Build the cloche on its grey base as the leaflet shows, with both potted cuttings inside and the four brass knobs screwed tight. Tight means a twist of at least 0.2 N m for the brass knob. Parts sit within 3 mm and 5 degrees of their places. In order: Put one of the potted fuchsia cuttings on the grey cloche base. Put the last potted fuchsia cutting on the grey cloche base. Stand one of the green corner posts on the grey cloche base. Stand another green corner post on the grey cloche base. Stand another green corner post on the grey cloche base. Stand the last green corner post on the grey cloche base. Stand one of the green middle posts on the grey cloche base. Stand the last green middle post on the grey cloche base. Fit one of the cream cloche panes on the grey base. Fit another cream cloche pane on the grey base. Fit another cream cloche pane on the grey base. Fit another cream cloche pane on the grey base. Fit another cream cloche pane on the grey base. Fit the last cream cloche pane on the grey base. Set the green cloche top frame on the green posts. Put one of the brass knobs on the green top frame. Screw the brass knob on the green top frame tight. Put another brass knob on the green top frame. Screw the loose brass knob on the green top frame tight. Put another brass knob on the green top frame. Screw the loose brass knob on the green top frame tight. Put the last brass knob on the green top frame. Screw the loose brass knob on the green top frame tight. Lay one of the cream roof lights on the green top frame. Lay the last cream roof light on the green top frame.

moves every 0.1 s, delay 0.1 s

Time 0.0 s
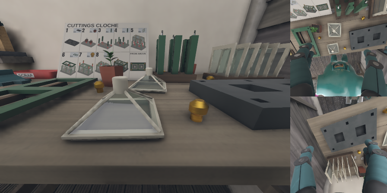C521 R591461295500600500402500522126t500425646i512574647m488574647e629424235 L511429323500600500598500479126t500575645i512426647m488426647e446401300 E512521

hold
R500493500
R500483500
R499478500e497497507
R500478500
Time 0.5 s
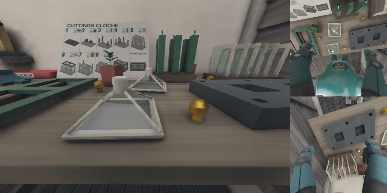C521 R591455295500600500402500522126t500425646i512574647m488574647e628423236 L511429323500600500598500479126t500575645i512426647m488426647e447401300 E512521

R501485500
R500493500
hold
hold
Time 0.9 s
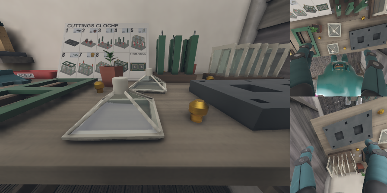C521 R591451295500600500402500522126t500425646i512574647m488574647e627422238 L511429323500600500598500479126t500575645i512426647m488426647e446401300 E512521

R500500500
R500497499 L500497500
R500492499e501499503 L500492499e502500505
R500485499e502495505 L500485498e502497507
R500479500501500500500e501489505 L500479499501500500500e503490505
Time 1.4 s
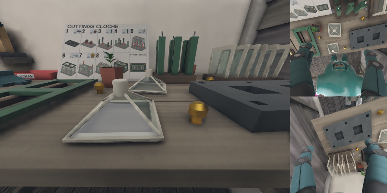C521 R591450294500600500402500522126t500425646i512574647m488574647e627424238 L511428322500600500598500479126t500575645i512426647m488426647e447403301 E512521

R500474499e499485504 L500474499e505485501
R500472499e498482504 L500472498e505481497
R500475499e498480502 L499475499e503479496
R499477500e498478498 L500476499501500500500e501477495
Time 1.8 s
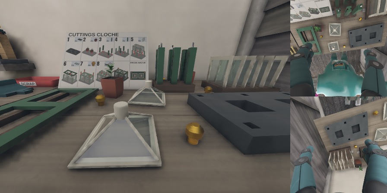C521 R591448293500600501402500522126t500425646i512574647m488574647e626426239 L510426320500600501598500479126t500575645i512426647m488426647e449405299 E512521

R499477500501500500500e498477497 L500477499e501477494
R500478499e498478497 L500478499e501478494
R500478499e498478497 L499478500e501478493
R500478500e497478497 L500478499e501478493
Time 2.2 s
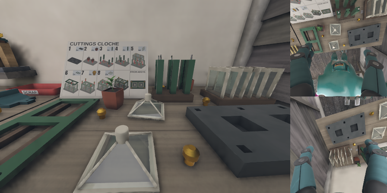C521 R590449291500600502402500522126t500425646i512574647m488574647e625427236 L510427318500600502598500479126t500575645i512426647m488426647e449406294 E512521

R500479500e497478497 L500479500e502479492
R500479500e496478496 L500479500e503478490
R500482500e495480497 L500482501e504480490
R500488502499500500500e495482497 L501489503499500500500e504484490
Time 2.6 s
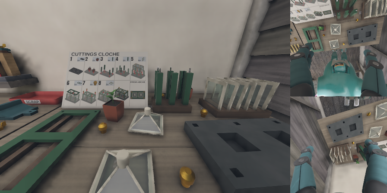C521 R590453290500600502402500522126t500425646i512574647m488574647e623431233 L510431317500600502598501479126t500575645i512426647m488426647e450409289 E512521

R501496504e495487497 L501496505e504488492
R501503504498500500500 L501504505499500500500
R500504502 L500504504499500500500
R500503501 L500503502
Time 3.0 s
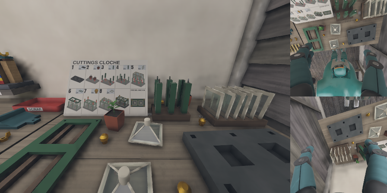C521 R590460291500600499402500522126t500425646i512574647m488574647e621435233 L510439319500600500598500479126t500575645i512426647m488426647e451414287 E512521

hold
hold
B500500498
B501501491
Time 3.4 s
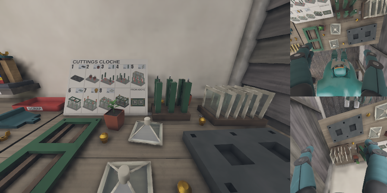C521 R590459291500600499402500522126t500425646i512574647m488574647e622434233 L510437318500600500598500479126t500575645i512426647m488426647e451414287 E512521

B504502479
B506502465
B508503452
B510504442
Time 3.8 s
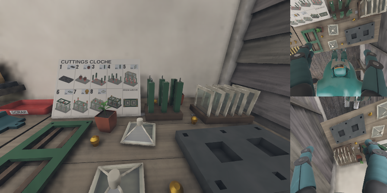C521 R590459291500600499402500522126t500425646i512574647m488574647e622434233 L510437318500600500598500479126t500575645i512426647m488426647e451413287 E512521

B511504433
B512504428
B513505425
B513505425
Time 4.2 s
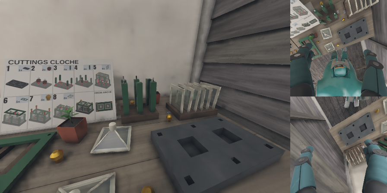C521 R590459290500600500402500522126t500425646i512574647m488574647e621434233 L510437318500600500598500479126t500575645i512426647m488426647e451413287 E512521

B512505428
B511504432
B510504439
B509503448
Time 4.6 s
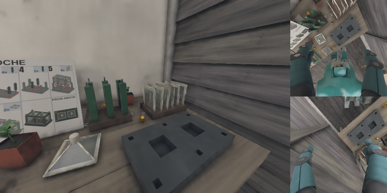C521 R590459290500600500402500522126t500425646i512574647m488574647e622434233 L510437318500600500598500479126t500575645i512426647m488426647e451413287 E512521

B507503460
B505502474
B502501487
hold
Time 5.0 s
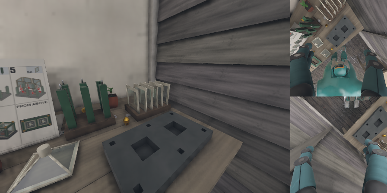C521 R590459290500600500402500522126t500425646i512574647m488574647e622434232 L510437318500600500598500479126t500575645i512426647m488426647e451413287 E512521

hold
hold
hold
L495493499500499500500t500498500i500502500m500502500e497494496
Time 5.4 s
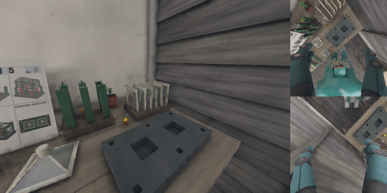C521 R590459290500600500402500522126t500425646i512574647m488574647e622434233 L510437318500600500598500479126t500575645i512426647m488426647e451413287 E512521

L488489496499498500500t500490500i500510500m500510500e490488492
L476501492499497500500t500488500i500512500m500512500e469486493
L466521489498495501500t500489500i500511500m500511500e451491496
L461531488498494500500t500492500i500511500m500511500e444498498
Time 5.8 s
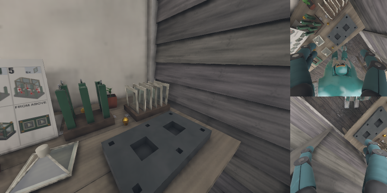C521 R590459290500600500402500522126t500425646i512574647m488574647e621434233 L501439315499600499599501483107t500563646i512438647m488438647e439409284 E512521

L461533487497494500500t500494500i500511500m500511500e447505499
L461535487497494501500t500495500i500511500m500511500e450511500
L461533487497495501500t500494500i500510500m500510500e453512497
L461533487497495500500t500493500i500504500m500504500e455513494
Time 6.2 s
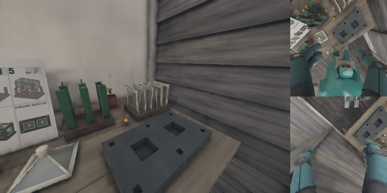C521 R590460290500600500402500522126t500425646i512574647m488574647e621434232 L484454310499600495600501492087t500556646i512451647m488451647e417413283 E512521

L461532487498494500500t500492500i500504500m500504500
L461532488498494500500t500501500i500502500m500502500
L461533488497494501500t500492500i500511499m500511499
L461533487497494501500t500497500i500501500m500501500
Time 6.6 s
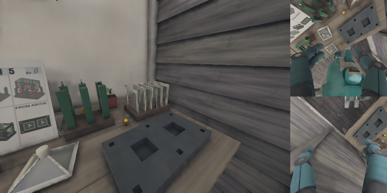C521 R590460290500600500402500522126t500425646i512574647m488574647e621435232 L467468304500600492600500501077t500550646i512457647m488457647e399420279 E512521

L461533487497494500500t500498499i500499500m500499500
L461533487497495500500t500499499i500496500m500496500
L461533487498495500500
L461533487498494500500t500499500
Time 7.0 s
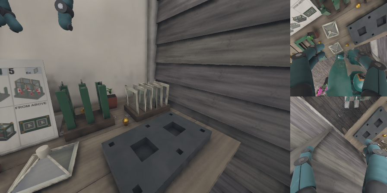C521 R590460290500600500402500522126t500425646i512574647m488574647e621434232 L450483298501599488600501509073t500546645i512456647m488456647e383428271 E512521

L461533487497494500500
L460533488497494500500
L460533488498494500500
L461533487498495500500
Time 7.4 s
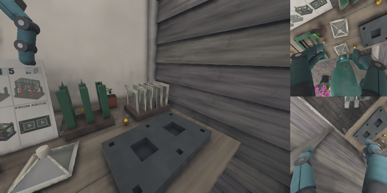C521 R590460290500600500402500522126t500425646i512574647m488574647e621434232 L433497293502599485598500518074t500546645i512455647m488455647e371436258 E512521

L461533487498495500500
L461533487498494500500
L461533487498494500500
L463533488498494500500e490511472
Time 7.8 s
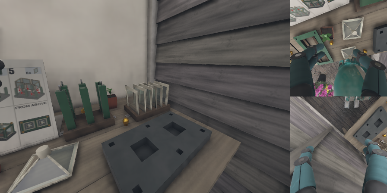C521 R590460290500600500402500522126t500425646i512574647m488574647e621434232 L416512287505598482596500526074t500546645i512455647m488455647e364442243 E512521

L467532489498495500500
L479528493499497500500
L490522497
L497513500
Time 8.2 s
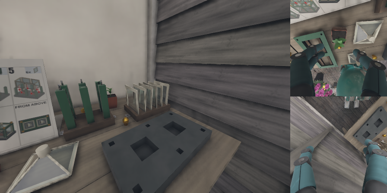C521 R590459290500600500402500522126t500425646i512574647m488574647e622434233 L407523284506598480595501531074t500546645i512455647m488455647e362443238 E512521

hold
L500500500
hold
L501501500
L502510500
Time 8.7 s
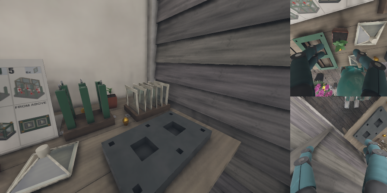C521 R590459290500600500402500522126t500425646i512574647m488574647e621434233 L406525284506598480595501531074t500546645i512455647m488455647e362443238 E512521

L502520500
L502527500
L501529500
L500528500
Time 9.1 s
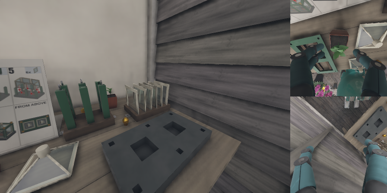C521 R590459290500600500402500522126t500425646i512574647m488574647e621434233 L407535284506598480595501531074t500546645i512455647m488455647e363444243 E512521

L500526500
L500520500
L499514500
L500508500
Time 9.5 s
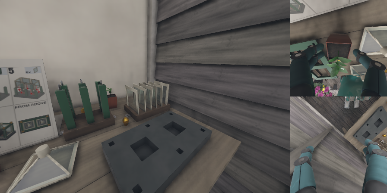C521 R590459290500600500402500522126t500425646i512574647m488574647e621434233 L407544284506598480595501531074t500546645i512455647m488455647e364445248 E512521

hold
hold
hold
Lt500495500i500505500m500505500
hold
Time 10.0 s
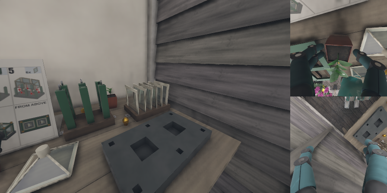C521 R590459290500600500402500522126t500425646i512574647m488574647e621434233 L407545284506598480595501531072t500545645i512456647m488456647e364445249 E512521

Lt500495500i500505500m500505500
Lt500495500i500505500m500505500
Lt500495500i500505500m500505500
Lt500495500i500505500m500505500
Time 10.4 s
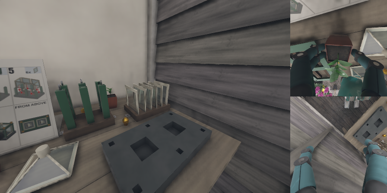C521 R590459290500600500402500522126t500425646i512574647m488574647e621434233 L407545284506598480595501531059t500539645i512463647m488463647e364445249 E512521

Lt500495500i500505500m500505500
Lt500495500i500505500m500505500
Lt500499500i500501500m500501500
Lt500496499i500502499m500502499
Lt500493499i500505499m500505499
Lt500491498i500507499m500507499
hold
Lt500491498i500508499m500508499
hold
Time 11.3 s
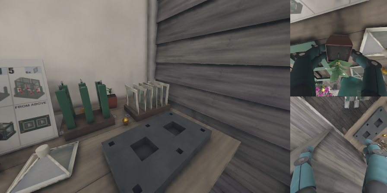C521 R590459290500600500402500522126t500425646i512574647m488574647e621434233 L407545284506598480595501531052t500535645i512466646m488466646e364445249 E512521

hold
L500488500i500507499m500507499
L502475501
L508464502
L516459503500501500500
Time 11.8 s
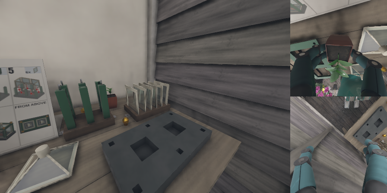C521 R590459290500600500402500522126t500425646i512574647m488574647e621434233 L408538284506598480595501531052t500535645i512466646m488466646e363444244 E512521

L530463506500510500500
L542474508499519500500
L550486509499522500500
Re500499500 L553494510500522500500e529492554
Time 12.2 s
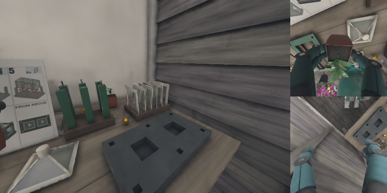C521 R590459290500600500402500522126t500425646i512574647m488574647e621434233 L422524287502598479599501513052t500535645i512466646m488466646e368442256 E512521

L553498510500521500500e537490555
L552497510500520500500
L553497510500519499500
L553498510500520499500
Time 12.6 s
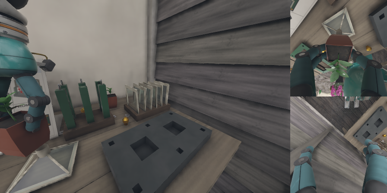C521 R590459290500600500402500522126t500425646i512574647m488574647e621434232 L444522291495598480598502482052t500535645i512466646m488466646e385438279 E512521

L553499510500520500500
L553498510500520500500e553498534
L553498510500520499500e554498528
L553497509500520499500
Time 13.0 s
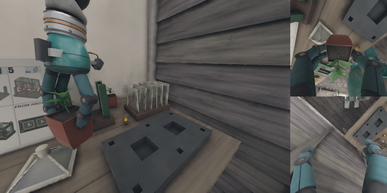C521 R590459290500600500402501522126t500425646i512574647m488574647e621434232 L467522295489598482589502454052t500535645i512466646m488466646e408438294 E512521

L553498509500520500500
L553499510501520500500
L549506509500519500500
L543515507500518499500
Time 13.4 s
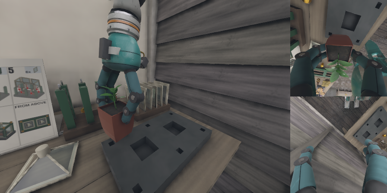C521 R590459290500600500402501522126t500425646i512574647m488574647e621434232 L490522299484598486571502430052t500535645i512466646m488466646e431441301 E512521

L527522505500511499500e531514505
L513524503501504499500
L503519501
L500512500
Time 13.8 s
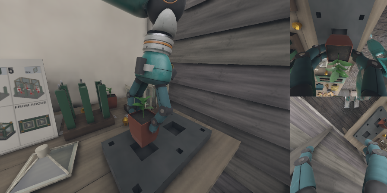C521 R590459290500600500402500522126t500425646i512574647m488574647e621434232 L500531301482598488561502420052t500535645i512466646m488466646e441447303 E512521

L499507500
L500506500
L500505500
L500503500
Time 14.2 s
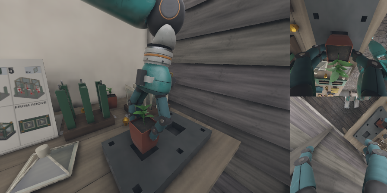C521 R590459290500600500402500522126t500425646i512574647m488574647e621434232 L500534301483598489561501420052t500535645i512466646m488466646e441448303 E512521

hold
hold
hold
L499503500
L498505500
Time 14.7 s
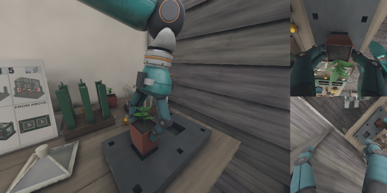C521 R590459290500600500402500522126t500425646i512574647m488574647e621434232 L500535301483598489561501421052t500535645i512466646m488466646e441449303 E512521

L498506500
L499507500
L500511500
L501514500
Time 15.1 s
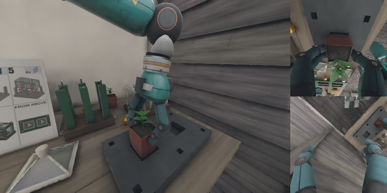C521 R590459290500600500402500522126t500425646i512574647m488574647e621434232 L499539301483598489561501421052t500535645i512466646m488466646e441451304 E512521

L501514500
L500511500
L499507500
L500502500
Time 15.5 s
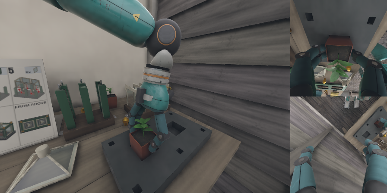C521 R590459290500600500402500522126t500425646i512574647m488574647e621434232 L499543301483598489561501421051t500535645i512466646m488466646e442454304 E512521

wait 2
Lt500495500i500504500m500504500
Lt500501500i500500501m500500501
Lt500502500i500499500m500499500
Lt500503500i500497500m500497500
Lt500503500i500496500m500496500
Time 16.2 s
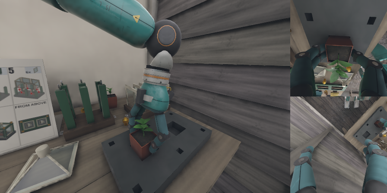C521 R590459290500600500402500522126t500425646i512574647m488574647e621434232 L499544301483598489561501421056t500537645i512464647m488464647e442454304 E512521

Lt500507500i500492500m500492500
Lt500508500i500492500m500492500
hold
hold
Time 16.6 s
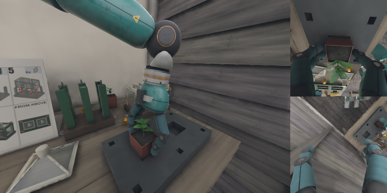C521 R590459290500600500402500522126t500425646i512574647m488574647e621434232 L499544301483598489561501421071t500545645i512456647m488456647e442454304 E512521

hold
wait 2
L500489500
L500478500
L500470500
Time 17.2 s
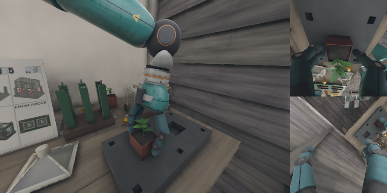C521 R590459290500600500402500522126t500425646i512574647m488574647e621434232 L499540301483598489561502421073t500546645i512456647m488456647e441451304 E512521

L500469500
L500467501e495479496
L500465500e495478495
L498459504e492477494
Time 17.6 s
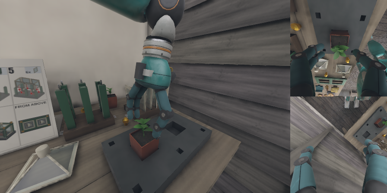C521 R590459290500600499402500522126t500425646i512574647m488574647e621434232 L499527301483598489561502421073t500546645i512456647m488456647e439443302 E512521

L494454509500499500500e488477493
L489456518501494498500e480479492
L483463526503488496500
L477474535506481494500
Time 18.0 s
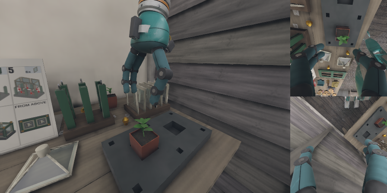C521 R590459290500600500402500522126t500425646i512574647m488574647e621434232 L496508307486598490566501424073t500546645i512456647m488456647e430434299 E512521

L473485541508475493500
L471494545510474493500
L471499545510476494500
L471500545510477496500
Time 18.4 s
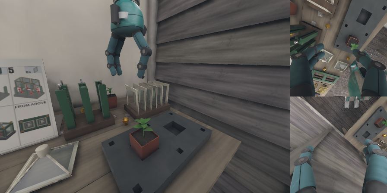C521 R590459290500600500402500522126t500425646i512574647m488574647e622434232 L485502325498600499588501452073t500546645i512456647m488456647e416433296 E512521

L471500546510477497500e485500495
L472500545511477498500e490499496
L472500545511477498500e492501497
L472500545511477499500
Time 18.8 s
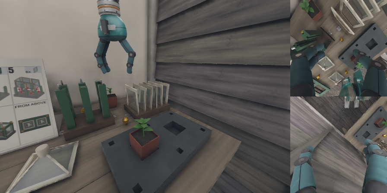C521 R590459290500600500402500522126t500425646i512574647m488574647e621434232 L473502345501599514599501485073t500546645i512456647m488456647e411434294 E512521

L471502546511476500500
L473504545512476502500
L474507543512476503500
L477515539511477503500
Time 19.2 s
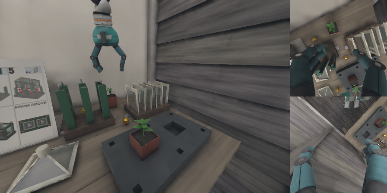C521 R590459290500600500402500522126t500425646i512574647m488574647e621434232 L461504365492595529598502521073t500546645i512456647m488456647e414437296 E512521

L480525534510479503500
L486535525506487502500
L490539516
L495534508
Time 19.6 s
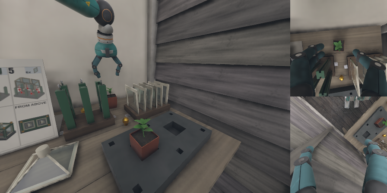C521 R590459290500600500402500522126t500425646i512574647m488574647e621434232 L453515378481592535590501544073t500546645i512456647m488456647e419445300 E512521

L498524503
L500512501
L500505500
hold
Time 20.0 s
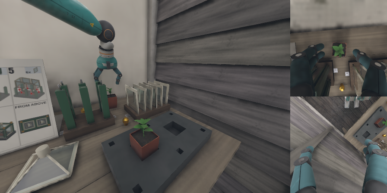C521 R590459290500600500402500522126t500425646i512574647m488574647e621434232 L452524380481592536590501544073t500546645i512456647m488456647e420449301 E512521

hold
L501510500
L502521501e506508503
L502528501500501501500
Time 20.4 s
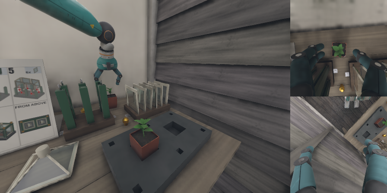C521 R590459290500600500402500522126t500425646i512574647m488574647e621434232 L452527380482592536590501544073t500546645i512456647m488456647e421451302 E512521

L502529501
L500529500
L500527500
L499521500
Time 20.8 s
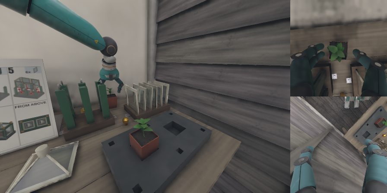C521 R590459290500600500402500522126t500425646i512574647m488574647e621434232 L452540380481591536590502543073t500546645i512456647m488456647e423458303 E512521

L500515500
L501508500
hold
hold
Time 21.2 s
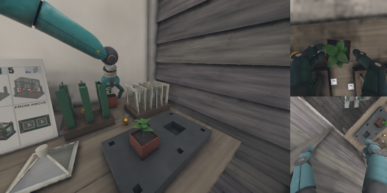C521 R590459290500600500402500522126t500425646i512574647m488574647e621434232 L452545380481591536590502543073t500546645i512456647m488456647e424460303 E512521

hold
Lt500494500i500505500m500505500
hold
hold
Lt500495500i500505500m500505500
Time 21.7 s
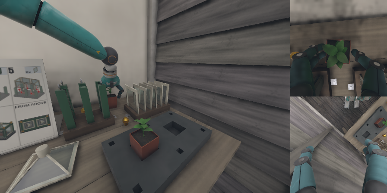C521 R590459290500600500402500522126t500425646i512574647m488574647e621434232 L452545380481591536590502543064t500540645i512460647m488460647e424460303 E512521

Lt500495500i500505500m500505500
Lt500495500i500505500m500505500
Lt500495500i500505500m500505500
Lt500495500i500505500m500505500
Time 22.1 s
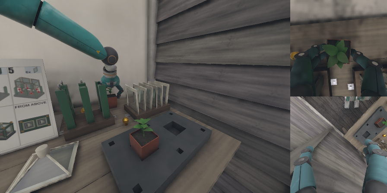C521 R590459290500600500402500522126t500425646i512574647m488574647e621434232 L452545380481591536590502543053t500535646i512465647m488465647e424460303 E512521

Lt500499500i500501500m500501500
Lt500496499i500503499m500503499
Lt500492499i500506499m500506499
Lt500491498i500507498m500507498
Lt500490498i500508499m500507499
Lm500508499
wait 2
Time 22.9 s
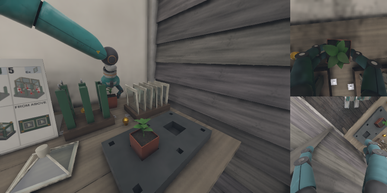C521 R590459290500600500402500522126t500425646i512574647m488574647e621434232 L452545380481591536590502543051t500534645i512466647m488466647e424460303 E512521

L500488500
L500474500
L500459500
L501452498
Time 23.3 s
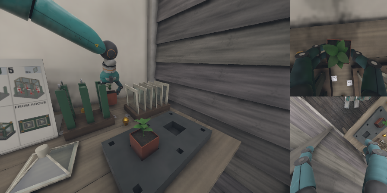C521 R590459290500600500402500522126t500425646i512574647m488574647e621434232 L452535380481591536590502543051t500534645i512466647m488466647e422454302 E512521

L504447497
L509448493
L517452487500505499500e496470492
L524457481500510500500
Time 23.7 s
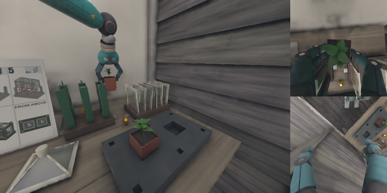C521 R590459290500600499402500522126t500425646i512574647m488574647e621434232 L456513377483591537591501541051t500534645i512466647m488466647e420442299 E512521

L532468474500518500500
L537480469500525500500
L540490467499526500500
L541496467499524500500
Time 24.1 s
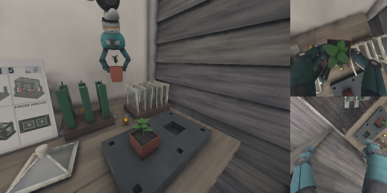C521 R590459290500600500402500522126t500425646i512574647m488574647e621434232 L472503364495591541600501510051t500534645i512466647m488466647e417434296 E512521

L543500466500523500500
L543501466500523500500e506494499
L542501466499523499500e509496501
L542500466499523499500e511495501
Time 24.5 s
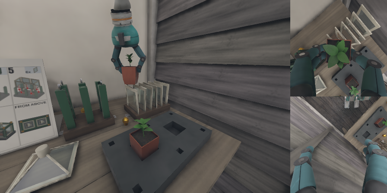C521 R590459290500600500402500522126t500425646i512574647m488574647e621434232 L490503350509591540597501476051t500534645i512466647m488466647e419432296 E512521

L542502466500523500500e513499503
L542500467500523500500e515501504
L541504467499523500500e517503505
L541510468499525500500e519506506
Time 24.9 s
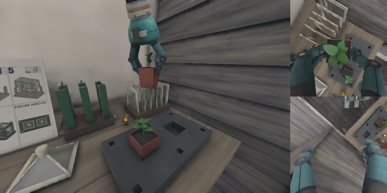C521 R590459290500600499402500522126t500425646i512574647m488574647e621434233 L508504335521591534583502444051t500534645i512466647m488466647e425432297 E512521

L538519471500525500500e519511507
L533529474500522499500e519517508
L526540479500514499500e520521509
L518545486
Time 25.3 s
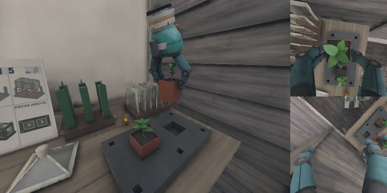C521 R590459290500600500402500522126t500425646i512574647m488574647e621434232 L523516323531591526562501422051t500534645i512466647m488466647e434439301 E512521

L509542492
L504532497
L501522499
L500514499
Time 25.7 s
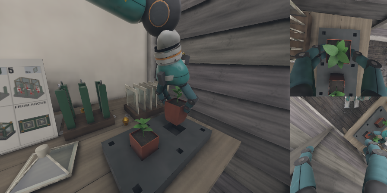C521 R590459290500600500402500522126t500425646i512574647m488574647e621434232 L526531321531591526562501421051t500534645i512466647m488466647e439447303 E512521

L500509500
L500507500
L500505500
L499503500
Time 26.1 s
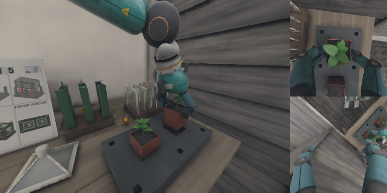C521 R590459290500600500402500522126t500425646i512574647m488574647e621434232 L526534321532591526562501421051t500534645i512466647m488466647e439449303 E512521

hold
hold
hold
L500503500
L500506500499501500500
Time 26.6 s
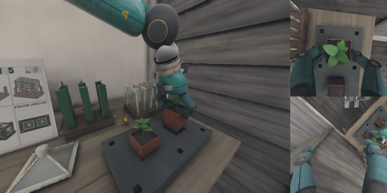C521 R590459290500600500402500522126t500425646i512574647m488574647e621434232 L526535321532591526562501421051t500534645i512466647m488466647e439450304 E512521

L500507500
L500506500
L500510500
L500514500
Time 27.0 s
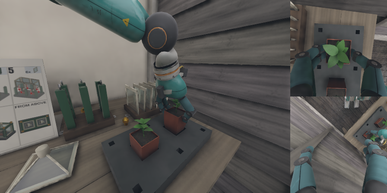C521 R590459290500600500402500522126t500425646i512574647m488574647e621434232 L526539321532592525561500421051t500534645i512466647m488466647e440452304 E512521

L500515500
L500512500
L500506500
hold
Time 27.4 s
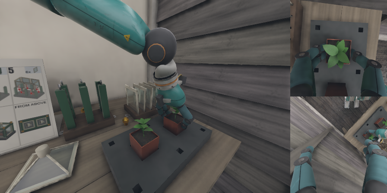C521 R590459290500600500402500522126t500425646i512574647m488574647e621434232 L526543321532591525561500421051t500534645i512466647m488466647e441455304 E512521

L500501500
hold
Lt500493498i500505499m500505499
L500501500t500498500i500502500m500502500
Lt500501500i500499500m500499500
Lt500502500i500498500m500498500
Lt500503500i500496500m500496500
Lt500504500i500495500m500496500
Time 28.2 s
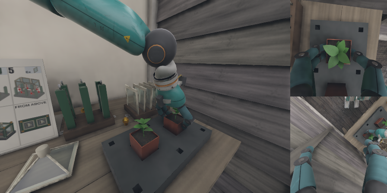C521 R590459290500600500402500522126t500425646i512574647m488574647e621434232 L526544321532592525561500421055t500537645i512464647m488464647e441456304 E512521

Lt500509500i500491500m500491500
Li500493500m500493500
hold
hold
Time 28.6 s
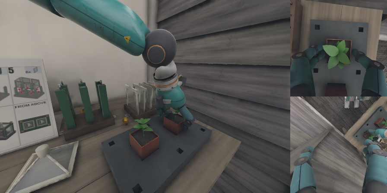C521 R590459290500600500402500522126t500425646i512574647m488574647e621434232 L526544321532592525561500421071t500545645i512456647m488456647e441456304 E512521

hold
hold
L500489500e500489499
L500477500
L500469500
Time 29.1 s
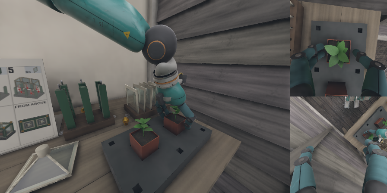C521 R590459290500600500402500522126t500425646i512574647m488574647e621434232 L526539321532591525561500421073t500546645i512455647m488456647e440452304 E512521

L500467500
L500466500
L497466501t500495500i500504500m500504500
L484467505498500504500t500488500i500512500m500512500
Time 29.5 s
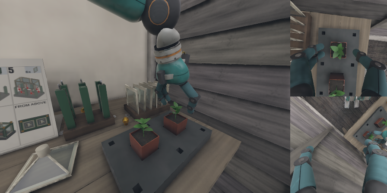C521 R590459290500600500402500522126t500425646i512574647m488574647e621434232 L525524321532591525561500421072t500545645i512456647m488456647e437443302 E512521

L469471509495501507500t500488500i500512500m500512500
L458477512493501509500t500488500i500512500m500512500
L451484514492501510500t500498500i500502500m500502500e474490493
L449486515492502511500t500495499i500504499m500504499
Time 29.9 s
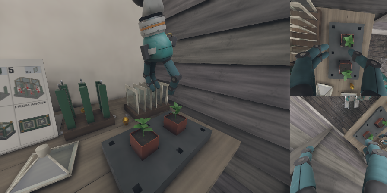C521 R590459290500600500402500522126t500425646i512574647m488574647e622434232 L508514326520597516560501420046t500532645i512469647m488469647e426438299 E512521

L449486515492502512500t500499500i500501500m500501500
L449488515492501512500t500496500i500504500m500503500
L449487515493501511500
L449487515493501511500i500502500
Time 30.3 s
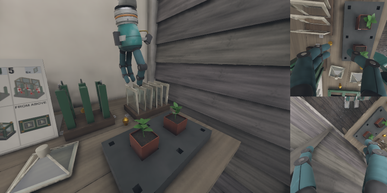C521 R590459290500600500402500522126t500425646i512574647m488574647e621434232 L486509332505600505558502418040t500529645i512471647m488471646e417436297 E512521

L449487515492501512500t500494499i500504499m500505499e491495495
L451488514492502512500t500499500i500501500m500501500e494495496
L455491513493502511500t500501500m500501500e496498498
L468503509496501508500t500503501
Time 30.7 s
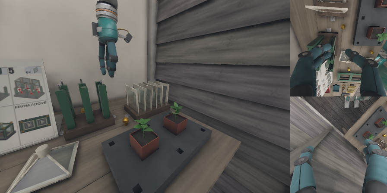C521 R590459291500600499402500522126t500425646i512574647m488574647e621434233 L465504338488599494556501417036t500526645i512473646m488473646e414435295 E512521

L482511505498500504500
L493511502499500502500
hold
hold
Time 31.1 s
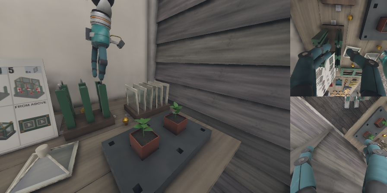C521 R590459290500600500402500522126t500425646i512574647m488574647e621434232 L460507339484598492555502417038t500528646i512473646m488473646e413437296 E512521

hold
L500509500500499500500
L500518500
L500523500
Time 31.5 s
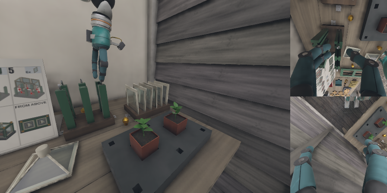C521 R590459290500600500402500522126t500425646i512574647m488574647e621434232 L460511339484598492556502417038t500528646i512473646m488473646e413438296 E512521

L500522500
L500518500
L500513500
L501507500
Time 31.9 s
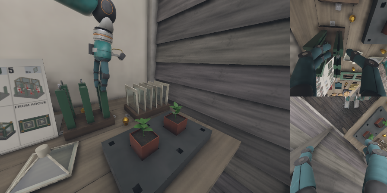C521 R590459290500600500402500522126t500425646i512574647m488574647e621434232 L460518339484598492556502417038t500528646i512473646m488473646e413442297 E512521

hold
L500500500
hold
Lt500495500i500504500m500503500
Li500505500m500504500
Lt500494500m500504500
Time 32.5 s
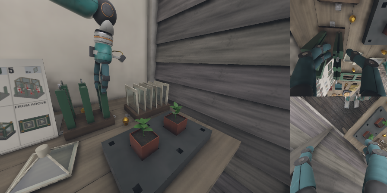C521 R590459290500600500402500522126t500425646i512574647m488574647e621434232 L460519339484598492556502417034t500526646i512475646m488475646e413442298 E512521

Lt500494500i500505500m500504500
Lt500494500i500505500m500504500
Lt500494500i500505500m500504500
Lt500494500i500501500m500504500
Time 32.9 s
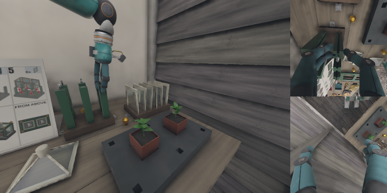C521 R590459290500600500402500522126t500425646i512574647m488574647e621434232 L460519339484598492556502417022t500519646i512480647m488479646e413442298 E512521

Lt500498499m500499500
Lt500489495i500509497m500508498
Lt500479489i500518493m500516494
Lt500473485i500524490m500522491
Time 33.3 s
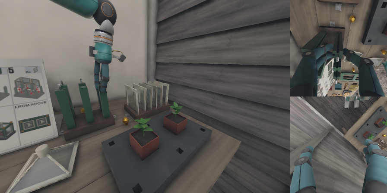C521 R590459290500600500402500522126t500425646i512574647m488574647e621434232 L460519339484598492556502417019t500517645i512480647m488480646e413442298 E512521

Lt500474486i500523491
Lm500522491
hold
hold
L500488500
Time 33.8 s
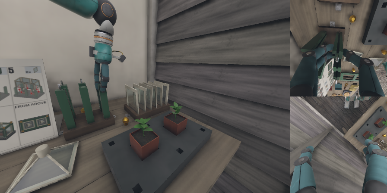C521 R590459290500600500402500522126t500425646i512574647m488574647e621434232 L460519339484598492556502417018t500516645i512481646m488481646e413442298 E512521

L500476500
L501466500e500483494
L502462500e502481494
L507454501
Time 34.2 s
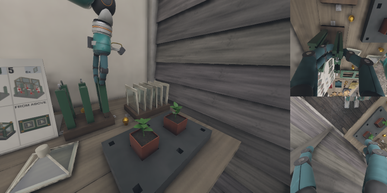C521 R590459290500600500402500522126t500425646i512574647m488574647e621434232 L460508339485598492556502417018t500516645i512481646m488481646e413436295 E512521

L512452501500498500500
L518456502500493500500
L521468502500486500500
L519480502500477500500
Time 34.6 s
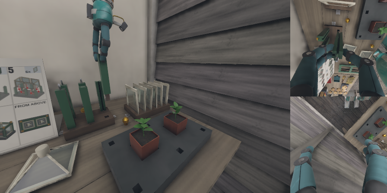C521 R590459290500600500402500522126t500425646i512574647m488574647e622434233 L466489340485599491562502422018t500516645i512481646m488481646e420430295 E512521

L516487502500471500500
L515491501499468500500e516495501
L516491501500468500500
L518492502500468500500
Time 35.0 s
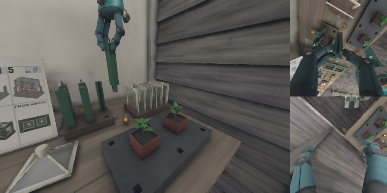C521 R590459290500600500402500522126t500425646i512574647m488574647e622434232 L473484340491598485589502455018t500516645i512481646m488481646e427428296 E512521

L519494502500468500500
L519496502500468500500
L520496502500468500500
L522497502500468500500
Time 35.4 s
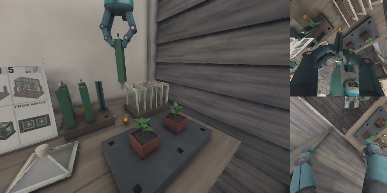C521 R590459290500600500402500522126t500425646i512574647m488574647e621434232 L481482341498598482600502500018t500516645i512481646m488481646e433428296 E512521

L523498502500468500500
L523499502500468500500e514496499
L523499502500468500500
L524498501501468500500
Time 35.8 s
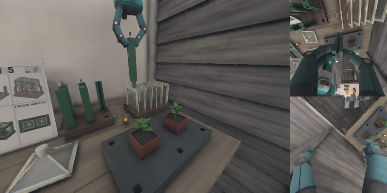C521 R590459290500600500402500522126t500425646i512574647m488574647e621434232 L491481342506598483589502546018t500516645i512481646m488481646e438426296 E512521

L524500501500468500500
L524499502500468500500
L524499502500468500500
L523499501500468500500
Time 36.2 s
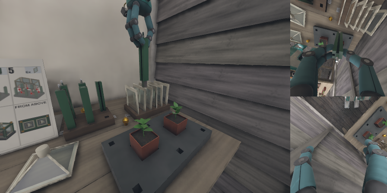C521 R590459290500600500402500522126t500425646i512574647m488574647e621434232 L502481343513598488557502582018t500516645i512481646m488481646e444425295 E512521

L522500501500468500500
L521502501500468500500
L520503501500468500500e513492494
L519504501500468499500t500475488
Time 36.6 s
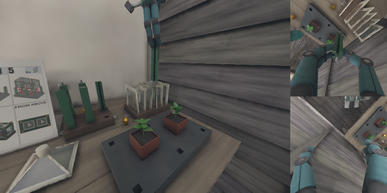C521 R590459290500600500402500522126t500425646i512574647m488574647e621434232 L511482343517599495514502599018t500516645i512481646m488481646e449423293 E512521

L518505501500468499500
L517507500500468500500
L515508501500469500500
L516510501500470500500
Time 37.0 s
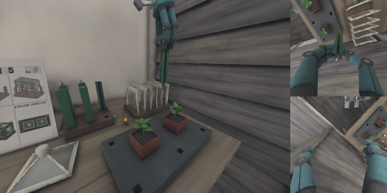C521 R590459290500600500402500522126t500425646i512574647m488574647e621434232 L519484344517598504467502594018t500516645i512481646m488481646e455421291 E512521

L517515501500473500500
L519529501500484500500
L520541501500494500500
L514542501
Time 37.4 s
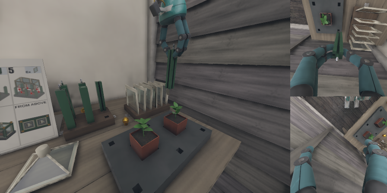C521 R590459290500600500402500522126t500425646i512574647m488574647e621434233 L527494344515598509440502580018t500516645i512481646m488481646e463426292 E512521

L507535501
L501524500
L500514500
L500508500
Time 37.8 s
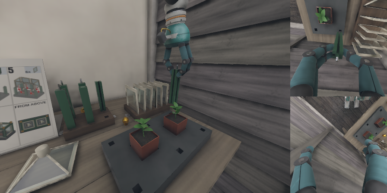C521 R590459290500600500402500522126t500425646i512574647m488574647e621434232 L530507345515598509439502579018t500516645i512481646m488481646e465431294 E512521

L500507500
L500505500
L500503500
hold
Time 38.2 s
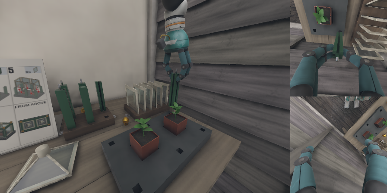C521 R590459290500600500402500522126t500425646i512574647m488574647e621434232 L530510345515598509439502579018t500516645i512481646m488481646e465432294 E512521

hold
hold
L499502501499499500500
L499505502499498500500
L499506502499498500500
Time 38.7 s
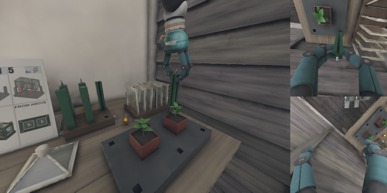C521 R590459290500600500402500522126t500425646i512574647m488574647e621434232 L529511345515599508438503579018t500516645i512481646m488481646e465433295 E512521

L499505502
L499504501
L500506500
L500510500
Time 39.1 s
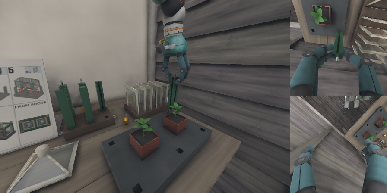C521 R590459290500600500402500522126t500425646i512574647m488574647e621434232 L529513346515599508437503578018t500516645i512481646m488481646e465435295 E512521

L500514500
L500513500
L500510500
hold
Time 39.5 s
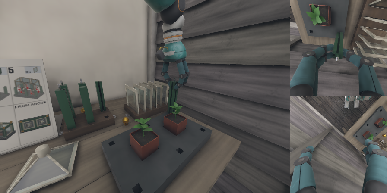C521 R590459290500600500402500522126t500425646i512574647m488574647e621434232 L529519346515599508437503578018t500516645i512481646m488481646e466438296 E512521

Le502498499
hold
hold
L500501500t500481491i500517493m500517493
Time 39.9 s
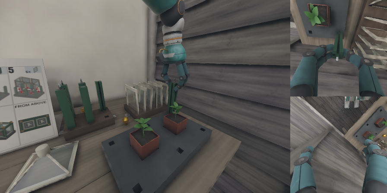C521 R590459290500600500402500522126t500425646i512574647m488574647e621434233 L529519346515599508437503578018t500516645i512481646m488481646e466437296 E512521

Lt500493498i500506498m500506498
Lt500501500i500499500m500499500
Lt500502500i500498500m500498500
Lt500503500i500497500m500497500
Lt500503500i500496500m500496500
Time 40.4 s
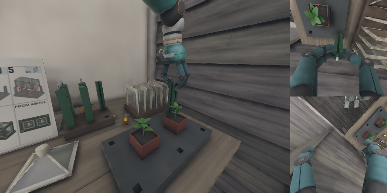C521 R590459290500600500402500522126t500425646i512574647m488574647e621434233 L529519346515599508437503578023t500519645i512479646m488478646e466437296 E512521

Lt500509500i500493500m500493500
Li500495500m500496500
hold
hold
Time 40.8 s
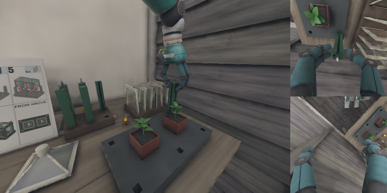C521 R590459290500600500402500522126t500425646i512574647m488574647e621434233 L529519346515599508437503578037t500528645i512473646m488473646e466437296 E512521

hold
hold
L500488500
L500476500
L499468500
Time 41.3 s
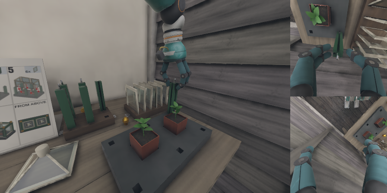C521 R590459290500600500402500522126t500425646i512574647m488574647e621434232 L529514346515599508437503578038t500528645i512473647m488473646e466434295 E512521

L496467499
L481471495499500500500
L464480491498501501500
L452489488498501502500
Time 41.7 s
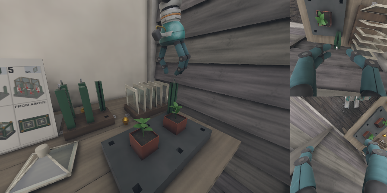C521 R590459290500600500402500522126t500425646i512574647m488574647e621434233 L521502344515599507438504578038t500528645i512473647m488473646e457425293 E512521

L447496487498501503500
L445500486498502503500
L445501486498502503500
L446500486498502502500e452491492
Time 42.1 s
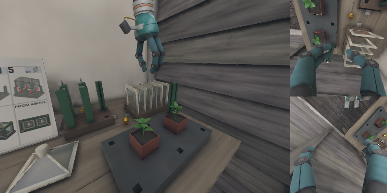C521 R590459290500600500402500522126t500425646i512574647m488574647e621434233 L498502338511599504439503579038t500528645i512473647m488473646e438417290 E512521

L445500487498502502500e448499493
L444500487498501503500e449502491
L445501486498501503500e451505489
L446500486498502503500e450508486
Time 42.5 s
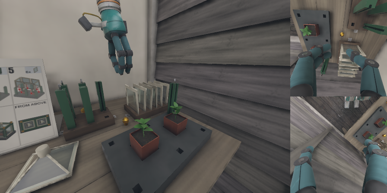C521 R590459290500600500402500522126t500425646i512574647m488574647e622434232 L474502332508600502441503581038t500528645i512473647m488473646e415417286 E512521

L446501486498502503500e453509484
L445500487498501503500e454512481
L446500487498501503500e457513479
L446502487498502503500
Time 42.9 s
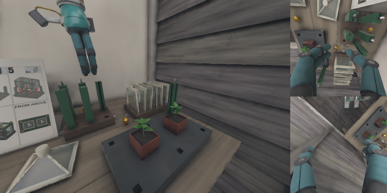C521 R590459291500600499402500522126t500425646i512574647m488574647e622434233 L450502326504600499443503582038t500528645i512473647m488473646e395422278 E512521

L451502488499502503500e464516478
L466510491
L482516495
L493513498
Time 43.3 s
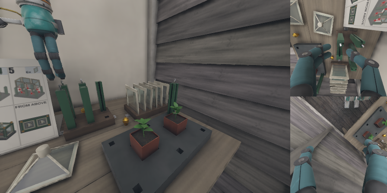C521 R590459290500600500402500522126t500425646i512574647m488574647e622434232 L435506322502600499444502583038t500528645i512473646m488473646e384428271 E512521

hold
hold
hold
L501508502500500501500
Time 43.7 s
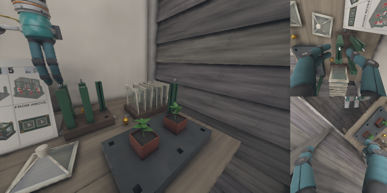C521 R590459290500600500402500522126t500425646i512574647m488574647e621434232 L435507322502600498444502583038t500528645i512473646m488473646e383428271 E512521

L501518503
L501523502
L500522501
L500518500
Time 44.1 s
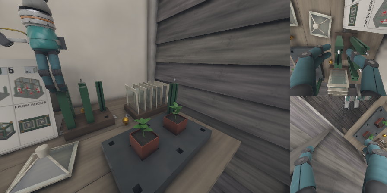C521 R590459290500600500402500522126t500425646i512574647m488574647e621434232 L435515323501600498444502583038t500528645i512473646m488473646e385430274 E512521

L500513500
L500507499
hold
L500500500
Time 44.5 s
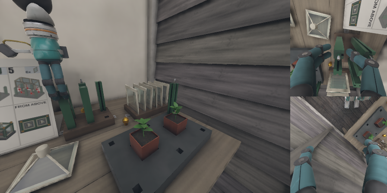C521 R590459290500600500402500522126t500425646i512574647m488574647e621434232 L435519323501600498444502583038t500528645i512473646m488473646e385431275 E512521

hold
Lt500496500i500504500m500503500
Lt500495500i500505500m500504500
Lt500495500i500505500m500504500
Lt500495500i500505500m500504500
Lt500495500i500505500m500504500
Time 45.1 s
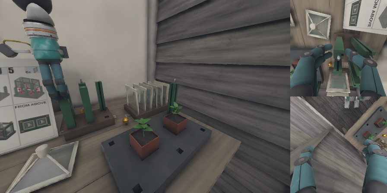C521 R590459290500600500402500522126t500425646i512574647m488574647e621434232 L435519323501600498444502583029t500523645i512478646m488477646e385431275 E512521

Lt500495500i500505500m500504500
Lt500495500i500505500m500504500
Lt500501500i500499500m500504500
Lt500495498i500504498m500503499
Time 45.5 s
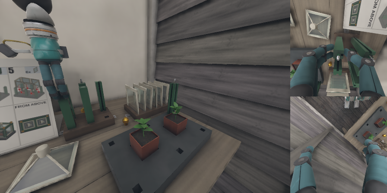C521 R590459290500600500402500522126t500425646i512574647m488574647e621434232 L435519323501600498444502583021t500519646i512481647m488481646e385431275 E512521

Lt500484493i500512495m500510496
Lt500474487i500520492m500517493
Lt500472486i500522491m500520492
Lt500474487
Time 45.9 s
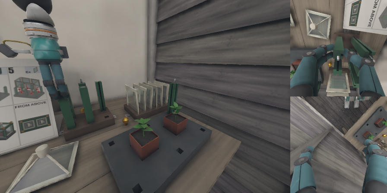C521 R590459290500600500402500522126t500425646i512574647m488574647e621434232 L435519323501600498444502583017t500517644i512482646m488482646e385431275 E512521

hold
hold
L500489500
L500478500
L502469500
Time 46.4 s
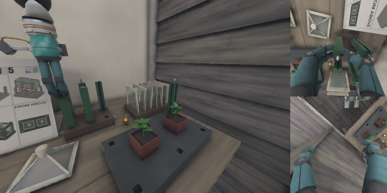C521 R590459290500600500402500522126t500425646i512574647m488574647e621434232 L435515323501600498444502583017t500517644i512482646m488482646e384430274 E512521

L503466499500501500500e500489492
L509467496500507500500
L517473493499514500500
L521484490499522500500
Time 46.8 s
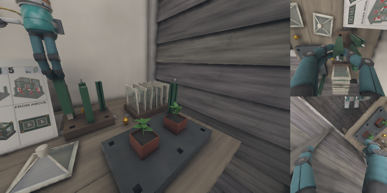C521 R590459290500600500402500522126t500425646i512574647m488574647e621434232 L439501321501600498453502588017t500517644i512482646m488482646e385426272 E512521

L523492490500528500500
L526498488500530500500
L528501487500530500500
L529502487500530500500e515494510
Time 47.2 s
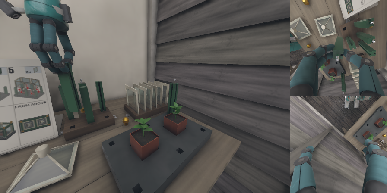C521 R590459290500600500402500522126t500425646i512574647m488574647e621434232 L450500316500600498494502600017t500517644i512482646m488482646e390425275 E512521

L529502487500530500500e517494511
L529502487500530499500e517495511
L528503487499530499500
L528502487500530500500
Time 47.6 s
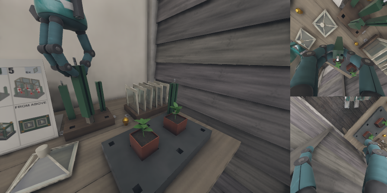C521 R590459290500600500402500522126t500425646i512574647m488574647e621434232 L462501310499600498538502592017t500517644i512482646m488482646e397423280 E512521

L529502487500530500500
L528503488500529500500
L524506489500527499500
L517511492500518499500e513501508
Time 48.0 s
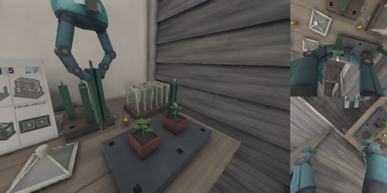C521 R590459290500600500402500522126t500425646i512574647m488574647e621434232 L473503305498600498574502568017t500517644i512482646m488482646e405423285 E512521

L509515496500509500500m500521491e511502507
L504514498e508502505
L501511499e502503503
L500507500
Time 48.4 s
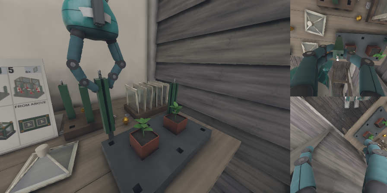C521 R590459290500600500402500522126t500425646i512574647m488574647e621434232 L476508304498600499579502561017t500517644i512482646m488482646e409424288 E512521

L499506500
L500504500
L500502500
L500501500
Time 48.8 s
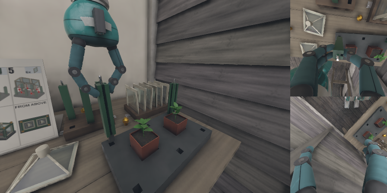C521 R590459290500600500402500522126t500425646i512574647m488574647e621434232 L476510304498600499579502561017t500517644i512482646m488482646e409425288 E512521

hold
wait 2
L501502501499500501500
L501505502
L501506501499500501500
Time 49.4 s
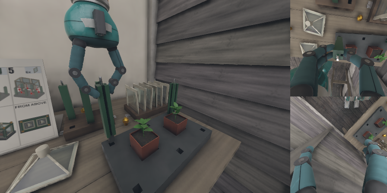C521 R590459290500600500402500522126t500425646i512574647m488574647e621434232 L476511304497600498579503562017t500517644i512482646m488482646e410425289 E512521

L500504501
L500505500
L500507500
L500510500
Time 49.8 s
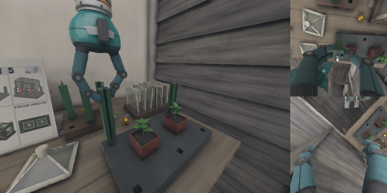C521 R590459290500600500402500522126t500425646i512574647m488574647e621434232 L476514304497600497579504561017t500517644i512482646m488482646e411426290 E512521

L500513500
L500512500
L500509500
L500505500
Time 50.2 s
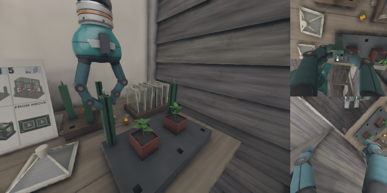C521 R590459290500600500402500522126t500425646i512574647m488574647e621434232 L476519304497600497579504561017t500517644i512482646m488482646e412429292 E512521

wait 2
Lt500481492i500517494m500516494
Lt500493497i500506498m500506498
Lt500501500i500499500m500499500
Lt500502500i500498500m500498500
Lt500503500i500497500m500497500
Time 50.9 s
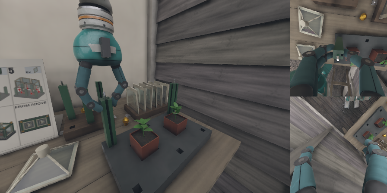C521 R590459290500600500402500522126t500425646i512574647m488574647e621434232 L476519304497600497579504561021t500519645i512480646m488480646e412429292 E512521

Lt500504500i500496500m500496500
Lt500508500i500493500m500493500
Li500495500m500495500
hold
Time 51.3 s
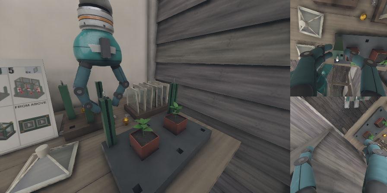C521 R590459290500600500402500522126t500425646i512574647m488574647e621434232 L476519304497600497579504561034t500526645i512474646m488474646e412429292 E512521

hold
Li500499500
hold
Lt500501501
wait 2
L500490500
L500478500
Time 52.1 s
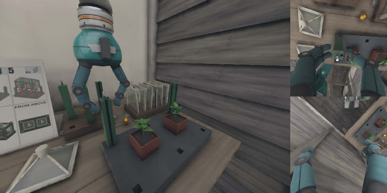C521 R590459290500600500402500522126t500425646i512574647m488574647e621434232 L476518304497600497579504561038t500528646i512473646m488473646e411428291 E512521

L500471500
L498469501500499500500
L491471506500493500500e489488488
L483476511500485500500e485491487
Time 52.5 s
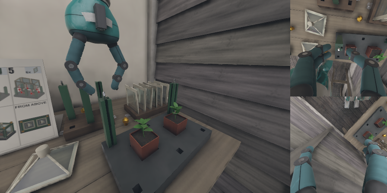C521 R590459290500600500402500522126t500425646i512574647m488574647e621434232 L474505305497600497576504565038t500528646i512473646m488473646e408423287 E512521

L474487516500478500500e479497487
L466496521500472500500e478502488
L463500523500470500500
L463500523500470500500
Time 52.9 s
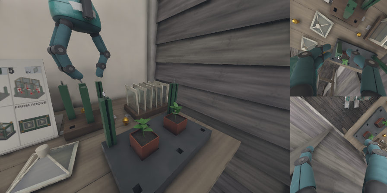C521 R590459290500600500402500522126t500425646i512574647m488574647e621434232 L461502314499600497546504589038t500528646i512473646m488473646e398424281 E512521

L464501522500470501500
L464500523501469501500
L463500523501469500500
L463500523501469500500
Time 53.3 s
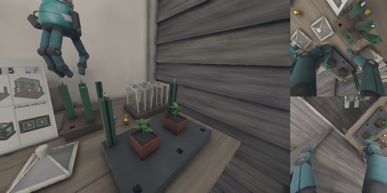C521 R590459290500600500402500522126t500425646i512574647m488574647e621434232 L446502324500600497502503600038t500528646i512473646m488473646e391427277 E512521

L463501522500470501500e491502494
L464501522500470501500e494502494
L467502521501471500500e494503496
L471505518501474500500
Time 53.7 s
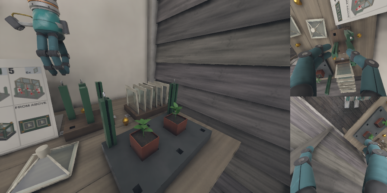C521 R590459290500600499402500522126t500425646i512574647m488574647e621434232 L431503333502600497458503591038t500528646i512473646m488473646e387428275 E512521

L480510513501483501500
L489515507500492501500
L497511503
hold
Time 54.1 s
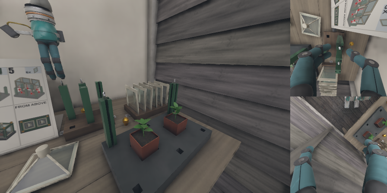C521 R590459290500600500402500522126t500425646i512574647m488574647e621434232 L425507337501600498444503583038t500528646i512473646m488473646e387430276 E512521

hold
hold
hold
L500509500
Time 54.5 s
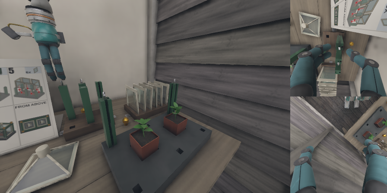C521 R590459290500600500402500522126t500425646i512574647m488574647e621434232 L425507337501600498444502583038t500528646i512473646m488473646e387430276 E512521

L500517501
L500522501
L500521501
L500518500
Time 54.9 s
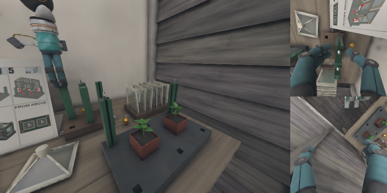C521 R590459290500600500402500522126t500425646i512574647m488574647e621434232 L425515337501600498444502583038t500528646i512473646m488473646e387433278 E512521

L500513500
L500507500
hold
hold
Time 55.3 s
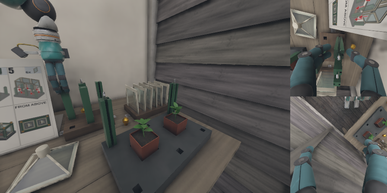C521 R590459290500600500402500522126t500425646i512574647m488574647e621434232 L425519337501600498444502583038t500528646i512473646m488473646e387434279 E512521

Lt500495500i500503501m500503501
Lt500494500i500504501m500504501
Lt500494500i500505500m500504500
Lt500494500i500506500m500506500
Lt500494500i500506500m500506500
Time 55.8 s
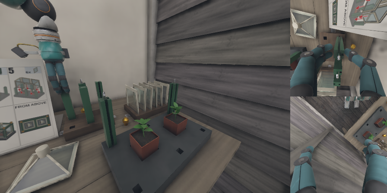C521 R590459290500600500402500522126t500425646i512574647m488574647e621434232 L425519337501600498444502583026t500521646i512478647m488478647e387434279 E512521

Lt500494500i500506500m500505500
Lt500499500i500506500m500506500
Lt500494497i500505498m500505498
Lt500483492i500512495m500512495
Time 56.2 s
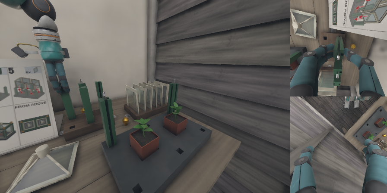C521 R590459290500600500402500522126t500425646i512574647m488574647e621434232 L425519337501600498444502583020t500519646i512482647m488482647e387434279 E512521

Lt500472486i500519491m500519491
Lt500471485i500521491m500521491
hold
Lt500473486i500521491
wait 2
L500489500
L500477500
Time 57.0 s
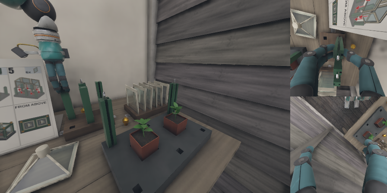C521 R590459290500600500402500522126t500425646i512574647m488574647e621434232 L425517337501600498444503583017t500517645i512483646m488483646e387434278 E512521

L500467500
L500462499e499487493
L501455500e501486492
L501449500e502485491
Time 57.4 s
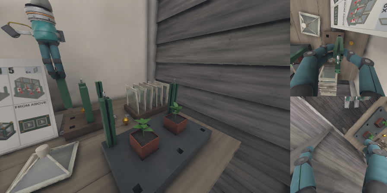C521 R590459290500600499402500522126t500425646i512574647m488574647e621434232 L425501337501600498444502583017t500517645i512483646m488483646e387429275 E512521

L503446500
L506447499
L516450498
L527456496
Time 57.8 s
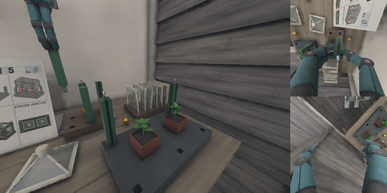C521 R590459290500600500402500522126t500425646i512574647m488574647e622434232 L428478337501600498444502583017t500517645i512483646m488483646e390422273 E512521

L540468494
L548481494500499500500e526483508
L552493493
L553502492500499500500
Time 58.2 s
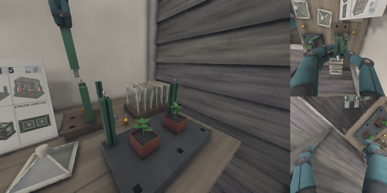C521 R590459290500600499402500522126t500425646i512574647m488574647e621434233 L447469334501600498444502583017t500517645i512483646m488483646e400415277 E512521

L553506492
L553508492500499500500
L553508493500499499500
L552509493500499499500e535495511
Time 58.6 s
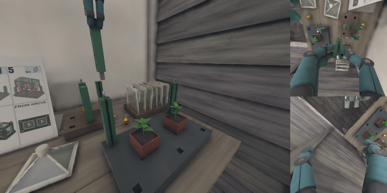C521 R590459290500600500402500522126t500425646i512574647m488574647e621434233 L470472331501600498442502582017t500517645i512483646m488483646e413413282 E512521

L552508493e538495510
L553508492500499500500e540497509
L553508492e540500507
L553509492500499499500
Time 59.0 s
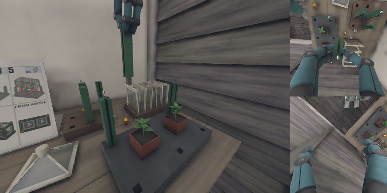C521 R590459290500600499402501522126t500425646i512574647m488574647e621434233 L493476327501600498441502581017t500517645i512483646m488483646e431412287 E512521

L553507493
L553509493500499500500
L553508492500499500500
L553508492
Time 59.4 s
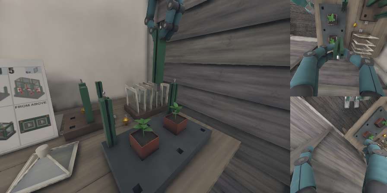C521 R590459290500600499402500522126t500425646i512574647m488574647e621434232 L516480324501600498440502580017t500517645i512483646m488483646e451416288 E512521

L552509493500499499500
L551511493
L548518492
L545526493501499500500
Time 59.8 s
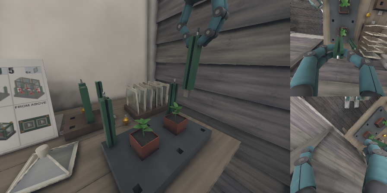C521 R590459290500600500402500522126t500425646i512574647m488574647e621434232 L538485320501600497439503580017t500517645i512483646m488483646e471424287 E512521

L536536495
L525541497
L513539499
L506532500
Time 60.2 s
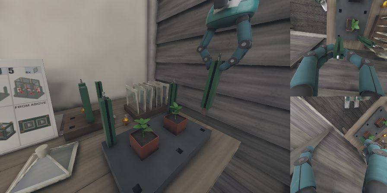C521 R590459290500600500402500522126t500425646i512574647m488574647e621434232 L550502319501600498439502579017t500517645i512483646m488483646e483436286 E512521

L502522500
L500513500
L500508500
L500506500
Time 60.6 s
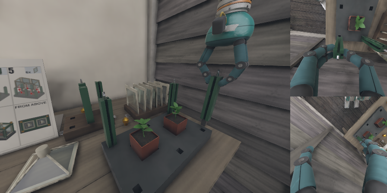C521 R590459290500600500402500522126t500425646i512574647m488574647e621434232 L550509319501600498439502579017t500517645i512483646m488483646e483439287 E512521

L500504500
L500503500
hold
hold
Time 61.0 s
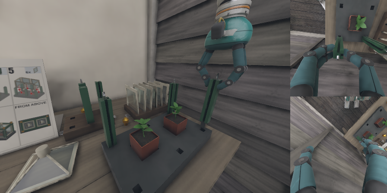C521 R590459290500600500402500522126t500425646i512574647m488574647e621434232 L550511319501600498439502579017t500517645i512483646m488483646e483440287 E512521

hold
L498502500499500499500
L497504500498500499500
L498504500
L499504500
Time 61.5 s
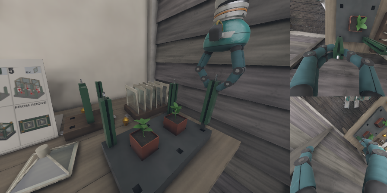C521 R590459290500600500402500522126t500425646i512574647m488574647e621434232 L550512319502600497439504579017t500517645i512483646m488483646e482440288 E512521

L500505500
L500507500
L500510500
L500513500
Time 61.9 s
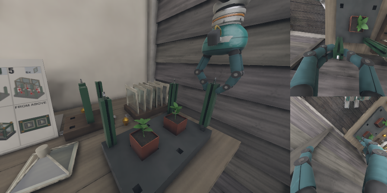C521 R590459290500600500402500522126t500425646i512574647m488574647e621434232 L550514319502600496439504579017t500517645i512483646m488483646e482442289 E512521

L500512500
L500509500
L500505500
hold
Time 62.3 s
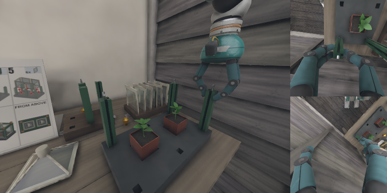C521 R590459290500600500402500522126t500425646i512574647m488574647e621434232 L550519319502600496439504579017t500517645i512483646m488483646e483444289 E512521

hold
Lt500480491i500517493m500516494
Lt500493497i500506498m500506498
Lt500501500i500499500m500499500
Lt500502500i500498500m500498500
Lt500503500i500497500m500497500
Lt500504500i500496500m500496500
R500500500 Lt500508500i500493500m500493500
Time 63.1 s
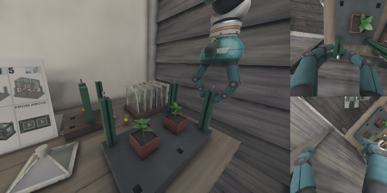C521 R590459290500600500402500522126t500425646i512574647m488574647e621434232 L550519319502600496439504579025t500521645i512479647m488479646e483444289 E512521

hold
hold
hold
hold
hold
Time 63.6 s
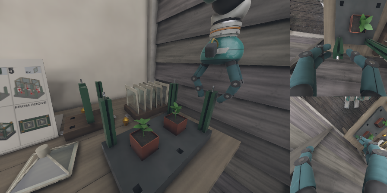C521 R590459290500600500402500522126t500425646i512574647m488574647e621434232 L550519319502600497439504579038t500528645i512473647m488473647e483444289 E512521

L500489500
L500477500
L500469500e499482495
L496469500e497481496
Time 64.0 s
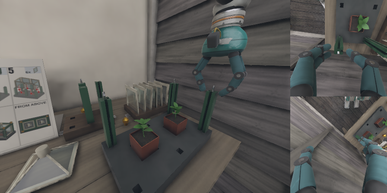C521 R590459290500600500402500522126t500425646i512574647m488574647e621434232 L550511319502600497439504579038t500528645i512473647m488473647e482439288 E512521

L483472504
L468477508500501500500
L455488511
L449496512
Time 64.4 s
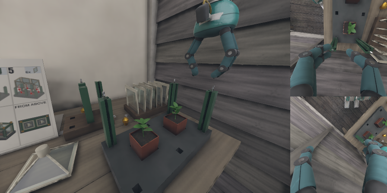C521 R590459290500600500402500522126t500425646i512574647m488574647e621434232 L537502322502600497439504580038t500528645i512473647m488473647e470429291 E512521

L448500512500501500500
L447500512
L447500512500501501500
L447500512500501501500
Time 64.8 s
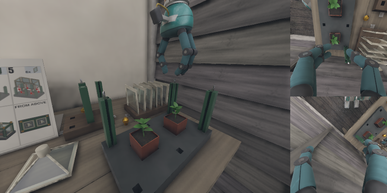C521 R590459290500600500402500522126t500425646i512574647m488574647e621434232 L515501327502600497440504580038t500528645i512473647m488473647e450424294 E512521

L447501513e458493499
L447501513500501500500
L447500512
L447500512500501501500
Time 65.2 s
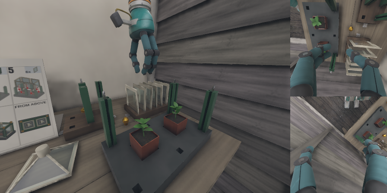C521 R590459290500600500402500522126t500425646i512574647m488574647e621434232 L492502332503600498442503581038t500528645i512473647m488473647e431422293 E512521

L447500512500501501500
L447500512
L447500512
L447501512500501501500e469504491
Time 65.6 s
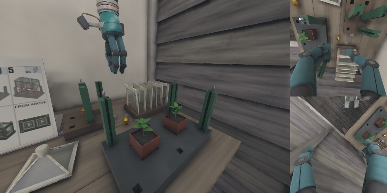C521 R590459290500600500402500522126t500425646i512574647m488574647e621434232 L469502338502600498442503582038t500528645i512473647m488473647e414424290 E512521

L448501512e472504490
L448500512500501500500e473505490
L448501512501501500500
L453505511
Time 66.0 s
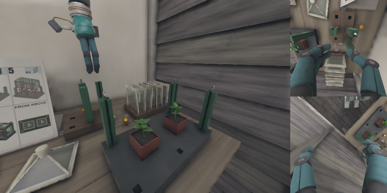C521 R590459291500600499402500522126t500425646i512574647m488574647e622434233 L447502343502600498444503583038t500528645i512473647m488473647e402426286 E512521

L468509508
L484515504500501501500
L494512502
hold
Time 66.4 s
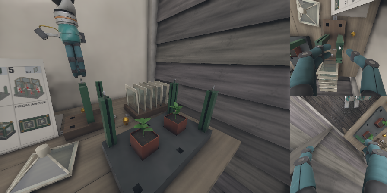C521 R590459290500600500402500522126t500425646i512574647m488574647e622434232 L437507345501600498445502583038t500528645i512473647m488473647e398429285 E512521

hold
hold
L501509500
L501518502500499500500
L501522502
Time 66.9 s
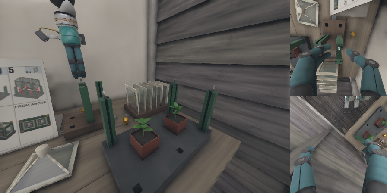C521 R590459290500600500402500522126t500425646i512574647m488574647e621434233 L437509345501600498444502583038t500528645i512473647m488473647e399430286 E512521

L500521501
L500517500
L500513500
L501507500
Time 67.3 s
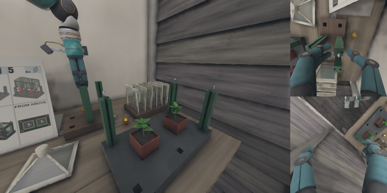C521 R590459290500600500402500522126t500425646i512574647m488574647e621434232 L437517346501600498444502583038t500528645i512473647m488473647e399433288 E512521

hold
hold
hold
Lt500496500i500505500m500505500
hold
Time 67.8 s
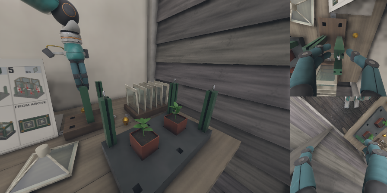C521 R590459290500600500402500522126t500425646i512574647m488574647e621434232 L438519346501600498444502583036t500527645i512474647m488474647e399434288 E512521

Lt500496500i500505500m500505500
Lt500496500i500505500m500505500
Lt500496500i500505500m500505500
Lt500496500i500505500m500505500
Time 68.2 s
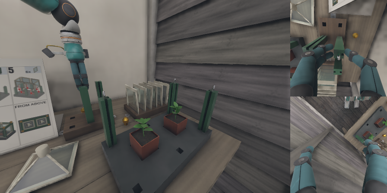C521 R590459290500600500402500522126t500425646i512574647m488574647e621434232 L438519346501600498444502583024t500522645i512480647m488480647e399434288 E512521

Lt500496500i500505500m500505500
Lt500501500i500506500m500501500
Lt500491497i500508497m500507497
Lt500480492i500514494m500515494
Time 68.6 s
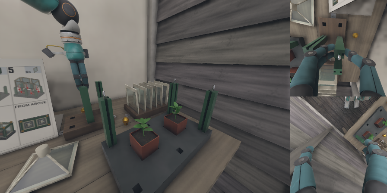C521 R590459290500600500402500522126t500425646i512574647m488574647e621434232 L438519346501600498444502583020t500521645i512484647m488483646e399434288 E512521

Lt500471486i500520490m500521491
hold
Li500521490m500521491
Li500521491
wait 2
L500489500
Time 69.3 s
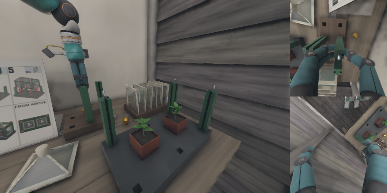C521 R590459290500600500402500522126t500425646i512574647m488574647e621434232 L438519346501600498444502583017t500519645i512485646m488484646e399434288 E512521

L500477500
L500467500e501486494
L500462500
L500454500
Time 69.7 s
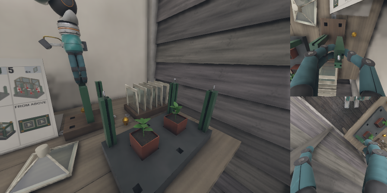C521 R590459290500600500402500522126t500425646i512574647m488574647e621434232 L437509346501600498444502583017t500519645i512485646m488484646e399429285 E512521

L500449499
L502446498
L505447495
L511449489e507480492
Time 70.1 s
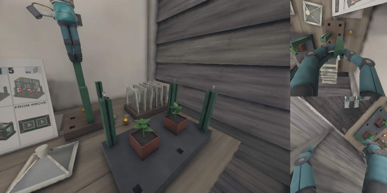C521 R590459290500600500402500522126t500425646i512574647m488574647e621434232 L438487345502600499444502583017t500518645i512485646m488484646e399422281 E512521

Re500502501 L517454481e507479488
L524463472
L529477466499499501500
L533484463500498500500
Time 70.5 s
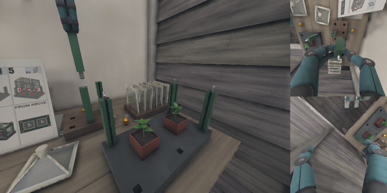C521 R590459291500600499402500522126t500425646i512574647m488574647e621434233 L446469336501600498444502583017t500518645i512485646m488484646e401414276 E512521

L535494460
L535499459499499499500
L536501459499499499500
L536502460e510487494
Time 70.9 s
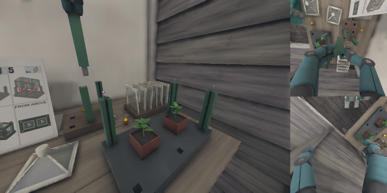C521 R590459290500600500402500522126t500425646i512574647m488574647e622434233 L461466318501600499442502581017t500518645i512485646m488484646e402410273 E512521

L536502459499499500500e514485494
L536501459
L535502459500499500500
L535505459500498499500
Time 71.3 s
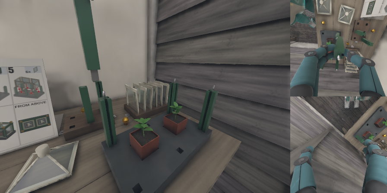C521 R590459290500600499402500522126t500425646i512574647m488574647e622434233 L476467301501600498441502581017t500518645i512485646m488484646e409403271 E512521

L534510460e521493504
L532519464e522497508
L529529468499499499500
L522540476
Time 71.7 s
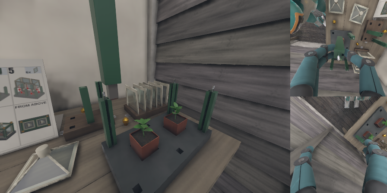C521 R590459291500600500402500522126t500425646i512574647m488574647e622434233 L490474284501600498439502579017t500518645i512485646m488484646e419401273 E512521

L516545482
L509550490500500500500
L504551495
L501544499
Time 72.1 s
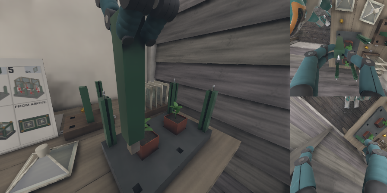C521 R590459290500600500402500522126t500425646i512574647m488574647e622434233 L496494277501600498439502579017t500518645i512485646m488484646e430404279 E512521

L500534500
L500522500
L499513500
L499508500
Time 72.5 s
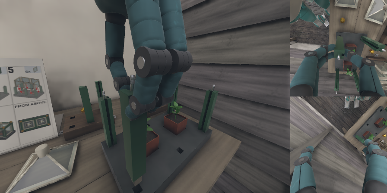C521 R590459290500600500402500522126t500425646i512574647m488574647e622434233 L497507277501600498439502579017t500518645i512485646m488484646e434407283 E512521

L500506500
L501504500
L500503500
hold
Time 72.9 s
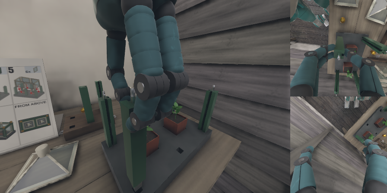C521 R590459290500600500402500522126t500425646i512574647m488574647e622434233 L497510277501600498439502579017t500518645i512485646m488484646e435408283 E512521

hold
hold
L500501501500499499500
L500504502500498498500
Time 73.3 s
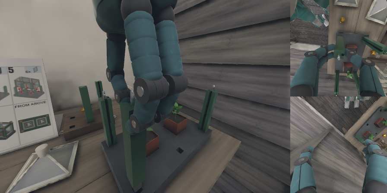C521 R590459290500600500402500522126t500425646i512574647m488574647e622434233 L496510277502600498438503579017t500518645i512485646m488484646e435408283 E512521

L500505501500498498500e500500500
L500504500e501498499
L500504500
L500507500500499500500
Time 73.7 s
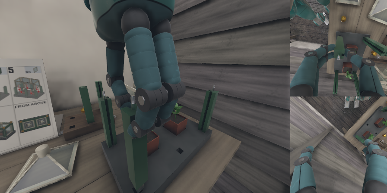C521 R590459290500600500402500522126t500425646i512574647m488574647e622434233 L497512278504600498437504578017t500518644i512485646m488484646e435408284 E512521

L499511500
L498517500500500500500
L498520500
L499518500
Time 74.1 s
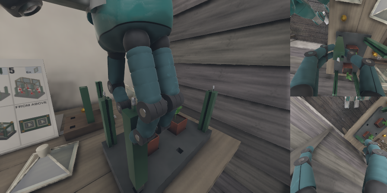C521 R590459291500600499402500522126t500425646i512574647m488574647e622434233 L497516278504600498437504577009t500514642i512482647m488493643e437409285 E512521

L500511500t500479490i500528487m500507497
Li500525489m500509496
hold
hold
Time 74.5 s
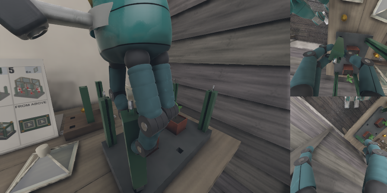C521 R590459290500600500402500522126t500425646i512574647m488574647e622434233 L497517278505600499437504577008t500513642i512481647m488495641e438410285 E512521

L498500501
L499493501
L500488500
L500484500
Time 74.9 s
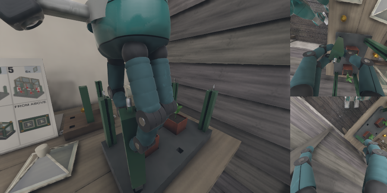C521 R590459290500600500402500522126t500425646i512574647m488574647e622434233 L496515278504600498437504577008t500513642i512481647m488495642e436409284 E512521

L500487499
L501491500
L500495501
L500497501
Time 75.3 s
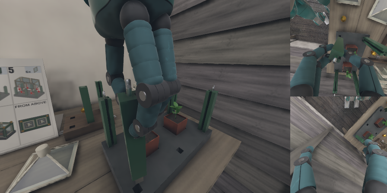C521 R590459290500600500402500522126t500425646i512574647m488574647e622434233 L496511278504600499437504577008t500513642i512481647m488495642e434407283 E512521

L500498500
hold
hold
hold
L500501500499498500500
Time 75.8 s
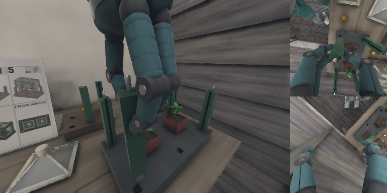C521 R590459290500600500402500522126t500425646i512574647m488574647e622434233 L496510278504600499437504577008t500513642i512481647m488495642e434407283 E512521

L500502501499495501500
L500503501498493501500
L500504502498492501500
L500504503497491501500
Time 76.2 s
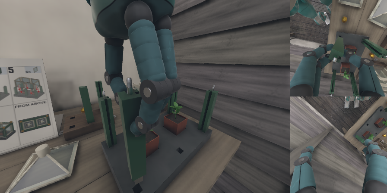C521 R590459290500600500402500522126t500425646i512574647m488574647e621434233 L496511278503600497430505571008t500513642i512481647m488495642e435408284 E512521

L500504502497490500500
L499504502497490500500
L499504502498491500500
L500503502498492501500
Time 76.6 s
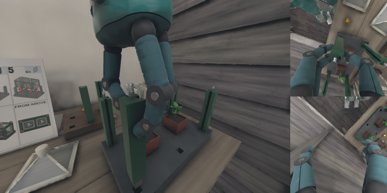C521 R590459290500600500402500522126t500425646i512574647m488574647e622434233 L496513279504600493420507560008t500513642i512481647m488495642e435409285 E512521

L500502501498494501500
L500504501499496500500
L500506500
L500506500500500500500
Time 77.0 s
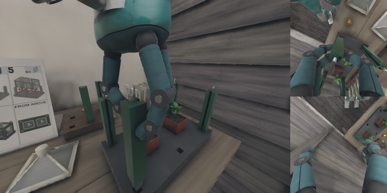C521 R590459290500600500402500522126t500425646i512574647m488574647e622434233 L496515279504600492416508554008t500513642i512481647m488495642e436410285 E512521

L500504500
hold
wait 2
L500500500
L501502500
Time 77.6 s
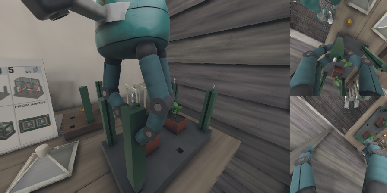C521 R590459290500600500402500522126t500425646i512574647m488574647e622434233 L496516279504600492417508555008t500513642i512481647m488495642e436410286 E512521

L500503500
L500503500
L500503500
L500503500
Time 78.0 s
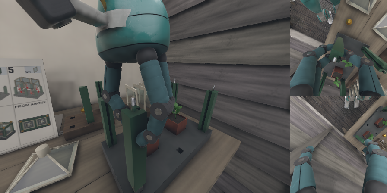C521 R590459290500600500402500522126t500425646i512574647m488574647e622434233 L496518279504600491417508555008t500513642i512481647m488495642e437411286 E512521

L500502500
hold
hold
hold
L500504500
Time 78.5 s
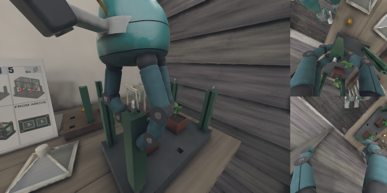C521 R590459290500600500402500522126t500425646i512574647m488574647e622434233 L496518279504600492417508555008t500513642i512481647m488495642e437411286 E512521

L500509500
L500511500
L500510500
L500508500
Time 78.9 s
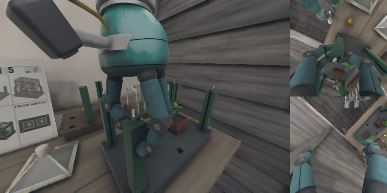C521 R590459290500600500402500522126t500425646i512574647m488574647e622434233 L496522279503600491417508555008t500513642i512481647m488495642e440413288 E512521

L500505500
L500502500
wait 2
Lt500490496i500513496m500505498
Lt500499500i500501500m500501500
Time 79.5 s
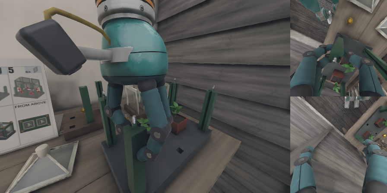C521 R590459290500600500402500522126t500425646i512574647m488574647e622434233 L496524279504600491417508555008t500513643i512481647m488495642e440413288 E512521

Lt500501500i500499500m500498500
L500501500t500502500i500498500m500497500
Lt500503500i500497500m500496500
Lt500509501i500493499m500486502
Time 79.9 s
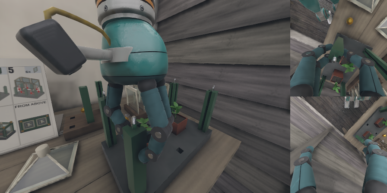C521 R590459290500600500402500522126t500425646i512574647m488574647e622434233 L496524279504600491417508555014t500516643i512477648m488492642e441414288 E512521

Lt500512501m500482503
Lt500509501i500497499m500486503
Lt500505501m500492502
Lt500502501m500496501
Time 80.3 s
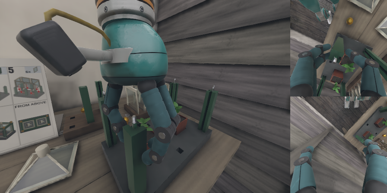C521 R590459290500600500402500522126t500425646i512574647m488574647e622434233 L496524279504600491417508555035t500527644i512473646m488476646e441414288 E512521

Lt500501501
Lm500498501
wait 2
L500489500
L500477500
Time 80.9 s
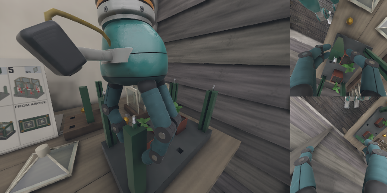C521 R590459290500600500402500522126t500425646i512574647m488574647e622434233 L496523279503600491417508555038t500528645i512473646m488473647e440413288 E512521

L499470500
L499467500
L499464501
L496463504500501500500
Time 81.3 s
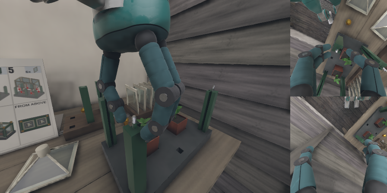C521 R590459290500600500402500522126t500425646i512574647m488574647e622434233 L496510279504600492417508555038t500528645i512473646m488473647e432408283 E512521

L486467515500504500500
L475474527501506500500
L466488535501508501500
L462499538502508501500e467513499
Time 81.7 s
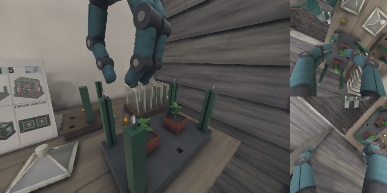C521 R590459290500600500402500522126t500425646i512574647m488574647e622434233 L489497287504600493420507560038t500528645i512473646m488473647e418409280 E512521

L461504540502509501500e470514499
L462505540502509501500e474514499
L462505539502509500500e476515499
L461505540502508500500
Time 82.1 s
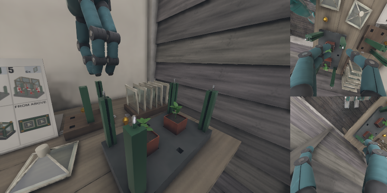C521 R590459290500600500402500522126t500425646i512574647m488574647e621434233 L472499304502600494429505570038t500528645i512473646m488473647e405415280 E512521

L461505540502508500500
L462506539502509501500
L463505538503509501500
L466507535502508500500
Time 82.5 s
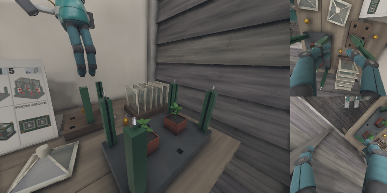C521 R590459290500600500402500522126t500425646i512574647m488574647e621434232 L456501322502600496439504579038t500528645i512473646m488473647e397422280 E512521

L476513524501506500500
L488517512
L497512504
hold
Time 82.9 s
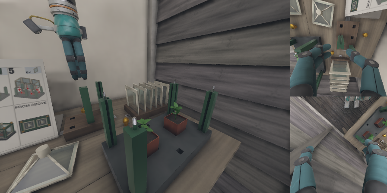C521 R590459290500600500402500522126t500425646i512574647m488574647e622434232 L447507330502600497444503583038t500528645i512473646m488473647e396426281 E512521

hold
hold
L500509501501500500500
L501518502e505502505
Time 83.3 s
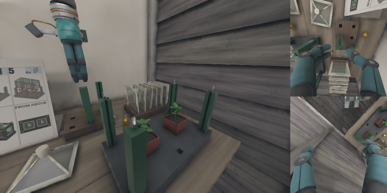C521 R590459290500600500402500522126t500425646i512574647m488574647e621434232 L447507331501600498444503583038t500528645i512473646m488473647e396427281 E512521

L501523502
L501521501
L500518500
L500513500
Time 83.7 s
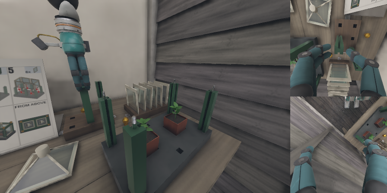C521 R590459290500600500402500522126t500425646i512574647m488574647e621434233 L447516331501600498444502583038t500528645i512473646m488473647e398428284 E512521

L500507500
hold
hold
L500500500
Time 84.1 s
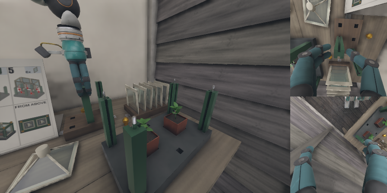C521 R590459290500600500402500522126t500425646i512574647m488574647e621434233 L447519331501600498444502583038t500528645i512473646m488473647e398429285 E512521

Lt500496500i500504500m500505500
Lt500495500i500505500
Lm500505500
Lt500495500i500505500m500505500
Lt500496500i500505500m500505500
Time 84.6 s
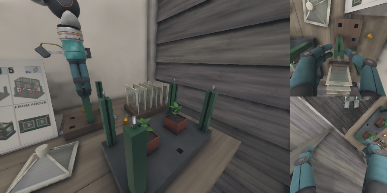C521 R590459290500600500402500522126t500425646i512574647m488574647e621434233 L447519331501600498444502583027t500522645i512478646m488479647e398429285 E512521

Lt500496500m500505500
Lt500495500i500505500m500505500
Lt500501500i500505500m500501500
Lt500495498i500503499m500505498
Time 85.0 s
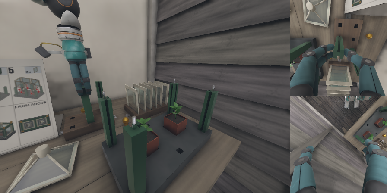C521 R590459290500600500402500522126t500425646i512574647m488574647e621434233 L447519331501600498444502583021t500520646i512482647m488482647e398429285 E512521

Lt500484494i500510496m500513495
Lt500474488i500517493m500519492
Lt500472485i500520491m500522490
Lt500472486i500521491m500523490
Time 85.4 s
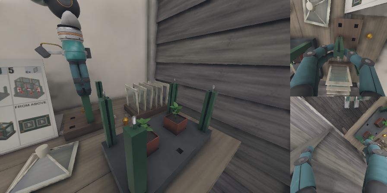C521 R590459290500600500402500522126t500425646i512574647m488574647e621434233 L447519331501600498444502583018t500518645i512483646m488483646e398429285 E512521

Lt500473486
Lt500474487
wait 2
L500489500
L500478500
L501469500
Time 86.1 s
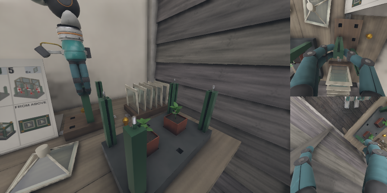C521 R590459290500600500402500522126t500425646i512574647m488574647e621434232 L447516331502600498444502583018t500518645i512483646m488483646e397428283 E512521

L505466499
L517466498
L531470497500499501500
L543482496500498501500e530486510
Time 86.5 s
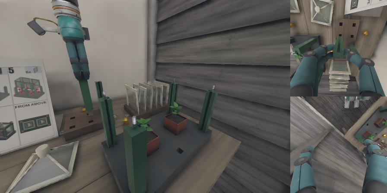C521 R590459290500600500402500522126t500425646i512574647m488574647e622434233 L452502331502600499444502583018t500518645i512483646m488483646e401423282 E512521

L550495494500498500500e535490513
L552503493e538496516
L553502494500498499500e540496514
L551505494e540499513
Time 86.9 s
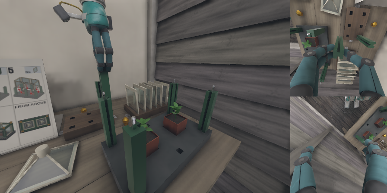C521 R590459290500600500402500522126t500425646i512574647m488574647e621434233 L473500328501600499442502581018t500518645i512483646m488483646e417420288 E512521

L552502494500498499500e540499510
L551503494e541500508
L547507494500498500500
L532511496
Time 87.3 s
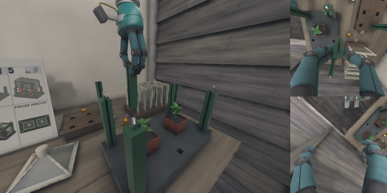C521 R590459291500600499402500522126t500425646i512574647m488574647e621434233 L495502325501600498440502580018t500518645i512483646m488483646e434420292 E512521

L517516498
L506515500
L501511500
L500507500
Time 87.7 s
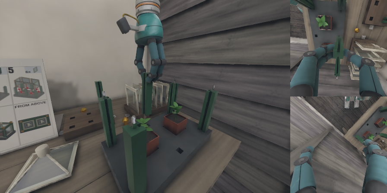C521 R590459290500600500402500522126t500425646i512574647m488574647e622434233 L502508325501600498439502579018t500518645i512483646m488483646e439423294 E512521

L500506500
L499504500
L499503500
hold
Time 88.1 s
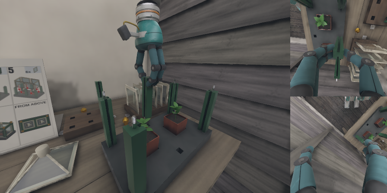C521 R590459290500600500402500522126t500425646i512574647m488574647e621434233 L502510325501600498439502579018t500518645i512483646m488483646e439424295 E512521

hold
hold
L501502501499500499500
L502504501498500499500
L502505501
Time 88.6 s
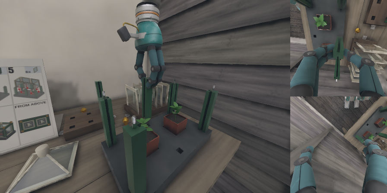C521 R590459290500600500402500522126t500425646i512574647m488574647e622434233 L502511325502600497439503579018t500518645i512483646m488483646e439425295 E512521

L501505501499500499500
L500505500
L500507500
L500510500
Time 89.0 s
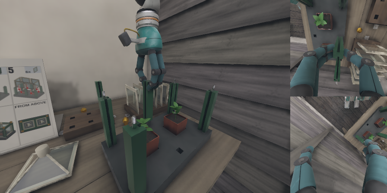C521 R590459290500600500402500522126t500425646i512574647m488574647e622434233 L503513325503600496439505579018t500518645i512483646m488483646e439426296 E512521

L500513500
L500512500
L500509500
L500505500
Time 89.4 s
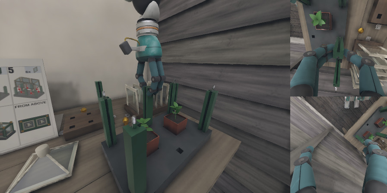C521 R590459290500600500402500522126t500425646i512574647m488574647e622434233 L503518325503600496439505579018t500518645i512483646m488483646e440429297 E512521

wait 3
Lt500486495i500511496m500512496
Lt500501500i500501500m500501500
Lt500501500i500499500m500499500
Lt500502500i500497500m500497500
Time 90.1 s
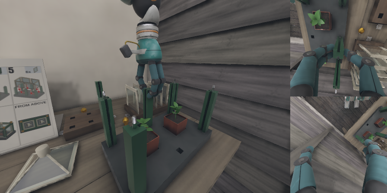C521 R590459290500600500402500522126t500425646i512574647m488574647e622434233 L503519325503600496439505579022t500520645i512481647m488481647e440429297 E512521

Lt500503500i500496500m500496500
Lt500507500i500492500m500492500
Lt500507500
hold
hold
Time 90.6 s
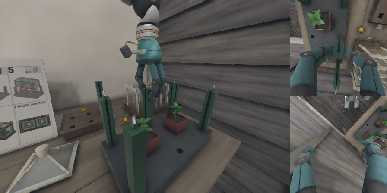C521 R590459290500600500402500522126t500425646i512574647m488574647e622434233 L503519325503600496439505579036t500527645i512474647m488474647e440429297 E512521

hold
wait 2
L500490499
L499479500
L494470503
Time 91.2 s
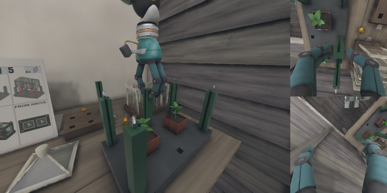C521 R590459290500600500402500522126t500425646i512574647m488574647e622434233 L503517325503600496439505579038t500528645i512473647m488473647e439427296 E512521

L487468507
L473477514500501500500
L460488521501502501500
L454496525
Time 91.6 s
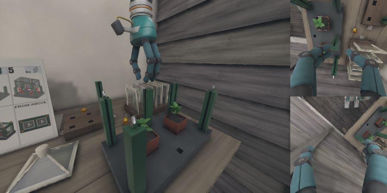C521 R590459290500600500402500522126t500425646i512574647m488574647e621434233 L494506329503600497440505580038t500528645i512473647m488473647e430424294 E512521

L454496525500501500500
L454496525500502500500e475503496
L454496524501502501500
L454496525501502501500
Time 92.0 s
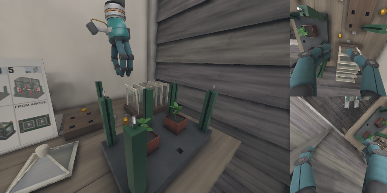C521 R590459290500600500402500522126t500425646i512574647m488574647e622434232 L475504340503600497442504581038t500528645i512473647m488473647e419426293 E512521

L454498524
L456498524501502501500
L459500521
L473508514
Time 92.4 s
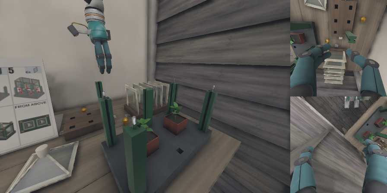C521 R590459290500600500402500522126t500425646i512574647m488574647e622434232 L455503351502600498444503583038t500528645i512473647m488473647e411430292 E512521

L486514507
L496511503
hold
L501500500
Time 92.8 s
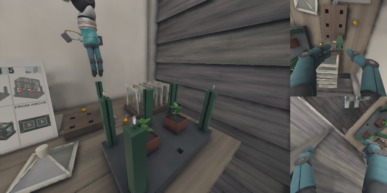C521 R590459290500600500402500522126t500425646i512574647m488574647e621434232 L450507353502600498444503583038t500528645i512473647m488473647e410432292 E512521

hold
hold
hold
L501509501
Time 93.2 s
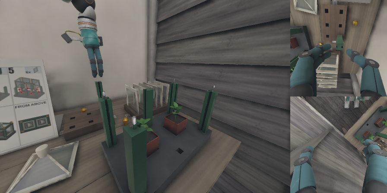C521 R590459290500600500402500522126t500425646i512574647m488574647e621434233 L450507353501600498444502583038t500528645i512473647m488473647e410432293 E512521

L501518502
L500523502
L500522501
L500518500
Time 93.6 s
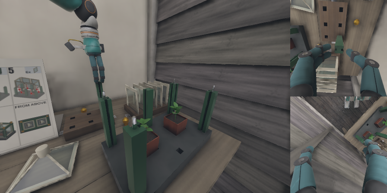C521 R590459290500600500402500522126t500425646i512574647m488574647e621434233 L450516354501600498444502583038t500528645i512473647m488473647e411436294 E512521

L500513500
L500507500
hold
hold
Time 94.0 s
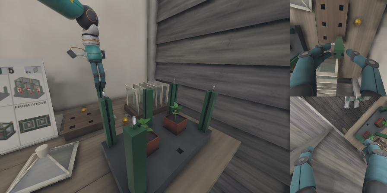C521 R590459290500600500402500522126t500425646i512574647m488574647e621434233 L450519354501600498444502583038t500528645i512473647m488473647e411437295 E512521

hold
Lt500496500i500505500m500506500
hold
Lt500496500i500505500m500506500
Lt500496501i500505500m500506500
Lt500496501i500505500m500506500
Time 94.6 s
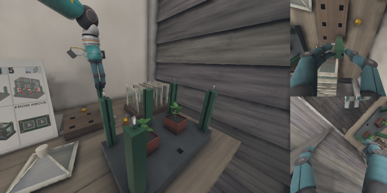C521 R590459290500600500402500522126t500425646i512574647m488574647e621434233 L450519354501600498444502583028t500524645i512478647m488479647e411437295 E512521

Lt500495500i500505500m500506500
Lt500494500i500505500m500506500
Lt500499499i500505500m500501499
Lt500493497i500504498m500506497
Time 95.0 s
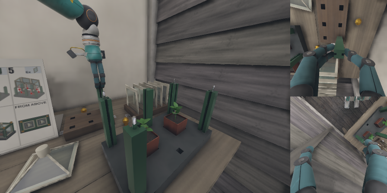C521 R590459290500600500402500522126t500425646i512574647m488574647e621434233 L450519354501600498444502583021t500520646i512482647m488483648e411437295 E512521

Lt500482492i500512495m500514494
Lt500472487i500518492m500521491
Lt500471486i500520491m500523490
Lt500473486
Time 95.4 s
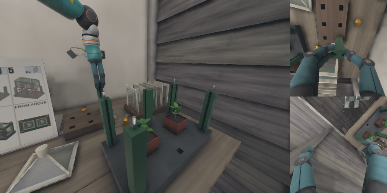C521 R590459290500600500402500522126t500425646i512574647m488574647e621434233 L450519354502600498444502583017t500518645i512484646m488484647e411437295 E512521

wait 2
L500489500
L500477500
L501467500e501483493
L502462498
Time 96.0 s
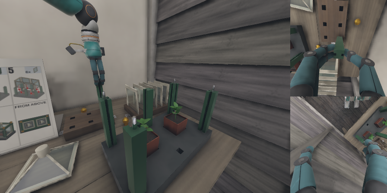C521 R590459290500600500402500522126t500425646i512574647m488574647e621434232 L450513354502600498444502583017t500518645i512484646m488484647e411434294 E512521

L508457493500502500500
L516455488500505500500
L526459481500514500500
L533466475500523500500
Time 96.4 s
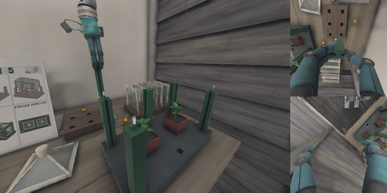C521 R590459290500600500402500522126t500425646i512574647m488574647e622434232 L455495350502600499449502586017t500518645i512484646m488483647e412425290 E512521

L538476471500526501500
L541481470500525500500
L542483469499525500500e515487497
L540483469499524500500e518486497
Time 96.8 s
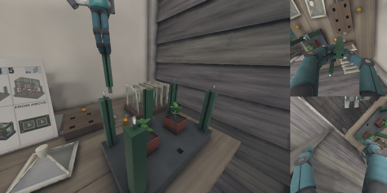C521 R590459290500600499402500522126t500425646i512574647m488574647e621434233 L471484338501600499484501599017t500518645i512484646m488483647e417419288 E512521

L541483468499524500500
L542482468500524500500
L541484469500524500500
L541483469500524500500
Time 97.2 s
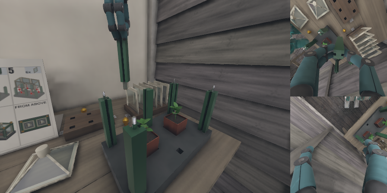C521 R590459290500600500402500522126t500425646i512574647m488574647e621434233 L489477324499600498520502598017t500518645i512484646m488483647e426415288 E512521

L541483469499525500500
L541485468499525500500
L541491469500527499500e529495498
L540498470500528499500e530497498
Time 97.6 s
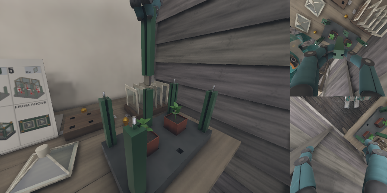C521 R590459290500600500402500522126t500425646i512574647m488574647e621434233 L506471311498600498555503584017t500518645i512484646m488483647e438412287 E512521

L535511473500524500500
L529524478500518500500
L521539484499510500500
L513547491
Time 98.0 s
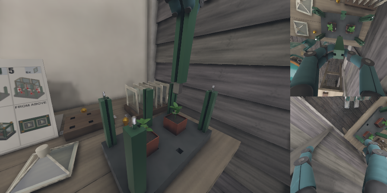C521 R590459290500600500402500522126t500425646i512574647m488574647e621434233 L521478300498600499579503562017t500518645i512484646m488483647e449415289 E512521

L506553496
L502552498e507518510
L500544499
L499533500
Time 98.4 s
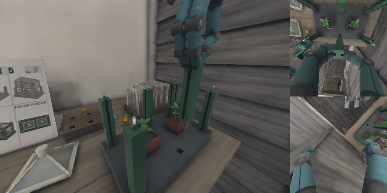C521 R590459290500600500402500522126t500425646i512574647m488574647e622434233 L523500298498600498579503561017t500518645i512484646m488483647e452423293 E512521

L500522501
L500514500
L500508500
L500506500
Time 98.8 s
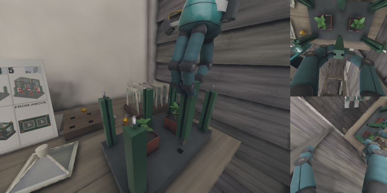C521 R590459290500600500402500522126t500425646i512574647m488574647e621434233 L523509298498600498579503561017t500518645i512484646m488483647e453427295 E512521

L500504500
L500503500
hold
Lt500474487i500521490m500524489
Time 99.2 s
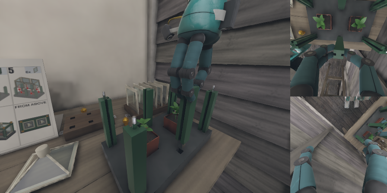C521 R590459290500600500402500522126t500425646i512574647m488574647e621434233 L523510298498600498579503561017t500518645i512484646m488483647e454427295 E512521

hold
hold
L500502500500499500500
L500504500500498501500
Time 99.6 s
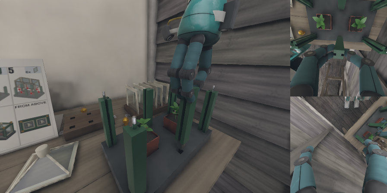C521 R590459290500600500402500522126t500425646i512574647m488574647e621434233 L523511298498600498579503561017t500518645i512484646m488483647e454427295 E512521

L500505500499498501500
L500505500
L500506500
L500507500
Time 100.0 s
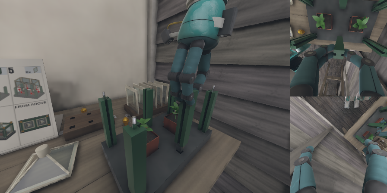C521 R590459290500600500402500522126t500425646i512574647m488574647e621434233 L523513298497600497578504563017t500518645i512484646m488483647e455429295 E512521

L500510500
L500513500
L500512500
L500509500
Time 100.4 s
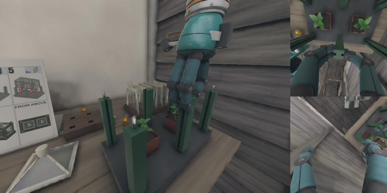C521 R590459290500600500402500522126t500425646i512574647m488574647e621434233 L523518298497600497578504563017t500518645i512484646m488483647e455431296 E512521

hold
L500501500
hold
hold
Lt500487495i500511496m500513496
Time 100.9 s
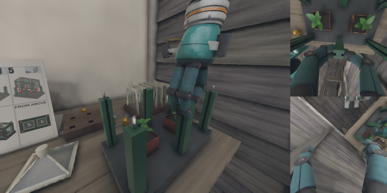C521 R590459290500600500402500522126t500425646i512574647m488574647e621434233 L523519298497600497578504563017t500518645i512484646m488483647e456432297 E512521

Lt500501500i500501500m500501500
Lt500501500i500499500m500499500
Lt500502500i500497500m500497500
Lt500502500i500496500m500496500
L500501500t500507500i500491500m500491500
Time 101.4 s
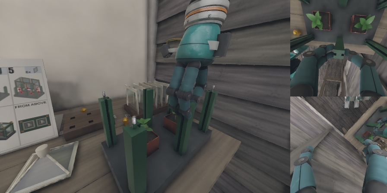C521 R590459290500600500402500522126t500425646i512574647m488574647e622434233 L523519298497600497578504563024t500521645i512481646m488480647e456432297 E512521

hold
hold
hold
hold
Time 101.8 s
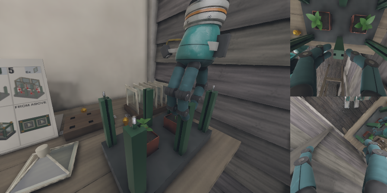C521 R590459290500600500402500522126t500425646i512574647m488574647e621434233 L523520298497600497578504563038t500528645i512473646m488473647e456432297 E512521

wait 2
L500486500
L500471500
L500456500
L499451500e493477490
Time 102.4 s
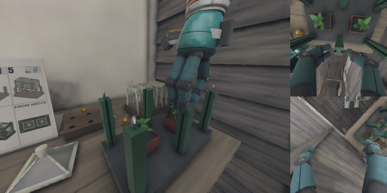C521 R590459290500600500402500522126t500425646i512574647m488574647e621434233 L523511298497600497578504563038t500528645i512473646m488473647e454427295 E512521

L500456500e496478489
L500469500
L500484500
hold
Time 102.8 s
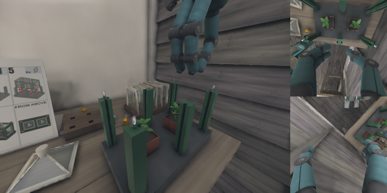C521 R590459290500600500402500522126t500425646i512574647m488574647e621434233 L523495298497600497578504563038t500528645i512473646m488473647e452420291 E512521

hold
L500500500
B500500501
B499501506
B499503515
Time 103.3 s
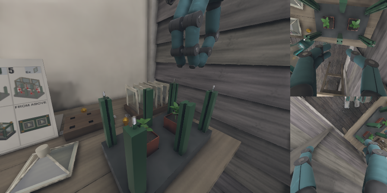C521 R590459290500600500402500522126t500425646i512574647m488574647e621434233 L523494298497600497578504563038t500528645i512473646m488473647e451420291 E512521

B498505527
B497507538
B495508549
B495510557
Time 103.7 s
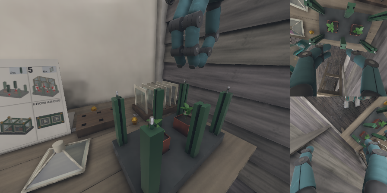C521 R590459290500600500402500522126t500425646i512574647m488574647e620434235 L523495298497600497578504563038t500528645i512473646m488473647e449420290 E512521

B494511565
B494512570
B493513575
B493514578
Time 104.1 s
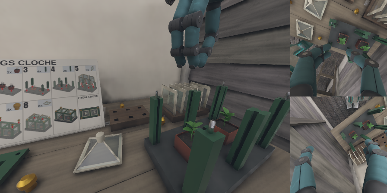C521 R590459290500600499402500522126t500425646i512574647m488574647e620434236 L523495298497600497578504563038t500528645i512473646m488473647e448420290 E512521

B493514579
B493513579
B493513576
B493513572
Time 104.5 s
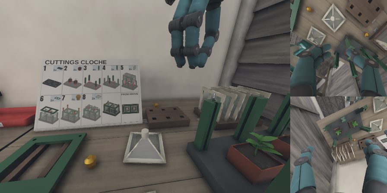C521 R590459290500600499402501522126t500425646i512574647m488574647e620434236 L523495298497600497578504563038t500528645i512473646m488473647e449420290 E512521

B494512568
B494510561
B495509552
B497507542
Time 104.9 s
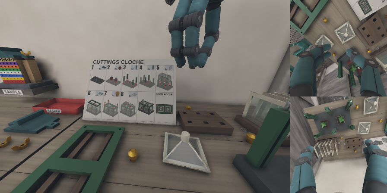C521 R590459290500600499402501522126t500425646i512574647m488574647e621434235 L523495298497600497578504563038t500528645i512473646m488473647e450420290 E512521

B498505532
B498504521
B499502510
hold
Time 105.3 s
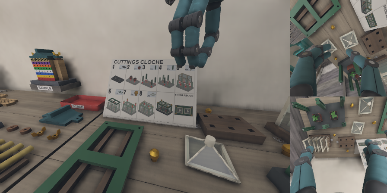C521 R590459290500600499402501522126t500425646i512574647m488574647e621434233 L523495298497600497578504563038t500528645i512473646m488473647e452420291 E512521

hold
hold
hold
hold
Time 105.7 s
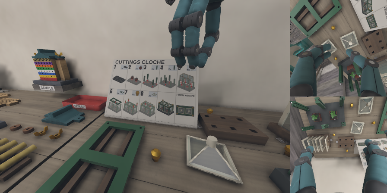C521 R590459290500600500402500522126t500425646i512574647m488574647e621434233 L523495298497600497578504563038t500528645i512473646m488473647e452420291 E512521

hold
hold
hold
E487500
E461500
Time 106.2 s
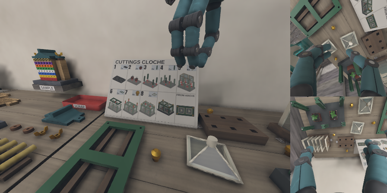C521 R589459291500600500402500521126t500425646i512574647m488574647e621434234 L522495298497600497577504564038t500528645i512473646m488473647e451420291 E512521

E427499
E395499
E373498
E365498
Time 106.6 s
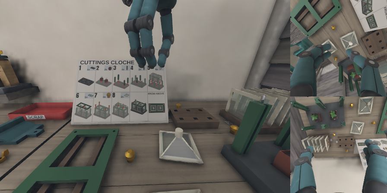C521 R559459320500600500401500483126t500425646i512574647m488574647e611434278 L495495301498600496548504588038t500528645i512473646m488473647e431420268 E490520

E371498
E392499
E425499
hold
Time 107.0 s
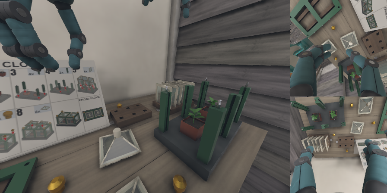C520 R509459337501600500421500439126t500425646i512574647m488574647e573434325 L460495290500600496501504600038t500528645i512473646m488473647e420421231 E462520

hold
hold
hold
hold
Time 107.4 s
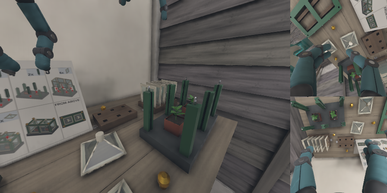C520 R502459337501600500425500434126t500425646i512574647m488574647e568434329 L457495288501600496495504600038t500528645i512473646m488473647e420421226 E458520

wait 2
R502495505t500508500i500492500m500492500
R504494511t500512500i500488500m500488500e504492496
R506509520499500501500t500511500i500489500m500489500e510492495
R508529527499500502500t500508499i500490499m500490499e517504498
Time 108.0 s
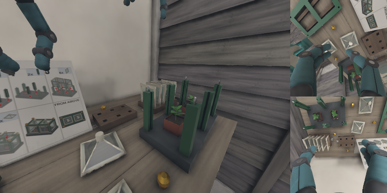C520 R504460342500600499425500434109t500436646i512562647m488562647e569432328 L457495288501600496495504600038t500528645i512473646m488473647e420421226 E458520

R510541532499500502500t500507500i500489500m500489500
R510544533499500501500t500506500i500489500m500489500
R509541531499500502500t500506500i500488500m500488500
R509542531499500502500t500507500i500489500m500489500
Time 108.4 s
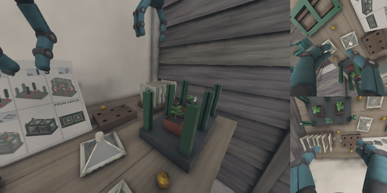C520 R508477355498600497425497434088t500444646i512549647m488549647e575439329 L457495288501600496495504600038t500528645i512473646m488473647e420421226 E458520

R510543531t500508500i500489500m500489500
R510542531499501501500t500508500i500488500m500488500
R510542532499501502500t500509500i500488500m500488500
R509542531500500502500t500509500i500488500m500488500
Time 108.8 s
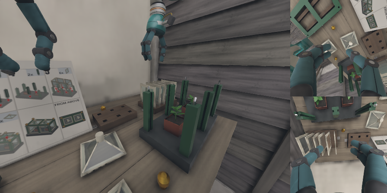C520 R512496369496600495425494435064t500454646i512535647m488535647e576446331 L457495288501600496495504600038t500528645i512473646m488473647e420421226 E458520

R509542529500500502500t500509500i500488500m500488500
R508539525t500511500i500487500m500487500
R505533517500500501500t500512500i500487500m500487500
R502525508t500512500i500494500m500494500
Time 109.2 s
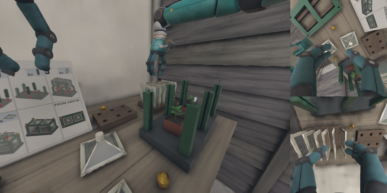C520 R516512379494600495425492434037t500466646i512520647m488520647e574453332 L457495288501600496495504600038t500528645i512473646m488473647e420421226 E458520

R500513502t500513500i500495500m500495500
Rt500513500
Rt500506498i500493498m500493498
R500500500t500503500i500499500m500499500
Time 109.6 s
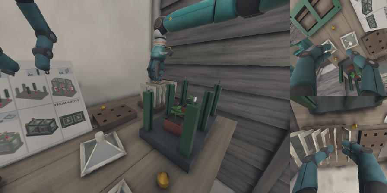C520 R516516380494600495425492434017t500481646i512515647m488515647e574454333 L457495288501600496495504600038t500528645i512473646m488473647e420421226 E458520

R501501500t500503500
R502508501501500499500
R502515501502500498500t500502500i500501500m500501500
R502519501
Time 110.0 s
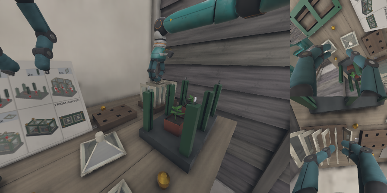C520 R517519380495600496425494434014t500483646i512515647m488515647e574455333 L457495288501600496495504600038t500528645i512473646m488473647e420421226 E458520

R501519501
R500516500
R500512500
R500506500
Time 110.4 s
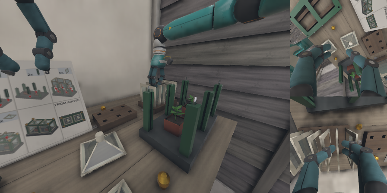C520 R517526380496600497425495434015t500483646i512515647m488515647e574458333 L457495288501600496495504600038t500528645i512473646m488473647e420421226 E458520

hold
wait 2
Rt500505500i500495500m500495500
hold
Rt500505500i500495500m500495500
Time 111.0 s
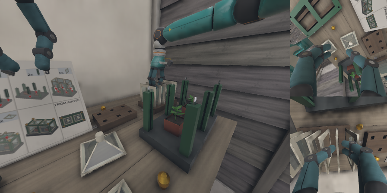C520 R517526380496600497425495434010t500486646i512513647m488513647e574458333 L457495288501600496495504600038t500528645i512473646m488473647e420421226 E458520

Rt500505500i500495500m500495500
Rt500505500i500495500m500495500
Rt500501500i500494500m500494500
Rt500506497i500495498m500495498
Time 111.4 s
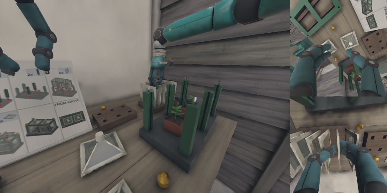C520 R517526380496600497425495434002t500490646i512509647m488509647e574458333 L457495288501600496495504600038t500528645i512473646m488473647e420421226 E458520

Rt500517491i500488494m500488494
Rt500527484i500482489m500482489
Rt500528483i500480489m500480489
Ri500479489m500479489
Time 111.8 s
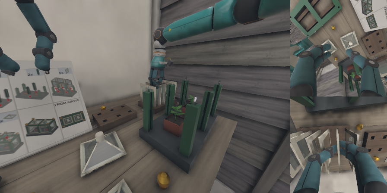C520 R517526380496600497425495434000t500491645i512507646m488507646e574458333 L457495288501600496495504600038t500528645i512473646m488473647e420421226 E458520

hold
hold
R500491500
R500482500
R500476500
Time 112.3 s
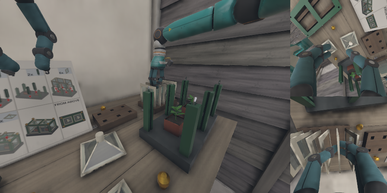C520 R517524380496600497425495434000t500492645i512507646m488507646e575457333 L457495288501600496495504600038t500528645i512473646m488473647e420421226 E458520

R500474500
R500466500
R500456499
R501450494
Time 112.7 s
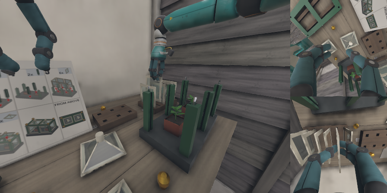C520 R517511380495600497425494434000t500492645i512507646m488507646e575452332 L457495288501600496495504600038t500528645i512473646m488473647e420421226 E458520

R501448490500498500500
R501454485500492500500
R501463482500486500500
R501472481500478499500
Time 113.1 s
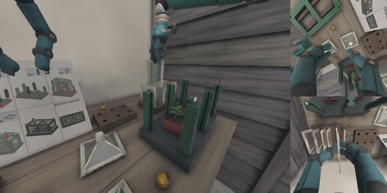C520 R517490375495600497430494429000t500492645i512507646m488507646e576445330 L457495288501600496495504600038t500528645i512473646m488473647e420421226 E458520

R501478481500471499500
R501482480500468500500
R502484478500468500500e508492495
R502486476500468500500
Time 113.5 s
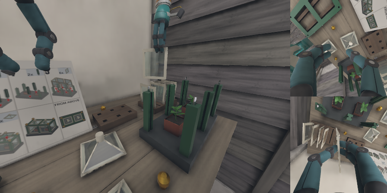C520 R518481367498600495465495406000t500492645i512507646m488507646e579442329 L457495288501600496495504600038t500528645i512473646m488473647e420421226 E458520

R502488474500468500500
R502490473500468500500
R502491472500469500500
R502491472500469500500
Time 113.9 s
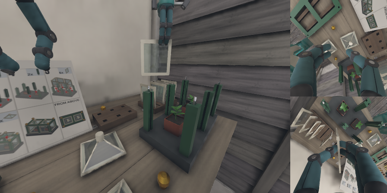C520 R518476356500600495513495401000t500492645i512507646m488507646e582440327 L457495288501600496495504600038t500528645i512473646m488473647e420420226 E458520

R502490472500468500500
R501491473500468500500
R501494474500470500500
R502502480500478500500
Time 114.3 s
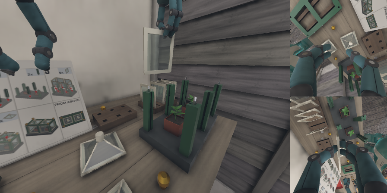C520 R519472344502600496556496417000t500492645i512507646m488507646e585439326 L457495288501600496495504600038t500528645i512473646m488473647e420421226 E458520

R501510487500486500500
R500512494499493500500
R500511498
R500509500
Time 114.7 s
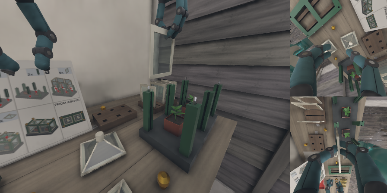C520 R519476339503600497571495430000t500492645i512507646m488507646e587440325 L457495288501600496495504600038t500528645i512473646m488473647e420421226 E458520

R500507500
R500505500
R500503500
hold
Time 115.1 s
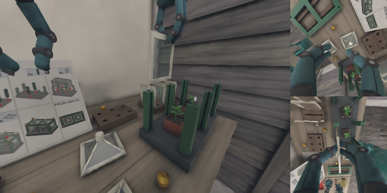C520 R519479339503600496571495429000t500492645i512507646m488507646e587441325 L457495288501600496495504600038t500528645i512473646m488473647e420421226 E458520

hold
hold
R500502501
R500504501
R501504501
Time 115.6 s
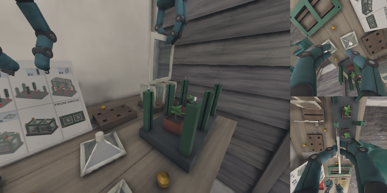C520 R519480339503600496571495429000t500492645i512507646m488507646e587441325 L457495288501600496495504600038t500528645i512473646m488473647e420420226 E458520

R501504501499500500500
R500504501e499498500
R500505501e500498499
R500504501
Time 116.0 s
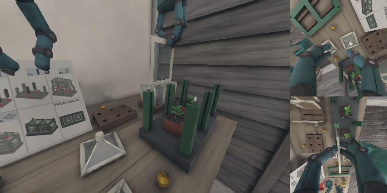C520 R519481339503600495571494429000t500492645i512507646m488507646e588441325 L457495288501600496495504600038t500528645i512473646m488473647e420420226 E458520

R501504501499500500500
R501505501
R500505502
R500504501
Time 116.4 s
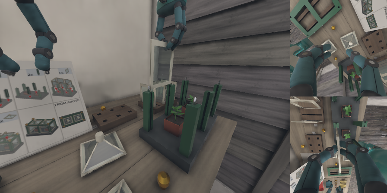C520 R520484340503600495571494429000t500492645i512507646m488507646e588442325 L457495288501600496495504600038t500528645i512473646m488473647e420421226 E458520

R500504500
R500505500
R500506500
hold
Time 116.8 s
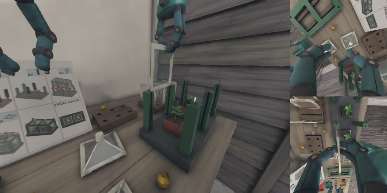C520 R520486340503600495571494429000t500492645i512507646m488507646e588442325 L457495288501600496495504600038t500528645i512473646m488473647e420421226 E458520

hold
R500500500500501500500
hold
hold
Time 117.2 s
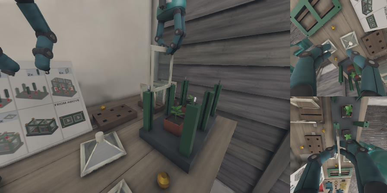C520 R520487340503600495570494429000t500492645i512507646m488507646e589442325 L457495288501600496495504600038t500528645i512473646m488473647e420421226 E458520

R500510500
R500521500
R500527500
R500528500
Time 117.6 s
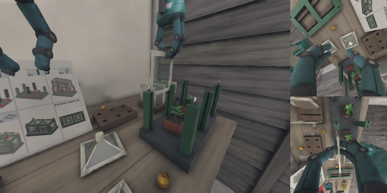C520 R520492340503600495570494429000t500492645i512507646m488507646e589444325 L457495288501600496495504600038t500528645i512473646m488473647e420421226 E458520

R500530500
R500530500
R499530500
R499530500
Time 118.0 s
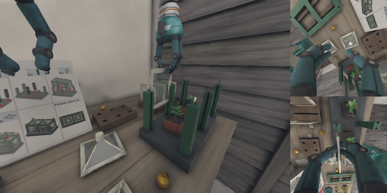C520 R520505340504600495570494429000t500492645i512507646m488507646e590447326 L457495288501600496495504600038t500528645i512473646m488473647e420421226 E458520

R500529500
R500527500
R500520500
R500513500
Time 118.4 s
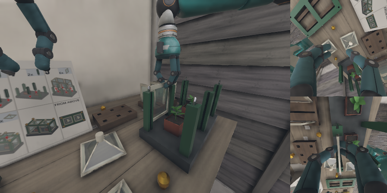C520 R520518340504600494570493429000t500492645i512507646m488507646e590451327 L457495288501600496495504600038t500528645i512473646m488473647e420421226 E458520

R500506500e499498500
hold
hold
hold
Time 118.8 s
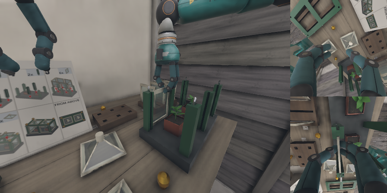C520 R520520340503600495570494429000t500491645i512507646m488507646e589450327 L457495288501600496495504600038t500528645i512473646m488473647e420421226 E458520

Rt500514494i500489495m500489495
Rt500499500i500499500m500499500
Rt500499500i500501500m500501500
Rt500498500i500503500m500503500
Rt500497500i500504500m500504500
Rt500494500i500506500m500507500
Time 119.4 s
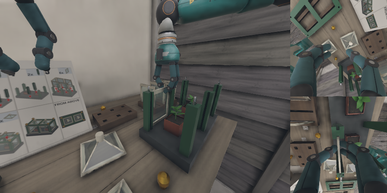C520 R520520340503600495570494429005t500488645i512510647m488510647e589450327 L457495288501600496495504600038t500528645i512473646m488473647e420421226 E458520

Rm500505500
Rt500497500
hold
hold
hold
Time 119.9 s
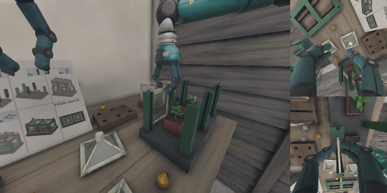C520 R520520340503600495570494429014t500484645i512515647m488515647e589450327 L457495288501600496495504600038t500528645i512473646m488473647e420421226 E458520

hold
R500489500
R500479501499501500500
R502473507499504500500
R505474515499509501500
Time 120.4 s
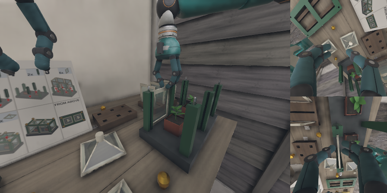C520 R520512341503600494568493427014t500484645i512515647m488515647e590448326 L457495288501600496495504600038t500528645i512473646m488473647e420421226 E458520

R509483525498518502500
R513494534497526503500
R515501539497530504500
R515503540498530505500
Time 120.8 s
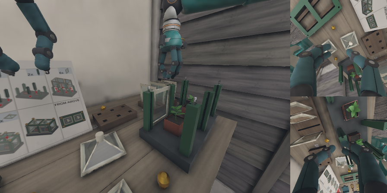C520 R525508354496599490540493409014t500484645i512515647m488515647e593448324 L457495288501600496495504600038t500528645i512473646m488473647e420421226 E458520

R515503540499529505500
R515502540499529504500
R515502540500530504500
R515502540500530505500
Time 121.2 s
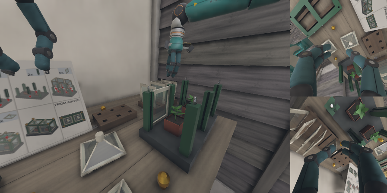C520 R531509372485599493497492400014t500484645i512515647m488515647e593449324 L457495288501600496495504600038t500528645i512473646m488473647e420421226 E458520

R515502539501530505500
R515502539502530505500
R514502539502529504500
R514503539502529504500
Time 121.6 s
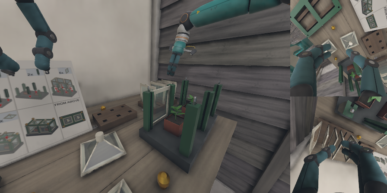C520 R538510389477597503455492411014t500484645i512515647m488515647e592451325 L457495288501600496495504600038t500528645i512473646m488473647e420421226 E458520

R513505536502529504500e493501504
R512506532503526503500e494501503
R507510522503517502500
R504516511501507501500
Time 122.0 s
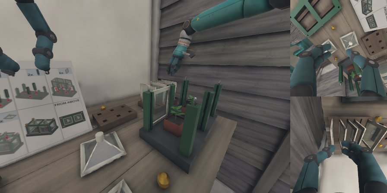C520 R543513402476596515427492432014t500484645i512515647m488515647e590452327 L457495288501600496495504600038t500528645i512473646m488473647e420421226 E458520

R502512504
hold
hold
hold
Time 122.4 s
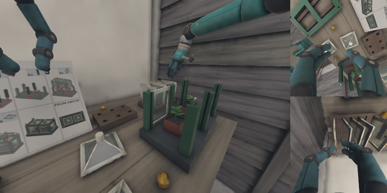C520 R543516403476596515426492433014t500484645i512515647m488515647e589454327 L457495288501600496495504600038t500528645i512473646m488473647e420421226 E458520

R501507501501500498500
R502515501502500497500
R502519501501500497500
R502518501
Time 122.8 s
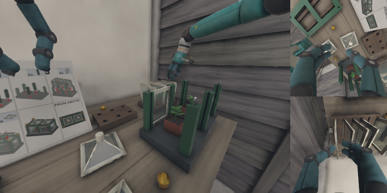C520 R544521404479596517426495433014t500484645i512515647m488515647e589455328 L457495288501600496495504600038t500528645i512473646m488473647e420421226 E458520

R500515500
R500511500
R500506500
hold
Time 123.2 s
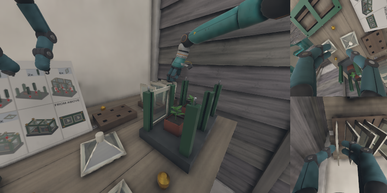C520 R544526404479596517426496433014t500484645i512515647m488515647e589457328 L457495288501600496495504600038t500528645i512473646m488473647e420421226 E458520

hold
Rt500504500i500495500m500495500
Rt500505500
Rt500505500i500495500m500494500
Rt500505500i500494500m500494500
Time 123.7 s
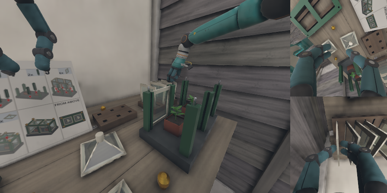C520 R544526404479596517426496433005t500488645i512511647m488511647e589457328 L457495288501600496495504600038t500528645i512473646m488473647e420421226 E458520

Rt500505500i500494500m500494500
Rt500501500i500497500m500497500
Rt500510495i500492496m500492496
Rt500520488i500485491m500485491
Rt500527483i500480488m500479488
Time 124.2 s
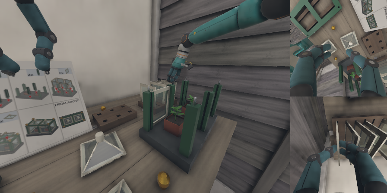C520 R544526404479596517426496433000t500491645i512507646m488507647e589457328 L457495288501600496495504600038t500528645i512473646m488473647e420421226 E458520

hold
Ri500480489
Rt500525485
hold
R500499500
R500491500
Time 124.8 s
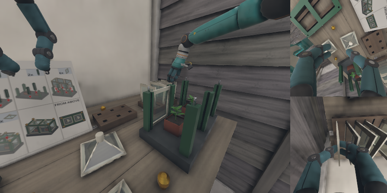C520 R544526404479596517426495433000t500492644i512507646m488507646e589457328 L457495288501600496495504600038t500528645i512473646m488473647e420421226 E458520

R500482500
R501477499
R501474499
R500465500
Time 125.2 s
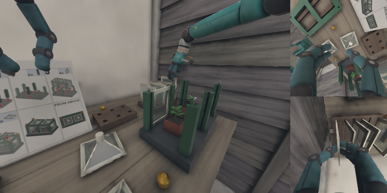C520 R544517403479596517426495433000t500492644i512507646m488507646e589454327 L457495288501600496495504600038t500528645i512473646m488473647e420421226 E458520

R500456500
R500448499
R500445497
R500445490
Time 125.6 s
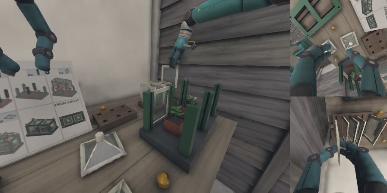C520 R544496403479596517426495433000t500492644i512507646m488507646e588448326 L457495288501600496495504600038t500528645i512473646m488473647e420421226 E458520

R501448483500498500500
R501457474500490500500
R501466467500480500500
R501477460500473500500
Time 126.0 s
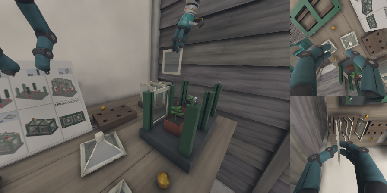C520 R544477392477596514436496423000t500492644i512507646m488507646e593442323 L457495288501600496495504600038t500528645i512473646m488473647e420421226 E458520

R500484455500469500500
R501491450500469500500
R501496446500469500500
R500499444500469500500
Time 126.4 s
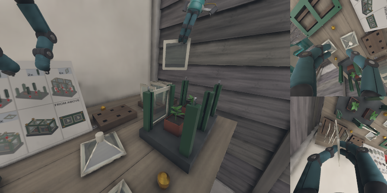C520 R544472371473596503476496403000t500492644i512507646m488507646e604440314 L457495288501600496495504600038t500528645i512473646m488473647e420421226 E458520

R500499444500470501500
R500499445499470501500
R500499444499469500500
R500499444499469500500e513501485
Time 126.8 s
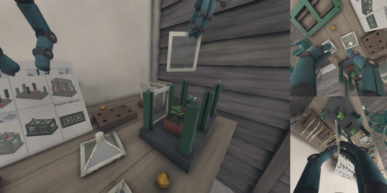C520 R544472347475596491521497402000t500492644i512507646m488507646e612438305 L457495288501600496495504600038t500528645i512473646m488473647e420421226 E458520

R500498444499470500500
R499498445499470500500
R499500447499471500500
R500507458499477501500
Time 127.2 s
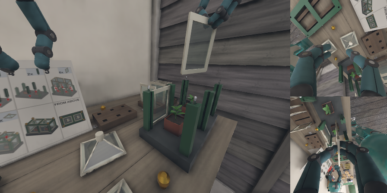C520 R544471323481596481561496421000t500492644i512507646m488507646e617438300 L457494288501600496495504600038t500528645i512473646m488473647e420420226 E458520

R500514473499485501500
R499515487499493500500
R499512496
R500509500
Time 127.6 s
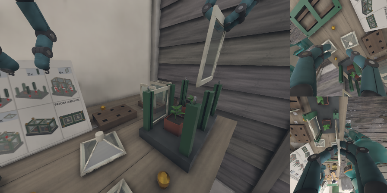C520 R544476316484596478571496430000t500492644i512507646m488507646e618438297 L457495288501600496495504600038t500528645i512473646m488473647e420420226 E458520

R500507501
R500505501
R500503500
hold
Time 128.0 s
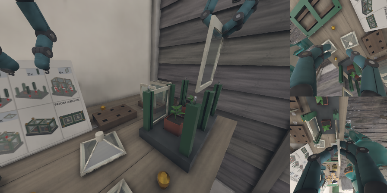C520 R544479316484596478571496430000t500492644i512507646m488507646e619438296 L457495288501600496495504600038t500528645i512473646m488473647e420420226 E458520

hold
R500500500
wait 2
R499502500
R499503501499500500500
R500504501
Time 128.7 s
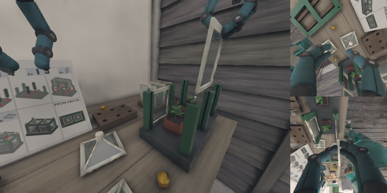C520 R544479316484596477571495430000t500492644i512507646m488507646e619438296 L457495288501600496495504600038t500528645i512473646m488473647e420420226 E458520

R500504501499499500500
R499504500
R499504500
R500504500499500500500
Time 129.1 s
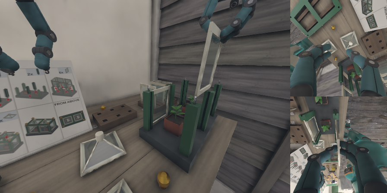C520 R544481316484596476572495431000t500492644i512507646m488507646e619438297 L457495288501600496495504600038t500528645i512473646m488473647e420420226 E458520

R500504501
R499504501499500499500
R499504500
R500504500
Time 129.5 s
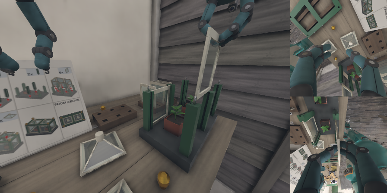C520 R544483316485596475572493431000t500492644i512507646m488507646e618438298 L457495288501600496495504600038t500528645i512473646m488473647e420420226 E458520

R500505500
R500505500
R500505500
hold
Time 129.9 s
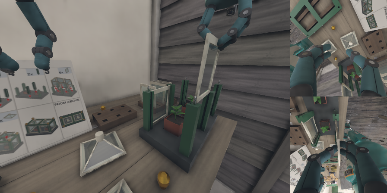C520 R544485316485596475572493431000t500492644i512507646m488507646e618438297 L457495288501600496495504600038t500528645i512473646m488473647e420420226 E458520

R500501500
hold
hold
R500510500e501503501
R500521500
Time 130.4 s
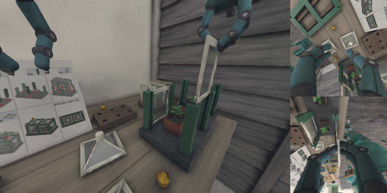C520 R544487316485596475572493431000t500492644i512507646m488507646e618438297 L457495288501600496495504600038t500528645i512473646m488473647e420420226 E458520

R500528500
R500529500
R500530500
R500530500
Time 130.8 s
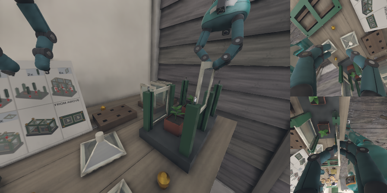C520 R544500316485596475572493431000t500492644i512507646m488507646e618438297 L457495288501600496495504600038t500528645i512473646m488473647e420421226 E458520

R500530500i500480490m500478488
R500529501
R500529500
R500527500
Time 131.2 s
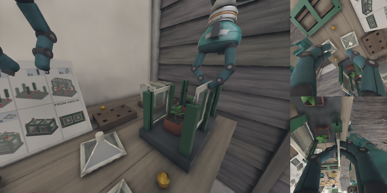C520 R544513316485596475572493431000t500492644i512507646m488507646e617438299 L457495288501600496495504600038t500528645i512473646m488473647e420421226 E458520

R499520500
R500512500
R500506500
hold
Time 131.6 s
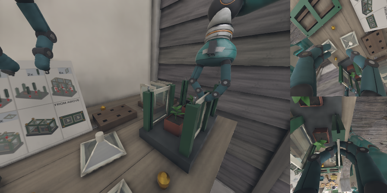C520 R544519316485596475572493431000t500492644i512507646m488507646e616439301 L457495288501600496495504600038t500528645i512473646m488473647e420421226 E458520

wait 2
Rt500513494i500489496m500489495
Rt500499500i500499500m500499500
Rt500499500i500501500m500501500
Rt500498500i500503500m500503500
Rt500497500i500504500m500504500
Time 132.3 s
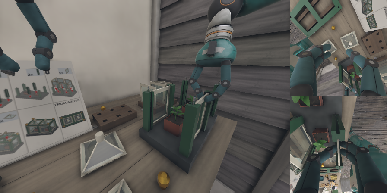C520 R544519316485596475572493431002t500489645i512509647m488509647e616439301 L457495288501600496495504600038t500528645i512473646m488473647e420421226 E458520

Rt500495500i500506500m500506500
Rm500505500
hold
hold
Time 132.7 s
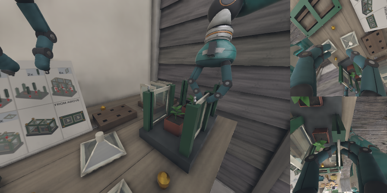C520 R544519316485596475572493431012t500485645i512514647m488514647e616439301 L457495288501600496495504600038t500528645i512473646m488473647e420421226 E458520

Rt500499500
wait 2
R500489500
R500479502500501500500
R499473509500505500500
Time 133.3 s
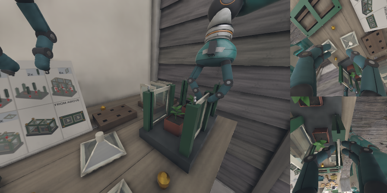C520 R544516316485596475572493431014t500484645i512515647m488515647e617438300 L457495288501600496495504600038t500528645i512473646m488473647e420421226 E458520

R498475518501511499500
R496484532502519498500
R495495543503526497500
R494501548503529496500
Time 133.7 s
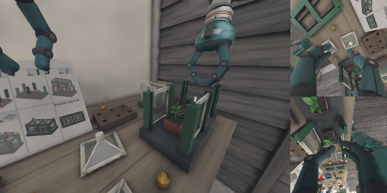C520 R542508327482596481555494417014t500484645i512515647m488515647e615438302 L457495288501600496495504600038t500528645i512473646m488473647e420421226 E458520

R493502549503529495500
R493503549503530495500
R493502549503530495500
R494502549502530495500
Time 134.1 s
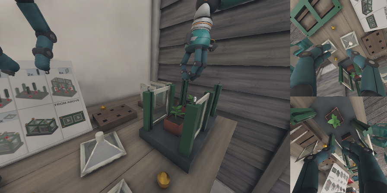C520 R540509348483598493514495401014t500484645i512515647m488515647e608441311 L457495288501600496495504600038t500528645i512473646m488473647e420421226 E458520

R493502549501530494500
R493502550501530494500e471509525
R493502549501529494500e468508524
R493501550500529495500e464508524
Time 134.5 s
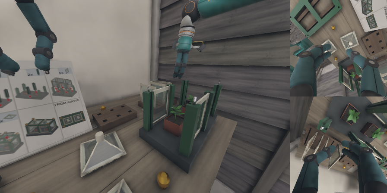C520 R537510370490600500469497405014t500484645i512515647m488515647e596446321 L457495288500600496495504600038t500528645i512473646m488473647e420421226 E458520

R493503549499529495500
R493502547499529495500
R494506542498526495500
R496512528499517497500
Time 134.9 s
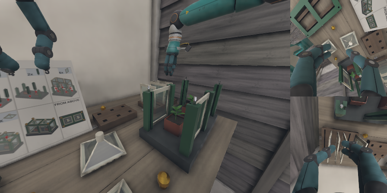C520 R535511390498600500432499426014t500484645i512515647m488515647e577450331 L457495288500600496495504600038t500528645i512473646m488473647e420420226 E458520

R498516514500507499500
R501511505
R501504501501500500500
hold
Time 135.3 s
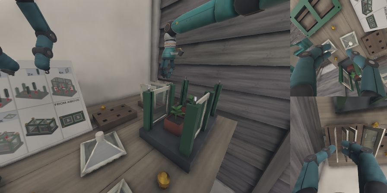C520 R534515396499600499425499434014t500484645i512515647m488515647e573453333 L457495288501600496495504600038t500528645i512473646m488473647e420420226 E458520

hold
R503507502499500500500
R506514504498500501500
R505519504
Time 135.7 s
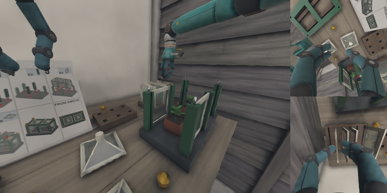C520 R535517396500600499425499434014t500484645i512515647m488515647e573455333 L457495288501600496495504600038t500528645i512473646m488473647e420421226 E458520

R502519502
R501516500
R500512500
R500506500
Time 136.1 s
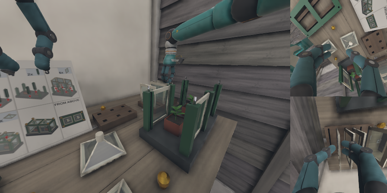C520 R536525397499600498425498434014t500484645i512515647m488515647e573458334 L457495288501600496495504600038t500528645i512473646m488473647e420420226 E458520

hold
R500500500
hold
Rt500501501i500497500m500497500
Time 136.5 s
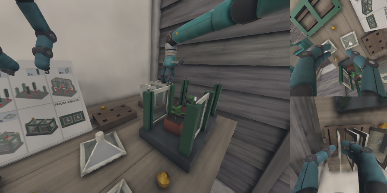C520 R536526397499600498425498434014t500484645i512515647m488515647e572458334 L457495288501600496495504600038t500528645i512473646m488473647e420420226 E458520

Rt500504501i500495500m500495500
Ri500495500m500495500
Rt500506500i500495500m500495500
Rt500506500i500495500m500495500
Rt500506500i500495500m500495500
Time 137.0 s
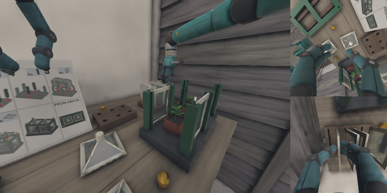C520 R536526397499600498425498434004t500489646i512510647m488510647e572458334 L457495288501600496495504600038t500528645i512473646m488473647e420420226 E458520

Rt500504498i500497499m500497499
Rt500514493i500489495m500490495
Rt500523486i500482490m500482490
Rt500527483i500479488m500479488
hold
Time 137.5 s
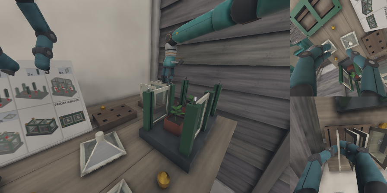C520 R536526397499600498425498434000t500492645i512507646m488507646e572458334 L457495288501600496495504600038t500528645i512473646m488473647e420420226 E458520

Ri500479489m500479489
hold
hold
R500491500
R500483500
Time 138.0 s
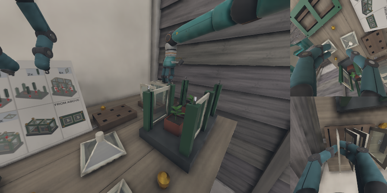C520 R536525397499600498425498434000t500492645i512507646m488507646e572457333 L457495288501600496495504600038t500528645i512473646m488473647e420420226 E458520

R500477500
R500476500
R500468500
R501459500
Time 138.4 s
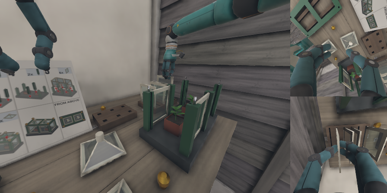C520 R536513397499600498425498434000t500492645i512507646m488507646e572453333 L457495288501600496495504600038t500528645i512473646m488473647e420420226 E458520

R502452498
R503449495
R506449488
R509453482500498499500
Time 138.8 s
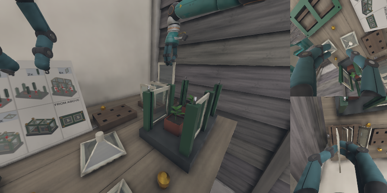C520 R538492395499600498425498434000t500492645i512507646m488507646e573445331 L457495288501600496495504600038t500528645i512473646m488473647e420420226 E458520

R512462479500488500500
R513472477499477500500
R514480475499471500500
R515484473500469500500
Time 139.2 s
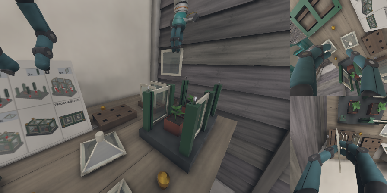C520 R543479385500600497446498416000t500492645i512507646m488507646e583440327 L457495288501600496495504600038t500528645i512473646m488473647e420421226 E458520

R517488470500469500500
R518490466500470500500
R520493464499470501500
R521494463499470501500
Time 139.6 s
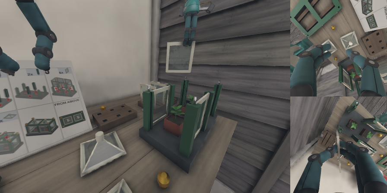C520 R550475371500600498489498401000t500492645i512507646m488507646e597439319 L457495288501600496495504600038t500528645i512473646m488473647e420421226 E458520

R521495463499469500500
R520495462499469500500
R520495462499469500500
R521494463499469500500
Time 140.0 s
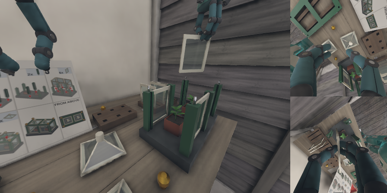C520 R559473354501600497535497406000t500492645i512507646m488507646e610439308 L457495288501600496495504600038t500528645i512473646m488473647e420421226 E458520

R520495464499470500500e523505476
R518498467499472500500
R513506476499480500500
R508513486499489499500
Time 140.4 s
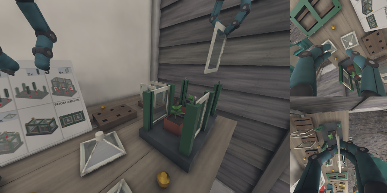C520 R567472341503600497568496427000t500492645i512507646m488507646e619441298 L457495288501600496495504600038t500528645i512473646m488473647e420420226 E458520

R503514494
R501511499500499500500
R500508501
R500506501
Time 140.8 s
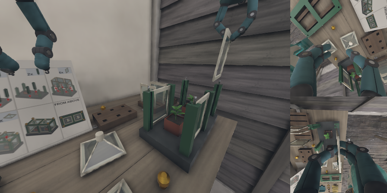C520 R568477339503600497571496430000t500492645i512507646m488507646e621441296 L457495288501600496495504600038t500528645i512473646m488473647e420420226 E458520

R500504500
R500503500
hold
hold
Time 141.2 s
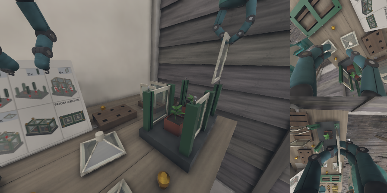C520 R568479339503600497571496429000t500492645i512507646m488507646e621441295 L457495288501600496495504600038t500528645i512473646m488473647e420420226 E458520

hold
R500501501498501501500
R501503502496501502500
R501505502496501502500
R501505501497501501500
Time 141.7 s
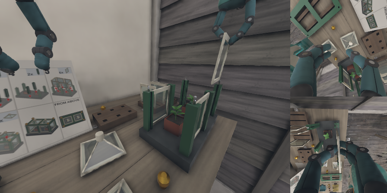C520 R568480340501600494570494429000t500492645i512507646m488507646e621441296 L457495288501600496495504600038t500528645i512473646m488473647e420420226 E458520

R500507500498501501500
R500509500
R500509500
R500506500
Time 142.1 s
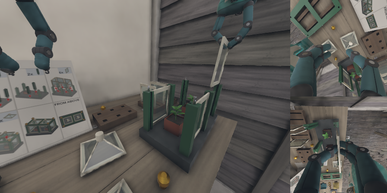C520 R568483340500600491569494428000t500492645i512507646m488507646e621441295 L457495288501600496495504600038t500528645i512473646m488473647e420420226 E458520

hold
hold
R500500500
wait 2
R500498501500499499500
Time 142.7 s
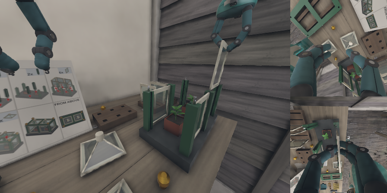C520 R568484340500600491569494428000t500492645i512507646m488507646e621441295 L457495288501600496495504600038t500528645i512473646m488473647e420420226 E458520

R501497501500498498500
hold
R500500500
hold
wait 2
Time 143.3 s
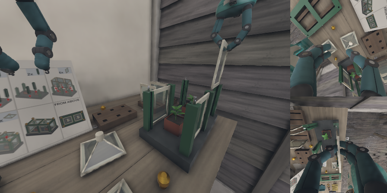C520 R568484340502600491570492429000t500492645i512507646m488507646e620441296 L457495288501600496495504600038t500528645i512473646m488473647e420420226 E458520

R500500500501500499500
R499500499502500499500
R498499498502501499500
R499499499502501499500
R499502500501500499500
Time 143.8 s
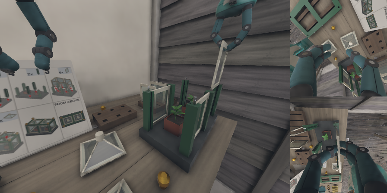C520 R568484340504600494570493429000t500492645i512507646m488507646e620441296 L457495288501600496495504600038t500528645i512473646m488473647e420420226 E458520

R500504500
R500505500
R500505500
hold
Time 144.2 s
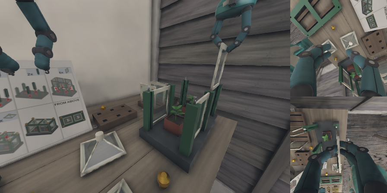C520 R568485340504600494570493429000t500492645i512507646m488507646e621441295 L457495288501600496495504600038t500528645i512473646m488473647e420420226 E458520

hold
hold
R500510500
R500521500e503504499
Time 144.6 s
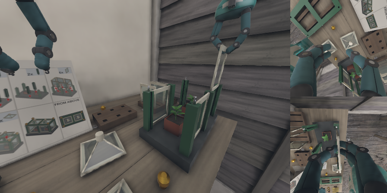C520 R568486340504600494570493429000t500492645i512507646m488507646e621441295 L457495288501600496495504600038t500528645i512473646m488473647e420420226 E458520

R500528500
R499529500
R500530500
R500530500
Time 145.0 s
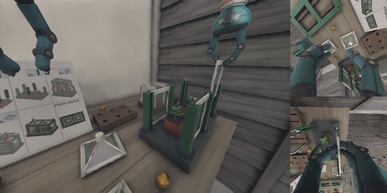C520 R568499340505600494570493429000t500492645i512507646m488507646e621442295 L457495288501600496495504600038t500528645i512473646m488473647e420421226 E458520

R500530500
R500529500
R500529500
R499527500
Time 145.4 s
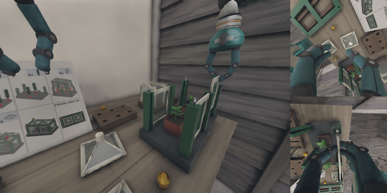C520 R568512340504600494570493429000t500492645i512507646m488507646e621441296 L457495288501600496495504600038t500528645i512473646m488473647e420421226 E458520

R500520500
R500513500
hold
hold
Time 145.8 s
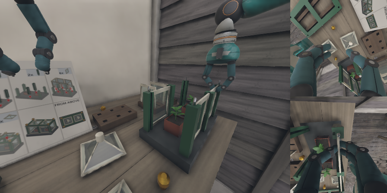C520 R568519340504600495570493429000t500492645i512507646m488507646e620441297 L457495288501600496495504600038t500528645i512473646m488473647e420421226 E458520

Rt500525485i500478488m500478488
hold
Rt500519490i500483492m500483492
Rt500507497i500494498m500494498
Rt500499500i500501500m500501500
Rt500498500i500502500m500502500
Rt500497500i500503500m500503500
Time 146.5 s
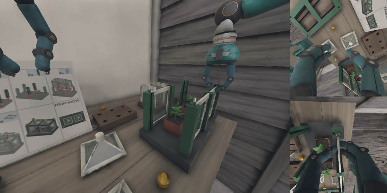C520 R568519340504600495570493429002t500490645i512509647m488509647e620441297 L457495288501600496495504600038t500528645i512473646m488473647e420421226 E458520

Rt500497500i500504500m500504500
R500501500t500495500i500506500m500506500
hold
Ri500503500m500503500
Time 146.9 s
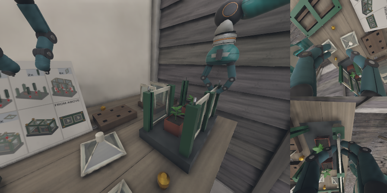C520 R568520340504600494570493429012t500485645i512514647m488515647e620441297 L457495288501600496495504600038t500528645i512473646m488473647e420421226 E458520

hold
hold
hold
R500488500e503503497
R498476501500499500500e503503497
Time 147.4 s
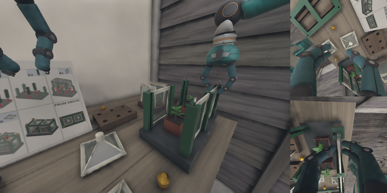C520 R568519340504600494570493429014t500484645i512515647m488516647e620442297 L457495288501600496495504600038t500528645i512473646m488473647e420421226 E458520

R489472506500493500500e496501506
R478476513500486500500
R464487522500478500500
R455496528500472500500
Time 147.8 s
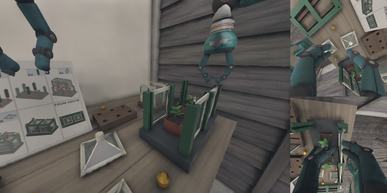C520 R561508344505600495579493440014t500484645i512515647m488516647e615441304 L457495288501600496495504600038t500528645i512473646m488473647e420420226 E458520

R451502529500470499500
R451502528501470500500
R451502528501470500500
R452502529501470500500e454501530
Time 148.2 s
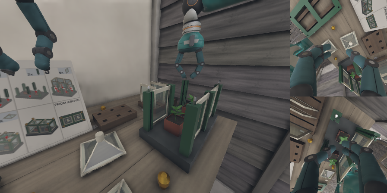C520 R540509356507600498598493480014t500484645i512515647m488516647e596442320 L457495288500600496495504600038t500528645i512473646m488473647e420420226 E458520

R452502529501469500500
R451501529501469500500
R452502529501470500500
R452502529501469501500
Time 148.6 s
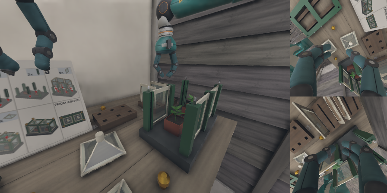C520 R519510369508600501596492525014t500484645i512515647m488516647e575444330 L457495288500600496495504600038t500528645i512473646m488473647e420420226 E458520

R454503528501470501500
R458506525501472501500
R471512517501481500500
R486516509501491500500
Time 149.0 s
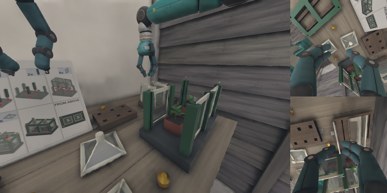C520 R501512380506600504578492562014t500484645i512515647m488516647e556449334 L457495288501600496495504600038t500528645i512473646m488473647e420420226 E458520

R496511504
hold
hold
hold
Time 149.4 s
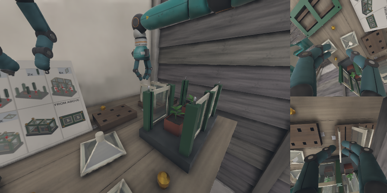C520 R499515382506600505575492566014t500484645i512515647m488516647e554451335 L457495288501600496495504600038t500528645i512473646m488473647e420420226 E458520

R503508503499500500500
R506516505e498504501
R505520504499500500500
R502519502
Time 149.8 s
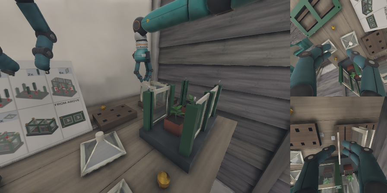C520 R500520383506600504575493566014t500484645i512515647m488516647e554453335 L457495288501600496495504600038t500528645i512473646m488473647e420420226 E458520

R501518500
R500512500
R500506500
hold
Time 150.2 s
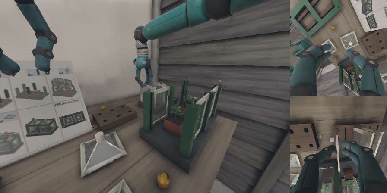C520 R500526383506600504575493566014t500484645i512515647m488516647e554455335 L457495288501600496495504600038t500528645i512473646m488473647e420421226 E458520

hold
R500500500t500504500i500496500m500496500
Rt500505500i500495500m500495500
Rt500505500i500495500m500495500
Rt500505500i500495500m500495500
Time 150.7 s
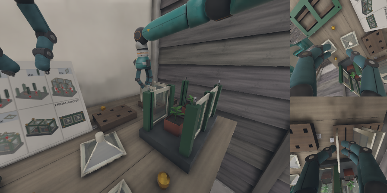C520 R500527383506600504575493566007t500488645i512512647m488512647e554455335 L457495288501600496495504600038t500528645i512473646m488473647e420421226 E458520

Rt500505500i500495500m500495500
Rt500503500i500495500m500495500
Rt500505497i500496498m500496498
Rt500516491i500488494m500488494
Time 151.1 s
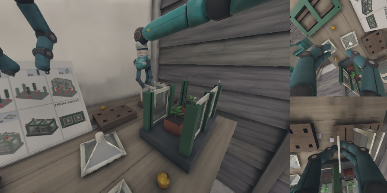C520 R500526383506600504575493566001t500490646i512509647m488509647e554455335 L457495288501600496495504600038t500528645i512473646m488473647e420421226 E458520

Rt500525485i500481490m500481490
Rt500527484i500480489m500480489
Ri500479489m500480489
hold
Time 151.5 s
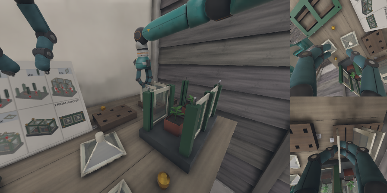C520 R501527384506600504575493566000t500492645i512508646m488508646e554455335 L457495288501600496495504600038t500528645i512473646m488473647e420421226 E458520

hold
R500491500
R500482500
R500477500
R500476500
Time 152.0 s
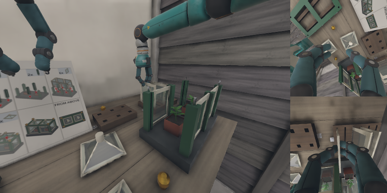C520 R500522383506600504575493566000t500492645i512508646m488508646e554453335 L457495288501600496495504600038t500528645i512473646m488473647e420421226 E458520

R500468500
R501459498
R501452494
R502450488500500499500
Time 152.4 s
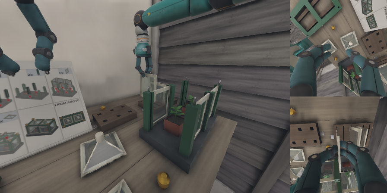C520 R501507383506600504575493566000t500492645i512508646m488508646e555446333 L457495288501600496495504600038t500528645i512473646m488473647e420421226 E458520

R504452479
R505456471499499500500
R506464463
R507471456500498500500e524483492
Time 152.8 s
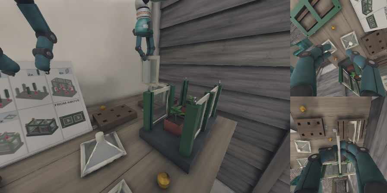C520 R502487373506600504575493566000t500492645i512508646m488508646e562438331 L457495288501600496495504600038t500528645i512473646m488473647e420421226 E458520

R508479452500498500500e527486491
R509485450e527490491
R509489448499499501500
R509489447498498501500
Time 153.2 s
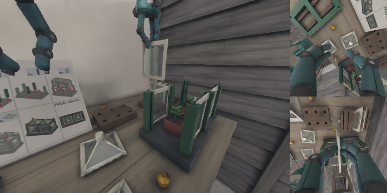C520 R505478352505600505573493568000t500492645i512508646m488508646e573432327 L457495288501600496495504600038t500528645i512473646m488473647e420420226 E458520

R509490447
R508490447499499500500
R508490448499499500500
R508492451499499500500
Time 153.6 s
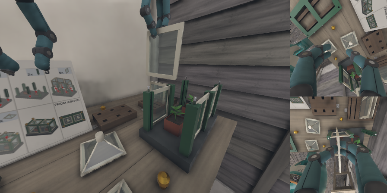C520 R509474330504600504572494569000t500492645i512508646m488508646e580430324 L457495288501600496495504600038t500528645i512473646m488473647e420421226 E458520

R506502463499499500500
R503512477e505499498
R501514489e503500499
R500510497e502501500
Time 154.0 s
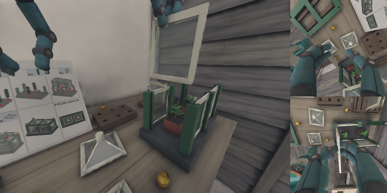C520 R511476316504600504571494570000t500492645i512508646m488508646e582429323 L457495288501600496495504600038t500528645i512473646m488473647e420421226 E458520

R499509500
R499506500
R499505500
R500503500
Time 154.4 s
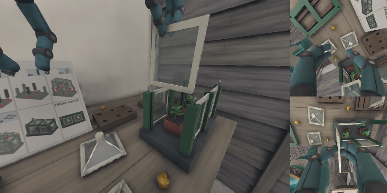C520 R511479315504600504571495570000t500492645i512508646m488508646e582430323 L457495288501600496495504600038t500528645i512473646m488473647e420421226 E458520

hold
hold
R500500500
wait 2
R500502500
R499503500
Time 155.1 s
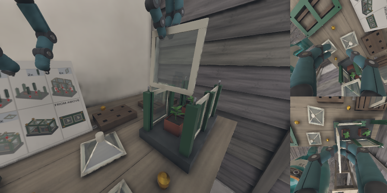C520 R511480315504600503571495570000t500492645i512508646m488508646e582431323 L457495288501600496495504600038t500528645i512473646m488473647e420421226 E458520

R499504501
R499504501500499499500
R499504500
R499504500500500499500
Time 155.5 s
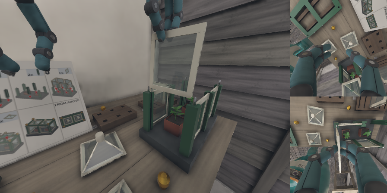C520 R511482316505600503570494571000t500492645i512508646m488508646e581431324 L457495288501600496495504600038t500528645i512473646m488473647e420421226 E458520

R499504500
R499504500
R500504500500500499500
R500504501
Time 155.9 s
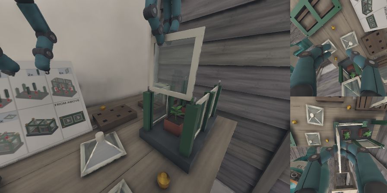C520 R510483316505600504571494571000t500492645i512508646m488508646e580431324 L457495288501600496495504600038t500528645i512473646m488473647e420421226 E458520

R499505500
R499505500
R500505500
R500505500
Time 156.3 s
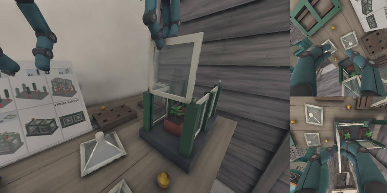C520 R510486316506600503571493571000t500492645i512508646m488508646e580432325 L457495288501600496495504600038t500528645i512473646m488473647e420421226 E458520

hold
Rt500525485m500479489
hold
hold
R500510500
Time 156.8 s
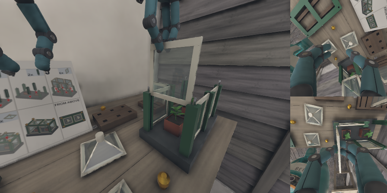C520 R510487316506600504571493571000t500492645i512508646m488508646e580432325 L457495288501600496495504600038t500528645i512473646m488473647e420421226 E458520

R500521500
R500528500
R500529500
R500530500e499506503
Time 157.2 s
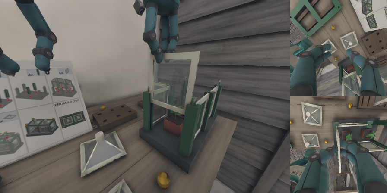C520 R510496316506600504571493571000t500492645i512508646m488508646e580436326 L457495288501600496495504600038t500528645i512473646m488473647e420421226 E458520

R500530500e498506503
R500529500e498508504
R500529500e496508504
R500529501
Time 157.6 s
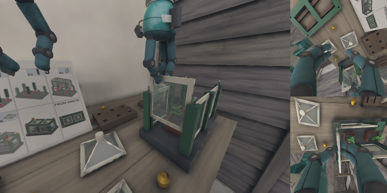C520 R510508316506600503570493571000t500492645i512508646m488508646e578438328 L457495288501600496495504600038t500528645i512473646m488473647e420420226 E458520

R500527500
R500522500
R500512500
R500505500
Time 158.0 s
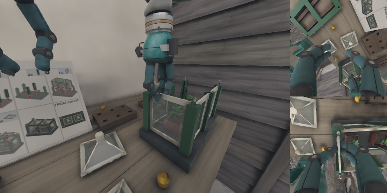C520 R510519316506600503570493571000t500492645i512508646m488508646e577442329 L457495288501600496495504600038t500528645i512473646m488473647e420421226 E458520

hold
hold
hold
Rt500513494i500489495m500489495
Rt500499500i500499500m500499500
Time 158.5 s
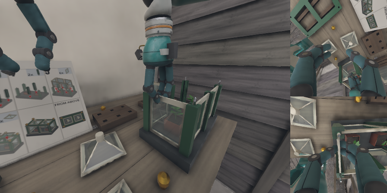C520 R510520316506600504570493571000t500492645i512508646m488508646e577442329 L457495288501600496495504600038t500528645i512473646m488473647e420421226 E458520

Rt500499500i500501500m500501500
Rt500498500i500503500m500503500
Rt500497500i500504500m500504500
Rt500495500i500506500m500506500
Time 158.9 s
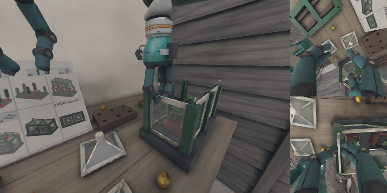C520 R510520316506600504570493571005t500489645i512511647m488511647e577442329 L457495288501600496495504600038t500528645i512473646m488473647e420421226 E458520

Rt500495500
Ri500503500m500503500
Rt500498500
hold
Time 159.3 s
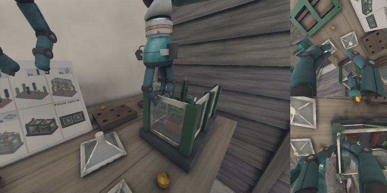C520 R510520316506600504570493571014t500484645i512515647m488515647e577442329 L457495288501600496495504600038t500528645i512473646m488473647e420421226 E458520

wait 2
R500488500
R500476501
R501466506500502500500
R502465511500505500500
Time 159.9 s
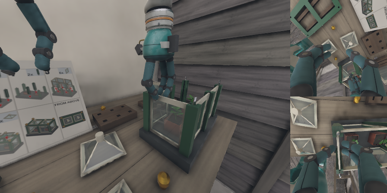C520 R510513316506600504571493570014t500484645i512515647m488515647e579439328 L457495288501600496495504600038t500528645i512473646m488473647e420421226 E458520

R503474515500516500500
R503487517500527500500
R503495519500532499500
R503499521500532499500e501498499
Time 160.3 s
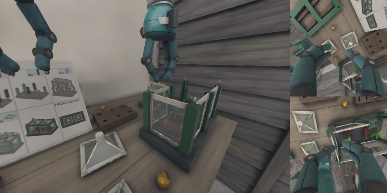C520 R511504323507600502588493548014t500484645i512515647m488515647e581438326 L457495288501600496495504600038t500528645i512473646m488473647e420421226 E458520

R503501523500532500500
R504502524501532500500
R505503525501533500500
R504504525500533500500
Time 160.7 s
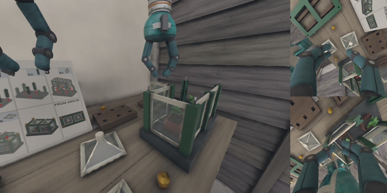C520 R513504333507600499600493501014t500484645i512515647m488515647e583438326 L457495288501600496495504600038t500528645i512473646m488473647e420421226 E458520

R504503525500532500500
R504503525500532500500
R504503525500532500500
R504503524500532499500e497499501
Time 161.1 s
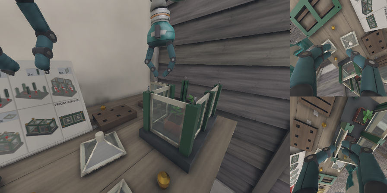C520 R515505343506600495589493454014t500484645i512515647m488515647e583440327 L457495288501600496495504600038t500528645i512473646m488473647e420421226 E458520

R504503524501532499500
R503503525501533500500
R504503525500532500500
R505503525500532500500
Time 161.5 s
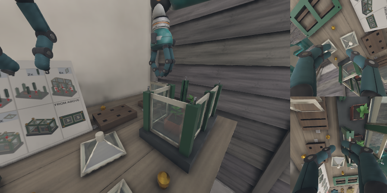C520 R517507354504600493557492418014t500484645i512515647m488515647e582440327 L457495288501600496495504600038t500528645i512473646m488473647e420421226 E458520

R504503524500532500500
R504503524500532500500
R504503525500532499500
R504503525500532499500e493500502
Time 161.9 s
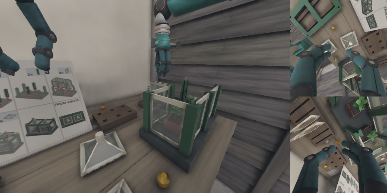C520 R519508365500600492512492401014t500484645i512515647m488515647e580442328 L457495288501600496495504600038t500528645i512473646m488473647e420421226 E458520

R504503524500532500500e493499502
R504502524500532500500
R504504524500533500500
R505504524500533500500
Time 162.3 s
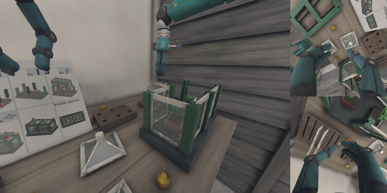C520 R521509375497600492465492407014t500484645i512515647m488515647e576442330 L457495288501600496495504600038t500528645i512473646m488473647e420421226 E458520

R504505522500531500500
R503507519500529500500
R502512514500519500500
R501515509500509500500
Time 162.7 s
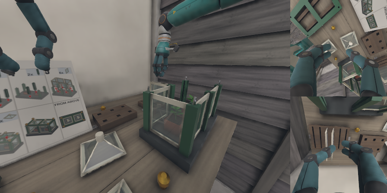C520 R522512384494600494428492431014t500484645i512515647m488515647e573445331 L457495288501600496495504600038t500528645i512473646m488473647e420421226 E458520

R501511504
hold
R500500500
hold
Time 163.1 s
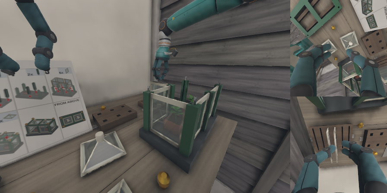C520 R523516386494600495425492435014t500484645i512515647m488515647e572446332 L457495288501600496495504600038t500528645i512473646m488473647e420421226 E458520

R500502500
R502508501500500498500
R503516502501500497500
R502520501
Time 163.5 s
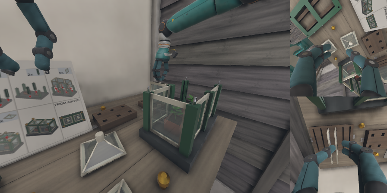C520 R523519386496600495425494434014t500484645i512515647m488515647e571447332 L457495288501600496495504600038t500528645i512473646m488473647e420421226 E458520

R501520500
R500516500
R500512500
R500506500
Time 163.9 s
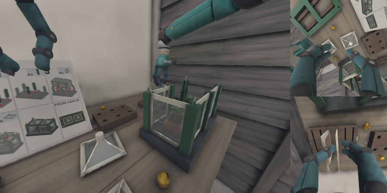C520 R524526386496600495425494434014t500484645i512515647m488515647e571450333 L457495288501600496495504600038t500528645i512473646m488473647e420421226 E458520

hold
hold
Rt500503500i500496500m500496500
Rt500504500i500495500m500495500
Rt500504500i500495500m500495500
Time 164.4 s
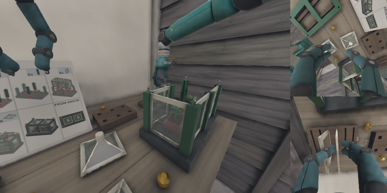C520 R524527386496600495425494434010t500486645i512513647m488513647e571450333 L457495288501600496495504600038t500528645i512473646m488473647e420421226 E458520

Rt500504500i500495500m500495500
Rt500504500i500495500m500495500
Rt500504500i500495500m500495500
Rt500504498i500496498m500496498
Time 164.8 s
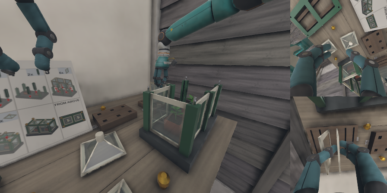C520 R524527386496600496425494434002t500489646i512508647m488508647e571450333 L457495288501600496495504600038t500528645i512473646m488473647e420421226 E458520

R500501500t500514492i500489494m500489494
Rt500523486i500482490m500482490
Rt500526484i500480489m500480489
hold
Rt500524486
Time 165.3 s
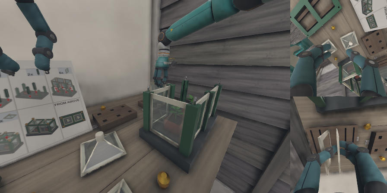C520 R524527386496600495425494434000t500491644i512507646m488507646e571450333 L457495288501600496495504600038t500528645i512473646m488473647e420421226 E458520

hold
hold
R500491500
R500481500
R500475500
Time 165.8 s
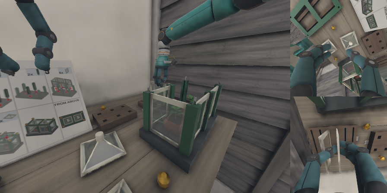C520 R524523386496600495425494434000t500491644i512507646m488507646e572449332 L457495288501600496495504600038t500528645i512473646m488473647e420421226 E458520

R501473500
R502465498e503485496
R503457496500499500500e504480494
R506454493500495500500e508482493
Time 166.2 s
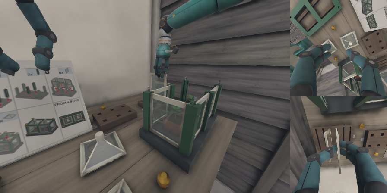C520 R524508385496600496425494434000t500491644i512507646m488507646e573442330 L457495288501600496495504600038t500528645i512473646m488473647e420420226 E458520

R509456490500490500500
R510466489500481499500
R509473490500472500500
R510478490500468500500
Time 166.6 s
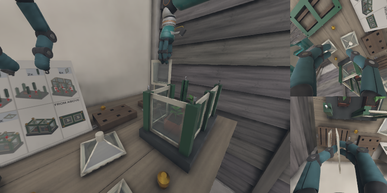C520 R528493381498600495445494416000t500491644i512507646m488507646e578438328 L457495288501600496495504600038t500528645i512473646m488473647e420420226 E458520

R510479488501468500500
R511480487501468500500
R513481486500467500500
R513482485500468500500
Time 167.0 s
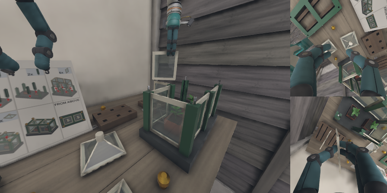C520 R533484376500600495491495401000t500491644i512507646m488507646e583436325 L457495288501600496495504600038t500528645i512473646m488473647e420420226 E458520

R514482484500468500500
R514483484500468500500
R514483485500467500500
R513483485500467500500
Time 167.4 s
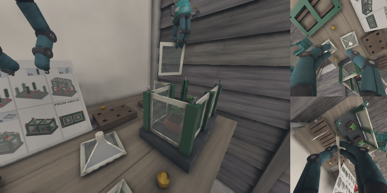C520 R539477369502600496538495408000t500491644i512507646m488507646e590435322 L457495288501600496495504600038t500528645i512473646m488473647e420420226 E458520

R512486485500469500500
R511495488500475500500
R508504492500483500500
R504510496500491500500
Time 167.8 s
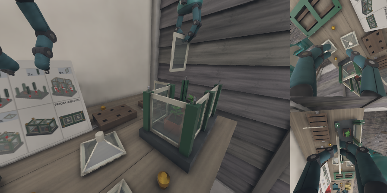C520 R543474364504600497569495428000t500491644i512507646m488507646e595436319 L457495288501600496495504600038t500528645i512473646m488473647e420420226 E458520

R501511499
R500509500
R500507500
R500505500
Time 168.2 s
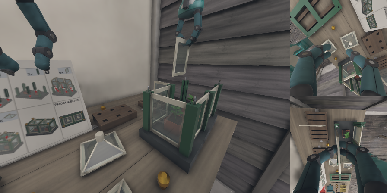C520 R544478363504600497571495430000t500491644i512507646m488507646e597437318 L457495288501600496495504600038t500528645i512473646m488473647e420420226 E458520

R500503500
R500502500
hold
hold
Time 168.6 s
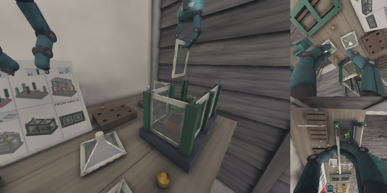C520 R544479363504600497571495429000t500491644i512507646m488507646e597437318 L457495288501600496495504600038t500528645i512473646m488473647e420420226 E458520

R500499500
hold
R500501500
R500503500499500500500
R500504500
R500504500499501500500e500498499
R500504499e500497499
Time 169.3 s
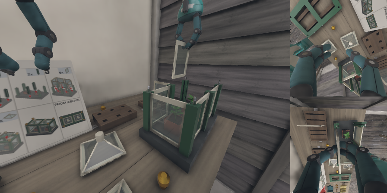C520 R544480363504600496571495429000t500491644i512507646m488507646e597437318 L457495288501600496495504600038t500528645i512473646m488473647e420420226 E458520

R500503500
R500505500499500499500
R500504500
R500504500
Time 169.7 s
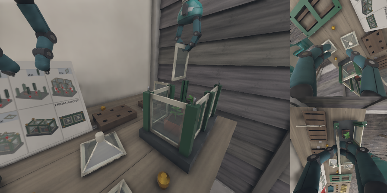C520 R544483363504600495570493429000t500491644i512507646m488507646e596437318 L457495288501600496495504600038t500528645i512473646m488473647e420421226 E458520

R500504500
R500504500499500500500
R500504500
R500504500
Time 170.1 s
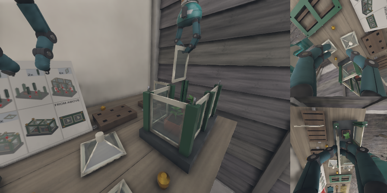C520 R544484363505600494570493429000t500491644i512507646m488507646e596437319 L457495288501600496495504600038t500528645i512473646m488473647e420421226 E458520

R500505500
R500505500
R500505499
hold
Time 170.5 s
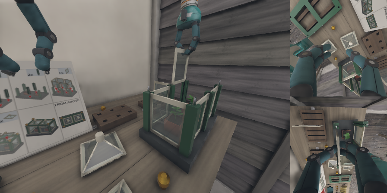C520 R544486363505600494570492429000t500491644i512507646m488507646e597438318 L457495288501600496495504600038t500528645i512473646m488473647e420421226 E458520

R500501500
hold
hold
R500510500
R500521500
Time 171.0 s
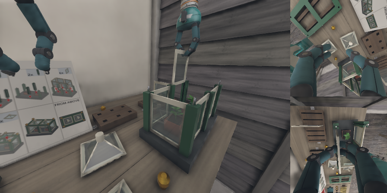C520 R544487363505600494570493429000t500491644i512507646m488507646e597438318 L457495288501600496495504600038t500528645i512473646m488473647e420421226 E458520

R500527500
R500529500
R500530500
R500530500
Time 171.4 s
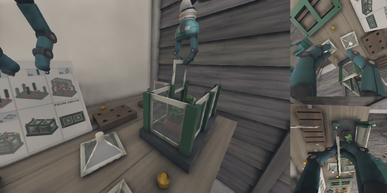C520 R544499363505600494570492429000t500491644i512507646m488507646e598440319 L457495288501600496495504600038t500528645i512473646m488473647e420421226 E458520

R500530500
R500530500
R500529500
R500528500
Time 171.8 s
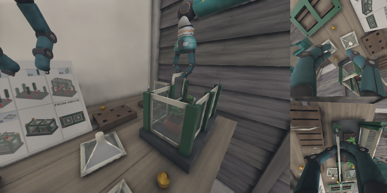C520 R544512363505600494570492429000t500491644i512507646m488507646e597442320 L457495288501600496495504600038t500528645i512473646m488473647e420421226 E458520

R500521500
R499513500
R499505500
hold
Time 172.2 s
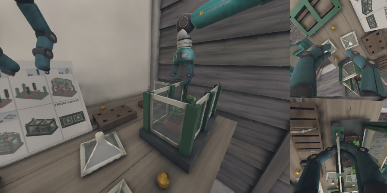C520 R544520363505600494570492429000t500491644i512507646m488507646e597444321 L457495288501600496495504600038t500528645i512473646m488473647e420421226 E458520

hold
Rt500518490i500485493m500485492
Rt500506497i500495498m500495498
Rt500499500i500501500m500501500
R500501500t500498500i500502500m500502500
Rt500497500i500503500m500503500
Rt500496500i500504500m500504500
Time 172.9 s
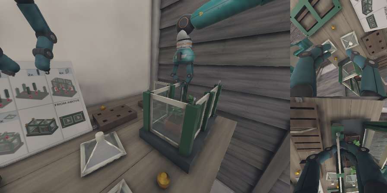C520 R544520363505600494570493429003t500489644i512509646m488509646e597444321 L457495288501600496495504600038t500528645i512473646m488473647e420421226 E458520

hold
Ri500504500m500504500
Ri500503500m500503500
Rt500499501
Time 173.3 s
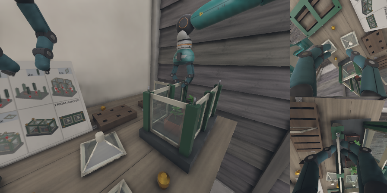C520 R544520363505600494570492429011t500485644i512513646m488513646e597444321 L457495288501600496495504600038t500528645i512473646m488473647e420421226 E458520

Rt500498501i500502501
hold
Rm500501500
R500498500
R500489500
R500480501500501500500
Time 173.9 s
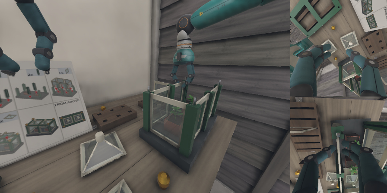C520 R544520363505600494570492429015t500484645i512516647m488515646e597443320 L457495288501600496495504600038t500528645i512473646m488473647e420421226 E458520

R498474504500504500500
R496474507500509500500e494494501
R493483510500517500500e491495504
R492492512501525500500e489496505
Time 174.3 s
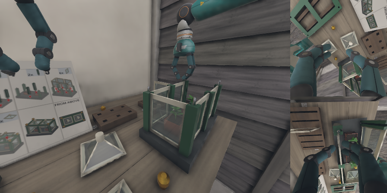C520 R543509365504600494563493422015t500484645i512516647m488515646e595441321 L457495288501600496495504600038t500528645i512473646m488473647e420421226 E458520

R491499515501529500500
R490501517501530500500
R490503517501530500500
R489502517501530500500
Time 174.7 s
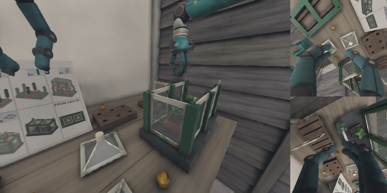C520 R539509372501600494525494403015t500484645i512516647m488515646e590441324 L457495288501600496495504600038t500528645i512473646m488473647e420421226 E458520

R489502517501530500500
R489502517502530500500
R490502517502530500500
R490502517501530500500
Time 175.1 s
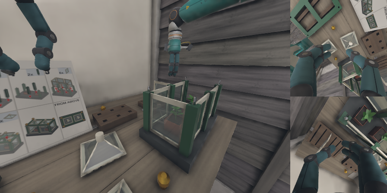C520 R534510379499600496481496402015t500484645i512516647m488515646e583442327 L457495288501600496495504600038t500528645i512473646m488473647e420421226 E458520

R489502517501530499500
R489503516501530499500
R491504514501529499500
R493506512501526499500e485500504
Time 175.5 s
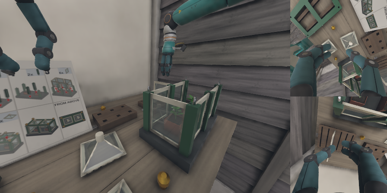C520 R530511386499600498440498420015t500484645i512516647m488515646e575443330 L457495288501600496495504600038t500528645i512473646m488473647e420421226 E458520

R494512509501517500500
R496515506501507500500
R499510503
R500503501500500500500
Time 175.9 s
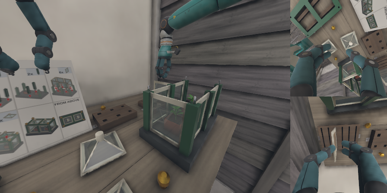C520 R528515390499600499425499434015t500484645i512516647m488515646e572444331 L457494288501600496495504600038t500528645i512473646m488473647e420420226 E458520

hold
hold
R505506504498500502500
R510513508497499504500
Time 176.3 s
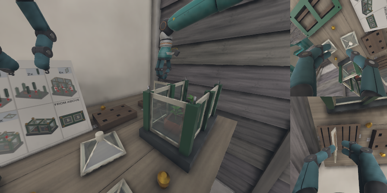C520 R528516391498600498425498434015t500484645i512516647m488515646e572445332 L457494288501600496495504600038t500528645i512473646m488473647e420420226 E458520

R508519506
R503521502499500501500
R501518500
R500513500
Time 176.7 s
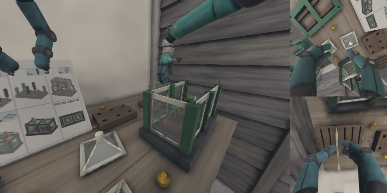C520 R530524392496600496425494434015t500483645i512516647m488515646e571449333 L457495288501600496495504600038t500528645i512473646m488473647e420420226 E458520

R500506500
R500502500
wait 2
Rt500505500i500494499m500496500
hold
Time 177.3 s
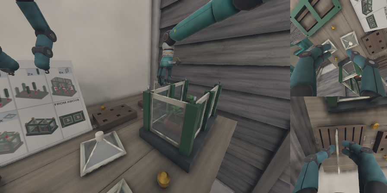C520 R530526392496600496425494434013t500484645i512514647m488515646e571450333 L457494288501600496495504600038t500528645i512473646m488473647e420420226 E458520

Rt500505500i500495500m500496500
Rt500505500i500496500m500496500
Rt500505500i500496500m500496500
Rt500503500i500498500m500496500
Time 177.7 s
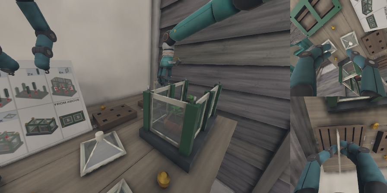C520 R530526392496600496425494434002t500490646i512509647m488510647e571450333 L457495288501600496495504600038t500528645i512473646m488473647e420420226 E458520

Rt500499500i500500499m500498500
Rt500511495i500491496m500493497
Rt500521488i500484492m500486493
Rt500528483i500478489m500480489
hold
Rt500525484
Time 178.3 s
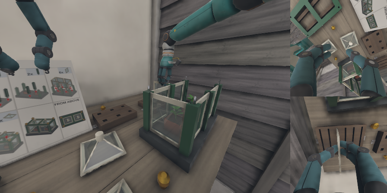C520 R530526392496600496425494434000t500493645i512508646m488508646e571450333 L457495288501600496495504600038t500528645i512473646m488473647e420420226 E458520

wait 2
R500491500
R500482500
R500476500
R500474500
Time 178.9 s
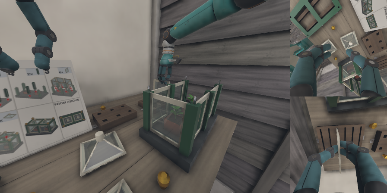C520 R530521392496600496425494434000t500493645i512508646m488508646e572448332 L457494288501600496495504600038t500528645i512473646m488473647e420420226 E458520

R500465500
R500456500
R501449499
R502446498
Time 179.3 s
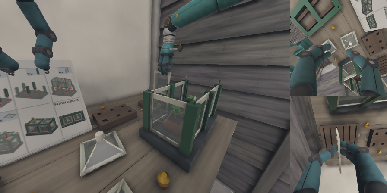C520 R530505392496600496425494434000t500493645i512508646m488508646e572442331 L457494288501600496495504600038t500528645i512473646m488473647e420420226 E458520

R507446494
R512449488e509478490
R520455480500499499500e522479486
R527461472500498499500e535487482
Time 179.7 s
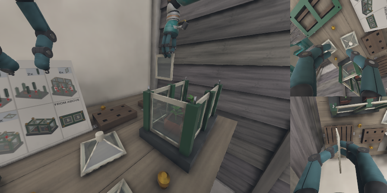C520 R534483388496600496425494434000t500493645i512508646m488508646e577433326 L457495288501600496495504600038t500528645i512473646m488473647e420420226 E458520

R534475467500498499500
R537482464500498500500
R538491462500498500500
R539495461500498500500
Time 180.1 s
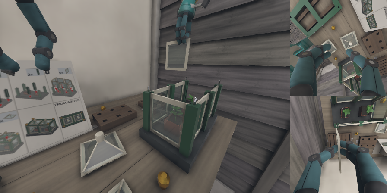C520 R548472374496600497427495432000t500493644i512508646m488508646e597435317 L457495288501600496495504600038t500528645i512473646m488473647e420421226 E458520

R539496461
R537498462499498499500
R529506471
R520514481
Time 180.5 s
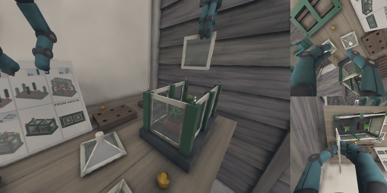C520 R564471357497600497429496430000t500493644i512508646m488508646e613442306 L457495288501600496495504600038t500528645i512473646m488473647e420421226 E458520

R509515491
R503512497
R500509500
R500507500
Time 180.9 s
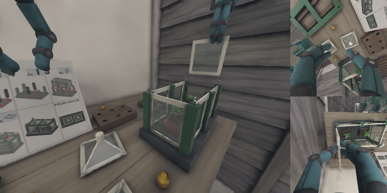C520 R568477354497600497429495430000t500493644i512508646m488508646e616444303 L457495288501600496495504600038t500528645i512473646m488473647e420421226 E458520

R500505500t500524485m500479489e501506501
R500503500e501504500
hold
hold
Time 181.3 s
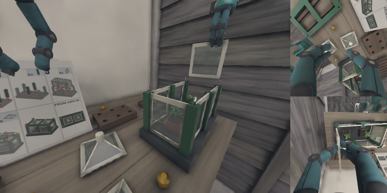C520 R568479354497600496429495430000t500493645i512508646m488508646e616445303 L457495288501600496495504600038t500528645i512473646m488473647e420421226 E458520

hold
hold
R499502501
R499504501500500501500
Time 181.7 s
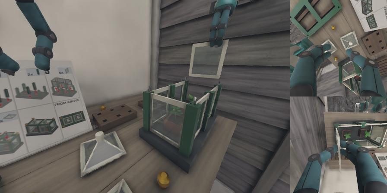C520 R568479354497600496429495430000t500493645i512508646m488508646e616445303 L457495288501600496495504600038t500528645i512473646m488473647e420420226 E458520

R500504500
R500504500500500501500
R499504500
R499504501500500501500
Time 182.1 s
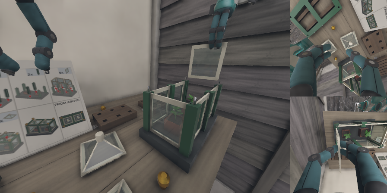C520 R568481354496600496429494430000t500493645i512508646m488508646e617445303 L457495288501600496495504600038t500528645i512473646m488473647e420420226 E458520

R500504501
R500505500499500501500
R500505500
R500504500
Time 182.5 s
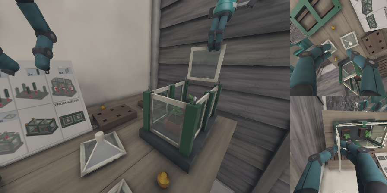C520 R568483354495600495429493430000t500493645i512508646m488508646e617445302 L457495288501600496495504600038t500528645i512473646m488473647e420421226 E458520

R500504500
R500505500
R500506500
R500505500500500501500
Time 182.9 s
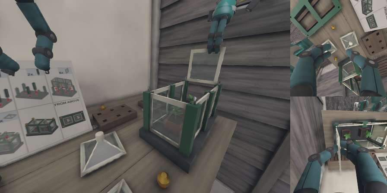C520 R568486354495600495429493430000t500493645i512508646m488508646e618446302 L457495288501600496495504600038t500528645i512473646m488473647e420421226 E458520

R500503500
hold
hold
hold
R500510500
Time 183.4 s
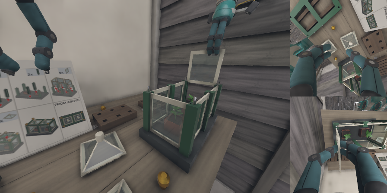C520 R568487354494600495429492430000t500493645i512508646m488508646e618446302 L457495288501600496495504600038t500528645i512473646m488473647e420421226 E458520

R500521500
R500528501
R499529501
R500529500e502505499
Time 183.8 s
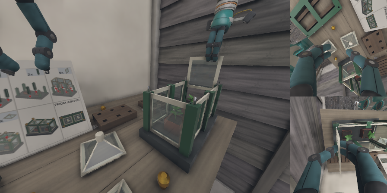C520 R568496354494600495429492430000t500493645i512508646m488508646e619446301 L457495288501600496495504600038t500528645i512473646m488473647e420421226 E458520

R500529500e502505499
R500530500e501502499
R500531500e500501500
R500529500
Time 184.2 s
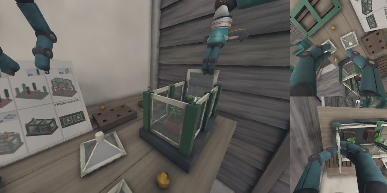C520 R568509354494600495429492430000t500493645i512508646m488508646e619448301 L457495288501600496495504600038t500528645i512473646m488473647e420421226 E458520

R499526500
R500520500
R500513500
R500506500
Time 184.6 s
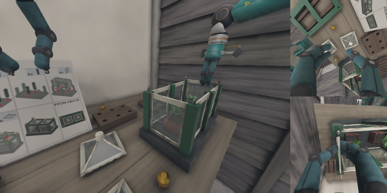C520 R568519354494600495429492430000t500493645i512508646m488508646e618447301 L457495288501600496495504600038t500528645i512473646m488473647e420420226 E458520

hold
Rt500524486m500478488
hold
Rt500518490i500484493m500483491
Rt500506497i500494498m500494498
Rt500499500i500501500m500501500
Rt500498500i500502500m500502500
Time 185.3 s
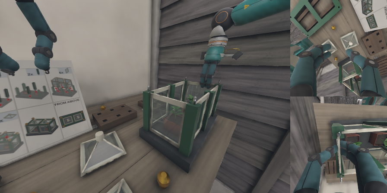C520 R568519354494600495429492430001t500491645i512509646m488509646e619447301 L457495288501600496495504600038t500528645i512473646m488473647e420420226 E458520

Rt500498500i500503500m500503500
Rt500497500i500504500m500504500
Rt500494500i500505500m500505500
hold
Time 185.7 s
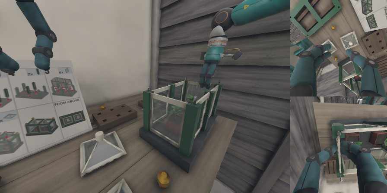C520 R568520354494600495429492430009t500487645i512513646m488513646e619447301 L457495288501600496495504600038t500528645i512473646m488473647e420420226 E458520

hold
hold
hold
hold
R500489500 L497489497
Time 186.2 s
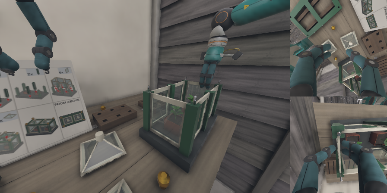C520 R568520354494600495429492430014t500484645i512515646m488515646e618447301 L457495288501600496495504600038t500528645i512473646m488473647e420420226 E458520

R499477499t500495500i500505500m500505500 L492480493501498500500
R496466496t500486500i500514500m500514500 L480480481502494501500
R490464491500498499500t500485500i500515500m500515500 L468488470503491502500
R477473481500493499500e498502504 L461492464504489502500
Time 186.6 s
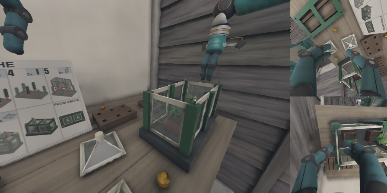C520 R566507353494600496430493429036t500472645i512526646m488526646e619447300 L449487280499600499487501599038t500528645i512473646m488473647e414416216 E458520

R464486472500488499500 L460495462504488502500
R459497468500486500500 L460495463503489502500
R458504466500486499500 L460496463503489502500e482499451
R458505466500487500500 L460494463503489503500e486500448
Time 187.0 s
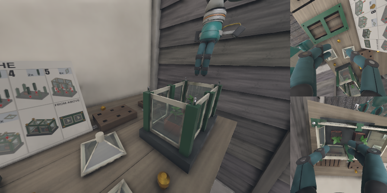C520 R549505340496600495445494417046t500468645i512531646m488531646e615445305 L431486265496600505471495595038t500528645i512473646m488473647e405415194 E458520

R458505466500487500500 L461494462503488503500e489503449
R458505466500487500500 L461495462502488503500e491506449
R458505467500487500500 L460495463502489503500
R457505467500487500500 L460495463503489503500
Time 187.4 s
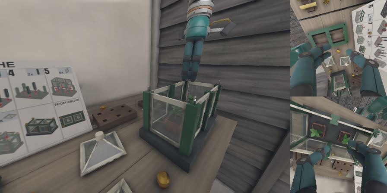C520 R531506325498600495462495408046t500468645i512531646m488531646e605439313 L414483248491599508455489589038t500528645i512473646m488473647e401417171 E458520

R458505466500487500500 L460495463503489503500
R458505466500487500500 L460495463502489504500
R458505466500487501500e451482518 L461495464502489504500
R458505466500486501500e445481514 L461495464502488504500
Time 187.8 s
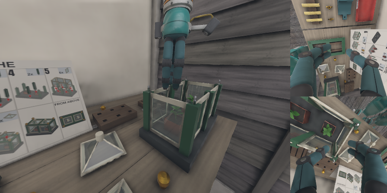C520 R512509311499600495481495402046t500468645i512531646m488531646e585432323 L397481233485598511442482579038t500528645i512473646m488473647e400425152 E458520

R458504467500487500500e442482511 L461495463502488504500
R458505467500487500500 L462497464501489504500
R457504466500487501500 L464498467501490504500
R459505466500487500500 L476507477501493503500
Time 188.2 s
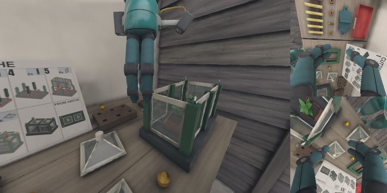C520 R494510296500600496500496400046t500468645i512531646m488531646e558425326 L380479218478597510431477568038t500528645i512473646m488473647e403433138 E458520

R459505467500487500500 L488514488500496501500
R459505467500487500500e442497490 L495511496
R458505467500486501500e443499485
R458505466500486501500
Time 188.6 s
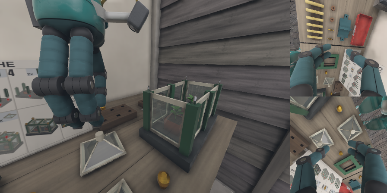C520 R476513282501600497520497402046t500468645i512531646m488531646e532425322 L377483214477597510428476566038t500528645i512473646m488473647e403435135 E458520

R458505466500487501500
R458505467500487501500
R458504467500487501500
R458505466500487500500
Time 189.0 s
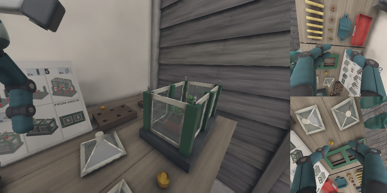C520 R458515268501600497539497408046t500468645i512531646m488531646e511429313 L377483214477597509428476566038t500528645i512473646m488473647e403435135 E458520

R459505466501487500500
R459507467501486501500
R459511467500486501500
R464520471500487501500
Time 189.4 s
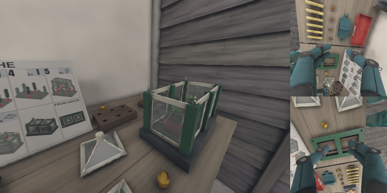C520 R440518253502600498557497418046t500468645i512531646m488531646e493436299 L377483214476597510428476566038t500528645i512473646m488473647e403435136 E458520

R469530475500488501500
R477537483500493501500
R485540489
R493534495
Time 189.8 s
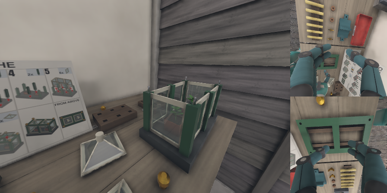C520 R429533245502600499566498425046t500468645i512531646m488531646e483448289 L377483214477597510428476566038t500528645i512473646m488473647e403435136 E458520

R498525498
R499513500
hold
hold
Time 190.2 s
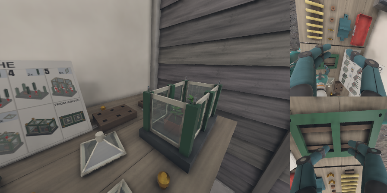C520 R429540245502600499566498425046t500468645i512531646m488531646e482452288 L377483214477597510429476566038t500528645i512473646m488473647e403435135 E458520

hold
R500510503
R500521506
R500528504
R500528502
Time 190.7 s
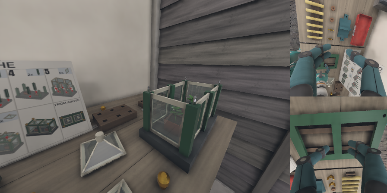C520 R429546246502600499566498425046t500468645i512531646m488531646e481457288 L377483214477597510428476566038t500528645i512473646m488473647e403435135 E458520

R500523500
R500515500
R500508500
hold
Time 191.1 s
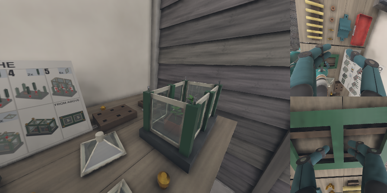C520 R429554246502600499566498425046t500468645i512531646m488531646e481462287 L377483214477597510429476566038t500528645i512473646m488473647e403435135 E458520

hold
hold
Rt500504500i500495500m500496500
hold
Rt500504500m500496500
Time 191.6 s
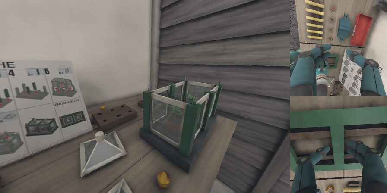C520 R429555246502600499566498425041t500470645i512528646m488529646e481462287 L377483214477597510428476566038t500528645i512473646m488473647e403435135 E458520

Rt500504500i500496500m500496500
Rt500504500i500496500m500496500
Rt500504500i500496500m500496500
Rt500504500i500496500m500496500
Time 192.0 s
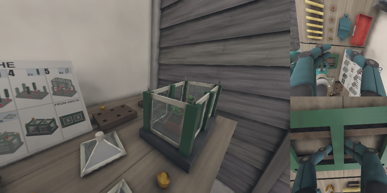C520 R429555246501600499566498425032t500475645i512523646m488524646e481462287 L377483214477597510428476566038t500528645i512473646m488473647e403435135 E458520

Rt500504500i500496500m500496500
Rt500504500i500496500m500496500
Rt500499500i500496500m500496500
Ri500501500m500496500
Rt500506498i500496499m500497499
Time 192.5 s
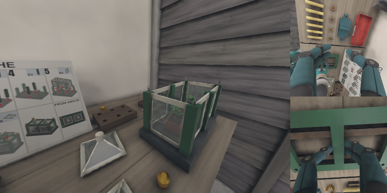C520 R429554246502600499566498425026t500476645i512520647m488520647e481462287 L377483214477597510428476566038t500528645i512473646m488473647e403435135 E458520

Rt500518494i500488496m500489496
Rt500526488i500480492m500481492
Rt500527487i500479491m500479491
Ri500478491
Rt500526488
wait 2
R500488500
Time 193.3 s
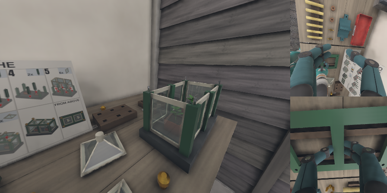C520 R429555246502600499566498425022t500480644i512519646m488519646e481462287 L377483214477597510428476566038t500528645i512473646m488473647e403435135 E458520

R500474500
R500458501e505469504
R502449501
R504444503
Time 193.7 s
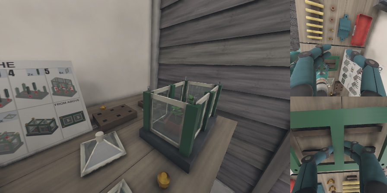C520 R429542247501600499566498425022t500480644i512519646m488519646e483451289 L377483214477597510428476566038t500528645i512473646m488473647e404435135 E458520

R509446506
R516449513500503500500
R524455520500507500500
R531464526500513500500
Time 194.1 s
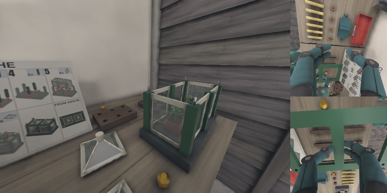C520 R434519250501600499564499423022t500480644i512519646m488519646e491436296 L377483214477597510428476566038t500528645i512473646m488473647e404435135 E458520

R536473529500518499500
R540482532500519499500
R542487534500518499500
R543491535500517499500
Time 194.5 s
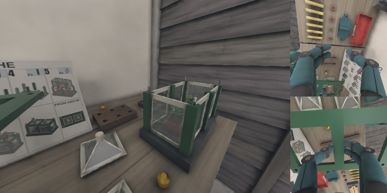C520 R450509263500600498542498409022t500480644i512519646m488519646e508426309 L377483214477597510428476566038t500528645i512473646m488473647e403435135 E458520

R543493535500517500500
R543493535500517500500e550488521
R542492535500517499500
R543492535500517499500
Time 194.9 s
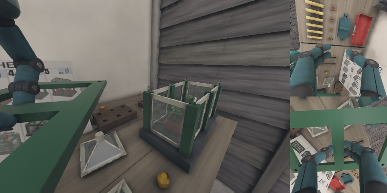C520 R469506278499600498518498402021t500480644i512519646m488519646e530422319 L377483214477597510429476566038t500528645i512473646m488473647e404435135 E458520

R543493535500517499500
R542492534500517499500
R543492535501517499500
R543493534501517500500
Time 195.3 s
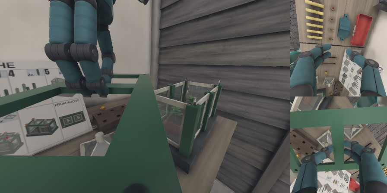C520 R487503293500600498492498400021t500480644i512519646m488519646e555423324 L377483214477597510428476566038t500528645i512473646m488473647e404435135 E458520

R542492534500517500500e560507498
R543492535500517499500e558510493
R542492535500516499500e557512490
R543494534500517499500 L500502500500500500500
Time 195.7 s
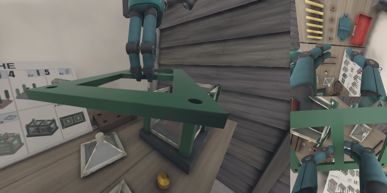C520 R506501308499600498468498405021t500480644i512519646m488519646e581427322 L377484214477597510428476566038t500528645i512473646m488473647e403435136 E458520

R542490535501517500500
R543492535501517500500
R542493535500517500500
R541497534500518499500
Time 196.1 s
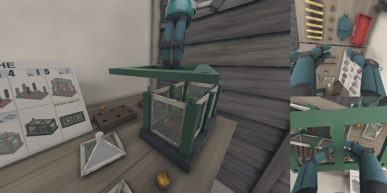C520 R525497323498600498445498417021t500480644i512519646m488519646e601436315 L377483214476597510429476566038t500528645i512473646m488473647e403435135 E458520

R538504532500517499500
R527515522501511499500
R514523511
R504521504
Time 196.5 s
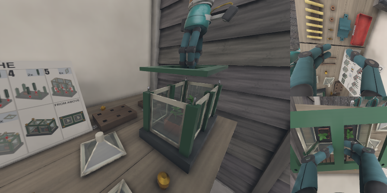C520 R539502334499600498429498430021t500480644i512519646m488519646e609441310 L377483214476597510429476566038t500528645i512473646m488473647e403435135 E458520

R500514501500500500500
R499508500
R500506500
R500504500
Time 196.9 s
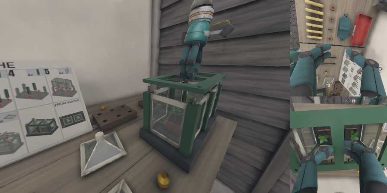C520 R539508334499600498429498430021t500480644i512519646m488519646e609442310 L377483214476597510429476566038t500528645i512473646m488473647e404435135 E458520

R500502500
hold
R500500499
hold
hold
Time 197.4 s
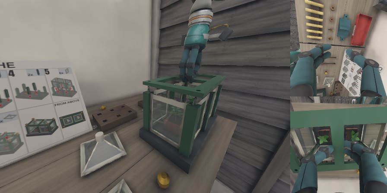C520 R539509334499600498429498429021t500480644i512519646m488519646e609442310 L377483214476597510429476566038t500528645i512473646m488473647e403435135 E458520

R498501501
R497503502499500501500
R498504502
R499504501
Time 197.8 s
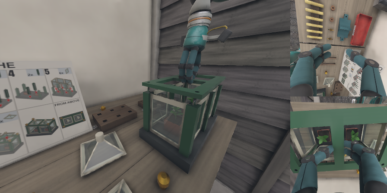C520 R539510335498600498429497430021t500480644i512519646m488519646e609442310 L377483214476597510429476566038t500528645i512473646m488473647e404435135 E458520

R500506500
R500508500
R500509500
R500508500
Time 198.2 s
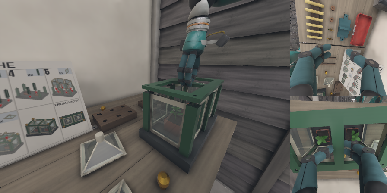C520 R539513335498600498429497429021t500480644i512519646m488519646e608442311 L377483214476597510429476566038t500528645i512473646m488473647e403435135 E458520

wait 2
R500500499
hold
R500501500t500520492i500483493m500484494
Rt500507498i500494498m500494498
Rt500499500i500501500m500501500
Rt500498500i500502500m500502500
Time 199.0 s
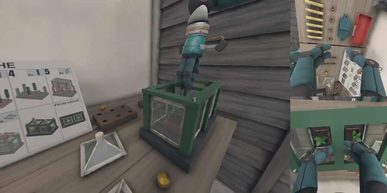C520 R538515335498600498429497429024t500479645i512520646m488520646e608442311 L377483214476597510429476566038t500528645i512473646m488473647e404435135 E458520

Rt500497500i500503500m500503500
Rt500496500i500504500m500504500
Rt500491500i500509500m500509500
hold
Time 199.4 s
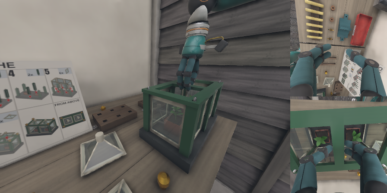C520 R539515335498600498429497429034t500473645i512525646m488525646e608442311 L377483214476597510429476566038t500528645i512473646m488473647e403435135 E458520

hold
hold
Rt500499500
Rt500500501
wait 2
R500488500
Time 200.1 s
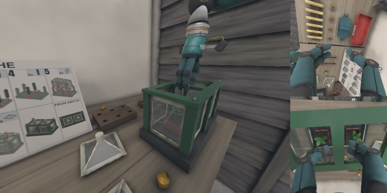C520 R539515335498600498429497429045t500468646i512530646m488530646e608442311 L377483214476597510429476566038t500528645i512473646m488473647e403435135 E458520

R500476499t500504500i500497500m500497500
R498470496501497500500t500506499i500496500m500496500
R496471492501491500500t500503500i500498501m500498501
R494479489501481501500t500507498i500495499m500495499
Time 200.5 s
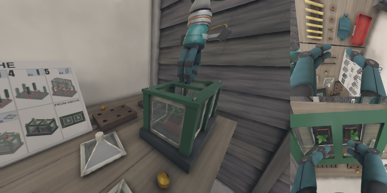C520 R538505334498600498432498427038t500472645i512528646m488528646e609441310 L377483214476597510429476566038t500528645i512473646m488473647e403435135 E458520

R492489486501472503500t500499500i500499500m500499500
R491494484502468503500
R491496482502468503500t500497501
R490497481501468504500
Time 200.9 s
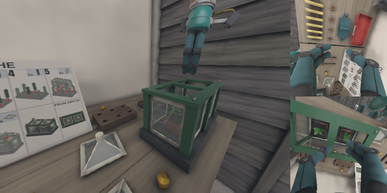C520 R534500328495600500466498406036t500473645i512526646m488526646e609441310 L377483214476597510429476566038t500528645i512473646m488473647e403435135 E458520

R490497482500468504500i500501500
R490497482500467504500
R490497482499467504500
R490497482499468503500
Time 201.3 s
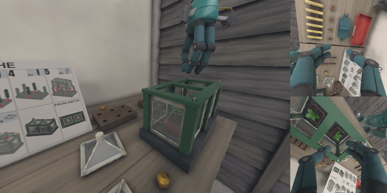C520 R530499320490599496514498401037t500472645i512527646m488526646e609440310 L377483214476597510429476566038t500528645i512473646m488473647e403435135 E458520

R490498482499468503500
R489498482498468503500
R489497483498468503500
R489497483497468503500
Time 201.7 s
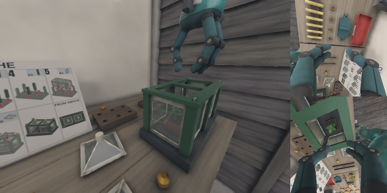C520 R525498312489599489558497419037t500472645i512527646m488526646e605438313 L377483214476597510429476566038t500528645i512473646m488473647e403435135 E458520

R490497482497468503500e486491506
R490498483497468503500e484488506
R490498484497468502500
R490500485496467501500
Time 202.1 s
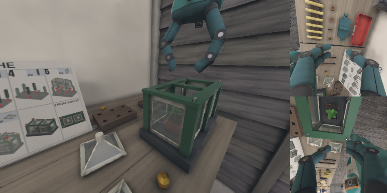C520 R521497304492598480589498455037t500472645i512527646m488526646e598434316 L377483215476597510429476566038t500528645i512473646m488473647e403435135 E458520

R490501485496467501500
R491502485496468501500
R492503486496468500500
R492504487496468500500
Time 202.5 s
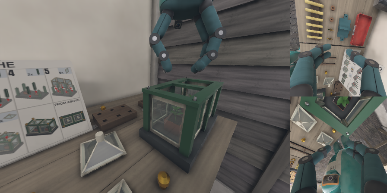C520 R517497298503596473600497502037t500472645i512527646m488526646e587430321 L377483215476597510429476566038t500528645i512473646m488473647e403435135 E458520

R492505488496468500500e467491508
R492506489497468499500e467489507
R492508488497469499500
R491515485497475499500
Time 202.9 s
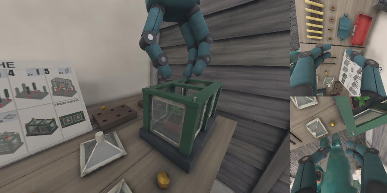C520 R514499292517595474587497548037t500472645i512527646m488526646e572426324 L377483214476597510429476566038t500528645i512473646m488473647e403435135 E458520

R490523483498483499500
R491535484499491499500
R493544488
R496549493e475517509
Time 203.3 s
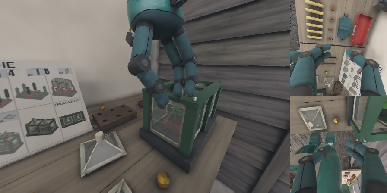C520 R510511286525594476575497567037t500472645i512527646m488526646e558430328 L377483214476597510429476566038t500528645i512473646m488473647e403435135 E458520

R498550497e478519508
R499549500e480523508
R500546500e482524507
R500538500
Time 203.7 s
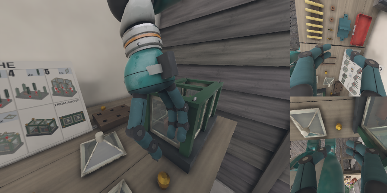C520 R509533285525594475575497566037t500472645i512527646m488526646e548440331 L377483214476597510429476566038t500528645i512473646m488473647e403435135 E458520

R499524501
R500513501
hold
R500500500
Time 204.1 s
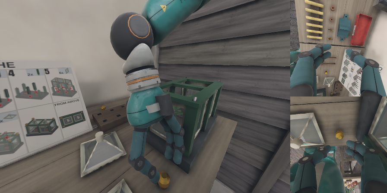C520 R509542285525594476575498566037t500472645i512527646m488526646e545444332 L377483214476597510429476566038t500528645i512473646m488473647e403435135 E458520

hold
R500501500
R501508502
R502517503
R501522503
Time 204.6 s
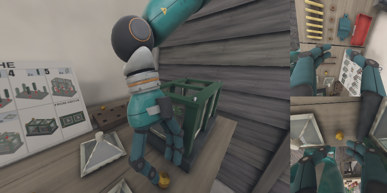C520 R510545285525594476575498566037t500472645i512527646m488526646e545446333 L377483214476597510429476566038t500528645i512473646m488473647e403435135 E458520

R500523501
R500519500
R500514500
R500507500
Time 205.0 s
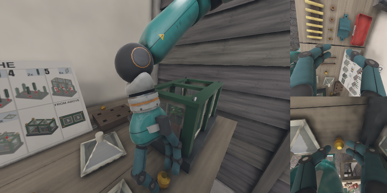C520 R510553286525594476575497566037t500472645i512527646m488526646e542452334 L377483214476597510429476566038t500528645i512473646m488473647e403435135 E458520

hold
hold
Rt500504500i500496500m500496500
Rt500505500i500495500
Rt500505500m500496500
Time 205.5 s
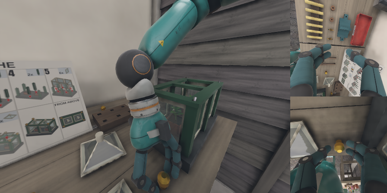C520 R510554286525594476575498566034t500474645i512525646m488525646e542452334 L377483214476597510429476566038t500528645i512473646m488473647e403435135 E458520

Rt500505500i500495500m500496500
Rt500505500i500495500m500496500
Rt500505500i500495500m500496500
Rt500505500i500495500m500496500
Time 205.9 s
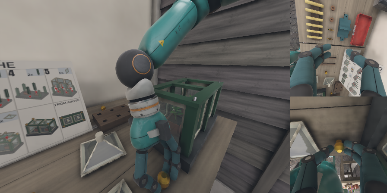C520 R510554286525594476575498566023t500480645i512520647m488520646e542452334 L377483214476597510429476566038t500528645i512473646m488473647e403435135 E458520

Rt500499500i500501500m500496500
Rt500499500i500501500m500496501
Rt500511496i500491497m500494498
Rt500521491i500484494m500488495
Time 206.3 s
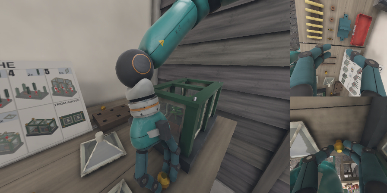C520 R510554286525594476575497566021t500480646i512520647m488517647e542452334 L377483214476597510429476566038t500528645i512473646m488473647e403435135 E458520

Rt500519492i500486495m500489495
Rt500520491i500484494m500487494
hold
Rm500487495
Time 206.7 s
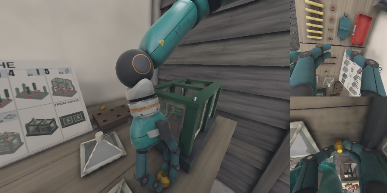C520 R510554286525594476575498566017t500483645i512518646m488516646e542452334 L377483214476597510429476566038t500528645i512473646m488473647e403435135 E458520

hold
hold
R500488500e503489499
R500473500e508480498
R500459500e515472496
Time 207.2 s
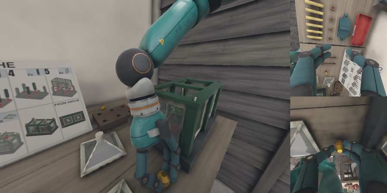C520 R510551286525594476575498566017t500483645i512518646m488516646e544448333 L377483214476597510429476566038t500528645i512473646m488473647e403435135 E458520

R500450500t500520491i500482493m500486494e520469494
R500445500t500523489i500480492m500484493e523468492
R502444501t500525487i500478491m500482492e525471491
R505445505t500526487i500477491m500481492e528474490
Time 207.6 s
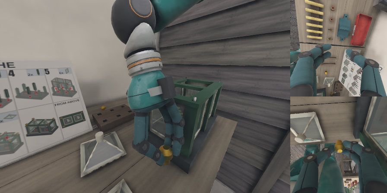C520 R510529286524594476575498566016t500484645i512518646m488516646e554435330 L377483214476597510429476566038t500528645i512473646m488473647e404435135 E458520

R510447509500501499500 L500500500
R517453515500507499500i500477490
R524460522500514500500
R531471529499523500500
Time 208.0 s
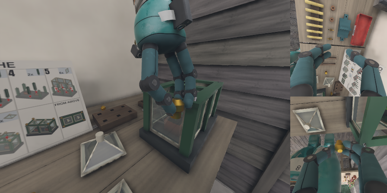C520 R515508291522594474579498561016t500484645i512518646m488516646e573429325 L377483214476597510429476566038t500528645i512473646m488473647e404435135 E458520

R535479534499529500500
R538488537500530499500
R540493539500529499500
R541496539500528499500
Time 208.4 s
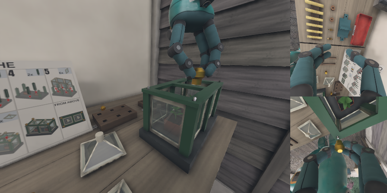C520 R530500305510594467597498524016t500484645i512518646m488516646e601437315 L377483214476597510429476566038t500528645i512473646m488473647e403435135 E458520

R542497540501528500500
R542497539501528500500e534521473
R541497539500527499500e527518476
R541497539500527499500e520516480
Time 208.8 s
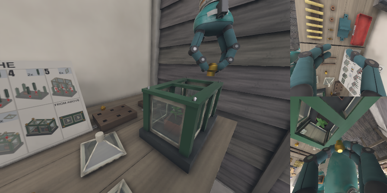C520 R548498322495594465598499482016t500484645i512518646m488516646e617446304 L377483214476597510429476566038t500528645i512473646m488473647e403435135 E458520

R541498540501528499500
R540497539501528500500
R539498537501526499500
R531505529500521499500e505504494
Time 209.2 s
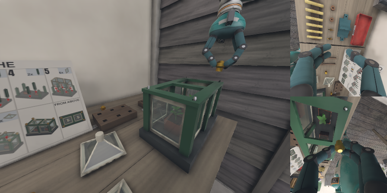C520 R566497338482594470583498444016t500484645i512518646m488516646e622449297 L377483214476597510429476566038t500528645i512473646m488473647e403435135 E458520

R520513520500514500500
R509515511501507500500t500523489i500478491m500483493
R503513503t500518493i500483494m500487495
R500509500
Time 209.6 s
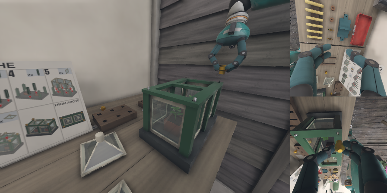C520 R573502346477594474571498430016t500484645i512518646m488516646e623451296 L377483214476597510429476566038t500528645i512473646m488473647e403435135 E458520

R499507500i500483493
R499505500t500518492
R500503500
R500501500
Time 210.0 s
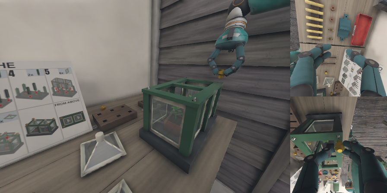C520 R573505346477594474571498430016t500483645i512518646m488516646e623451296 L377483214476597510429476566038t500528645i512473646m488473647e404435135 E458520

hold
hold
R500500501501500498500
R501501502502500497500
R501501502503500496500
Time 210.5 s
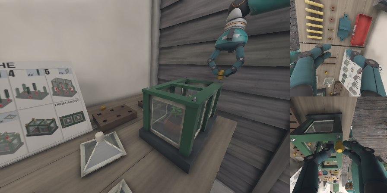C520 R574505346479595475571498430016t500483645i512518646m488516646e623450296 L377483214476597510429476566038t500528645i512473646m488473647e404435135 E458520

R501501502503500496500
R501502502502500497500
R501503501
R501504500
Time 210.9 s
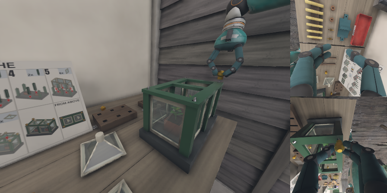C520 R574506347483596479571497430016t500483645i512518646m488516646e623450296 L377483214476597510429476566038t500528645i512473646m488473647e404435135 E458520

R501504500
R500504500
R500504500500502500500
R500503500500511500500
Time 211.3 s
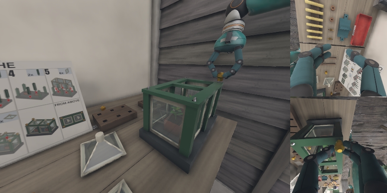C520 R574508347483596478571496430016t500483645i512518646m488516646e623450296 L377483214476597510429476566038t500528645i512473646m488473647e404435135 E458520

R501501500500523500500t500520491i500482493m500486494e507507490
R502501500500534500500t500522489i500480491m500484493
R502501500500540500500t500525487i500478490m500482492
R502501499500544500500t500526487i500477490m500481492e511508479
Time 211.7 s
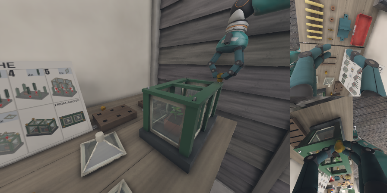C520 R575508347477596486540497408016t500484645i512518646m488516646e626452290 L377483214476597510429476566038t500528645i512473646m488473647e403435135 E458520

R502501499500546500500
R502501498499547500500e510505478
R501501498499548500500
R501502498500548501500e506500482
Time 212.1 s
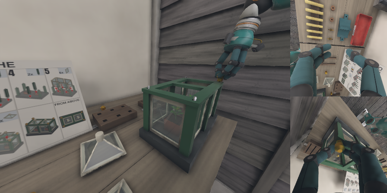C520 R575508347474596504474496404016t500484645i512518646m488516646e631454281 L377483214476597510429476566038t500528645i512473646m488473647e404435135 E458520

R501502498500544501500t500523489i500479491m500483493
R501501498499528500500t500525487i500477490m500481492
R500501499499511500500
hold
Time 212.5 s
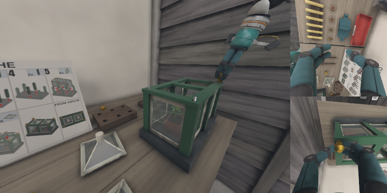C520 R576508347479596516430497429016t500484645i512518646m488516646e632453277 L377483214476597510429476566038t500528645i512473646m488473647e403435135 E458520

hold
R500502500500499500500t500519491i500482493m500486494
R500502500500498500500t500507497i500494498m500495498
Rt500499500i500501500m500501500
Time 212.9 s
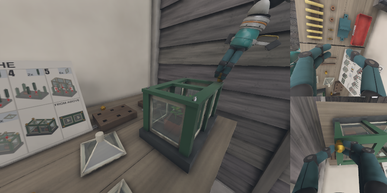C520 R575508347478596517430497429017t500483645i512518646m488516646e632453277 L377483214476597510429476566038t500528645i512473646m488473647e403435135 E458520

R500501500499495499500t500498500i500502500m500502500e500504503
R500501501499475498500t500497500i500503500m500503500
R500501502499454497500e494501517
R500500502500443497500m500502500
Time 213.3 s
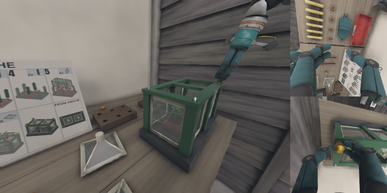C520 R575508347477597507459497409023t500480645i512522646m488519646e630453281 L377483214476597510429476566038t500528645i512473646m488473647e403435135 E458520

R499499502500441496500i500499500e490497525
R498498501501441496500i500499500
R497499501502440497500t500499500e488492523
R498501500503440497500t500498500m500501500
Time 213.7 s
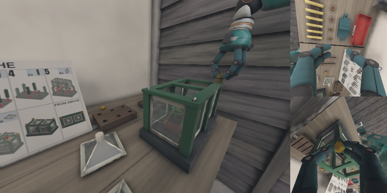C520 R575508347484598489543498410024t500479645i512521646m488520646e626451291 L377483214476597510429476566038t500528645i512473646m488473647e403435135 E458520

R498500500503440497500i500501500e490496516
R498499499504440498500
R498499499504440499500m500501500
R499499498504440500500e497499505
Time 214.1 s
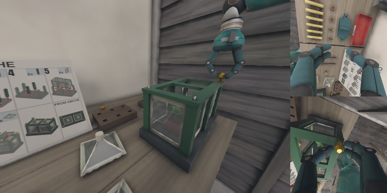C520 R574507347498599486597498477027t500478645i512522646m488521646e622448297 L377483214476597510429476566038t500528645i512473646m488473647e403435135 E458520

R500500498504441500500
R500500499504440501500e502503498
R500501499503440502500
R500500499503441503500e505506493
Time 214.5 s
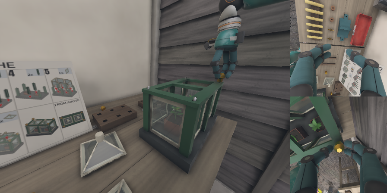C520 R574508346506600494579499561027t500477645i512522646m488521646e622450296 L377483214476597510429476566038t500528645i512473646m488473647e403435135 E458520

R501500499502440503500
R501500499501440504500e506508492
R501500499501440504500
R501500500500440504500e504507494
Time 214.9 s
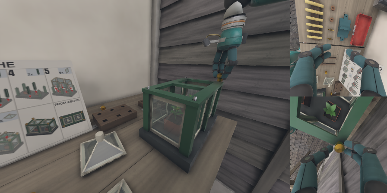C520 R575508346503600500504499600027t500477645i512522646m488522646e625452293 L377483214476597510429476566038t500528645i512473646m488473647e403435135 E458520

R502500500499444503500
R501500501499464502500
R500500500500487500500
hold
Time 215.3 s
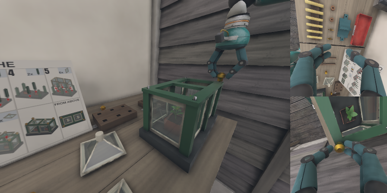C520 R575507346500600500452500588027t500477645i512522646m488522646e626453292 L377483214476597510429476566038t500528645i512473646m488473647e403435135 E458520

R500500500500500500500
hold
hold
Rt500501500i500498500m500498500
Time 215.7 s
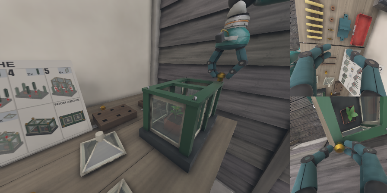C520 R575507346500600500452500588024t500479645i512521646m488521646e626453292 L377483214476597510429476566038t500528645i512473646m488473647e403435135 E458520

Rt500502500m500499500
hold
Rt500502500i500499500m500499500
Ri500497500m500498500
Rt500504501i500496501m500497501
Ri500496501m500497501
Rt500499500i500501500m500496500
Rt500502498i500497498m500498499
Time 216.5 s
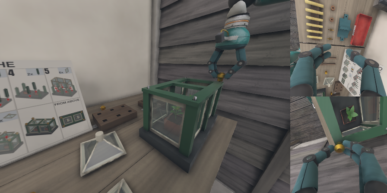C520 R575507346500600500452500588021t500480646i512519647m488518647e626453292 L377483214476597510429476566038t500528645i512473646m488473647e403435135 E458520

Rt500506497i500494497m500497498
R500500500500504500500t500507498
R500500500500524500500i500496499m500497499e500503501
R500500500500546500500m500496499
R500500500500557500500i500495499
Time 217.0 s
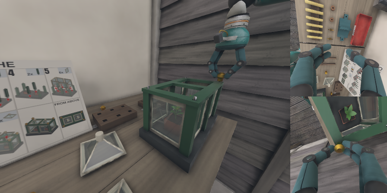C520 R575508346500600500474500597019t500482645i512518646m488518646e626454292 L377483214476597510429476566038t500528645i512473646m488473647e403435135 E458520

R499500500499559500500t500506498e500498500
R499500500499560500500
R500500500500560500500e500500500
R500500500500560500500m500495499
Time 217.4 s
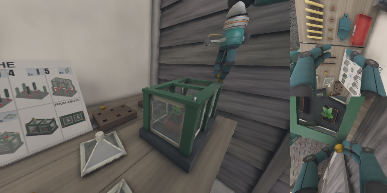C520 R575508346500600500557500582019t500482645i512517646m488518646e625452292 L377483214476597510429476566038t500528645i512473646m488473647e403435135 E458520

R500500500500560500500t500507498e500499500
R500500500500559500500
R500500500500559500500i500494498e500499500
R500500500500560501500
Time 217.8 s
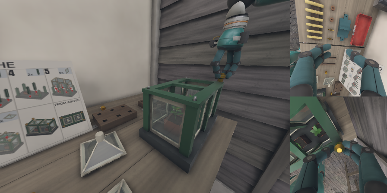C520 R575508346500600500600500509018t500482645i512517647m488518646e625452292 L377483214476597510429476566038t500528645i512473646m488473647e403435135 E458520

R500500501500560501500e500499500
R500501500499559500500t500508497m500495498
R500500500499560500500e499498501
R501500500500560500500
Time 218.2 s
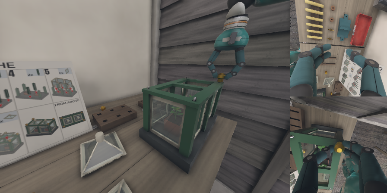C520 R575508346500600500570500428018t500482645i512517646m488518646e625451292 L377483214476597510429476566038t500528645i512473646m488473647e403435135 E458520

R501500500500559500500e500500499
R501500500500560500500
R500500500500560500500e500499500
R500500500500560500500
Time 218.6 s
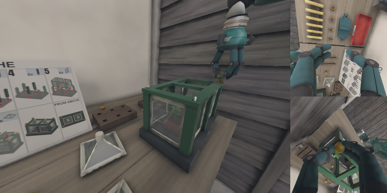C520 R575507347500600500489500401018t500482645i512517646m488518646e625450292 L377483214476597510429476566038t500528645i512473646m488473647e403435135 E458520

R500500500499559501500e500499500
R501500499499559501500
R500500499500560500500e500499499
R500500499500560500500
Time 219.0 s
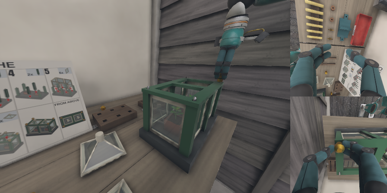C520 R575508346500600500417500445018t500482645i512517646m488518646e625449291 L377483214476597510429476566038t500528645i512473646m488473647e403435135 E458520

R500500499500559500500e500499500
R500500499499560500500
R500500500499556501500
R500501500500536500500e500500500
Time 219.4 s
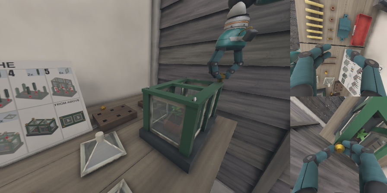C520 R575508346500600500404500528018t500482645i512517646m488518646e625448291 L377483214476597510429476566038t500528645i512473646m488473647e403435135 E458520

hold
R500500500500502500500
R500500500
Rt500506498i500495499m500496499
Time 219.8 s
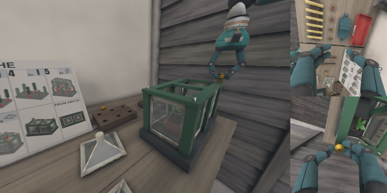C520 R575508346500600500412500548018t500482645i512517646m488518646e625449291 L377483214476597510429476566038t500528645i512473646m488473647e403435135 E458520

Rt500502500i500498500m500499500
R500500500500495500500t500499500i500501500m500501500
R500500500500476500500t500498500i500502500m500502500
R500501500500457500500t500497500i500503500m500503500e500502500
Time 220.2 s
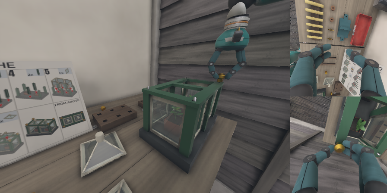C520 R575508346500600500406500535021t500480646i512519647m488519646e625448291 L377483214476597510429476566038t500528645i512473646m488473647e403435135 E458520

R500501501500447500500
R500500501501444500500e500503501
R499499501501443500500t500499500i500501500
R499500500500444500500t500499500i500501500e500502501
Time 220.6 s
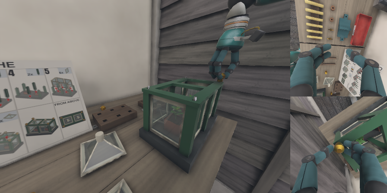C520 R575508346500600500410500456026t500478646i512521647m488521646e625449291 L377483214476597510429476566038t500528645i512473646m488473647e404435135 E458520

R500501500500445500500
R500500501501444500500t500499500e500503500
R500499500501443500500
R500500500500443499500e500503501
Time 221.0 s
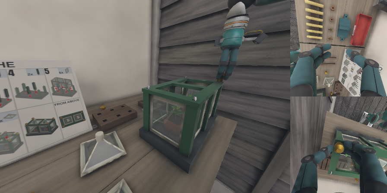C520 R575508347500600500472500404027t500477646i512522647m488521646e625450291 L377483214476597510429476566038t500528645i512473646m488473647e403435135 E458520

R499500500500444499500
R499500500500444500500
R499500500500444500500e501503500
R500500500501444500500
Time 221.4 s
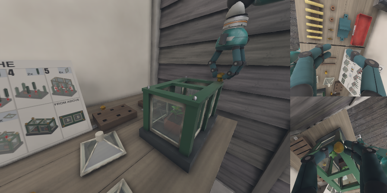C520 R575508346500600500552500415027t500477646i512522647m488521646e625450292 L377483214476597510429476566038t500528645i512473646m488473647e403435135 E458520

R500500500501444500500
R500500499500443500500e501503500
R499500499500444500500
R500500500500444500500
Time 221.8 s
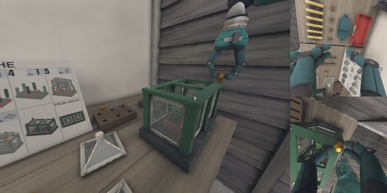C520 R575508346500600500598500480027t500477646i512522647m488521646e625452292 L377483214476597510429476566038t500528645i512473646m488473647e404435135 E458520

R500501499500443500500e500503500
R500499500501443500500
R500499499501443500500e501504499
R501500499500444500500
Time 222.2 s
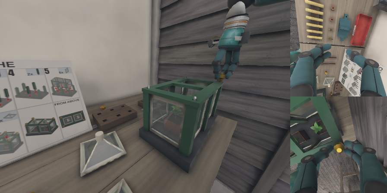C520 R575508346500600500580500560027t500477646i512522647m488521646e626452292 L377483214476597510429476566038t500528645i512473646m488473647e403435135 E458520

R501501500500444500500e500502501
R501500500500444500500
R500499500501444500500e500503500
R500500500501443499500t500501500i500499500
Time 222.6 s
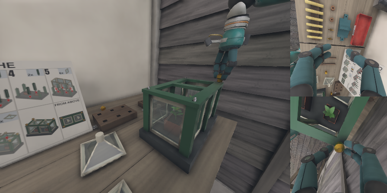C520 R575508346500600500510500599027t500477646i512522647m488521646e626453292 L377483214476597510429476566038t500528645i512473646m488473647e403435135 E458520

R501500500500444499500t500505499i500496499m500497500e500503501
R501500500500448500500t500504500i500496500
R500500500500467500500t500505500i500495500m500495500
R500500500500487500500t500504500i500498500m500495500
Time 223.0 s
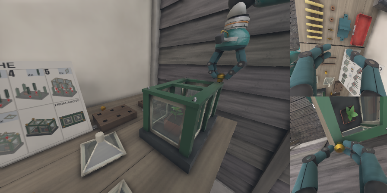C520 R575508346500600500444500583021t500481646i512519647m488519647e626454292 L377483214476597510429476566038t500528645i512473646m488473647e403435135 E458520

R500500500t500501500m500499500
Rt500504498i500496498m500498499
Rt500507497i500494498m500495498
R500500500500504500500t500506497i500495498m500496498
R500500500500524500500t500506498i500495499m500495499e500502500
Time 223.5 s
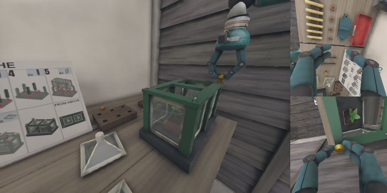C520 R575508346500600500443500582018t500482645i512518647m488518646e626454292 L377483214476597510429476566038t500528645i512473646m488473647e403435135 E458520

R499500500500544500500
R499500500500554500500e500499500
R500500500499556500500t500507498i500494498m500495498
R500500500499557501500e500499500
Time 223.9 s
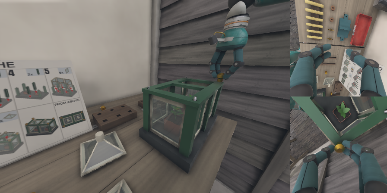C520 R575508346500600500503500600018t500482645i512518647m488518647e626453292 L377483214476597510429476566038t500528645i512473646m488473647e404435135 E458520

R500500500500556500500
R500500500500556500500e500499500
R500500500500556500500
R500500500500557500500t500508497e499500501
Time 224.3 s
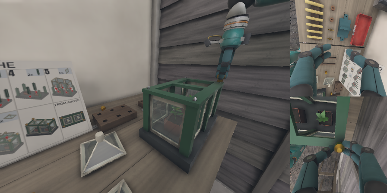C520 R575508346500600500576500565018t500482645i512517647m488518646e626452292 L377483214476597510429476566038t500528645i512473646m488473647e404435135 E458520

R500500500499556500500m500495498
R500500501499557500500
R500500501500557500500m500494498e500498500
R500500500500556500500i500494498
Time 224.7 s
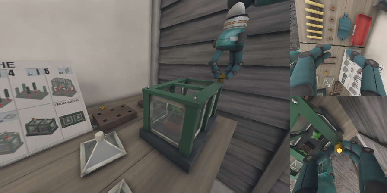C520 R575508346500600500599500487018t500482645i512517646m488518646e625451292 L377483214476597510429476566038t500528645i512473646m488473647e404435135 E458520

R500500500500556500500e500500500
R500500500500557500500t500509497
R500500500500557500500
R501500500500557501500e500499499
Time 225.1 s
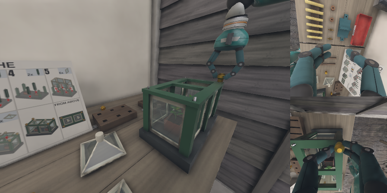C520 R575508346500600500558500418018t500482645i512517646m488518646e625450292 L377483214476597510429476566038t500528645i512473646m488473647e403435135 E458520

R501500500500556500500
R501500500499556500500e500500500
R500500500499556500500
R500500500500557500500e501500499
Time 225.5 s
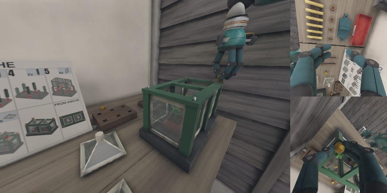C520 R575508347500600500479500402018t500482645i512517646m488518646e625450292 L377483214476597510429476566038t500528645i512473646m488473647e403435135 E458520

R500500499500557500500
R500500499500556501500
R500500499500556500500e500499499
R500500499499557500500
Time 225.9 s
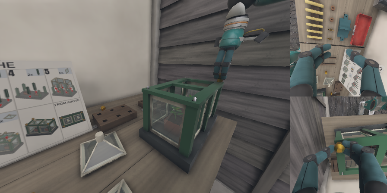C520 R575508346500600500413500450018t500482645i512517646m488518646e625449291 L377483214476597510429476566038t500528645i512473646m488473647e403435135 E458520

R500500500499557500500e500500500
R500500500500557500500
R500500499500553500500
R499500499500533501500
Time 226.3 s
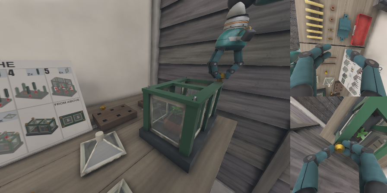C520 R575508346500600500405500531018t500482645i512517646m488518646e625448291 L377483214476597510429476566038t500528645i512473646m488473647e403435135 E458520

R500500500500512500500
R500500500500502500500
hold
Rt500506498i500495499m500495499
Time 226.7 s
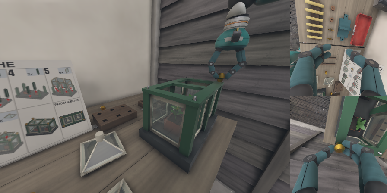C520 R575508346500600500413500549018t500482645i512517646m488518646e625447291 L377483214476597510429476566038t500528645i512473646m488473647e403435135 E458520

Rt500502500i500498500m500498500e501504501
R500500500500495500500t500499500i500501500m500501500
R500500500500477500500t500498500i500502500m500502500
R500501500500457500500t500497500i500503500m500504500
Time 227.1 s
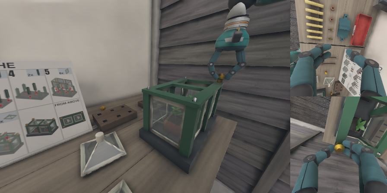C520 R575508346500600500407500536021t500480646i512519647m488519646e625449291 L377483214476597510429476566038t500528645i512473646m488473647e403435135 E458520

R500500501500446500500e500503500
R500500501501444500500
R500500501501444500500t500499500i500502500m500500499e500504501
R500499500501444500500t500499500m500499500
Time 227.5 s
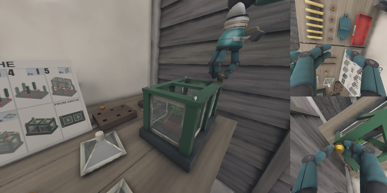C520 R575508346500600500410500457026t500478646i512521647m488522646e625449291 L377483214476597510429476566038t500528645i512473646m488473647e403435135 E458520

R500500500500443500500m500500501e500502501
R499501500500443499500m500500501
R499500501501444500500e499503502
R499499500501444500500
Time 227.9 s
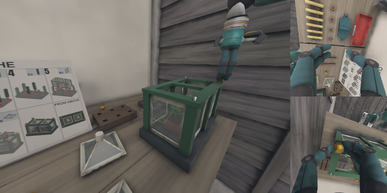C520 R575508346500600500471500404027t500478646i512522647m488522647e625450292 L377483214476597510429476566038t500528645i512473646m488473647e403435135 E458520

R500500500500444500500e500502501
R500501500500443499500
R500500500501443500500e500502500
R499500500501444500500
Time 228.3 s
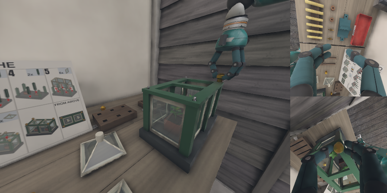C520 R575508346500600500551500414027t500477646i512522647m488522647e625450292 L377483214476597510429476566038t500528645i512473646m488473647e403435135 E458520

R500500499500444500500e500504501
R500500499500443500500
R500500500500444500500e500503501
R500500500500444500500
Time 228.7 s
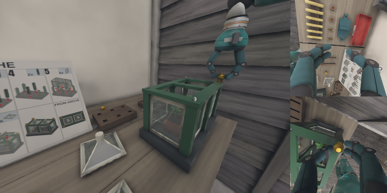C520 R575508346500600500598500480027t500477646i512522647m488522647e625452292 L377483214476597510429476566038t500528645i512473646m488473647e403435135 E458520

R499499500501444500500e500503500
R500500499501444500500
R500500499500444500500e501503499
R501500499500444500500
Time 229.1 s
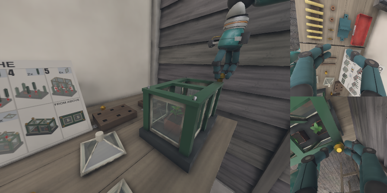C520 R575508346500600500581500559027t500477646i512522647m488522647e625452292 L377483214476597510429476566038t500528645i512473646m488473647e403435135 E458520

R501500500500444500500e501502500
R501500500501444500500
R500500500501443500500e500503500
R500501500500444499500t500502499i500498499m500498499
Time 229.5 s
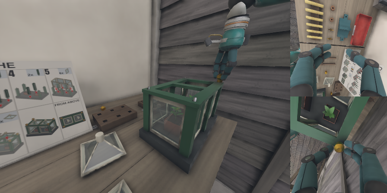C520 R575508346500600500510500599027t500477646i512522647m488522647e626453292 L377483214476597510429476566038t500528645i512473646m488473647e403435135 E458520

R501500500500444499500t500501500e500503501
R501499500500447500500t500505500i500495500m500495500
R501500500500466500500
R500501500500488500500t500505500i500495500m500495500
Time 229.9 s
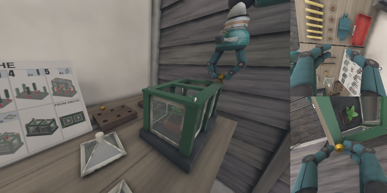C520 R575508346500600500444500583020t500481646i512519647m488518647e626454292 L377483214476597510429476566038t500528645i512473646m488473647e403435135 E458520

Rt500502499i500498499m500499499
Rt500505498i500496499m500497499
Rt500508497i500494498m500494498
R500500500500504500500t500509497i500493498
R500500500500523500500t500509497m500493498e500502500
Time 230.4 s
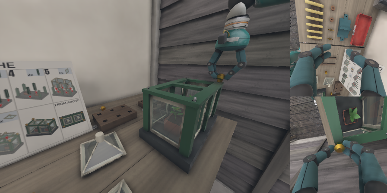C520 R575508346500600500444500583018t500482645i512518647m488517647e626454292 L377483214476597510429476566038t500528645i512473646m488473647e403435135 E458520

R499500500500544500500i500493498
R499500500500554500500e500499500
R499500500500556500500
R500500500500557501500e500498499
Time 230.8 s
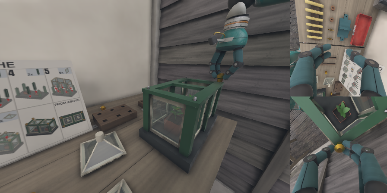C520 R575508346500600500503500600018t500482645i512518647m488517647e626453292 L377483214476597510429476566038t500528645i512473646m488473647e404435135 E458520

R500500500499556501500
R500500500499556500500e500499500
R499500500500556500500
R500500500500557500500e500500500
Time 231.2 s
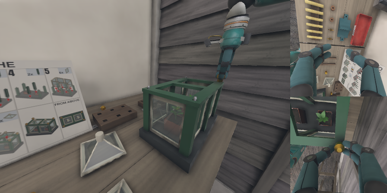C520 R575508346500600500576500565018t500482645i512518647m488517647e626452292 L377483214476597510429476566038t500528645i512473646m488473647e403435135 E458520

R500500501499556500500
R500500501499556500500e499500502
R500500500500557500500
R500500500500556500500
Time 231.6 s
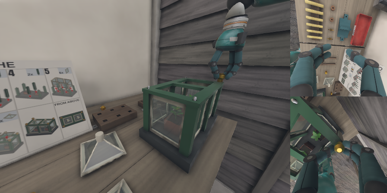C520 R575508346500600500599500487018t500482645i512518647m488517647e625452292 L377483214476597510429476566038t500528645i512473646m488473647e404435135 E458520

R501500500500556500500e500497499
R501500501500557500500
R501500500500557500500e500501500
R500500500499556500500
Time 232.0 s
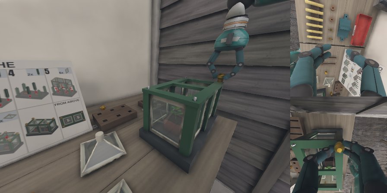C520 R575508347500600500557500418018t500482645i512518647m488517647e625450292 L377483214476597510429476566038t500528645i512473646m488473647e403435135 E458520

R500500500500556501500e500500500
R501500500500556500500
R501500499500557500500e500499499
R500500499499556500500
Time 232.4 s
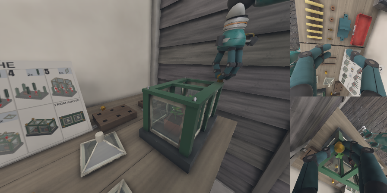C520 R575508347500600500478500402018t500482645i512518647m488517647e625450292 L377483214476597510429476566038t500528645i512473646m488473647e403435135 E458520

R500500500500556500500e500500500
R500500500500556500500
R501500499500557501500
R500500499500557501500e500499499
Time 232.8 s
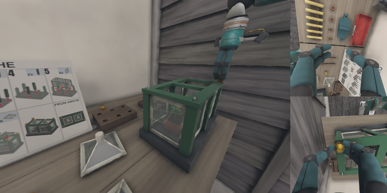C520 R575508346500600500413500450018t500482645i512518647m488517647e625449291 L377483214476597510429476566038t500528645i512473646m488473647e403435135 E458520

R500500499499557500500
R500500500499556500500e500499500
R500500500500552500500
R500500499500534500500
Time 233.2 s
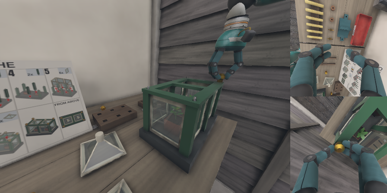C520 R575508346500600500405500530018t500482645i512518647m488517647e625448291 L377483214476597510429476566038t500528645i512473646m488473647e403435135 E458520

hold
hold
R499500500500500500500
hold
R500500500
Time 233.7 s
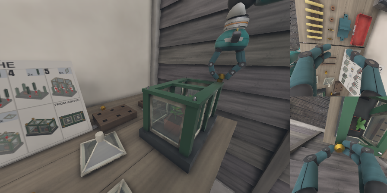C520 R575508346500600500413500549018t500482645i512518647m488517647e625448291 L377483214476597510429476566038t500528645i512473646m488473647e403435135 E458520

Rt500507497i500495498m500495498
Rt500502499i500498499m500498499
R500500500500496500500t500499500i500501500m500501500
R500500500500477500500t500498500i500502500m500502500e501503500
R500500500500456500500t500497500i500503500m500503500
R500500501500446500500t500497500i500503500m500503500e501503500
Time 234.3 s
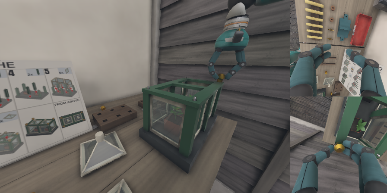C520 R575508346500600500404500527022t500480646i512519647m488519647e625448291 L377483214476597510429476566038t500528645i512473646m488473647e404435135 E458520

R500500501500444500500m500503500
R500500501500444500500m500502500e500503501
R500500500501444500500t500499500
R499500500501444500500
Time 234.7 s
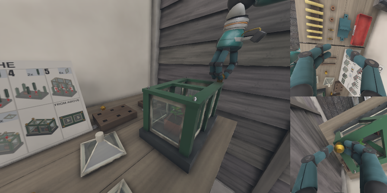C520 R575508346500600500415500448027t500477646i512522647m488522647e625449291 L377483214476597510429476566038t500528645i512473646m488473647e403435135 E458520

R499500500500444500500e500503501
R499500500500443500500
R500500501501443500500
R500500500501443500500e500502500
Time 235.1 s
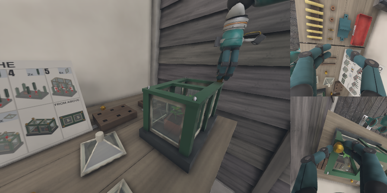C520 R575508346500600500481500402028t500477646i512522647m488522647e625450292 L377483214476597510429476566038t500528645i512473646m488473647e403435135 E458520

R499500500500444500500
R499500500500444500500e500505502
R500500500501444500500
R500500500501444500500
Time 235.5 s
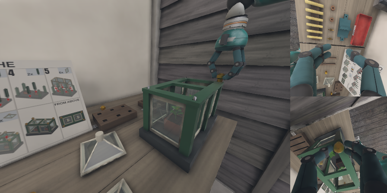C520 R575508346500600500560500420028t500477646i512522647m488522647e625451292 L377483214476597510429476566038t500528645i512473646m488473647e404435135 E458520

R500500499500444499500e500501500
R499500499500443499500
R500500499500443500500e501504500
R500499500500444501500
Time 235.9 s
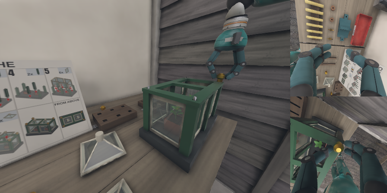C520 R575508346501600500600499491028t500477646i512522647m488522647e625451292 L377483214476597510429476566038t500528645i512473646m488473647e403435135 E458520

R501500500501445500500
R500501499501444500500e500503500
R500500499500443500500
R501500500500444500500e500504500
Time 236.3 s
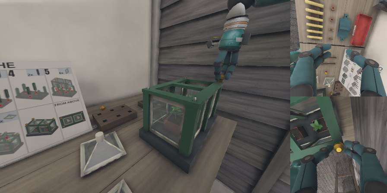C520 R575509346500600500574500568028t500477646i512522647m488522647e626453292 L377483214476597510429476566038t500528645i512473646m488473647e403435135 E458520

R501500500500444500500
R500500500500443500500e500504501
R500499500501444500500t500501500i500499500
R501500500501444500500t500504499i500497499m500497499
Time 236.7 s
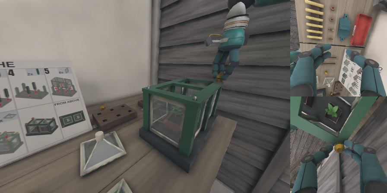C520 R575508346500600500500500600028t500477646i512522647m488522647e626454292 L377483214476597510429476566038t500528645i512473646m488473647e404435135 E458520

R501501500500447499500t500504500i500496500m500497500e500503501
R500500500500467500500t500505500i500495500m500495500
R500500501500488500500t500504500i500495500
Rt500499500i500495500m500495500
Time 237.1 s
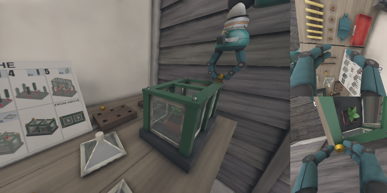C520 R575508346500600500443500582020t500481646i512518647m488519647e626455292 L377483214476597510429476566038t500528645i512473646m488473647e404435135 E458520

Rt500503499i500498499m500498499
Rt500507497i500496498m500497498
R500500499500504500500t500511496i500495498m500496498
R500500499500523500500t500509497m500495498
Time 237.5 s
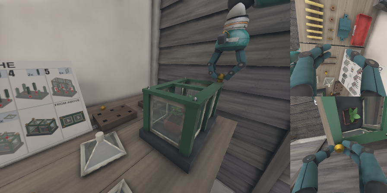C520 R575509346500600500445500583018t500482645i512517647m488518646e626454292 L377483214476597510429476566038t500528645i512473646m488473647e403435135 E458520

R500500500500544500500i500494498
R499500500500554500500e500499500
R499500500500556501500
R500500500500557501500
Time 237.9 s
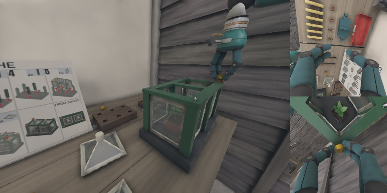C520 R575509346500600500513500599018t500482645i512517646m488518646e626453292 L377483214476597510429476566038t500528645i512473646m488473647e403435135 E458520

R500500500499557500500e500499500
R500500500499557500500
R500500501500556500500e499499501
R500500501500557500500
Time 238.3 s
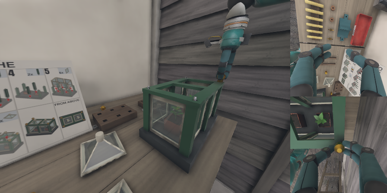C520 R575508346500600500582500557018t500482645i512517646m488518646e626452292 L377483214476597510429476566038t500528645i512473646m488473647e403435135 E458520

R500500500500557500500e500499500
R500500500500556500500
R500500500500556500500e499499501
R500500501499557500500
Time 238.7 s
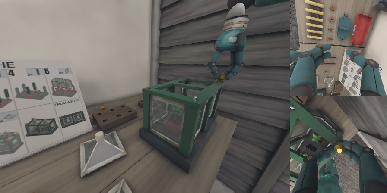C520 R575508346500600500597500478018t500482645i512517646m488518646e625451292 L377483214476597510429476566038t500528645i512473646m488473647e403435135 E458520

R500500501499557501500e500499500
R500500500500557500500
R500500500500556500500e500500500
R500500500500556500500
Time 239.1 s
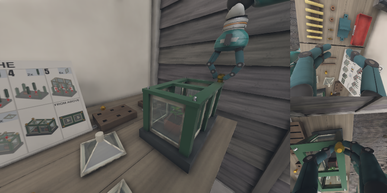C520 R575509347500600500549500413018t500482645i512517646m488518646e625451292 L377483214476597510429476566038t500528645i512473646m488473647e403435135 E458520

R501500500500556500500
R501500499499557500500e500499499
R500500500500557500500
R500500500500557500500e501500499
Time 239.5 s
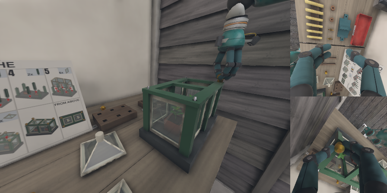C520 R575508347500600500468500405018t500482645i512517646m488518646e625449292 L377483214476597510429476566038t500528645i512473646m488473647e403435135 E458520

R500500499500556501500
R501500499500556501500e501499498
R500500500499556500500
R500500500499556500500e499499501
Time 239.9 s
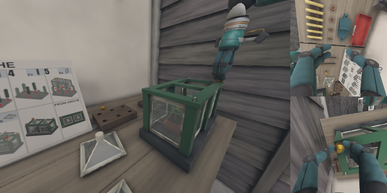C520 R575508346500600500409500459018t500482645i512517646m488518646e625449291 L377483214476597510429476566038t500528645i512473646m488473647e403435135 E458520

R500500499500557500500
R500500499500557500500e501499499
R500500499499553500500
R500500500500533500500
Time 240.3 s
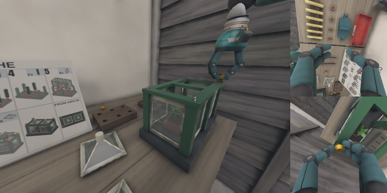C520 R575509346500600500408500539018t500482645i512517646m488518646e625449291 L377483214476597510429476566038t500528645i512473646m488473647e404435135 E458520

R500500500500512500500
hold
hold
Rt500506498i500495498m500496499
R500500500500496500500t500502500i500498500m500499500
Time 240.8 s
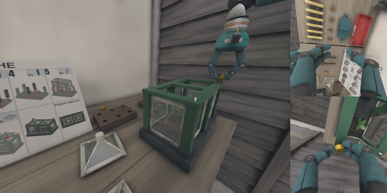C520 R575509346500600500413500548018t500482645i512517646m488518646e625448291 L377483214476597510429476566038t500528645i512473646m488473647e404435135 E458520

R500500500500477500500t500499500i500501500m500501500e500503500
R500500500500458500500t500498500i500502500m500502500
R500500500500448500500t500497500i500503500m500503500e500504501
R500500501501446500500
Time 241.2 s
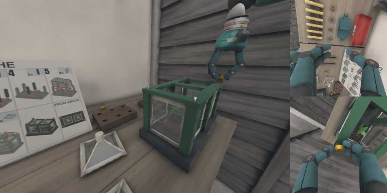C520 R575508346500600500400500509022t500480645i512519647m488520646e625449291 L377483214476597510429476566038t500528645i512473646m488473647e403435135 E458520

R500500501501445500500
R500500500500446500500t500499500i500502500e500502501
R499500500500446500500t500499500
R499500501500445500500t500499500e500503501
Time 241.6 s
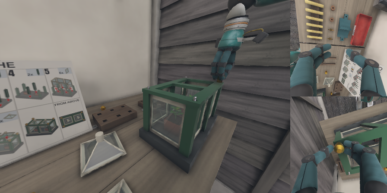C520 R575509346500600500425500434026t500478646i512521647m488521646e625450291 L377483214476597510429476566038t500528645i512473646m488473647e404435135 E458520

R499500501501445500500
R499500500501446500500
R500500500501446500500e500503501
R500500500500445499500
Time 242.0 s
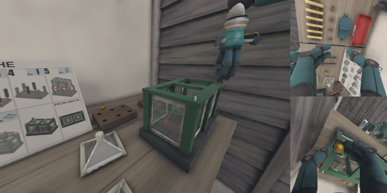C520 R575508346500600500495500400027t500477646i512522647m488522646e625450292 L377483214476597510429476566038t500528645i512473646m488473647e403435135 E458520

R500500500500445500500e500503501
R499500500500445500500t500501500i500499500
R500500500501446500500t500504499i500497499m500498500e501503499
R500500499501449500500t500504500i500496500m500497500
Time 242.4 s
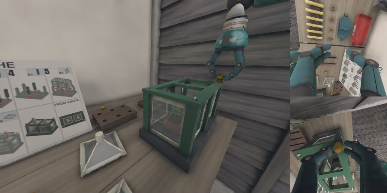C520 R575508347500600500569500428026t500478646i512522647m488521646e625451292 L377483214476597510429476566038t500528645i512473646m488473647e403435135 E458520

R500500499500468500500t500505500i500495500m500496500
R500500500500488500500t500499500i500496500m500496500
R500500500i500498500m500496500
Rt500506498i500496499m500498499
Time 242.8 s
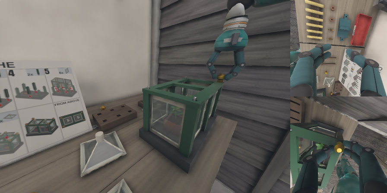C520 R575509346500600500592500460021t500479646i512518647m488518646e625451292 L377483214476597510429476566038t500528645i512473646m488473647e403435135 E458520

Rt500518493i500489496m500491496
Rt500527487i500482492m500484493
Rt500528486i500479491m500480492
Ri500479491m500480492
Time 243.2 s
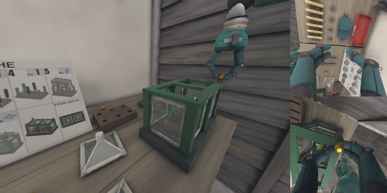C520 R575509346500600500591500459016t500483644i512517646m488517646e625451292 L377483214476597510429476566038t500528645i512473646m488473647e403435135 E458520

Rt500526487
R500500500500504500500
R500500500500523500500e500500500
R500499500500543500500
R501500500499552500500e500501500
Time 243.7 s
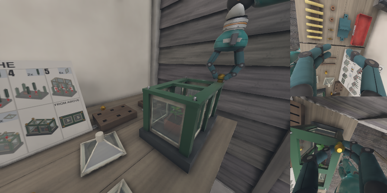C520 R575509346500600500580500440016t500483644i512517646m488516646e625450292 L377483214476597510429476566038t500528645i512473646m488473647e403435135 E458520

R501500500499554500500
R501499500500554500500
R500500500500555500500e501499499
R500500499500555500500
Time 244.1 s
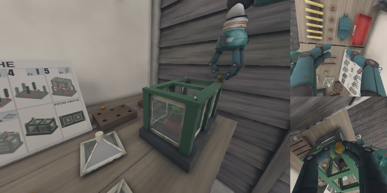C520 R575508347500600500514500401016t500483644i512517646m488516646e625450292 L377483214476597510429476566038t500528645i512473646m488473647e403435135 E458520

R500500499500555500500e501500499
R500500499500555500500
R500500499500551501500
R500500499500533500500
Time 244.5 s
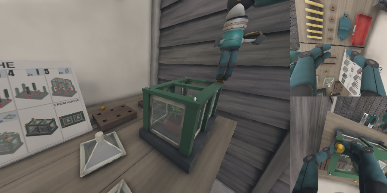C520 R575509347500600500439500421016t500483645i512516646m488516646e625449291 L377483214476597510429476566038t500528645i512473646m488473647e403435135 E458520

hold
hold
hold
R499500499500520501500e501503499
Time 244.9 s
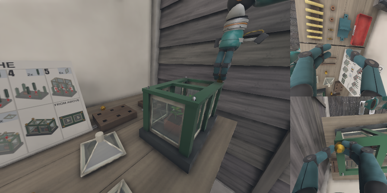C520 R575509347501600500425501434016t500483645i512516646m488516646e625449291 L377483214476597510429476566038t500528645i512473646m488473647e403435135 E458520

R499500499499536501500
R499500499499528500500
R499500499
hold
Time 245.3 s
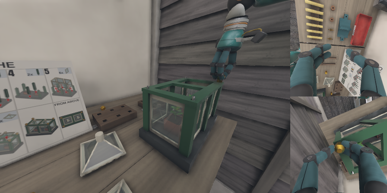C520 R575509346500600500407500463015t500483645i512515646m488517646e625449292 L377483214476597510429476566038t500528645i512473646m488473647e403435135 E458520

hold
R499500499500513500500
R499500499500523500500t500520491i500486494m500484494e501501499
R499500500500517500500t500507497i500495498m500494498
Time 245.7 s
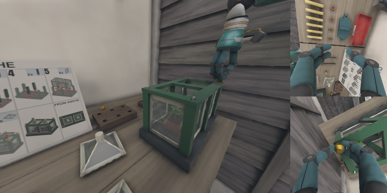C520 R575509346500600500403500475015t500483644i512514646m488518646e625449291 L377483214476597510429476566038t500528645i512473646m488473647e403435135 E458520

Rt500499500i500502500m500499500
R499500501t500498500i500504500m500501500
Rt500497500i500505500m500502500
Rt500497500i500505501m500503500
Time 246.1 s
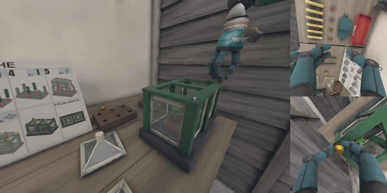C520 R575509346500600500401500484020t500480645i512516646m488519647e625449291 L377483214476597510429476566038t500528645i512473646m488473647e403435135 E458520

Rt500492500i500510501m500507500
hold
Ri500506500
hold
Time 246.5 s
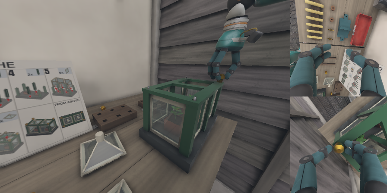C520 R575509346500600500401500484035t500473645i512526647m488525647e625449292 L377483214476597510429476566038t500528645i512473646m488473647e403435135 E458520

Rm500501500
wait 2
R500489500
R499477500
R495472500500496500500
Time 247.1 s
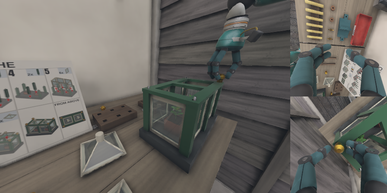C520 R575505346500600500401500484038t500472645i512527646m488527647e625448292 L377483214476597510429476566038t500528645i512473646m488473647e403435135 E458520

R490475501500489500500
R486484502500480500500e494500511
R483494503500472500500
R480500503500469500500
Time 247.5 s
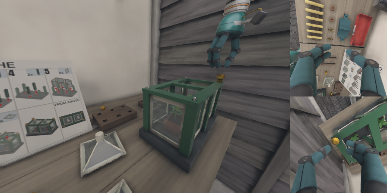C520 R571497347500600500407500464038t500472645i512527646m488527647e622448296 L377483214476597510429476566038t500528645i512473646m488473647e403435135 E458520

R479502502500468500500
R478502502500468500500
R478503502500468501500
R478503503500468501500
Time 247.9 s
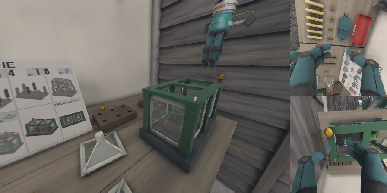C520 R561497348500600500434500425038t500472645i512527646m488527647e618445302 L377483214476597510429476566038t500528645i512473646m488473647e403435135 E458520

R479502503500468500500
R478502503500469500500
R478502502500469500500
R478502502500468500500
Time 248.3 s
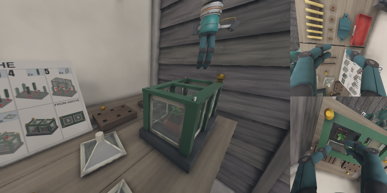C520 R552499349500600499475499403038t500472645i512527646m488527647e612442307 L377483214476597510429476566038t500528645i512473646m488473647e403435135 E458520

R478502503500468500500
R478502503500468500500
R479503503500469500500
R479503502500469500500
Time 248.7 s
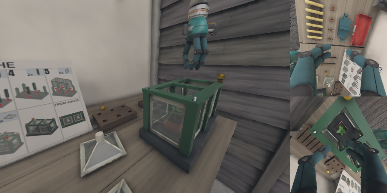C520 R543499350501600499523499403038t500472645i512527646m488527647e605440313 L377483214476597510429476566038t500528645i512473646m488473647e403435135 E458520

R478502502500468501500
R478502503500468501500e482493510
R478502503500468500500
R478501502500469500500
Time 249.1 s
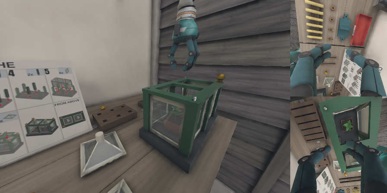C520 R533501352501600499565499424038t500472645i512527646m488527647e597438318 L377483214476597510429476566038t500528645i512473646m488473647e404435135 E458520

R479504502500469500500
R479503503500468500500
R480504502500468500500
R481504502501469500500e483498507
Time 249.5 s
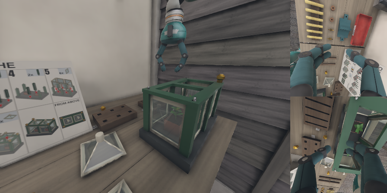C520 R524502353502600499592498462038t500472645i512527646m488527647e589437323 L377483214476597510429476566038t500528645i512473646m488473647e404435135 E458520

R482506502501469500500e484497506
R483506502500468500500e485498507
R484506502500468500500
R485508502500468500500
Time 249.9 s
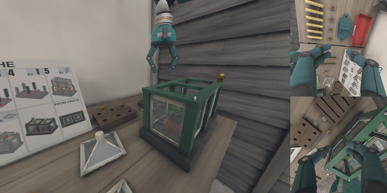C520 R516504354502600500600498508038t500472645i512527646m488527647e582436325 L377483214476597510429476566038t500528645i512473646m488473647e404435135 E458520

R486510501500468500500
R487510502500469501500
R487512502500471501500
R484521502500478500500
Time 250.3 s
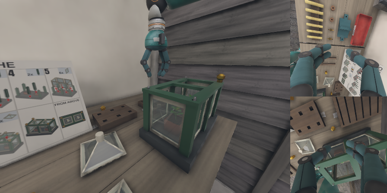C520 R510508355502600501585498552038t500472645i512527646m488527647e577438328 L377483214476597510429476566038t500528645i512473646m488473647e403435135 E458520

R480530502501488500500e478507508
R482540502501495500500e478509508
R487545501
R494548501
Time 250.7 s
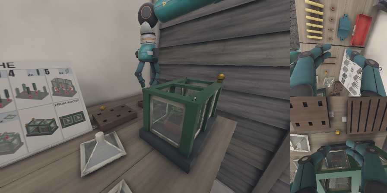C520 R503523355502600502575497566038t500472645i512527646m488527647e568443332 L377483214476597510429476566038t500528645i512473646m488473647e403435135 E458520

R497544501
R500536500
R500525500
R500513500
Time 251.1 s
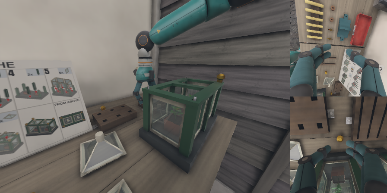C520 R502540356502600502575497566038t500472645i512527646m488527647e564450334 L377483214476597510429476566038t500528645i512473646m488473647e403435135 E458520

hold
hold
hold
R502509502
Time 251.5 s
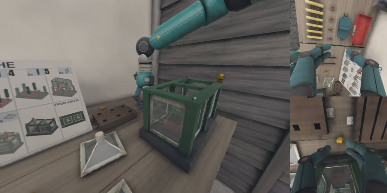C520 R502542356502600502575497566038t500472645i512527646m488527647e564450334 L377483214476597510429476566038t500528645i512473646m488473647e403435135 E458520

R503518503
R502523503
R500522502
R500519500e493507502
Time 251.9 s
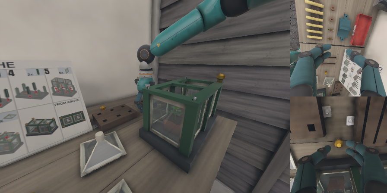C520 R503551357502600502575497566038t500472645i512527646m488527647e562454335 L377483214476597510429476566038t500528645i512473646m488473647e403435135 E458520

R500514500e494504501
R500507500
hold
hold
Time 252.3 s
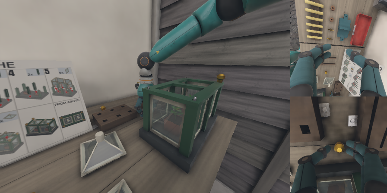C520 R503554357502600502575497566038t500472645i512527646m488527647e561456335 L377483214476597510429476566038t500528645i512473646m488473647e403435135 E458520

hold
Rt500503500i500496500m500496500
Rt500504500i500495500m500495500
Rm500495500
Rt500504500i500495500m500495500
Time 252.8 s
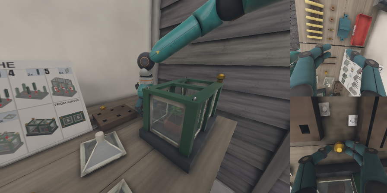C520 R503554356502600502575497566031t500475645i512523646m488523647e561456335 L377483214476597510429476566038t500528645i512473646m488473647e403435135 E458520

Rt500504500i500495500m500495500
Rt500504501i500495500m500495500
Rt500504501i500495500m500495500
Rt500504500i500495500m500495500
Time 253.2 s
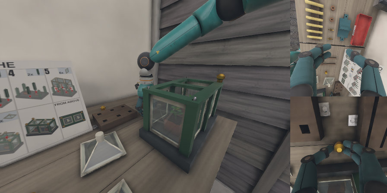C520 R503554356502600502575497566022t500479645i512518647m488518647e561456335 L377483214476597510429476566038t500528645i512473646m488473647e403435135 E458520

Rt500501500i500499500m500499500
Rt500511496i500492497m500492497
Rt500521490i500485493m500485493
Rt500528485i500479490m500479490
Rt500527486
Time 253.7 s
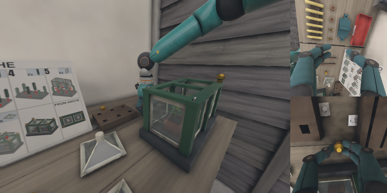C520 R503554356502600502575497566016t500482645i512516646m488515646e561456335 L377483214476597510429476566038t500528645i512473646m488473647e403435135 E458520

Ri500479491m500479491
Rt500526487
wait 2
R500488500
R501475500
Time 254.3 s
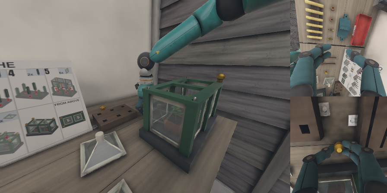C520 R503553356502600502575497566016t500483644i512516646m488515646e562455335 L377483214476597510429476566038t500528645i512473646m488473647e403435135 E458520

R504461501
R509453502500499500500
R515450505500494500500
R520452506500488499500
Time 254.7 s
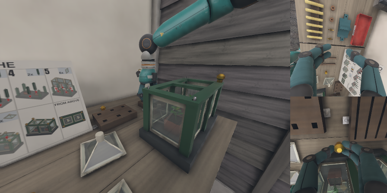C520 R506534358501600502573498568016t500483644i512516646m488515646e570447332 L377483214476597510429476566038t500528645i512473646m488473647e403435135 E458520

R528456508500480499500
R533459509500473500500
R538463511499470500500
R541467512500470500500
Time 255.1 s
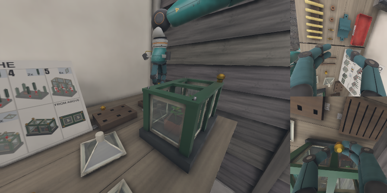C520 R520516361501600502544497590016t500483644i512516646m488515646e584442327 L377483214476597510429476566038t500528645i512473646m488473647e403435135 E458520

R542468513500470500500
R542469512500471499500
R542469512500471499500
R542470512500470500500
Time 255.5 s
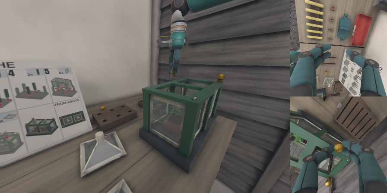C520 R538502366500600502503498600016t500483644i512516646m488515646e597440319 L377483214476597510429476566038t500528645i512473646m488473647e403435135 E458520

R539476512500470500500
R535486511500472499500
R524504507500482499500
R514518504
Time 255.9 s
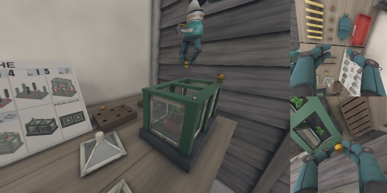C520 R553497371499600502466498594016t500483644i512516646m488515646e603440315 L377483214476597510429476566038t500528645i512473646m488473647e403435135 E458520

R505519502
R501513501
R500509500
R500507500
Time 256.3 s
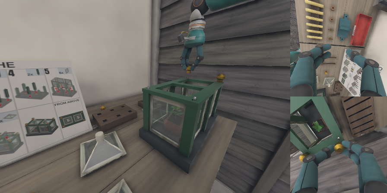C520 R554503371499600502465498594016t500483644i512516646m488515646e604441315 L377483214476597510429476566038t500528645i512473646m488473647e403435135 E458520

R500504500
R499503499
hold
R500500500
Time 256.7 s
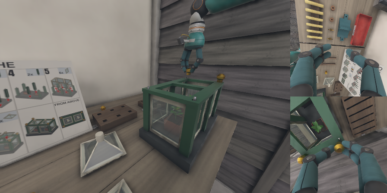C520 R554505371499600502465498594016t500483644i512516646m488515646e604441315 L377483214476597510429476566038t500528645i512473646m488473647e403435135 E458520

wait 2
R496501499501499500500
R492503497
R492503498501500501500
R496503499
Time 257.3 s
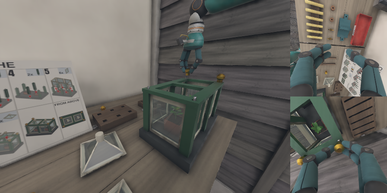C520 R552505370499600503464497593016t500483644i512516646m488515646e604441315 L377483214476597510429476566038t500528645i512473646m488473647e403435135 E458520

R499504499
R500504500
R500504500
R500503500500502500500
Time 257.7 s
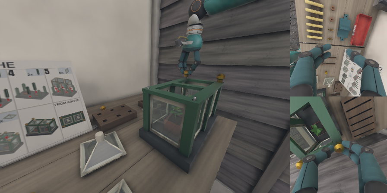C520 R551507370498600503465496594016t500483644i512516646m488515646e604442315 L377483214476597510429476566038t500528645i512473646m488473647e403435135 E458520

R500502500500512500500
R500501500500523500500
R500501500500533500500
R500501500500540499500
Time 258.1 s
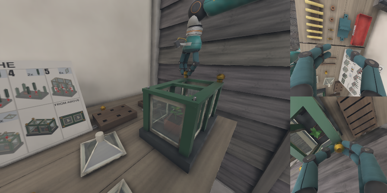C520 R551508370499600504488496599016t500483644i512516646m488515646e604442315 L377483214476597510429476566038t500528645i512473646m488473647e403435135 E458520

R500501500499547500500
R500501500499553500500e495498502
R500501500499557500500
R500501500500558500500t500525488m500478490
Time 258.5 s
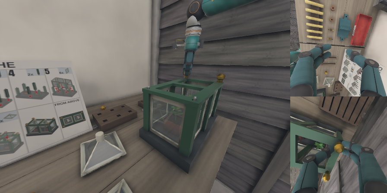C520 R551508370502600503556496583016t500483644i512516646m488515646e602441316 L377483214476597510429476566038t500528645i512473646m488473647e403435135 E458520

R500501500500558500500
R500501500499557500500
R500501501499557500500
R500501501499557500500
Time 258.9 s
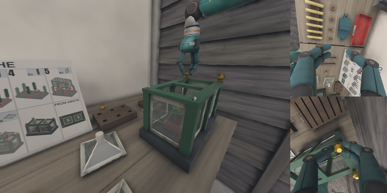C520 R551508370504600500599496512016t500483645i512516646m488515646e601441317 L377483214476597510429476566038t500528645i512473646m488473647e403435135 E458520

R501501500500557500500e497498501
R501501500500557500500
R500501500499557500500
R500501500499557500500
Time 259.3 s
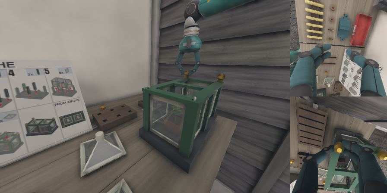C520 R551508370503600498575497434016t500483645i512516646m488515646e600441318 L377483214476597510429476566038t500528645i512473646m488473647e403435135 E458520

R501501500499557500500
R501501500500557500500
R501501500500557500500
R500501500499557500500
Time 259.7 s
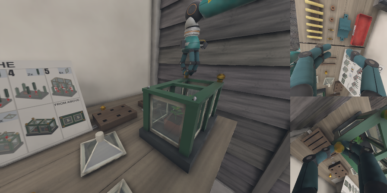C520 R551508371500600497501497400016t500483645i512516646m488515646e601441317 L377483214476597510429476566038t500528645i512473646m488473647e403435135 E458520

R500501500499557500500
R500501500500557500500
R500501499500557500500e504497495
R500501499500557501500
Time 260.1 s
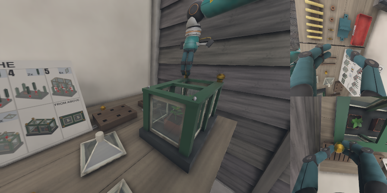C520 R551508371498600498426497433016t500483644i512516646m488515646e602441316 L377483214476597510429476566038t500528645i512473646m488473647e403435135 E458520

R500501500499557501500
R500501500499557500500
R500501500499557500500
R500501499500553500500
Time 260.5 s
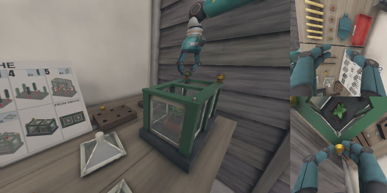C520 R552508371497600500401497510016t500483644i512516646m488515646e603441315 L377483214476597510429476566038t500528645i512473646m488473647e403435135 E458520

R500501500500534500500
R500501500
R500501500500502500500
hold
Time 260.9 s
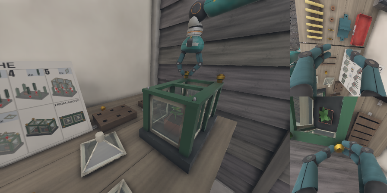C520 R552508370497600502413496549016t500483644i512516646m488515646e604441315 L377483214476597510429476566038t500528645i512473646m488473647e403435135 E458520

hold
Rt500519492i500483493m500483493
R500501500500499500500t500507498i500494498m500494498
R500501500500498500500t500499500i500501500m500501500
R500501500500494500500t500498500i500502500m500502500
R500501501500476500500t500497500i500503500m500503500
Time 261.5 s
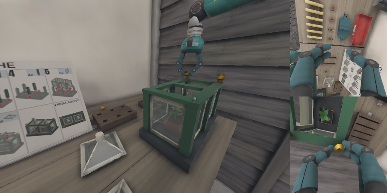C520 R552508370497600502411497546020t500480645i512518646m488517646e604441315 L377483214476597510429476566038t500528645i512473646m488473647e404435135 E458520

R500501501500457500500
R500500501500447500500
R500499500501444500500i500502500m500502500
R499499500501443500500m500503500
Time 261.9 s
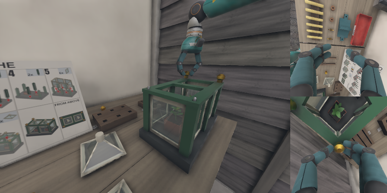C520 R552508371497600499403497477024t500478645i512520646m488519646e603442316 L377483214476597510429476566038t500528645i512473646m488473647e404435135 E458520

R499500501501443499500t500499500i500502500e494497502
R499500501501443499500
R499499501501444500500
R500500500500444500500
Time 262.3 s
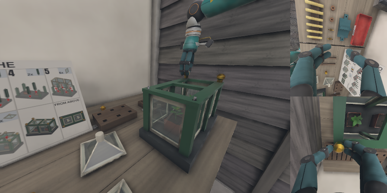C520 R551508371499600498452498412027t500477645i512522646m488522646e601441317 L377483214476597510429476566038t500528645i512473646m488473647e404435135 E458520

R500500500500443500500
R500500500501443500500
R499500500501443500500
R499499499501443500500
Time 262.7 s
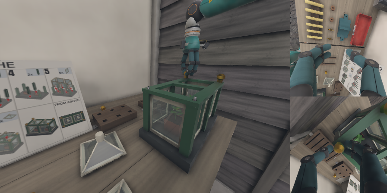C520 R551508371501600498533498406027t500477645i512522646m488522646e601441317 L377483214476597510429476566038t500528645i512473646m488473647e403435135 E458520

R499500499501444500500
R500500499501444500500
R500500500501443500500
R500500500500443501500e501497497
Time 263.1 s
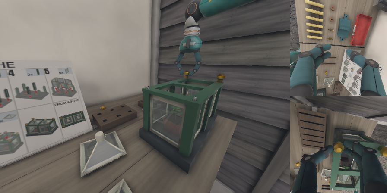C520 R551508371502600500592498461027t500477645i512522646m488522646e601442317 L377483214476597510429476566038t500528645i512473646m488473647e403435135 E458520

R500500499500444501500
R500499499501443501500
R501501499501443500500
R500500500500444500500
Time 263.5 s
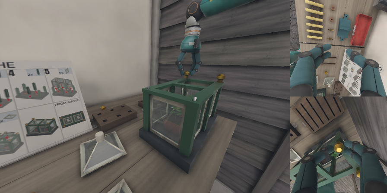C520 R551508370501600501591499542027t500477645i512522646m488522646e602441316 L377483214476597510429476566038t500528645i512473646m488473647e403435135 E458520

R500500500500444500500
R501500500500444500500
R501500499500444500500
R501500500500443500500
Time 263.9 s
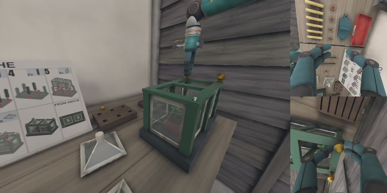C520 R551508370500600501530499595027t500477645i512522646m488522646e602442316 L377483214476597510429476566038t500528645i512473646m488473647e403435135 E458520

R500500500500443500500
R500500500500444500500
R500500500500448500500
R501500500500467500500
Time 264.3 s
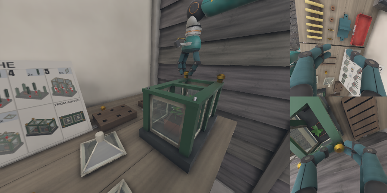C520 R551508370500600500451500587027t500477645i512522646m488522646e602442316 L377483214476597510429476566038t500528645i512473646m488473647e403435135 E458520

R500500500500487500500
R500500500
hold
Rt500499500
Rt500503500i500498500m500498500
Rt500502500
Rt500502500
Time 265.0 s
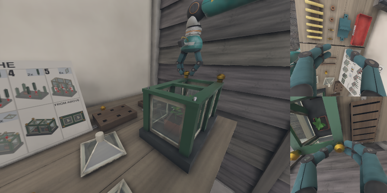C520 R552508370500600500441500581025t500478645i512521646m488521646e602442316 L377483214476597510429476566038t500528645i512473646m488473647e403435135 E458520

Rt500502500i500498500m500498500
Rt500504500i500496500m500496500
Ri500496500m500496500
Rt500499500i500499500m500499500
Rt500502499i500499499m500498499
Rt500506498i500496499m500496499
R500500500500504500500t500509497i500494498m500494498
R500500500500523500500
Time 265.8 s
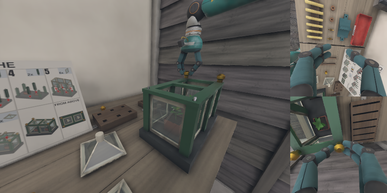C520 R552508370500600500442500581019t500481645i512518646m488518646e602442316 L377483214476597510429476566038t500528645i512473646m488473647e403435135 E458520

R500500500499544500500i500494498m500494498
R499500500499554500500
R499500500500556500500
R500500500500557500500
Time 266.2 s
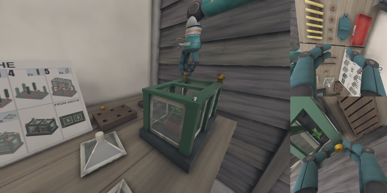C520 R551508370500600500502500600018t500482645i512517646m488518646e602442316 L377483214476597510429476566038t500528645i512473646m488473647e403435135 E458520

R500500500499557500500
R500500500499557500500
R500500500500557500500
R500500500500556500500
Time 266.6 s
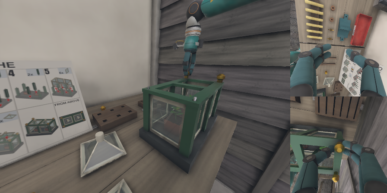C520 R551508370500600500575500566018t500482645i512517646m488518646e602442316 L377483214476597510429476566038t500528645i512473646m488473647e403435135 E458520

R500500500499556500500
R500500500499556500500
R500500501500557500500
R500500501500557500500
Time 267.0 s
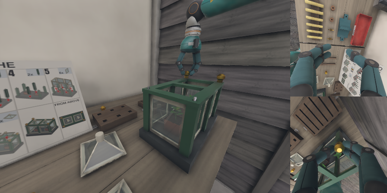C520 R551508370500600500599500489018t500482645i512517646m488517646e602443317 L377483214476597510429476566038t500528645i512473646m488473647e403435135 E458520

R501500500499557500500e499497499
R501500500499557500500
R500500500500557500500
R501500500500556500500
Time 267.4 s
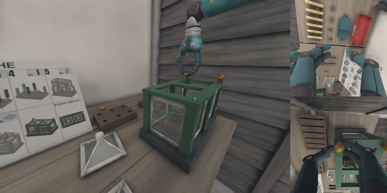C520 R551508371500600500558500419018t500482645i512517646m488517646e602442317 L377483214476597510429476566038t500528645i512473646m488473647e404435135 E458520

R501500500499556500500
R500500500499557500500
R500500500499556500500
R501500499500556500500
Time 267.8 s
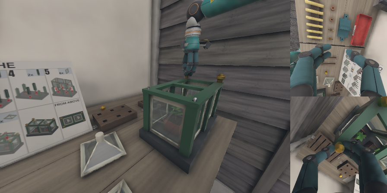C520 R551508371500600500480500402018t500482645i512517646m488517646e602443317 L377483214476597510429476566038t500528645i512473646m488473647e404435135 E458520

R501500499500557500500
R500500499499557500500
R500500499499557500500
R500500499499556500500
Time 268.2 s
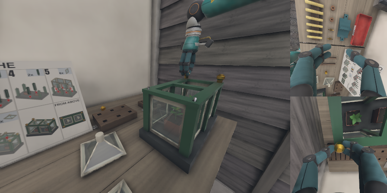C520 R552508370500600500414500450018t500482645i512517646m488517646e602443316 L377483214476597510429476566038t500528645i512473646m488473647e404435135 E458520

R500500500500556500500
R500500500500557500500e499498499
R500500499500553500500
R499500499500533500500
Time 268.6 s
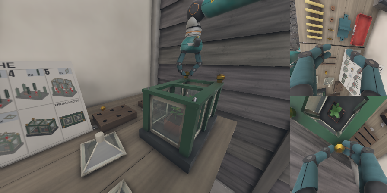C520 R552508370500600500404500529018t500482645i512517646m488517646e602442316 L377483214476597510429476566038t500528645i512473646m488473647e403435135 E458520

R500500500500513500500
hold
hold
R500500500500499500500t500506498i500496499m500496499
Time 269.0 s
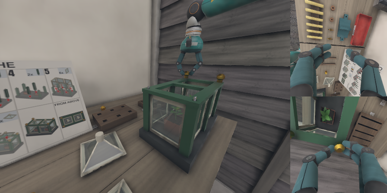C520 R552508370500600500412500548018t500482645i512517646m488517646e602442316 L377483214476597510429476566038t500528645i512473646m488473647e403435135 E458520

R500500500500495500500t500502500i500499500m500499500
R500500500500476500500t500499500i500501500m500501500
R500500500500456500500t500498500i500502500m500502500
R500500500500447500500t500497500i500502500m500503500
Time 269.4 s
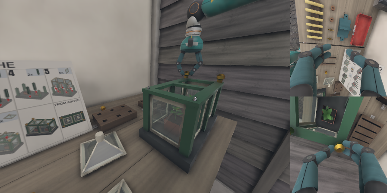C520 R552508370500600500403500525021t500481645i512519646m488518646e602442316 L377483214476597510429476566038t500528645i512473646m488473647e403435135 E458520

R500500501500444500500
R499500501500444500500
R500501500501444500500i500501500
R500500501501444500500t500499500i500501500m500501500
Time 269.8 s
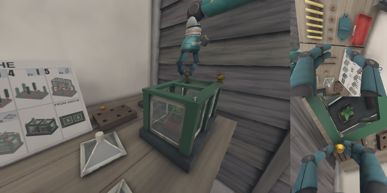C520 R552508370500600500416500446025t500478645i512520646m488521646e602443316 L377483214476597510429476566038t500528645i512473646m488473647e403435135 E458520

R500500501500444500500i500501500e498498500
R499500500500443500500i500501500
R499499500501443500500
R500500500501444500500
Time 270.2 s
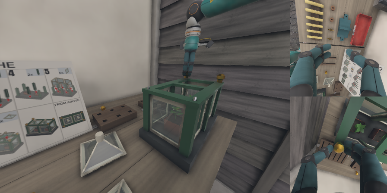C520 R551508371500600500483500402027t500477645i512521647m488522646e602442317 L377483214476597510429476566038t500528645i512473646m488473647e403435135 E458520

R500500500500443500500
R500500500500444500500
R499500500501444500500
R499500499501444500500
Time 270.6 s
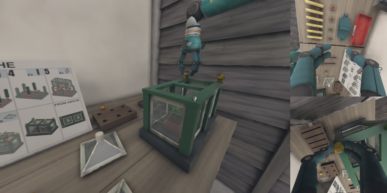C520 R551508371500600500561500421027t500477645i512522647m488522646e602443317 L377483214476597510429476566038t500528645i512473646m488473647e403435135 E458520

R500500499500443500500
R500500499500443500500
R500500500500444500500e499498499
R500501500501443500500
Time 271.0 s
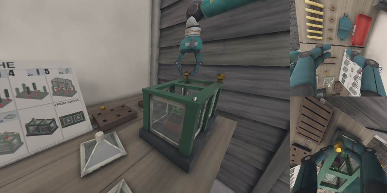C520 R551508370500600500600500493027t500477645i512522647m488522646e602442317 L377483214476597510429476566038t500528645i512473646m488473647e403435135 E458520

R500500500501444501500
R501500499500443500500
R500500499500444500500
R500500500500444500500
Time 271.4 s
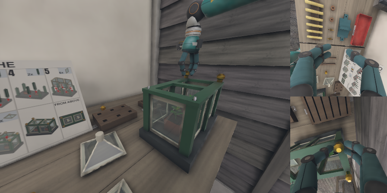C520 R551508370500600500572500569027t500477645i512522647m488522646e602442317 L377483214476597510429476566038t500528645i512473646m488473647e403435135 E458520

R501500500501443500500
R500500500501443500500
R500500500500444500500
R500500500500443500500t500503499i500497499m500498499
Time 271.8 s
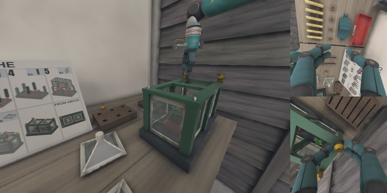C520 R551508370500600500498500600027t500477645i512522647m488522646e602443317 L377483214476597510429476566038t500528645i512473646m488473647e403435135 E458520

R501500500500447500500t500503500i500497500m500497500
R501500500500467500500t500504500i500496500m500496500
R500500500500488500500t500504501i500496501m500496501
Rt500504500i500496500m500496500
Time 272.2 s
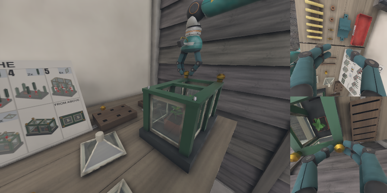C520 R552508370500600500441500581021t500481645i512519647m488519646e603443316 L377483214476597510429476566038t500528645i512473646m488473647e403435135 E458520

Rt500502499i500499499m500499499
Rt500505497i500497498m500497498
Rt500508497i500494498m500494498
Ri500494498
R500500500500504500500i500494498
R500500500500523500500t500508497m500494498e499497499
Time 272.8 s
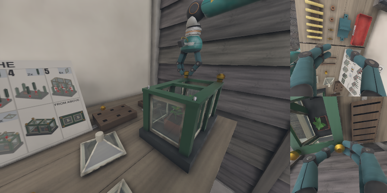C520 R552508370500600500441500581018t500482645i512518646m488518646e602443317 L377483214476597510429476566038t500528645i512473646m488473647e403435135 E458520

R500500500500544500500
R499500500500554500500
R500500500499556500500
R500500500499557500500
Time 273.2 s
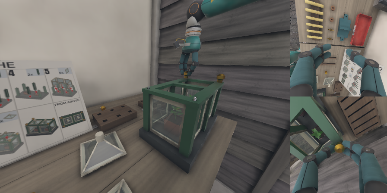C520 R551508370500600500500500600018t500482645i512517646m488518646e602442317 L377483214476597510429476566038t500528645i512473646m488473647e403435135 E458520

R500500500500556500500
R500500500500556500500
R500500500500557500500
R500500500499557500500
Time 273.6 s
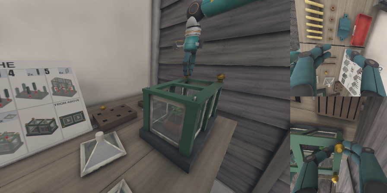C520 R551508370500600500574500567018t500482645i512517646m488518646e602443317 L377483214476597510429476566038t500528645i512473646m488473647e403435135 E458520

R500500500499556500500
R500500501499556500500
R500500500500556500500e498496499
R500500500500557500500
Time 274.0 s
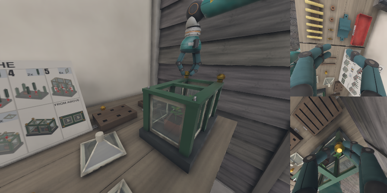C520 R551508370500600500600500490018t500482645i512517646m488518646e602442317 L377483214476597510429476566038t500528645i512473646m488473647e403435135 E458520

R500500500500556500500
R501500500499556500500
R501500500499557500500
R501500500499556500500
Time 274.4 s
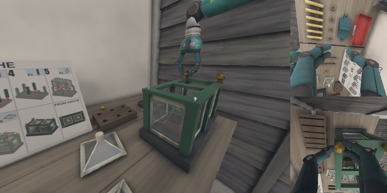C520 R551508371500600500560500420018t500482645i512517646m488518646e602442317 L377483214476597510429476566038t500528645i512473646m488473647e403435135 E458520

R501500500500557500500
R500500500500556500500
R500500499499556500500
R500500499499556500500
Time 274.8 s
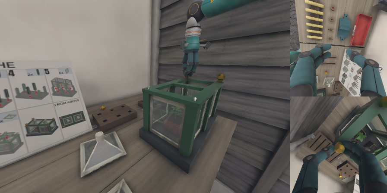C520 R552508371500600500481500402018t500482645i512517646m488518646e602442317 L377483214476597510429476566038t500528645i512473646m488473647e403435135 E458520

R500500500499557500500
R500500500500557500500
R500500499500556500500
R500500499499557500500
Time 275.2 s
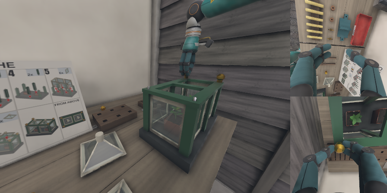C520 R552508370500600500415500448018t500482645i512517646m488518646e602442316 L377483214476597510429476566038t500528645i512473646m488473647e403435135 E458520

R500500500499557500500
R499500500500557500500
R499500500500553500500e499496498
R500500500500533500500
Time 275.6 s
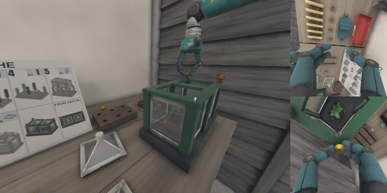C520 R552508370500600500404500528018t500482645i512517646m488518646e602442316 L377483214476597510429476566038t500528645i512473646m488473647e403435135 E458520

R500500500500512500500
R500500500
hold
Rt500506498i500496499m500495499
Rt500502500i500499500m500498500
R500500500500496500500t500499500i500501500m500501500
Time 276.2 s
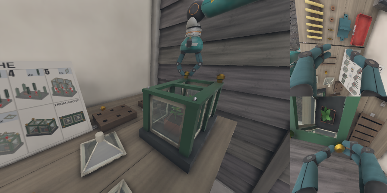C520 R552508370500600500411500546018t500482645i512517646m488518646e602442316 L377483214476597510429476566038t500528645i512473646m488473647e404435135 E458520

R500500500500477500500t500498500i500502500m500502500
R500500501500457500500t500497500i500503500m500503500
R500500501500447500500
R500500500500444500500i500501500
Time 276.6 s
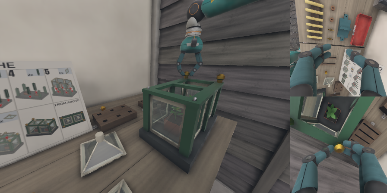C520 R552508370500600500400500505024t500479645i512520646m488520647e602442316 L377483214476597510429476566038t500528645i512473646m488473647e404435135 E458520

R500500500500443500500t500499500i500501500
R500500501501444500500t500499500
R500500501501444500500i500501500
R500500500500444500500m500501500
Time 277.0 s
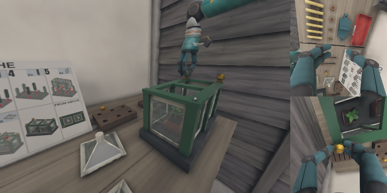C520 R552508371500600500429500430026t500478646i512521646m488521647e602442316 L377483214476597510429476566038t500528645i512473646m488473647e404435135 E458520

R499500500500444500500
R499500500501444500500
R499500500501444500500
R500500500500444500500
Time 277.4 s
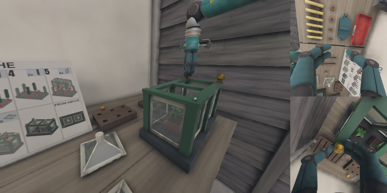C520 R551508371500600500504500400027t500477646i512522646m488522647e602443317 L377483214476597510429476566038t500528645i512473646m488473647e404435135 E458520

R500500500500444500500
R499500500500443500500
R499500499501444500500e499497499
R499500499501444500500
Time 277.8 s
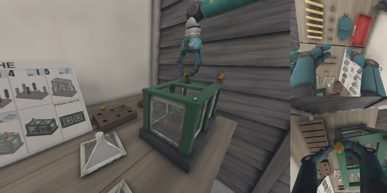C520 R551508370500600500577499436027t500477646i512522646m488522647e602443317 L377483214476597510429476566038t500528645i512473646m488473647e404435135 E458520

R500499500500443501500
R501501499500444500500
R500500500501444500500
R500500500501444500500
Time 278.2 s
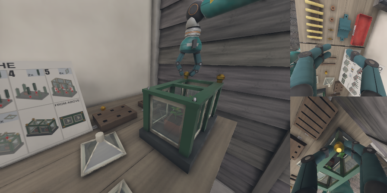C520 R551508370500600500599500513027t500477646i512522646m488522647e602443317 L377484214476597510429476566038t500528645i512473646m488473647e404435135 E458520

R500500499500443500500
R501500499500444500500
R501500500500444500500
R501500500501444500500
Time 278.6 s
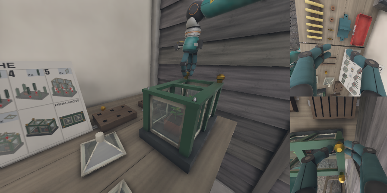C520 R551508370500600500557500582027t500477646i512522646m488522647e602443317 L377483214476597510429476566038t500528645i512473646m488473647e404435135 E458520

R500500500501444500500
R500500500500444500500
R500500500500443500500t500504499i500498499m500497499
R500500500500447500500t500504500i500497500m500496500e500498498
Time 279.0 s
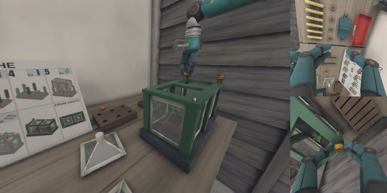C520 R551508370500600500478500598027t500477646i512521646m488522647e602443317 L377483214476597510429476566038t500528645i512473646m488473647e404435135 E458520

R501500500500467500500t500505500i500496500m500495500
R500499500500487500500t500504500m500496500
Rt500499500i500496500m500501500
Rt500502500i500499500m500499500
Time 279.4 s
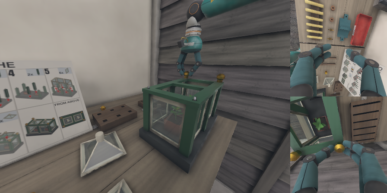C520 R552508370500600500441500581020t500481646i512519647m488519647e602442316 L377483214476597510429476566038t500528645i512473646m488473647e403435135 E458520

Rt500505498i500497499m500496499
Rt500508497m500494498
Ri500496498
R500500500500504500500t500506498
R500500500500523500500i500496499
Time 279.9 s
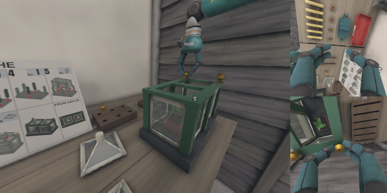C520 R552508370500600500443500582018t500482645i512518646m488518646e602442316 L377483214476597510429476566038t500528645i512473646m488473647e403435135 E458520

R499500500500544500500
R499500500500554500500
R500500500500556500500
R500500500500557500500
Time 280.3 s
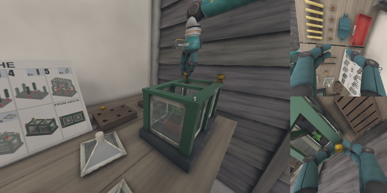C520 R551508370500600500511500599018t500482645i512518646m488518646e602443316 L377483214476597510429476566038t500528645i512473646m488473647e403435135 E458520

R500500500499557500500
R500500500499556500500
R500500501500556500500
R500500501500556500500e499497499
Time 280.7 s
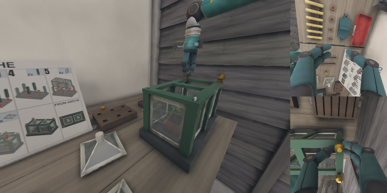C520 R551508370500600500581500558018t500482645i512518646m488518646e602443317 L377483214476597510429476566038t500528645i512473646m488473647e403435135 E458520

R500500500500556500500
R500500500499557500500
R500500500499557500500
R500500500500557500500
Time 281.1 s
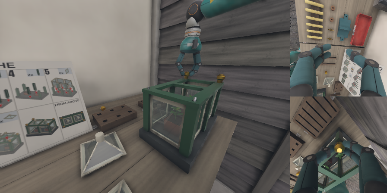C520 R551508370500600500598500479018t500482645i512518646m488518646e602442317 L377483214476597510429476566038t500528645i512473646m488473647e404435135 E458520

R501500500500556500500
R501500500499557500500
R501500500499557500500
R500500500499556500500
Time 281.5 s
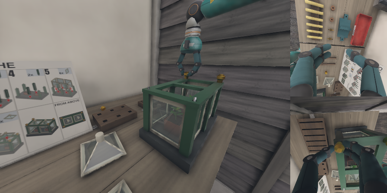C520 R551508371500600500550500414018t500482645i512517646m488518646e602443317 L377483214476597510429476566038t500528645i512473646m488473647e404435135 E458520

R500500500500557500500
R500500500500556500500
R501500499499556500500
R501500499499557500500e499498499
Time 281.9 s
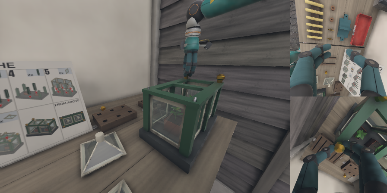C520 R552508371500600500470500405018t500482645i512517646m488518646e602443317 L377483214476597510429476566038t500528645i512473646m488473647e404435135 E458520

R500500500499557500500
R500500500500557500500
R500500499500557500500
R500500499500556500500
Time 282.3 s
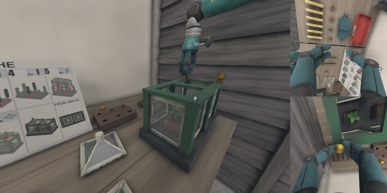C520 R552508370500600500409500458018t500482645i512517646m488518646e602442316 L377483214476597510429476566038t500528645i512473646m488473647e403435135 E458520

R500500500499556500500
R500500500499556500500
R499500500500553500500
R499500500500533500500
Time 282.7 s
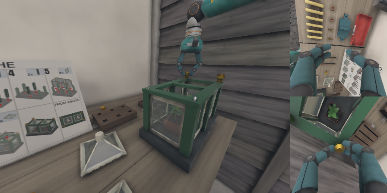C520 R552508370500600500407500537018t500482645i512517646m488518646e602442316 L377483214476597510429476566038t500528645i512473646m488473647e403435135 E458520

R500500500500513500500
hold
hold
Rt500505499i500497499m500497500
R500500500500495500500t500502500i500499500m500499500
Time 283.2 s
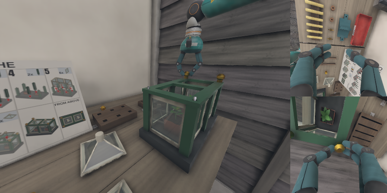C520 R552508370500600500412500547018t500482645i512517646m488518646e602442316 L377483214476597510429476566038t500528645i512473646m488473647e403435135 E458520

R500500500500476500500t500499500i500501500m500501500
R500500501500457500500t500498500i500502500m500502500
R500500501500447500500t500497500i500503500m500504500
R500500500500444500500
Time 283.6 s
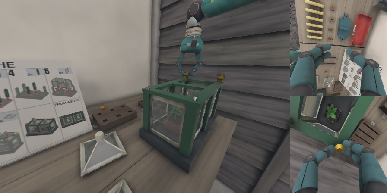C520 R552508370500600500400500506022t500480646i512519647m488520647e602443317 L377483214476597510429476566038t500528645i512473646m488473647e403435135 E458520

R500500500501444500500t500498500m500501500
R499500501501444500500i500501500
R500501501500444500500
R499500500500444500500t500499500m500501500
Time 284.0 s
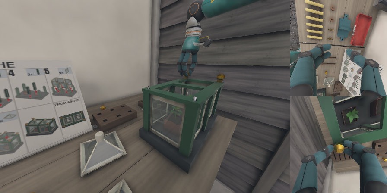C520 R552508371500600500428500430026t500478646i512521647m488521647e602443317 L377483214476597510429476566038t500528645i512473646m488473647e403435135 E458520

R499500500500444500500
R499500500501444500500
R500500500501444500500
R500500500500443500500
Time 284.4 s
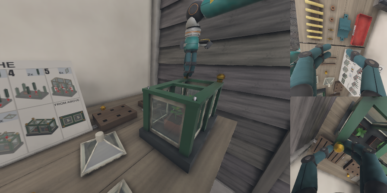C520 R551508371500600500503500400028t500477646i512521647m488522647e602443317 L377483214476597510429476566038t500528645i512473646m488473647e403435135 E458520

R500500500500444500500
R500500500500444500500e499497499
R500500500501444500500
R499499499501444501500
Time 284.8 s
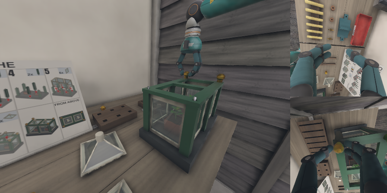C520 R551508371500600500577500436028t500477646i512521647m488522647e602443317 L377483214476597510429476566038t500528645i512473646m488473647e404435135 E458520

R500501499500444500500
R500500500500444500500
R500501500501444500500
R500500499501443500500
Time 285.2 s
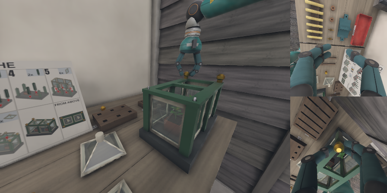C520 R551509370500600500599500513028t500477646i512521647m488522647e602443317 L377483214476597510429476566038t500528645i512473646m488473647e403435135 E458520

R500499499500444500500
R500500499500444500500t500501500m500499500
R500500500500443500500t500505498i500497499m500497499
R501500500501447500500t500504500i500496500m500496500
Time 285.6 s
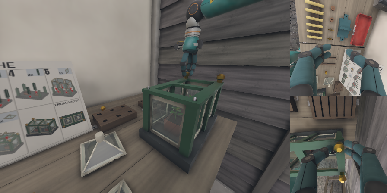C520 R551509370500600500557500582027t500478646i512521647m488522647e602444317 L377483214476597510429476566038t500528645i512473646m488473647e404435135 E458520

R501500500500467500500t500505500i500495500m500495500
R501500500500488500500i500496500m500496500
Rt500499500i500501500m500495500
Rt500507497i500495498m500495498
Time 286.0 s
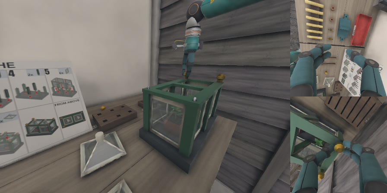C520 R551508370500600500520500598020t500481646i512518647m488518647e603444317 L377483214476597510429476566038t500528645i512473646m488473647e404435135 E458520

Rt500518492i500487495m500488495
Rt500522490i500484494m500486494
Rt500520491
hold
Rt500520491m500486494
R500500500500504500500i500484494
R500500500500523500500
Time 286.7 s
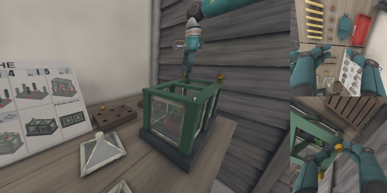C520 R551508370500600500523500597016t500483645i512517646m488516646e603444317 L377483214476597510429476566038t500528645i512473646m488473647e404435135 E458520

R499500500499544500500t500521490m500485494
R499500500499554500500t500522490i500483494m500484494
R500500500500556500500e499497499
R500500500500557500500t500523489i500483493
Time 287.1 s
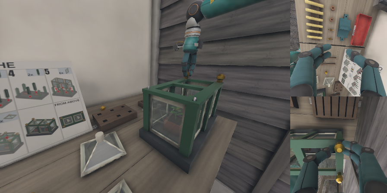C520 R551508370500600500581500558016t500483645i512517646m488516646e602443317 L377483214476597510429476566038t500528645i512473646m488473647e404435135 E458520

R500500501499557500500i500482493m500483493
R500500501499557500500t500523489
R500500500500557500500t500524488i500481492m500482492
R500500500500557500500
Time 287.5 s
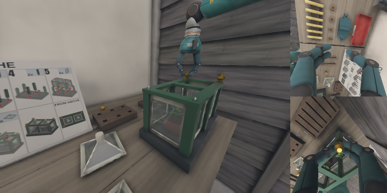C520 R551508370500600500598500478016t500483645i512517646m488516646e602443317 L377483214476597510429476566038t500528645i512473646m488473647e404435135 E458520

R501500500499557500500t500525488i500480492m500481492
R501500500499556500500t500525487
R500500500500557500500t500526487
R500500500500557500500i500479491m500480491
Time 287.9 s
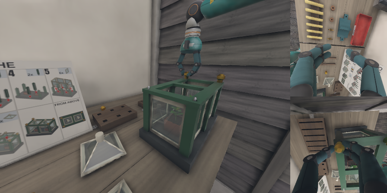C520 R551509371500600500549500413016t500483645i512517646m488516646e602443317 L377483214476597510429476566038t500528645i512473646m488473647e404435135 E458520

R501500500499556500500
R501500499499557500500
R500500499499557500500
R500500499500557500500
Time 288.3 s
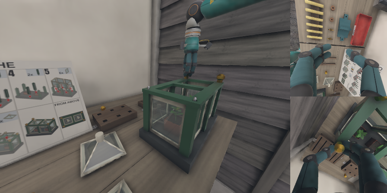C520 R552509371500600500469500405016t500483645i512516646m488516646e602444317 L377483214476597510429476566038t500528645i512473646m488473647e404435135 E458520

R500500499500554500500e500497498
R500500499500535500500
hold
hold
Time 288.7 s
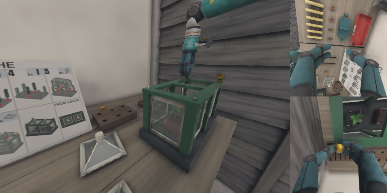C520 R552508371500600500426501432015t500483645i512516646m488516646e602443317 L377483214476597510429476566038t500528645i512473646m488473647e403435135 E458520

hold
R500499499500520500500
R500499499499536500500
R500500499500528501500
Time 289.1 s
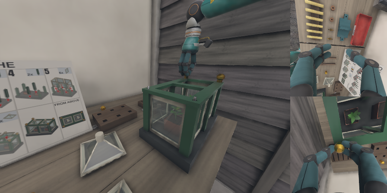C520 R552508371500600500412500453015t500483645i512515646m488516646e602443317 L377483214476597510429476566038t500528645i512473646m488473647e403435135 E458520

R499500499500512501500
R499499499500503500500i500482492
hold
hold
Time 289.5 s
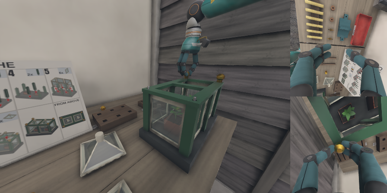C520 R552508370500600500408500461015t500483645i512515646m488516646e602443316 L377483214476597510429476566038t500528645i512473646m488473647e403435135 E458520

R499500499500520500500
R499500499500537500500
R499499500500529500500
R499499501500512501500t500527486i500485493m500477490
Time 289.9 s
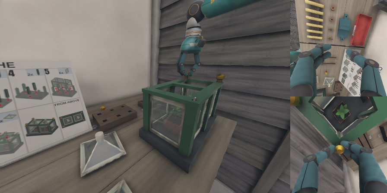C520 R552509370501600500400501493014t500483645i512512645m488518646e602443317 L377483214476597510429476566038t500528645i512473646m488473647e403435135 E458520

Ri500487494
hold
Rt500520491i500490496m500482493
Rt500507498i500497499m500493499
Rt500499500i500501500m500501500
Rt500498500i500502500m500502500
R499500503t500497500i500503500m500503500
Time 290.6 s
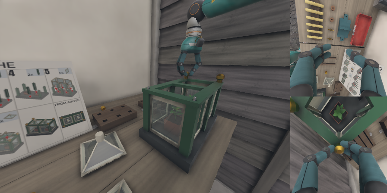C520 R552508370500600500400500496019t500481645i512513646m488520646e603443316 L377483214476597510429476566038t500528645i512473646m488473647e403435135 E458520

Ri500503500m500503500
Rm500501500
Rt500499499i500502499
Rm500499500
hold
Rt500501500i500499500m500499500
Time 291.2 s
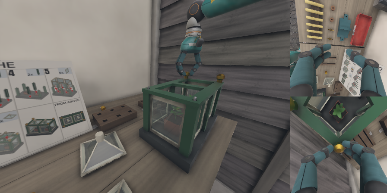C520 R552508370500600500400500496024t500478644i512517645m488522646e603443316 L377483214476597510429476566038t500528645i512473646m488473647e403435135 E458520

hold
R500500500500495500500t500501501i500503502m500498500
R500500500500478500500t500503499i500500501m500496499
R500500500500464500500t500508498i500496499m500493498
R500500500500472500500t500513496i500490497m500489497
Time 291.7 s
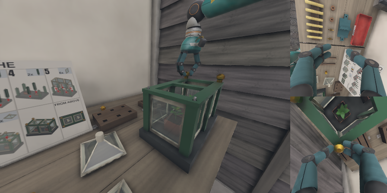C520 R552508370500600500405500468020t500481644i512517646m488518646e602443317 L377483214476597510429476566038t500528645i512473646m488473647e403435135 E458520

Rt500518493i500486495m500486495
Rt500518492i500486495m500485495
Rt500521490i500485494m500484494
Rt500523488i500484493m500482492
R499500500500503500500t500524488i500483493
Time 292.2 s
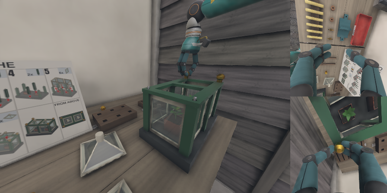C520 R552508370500600500409500459016t500482644i512515645m488516645e602443317 L377483214476597510429476566038t500528645i512473646m488473647e403435135 E458520

R499500500500519500500t500525488i500482493m500480492
R499500500500533500500
R500500500500526500500
R500500501500511500500
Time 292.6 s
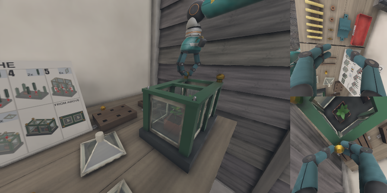C520 R552508370500600500401500489015t500483644i512512645m488517646e603443317 L377483214476597510429476566038t500528645i512473646m488473647e403435135 E458520

Ri500486494m500478491
hold
Rt500519492i500490496m500483494
Rt500507498i500496499m500494499
Rt500499500i500501500m500501500
Rt500498500i500502500m500502500
Rt500497500i500503500m500503500
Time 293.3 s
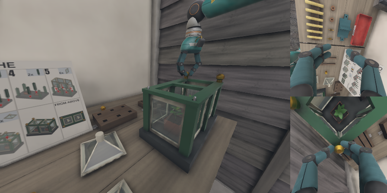C520 R552508370500600500400500492019t500480645i512514645m488519646e603443317 L377483214476597510429476566038t500528645i512473646m488473647e403435135 E458520

Rt500497500i500504500m500504500
R500500501t500492500i500512500m500507500
Ri500514500
Rt500496501i500510501
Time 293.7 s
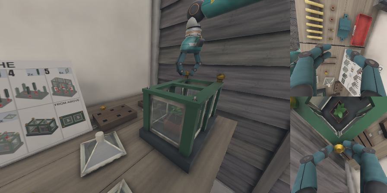C520 R552508370500600500400500492034t500473645i512524646m488525647e603443317 L377483214476597510429476566038t500528645i512473646m488473647e403435135 E458520

Ri500503501
hold
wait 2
R500489500
R500477499
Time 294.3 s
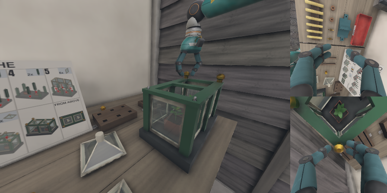C520 R552508370500600500400500492037t500472646i512527647m488527647e603443316 L377483214476597510429476566038t500528645i512473646m488473647e403435135 E458520

R495472495500494500500
R489475490500487500500
R483486484500478500500
R478497479500472500500
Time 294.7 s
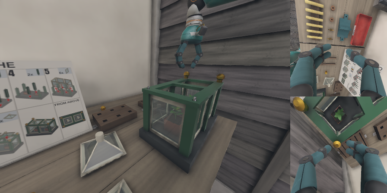C520 R548497367500600500402500479037t500472646i512527647m488527647e602442316 L377483214476597510429476566038t500528645i512473646m488473647e403435135 E458520

R475503477500468500500e495497502
R475505477500467500500e494496503
R474504476500468500500
R474505476500468500500
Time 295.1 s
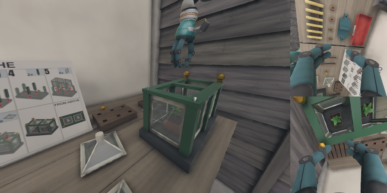C520 R538498358500600500422500437037t500472646i512527647m488527647e600441318 L377483214476597510429476566038t500528645i512473646m488473647e404435135 E458520

R474506476500467500500
R474505476500467500500
R474505476500468500500
R475504477499468500500
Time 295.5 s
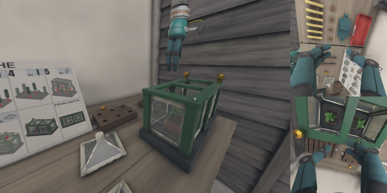C520 R526501347500600500461500408037t500472646i512527647m488527647e595441321 L377483214476597510429476566038t500528645i512473646m488473647e403435135 E458520

R475505477499468500500
R475505477500468501500
R474504476500468501500e481498509
R474504476500468500500
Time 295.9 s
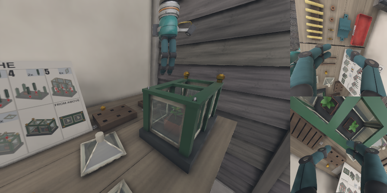C520 R515503337500600500509500400037t500472646i512527647m488527647e587441325 L377483214476597510429476566038t500528645i512473646m488473647e403435135 E458520

R474504476500468500500
R475505477499468500500
R475505477499468500500
R475505476500468500500
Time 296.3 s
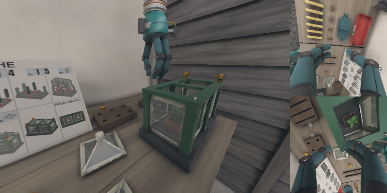C520 R504504327501600499554499416037t500472646i512527647m488527647e577442329 L377483214476597510429476566038t500528645i512473646m488473647e403435135 E458520

R474505476500467500500
R474504477500468500500e470500506
R474504477500468500500
R475504476500468500500
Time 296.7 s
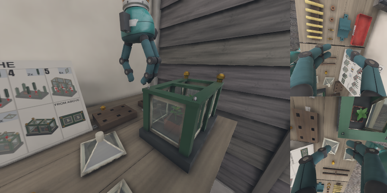C520 R493506317501600500587499451037t500472646i512527647m488527647e563443332 L377483214476597510429476566038t500528645i512473646m488473647e403435135 E458520

R475505476499468500500
R474505476499468501500
R474505477500468501500
R475505477500468500500
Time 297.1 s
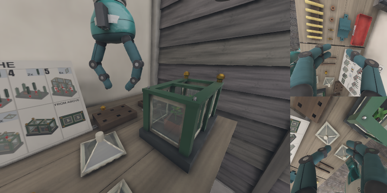C520 R482508307501600500600499497037t500472646i512527647m488527647e548446333 L377483214476597510429476566038t500528645i512473646m488473647e403435135 E458520

R474504476500468500500e465502496
R474504476500468500500
R474504476500467500500
R475505476500467500500
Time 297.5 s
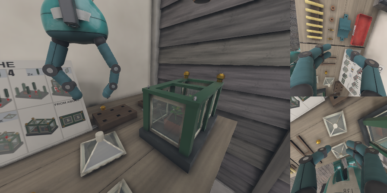C520 R471510297502600501590498544037t500472646i512527647m488527647e533447331 L377483214476597510429476566038t500528645i512473646m488473647e403435135 E458520

R476506478500468501500
R477507479500468501500
R478509480500468500500
R480511481500468500500
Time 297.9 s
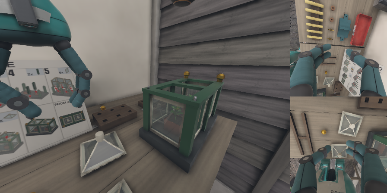C520 R460513287501600502559498581037t500472646i512527647m488527647e519451326 L377483214476597510429476566038t500528645i512473646m488473647e403435135 E458520

R482514483500467500500e479508489
R483517485500469501500e481509490
R483524485500476501500
R484533485500485500500
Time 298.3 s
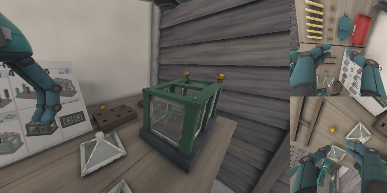C520 R452520280501600502516498599037t500472646i512527647m488527647e510456322 L377483214476597510429476566038t500528645i512473646m488473647e403435135 E458520

R486538487500493501500
R490543491
R495537495
R498526498500500500500
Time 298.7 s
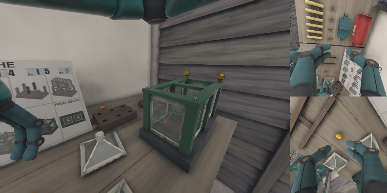C520 R447537275500600502507498600037t500472646i512527647m488527647e505466318 L377483214476597510429476566038t500528645i512473646m488473647e403435135 E458520

R499514499
hold
hold
hold
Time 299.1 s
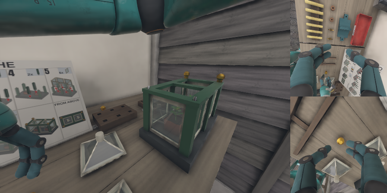C520 R446542275500600502507498600037t500472646i512527647m488527647e504468318 L377483214476597510429476566038t500528645i512473646m488473647e403435135 E458520

R501509503
R501518505
R501524504
R501523502
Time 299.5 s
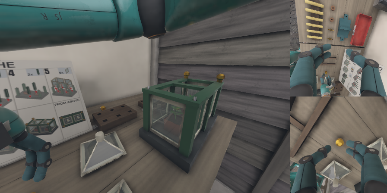C520 R447548276501600502507498600037t500472646i512527647m488527647e504472318 L377483214476597510429476566038t500528645i512473646m488473647e403435135 E458520

R500520500
R500514500
R500508500
hold
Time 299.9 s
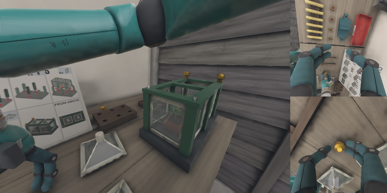C520 R447555276501600502507498600037t500472646i512527647m488527647e504476317 L377483214476597510429476566038t500528645i512473646m488473647e403435135 E458520

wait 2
Rt500505500i500495500m500495500
hold
Rt500506500i500495500m500495500
Rt500506500i500495500m500495500
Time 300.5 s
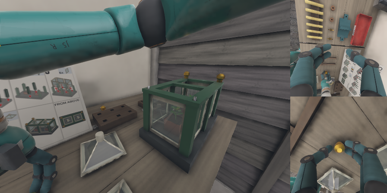C520 R447555276500600502507498600028t500477646i512523647m488522647e504476317 L377483214476597510429476566038t500528645i512473646m488473647e403435135 E458520

Rt500505500i500495500m500495500
Rt500506500i500495500m500495500
Rt500503500i500495500m500495500
Rt500506498i500496499m500496499
Rt500516492i500488495m500488495
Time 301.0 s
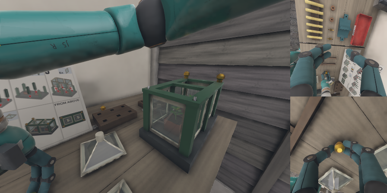C520 R447554276500600502507498600020t500481646i512518647m488518647e504476317 L377483214476597510429476566038t500528645i512473646m488473647e403435135 E458520

Rt500526486i500481491m500481491
Rt500527485i500479490m500479490
Ri500478491m500479491
hold
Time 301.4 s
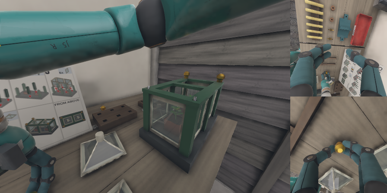C520 R447555276500600502507498600016t500484645i512517646m488517646e504476317 L377483214476597510429476566038t500528645i512473646m488473647e403435135 E458520

Rt500526487
hold
R500494500
R501483501
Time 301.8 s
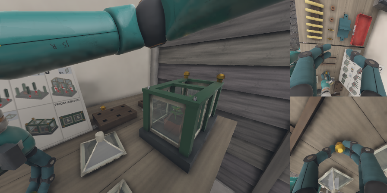C520 R447554276501600502507498600016t500484645i512517646m488517646e504475317 L377483214476597510429476566038t500528645i512473646m488473647e403435135 E458520

R506472506500497500500
R516466513500490500500
R524465521500484500500
R530469526500480500500
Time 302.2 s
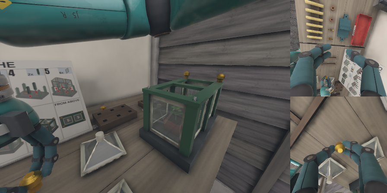C520 R453540281500600502494498600016t500484645i512517646m488517646e512466323 L377483214476597510429476566038t500528645i512473646m488473647e404435135 E458520

R533471529500479500500
R534472529500478500500
R533472529500478499500e544477515
R533472529500478499500e544477512
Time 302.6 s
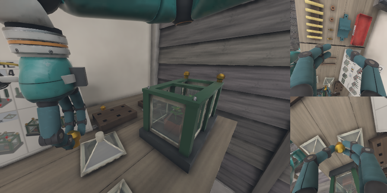C520 R467528294499600502462498593016t500484645i512517646m488517646e530457331 L377483214476597510429476566038t500528645i512473646m488473647e403435135 E458520

R533471529500478500500
R534472529500478500500
R533471529501478500500
R533473529500478499500
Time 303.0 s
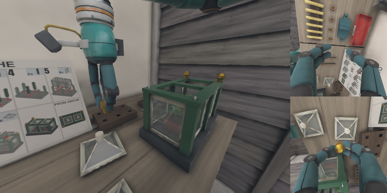C520 R482515306497600502435497576016t500484645i512517646m488517646e551450334 L377483214476597510429476566038t500528645i512473646m488473647e403435135 E458520

R533472529500478499500
R533471529500478499500
R533472528500478499500e542488491
R532473529500478500500e539487488
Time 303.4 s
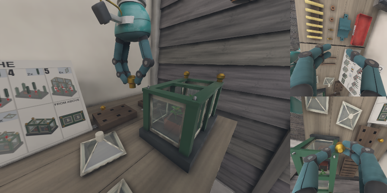C520 R496503319498600501414498551016t500484645i512517646m488517646e570445332 L377483214476597510429476566038t500528645i512473646m488473647e403435135 E458520

R527482524500481500500
R518498516501488500500
R509510509501493499500
R503510503
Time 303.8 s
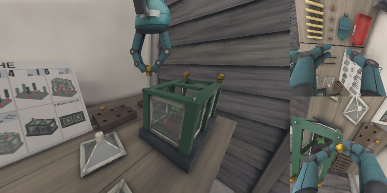C520 R505501326498600501406498533016t500484645i512517646m488517646e580444329 L377483214476597510429476566038t500528645i512473646m488473647e403435135 E458520

R500508500
R500507500
R500506500
R500504500
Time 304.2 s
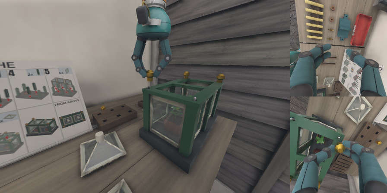C520 R505504326498600501405498532016t500484645i512517646m488517646e580445329 L377483214476597510429476566038t500528645i512473646m488473647e403435135 E458520

hold
hold
R500500500
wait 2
R498502495500500501500
R497503491500500502500
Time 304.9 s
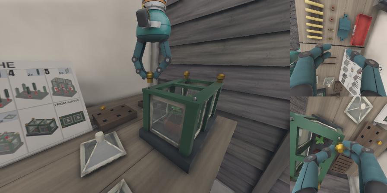C520 R505505326498600501405497532016t500484645i512517646m488517646e580445329 L377483214476597510429476566038t500528645i512473646m488473647e403435135 E458520

R498503492500500502500
R499503495500500502500
R499504497
R500504499
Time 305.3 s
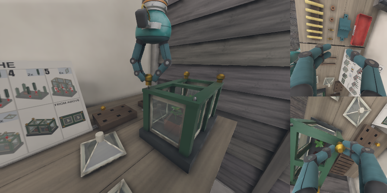C520 R504506323495600501405495532016t500484645i512517646m488517646e581445329 L377483214476597510429476566038t500528645i512473646m488473647e403435135 E458520

R500504500
R500504500500502500500
R500503500500512500500
R499501500500523500500
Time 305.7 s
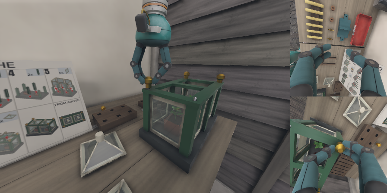C520 R504508323495600502408495539016t500484645i512517646m488517646e581446329 L377483214476597510429476566038t500528645i512473646m488473647e403435135 E458520

R499501499500533500500
R499502499500541500500
R499502499500548500500e495497501
R499501499500554499500t500525488i500478490m500478491
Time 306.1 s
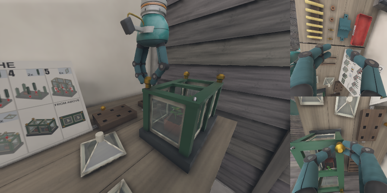C520 R503508323497600504444495583016t500484645i512517646m488517646e579445330 L377483214476597510429476566038t500528645i512473646m488473647e403435135 E458520

R499501500499556499500
R499502500499557500500e494497501
R499502500500557500500
R499502500500557500500
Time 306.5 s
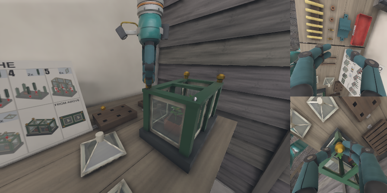C520 R503508322501600505524495597016t500484645i512517646m488517646e576444330 L377483214476597510429476566038t500528645i512473646m488473647e404435135 E458520

R499501501500557500500
R500501501500558500500
R500502501500557500500e496496500
R500502501499558500500
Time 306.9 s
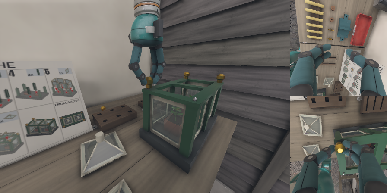C520 R503508323504600503589495546016t500484645i512517646m488517646e574444331 L377483214476597510429476566038t500528645i512473646m488473647e404435135 E458520

R500501501499557499500
R500501501499557499500
R500502501500557500500
R501501501500557500500e503496498
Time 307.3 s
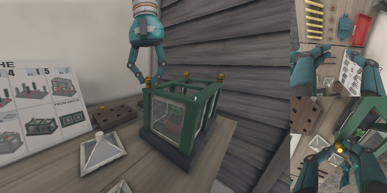C520 R502508323504600498593495464016t500484645i512517646m488517646e574443331 L377483214476597510429476566038t500528645i512473646m488473647e403435135 E458520

R501501501500557500500
R501502501499557500500
R502501501499557500500
R502501500499557499500e505495497
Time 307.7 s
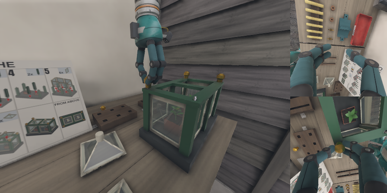C520 R503508324501600495535495407016t500484645i512517646m488517646e576442330 L377483214476597510429476566038t500528645i512473646m488473647e403435135 E458520

R501502500500557499500
R501501500500557500500
R502501499499558500500
R502501499499558500500
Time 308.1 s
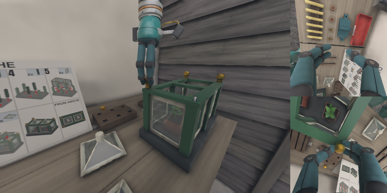C520 R503508324498600496453495412016t500484645i512517646m488517646e578440328 L377483214476597510429476566038t500528645i512473646m488473647e403435135 E458520

R501501499500557500500
R501501499500553500500e503495497
R500501499499534500500
hold
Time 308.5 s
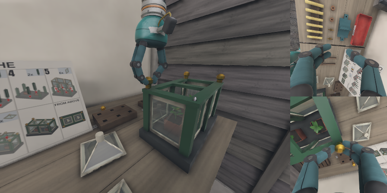C520 R504508323495600498407495463016t500484645i512517646m488517646e580439327 L377483214476597510429476566038t500528645i512473646m488473647e404435135 E458520

R500501500500502500500
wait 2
Rt500519491i500483493m500483493
R500502500500499500500t500507498i500494498m500494498
R500502500500498500500t500499500i500501500m500501500
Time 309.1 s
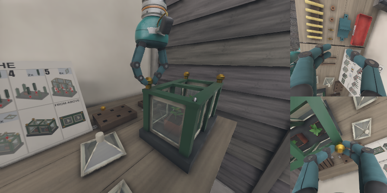C520 R504508323496600498407495465016t500484645i512517646m488517646e580439327 L377483214476597510429476566038t500528645i512473646m488473647e404435135 E458520

R500501500500494500500t500498500i500502500m500502500
R499501500500476500500t500497500i500503500m500503500
R499501501500457500500
R499500501500447500500m500502500
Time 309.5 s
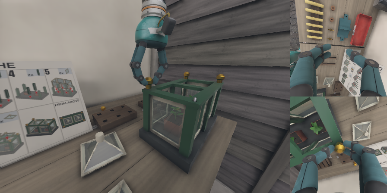C520 R504509323496600497418495443023t500480645i512520646m488520646e579440328 L377483214476597510429476566038t500528645i512473646m488473647e404435135 E458520

R499499500501445500500m500501500
R499499500501444500500t500498500e494500502
R499500500501444500500
R499500500501444500500
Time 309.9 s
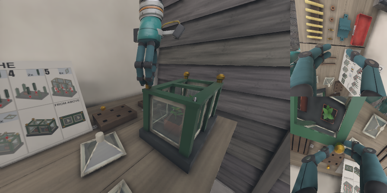C520 R503508324499600496485496401025t500479645i512521646m488521646e577441329 L377483214476597510429476566038t500528645i512473646m488473647e403436135 E458520

R499499500501443500500t500499500
R499500500501444500500i500501500e494499501
R499500499500444500500m500501500
R499499499500444501500
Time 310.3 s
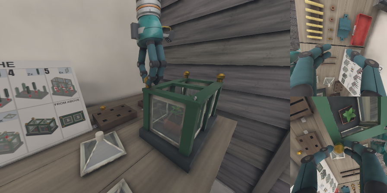C520 R503508324502600498563497423027t500478645i512522646m488521646e575441330 L377483214476597510429476566038t500528645i512473646m488473647e403435135 E458520

R500501499500444501500
R500500499501444501500
R500500499501444500500
R500499499500443500500e500500500
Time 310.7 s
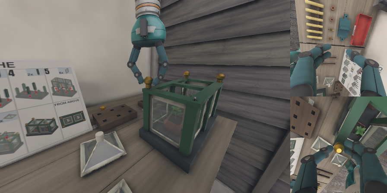C520 R503508323502600500600498494027t500477645i512522646m488522646e575443330 L377483214476597510429476566038t500528645i512473646m488473647e403435135 E458520

R500500499500443500500
R500500499500444501500
R501501499499444501500
R501500500499444500500e504501500
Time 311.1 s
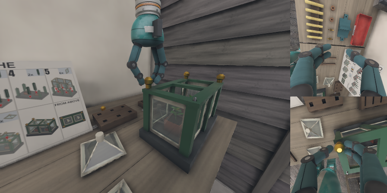C520 R503508323501600502571498570027t500477645i512522646m488522646e576445330 L377483214476597510429476566038t500528645i512473646m488473647e403435135 E458520

R501500500500444500500
R501500500500444500500
R501499500500443501500e503502499
R501500501499444500500
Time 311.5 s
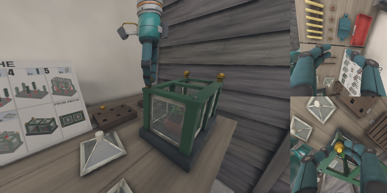C520 R503507323500600501496499600027t500477645i512522646m488522646e577445330 L377483214476597510429476566038t500528645i512473646m488473647e403435135 E458520

R500500501500444500500
R500501500500444500500e500501500
R500500500500443500500
R500500501500444499500
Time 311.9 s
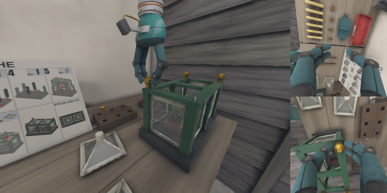C520 R503508323499600501424499565027t500477645i512522646m488522646e578446330 L377483214476597510429476566038t500528645i512473646m488473647e403435135 E458520

R500500501500447499500
R500500500500467500500
R500500500500488500500
hold
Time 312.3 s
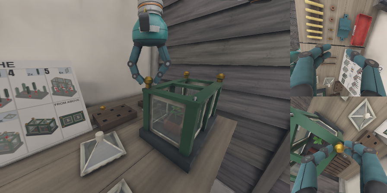C520 R503508323500600500400500510027t500477645i512522646m488522646e577447331 L377483214476597510429476566038t500528645i512473646m488473647e403435135 E458520

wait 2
Rt500503499i500498499m500498499
R501500499t500501500i500498500m500498500
Rt500502500m500498500
Rt500505499i500497500m500496500
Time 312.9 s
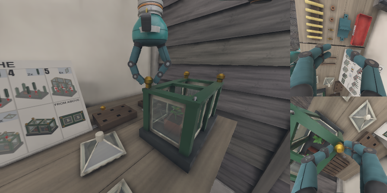C520 R504508323500600500400500509024t500479645i512521646m488521646e577447331 L377483214476597510429476566038t500528645i512473646m488473647e403435135 E458520

Rt500499500i500501500m500501500
Rt500502500i500498500m500498500
Rt500504499i500497499m500496499
R500500500500504500500t500502500i500498500m500497500
R500500500500524500500t500502500i500498500e500496499
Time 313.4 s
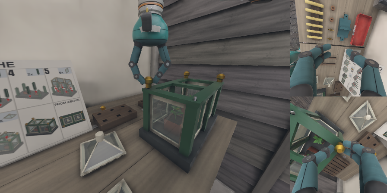C520 R504508323500600500401500511020t500481645i512518646m488519646e577447331 L377483214476597510429476566038t500528645i512473646m488473647e403435135 E458520

R500500500500547500500t500503499m500497499
R499500500500558500500t500504499i500498500m500495499
R499501500499560500500t500505498i500497499m500495498
R500500500500559500500t500504499m500496499e500495499
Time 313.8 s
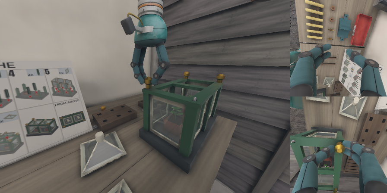C520 R503508323500600500437500577019t500482645i512518646m488519646e577446330 L377483214476597510429476566038t500528645i512473646m488473647e403435135 E458520

R500500500500560500500t500505499i500497499m500495499
R500500500500560500500
R500500500500561500500
R500501500500560500500e499496499
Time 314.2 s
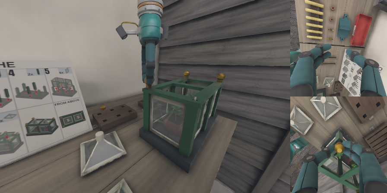C520 R503508323500600500520500598019t500482645i512517646m488518647e577445330 L377483214476597510429476566038t500528645i512473646m488473647e403435135 E458520

R500501500500560500500
R500500500499560500500
R500501500499560500500
R500501500500560500500t500506498i500496499e500496499
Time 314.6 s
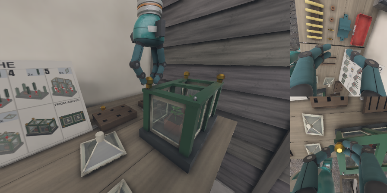C520 R503508323500600500589500546019t500482645i512517646m488518647e577444330 L377483214476597510429476566038t500528645i512473646m488473647e403435135 E458520

R501500500500560499500t500505498
R501500500500560500500t500506498m500495498
R500501500500560500500t500507497i500496499m500494498
R500500500500560500500t500508497e500496499
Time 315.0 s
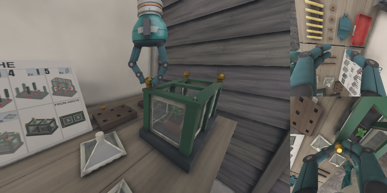C520 R503508323500600500592500460018t500482645i512517646m488518646e577443329 L377483214476597510429476566038t500528645i512473646m488473647e403435135 E458520

R500500500499560500500
R501500500499560500500
R501500500500560500500t500505499i500497500m500496499
R501500500500561500500e500494498
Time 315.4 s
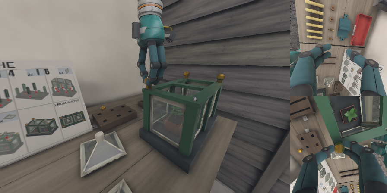C520 R503508323500600500528500404018t500482645i512517646m488518646e577442329 L377483214476597510429476566038t500528645i512473646m488473647e404435135 E458520

R500500500500560500500t500506498i500497499
R500501500500560500500t500505498
R500501500500560500500
R500500500499561500500
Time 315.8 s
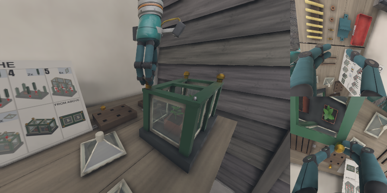C520 R503508323500600501443500418018t500482645i512517646m488518647e577440329 L377483214476597510429476566038t500528645i512473646m488473647e403435135 E458520

R500500500499557500500t500506498
R500500500500536500500e500497499
Rt500505498
R500500500500502500500
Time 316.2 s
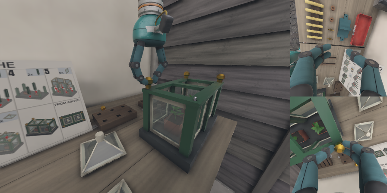C520 R504508323500600500409500459018t500482645i512517646m488518647e577439328 L377483214476597510429476566038t500528645i512473646m488473647e404435135 E458520

hold
Rt500504499i500498499m500497499
Rt500501500i500499500m500499500
R500500500500495500500t500499500i500501500m500501500
R500500500500476500500t500498500i500502500m500502500
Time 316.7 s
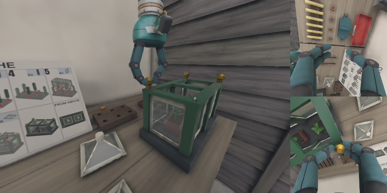C520 R503508323500600500410500457020t500481645i512518646m488519647e577440328 L377483214476597510429476566038t500528645i512473646m488473647e404435135 E458520

R500501500500457500500t500497500i500503500m500503500
R500501500500448500500e500502501
R499500501500445500500
R499500500500444500500t500499500i500501500
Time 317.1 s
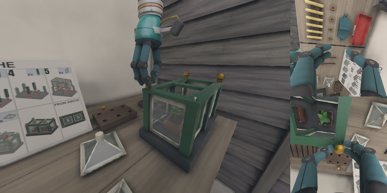C520 R503508323500600500460500408025t500478645i512521646m488521647e577440329 L377483214477597510429476566038t500528645i512473646m488473647e403435135 E458520

R499499500501443501500t500499500i500501500e501501500
R500500500501444500500
R500500500500444500500i500501500
R500501500500444500500e500501500
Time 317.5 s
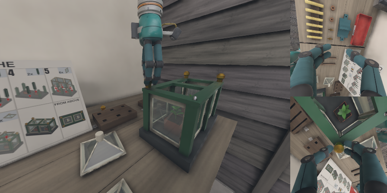C520 R503508323500600500541500409027t500477645i512521646m488522647e577441329 L377483214476597510429476566038t500528645i512473646m488473647e403435135 E458520

R500500500500444500500
R499499499500444500500
R500501499500444500500
R500500500500444500500
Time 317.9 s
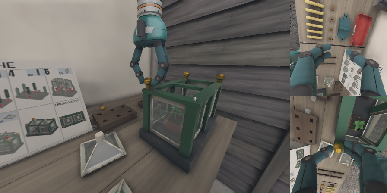C520 R503508323500600500595500468027t500477645i512522646m488522647e577443330 L377483214476597510429476566038t500528645i512473646m488473647e403435135 E458520

R500500500500444500500e500499500
R500500499500444500500
R500500499500444501500
R500500499500444501500
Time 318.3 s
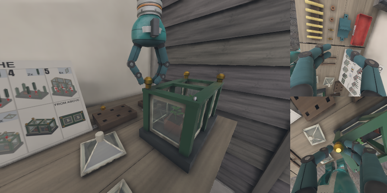C520 R503508323500600500588500548027t500477645i512522646m488522647e577443330 L377483214476597510429476566038t500528645i512473646m488473647e403435135 E458520

R501500500500443500500
R501500500501444500500e500501500
R500500500500444500500
R500500500500444500500
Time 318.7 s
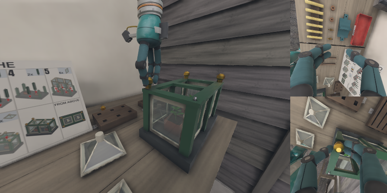C520 R503508323500600500523500597027t500477645i512522646m488522647e577445330 L377483214476597510429476566038t500528645i512473646m488473647e404435135 E458520

R500501500500444500500
R501500500500444501500e501499499
R501500500500444501500
R501500500500444500500
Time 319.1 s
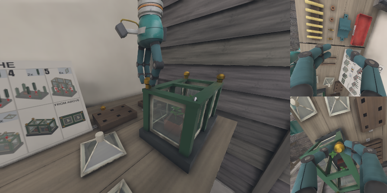C520 R503508323500600500444500583027t500477645i512522646m488522647e577445330 L377483214476597510429476566038t500528645i512473646m488473647e403435135 E458520

R500500500501444500500m500499500
R500500501501444500500t500503499i500498499m500497499
R500500501500448500500t500503500i500497500m500496500
R500500501500467500500t500504500i500496500m500495500e500499500
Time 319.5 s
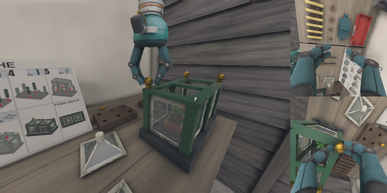C520 R504508323500600500401500517023t500479645i512521646m488520646e577447330 L377483214476597510429476566038t500528645i512473646m488473647e403435135 E458520

R500500500500488500500t500503500m500495500
Rt500504500i500496500m500501500
Rt500499500i500496500m500501500
Rt500501500i500499500m500498499
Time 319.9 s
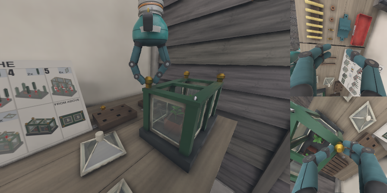C520 R504508323500600500400500506021t500480646i512518647m488519647e577446330 L377483214476597510429476566038t500528645i512473646m488473647e403435135 E458520

Rt500504499i500498499m500494499
Rt500507498i500497498m500493498
R500500500500504500500
R500500500500523500500i500496499
R500500499500544500500
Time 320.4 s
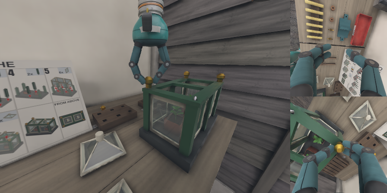C520 R504508323500600500402500520019t500481645i512518646m488517647e577446330 L377483214476597510429476566038t500528645i512473646m488473647e403435135 E458520

R500500499500554500500
R500500499499556500500e500497499
R500500500499556500500
R500500500500557500500
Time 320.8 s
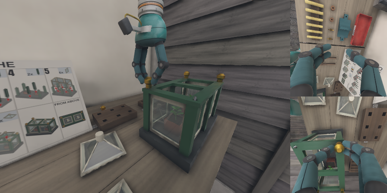C520 R503508323500600500447500585018t500481645i512517646m488517647e577446330 L377483214476597510429476566038t500528645i512473646m488473647e403435135 E458520

R499501500500556500500e498495499
R499500500500556500500
R499500500500556500500
R500500500499557500500
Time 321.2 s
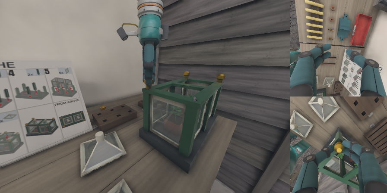C520 R503508323500600500527500596018t500481645i512517646m488517647e577444330 L377483214476597510429476566038t500528645i512473646m488473647e403435135 E458520

R500500500499557500500
R500500500500556500500
R500500500500556499500e499495499
R500500500500557500500
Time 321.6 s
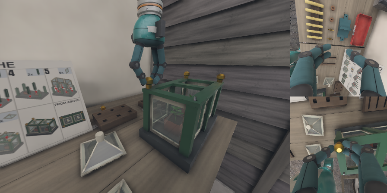C520 R503508323500600500589500545018t500481645i512517646m488517646e577444330 L377483214476597510429476566038t500528645i512473646m488473647e404435135 E458520

R500500501500556500500
R500501501499556500500
R500500500499557500500
R501500500500557500500e500494498
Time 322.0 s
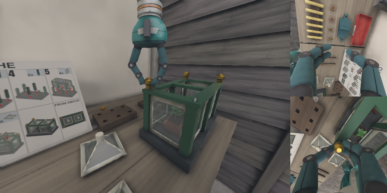C520 R503508323500600500593500464018t500481645i512517646m488517646e577443330 L377483214476597510429476566038t500528645i512473646m488473647e404435135 E458520

R501500500500556499500
R501500500500556500500
R501500500500556500500
R501500500499556500500
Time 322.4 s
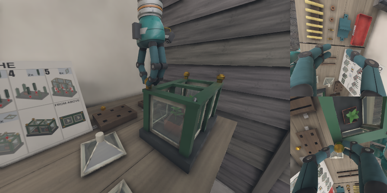C520 R503508323500600500537501407018t500481645i512517646m488517646e577442329 L377483214476597510429476566038t500528645i512473646m488473647e404435135 E458520

R501500500499557500500
R501500500500557500500e500494498
R501500500500557499500
R501500499500556500500t500507498m500495499
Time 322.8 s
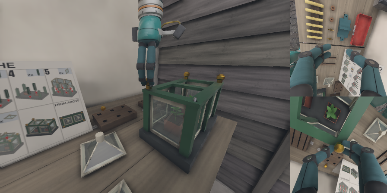C520 R503509323500600500455500411018t500481645i512517646m488517646e577440329 L377483214476597510429476566038t500528645i512473646m488473647e404435135 E458520

R501500499500556500500
R500500499499553500500
R500500500499534500500
hold
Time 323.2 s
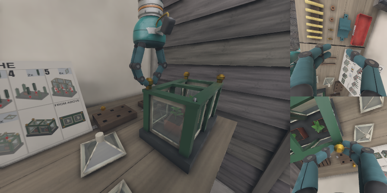C520 R504509323500600500408500460018t500481646i512517646m488517647e577440328 L377484214476597510429476566038t500528645i512473646m488473647e404435135 E458520

R500500500500502500500
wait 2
Rt500505498i500497499m500496499
R500500500500495500500t500502500i500499500m500499500
R500500500500476500500t500499500i500501500m500501500
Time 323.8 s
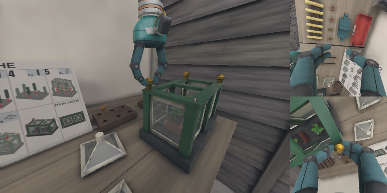C520 R504509323500600500408500461018t500481646i512517646m488517647e577440328 L377484214476597510429476566038t500528645i512473646m488473647e404435135 E458520

R500501500501457500500t500498500i500502500m500502500e500499500
R499501500501447500500t500497500i500503500m500504500
R499500500500444500500t500497500i500503500
R499499500500443500500
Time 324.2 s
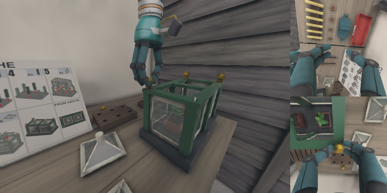C520 R503508323500600500449500414024t500478646i512520647m488520647e577440329 L377483214476597510429476566038t500528645i512473646m488473647e403435135 E458520

R500500500500444500500m500502500
R500500500500444500500e500500500
R499500500500444500500
R499500500500444500500
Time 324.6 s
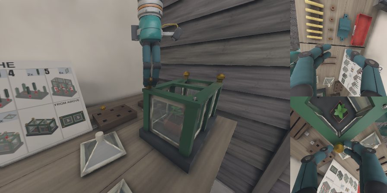C520 R503508323500600500529500404028t500477646i512522647m488522647e577441329 L377483214476597510429476566038t500528645i512473646m488473647e404435135 E458520

R500500500500444500500
R500500500500443501500
R500500499500444501500e500501500
R500500499500444500500
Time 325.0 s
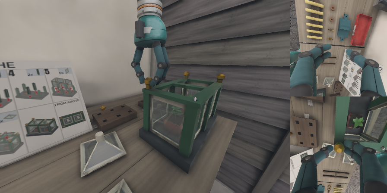C520 R503508323500600500590500457028t500477646i512522647m488522647e577443329 L377483214476597510429476566038t500528645i512473646m488473647e403435135 E458520

R500500499501444500500
R500500500501444500500e500500500
R500500500500444500500
R500500500500444500500
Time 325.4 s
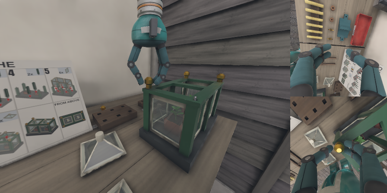C520 R503508323500600500592500538028t500477646i512522647m488522647e577443330 L377483214476597510429476566038t500528645i512473646m488473647e403435135 E458520

R501501499500444500500
R500500499500444500500
R500500500500444500500e501500500
R500500500500443500500
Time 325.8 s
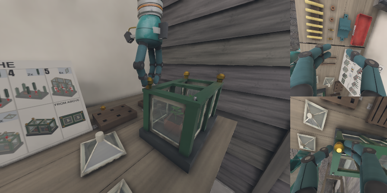C520 R503508323500600500534500594028t500477646i512522647m488522647e577445330 L377483214476597510429476566038t500528645i512473646m488473647e403435135 E458520

R501499500500444500500
R501500500500444500500
R501500501500444501500e501500499
R500500501500443500500
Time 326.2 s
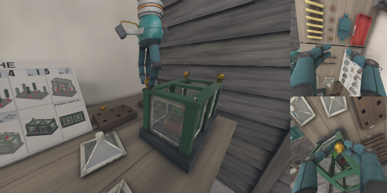C520 R503508323500600500454500589028t500477646i512522647m488522647e577446330 L377483214476597510429476566038t500528645i512473646m488473647e404435135 E458520

R500500500500444500500t500502500i500499500m500498500
R500501500500444500500t500505499i500497499m500496499
R500500501500447500500t500504500i500496500m500496500
R500500500500467500500t500506500i500495500m500494500
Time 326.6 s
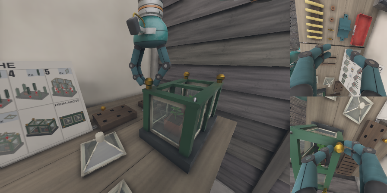C520 R504508323500600500403500525023t500480646i512520646m488520647e577448330 L377483214476597510429476566038t500528645i512473646m488473647e404435135 E458520

R500500500500488500500t500499500i500496500m500495500
Rt500501500i500499500m500499500
Rt500505498i500498499m500497498
Rt500509497i500496499m500495498
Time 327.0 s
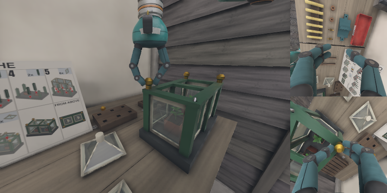C520 R504508323500600500400500506020t500481646i512518647m488518647e577448331 L377483214476597510429476566038t500528645i512473646m488473647e404435135 E458520

R500500500500504500500t500511496i500494498m500493497
R500500499500523500500e501495499
R500500499500544500500t500508497i500495498m500494498
R500500499500555500500t500506498i500496498
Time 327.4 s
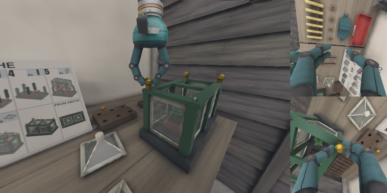C520 R504508323500600500407500538018t500482645i512517646m488518647e577446330 L377483214476597510429476566038t500528645i512473646m488473647e403435135 E458520

R500500500500556500500
R500500500500556500500i500496499
R499500500500556500500e499495499
R499500500500557500500
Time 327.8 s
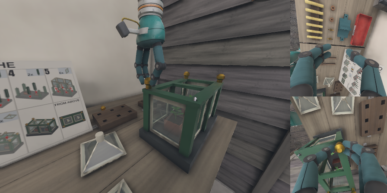C520 R503508323500600500466500594018t500482645i512518646m488518647e577446330 L377483214476597510429476566038t500528645i512473646m488473647e404435135 E458520

R500500500500556500500
R500500500499556500500
R500500500499556500500
R500500500500557500500e499495499
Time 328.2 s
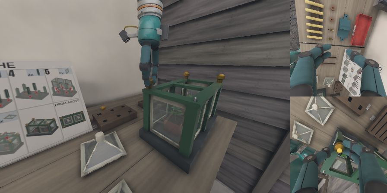C520 R503509323500600500546500589018t500482645i512518646m488518647e577445330 L377483214476597510429476566038t500528645i512473646m488473647e404435135 E458520

R500500500500556499500
R500500500500557500500
R500500501500557500500
R501500500500557500500m500495499
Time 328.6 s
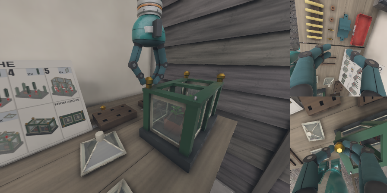C520 R503508323500600500597500525018t500482645i512518646m488518647e577443330 L377483214476597510429476566038t500528645i512473646m488473647e403435135 E458520

R501500500499557500500e500495498
R501500500499556500500t500507498
R501500500500556500500t500508497i500495498m500494498
R501500500500556499500t500507497
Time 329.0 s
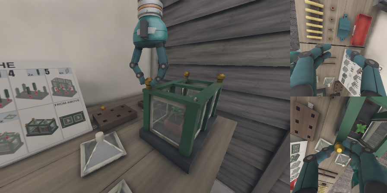C520 R503509323500600500584500446018t500482646i512517646m488517647e577442329 L377483214476597510429476566038t500528645i512473646m488473647e404435135 E458520

R500500500500557499500i500496499
R500500500500556500500t500508497i500496499e500496499
R500500500500556500500t500507498i500497499m500495499
R501500500500556500500i500496499
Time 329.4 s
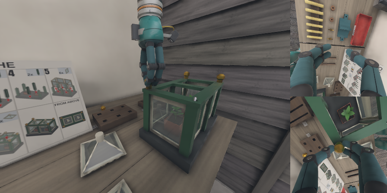C520 R503508323500600500516500401018t500482645i512517646m488517647e577441329 L377483214476597510429476566038t500528645i512473646m488473647e403435135 E458520

R501500500500556500500
R500500500500557500500e501496499
R500500499499557500500
R500500499500556500500
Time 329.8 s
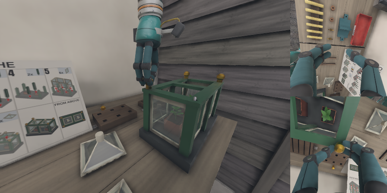C520 R503508323500600500438500422018t500482646i512517646m488517647e577440329 L377483214476597510429476566038t500528645i512473646m488473647e403435135 E458520

R500500500500553500500
R500500500500533500500
R500500500500513500500
hold
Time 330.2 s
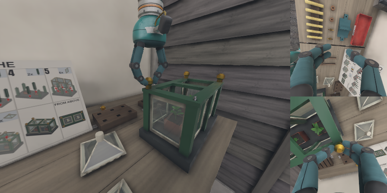C520 R504508323500600500408500462018t500482646i512517646m488517647e577440329 L377483214476597510429476566038t500528645i512473646m488473647e403435135 E458520

hold
R500500500500499500500t500505498i500497499m500496498
R500500500500495500500t500502500i500499500m500499500
R500500500500476500500t500499500i500501500m500501500e500497499
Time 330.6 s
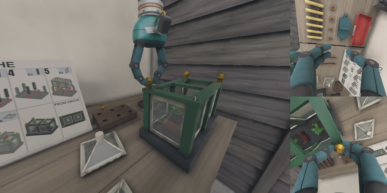C520 R504508323500600500409500459019t500481646i512518647m488518647e577440329 L377483214476597510429476566038t500528645i512473646m488473647e403435135 E458520

R500500500500456500500t500498500i500502500m500502500
R499500500500446500500t500497500i500503500m500504500
R499501501500444500500t500497500i500504500
R499500501500444500500i500502500
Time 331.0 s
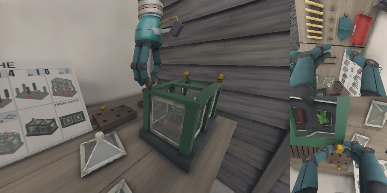C520 R503509323500600500458500409025t500478646i512521647m488521647e577441329 L377483214476597510429476566038t500528645i512473646m488473647e403435135 E458520

R500500500500444500500i500501500m500502500e500500500
R500500499500443500500m500501500
R499499499500443501500
R499501500500443500500
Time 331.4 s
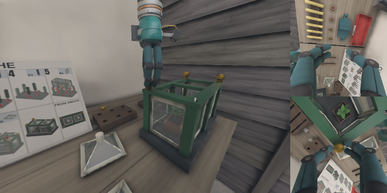C520 R503509323500600500539500408028t500477646i512522647m488522647e577442329 L377483214476597510429476566038t500528645i512473646m488473647e404435135 E458520

R500500500501444500500
R500500500500443500500e500499500
R500500499500443500500
R500500499500443501500
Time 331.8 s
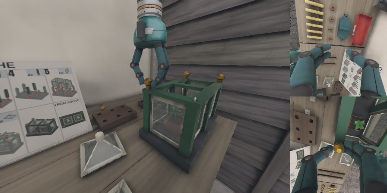C520 R503508323500600500594500467028t500477646i512522647m488522647e576442329 L377483214476597510429476566038t500528645i512473646m488473647e403435135 E458520

R500500499500443501500
R500500500500444500500
R500500500501444500500
R500500500501444500500e500500500
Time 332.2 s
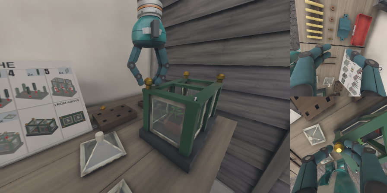C520 R503508323500600500588500548028t500477646i512522647m488522647e577444330 L377483214476597510429476566038t500528645i512473646m488473647e403435135 E458520

R501500500500443500500
R500499500500443500500
R501501499500443500500
R500500500500443500500e501502501
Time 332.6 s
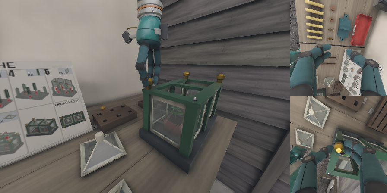C520 R503509323500600500523500597028t500477646i512522647m488522647e577445330 L377483214476597510429476566038t500528645i512473646m488473647e404435135 E458520

R501500500500444500500
R500500500500444500500
R500499500500443501500t500502499i500499499m500498499e501499499
R501500501500443500500i500498500
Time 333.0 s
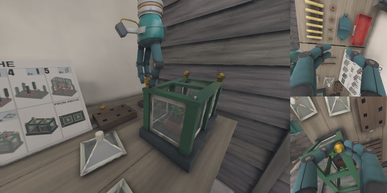C520 R503508323500600500443500582027t500477646i512521647m488522647e577446330 L377483214476597510429476566038t500528645i512473646m488473647e403435135 E458520

R501500501501448500500t500505500i500496500m500495500
R500501500500467500500i500496500
R500500500500487500500t500504500i500495500m500495500
Rt500499500i500501500m500498500
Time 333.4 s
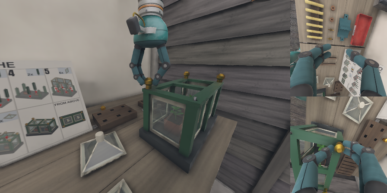C520 R504508323500600500410500544020t500481646i512518647m488518647e577446330 L377483214476597510429476566038t500528645i512473646m488473647e403435135 E458520

Rt500511495i500493497m500492497
Rt500522490i500485494m500485494
Rt500529485i500478491m500478490
Rt500527486
R500499500500504500500
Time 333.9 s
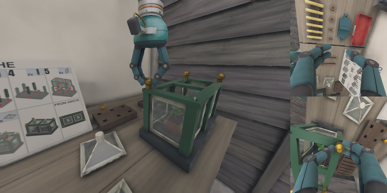C520 R504509323500600500410500544016t500484645i512517646m488517646e577446330 L377483214476597510429476566038t500528645i512473646m488473647e403435135 E458520

R500499500500523500500t500526487
R499499499500544500500
R499499499500554500500e499495499
R499500500499557500500
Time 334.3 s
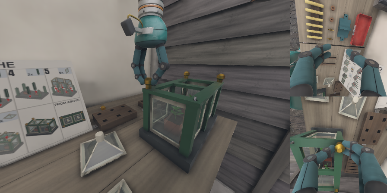C520 R503509323500600500437500578016t500484645i512517646m488517646e577446330 L377483214476597510429476566038t500528645i512473646m488473647e403435135 E458520

R500500500499557500500
R500499500500557500500
R500499500500557500500
R499500500500557500500e499494499
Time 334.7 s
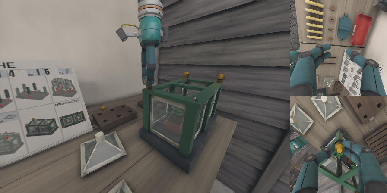C520 R503509323500600500516500599016t500484645i512517646m488517646e577446330 L377483214476597510429476566038t500528645i512473646m488473647e404435135 E458520

R500499500500557500500
R500499500499557500500
R500499501499557500500
R500500501500557500500
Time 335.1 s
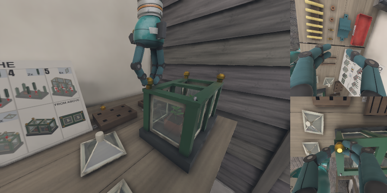C520 R503509323500600500584500554016t500484645i512517646m488517646e577444330 L377483214476597510429476566038t500528645i512473646m488473647e403435135 E458520

R500500500500557500500
R500499500499557500500e500496499
R501499500499557500500
R501500500500557500500
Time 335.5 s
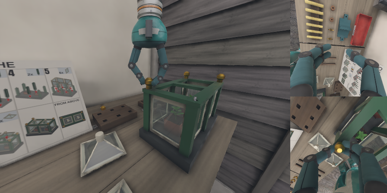C520 R503508323500600500596500473016t500484645i512517646m488517646e577442330 L377483214476597510429476566038t500528645i512473646m488473647e403435135 E458520

R501499499500557499500e500496499
R501499499499557500500
R501500499499557500500
R501500499500554500500
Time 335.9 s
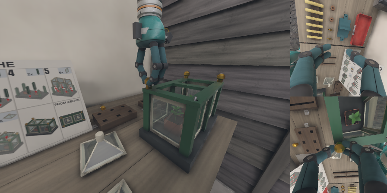C520 R503509324500600500545500411016t500483645i512516646m488516646e577442329 L377483214476597510429476566038t500528645i512473646m488473647e403435135 E458520

R501500498500534500500
R501500498500513500500
hold
hold
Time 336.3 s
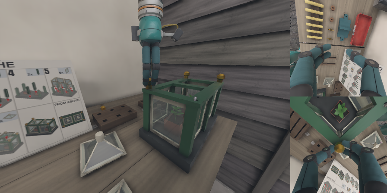C520 R503509324500600501506501400016t500483645i512516646m488516646e577442329 L377483214476597510429476566038t500528645i512473646m488473647e403435135 E458520

R500500498499520500500e499496499
R501500498499537500500
R500499498500528500500
R499499499500511500500
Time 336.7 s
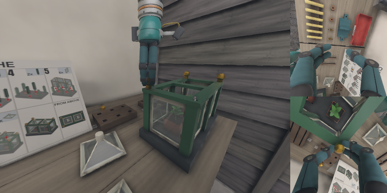C520 R504508323500600500475500403015t500483645i512515646m488517646e577440329 L377483214476597510429476566038t500528645i512473646m488473647e403435135 E458520

R499500499i500483492m500478490
hold
R499499499500503500500
R499499499500513500500
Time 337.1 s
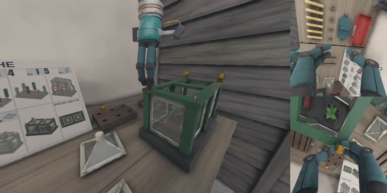C520 R504508324500600500472500404015t500483645i512515646m488517646e577440329 L377483214476597510429476566038t500528645i512473646m488473647e403435135 E458520

R499500499500521500500t500520491i500487495m500483494
R499500499500516500500t500507497i500495498m500494498
Rt500499500i500501500m500499500
Rt500498500i500503500m500501500
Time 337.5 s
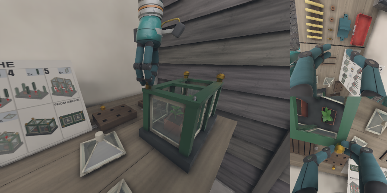C520 R504508323500600500453501412017t500482645i512514646m488518647e577440329 L377483214476597510429476566038t500528645i512473646m488473647e403435135 E458520

R498500500t500497500i500505500m500502500
Rt500497500i500505500m500504500
Rt500492500i500511501m500507500
Rt500492500i500509501
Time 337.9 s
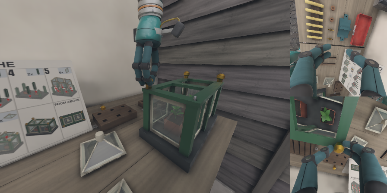C520 R503508323500600500452500412025t500478645i512519646m488521647e577440329 L377483214476597510429476566038t500528645i512473646m488473647e403435135 E458520

Rt500495500
Rt500499500i500502500m500502500
hold
Rm500501500
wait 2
R500490500
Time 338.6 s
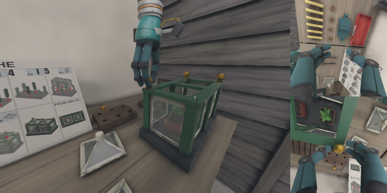C520 R503508323500600500452500412037t500472645i512527646m488527647e577440329 L377483214476597510429476566038t500528645i512473646m488473647e403435135 E458520

R500479500
R500469500
R501466499
R500470500
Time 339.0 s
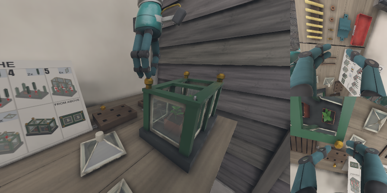C520 R503499323500600500452500412037t500472645i512527646m488527647e578437328 L377483214476597510429476566038t500528645i512473646m488473647e403435135 E458520

R500478500e500491497
R500489500e500495498
Re500497499
hold
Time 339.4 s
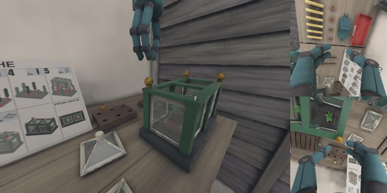C520 R504491323500600500452500412037t500472645i512527646m488527647e578435327 L377483214476597510429476566038t500528645i512473646m488473647e404435135 E458520

hold
hold
B500500494
B499500484
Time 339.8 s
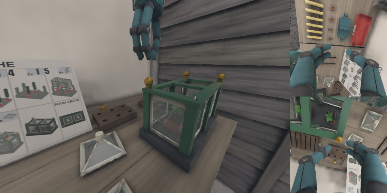C520 R503491323500600500452500412037t500472645i512527646m488527647e578435326 L377483214476597510429476566038t500528645i512473646m488473647e403435136 E458520

B498501473
B497501462
B496501452
B495501444
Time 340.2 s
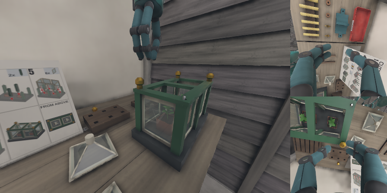C520 R503491323500600500452500412037t500472645i512527646m488527647e580435325 L377483214476597510429476566038t500528645i512473646m488473647e402435138 E458520

B495501436
B495501430
B495501425
B494502422
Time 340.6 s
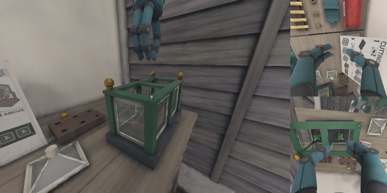C520 R503491323500600500452500412037t500472645i512527646m488527647e581435325 L377483214476597510429476566038t500528645i512473646m488473647e401435138 E458520

B494502420
B494502421
B494502423
B494501426
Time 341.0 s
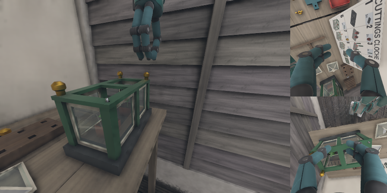C520 R503491323500600500452500412037t500472645i512527646m488527647e581435325 L377483214476597510429476566038t500528645i512473646m488473647e401435138 E458520

B495501431
B496501438
B496501446
B496501456
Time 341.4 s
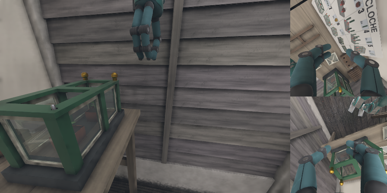C520 R503491323500600500452500412037t500472645i512527646m488527647e580435325 L377483214476597510429476566038t500528645i512473646m488473647e402435137 E458520

B497501466
B498501476
B499500487
hold
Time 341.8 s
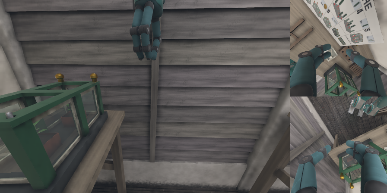C520 R503491323500600500452500412037t500472645i512527646m488527647e578435326 L377483214476597510429476566038t500528645i512473646m488473647e403435136 E458520

hold
hold
hold
E502500
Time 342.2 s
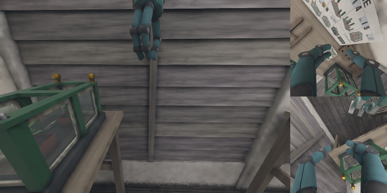C520 R503491323500600500452500412037t500472645i512527646m488527647e578435327 L377483214476597510429476566038t500528645i512473646m488473647e403435135 E458520

E518500
E547500
E581500
E607500
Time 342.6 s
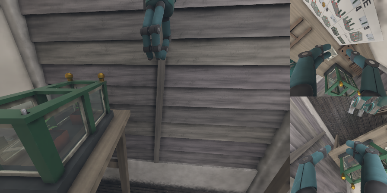C520 R518491322500600500439500421037t500472645i512527646m488527647e592435313 L376483234478597513440476576038t500528645i512473646m488473647e390435152 E467520

E618500
E609500
E583500
hold
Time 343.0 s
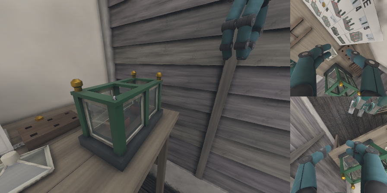C520 R559491303500600500410500457037t500472645i512527646m488527647e621435263 L392483289487597522480476595038t500528645i512473646m488473647e368435209 E494520

hold
hold
hold
hold
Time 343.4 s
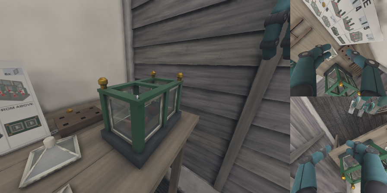C520 R564491298500600500407500464037t500472645i512527646m488527647e623435253 L397483297488597523488476596038t500528645i512473646m488473647e367435219 E498520

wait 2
L501490505499502500500
L501482514498504501500
L503488531497511504500
L505500546495517506500
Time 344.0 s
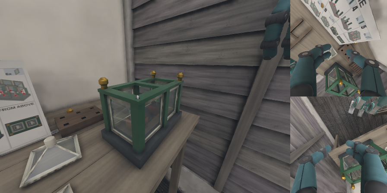C520 R564491298500600500407500464037t500472645i512527646m488527647e623435253 L398478301488597522493478597038t500528645i512473646m488473647e369431226 E498520

L505507555494520507500
L505509557494521508500e529486550
L506509555495521508500
L506509555496521508500
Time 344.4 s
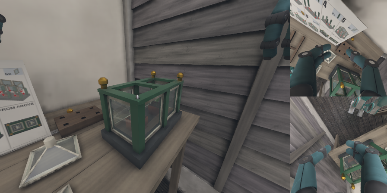C520 R564491298500600500407500464037t500472645i512527646m488527647e623435253 L400481324484597516524488596038t500528645i512473646m488473647e382426248 E498520

L505514554497522509500
L505519552498523510500
L504526548499522510500
L504533541499519509500
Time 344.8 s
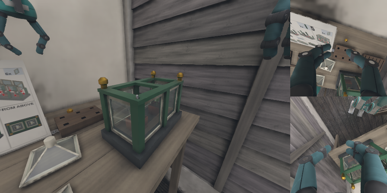C520 R564491298500600500407500464037t500472645i512527646m488527647e623434253 L402488347477596518554498584038t500528645i512473646m488473647e395431267 E498520

L502541531500512506500
L501545522
L500548514
L500549507e505521510
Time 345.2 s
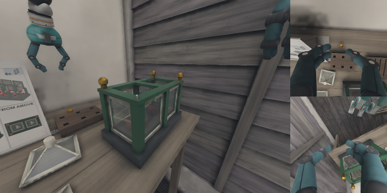C520 R564491298500600500407500464037t500472645i512527646m488527647e623434253 L403505359473594520566503575038t500528645i512473646m488473647e401441276 E498520

L500551503
L500550501
L500551499
L500545500
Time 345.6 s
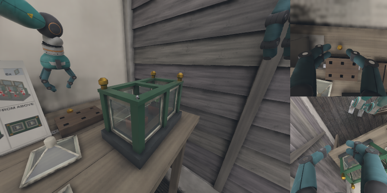C520 R564491298500600500407500464037t500472645i512527646m488527647e623435253 L403528360473594521566502575038t500528645i512473646m488473647e402452279 E498520

L500536500
L500525500
L500512500
L500504500
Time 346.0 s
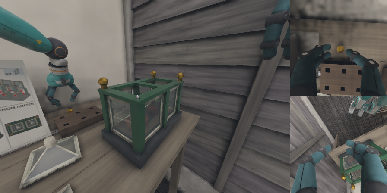C520 R564491298500600500407500464037t500472645i512527646m488527647e623435253 L403542360473594521566502575038t500528645i512473646m488473647e404458281 E498520

hold
hold
L503509502
L505517505
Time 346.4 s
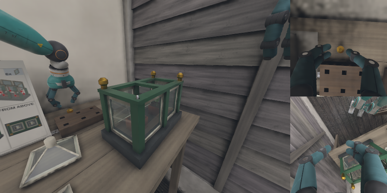C520 R564491298500600500407500464037t500472645i512527646m488527647e623435253 L404543361473594521566502575038t500528645i512473646m488473647e404459281 E498520

L504523504
L502522502
L501520500
L500514500
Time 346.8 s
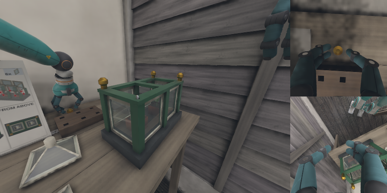C520 R564491298500600500407500464037t500472645i512527646m488527647e623435253 L405552362473594521566502575038t500528645i512473646m488473647e407466283 E498520

L500507500
hold
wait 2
Lt500495500i500505500m500506499
hold
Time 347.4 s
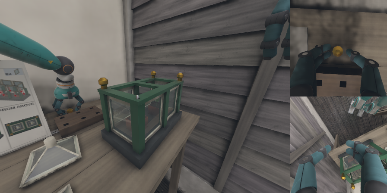C520 R564491298500600500407500464037t500472645i512527646m488527647e623435253 L405554362473594521566502575038t500528645i512473646m488473647e408467283 E498520

Lm500506500
Lt500496500i500505500m500505500
Lt500496500m500504500
Lt500496500i500505500m500505500
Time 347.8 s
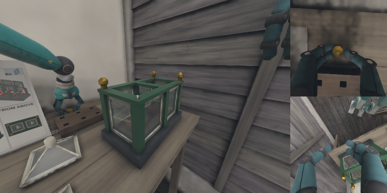C520 R564491298500600500407500464037t500472645i512527646m488527647e623435253 L405554362473594521566502575025t500522645i512479646m488480647e408467283 E498520

Lt500496500i500505500m500505500
Lt500501500i500505500m500501500
Lt500494498i500504499m500504499
Lt500483493i500511495m500512495
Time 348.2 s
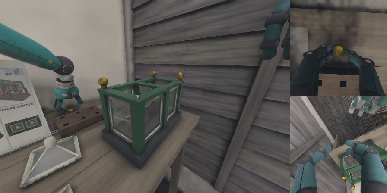C520 R564491298500600500407500464037t500472645i512527646m488527647e623435253 L405554362473594521566502575021t500521646i512483647m488482647e408467283 E498520

Lt500475488i500517492m500518492
Lt500481491i500514494m500514494
Lt500480492i500515495m500515495
Li500515494m500515494
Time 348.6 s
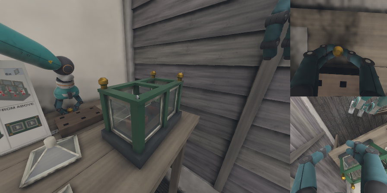C520 R564491298500600500407500464037t500472645i512527646m488527647e623435253 L405554362473594521566502575017t500518644i512483646m488484646e408467283 E498520

Lt500480491m500516494
Lt500479491i500516494
Lt500479490i500517493m500517493
L500494500t500478490m500518493
L500482500i500518493
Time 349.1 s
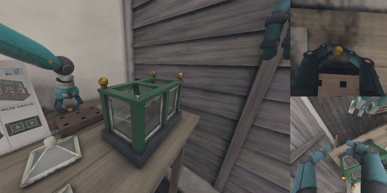C520 R564491298500600500407500464037t500472645i512527646m488527647e623435253 L405554362473594521566502575017t500517645i512483646m488484646e408467283 E498520

L500468500t500477489
L501456499i500519492m500519492
L505450497t500476488e493465493
L510448493t500475487i500520491m500521491e494462492
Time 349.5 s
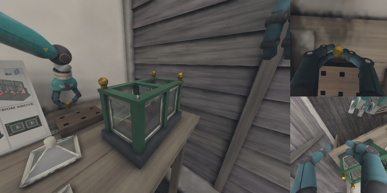C520 R564491298500600500407500464037t500472645i512527646m488527647e623435253 L405539361473594521566502575017t500517645i512483646m488484646e404455281 E498520

L516452488500504500500t500474487i500521491
L522455483500510500500
L528461478500516500500
L533468475499520500500
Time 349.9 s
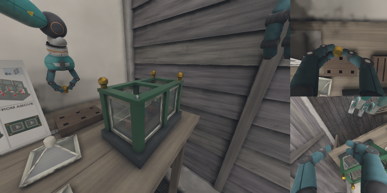C520 R564491298500600500407500464037t500472645i512527646m488527647e623434253 L413518356475594524573502568016t500517645i512483646m488484646e399440274 E498520

L537475473499522500500
L540480471499522500500
L541484470500521500500
L541484470500520500500
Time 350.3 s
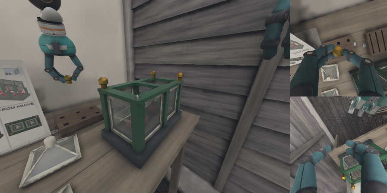C520 R564491298500600500407500464037t500472645i512527646m488527647e623435253 L430508344484594531591502542016t500517645i512483646m488484646e395432268 E498520

L542485469499520499500e500486492
L542485469499520499500e502486493
L541485469499520500500e503488495
L541485470499521500500e504490497
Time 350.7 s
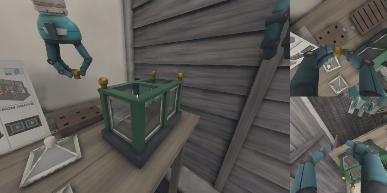C520 R564491298500600500407500464037t500472645i512527646m488527647e623435253 L448502330494594534599502513016t500517645i512483646m488484646e395427264 E498520

L542485470499521500500e506489498
L542484470500520499500
L541484469500520499500
L541486469499521500500
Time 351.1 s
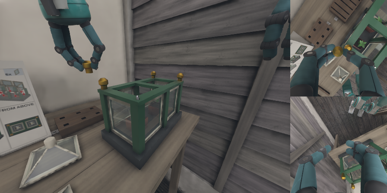C520 R564491298500600500407500464037t500472645i512527646m488527647e623435253 L466496317504594534598502482016t500517645i512483646m488484646e399423264 E498520

L542485470500521500500
L542486470500521500500e517489504
L539495472500520500500e518493507
L535512474499518500500e519500512
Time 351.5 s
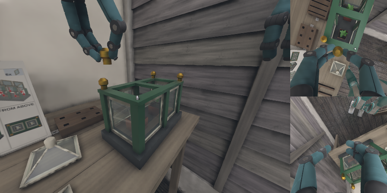C520 R564491298500600500407500464037t500472645i512527646m488527647e623435253 L484489304514594532588503453016t500517645i512483646m488484646e406419266 E498520

L526525481499513499500e517506514
L514528491500506499500
L505525496
L500516499
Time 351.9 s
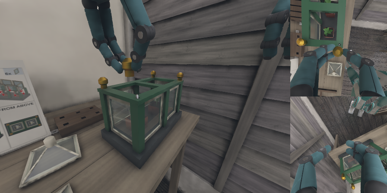C520 R564491298500600500407500464037t500472645i512527646m488527647e623434253 L493499297519594528579502439016t500517645i512483646m488484646e411421272 E498520

L499510500500500500500
L500508500
L500506500
L500504500
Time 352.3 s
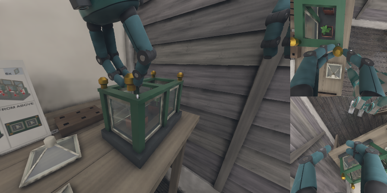C520 R564490298500600500407500464037t500472645i512527646m488527647e623434253 L493503297519594528580502439016t500517645i512483646m488484646e412423273 E498520

L500502500
hold
hold
L503500504499500500500
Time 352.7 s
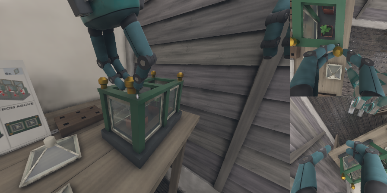C520 R564491298500600500407500464037t500472645i512527646m488527647e623434253 L493504297519594528580502439016t500517645i512483646m488484646e412423273 E498520

L506501508
L506502508499500501500
L505503506
L503503503499500500500
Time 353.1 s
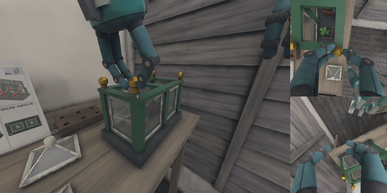C520 R564491298500600500407500464037t500472645i512527646m488527647e623434253 L495505299518595527580502439016t500517645i512483646m488484646e415424275 E498520

L500504501
L500504500
L500504500501502500500
L499503500500512500500
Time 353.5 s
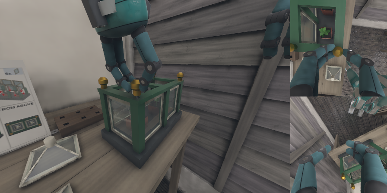C520 R564491298500600500407500464037t500472645i512527646m488527647e623434253 L496506300519595526579501439016t500517645i512483646m488484646e415426276 E498520

L498501501500523500500
L498500502500533500500e484511498
L498501502500539500500
L499501502500543500500
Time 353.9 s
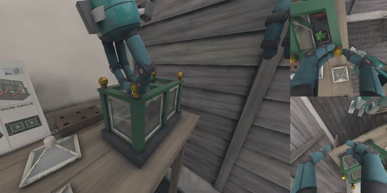C520 R564491298500600500407500464037t500472645i512527646m488527647e623434253 L496507300527595518551501414016t500517645i512483646m488484646e409431276 E498520

L499501502500545500500
L499501503500546500500
L500501503500547500500e504520510
L500501503500548500500
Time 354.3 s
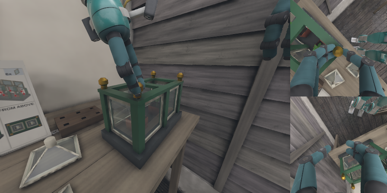C520 R564491298500600500407500464037t500472645i512527646m488527647e623435253 L495507300533595497488501401016t500517645i512483646m488484646e407440279 E498520

L501501502500546500500
L501501502500530500500
hold
L500501500501502500500
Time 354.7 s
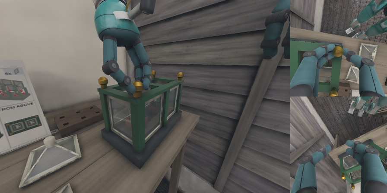C520 R564491298500600500407500464037t500472645i512527646m488527647e623434253 L495507301527594481440501420016t500517645i512483646m488484646e411445282 E498520

hold
Lt500479491i500517493m500517493
Lt500492497i500507498m500507498
L500501500500499501500t500501500i500499500m500499500
Lt500502500i500498500m500498500
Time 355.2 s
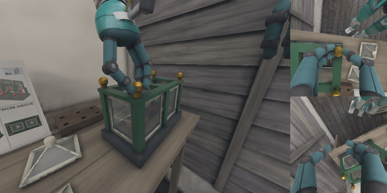C520 R564491298500600500407500464037t500472645i512527646m488527647e623435253 L495507301527594481439502420018t500518645i512483646m488483646e411445282 E498520

L500501500500496500500t500502500i500497500m500497500
L500501499501479501500t500502500e494489494
L500500498501460503500
L501498497501451503500i500499500e496469487
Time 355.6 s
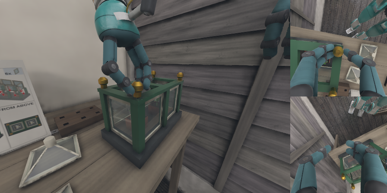C520 R564491298500600500407500464037t500472645i512527646m488527647e623434253 L495507301528595488458501409024t500521645i512480646m488480646e409441280 E498520

L501499497500450502500
L501499498500450502500i500499500m500498500e509469491
L501501498499450503500t500501500i500499500
L502499499498450503500i500499500
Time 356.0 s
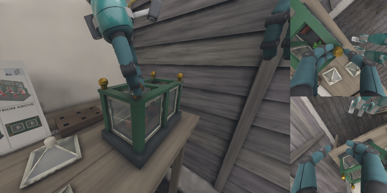C520 R564491299500600500407500464037t500472645i512527646m488527647e623435254 L496508300526596509530501404025t500521645i512479646m488479646e412428276 E498520

L503498499498448502500e527476497
L503499499497445502500t500501500
L502499500497444502500
L502500501497443501500e533484498
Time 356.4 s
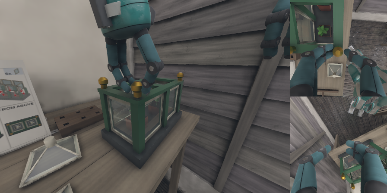C520 R564491298500600500407500464037t500472645i512527646m488527647e623435253 L496507300510597520588501453027t500523645i512478646m488478647e425419276 E498520

L502500501497442500500
L502499501497442499500
L501500501496442498500e524493498
L501500502497443498500
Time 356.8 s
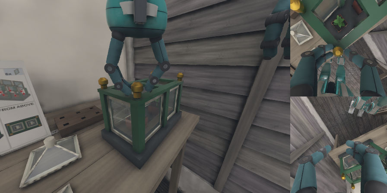C520 R564491298500600500407500464037t500472645i512527646m488527647e623435253 L496507300494598516594500535027t500523645i512478646m488478647e436415275 E498520

L501499502497443498500
L500500501498443497500
L499500501499443497500
L499500501499443497500e507492494
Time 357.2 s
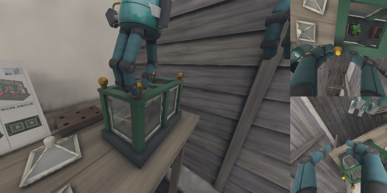C520 R564491298500600500407500464037t500472645i512527646m488527647e623435253 L496507301488599504536500593027t500523645i512478646m488478647e442414274 E498520

L499500501500443496500
L499499501501443496500
L499500499501443497500
L499500500502443497500
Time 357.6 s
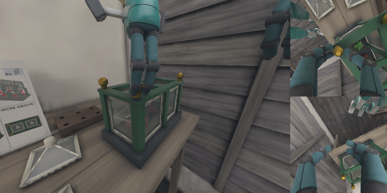C520 R564491298500600500407500464037t500472645i512527646m488527647e623435253 L496507301494600496453500588027t500523645i512478646m488478647e444410271 E498520

L499500499503443498500
L499500499503443499500
L500500499503443499500
L500500499503449499500
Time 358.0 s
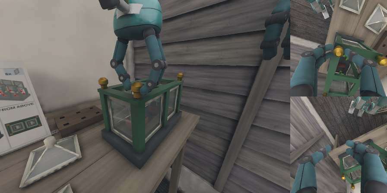C520 R564491298500600500407500464037t500472645i512527646m488527647e623435253 L496507301499600498403500524027t500523645i512478646m488478647e449404265 E498520

L500499500502469500500
L500500500501489500500
hold
hold
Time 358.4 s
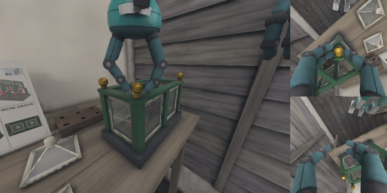C520 R564491298500600500407500464037t500472645i512527646m488527647e623435253 L496507301500600500401500485027t500523645i512478646m488478647e452401262 E498520

L499500500t500501500
L498500500t500497499i500502499m500503499
Lt500498500i500503500m500503500
Lt500497500i500504500m500504500
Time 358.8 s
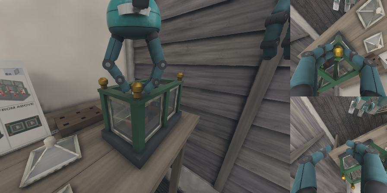C520 R564491298500600500407500464037t500472645i512527646m488527647e623435253 L495507301500600500401500486025t500522645i512479646m488480646e452401262 E498520

Lt500497501m500504501
Lt500497500i500504500m500504500
Lt500499500i500499500m500499500
Lt500498499i500502499m500502499
Lt500495498i500504498m500505498
L500500500500503500500t500492497i500507498m500508497
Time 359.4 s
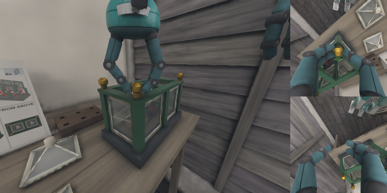C520 R564491298500600500407500464037t500472645i512527646m488527647e623435253 L495507301500600500401500486020t500519645i512482646m488482647e452401262 E498520

L500500500499523500500m500507498e488506508
L500500500500545500500e476513516
L499500501500555500500
L500500501500557500500
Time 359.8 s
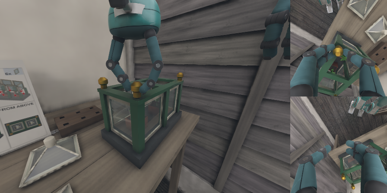C520 R564491298500600500407500464037t500472645i512527646m488527647e623434253 L495507301500600500408500539018t500518645i512483646m488483646e444405267 E498520

L500500501500558500500
L500500500501558500500
L500500500501557500500
L500500500500557500500
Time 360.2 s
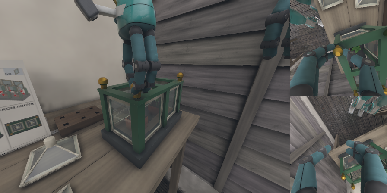C520 R564491298500600500407500464037t500472645i512527646m488527647e623435253 L496507301500600500469500595018t500518645i512483646m488483646e436412272 E498520

L500500500500557500500e489514509
L500500500500557500500
L500500500500557500500
L500500500500558500500
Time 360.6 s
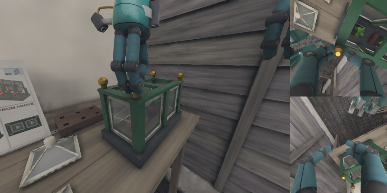C520 R564491298500600500407500464037t500472645i512527646m488527647e623435253 L496507301500600499551500586018t500519645i512483646m488483646e431419276 E498520

L499500500501557500500
L499500499501557500500e493511505
L500500499500558500500
L500500500500558500500
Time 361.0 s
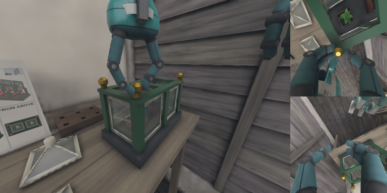C520 R564491298500600500407500464037t500472645i512527646m488527647e623435253 L496507301500600500598500519018t500519645i512483646m488484646e428425279 E498520

L499501500500558500500e494512505
L499500499500558500500
L499500499500558500500
L499501499500557500500
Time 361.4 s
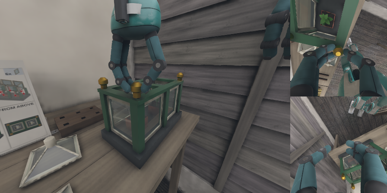C520 R564491298500600500407500464037t500472645i512527646m488527647e623435253 L496507300500600500579500438018t500519645i512483646m488484646e425430281 E498520

L499501500500558500500e497510503
L499500500500558500500
L499500500500557500500
L499501500500557500500
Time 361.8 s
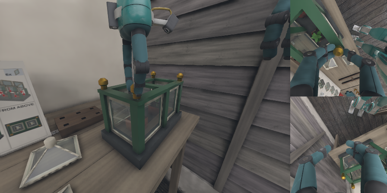C520 R564491298500600500407500464037t500472645i512527646m488527647e623435253 L496507300500600500505500400018t500519645i512483646m488484646e424436283 E498520

L499501500500558500500e497509503
L499501500500554500500
L499500500500534500500
hold
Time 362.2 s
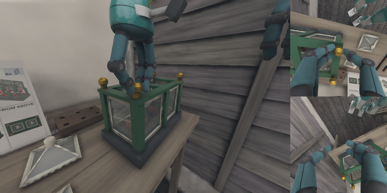C520 R564491298500600500407500464037t500472645i512527646m488527647e623435253 L495507300500600500439500421018t500519645i512483646m488484646e423439284 E498520

L499501500500502500500
hold
hold
Lt500495498i500503499m500504499
L500500500500495501500t500498500i500501500m500501500
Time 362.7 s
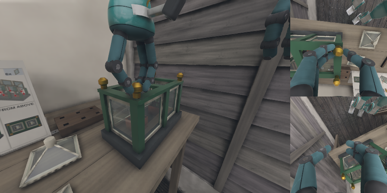C520 R564491298500600500407500464037t500472645i512527646m488527647e623435253 L495507300500600500437500422018t500519645i512483646m488484646e422439284 E498520

L500500500500475501500t500501500i500499500m500499500
L500500500500454500500t500502500i500498500m500498500e502491497
L500501500500443500500t500503500i500498500m500498500
L501500500500441500500t500502500
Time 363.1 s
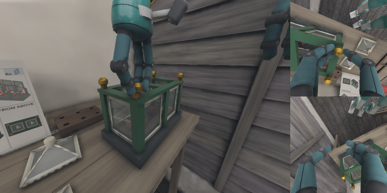C520 R564491298500600500407500464037t500472645i512527646m488527647e623434253 L495507300500600500479500402022t500521645i512481646m488482647e424436283 E498520

L501500500500441499500i500499500e504488497
L501499500500441499500t500499500i500499500m500499500
L501499500500440500500t500499500i500498500m500498500
L501499500500440500500t500501500m500498500e506486495
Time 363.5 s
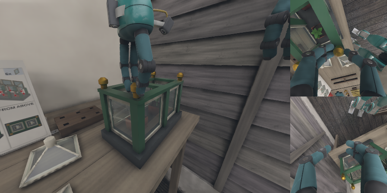C520 R564491298500600500407500464037t500472645i512527646m488527647e623434253 L496507300500600500561499421024t500522645i512480646m488480647e425431282 E498520

L501500500500440500500m500498500
L500500501500441500500
L500501501500440500500e506487495
L500500501500441500500
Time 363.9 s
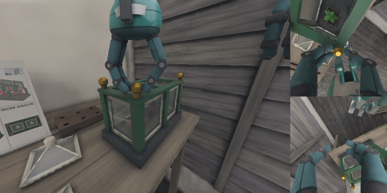C520 R564491298500600500407500464037t500472645i512527646m488527647e623435253 L496507301500600500600500497027t500523645i512479646m488478647e427426280 E498520

L500499500500440500500
L500499500500440500500e509484492
L500500500500441500500
L500500501500441500500
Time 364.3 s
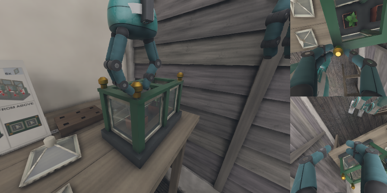C520 R564491298500600500407500464037t500472645i512527646m488527647e623434253 L496507301500600500565500576027t500523645i512479646m488478647e431419276 E498520

L499501500499441500500e511487493
L499500500500440500500
L499500500500440500500
L500500499500440500500e515482488
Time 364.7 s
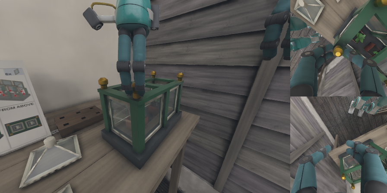C520 R564491298500600500407500464037t500472645i512527646m488527647e623435253 L495507301500600500483500599027t500523645i512479646m488478647e436413273 E498520

L500499500500441500500
L500499500500441500500t500498500i500501500m500502500
L500499500500440500500i500502499m500503499
L500500499500445500500i500503500m500504500
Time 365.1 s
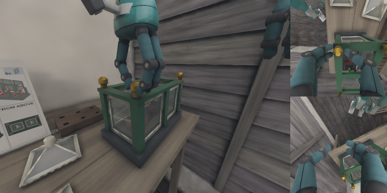C520 R564490298500600500407500464037t500472645i512527646m488527647e623434253 L495507301500600500413500549026t500522645i512479646m488479647e443406267 E498520

L500500499500466500500t500496500i500504500m500505500
L500500500500488500500
Lt500501500i500504500m500502500
Lt500499500i500501500
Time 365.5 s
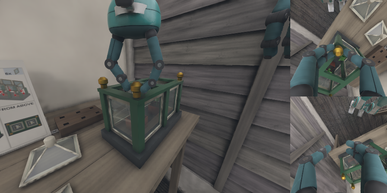C520 R564490298500600500407500464037t500472645i512527646m488527647e623434253 L495507301500600500400500509020t500520645i512482646m488482647e446404265 E498520

Lt500496499i500502500m500504499
Lt500492498i500504499m500506498
Lt500494498i500503499m500505498
L500501500500504500500t500494498i500504498m500506498
L500501500500523500500
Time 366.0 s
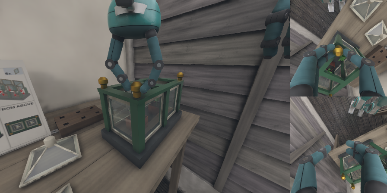C520 R564490298500600500407500464037t500472645i512527646m488527647e623434253 L495507301500600500401500512019t500519645i512483646m488483647e446404266 E498520

L500500500500543500500t500494498
L500500501500554500500i500505499
L500500501500556500500
L500500500500556500500t500493498m500506498
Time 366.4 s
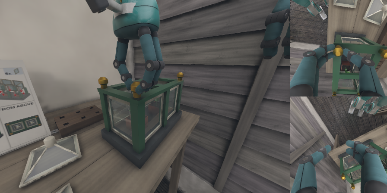C520 R564490298500600500407500464037t500472645i512527646m488527647e623434253 L495507301500600500434500575019t500519645i512483646m488483647e439409271 E498520

L500501500500556500500e487514510
L500501500500556500500
L500501500500556500500m500507498
L500501500500556500500t500492497i500506498
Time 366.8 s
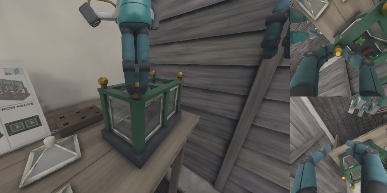C520 R564491298500600500407500464037t500472645i512527646m488527647e623434253 L496507301500600500510500599018t500519645i512483646m488483647e433416275 E498520

L500501500500557500500
L500501500500556500500e492512506
L500501500500556500500
L500501499501556500500
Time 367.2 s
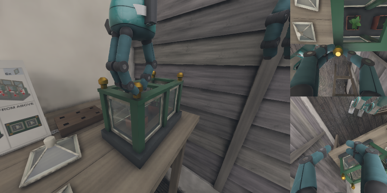C520 R564491298500600500407500464037t500472645i512527646m488527647e623435253 L496507301500600500581500559018t500519645i512483646m488483647e430422278 E498520

L499501499500556500500
L499501500500556500500e494512505
L499501500500556500500
L499500499500556500500
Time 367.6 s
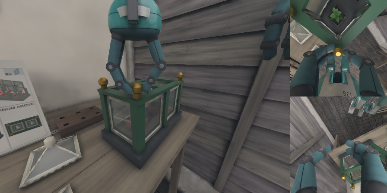C520 R564491298500600500407500464037t500472645i512527646m488527647e623435253 L496507301500600500598500480018t500519645i512484646m488484647e426428280 E498520

L499501499500556500500
L499501500500556500500e496510504
L499501499500557500500
L499501500500556500500
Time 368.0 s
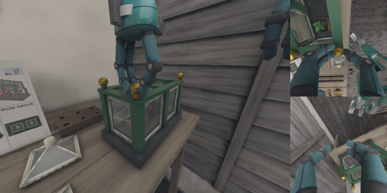C520 R564491298500600500407500464037t500472645i512527646m488527647e623435253 L496507300500600500551500414018t500519645i512483646m488484647e424433283 E498520

L499501500500556500500e497510503
L499501500500557500500
L499501500500557500500
L499501500500556500500e498509502
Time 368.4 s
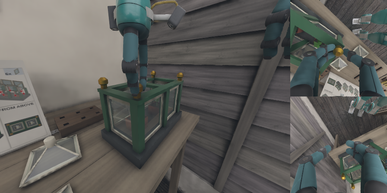C520 R564491298500600500407500464037t500472645i512527646m488527647e623435253 L496507300500600500470500404018t500519645i512483646m488484647e423438284 E498520

L499501500500556500500
L499501500500556500500
L499501500500552500500
L499501500500533500500
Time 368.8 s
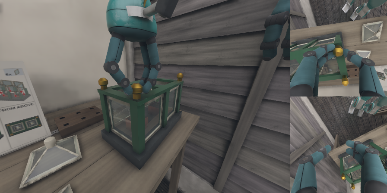C520 R564491298500600500407500464037t500472645i512527646m488527647e623435253 L495507300500600500411500455018t500519645i512483646m488484647e422442285 E498520

L499501500500513500500
hold
hold
L500501500500499501500t500494498i500505498m500505498
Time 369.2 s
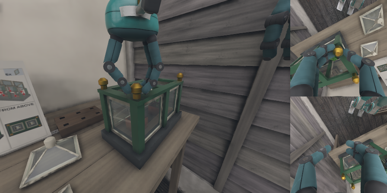C520 R564491298500600500407500464037t500472645i512527646m488527647e623435253 L495508301500600500406500466018t500518645i512483646m488483647e422443285 E498520

L500501500500495501500t500498500i500502500m500502500e502495499
L500501500500476500500t500501500i500499500m500499500
L500501500500456500500t500502500i500498500m500498500
L500501499500446500500t500503500i500497500m500497500e501490498
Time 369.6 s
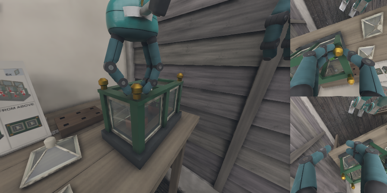C520 R564491298500600500407500464037t500472645i512527646m488527647e623435253 L495508300500600500422500437021t500520645i512481646m488481647e423441285 E498520

L500499500500443500500
L500499500500443500500t500501500i500498500
L501499500500444500500i500499500e503488496
L501500500500444500500m500498500
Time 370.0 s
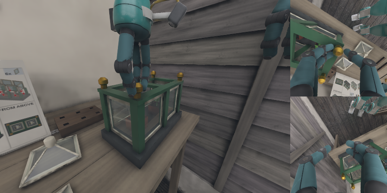C520 R564491298500600500407500464037t500472645i512527646m488527647e623435253 L495508300500600500495500400025t500522645i512479646m488480647e424436283 E498520

L501499500500444500500t500501500
L501501500500444500500i500499500
L501500501501444500500e504487496
L501500500500443500500
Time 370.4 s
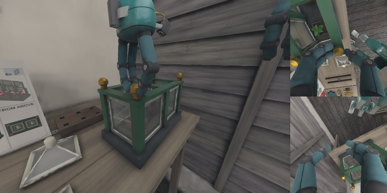C520 R564491298500600500407500464037t500472645i512527646m488527647e623435253 L496508300500600500570500428027t500523645i512478646m488478647e425432282 E498520

L500499500500444500500
L500499500500444500500e504487495
L500500501500444500500
L500500500500444500500
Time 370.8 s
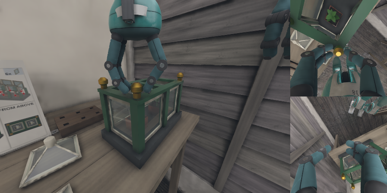C520 R564491298500600500407500464037t500472645i512527646m488527647e623435253 L496507301500600500600500503028t500523645i512478646m488478647e427427280 E498520

L500500501500443500500e506485493
L500500500500444500500
L500500500500444500500
L500501500500444500500
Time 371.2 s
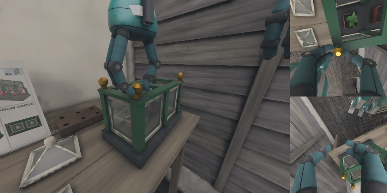C520 R564491298500600500407500464037t500472645i512527646m488527647e623435253 L496508301500600500564500576028t500523645i512478646m488478647e430421277 E498520

L499500501500444500500e510485492
L499499500500444500500
L500499500500444500500
L500501500500444500500
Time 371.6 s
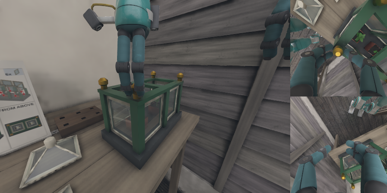C520 R564491298500600500407500464037t500472645i512527646m488527647e623435253 L495508301500600500487500599028t500523645i512478646m488478647e434415274 E498520

L500500500500444500500
L500500499500444500500e516483488
L499500499500444500500m500501499
L500500500500444500500t500497499i500502499m500504499
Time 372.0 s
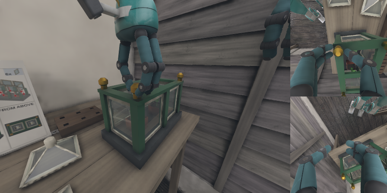C520 R564491298500600500407500464037t500472645i512527646m488527647e623435253 L495508301500600500418500557027t500523645i512478646m488478647e441408269 E498520

L500499500500448499500t500497500i500503500m500504500
L500500500500468500500t500496500i500504500m500504500
L500500500500488500500t500497501m500504501
L500500500t500501500i500504500m500505500
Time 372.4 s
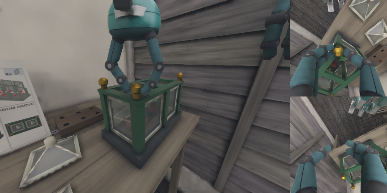C520 R564491298500600500407500464037t500472645i512527646m488527647e623435253 L495508301500600500401500510021t500520645i512481646m488482647e446405266 E498520

Li500504500m500506500
Lt500497499i500501500m500502499
Lt500493498i500502499m500503498
Lt500489497i500504498m500506497
L500500500500504500500i500505498
L500500500500523500500i500506498m500507497
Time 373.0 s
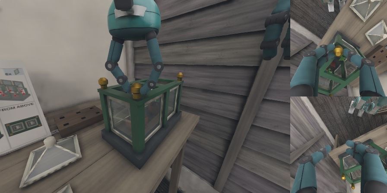C520 R564491298500600500407500464037t500472645i512527646m488527647e623435253 L495507301500600500401500511018t500518645i512483646m488483647e445405266 E498520

L500500500500544500500
L500500500500554500500
L500500500500556500500
L500500500500556500500
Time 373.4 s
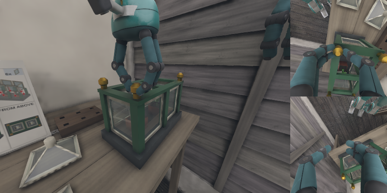C520 R564491298500600500407500464037t500472645i512527646m488527647e623435253 L495507301500600500426500568018t500518645i512483646m488483646e438411271 E498520

L501500500500557501500
L500500500500556501500e490514509
L500500500500556500500
L500500500500556500500
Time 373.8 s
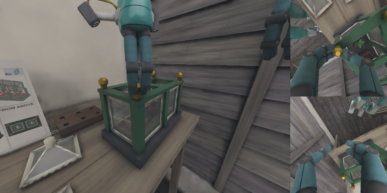C520 R564491298500600500407500464037t500472645i512527646m488527647e623435253 L496507301500600500501500600018t500518645i512483646m488483646e433417275 E498520

L500501499500556500500
L500501499500556500500e492512506
L499500499500557500500
L499500499500556500500
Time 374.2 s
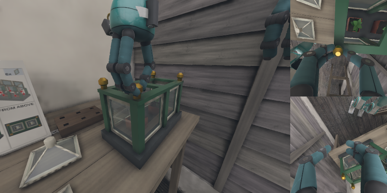C520 R564491298500600500407500464037t500472645i512527646m488527647e623435253 L496508301500600500574500567018t500518645i512483646m488484646e429423278 E498520

L499501500500556500500
L499501500500556500500e495512505
L499501500500556500500
L499501500500556500500
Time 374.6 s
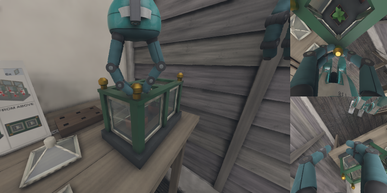C520 R564491298500600500407500464037t500472645i512527646m488527647e623435253 L496508301500600500599500490018t500518645i512483646m488484646e426429281 E498520

L499501500500556500500
L499501500500556501500e497510504
L499501500500557501500
L499501500500557500500
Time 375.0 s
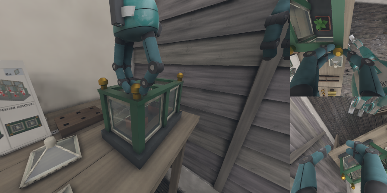C520 R564491298500600500407500464037t500472645i512527646m488527647e623435253 L496507300500600500559500420018t500518645i512483646m488484646e425434283 E498520

L499501500500556500500e496509502
L499501500500557500500
L499501500500556500500
L499501500500556500500e497509503
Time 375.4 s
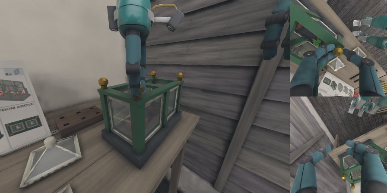C520 R564491298500600500407500464037t500472645i512527646m488527647e623435253 L496508300500600500480500402018t500518645i512483646m488484646e423439284 E498520

L499500500500557500500
L499500500500557500500
L500501501500553500500e499507502
L500501500500533500500
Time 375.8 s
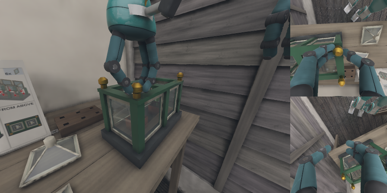C520 R564491298500600500407500464037t500472645i512527646m488527647e623434253 L495507300500600500415500448018t500518645i512483646m488483646e422442285 E498520

L500500500500512500500
hold
hold
Lt500494498i500505498m500505499
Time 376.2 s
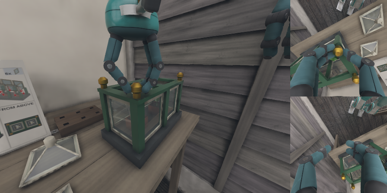C520 R564490298500600500407500464037t500472645i512527646m488527647e623434253 L495507301500600500406500466018t500518645i512483646m488483646e422442285 E498520

L500501500500496500500t500498500i500502500m500502500
L500501500500477500500t500501500i500499500m500499500
L500501499500456500500t500502500i500498500m500498500
L500501499500446500500t500503500i500496500m500497500
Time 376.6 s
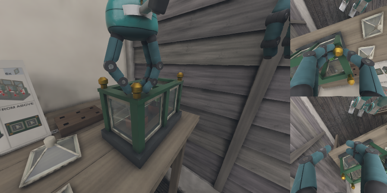C520 R564490298500600500407500464037t500472645i512527646m488527647e623434253 L495507300500600500422500437021t500520645i512481646m488481647e422441285 E498520

L500500500500444500500e503489497
L501499500500444500500
L501499500500444500500t500501500m500499500
L501501500500444500500t500501500m500499500e503490497
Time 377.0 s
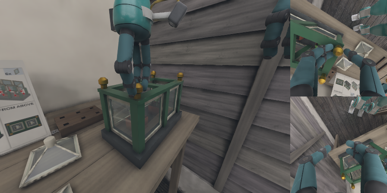C520 R564491298500600500407500464037t500472645i512527646m488527647e623435253 L496507300500600500493500400026t500522646i512478646m488479647e423437284 E498520

L500500501500444500500m500499500
L501499500500444500500t500501500
L500500500500443500500e503488496
L501500501500444500500
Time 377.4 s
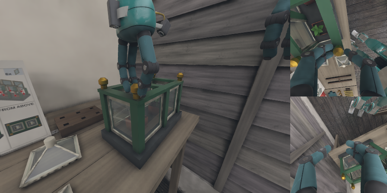C520 R564491298500600500407500464037t500472645i512527646m488527647e623435253 L496508300500600500569500428027t500523646i512478646m488479647e425432282 E498520

L501500501500444500500
L500500500500444500500e505489496
L500500500500443500500
L500500500500444500500e506486494
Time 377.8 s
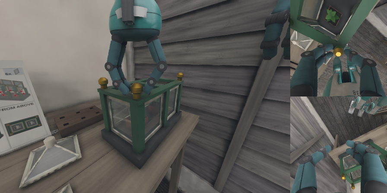C520 R564491298500600500407500464037t500472645i512527646m488527647e623435253 L496508301500600500600500503027t500523646i512478646m488479647e427428280 E498520

L500500501500444500500
L500499501500443500500
L500501500500444500500e508486494
L500500500500444500500
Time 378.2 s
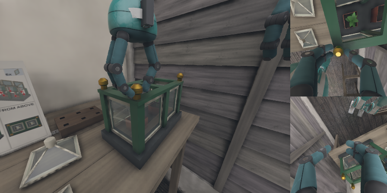C520 R564491298500600500407500464037t500472645i512527646m488527647e623435253 L496508301500600500565500576028t500523646i512478646m488479647e430422278 E498520

L499499500500444500500
L499499500500443500500
L500500500500444500500e512483490
L500500500500444500500
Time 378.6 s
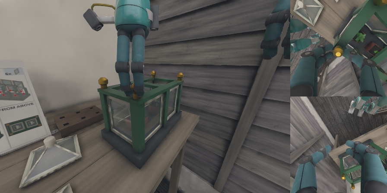C520 R564491298500600500407500464037t500472645i512527646m488527647e623435253 L495508301500600500488500599028t500523646i512478646m488479647e434416275 E498520

L500499500500444500500
L500501500500444500500
L500500500500444500500m500501500
L500500499500444500500t500496499i500502500m500503499
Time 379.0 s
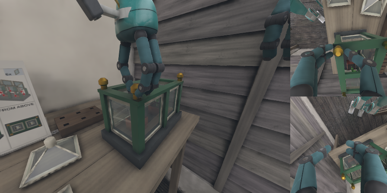C520 R564491298500600500407500464037t500472645i512527646m488527647e623435253 L495508301500600500418500557027t500523646i512478646m488479647e440409270 E498520

L500500499500448500500t500496500i500503500m500504500
L500500500500467500500t500495500i500505500m500505500
L500499500500488500500t500501500i500505500m500505500
Li500505500m500505500
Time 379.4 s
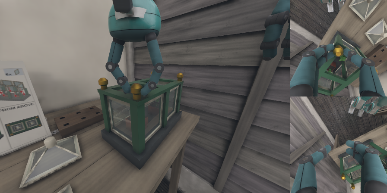C520 R564491298500600500407500464037t500472645i512527646m488527647e623435253 L495508301500600500401500511021t500520646i512482647m488483647e444406267 E498520

L500500500500500500500t500497499i500500499m500501499
Lt500493498i500503498m500503498
Lt500490497i500505498m500506497
Li500506498
L500500500500504500500m500507498
L500500500500523500500i500506498
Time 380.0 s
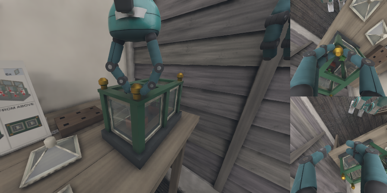C520 R564491298500600500407500464037t500472645i512527646m488527647e623435253 L495508301500600500401500512018t500519645i512483646m488484646e444406267 E498520

L500500500500544500500
L500500500500554500500
L500500500500556500500
L500500500500556500500
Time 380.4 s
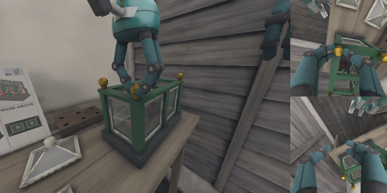C520 R564491298500600500407500464037t500472645i512527646m488527647e623435253 L495508301500600500427500568018t500519645i512483646m488484646e437412272 E498520

L500500500500556500500e488515510
L500500500500556500500
L500500500500556500500
L500500500500556500500
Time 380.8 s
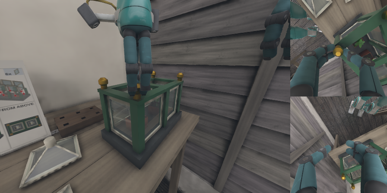C520 R564491298500600500407500464037t500472645i512527646m488527647e623435253 L496508301500600500501500600018t500519645i512483646m488484646e432418276 E498520

L500500500500557500500e493513507
L500500500500556500500
L500500500501556500500
L500500500500556500500
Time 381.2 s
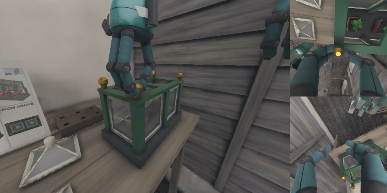C520 R564491298500600500407500464037t500472645i512527646m488527647e623435253 L496508301500600500575500566018t500519645i512483646m488484646e428424279 E498520

L500500500500556500500e495512505
L500500500500556500500
L499500499500557500500
L499501499500557500500e495511504
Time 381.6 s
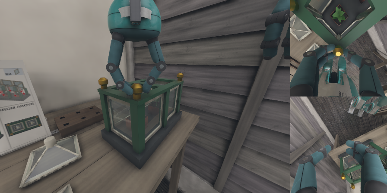C520 R564491298500600500407500464037t500472645i512527646m488527647e623435253 L496508301500600500599500489018t500519645i512483646m488484646e426430281 E498520

L499501500500556500500
L499500500500556500500
L499500500500556500500
L499501499500556500500e497509503
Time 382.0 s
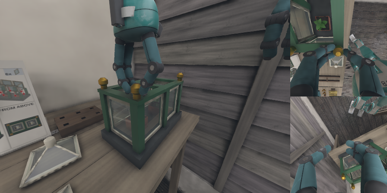C520 R564491298500600500407500464037t500472645i512527646m488527647e623435253 L496508300500600500559500419018t500519645i512483646m488484646e424435283 E498520

L499501500500556500500
L499501500500557500500
L499500500500556500500e497509502
L499501500500557500500
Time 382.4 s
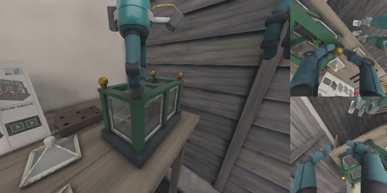C520 R564491298500600500407500464037t500472645i512527646m488527647e623434253 L495508300500600500480500402018t500519645i512483646m488484646e423439284 E498520

L499501500500556500500
L499501500500556500500e498508502
L499500500500553500500
L499500500500534500500
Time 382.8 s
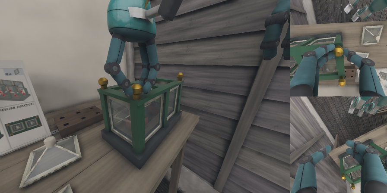C520 R564491298500600500407500464037t500472645i512527646m488527647e623435253 L495508301500600500414500448018t500519645i512483646m488484646e422442285 E498520

L500501500500512500500
hold
hold
Lt500494498i500504499m500505498
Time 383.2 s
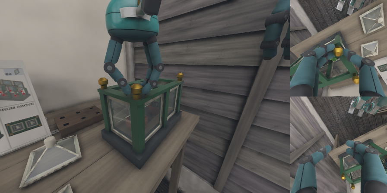C520 R564491298500600500407500464037t500472645i512527646m488527647e623435253 L495508301500600500406500466018t500518645i512483646m488484646e422443285 E498520

L499500500500496500500t500498500i500501500m500502500
L500500499500477500500t500501500i500499500m500499500
L500501499500457500500t500502500i500498500m500498500
L500501499500447500500t500503500i500497500m500498500e503490498
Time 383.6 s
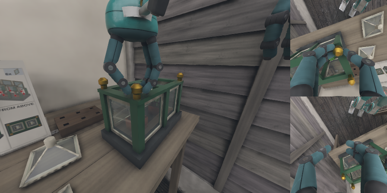C520 R564491298500600500407500464037t500472645i512527646m488527647e623435253 L495508300500600500421500438021t500520645i512482646m488481647e422442285 E498520

L500500500500445500500
L501499500500444500500t500501500
L501499500500444500500m500498500e503489497
L501500500500444500500t500501500
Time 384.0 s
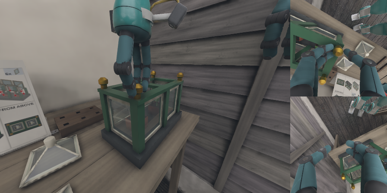C520 R564491298500600500407500464037t500472645i512527646m488527647e623434253 L496508300500600500491500400025t500522645i512479646m488480647e423438284 E498520

L501500500500444500500i500499500m500498500
L501500500500444499500e503490497
L500500501500444500500
L500499501500444500500
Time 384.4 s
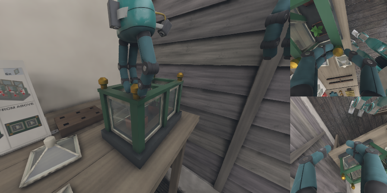C520 R564491298500600500407500464037t500472645i512527646m488527647e623435253 L496508300500600500568500427027t500523645i512479646m488478647e425433282 E498520

L500500500500445500500e504488496
L500500500500445500500
L500500500500445500500
L500500501500444500500e505486494
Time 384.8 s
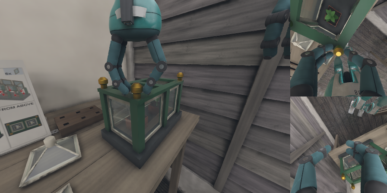C520 R564491298500600500407500464037t500472645i512527646m488527647e623434253 L496508300500600500600500500027t500523645i512478646m488478647e426428281 E498520

L500500501500445500500m500501499
L501499501500445500500t500496499i500502500m500504499
L500500500500448500500t500497500m500504500
L500500500500467500500t500496500i500504500m500504500
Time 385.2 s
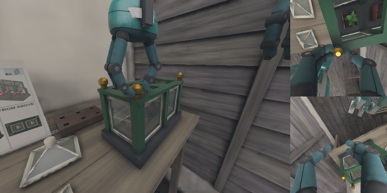C520 R564491298500600500407500464037t500472645i512527646m488527647e623435253 L496508301500600500570500572023t500520645i512480646m488481646e429423279 E498520

Lt500499500i500504500m500504500
L499500500500498500500t500501500i500504500m500505500
Lt500498500i500501500m500501500
Lt500487496i500507498m500508497
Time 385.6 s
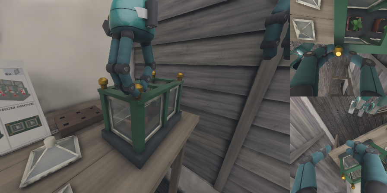C520 R564491298500600500407500464037t500472645i512527646m488527647e623435253 L496508301500600500561500579021t500521645i512483646m488484647e429423278 E498520

L500500501t500476490i500515494m500515493
Lt500472485i500520491m500521490
Lt500474486
Lt500473486i500520491m500522490
L499500500500504500500
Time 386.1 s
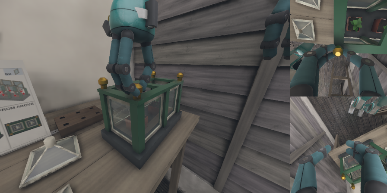C520 R564491298500600500407500464037t500472645i512527646m488527647e623435253 L496508301500600500562500579016t500517645i512484646m488484646e429423278 E498520

L499500500500523500500e498503501
L499500500500544500500
L499500499500554500500
L500500499500556500500
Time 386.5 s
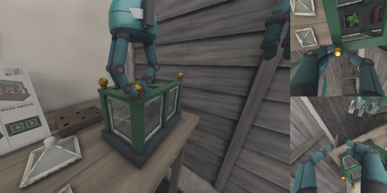C520 R564491298500600500407500464037t500472645i512527646m488527647e623435253 L496508301500600500589500546016t500517645i512484646m488484646e428427280 E498520

L500500500500556500500e494510504
L499500500500556500500
L499500500500556500500
L499500500500557500500
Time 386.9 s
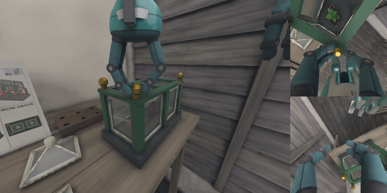C520 R564491298500600500407500464037t500472645i512527646m488527647e623435253 L496508300500600500594500466016t500517645i512484646m488485646e426431282 E498520

L499500500500556500500e495510503
L499500500500556499500
L499500500500556500500
L499500501500553500500e497508502
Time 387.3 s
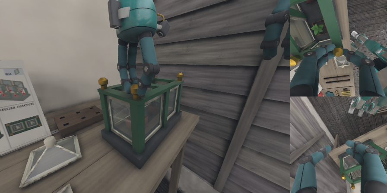C520 R564491298500600500407500464037t500472645i512527646m488527647e623435253 L496508300500600500539500408016t500517645i512484646m488485646e424436283 E498520

L499500501500534500500
L499500501500513500500
L499500500500503500500
hold
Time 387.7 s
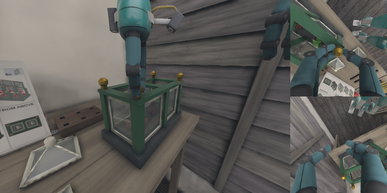C520 R564491298500600500407500464037t500472645i512527646m488527647e623435253 L496508300500600500500500400016t500517645i512484646m488485646e423437284 E498520

L499500501500504500500
L499500501500520500500
L499500501500534500500
L499500500500527500500
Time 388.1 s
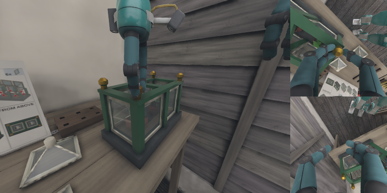C520 R564491298500600500407500464037t500472645i512527646m488527647e623435253 L496508300500600500481500402016t500517645i512484646m488485646e423439284 E498520

Li500521491m500520491
hold
Lt500474487i500523491m500518492
L501500500500503500500
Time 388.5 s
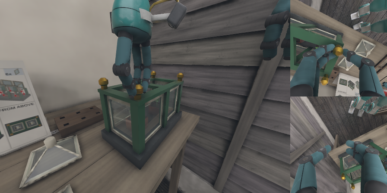C520 R564491298500600500407500464037t500472645i512527646m488527647e623435253 L495508300500600500466500406015t500517644i512483646m488487646e423440284 E498520

L501500500500513500500
L501500500500521500500t500480491i500518493m500514494
L501500500500517500500t500493497i500506498m500504498
Lt500501500i500500499m500498500
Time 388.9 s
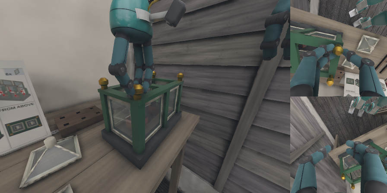C520 R564491298500600500407500464037t500472645i512527646m488527647e623435253 L495508301500600500448500415015t500517645i512481646m488488645e422441284 E498520

Lt500502500i500499500m500496500
Lt500503500i500498500m500495500
Lt500504500i500497500m500494500
L501500499t500509500i500493500m500488501
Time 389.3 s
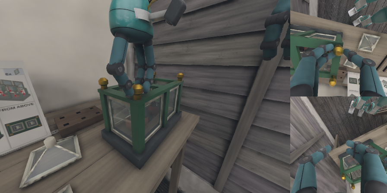C520 R564491298500600500407500464037t500472645i512527646m488527647e623435253 L495508300500600500446500416023t500521645i512479646m488483645e422441284 E498520

Lt500507500i500495500m500487501
Lt500504501i500496500m500492501
Lm500498500
hold
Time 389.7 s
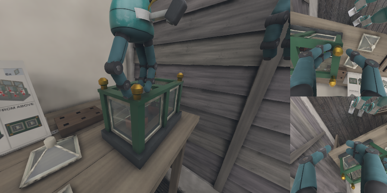C520 R564491298500600500407500464037t500472645i512527646m488527647e623435253 L495508300500600500446500416038t500528646i512473646m488473646e422441284 E498520

hold
L500489500
L499478500t500498500i500502500m500502500e500486496
L495468500t500496499e495480492
L487468500500498500500t500499500
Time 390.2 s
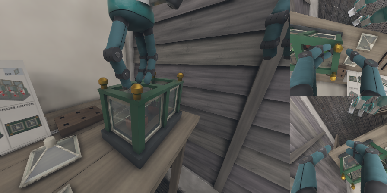C520 R564491298500600500407500464037t500472645i512527646m488527647e623435253 L494500300500600500446500416035t500526646i512474646m488474646e422436283 E498520

L473485500500494500500
L459509499500490500500
L454524500500489500500
L454527500500489500500
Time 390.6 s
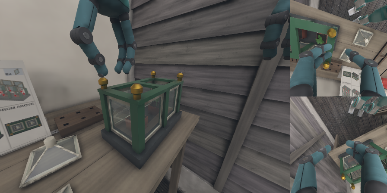C520 R564491298500600500407500464037t500472645i512527646m488527647e623435253 L479500300500600501457501410034t500526646i512475646m488475646e408436278 E498520

L456528499500490500500e463511483
L456528499501490500500e464510480
L456528499501490500500e467511479
L456528499500490500500
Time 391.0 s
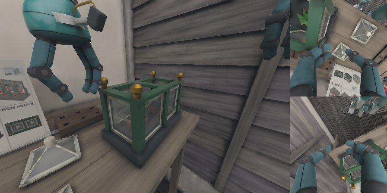C520 R564491298500600500407500464037t500472645i512527646m488527647e623435253 L460512300501600502471502404034t500526646i512475646m488475646e392441269 E498520

L456529499500490500500
L456529500501490500500
L459529500501490500500
L463529499500491500500
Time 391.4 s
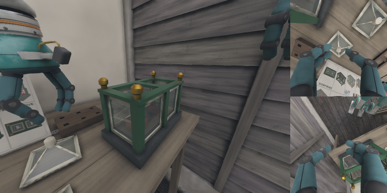C520 R564491298500600500407500464037t500472645i512527646m488527647e623435253 L442525300501600503486503401034t500526646i512475646m488475646e380447260 E498520

L475526499500495501500
L488521500
L497512501
hold
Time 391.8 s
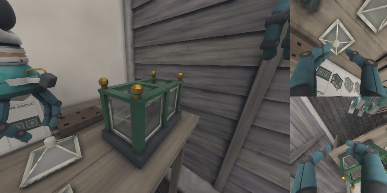C520 R564491298500600500407500464037t500472645i512527646m488527647e623435253 L435534300500600503490503401034t500526646i512475646m488475646e377451257 E498520

hold
hold
L502508502e503500505
L504516505
L503520504
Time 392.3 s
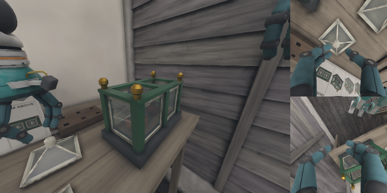C520 R564491299500600500407500464037t500472645i512527646m488527647e623435254 L436536301500600503490503401034t500526646i512475646m488475646e379452259 E498520

L501519502
L500517500
L500512500
L500506500
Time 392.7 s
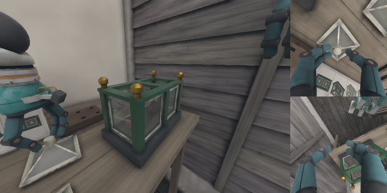C520 R564490298500600500407500464037t500472645i512527646m488527647e623434253 L436543301500600503490503401034t500526646i512475646m488475646e380455261 E498520

hold
hold
Lt500495500i500504500m500503500
Lm500504500
Lt500495500i500504500m500504500
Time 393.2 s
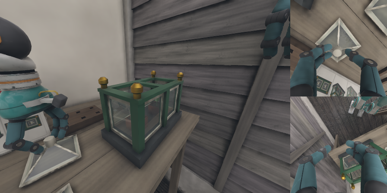C520 R564490298500600500407500464037t500472645i512527646m488527647e623434253 L436544301500600503490503401028t500523646i512477646m488477646e380455261 E498520

Lt500495500i500504500m500504500
Lt500495500i500504500m500504500
Lt500495500i500504500m500504500
Lt500495500i500504500m500504500
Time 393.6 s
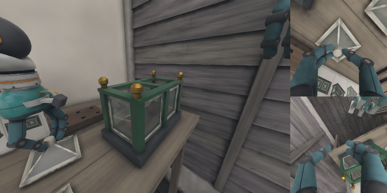C520 R564490298500600500407500464037t500472645i512527646m488527647e623434253 L436544301500600503490503401018t500517646i512482646m488481646e380455261 E498520

Lt500495500i500504500m500504500
Lt500499499i500504500m500504500
Lt500496498i500502499m500502499
L500501500t500491496i500505498m500505498
Lt500485494i500509497m500508497
Li500510497m500509497
Li500510496m500510496
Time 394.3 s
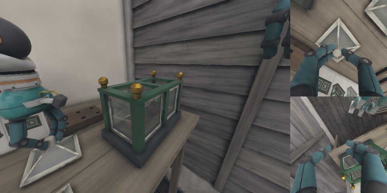C520 R564490298500600500407500464037t500472645i512527646m488527647e623434253 L436544301500600503490503401012t500513645i512485646m488484646e380455261 E498520

hold
hold
L500488500
L500475500
L500461500
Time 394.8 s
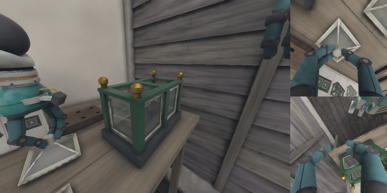C520 R564490298500600500407500464037t500472645i512527646m488527647e623434253 L436539301500600503490503401012t500513645i512485646m488484646e379453260 E498520

L500454500
L501449500e498476489
L501447500e500476490
L501446501e501478491
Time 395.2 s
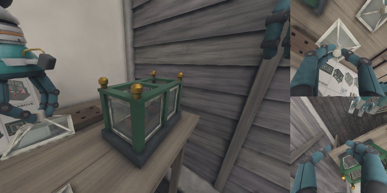C520 R564491298500600500407500464037t500472645i512527646m488527647e623434253 L436518301500600503490503401012t500513645i512485646m488484646e378444255 E498520

L503448501e503482495
L509449504e507483501
L517453507499499500500e514482509
L527458511499497500500
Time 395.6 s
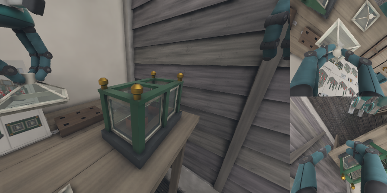C520 R564491298500600500407500464037t500472645i512527646m488527647e623435253 L440497303500600502491502400012t500513645i512485646m488484646e381436255 E498520

L535464514500496500500
L542475516500495500500
L546483518500494500500
L548490519500494500500e541491528
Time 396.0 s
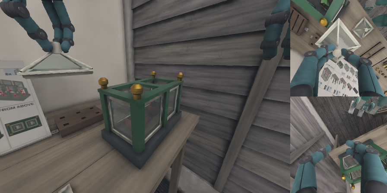C520 R564491298500600500407500464037t500472645i512527646m488527647e623435253 L457485309500600502498502400012t500513645i512485646m488484646e395431267 E498520

L549494519501494500500e542493525
L549496519501494500500e544496523
L549497519501495499500e546498521
L548498519501495499500e547499518
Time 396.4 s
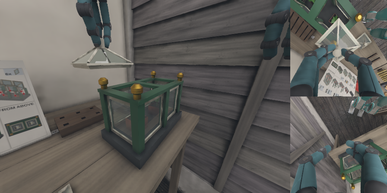C520 R564491298500600500407500464037t500472645i512527646m488527647e623435253 L478483318500600502507502400012t500513645i512485646m488484646e415429277 E498520

L545500518500495500500e546502515
L532506513500496500500e533504510
L518514507
L507515503
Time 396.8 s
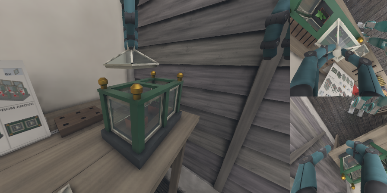C520 R564491298500600500407500464037t500472645i512527646m488527647e623435253 L492486323499600502512502401012t500513645i512485646m488484646e429431282 E498520

L501512501
L499507500
L500506500
L500504500
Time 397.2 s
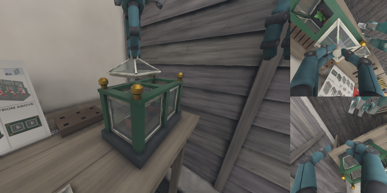C520 R564491298500600500407500464037t500472645i512527646m488527647e623435253 L493490323500600502512502401012t500513645i512485646m488484646e429433283 E498520

L500503499
hold
L500500500
hold
hold
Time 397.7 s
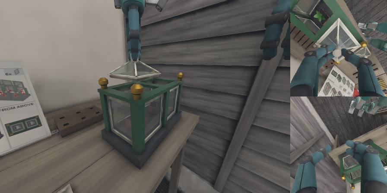C520 R564491298500600500407500464037t500472645i512527646m488527647e623435253 L493491323500600502512502401012t500513645i512485646m488484646e429433283 E498520

L501504501
L502509501501500500500
L502513501
L501515501
L499513499
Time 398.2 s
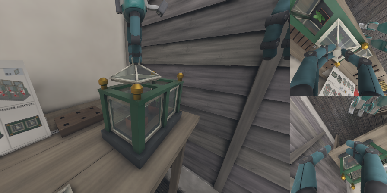C520 R564491298500600500407500464037t500472645i512527646m488527647e623435253 L494495324500600503512503401012t500513645i512485646m488484646e429435284 E498520

L499509498
L499506499
L499506499
L500506500
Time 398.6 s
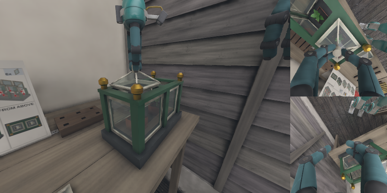C520 R564491298500600500407500464037t500472645i512527646m488527647e623435253 L493499323500600503512503401012t500513645i512485646m488484646e428437285 E498520

L500505500
L500503500
hold
hold
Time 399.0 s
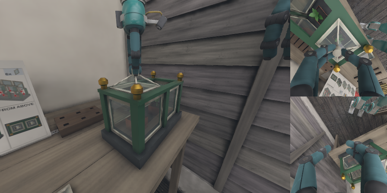C520 R564491298500600500407500464037t500472645i512527646m488527647e623435253 L493501323500600503512503401012t500514645i512484646m488484646e428438285 E498520

Lt500494497i500505498m500505498
Lt500501500i500501500m500501500
Lt500501500i500499500m500499500
Lt500502500i500497500m500497500
Lt500503500i500496500m500496500
Lt500510500i500491500m500491500
Lt500510500
Lt500507500i500495500m500496500
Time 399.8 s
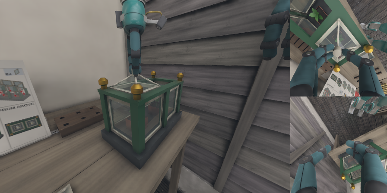C520 R564491298500600500407500464037t500472645i512527646m488527647e623435253 L493501323500600503512503401027t500521645i512478646m488477646e428438285 E498520

hold
hold
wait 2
L500490500
L499479499
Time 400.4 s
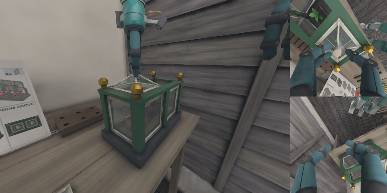C520 R564491298500600500407500464037t500472645i512527646m488527647e623435253 L493500323500600503512503401034t500526645i512475646m488475646e428437285 E498520

L496471493500498501500
L492472485499496503500
L487490473499491505500e490483491
L482512465498486507500
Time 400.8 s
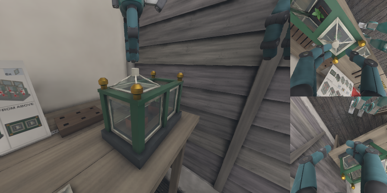C520 R564491298500600500407500464037t500472645i512527646m488527647e623435253 L491489319497600503516503401034t500526645i512475646m488475646e426430281 E498520

L481524462497485508500
L481526463497486508500
L481528463497487507500
L481529462497487507500
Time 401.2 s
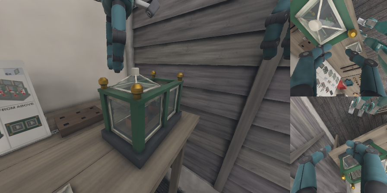C520 R564491298500600500407500464037t500472645i512527646m488527647e623435253 L482499303485599498536503407034t500526645i512475646m488475646e420430280 E498520

L480528462496486507500e491502498
L480528463495486506500
L481528464495486506500
L481529463495486506500
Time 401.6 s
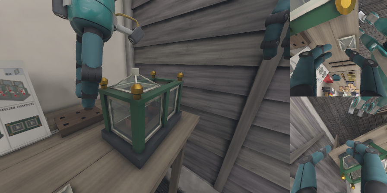C520 R564491298500600500407500464037t500472645i512527646m488527647e623435253 L473512286477597488554503416034t500526645i512475646m488475646e416433280 E498520

L480528463495486506500
L480528464495487506500e493511502
L482528466495487505500e494512502
L484528470495488504500e494515503
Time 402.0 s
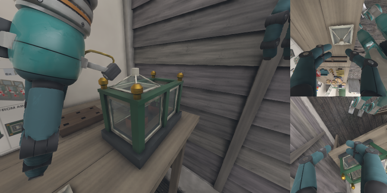C520 R564491298500600500407500464037t500472645i512527646m488527647e623435253 L465524270472593477570503428034t500526645i512475646m488475646e413438280 E498520

L489525481497492503500
L495521491
L499511497
L500504499
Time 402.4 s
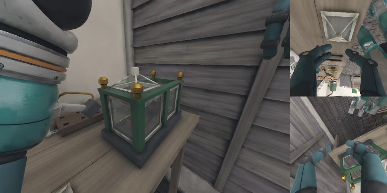C520 R564490298500600500407500464037t500472645i512527646m488527647e623434253 L461533263472591471576503436034t500526645i512475646m488475646e413443282 E498520

hold
hold
L501508503
L501516505
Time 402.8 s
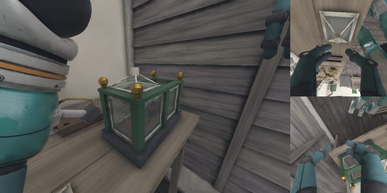C520 R564491298500600500407500464037t500472645i512527646m488527647e623434253 L461535263472591471576503435034t500526645i512475646m488475646e413444282 E498520

L500520504499500500500
L500520502
L500517500
L500512500
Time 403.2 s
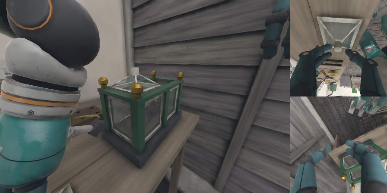C520 R564491298500600500407500464037t500472645i512527646m488527647e623434253 L461543264472591470576502435034t500526645i512475646m488475646e414450284 E498520

L500506500
hold
hold
L500500500t500496500i500504500m500503500
Lt500495500m500504500
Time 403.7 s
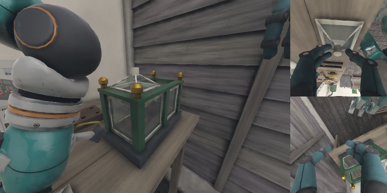C520 R564491298500600500407500464037t500472645i512527646m488527647e623434253 L461545264472591470576502435033t500525645i512475646m488475646e415451285 E498520

Lt500495500i500504500m500504500
Lt500495500i500504500m500504500
Lt500495500i500504500m500504500
Lt500495500i500504500m500504500
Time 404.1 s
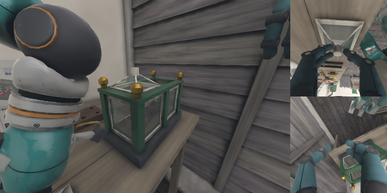C520 R564491298500600500407500464037t500472645i512527646m488527647e623434253 L461545264472591470576502435021t500518645i512481646m488480646e415451285 E498520

Lt500495500i500504500m500504500
Lt500495500i500504500m500504500
Lt500501500i500499500m500504500
Lm500504501
Lt500495498i500504499m500501499
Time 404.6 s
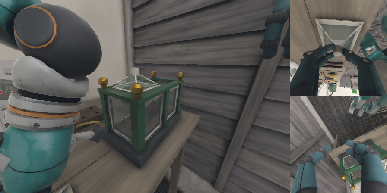C520 R564491298500600500407500464037t500472645i512527646m488527647e623434253 L461544264472591470576502435017t500517646i512482647m488485647e415451285 E498520

Lt500488496i500508498m500504498
Lt500489496i500507498m500503498
Lt500490496i500508497m500505498
Lt500490496i500509497m500506498
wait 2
L500488500
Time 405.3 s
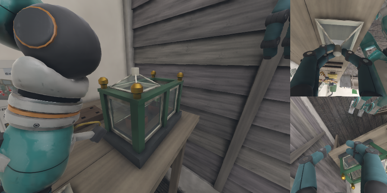C520 R564491298500600500407500464037t500472645i512527646m488527647e623434253 L461545264472591470576503435013t500514645i512482647m488485646e415451285 E498520

L500474500e496480494
L500460501e493470490
L501451500t500490496i500510497e491467487
L501446500t500489495m500507497e489468485
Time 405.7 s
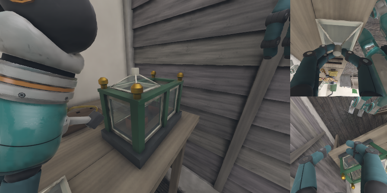C520 R564491298500600500407500464037t500472645i512527646m488527647e623435253 L461532264472591470576502435013t500514645i512482647m488485646e412440281 E498520

L500444500t500487495i500512496m500508497e490468483
L500445500m500509497e491469482
L501445501e493471482
L504445506500500500500e496475484
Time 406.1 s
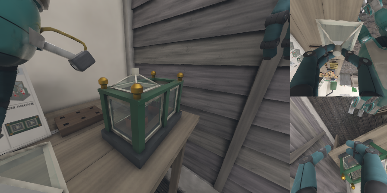C520 R564491298500600500407500464037t500472645i512527646m488527647e623434253 L461508264472591471576503435012t500513645i512482647m488485646e408427273 E498520

L506449511499499500500e500480488
L509457516499494500500e504484492
L512466520500487500500e508488496
L512477521500478501500e505493498
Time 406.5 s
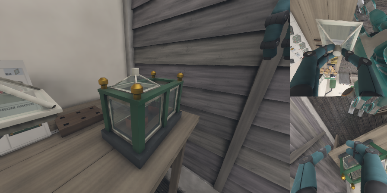C520 R564491298500600500407500464037t500472645i512527646m488527647e623435253 L465488269474591469580502440012t500513645i512482647m488486646e409419269 E498520

L511484521500471501500e502497499
L510489522500469500500e501498499
L511492524500468500500e501499500
L513492526500468500500e503499501
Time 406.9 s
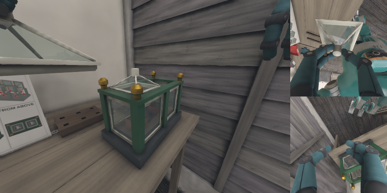C520 R564491298500600500407500464037t500472645i512527646m488527647e623435253 L470481279489591460598502478012t500513645i512482647m488486646e410419269 E498520

L515495527500469500500e505499502
L516497528500469500500
L517498529500469500500
L516499529501468500500
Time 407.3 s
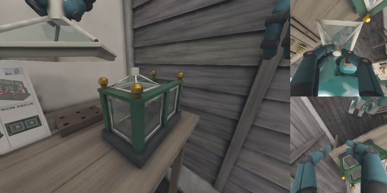C520 R564491298500600500407500464037t500472645i512527646m488527647e623434253 L477479290508591459597503525012t500513645i512482647m488486646e412418270 E498520

L516499529501468500500
L517498529500469500500
L517498529500469500500e509496501
L517499529500468500500e510494500
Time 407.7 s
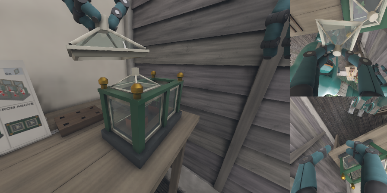C520 R564491298500600500407500464037t500472645i512527646m488527647e623434253 L485478303525591467575503566012t500513645i512482647m488486646e415418272 E498520

L517498529501468500500
L517498528501469500500
L517498528500468500500
L517498528500468500500
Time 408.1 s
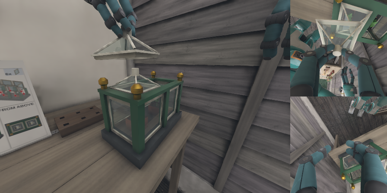C520 R564491298500600500407500464037t500472645i512527646m488527647e623435253 L492478316537591483536503593012t500513645i512482647m488486646e420416272 E498520

L518498528501468500500
L518498528501469500500
L518498528500469500500e525490498
L518498528500468499500i500513495
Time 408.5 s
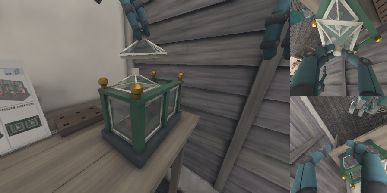C520 R564491298500600500407500464037t500472645i512527646m488527647e623434253 L500478329540591502490503599012t500513645i512482647m488486646e429413272 E498520

L518498528500468500500
L518500528500469500500
L518500527501468500500
L516504524501469500500
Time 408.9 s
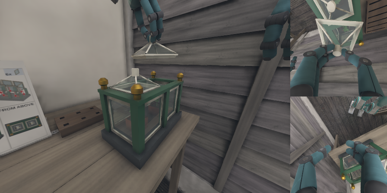C520 R564491298500600500407500464037t500472645i512527646m488527647e623435253 L508477341535591520446503584012t500513645i512483646m488486646e444411272 E498520

L514510520500472500500e532505501
L510520515500483500500e520513508
L505526510e509514509
L502520505
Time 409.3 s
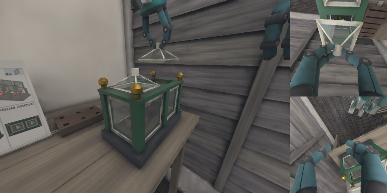C520 R564491298500600500407500464037t500472645i512527646m488527647e623435253 L513484349527592530422502562012t500513645i512483646m488486646e453415274 E498520

L500514501
L500508499
L500506499
L500505500500499500500
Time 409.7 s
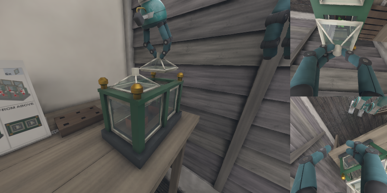C520 R564491298500600500407500464037t500472645i512527646m488527647e623434253 L513489350527591530422502563012t500513645i512483646m488486646e453417275 E498520

L500503500
L500501500
hold
hold
L499503501498500500500
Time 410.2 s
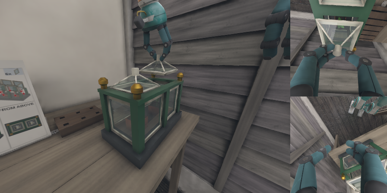C520 R564491298500600500407500464037t500472645i512527646m488527647e623435253 L513490350527591531421502562012t500513645i512483646m488486646e454417275 E498520

L498506502497500500500
L498509502497500501500
L499510501
L500512500499500500500
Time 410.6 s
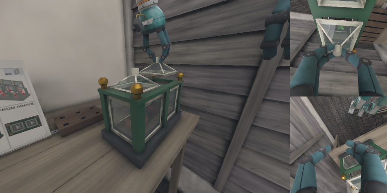C520 R564491298500600500407500464037t500472645i512527646m488527647e623434253 L513493351526593527421504562012t500513645i512483646m488486646e454420277 E498520

L500513500
L500511501
L501507502
L501505501
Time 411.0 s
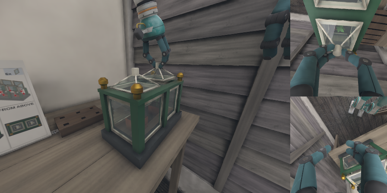C520 R564491298500600500407500464037t500472645i512527646m488527647e623435253 L513498351526593527421504562012t500513645i512483646m488486646e454422278 E498520

L500505500
L500505500
L500505500
L500503500
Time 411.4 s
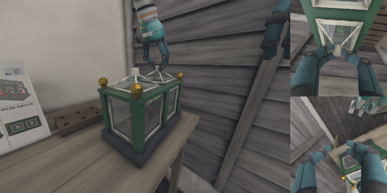C520 R564491298500600500407500464037t500472645i512527646m488527647e623435253 L513500351526593527421504562012t500513645i512483646m488486646e455423279 E498520

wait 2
Lt500494498i500507498m500505498
Lt500501500i500501500m500501500
Lt500501500i500498500m500498500
Lt500502500i500497500m500497500
Lt500503500i500496500m500496500
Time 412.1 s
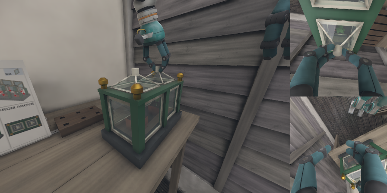C520 R564491298500600500407500464037t500472645i512527646m488527647e623435253 L513501351526593527421504562016t500515646i512481647m488484646e455423279 E498520

Lt500510500i500492500m500492500
Lt500510500
L500500500i500497500
Lm500497500
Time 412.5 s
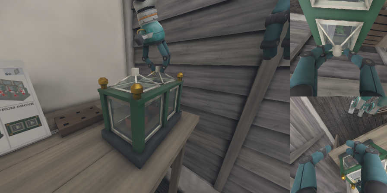C520 R564491298500600500407500464037t500472645i512527646m488527647e623435253 L513501351526593527421504562032t500525646i512474647m488477646e455423279 E498520

Li500501500
hold
hold
L500488500t500508500i500492500m500492500
L499475499t500517500i500484500m500483500
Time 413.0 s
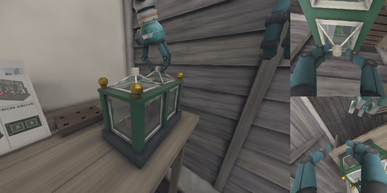C520 R564491298500600500407500464037t500472645i512527646m488527647e623435253 L513500351526593527421504562038t500528646i512473647m488473646e455423279 E498520

L497461496t500521500i500479500m500479500
L492457490m500484500
L483462478
L474473467e466466478
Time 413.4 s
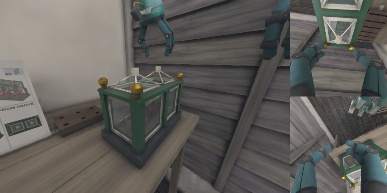C520 R564491298500600500407500464037t500472645i512527646m488527647e623434253 L509483346526593527421504562077t500548646i512454647m488453647e449412272 E498520

L469484462e458472477
L469490461e453480479
L475496468e460490485
L483495478e475493488
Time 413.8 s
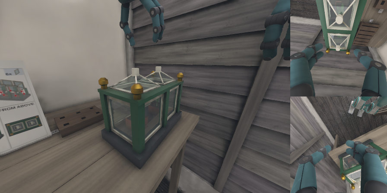C520 R564491298500600500407500464037t500472645i512527646m488527647e623435253 L497478331526592528421504562079t500549646i512453647m488452647e431403263 E498520

L491500488e488497494
L497499496e496499498
hold
hold
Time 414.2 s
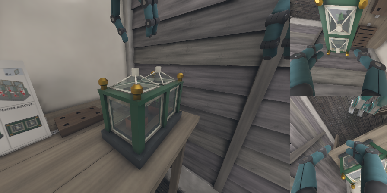C520 R564491298500600500407500464037t500472645i512527646m488527647e623435253 L494478328526593527421504562079t500549646i512453647m488452647e427402262 E498520

hold
hold
hold
hold
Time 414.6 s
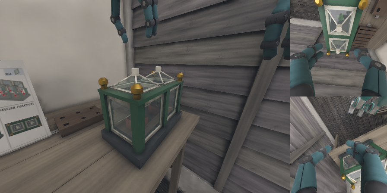C520 R564491298500600500407500464037t500472645i512527646m488527647e623435253 L494477328526593527421504562079t500549646i512453647m488452647e428402262 E498520

hold
hold
hold
hold
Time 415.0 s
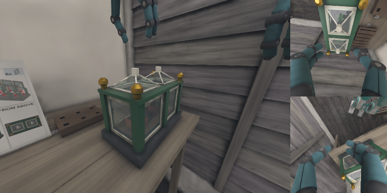C520 R564491298500600500407500464037t500472645i512527646m488527647e623435253 L494477328526593527421504562079t500549646i512453647m488452647e428402262 E498520

hold
hold
hold
hold
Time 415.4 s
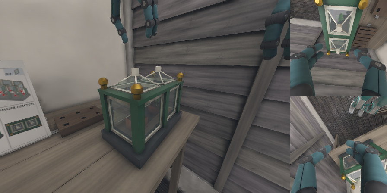C520 R564491298500600500407500464037t500472645i512527646m488527647e623435253 L494477328526593527421504562079t500549646i512453647m488452647e428402262 E498520

done
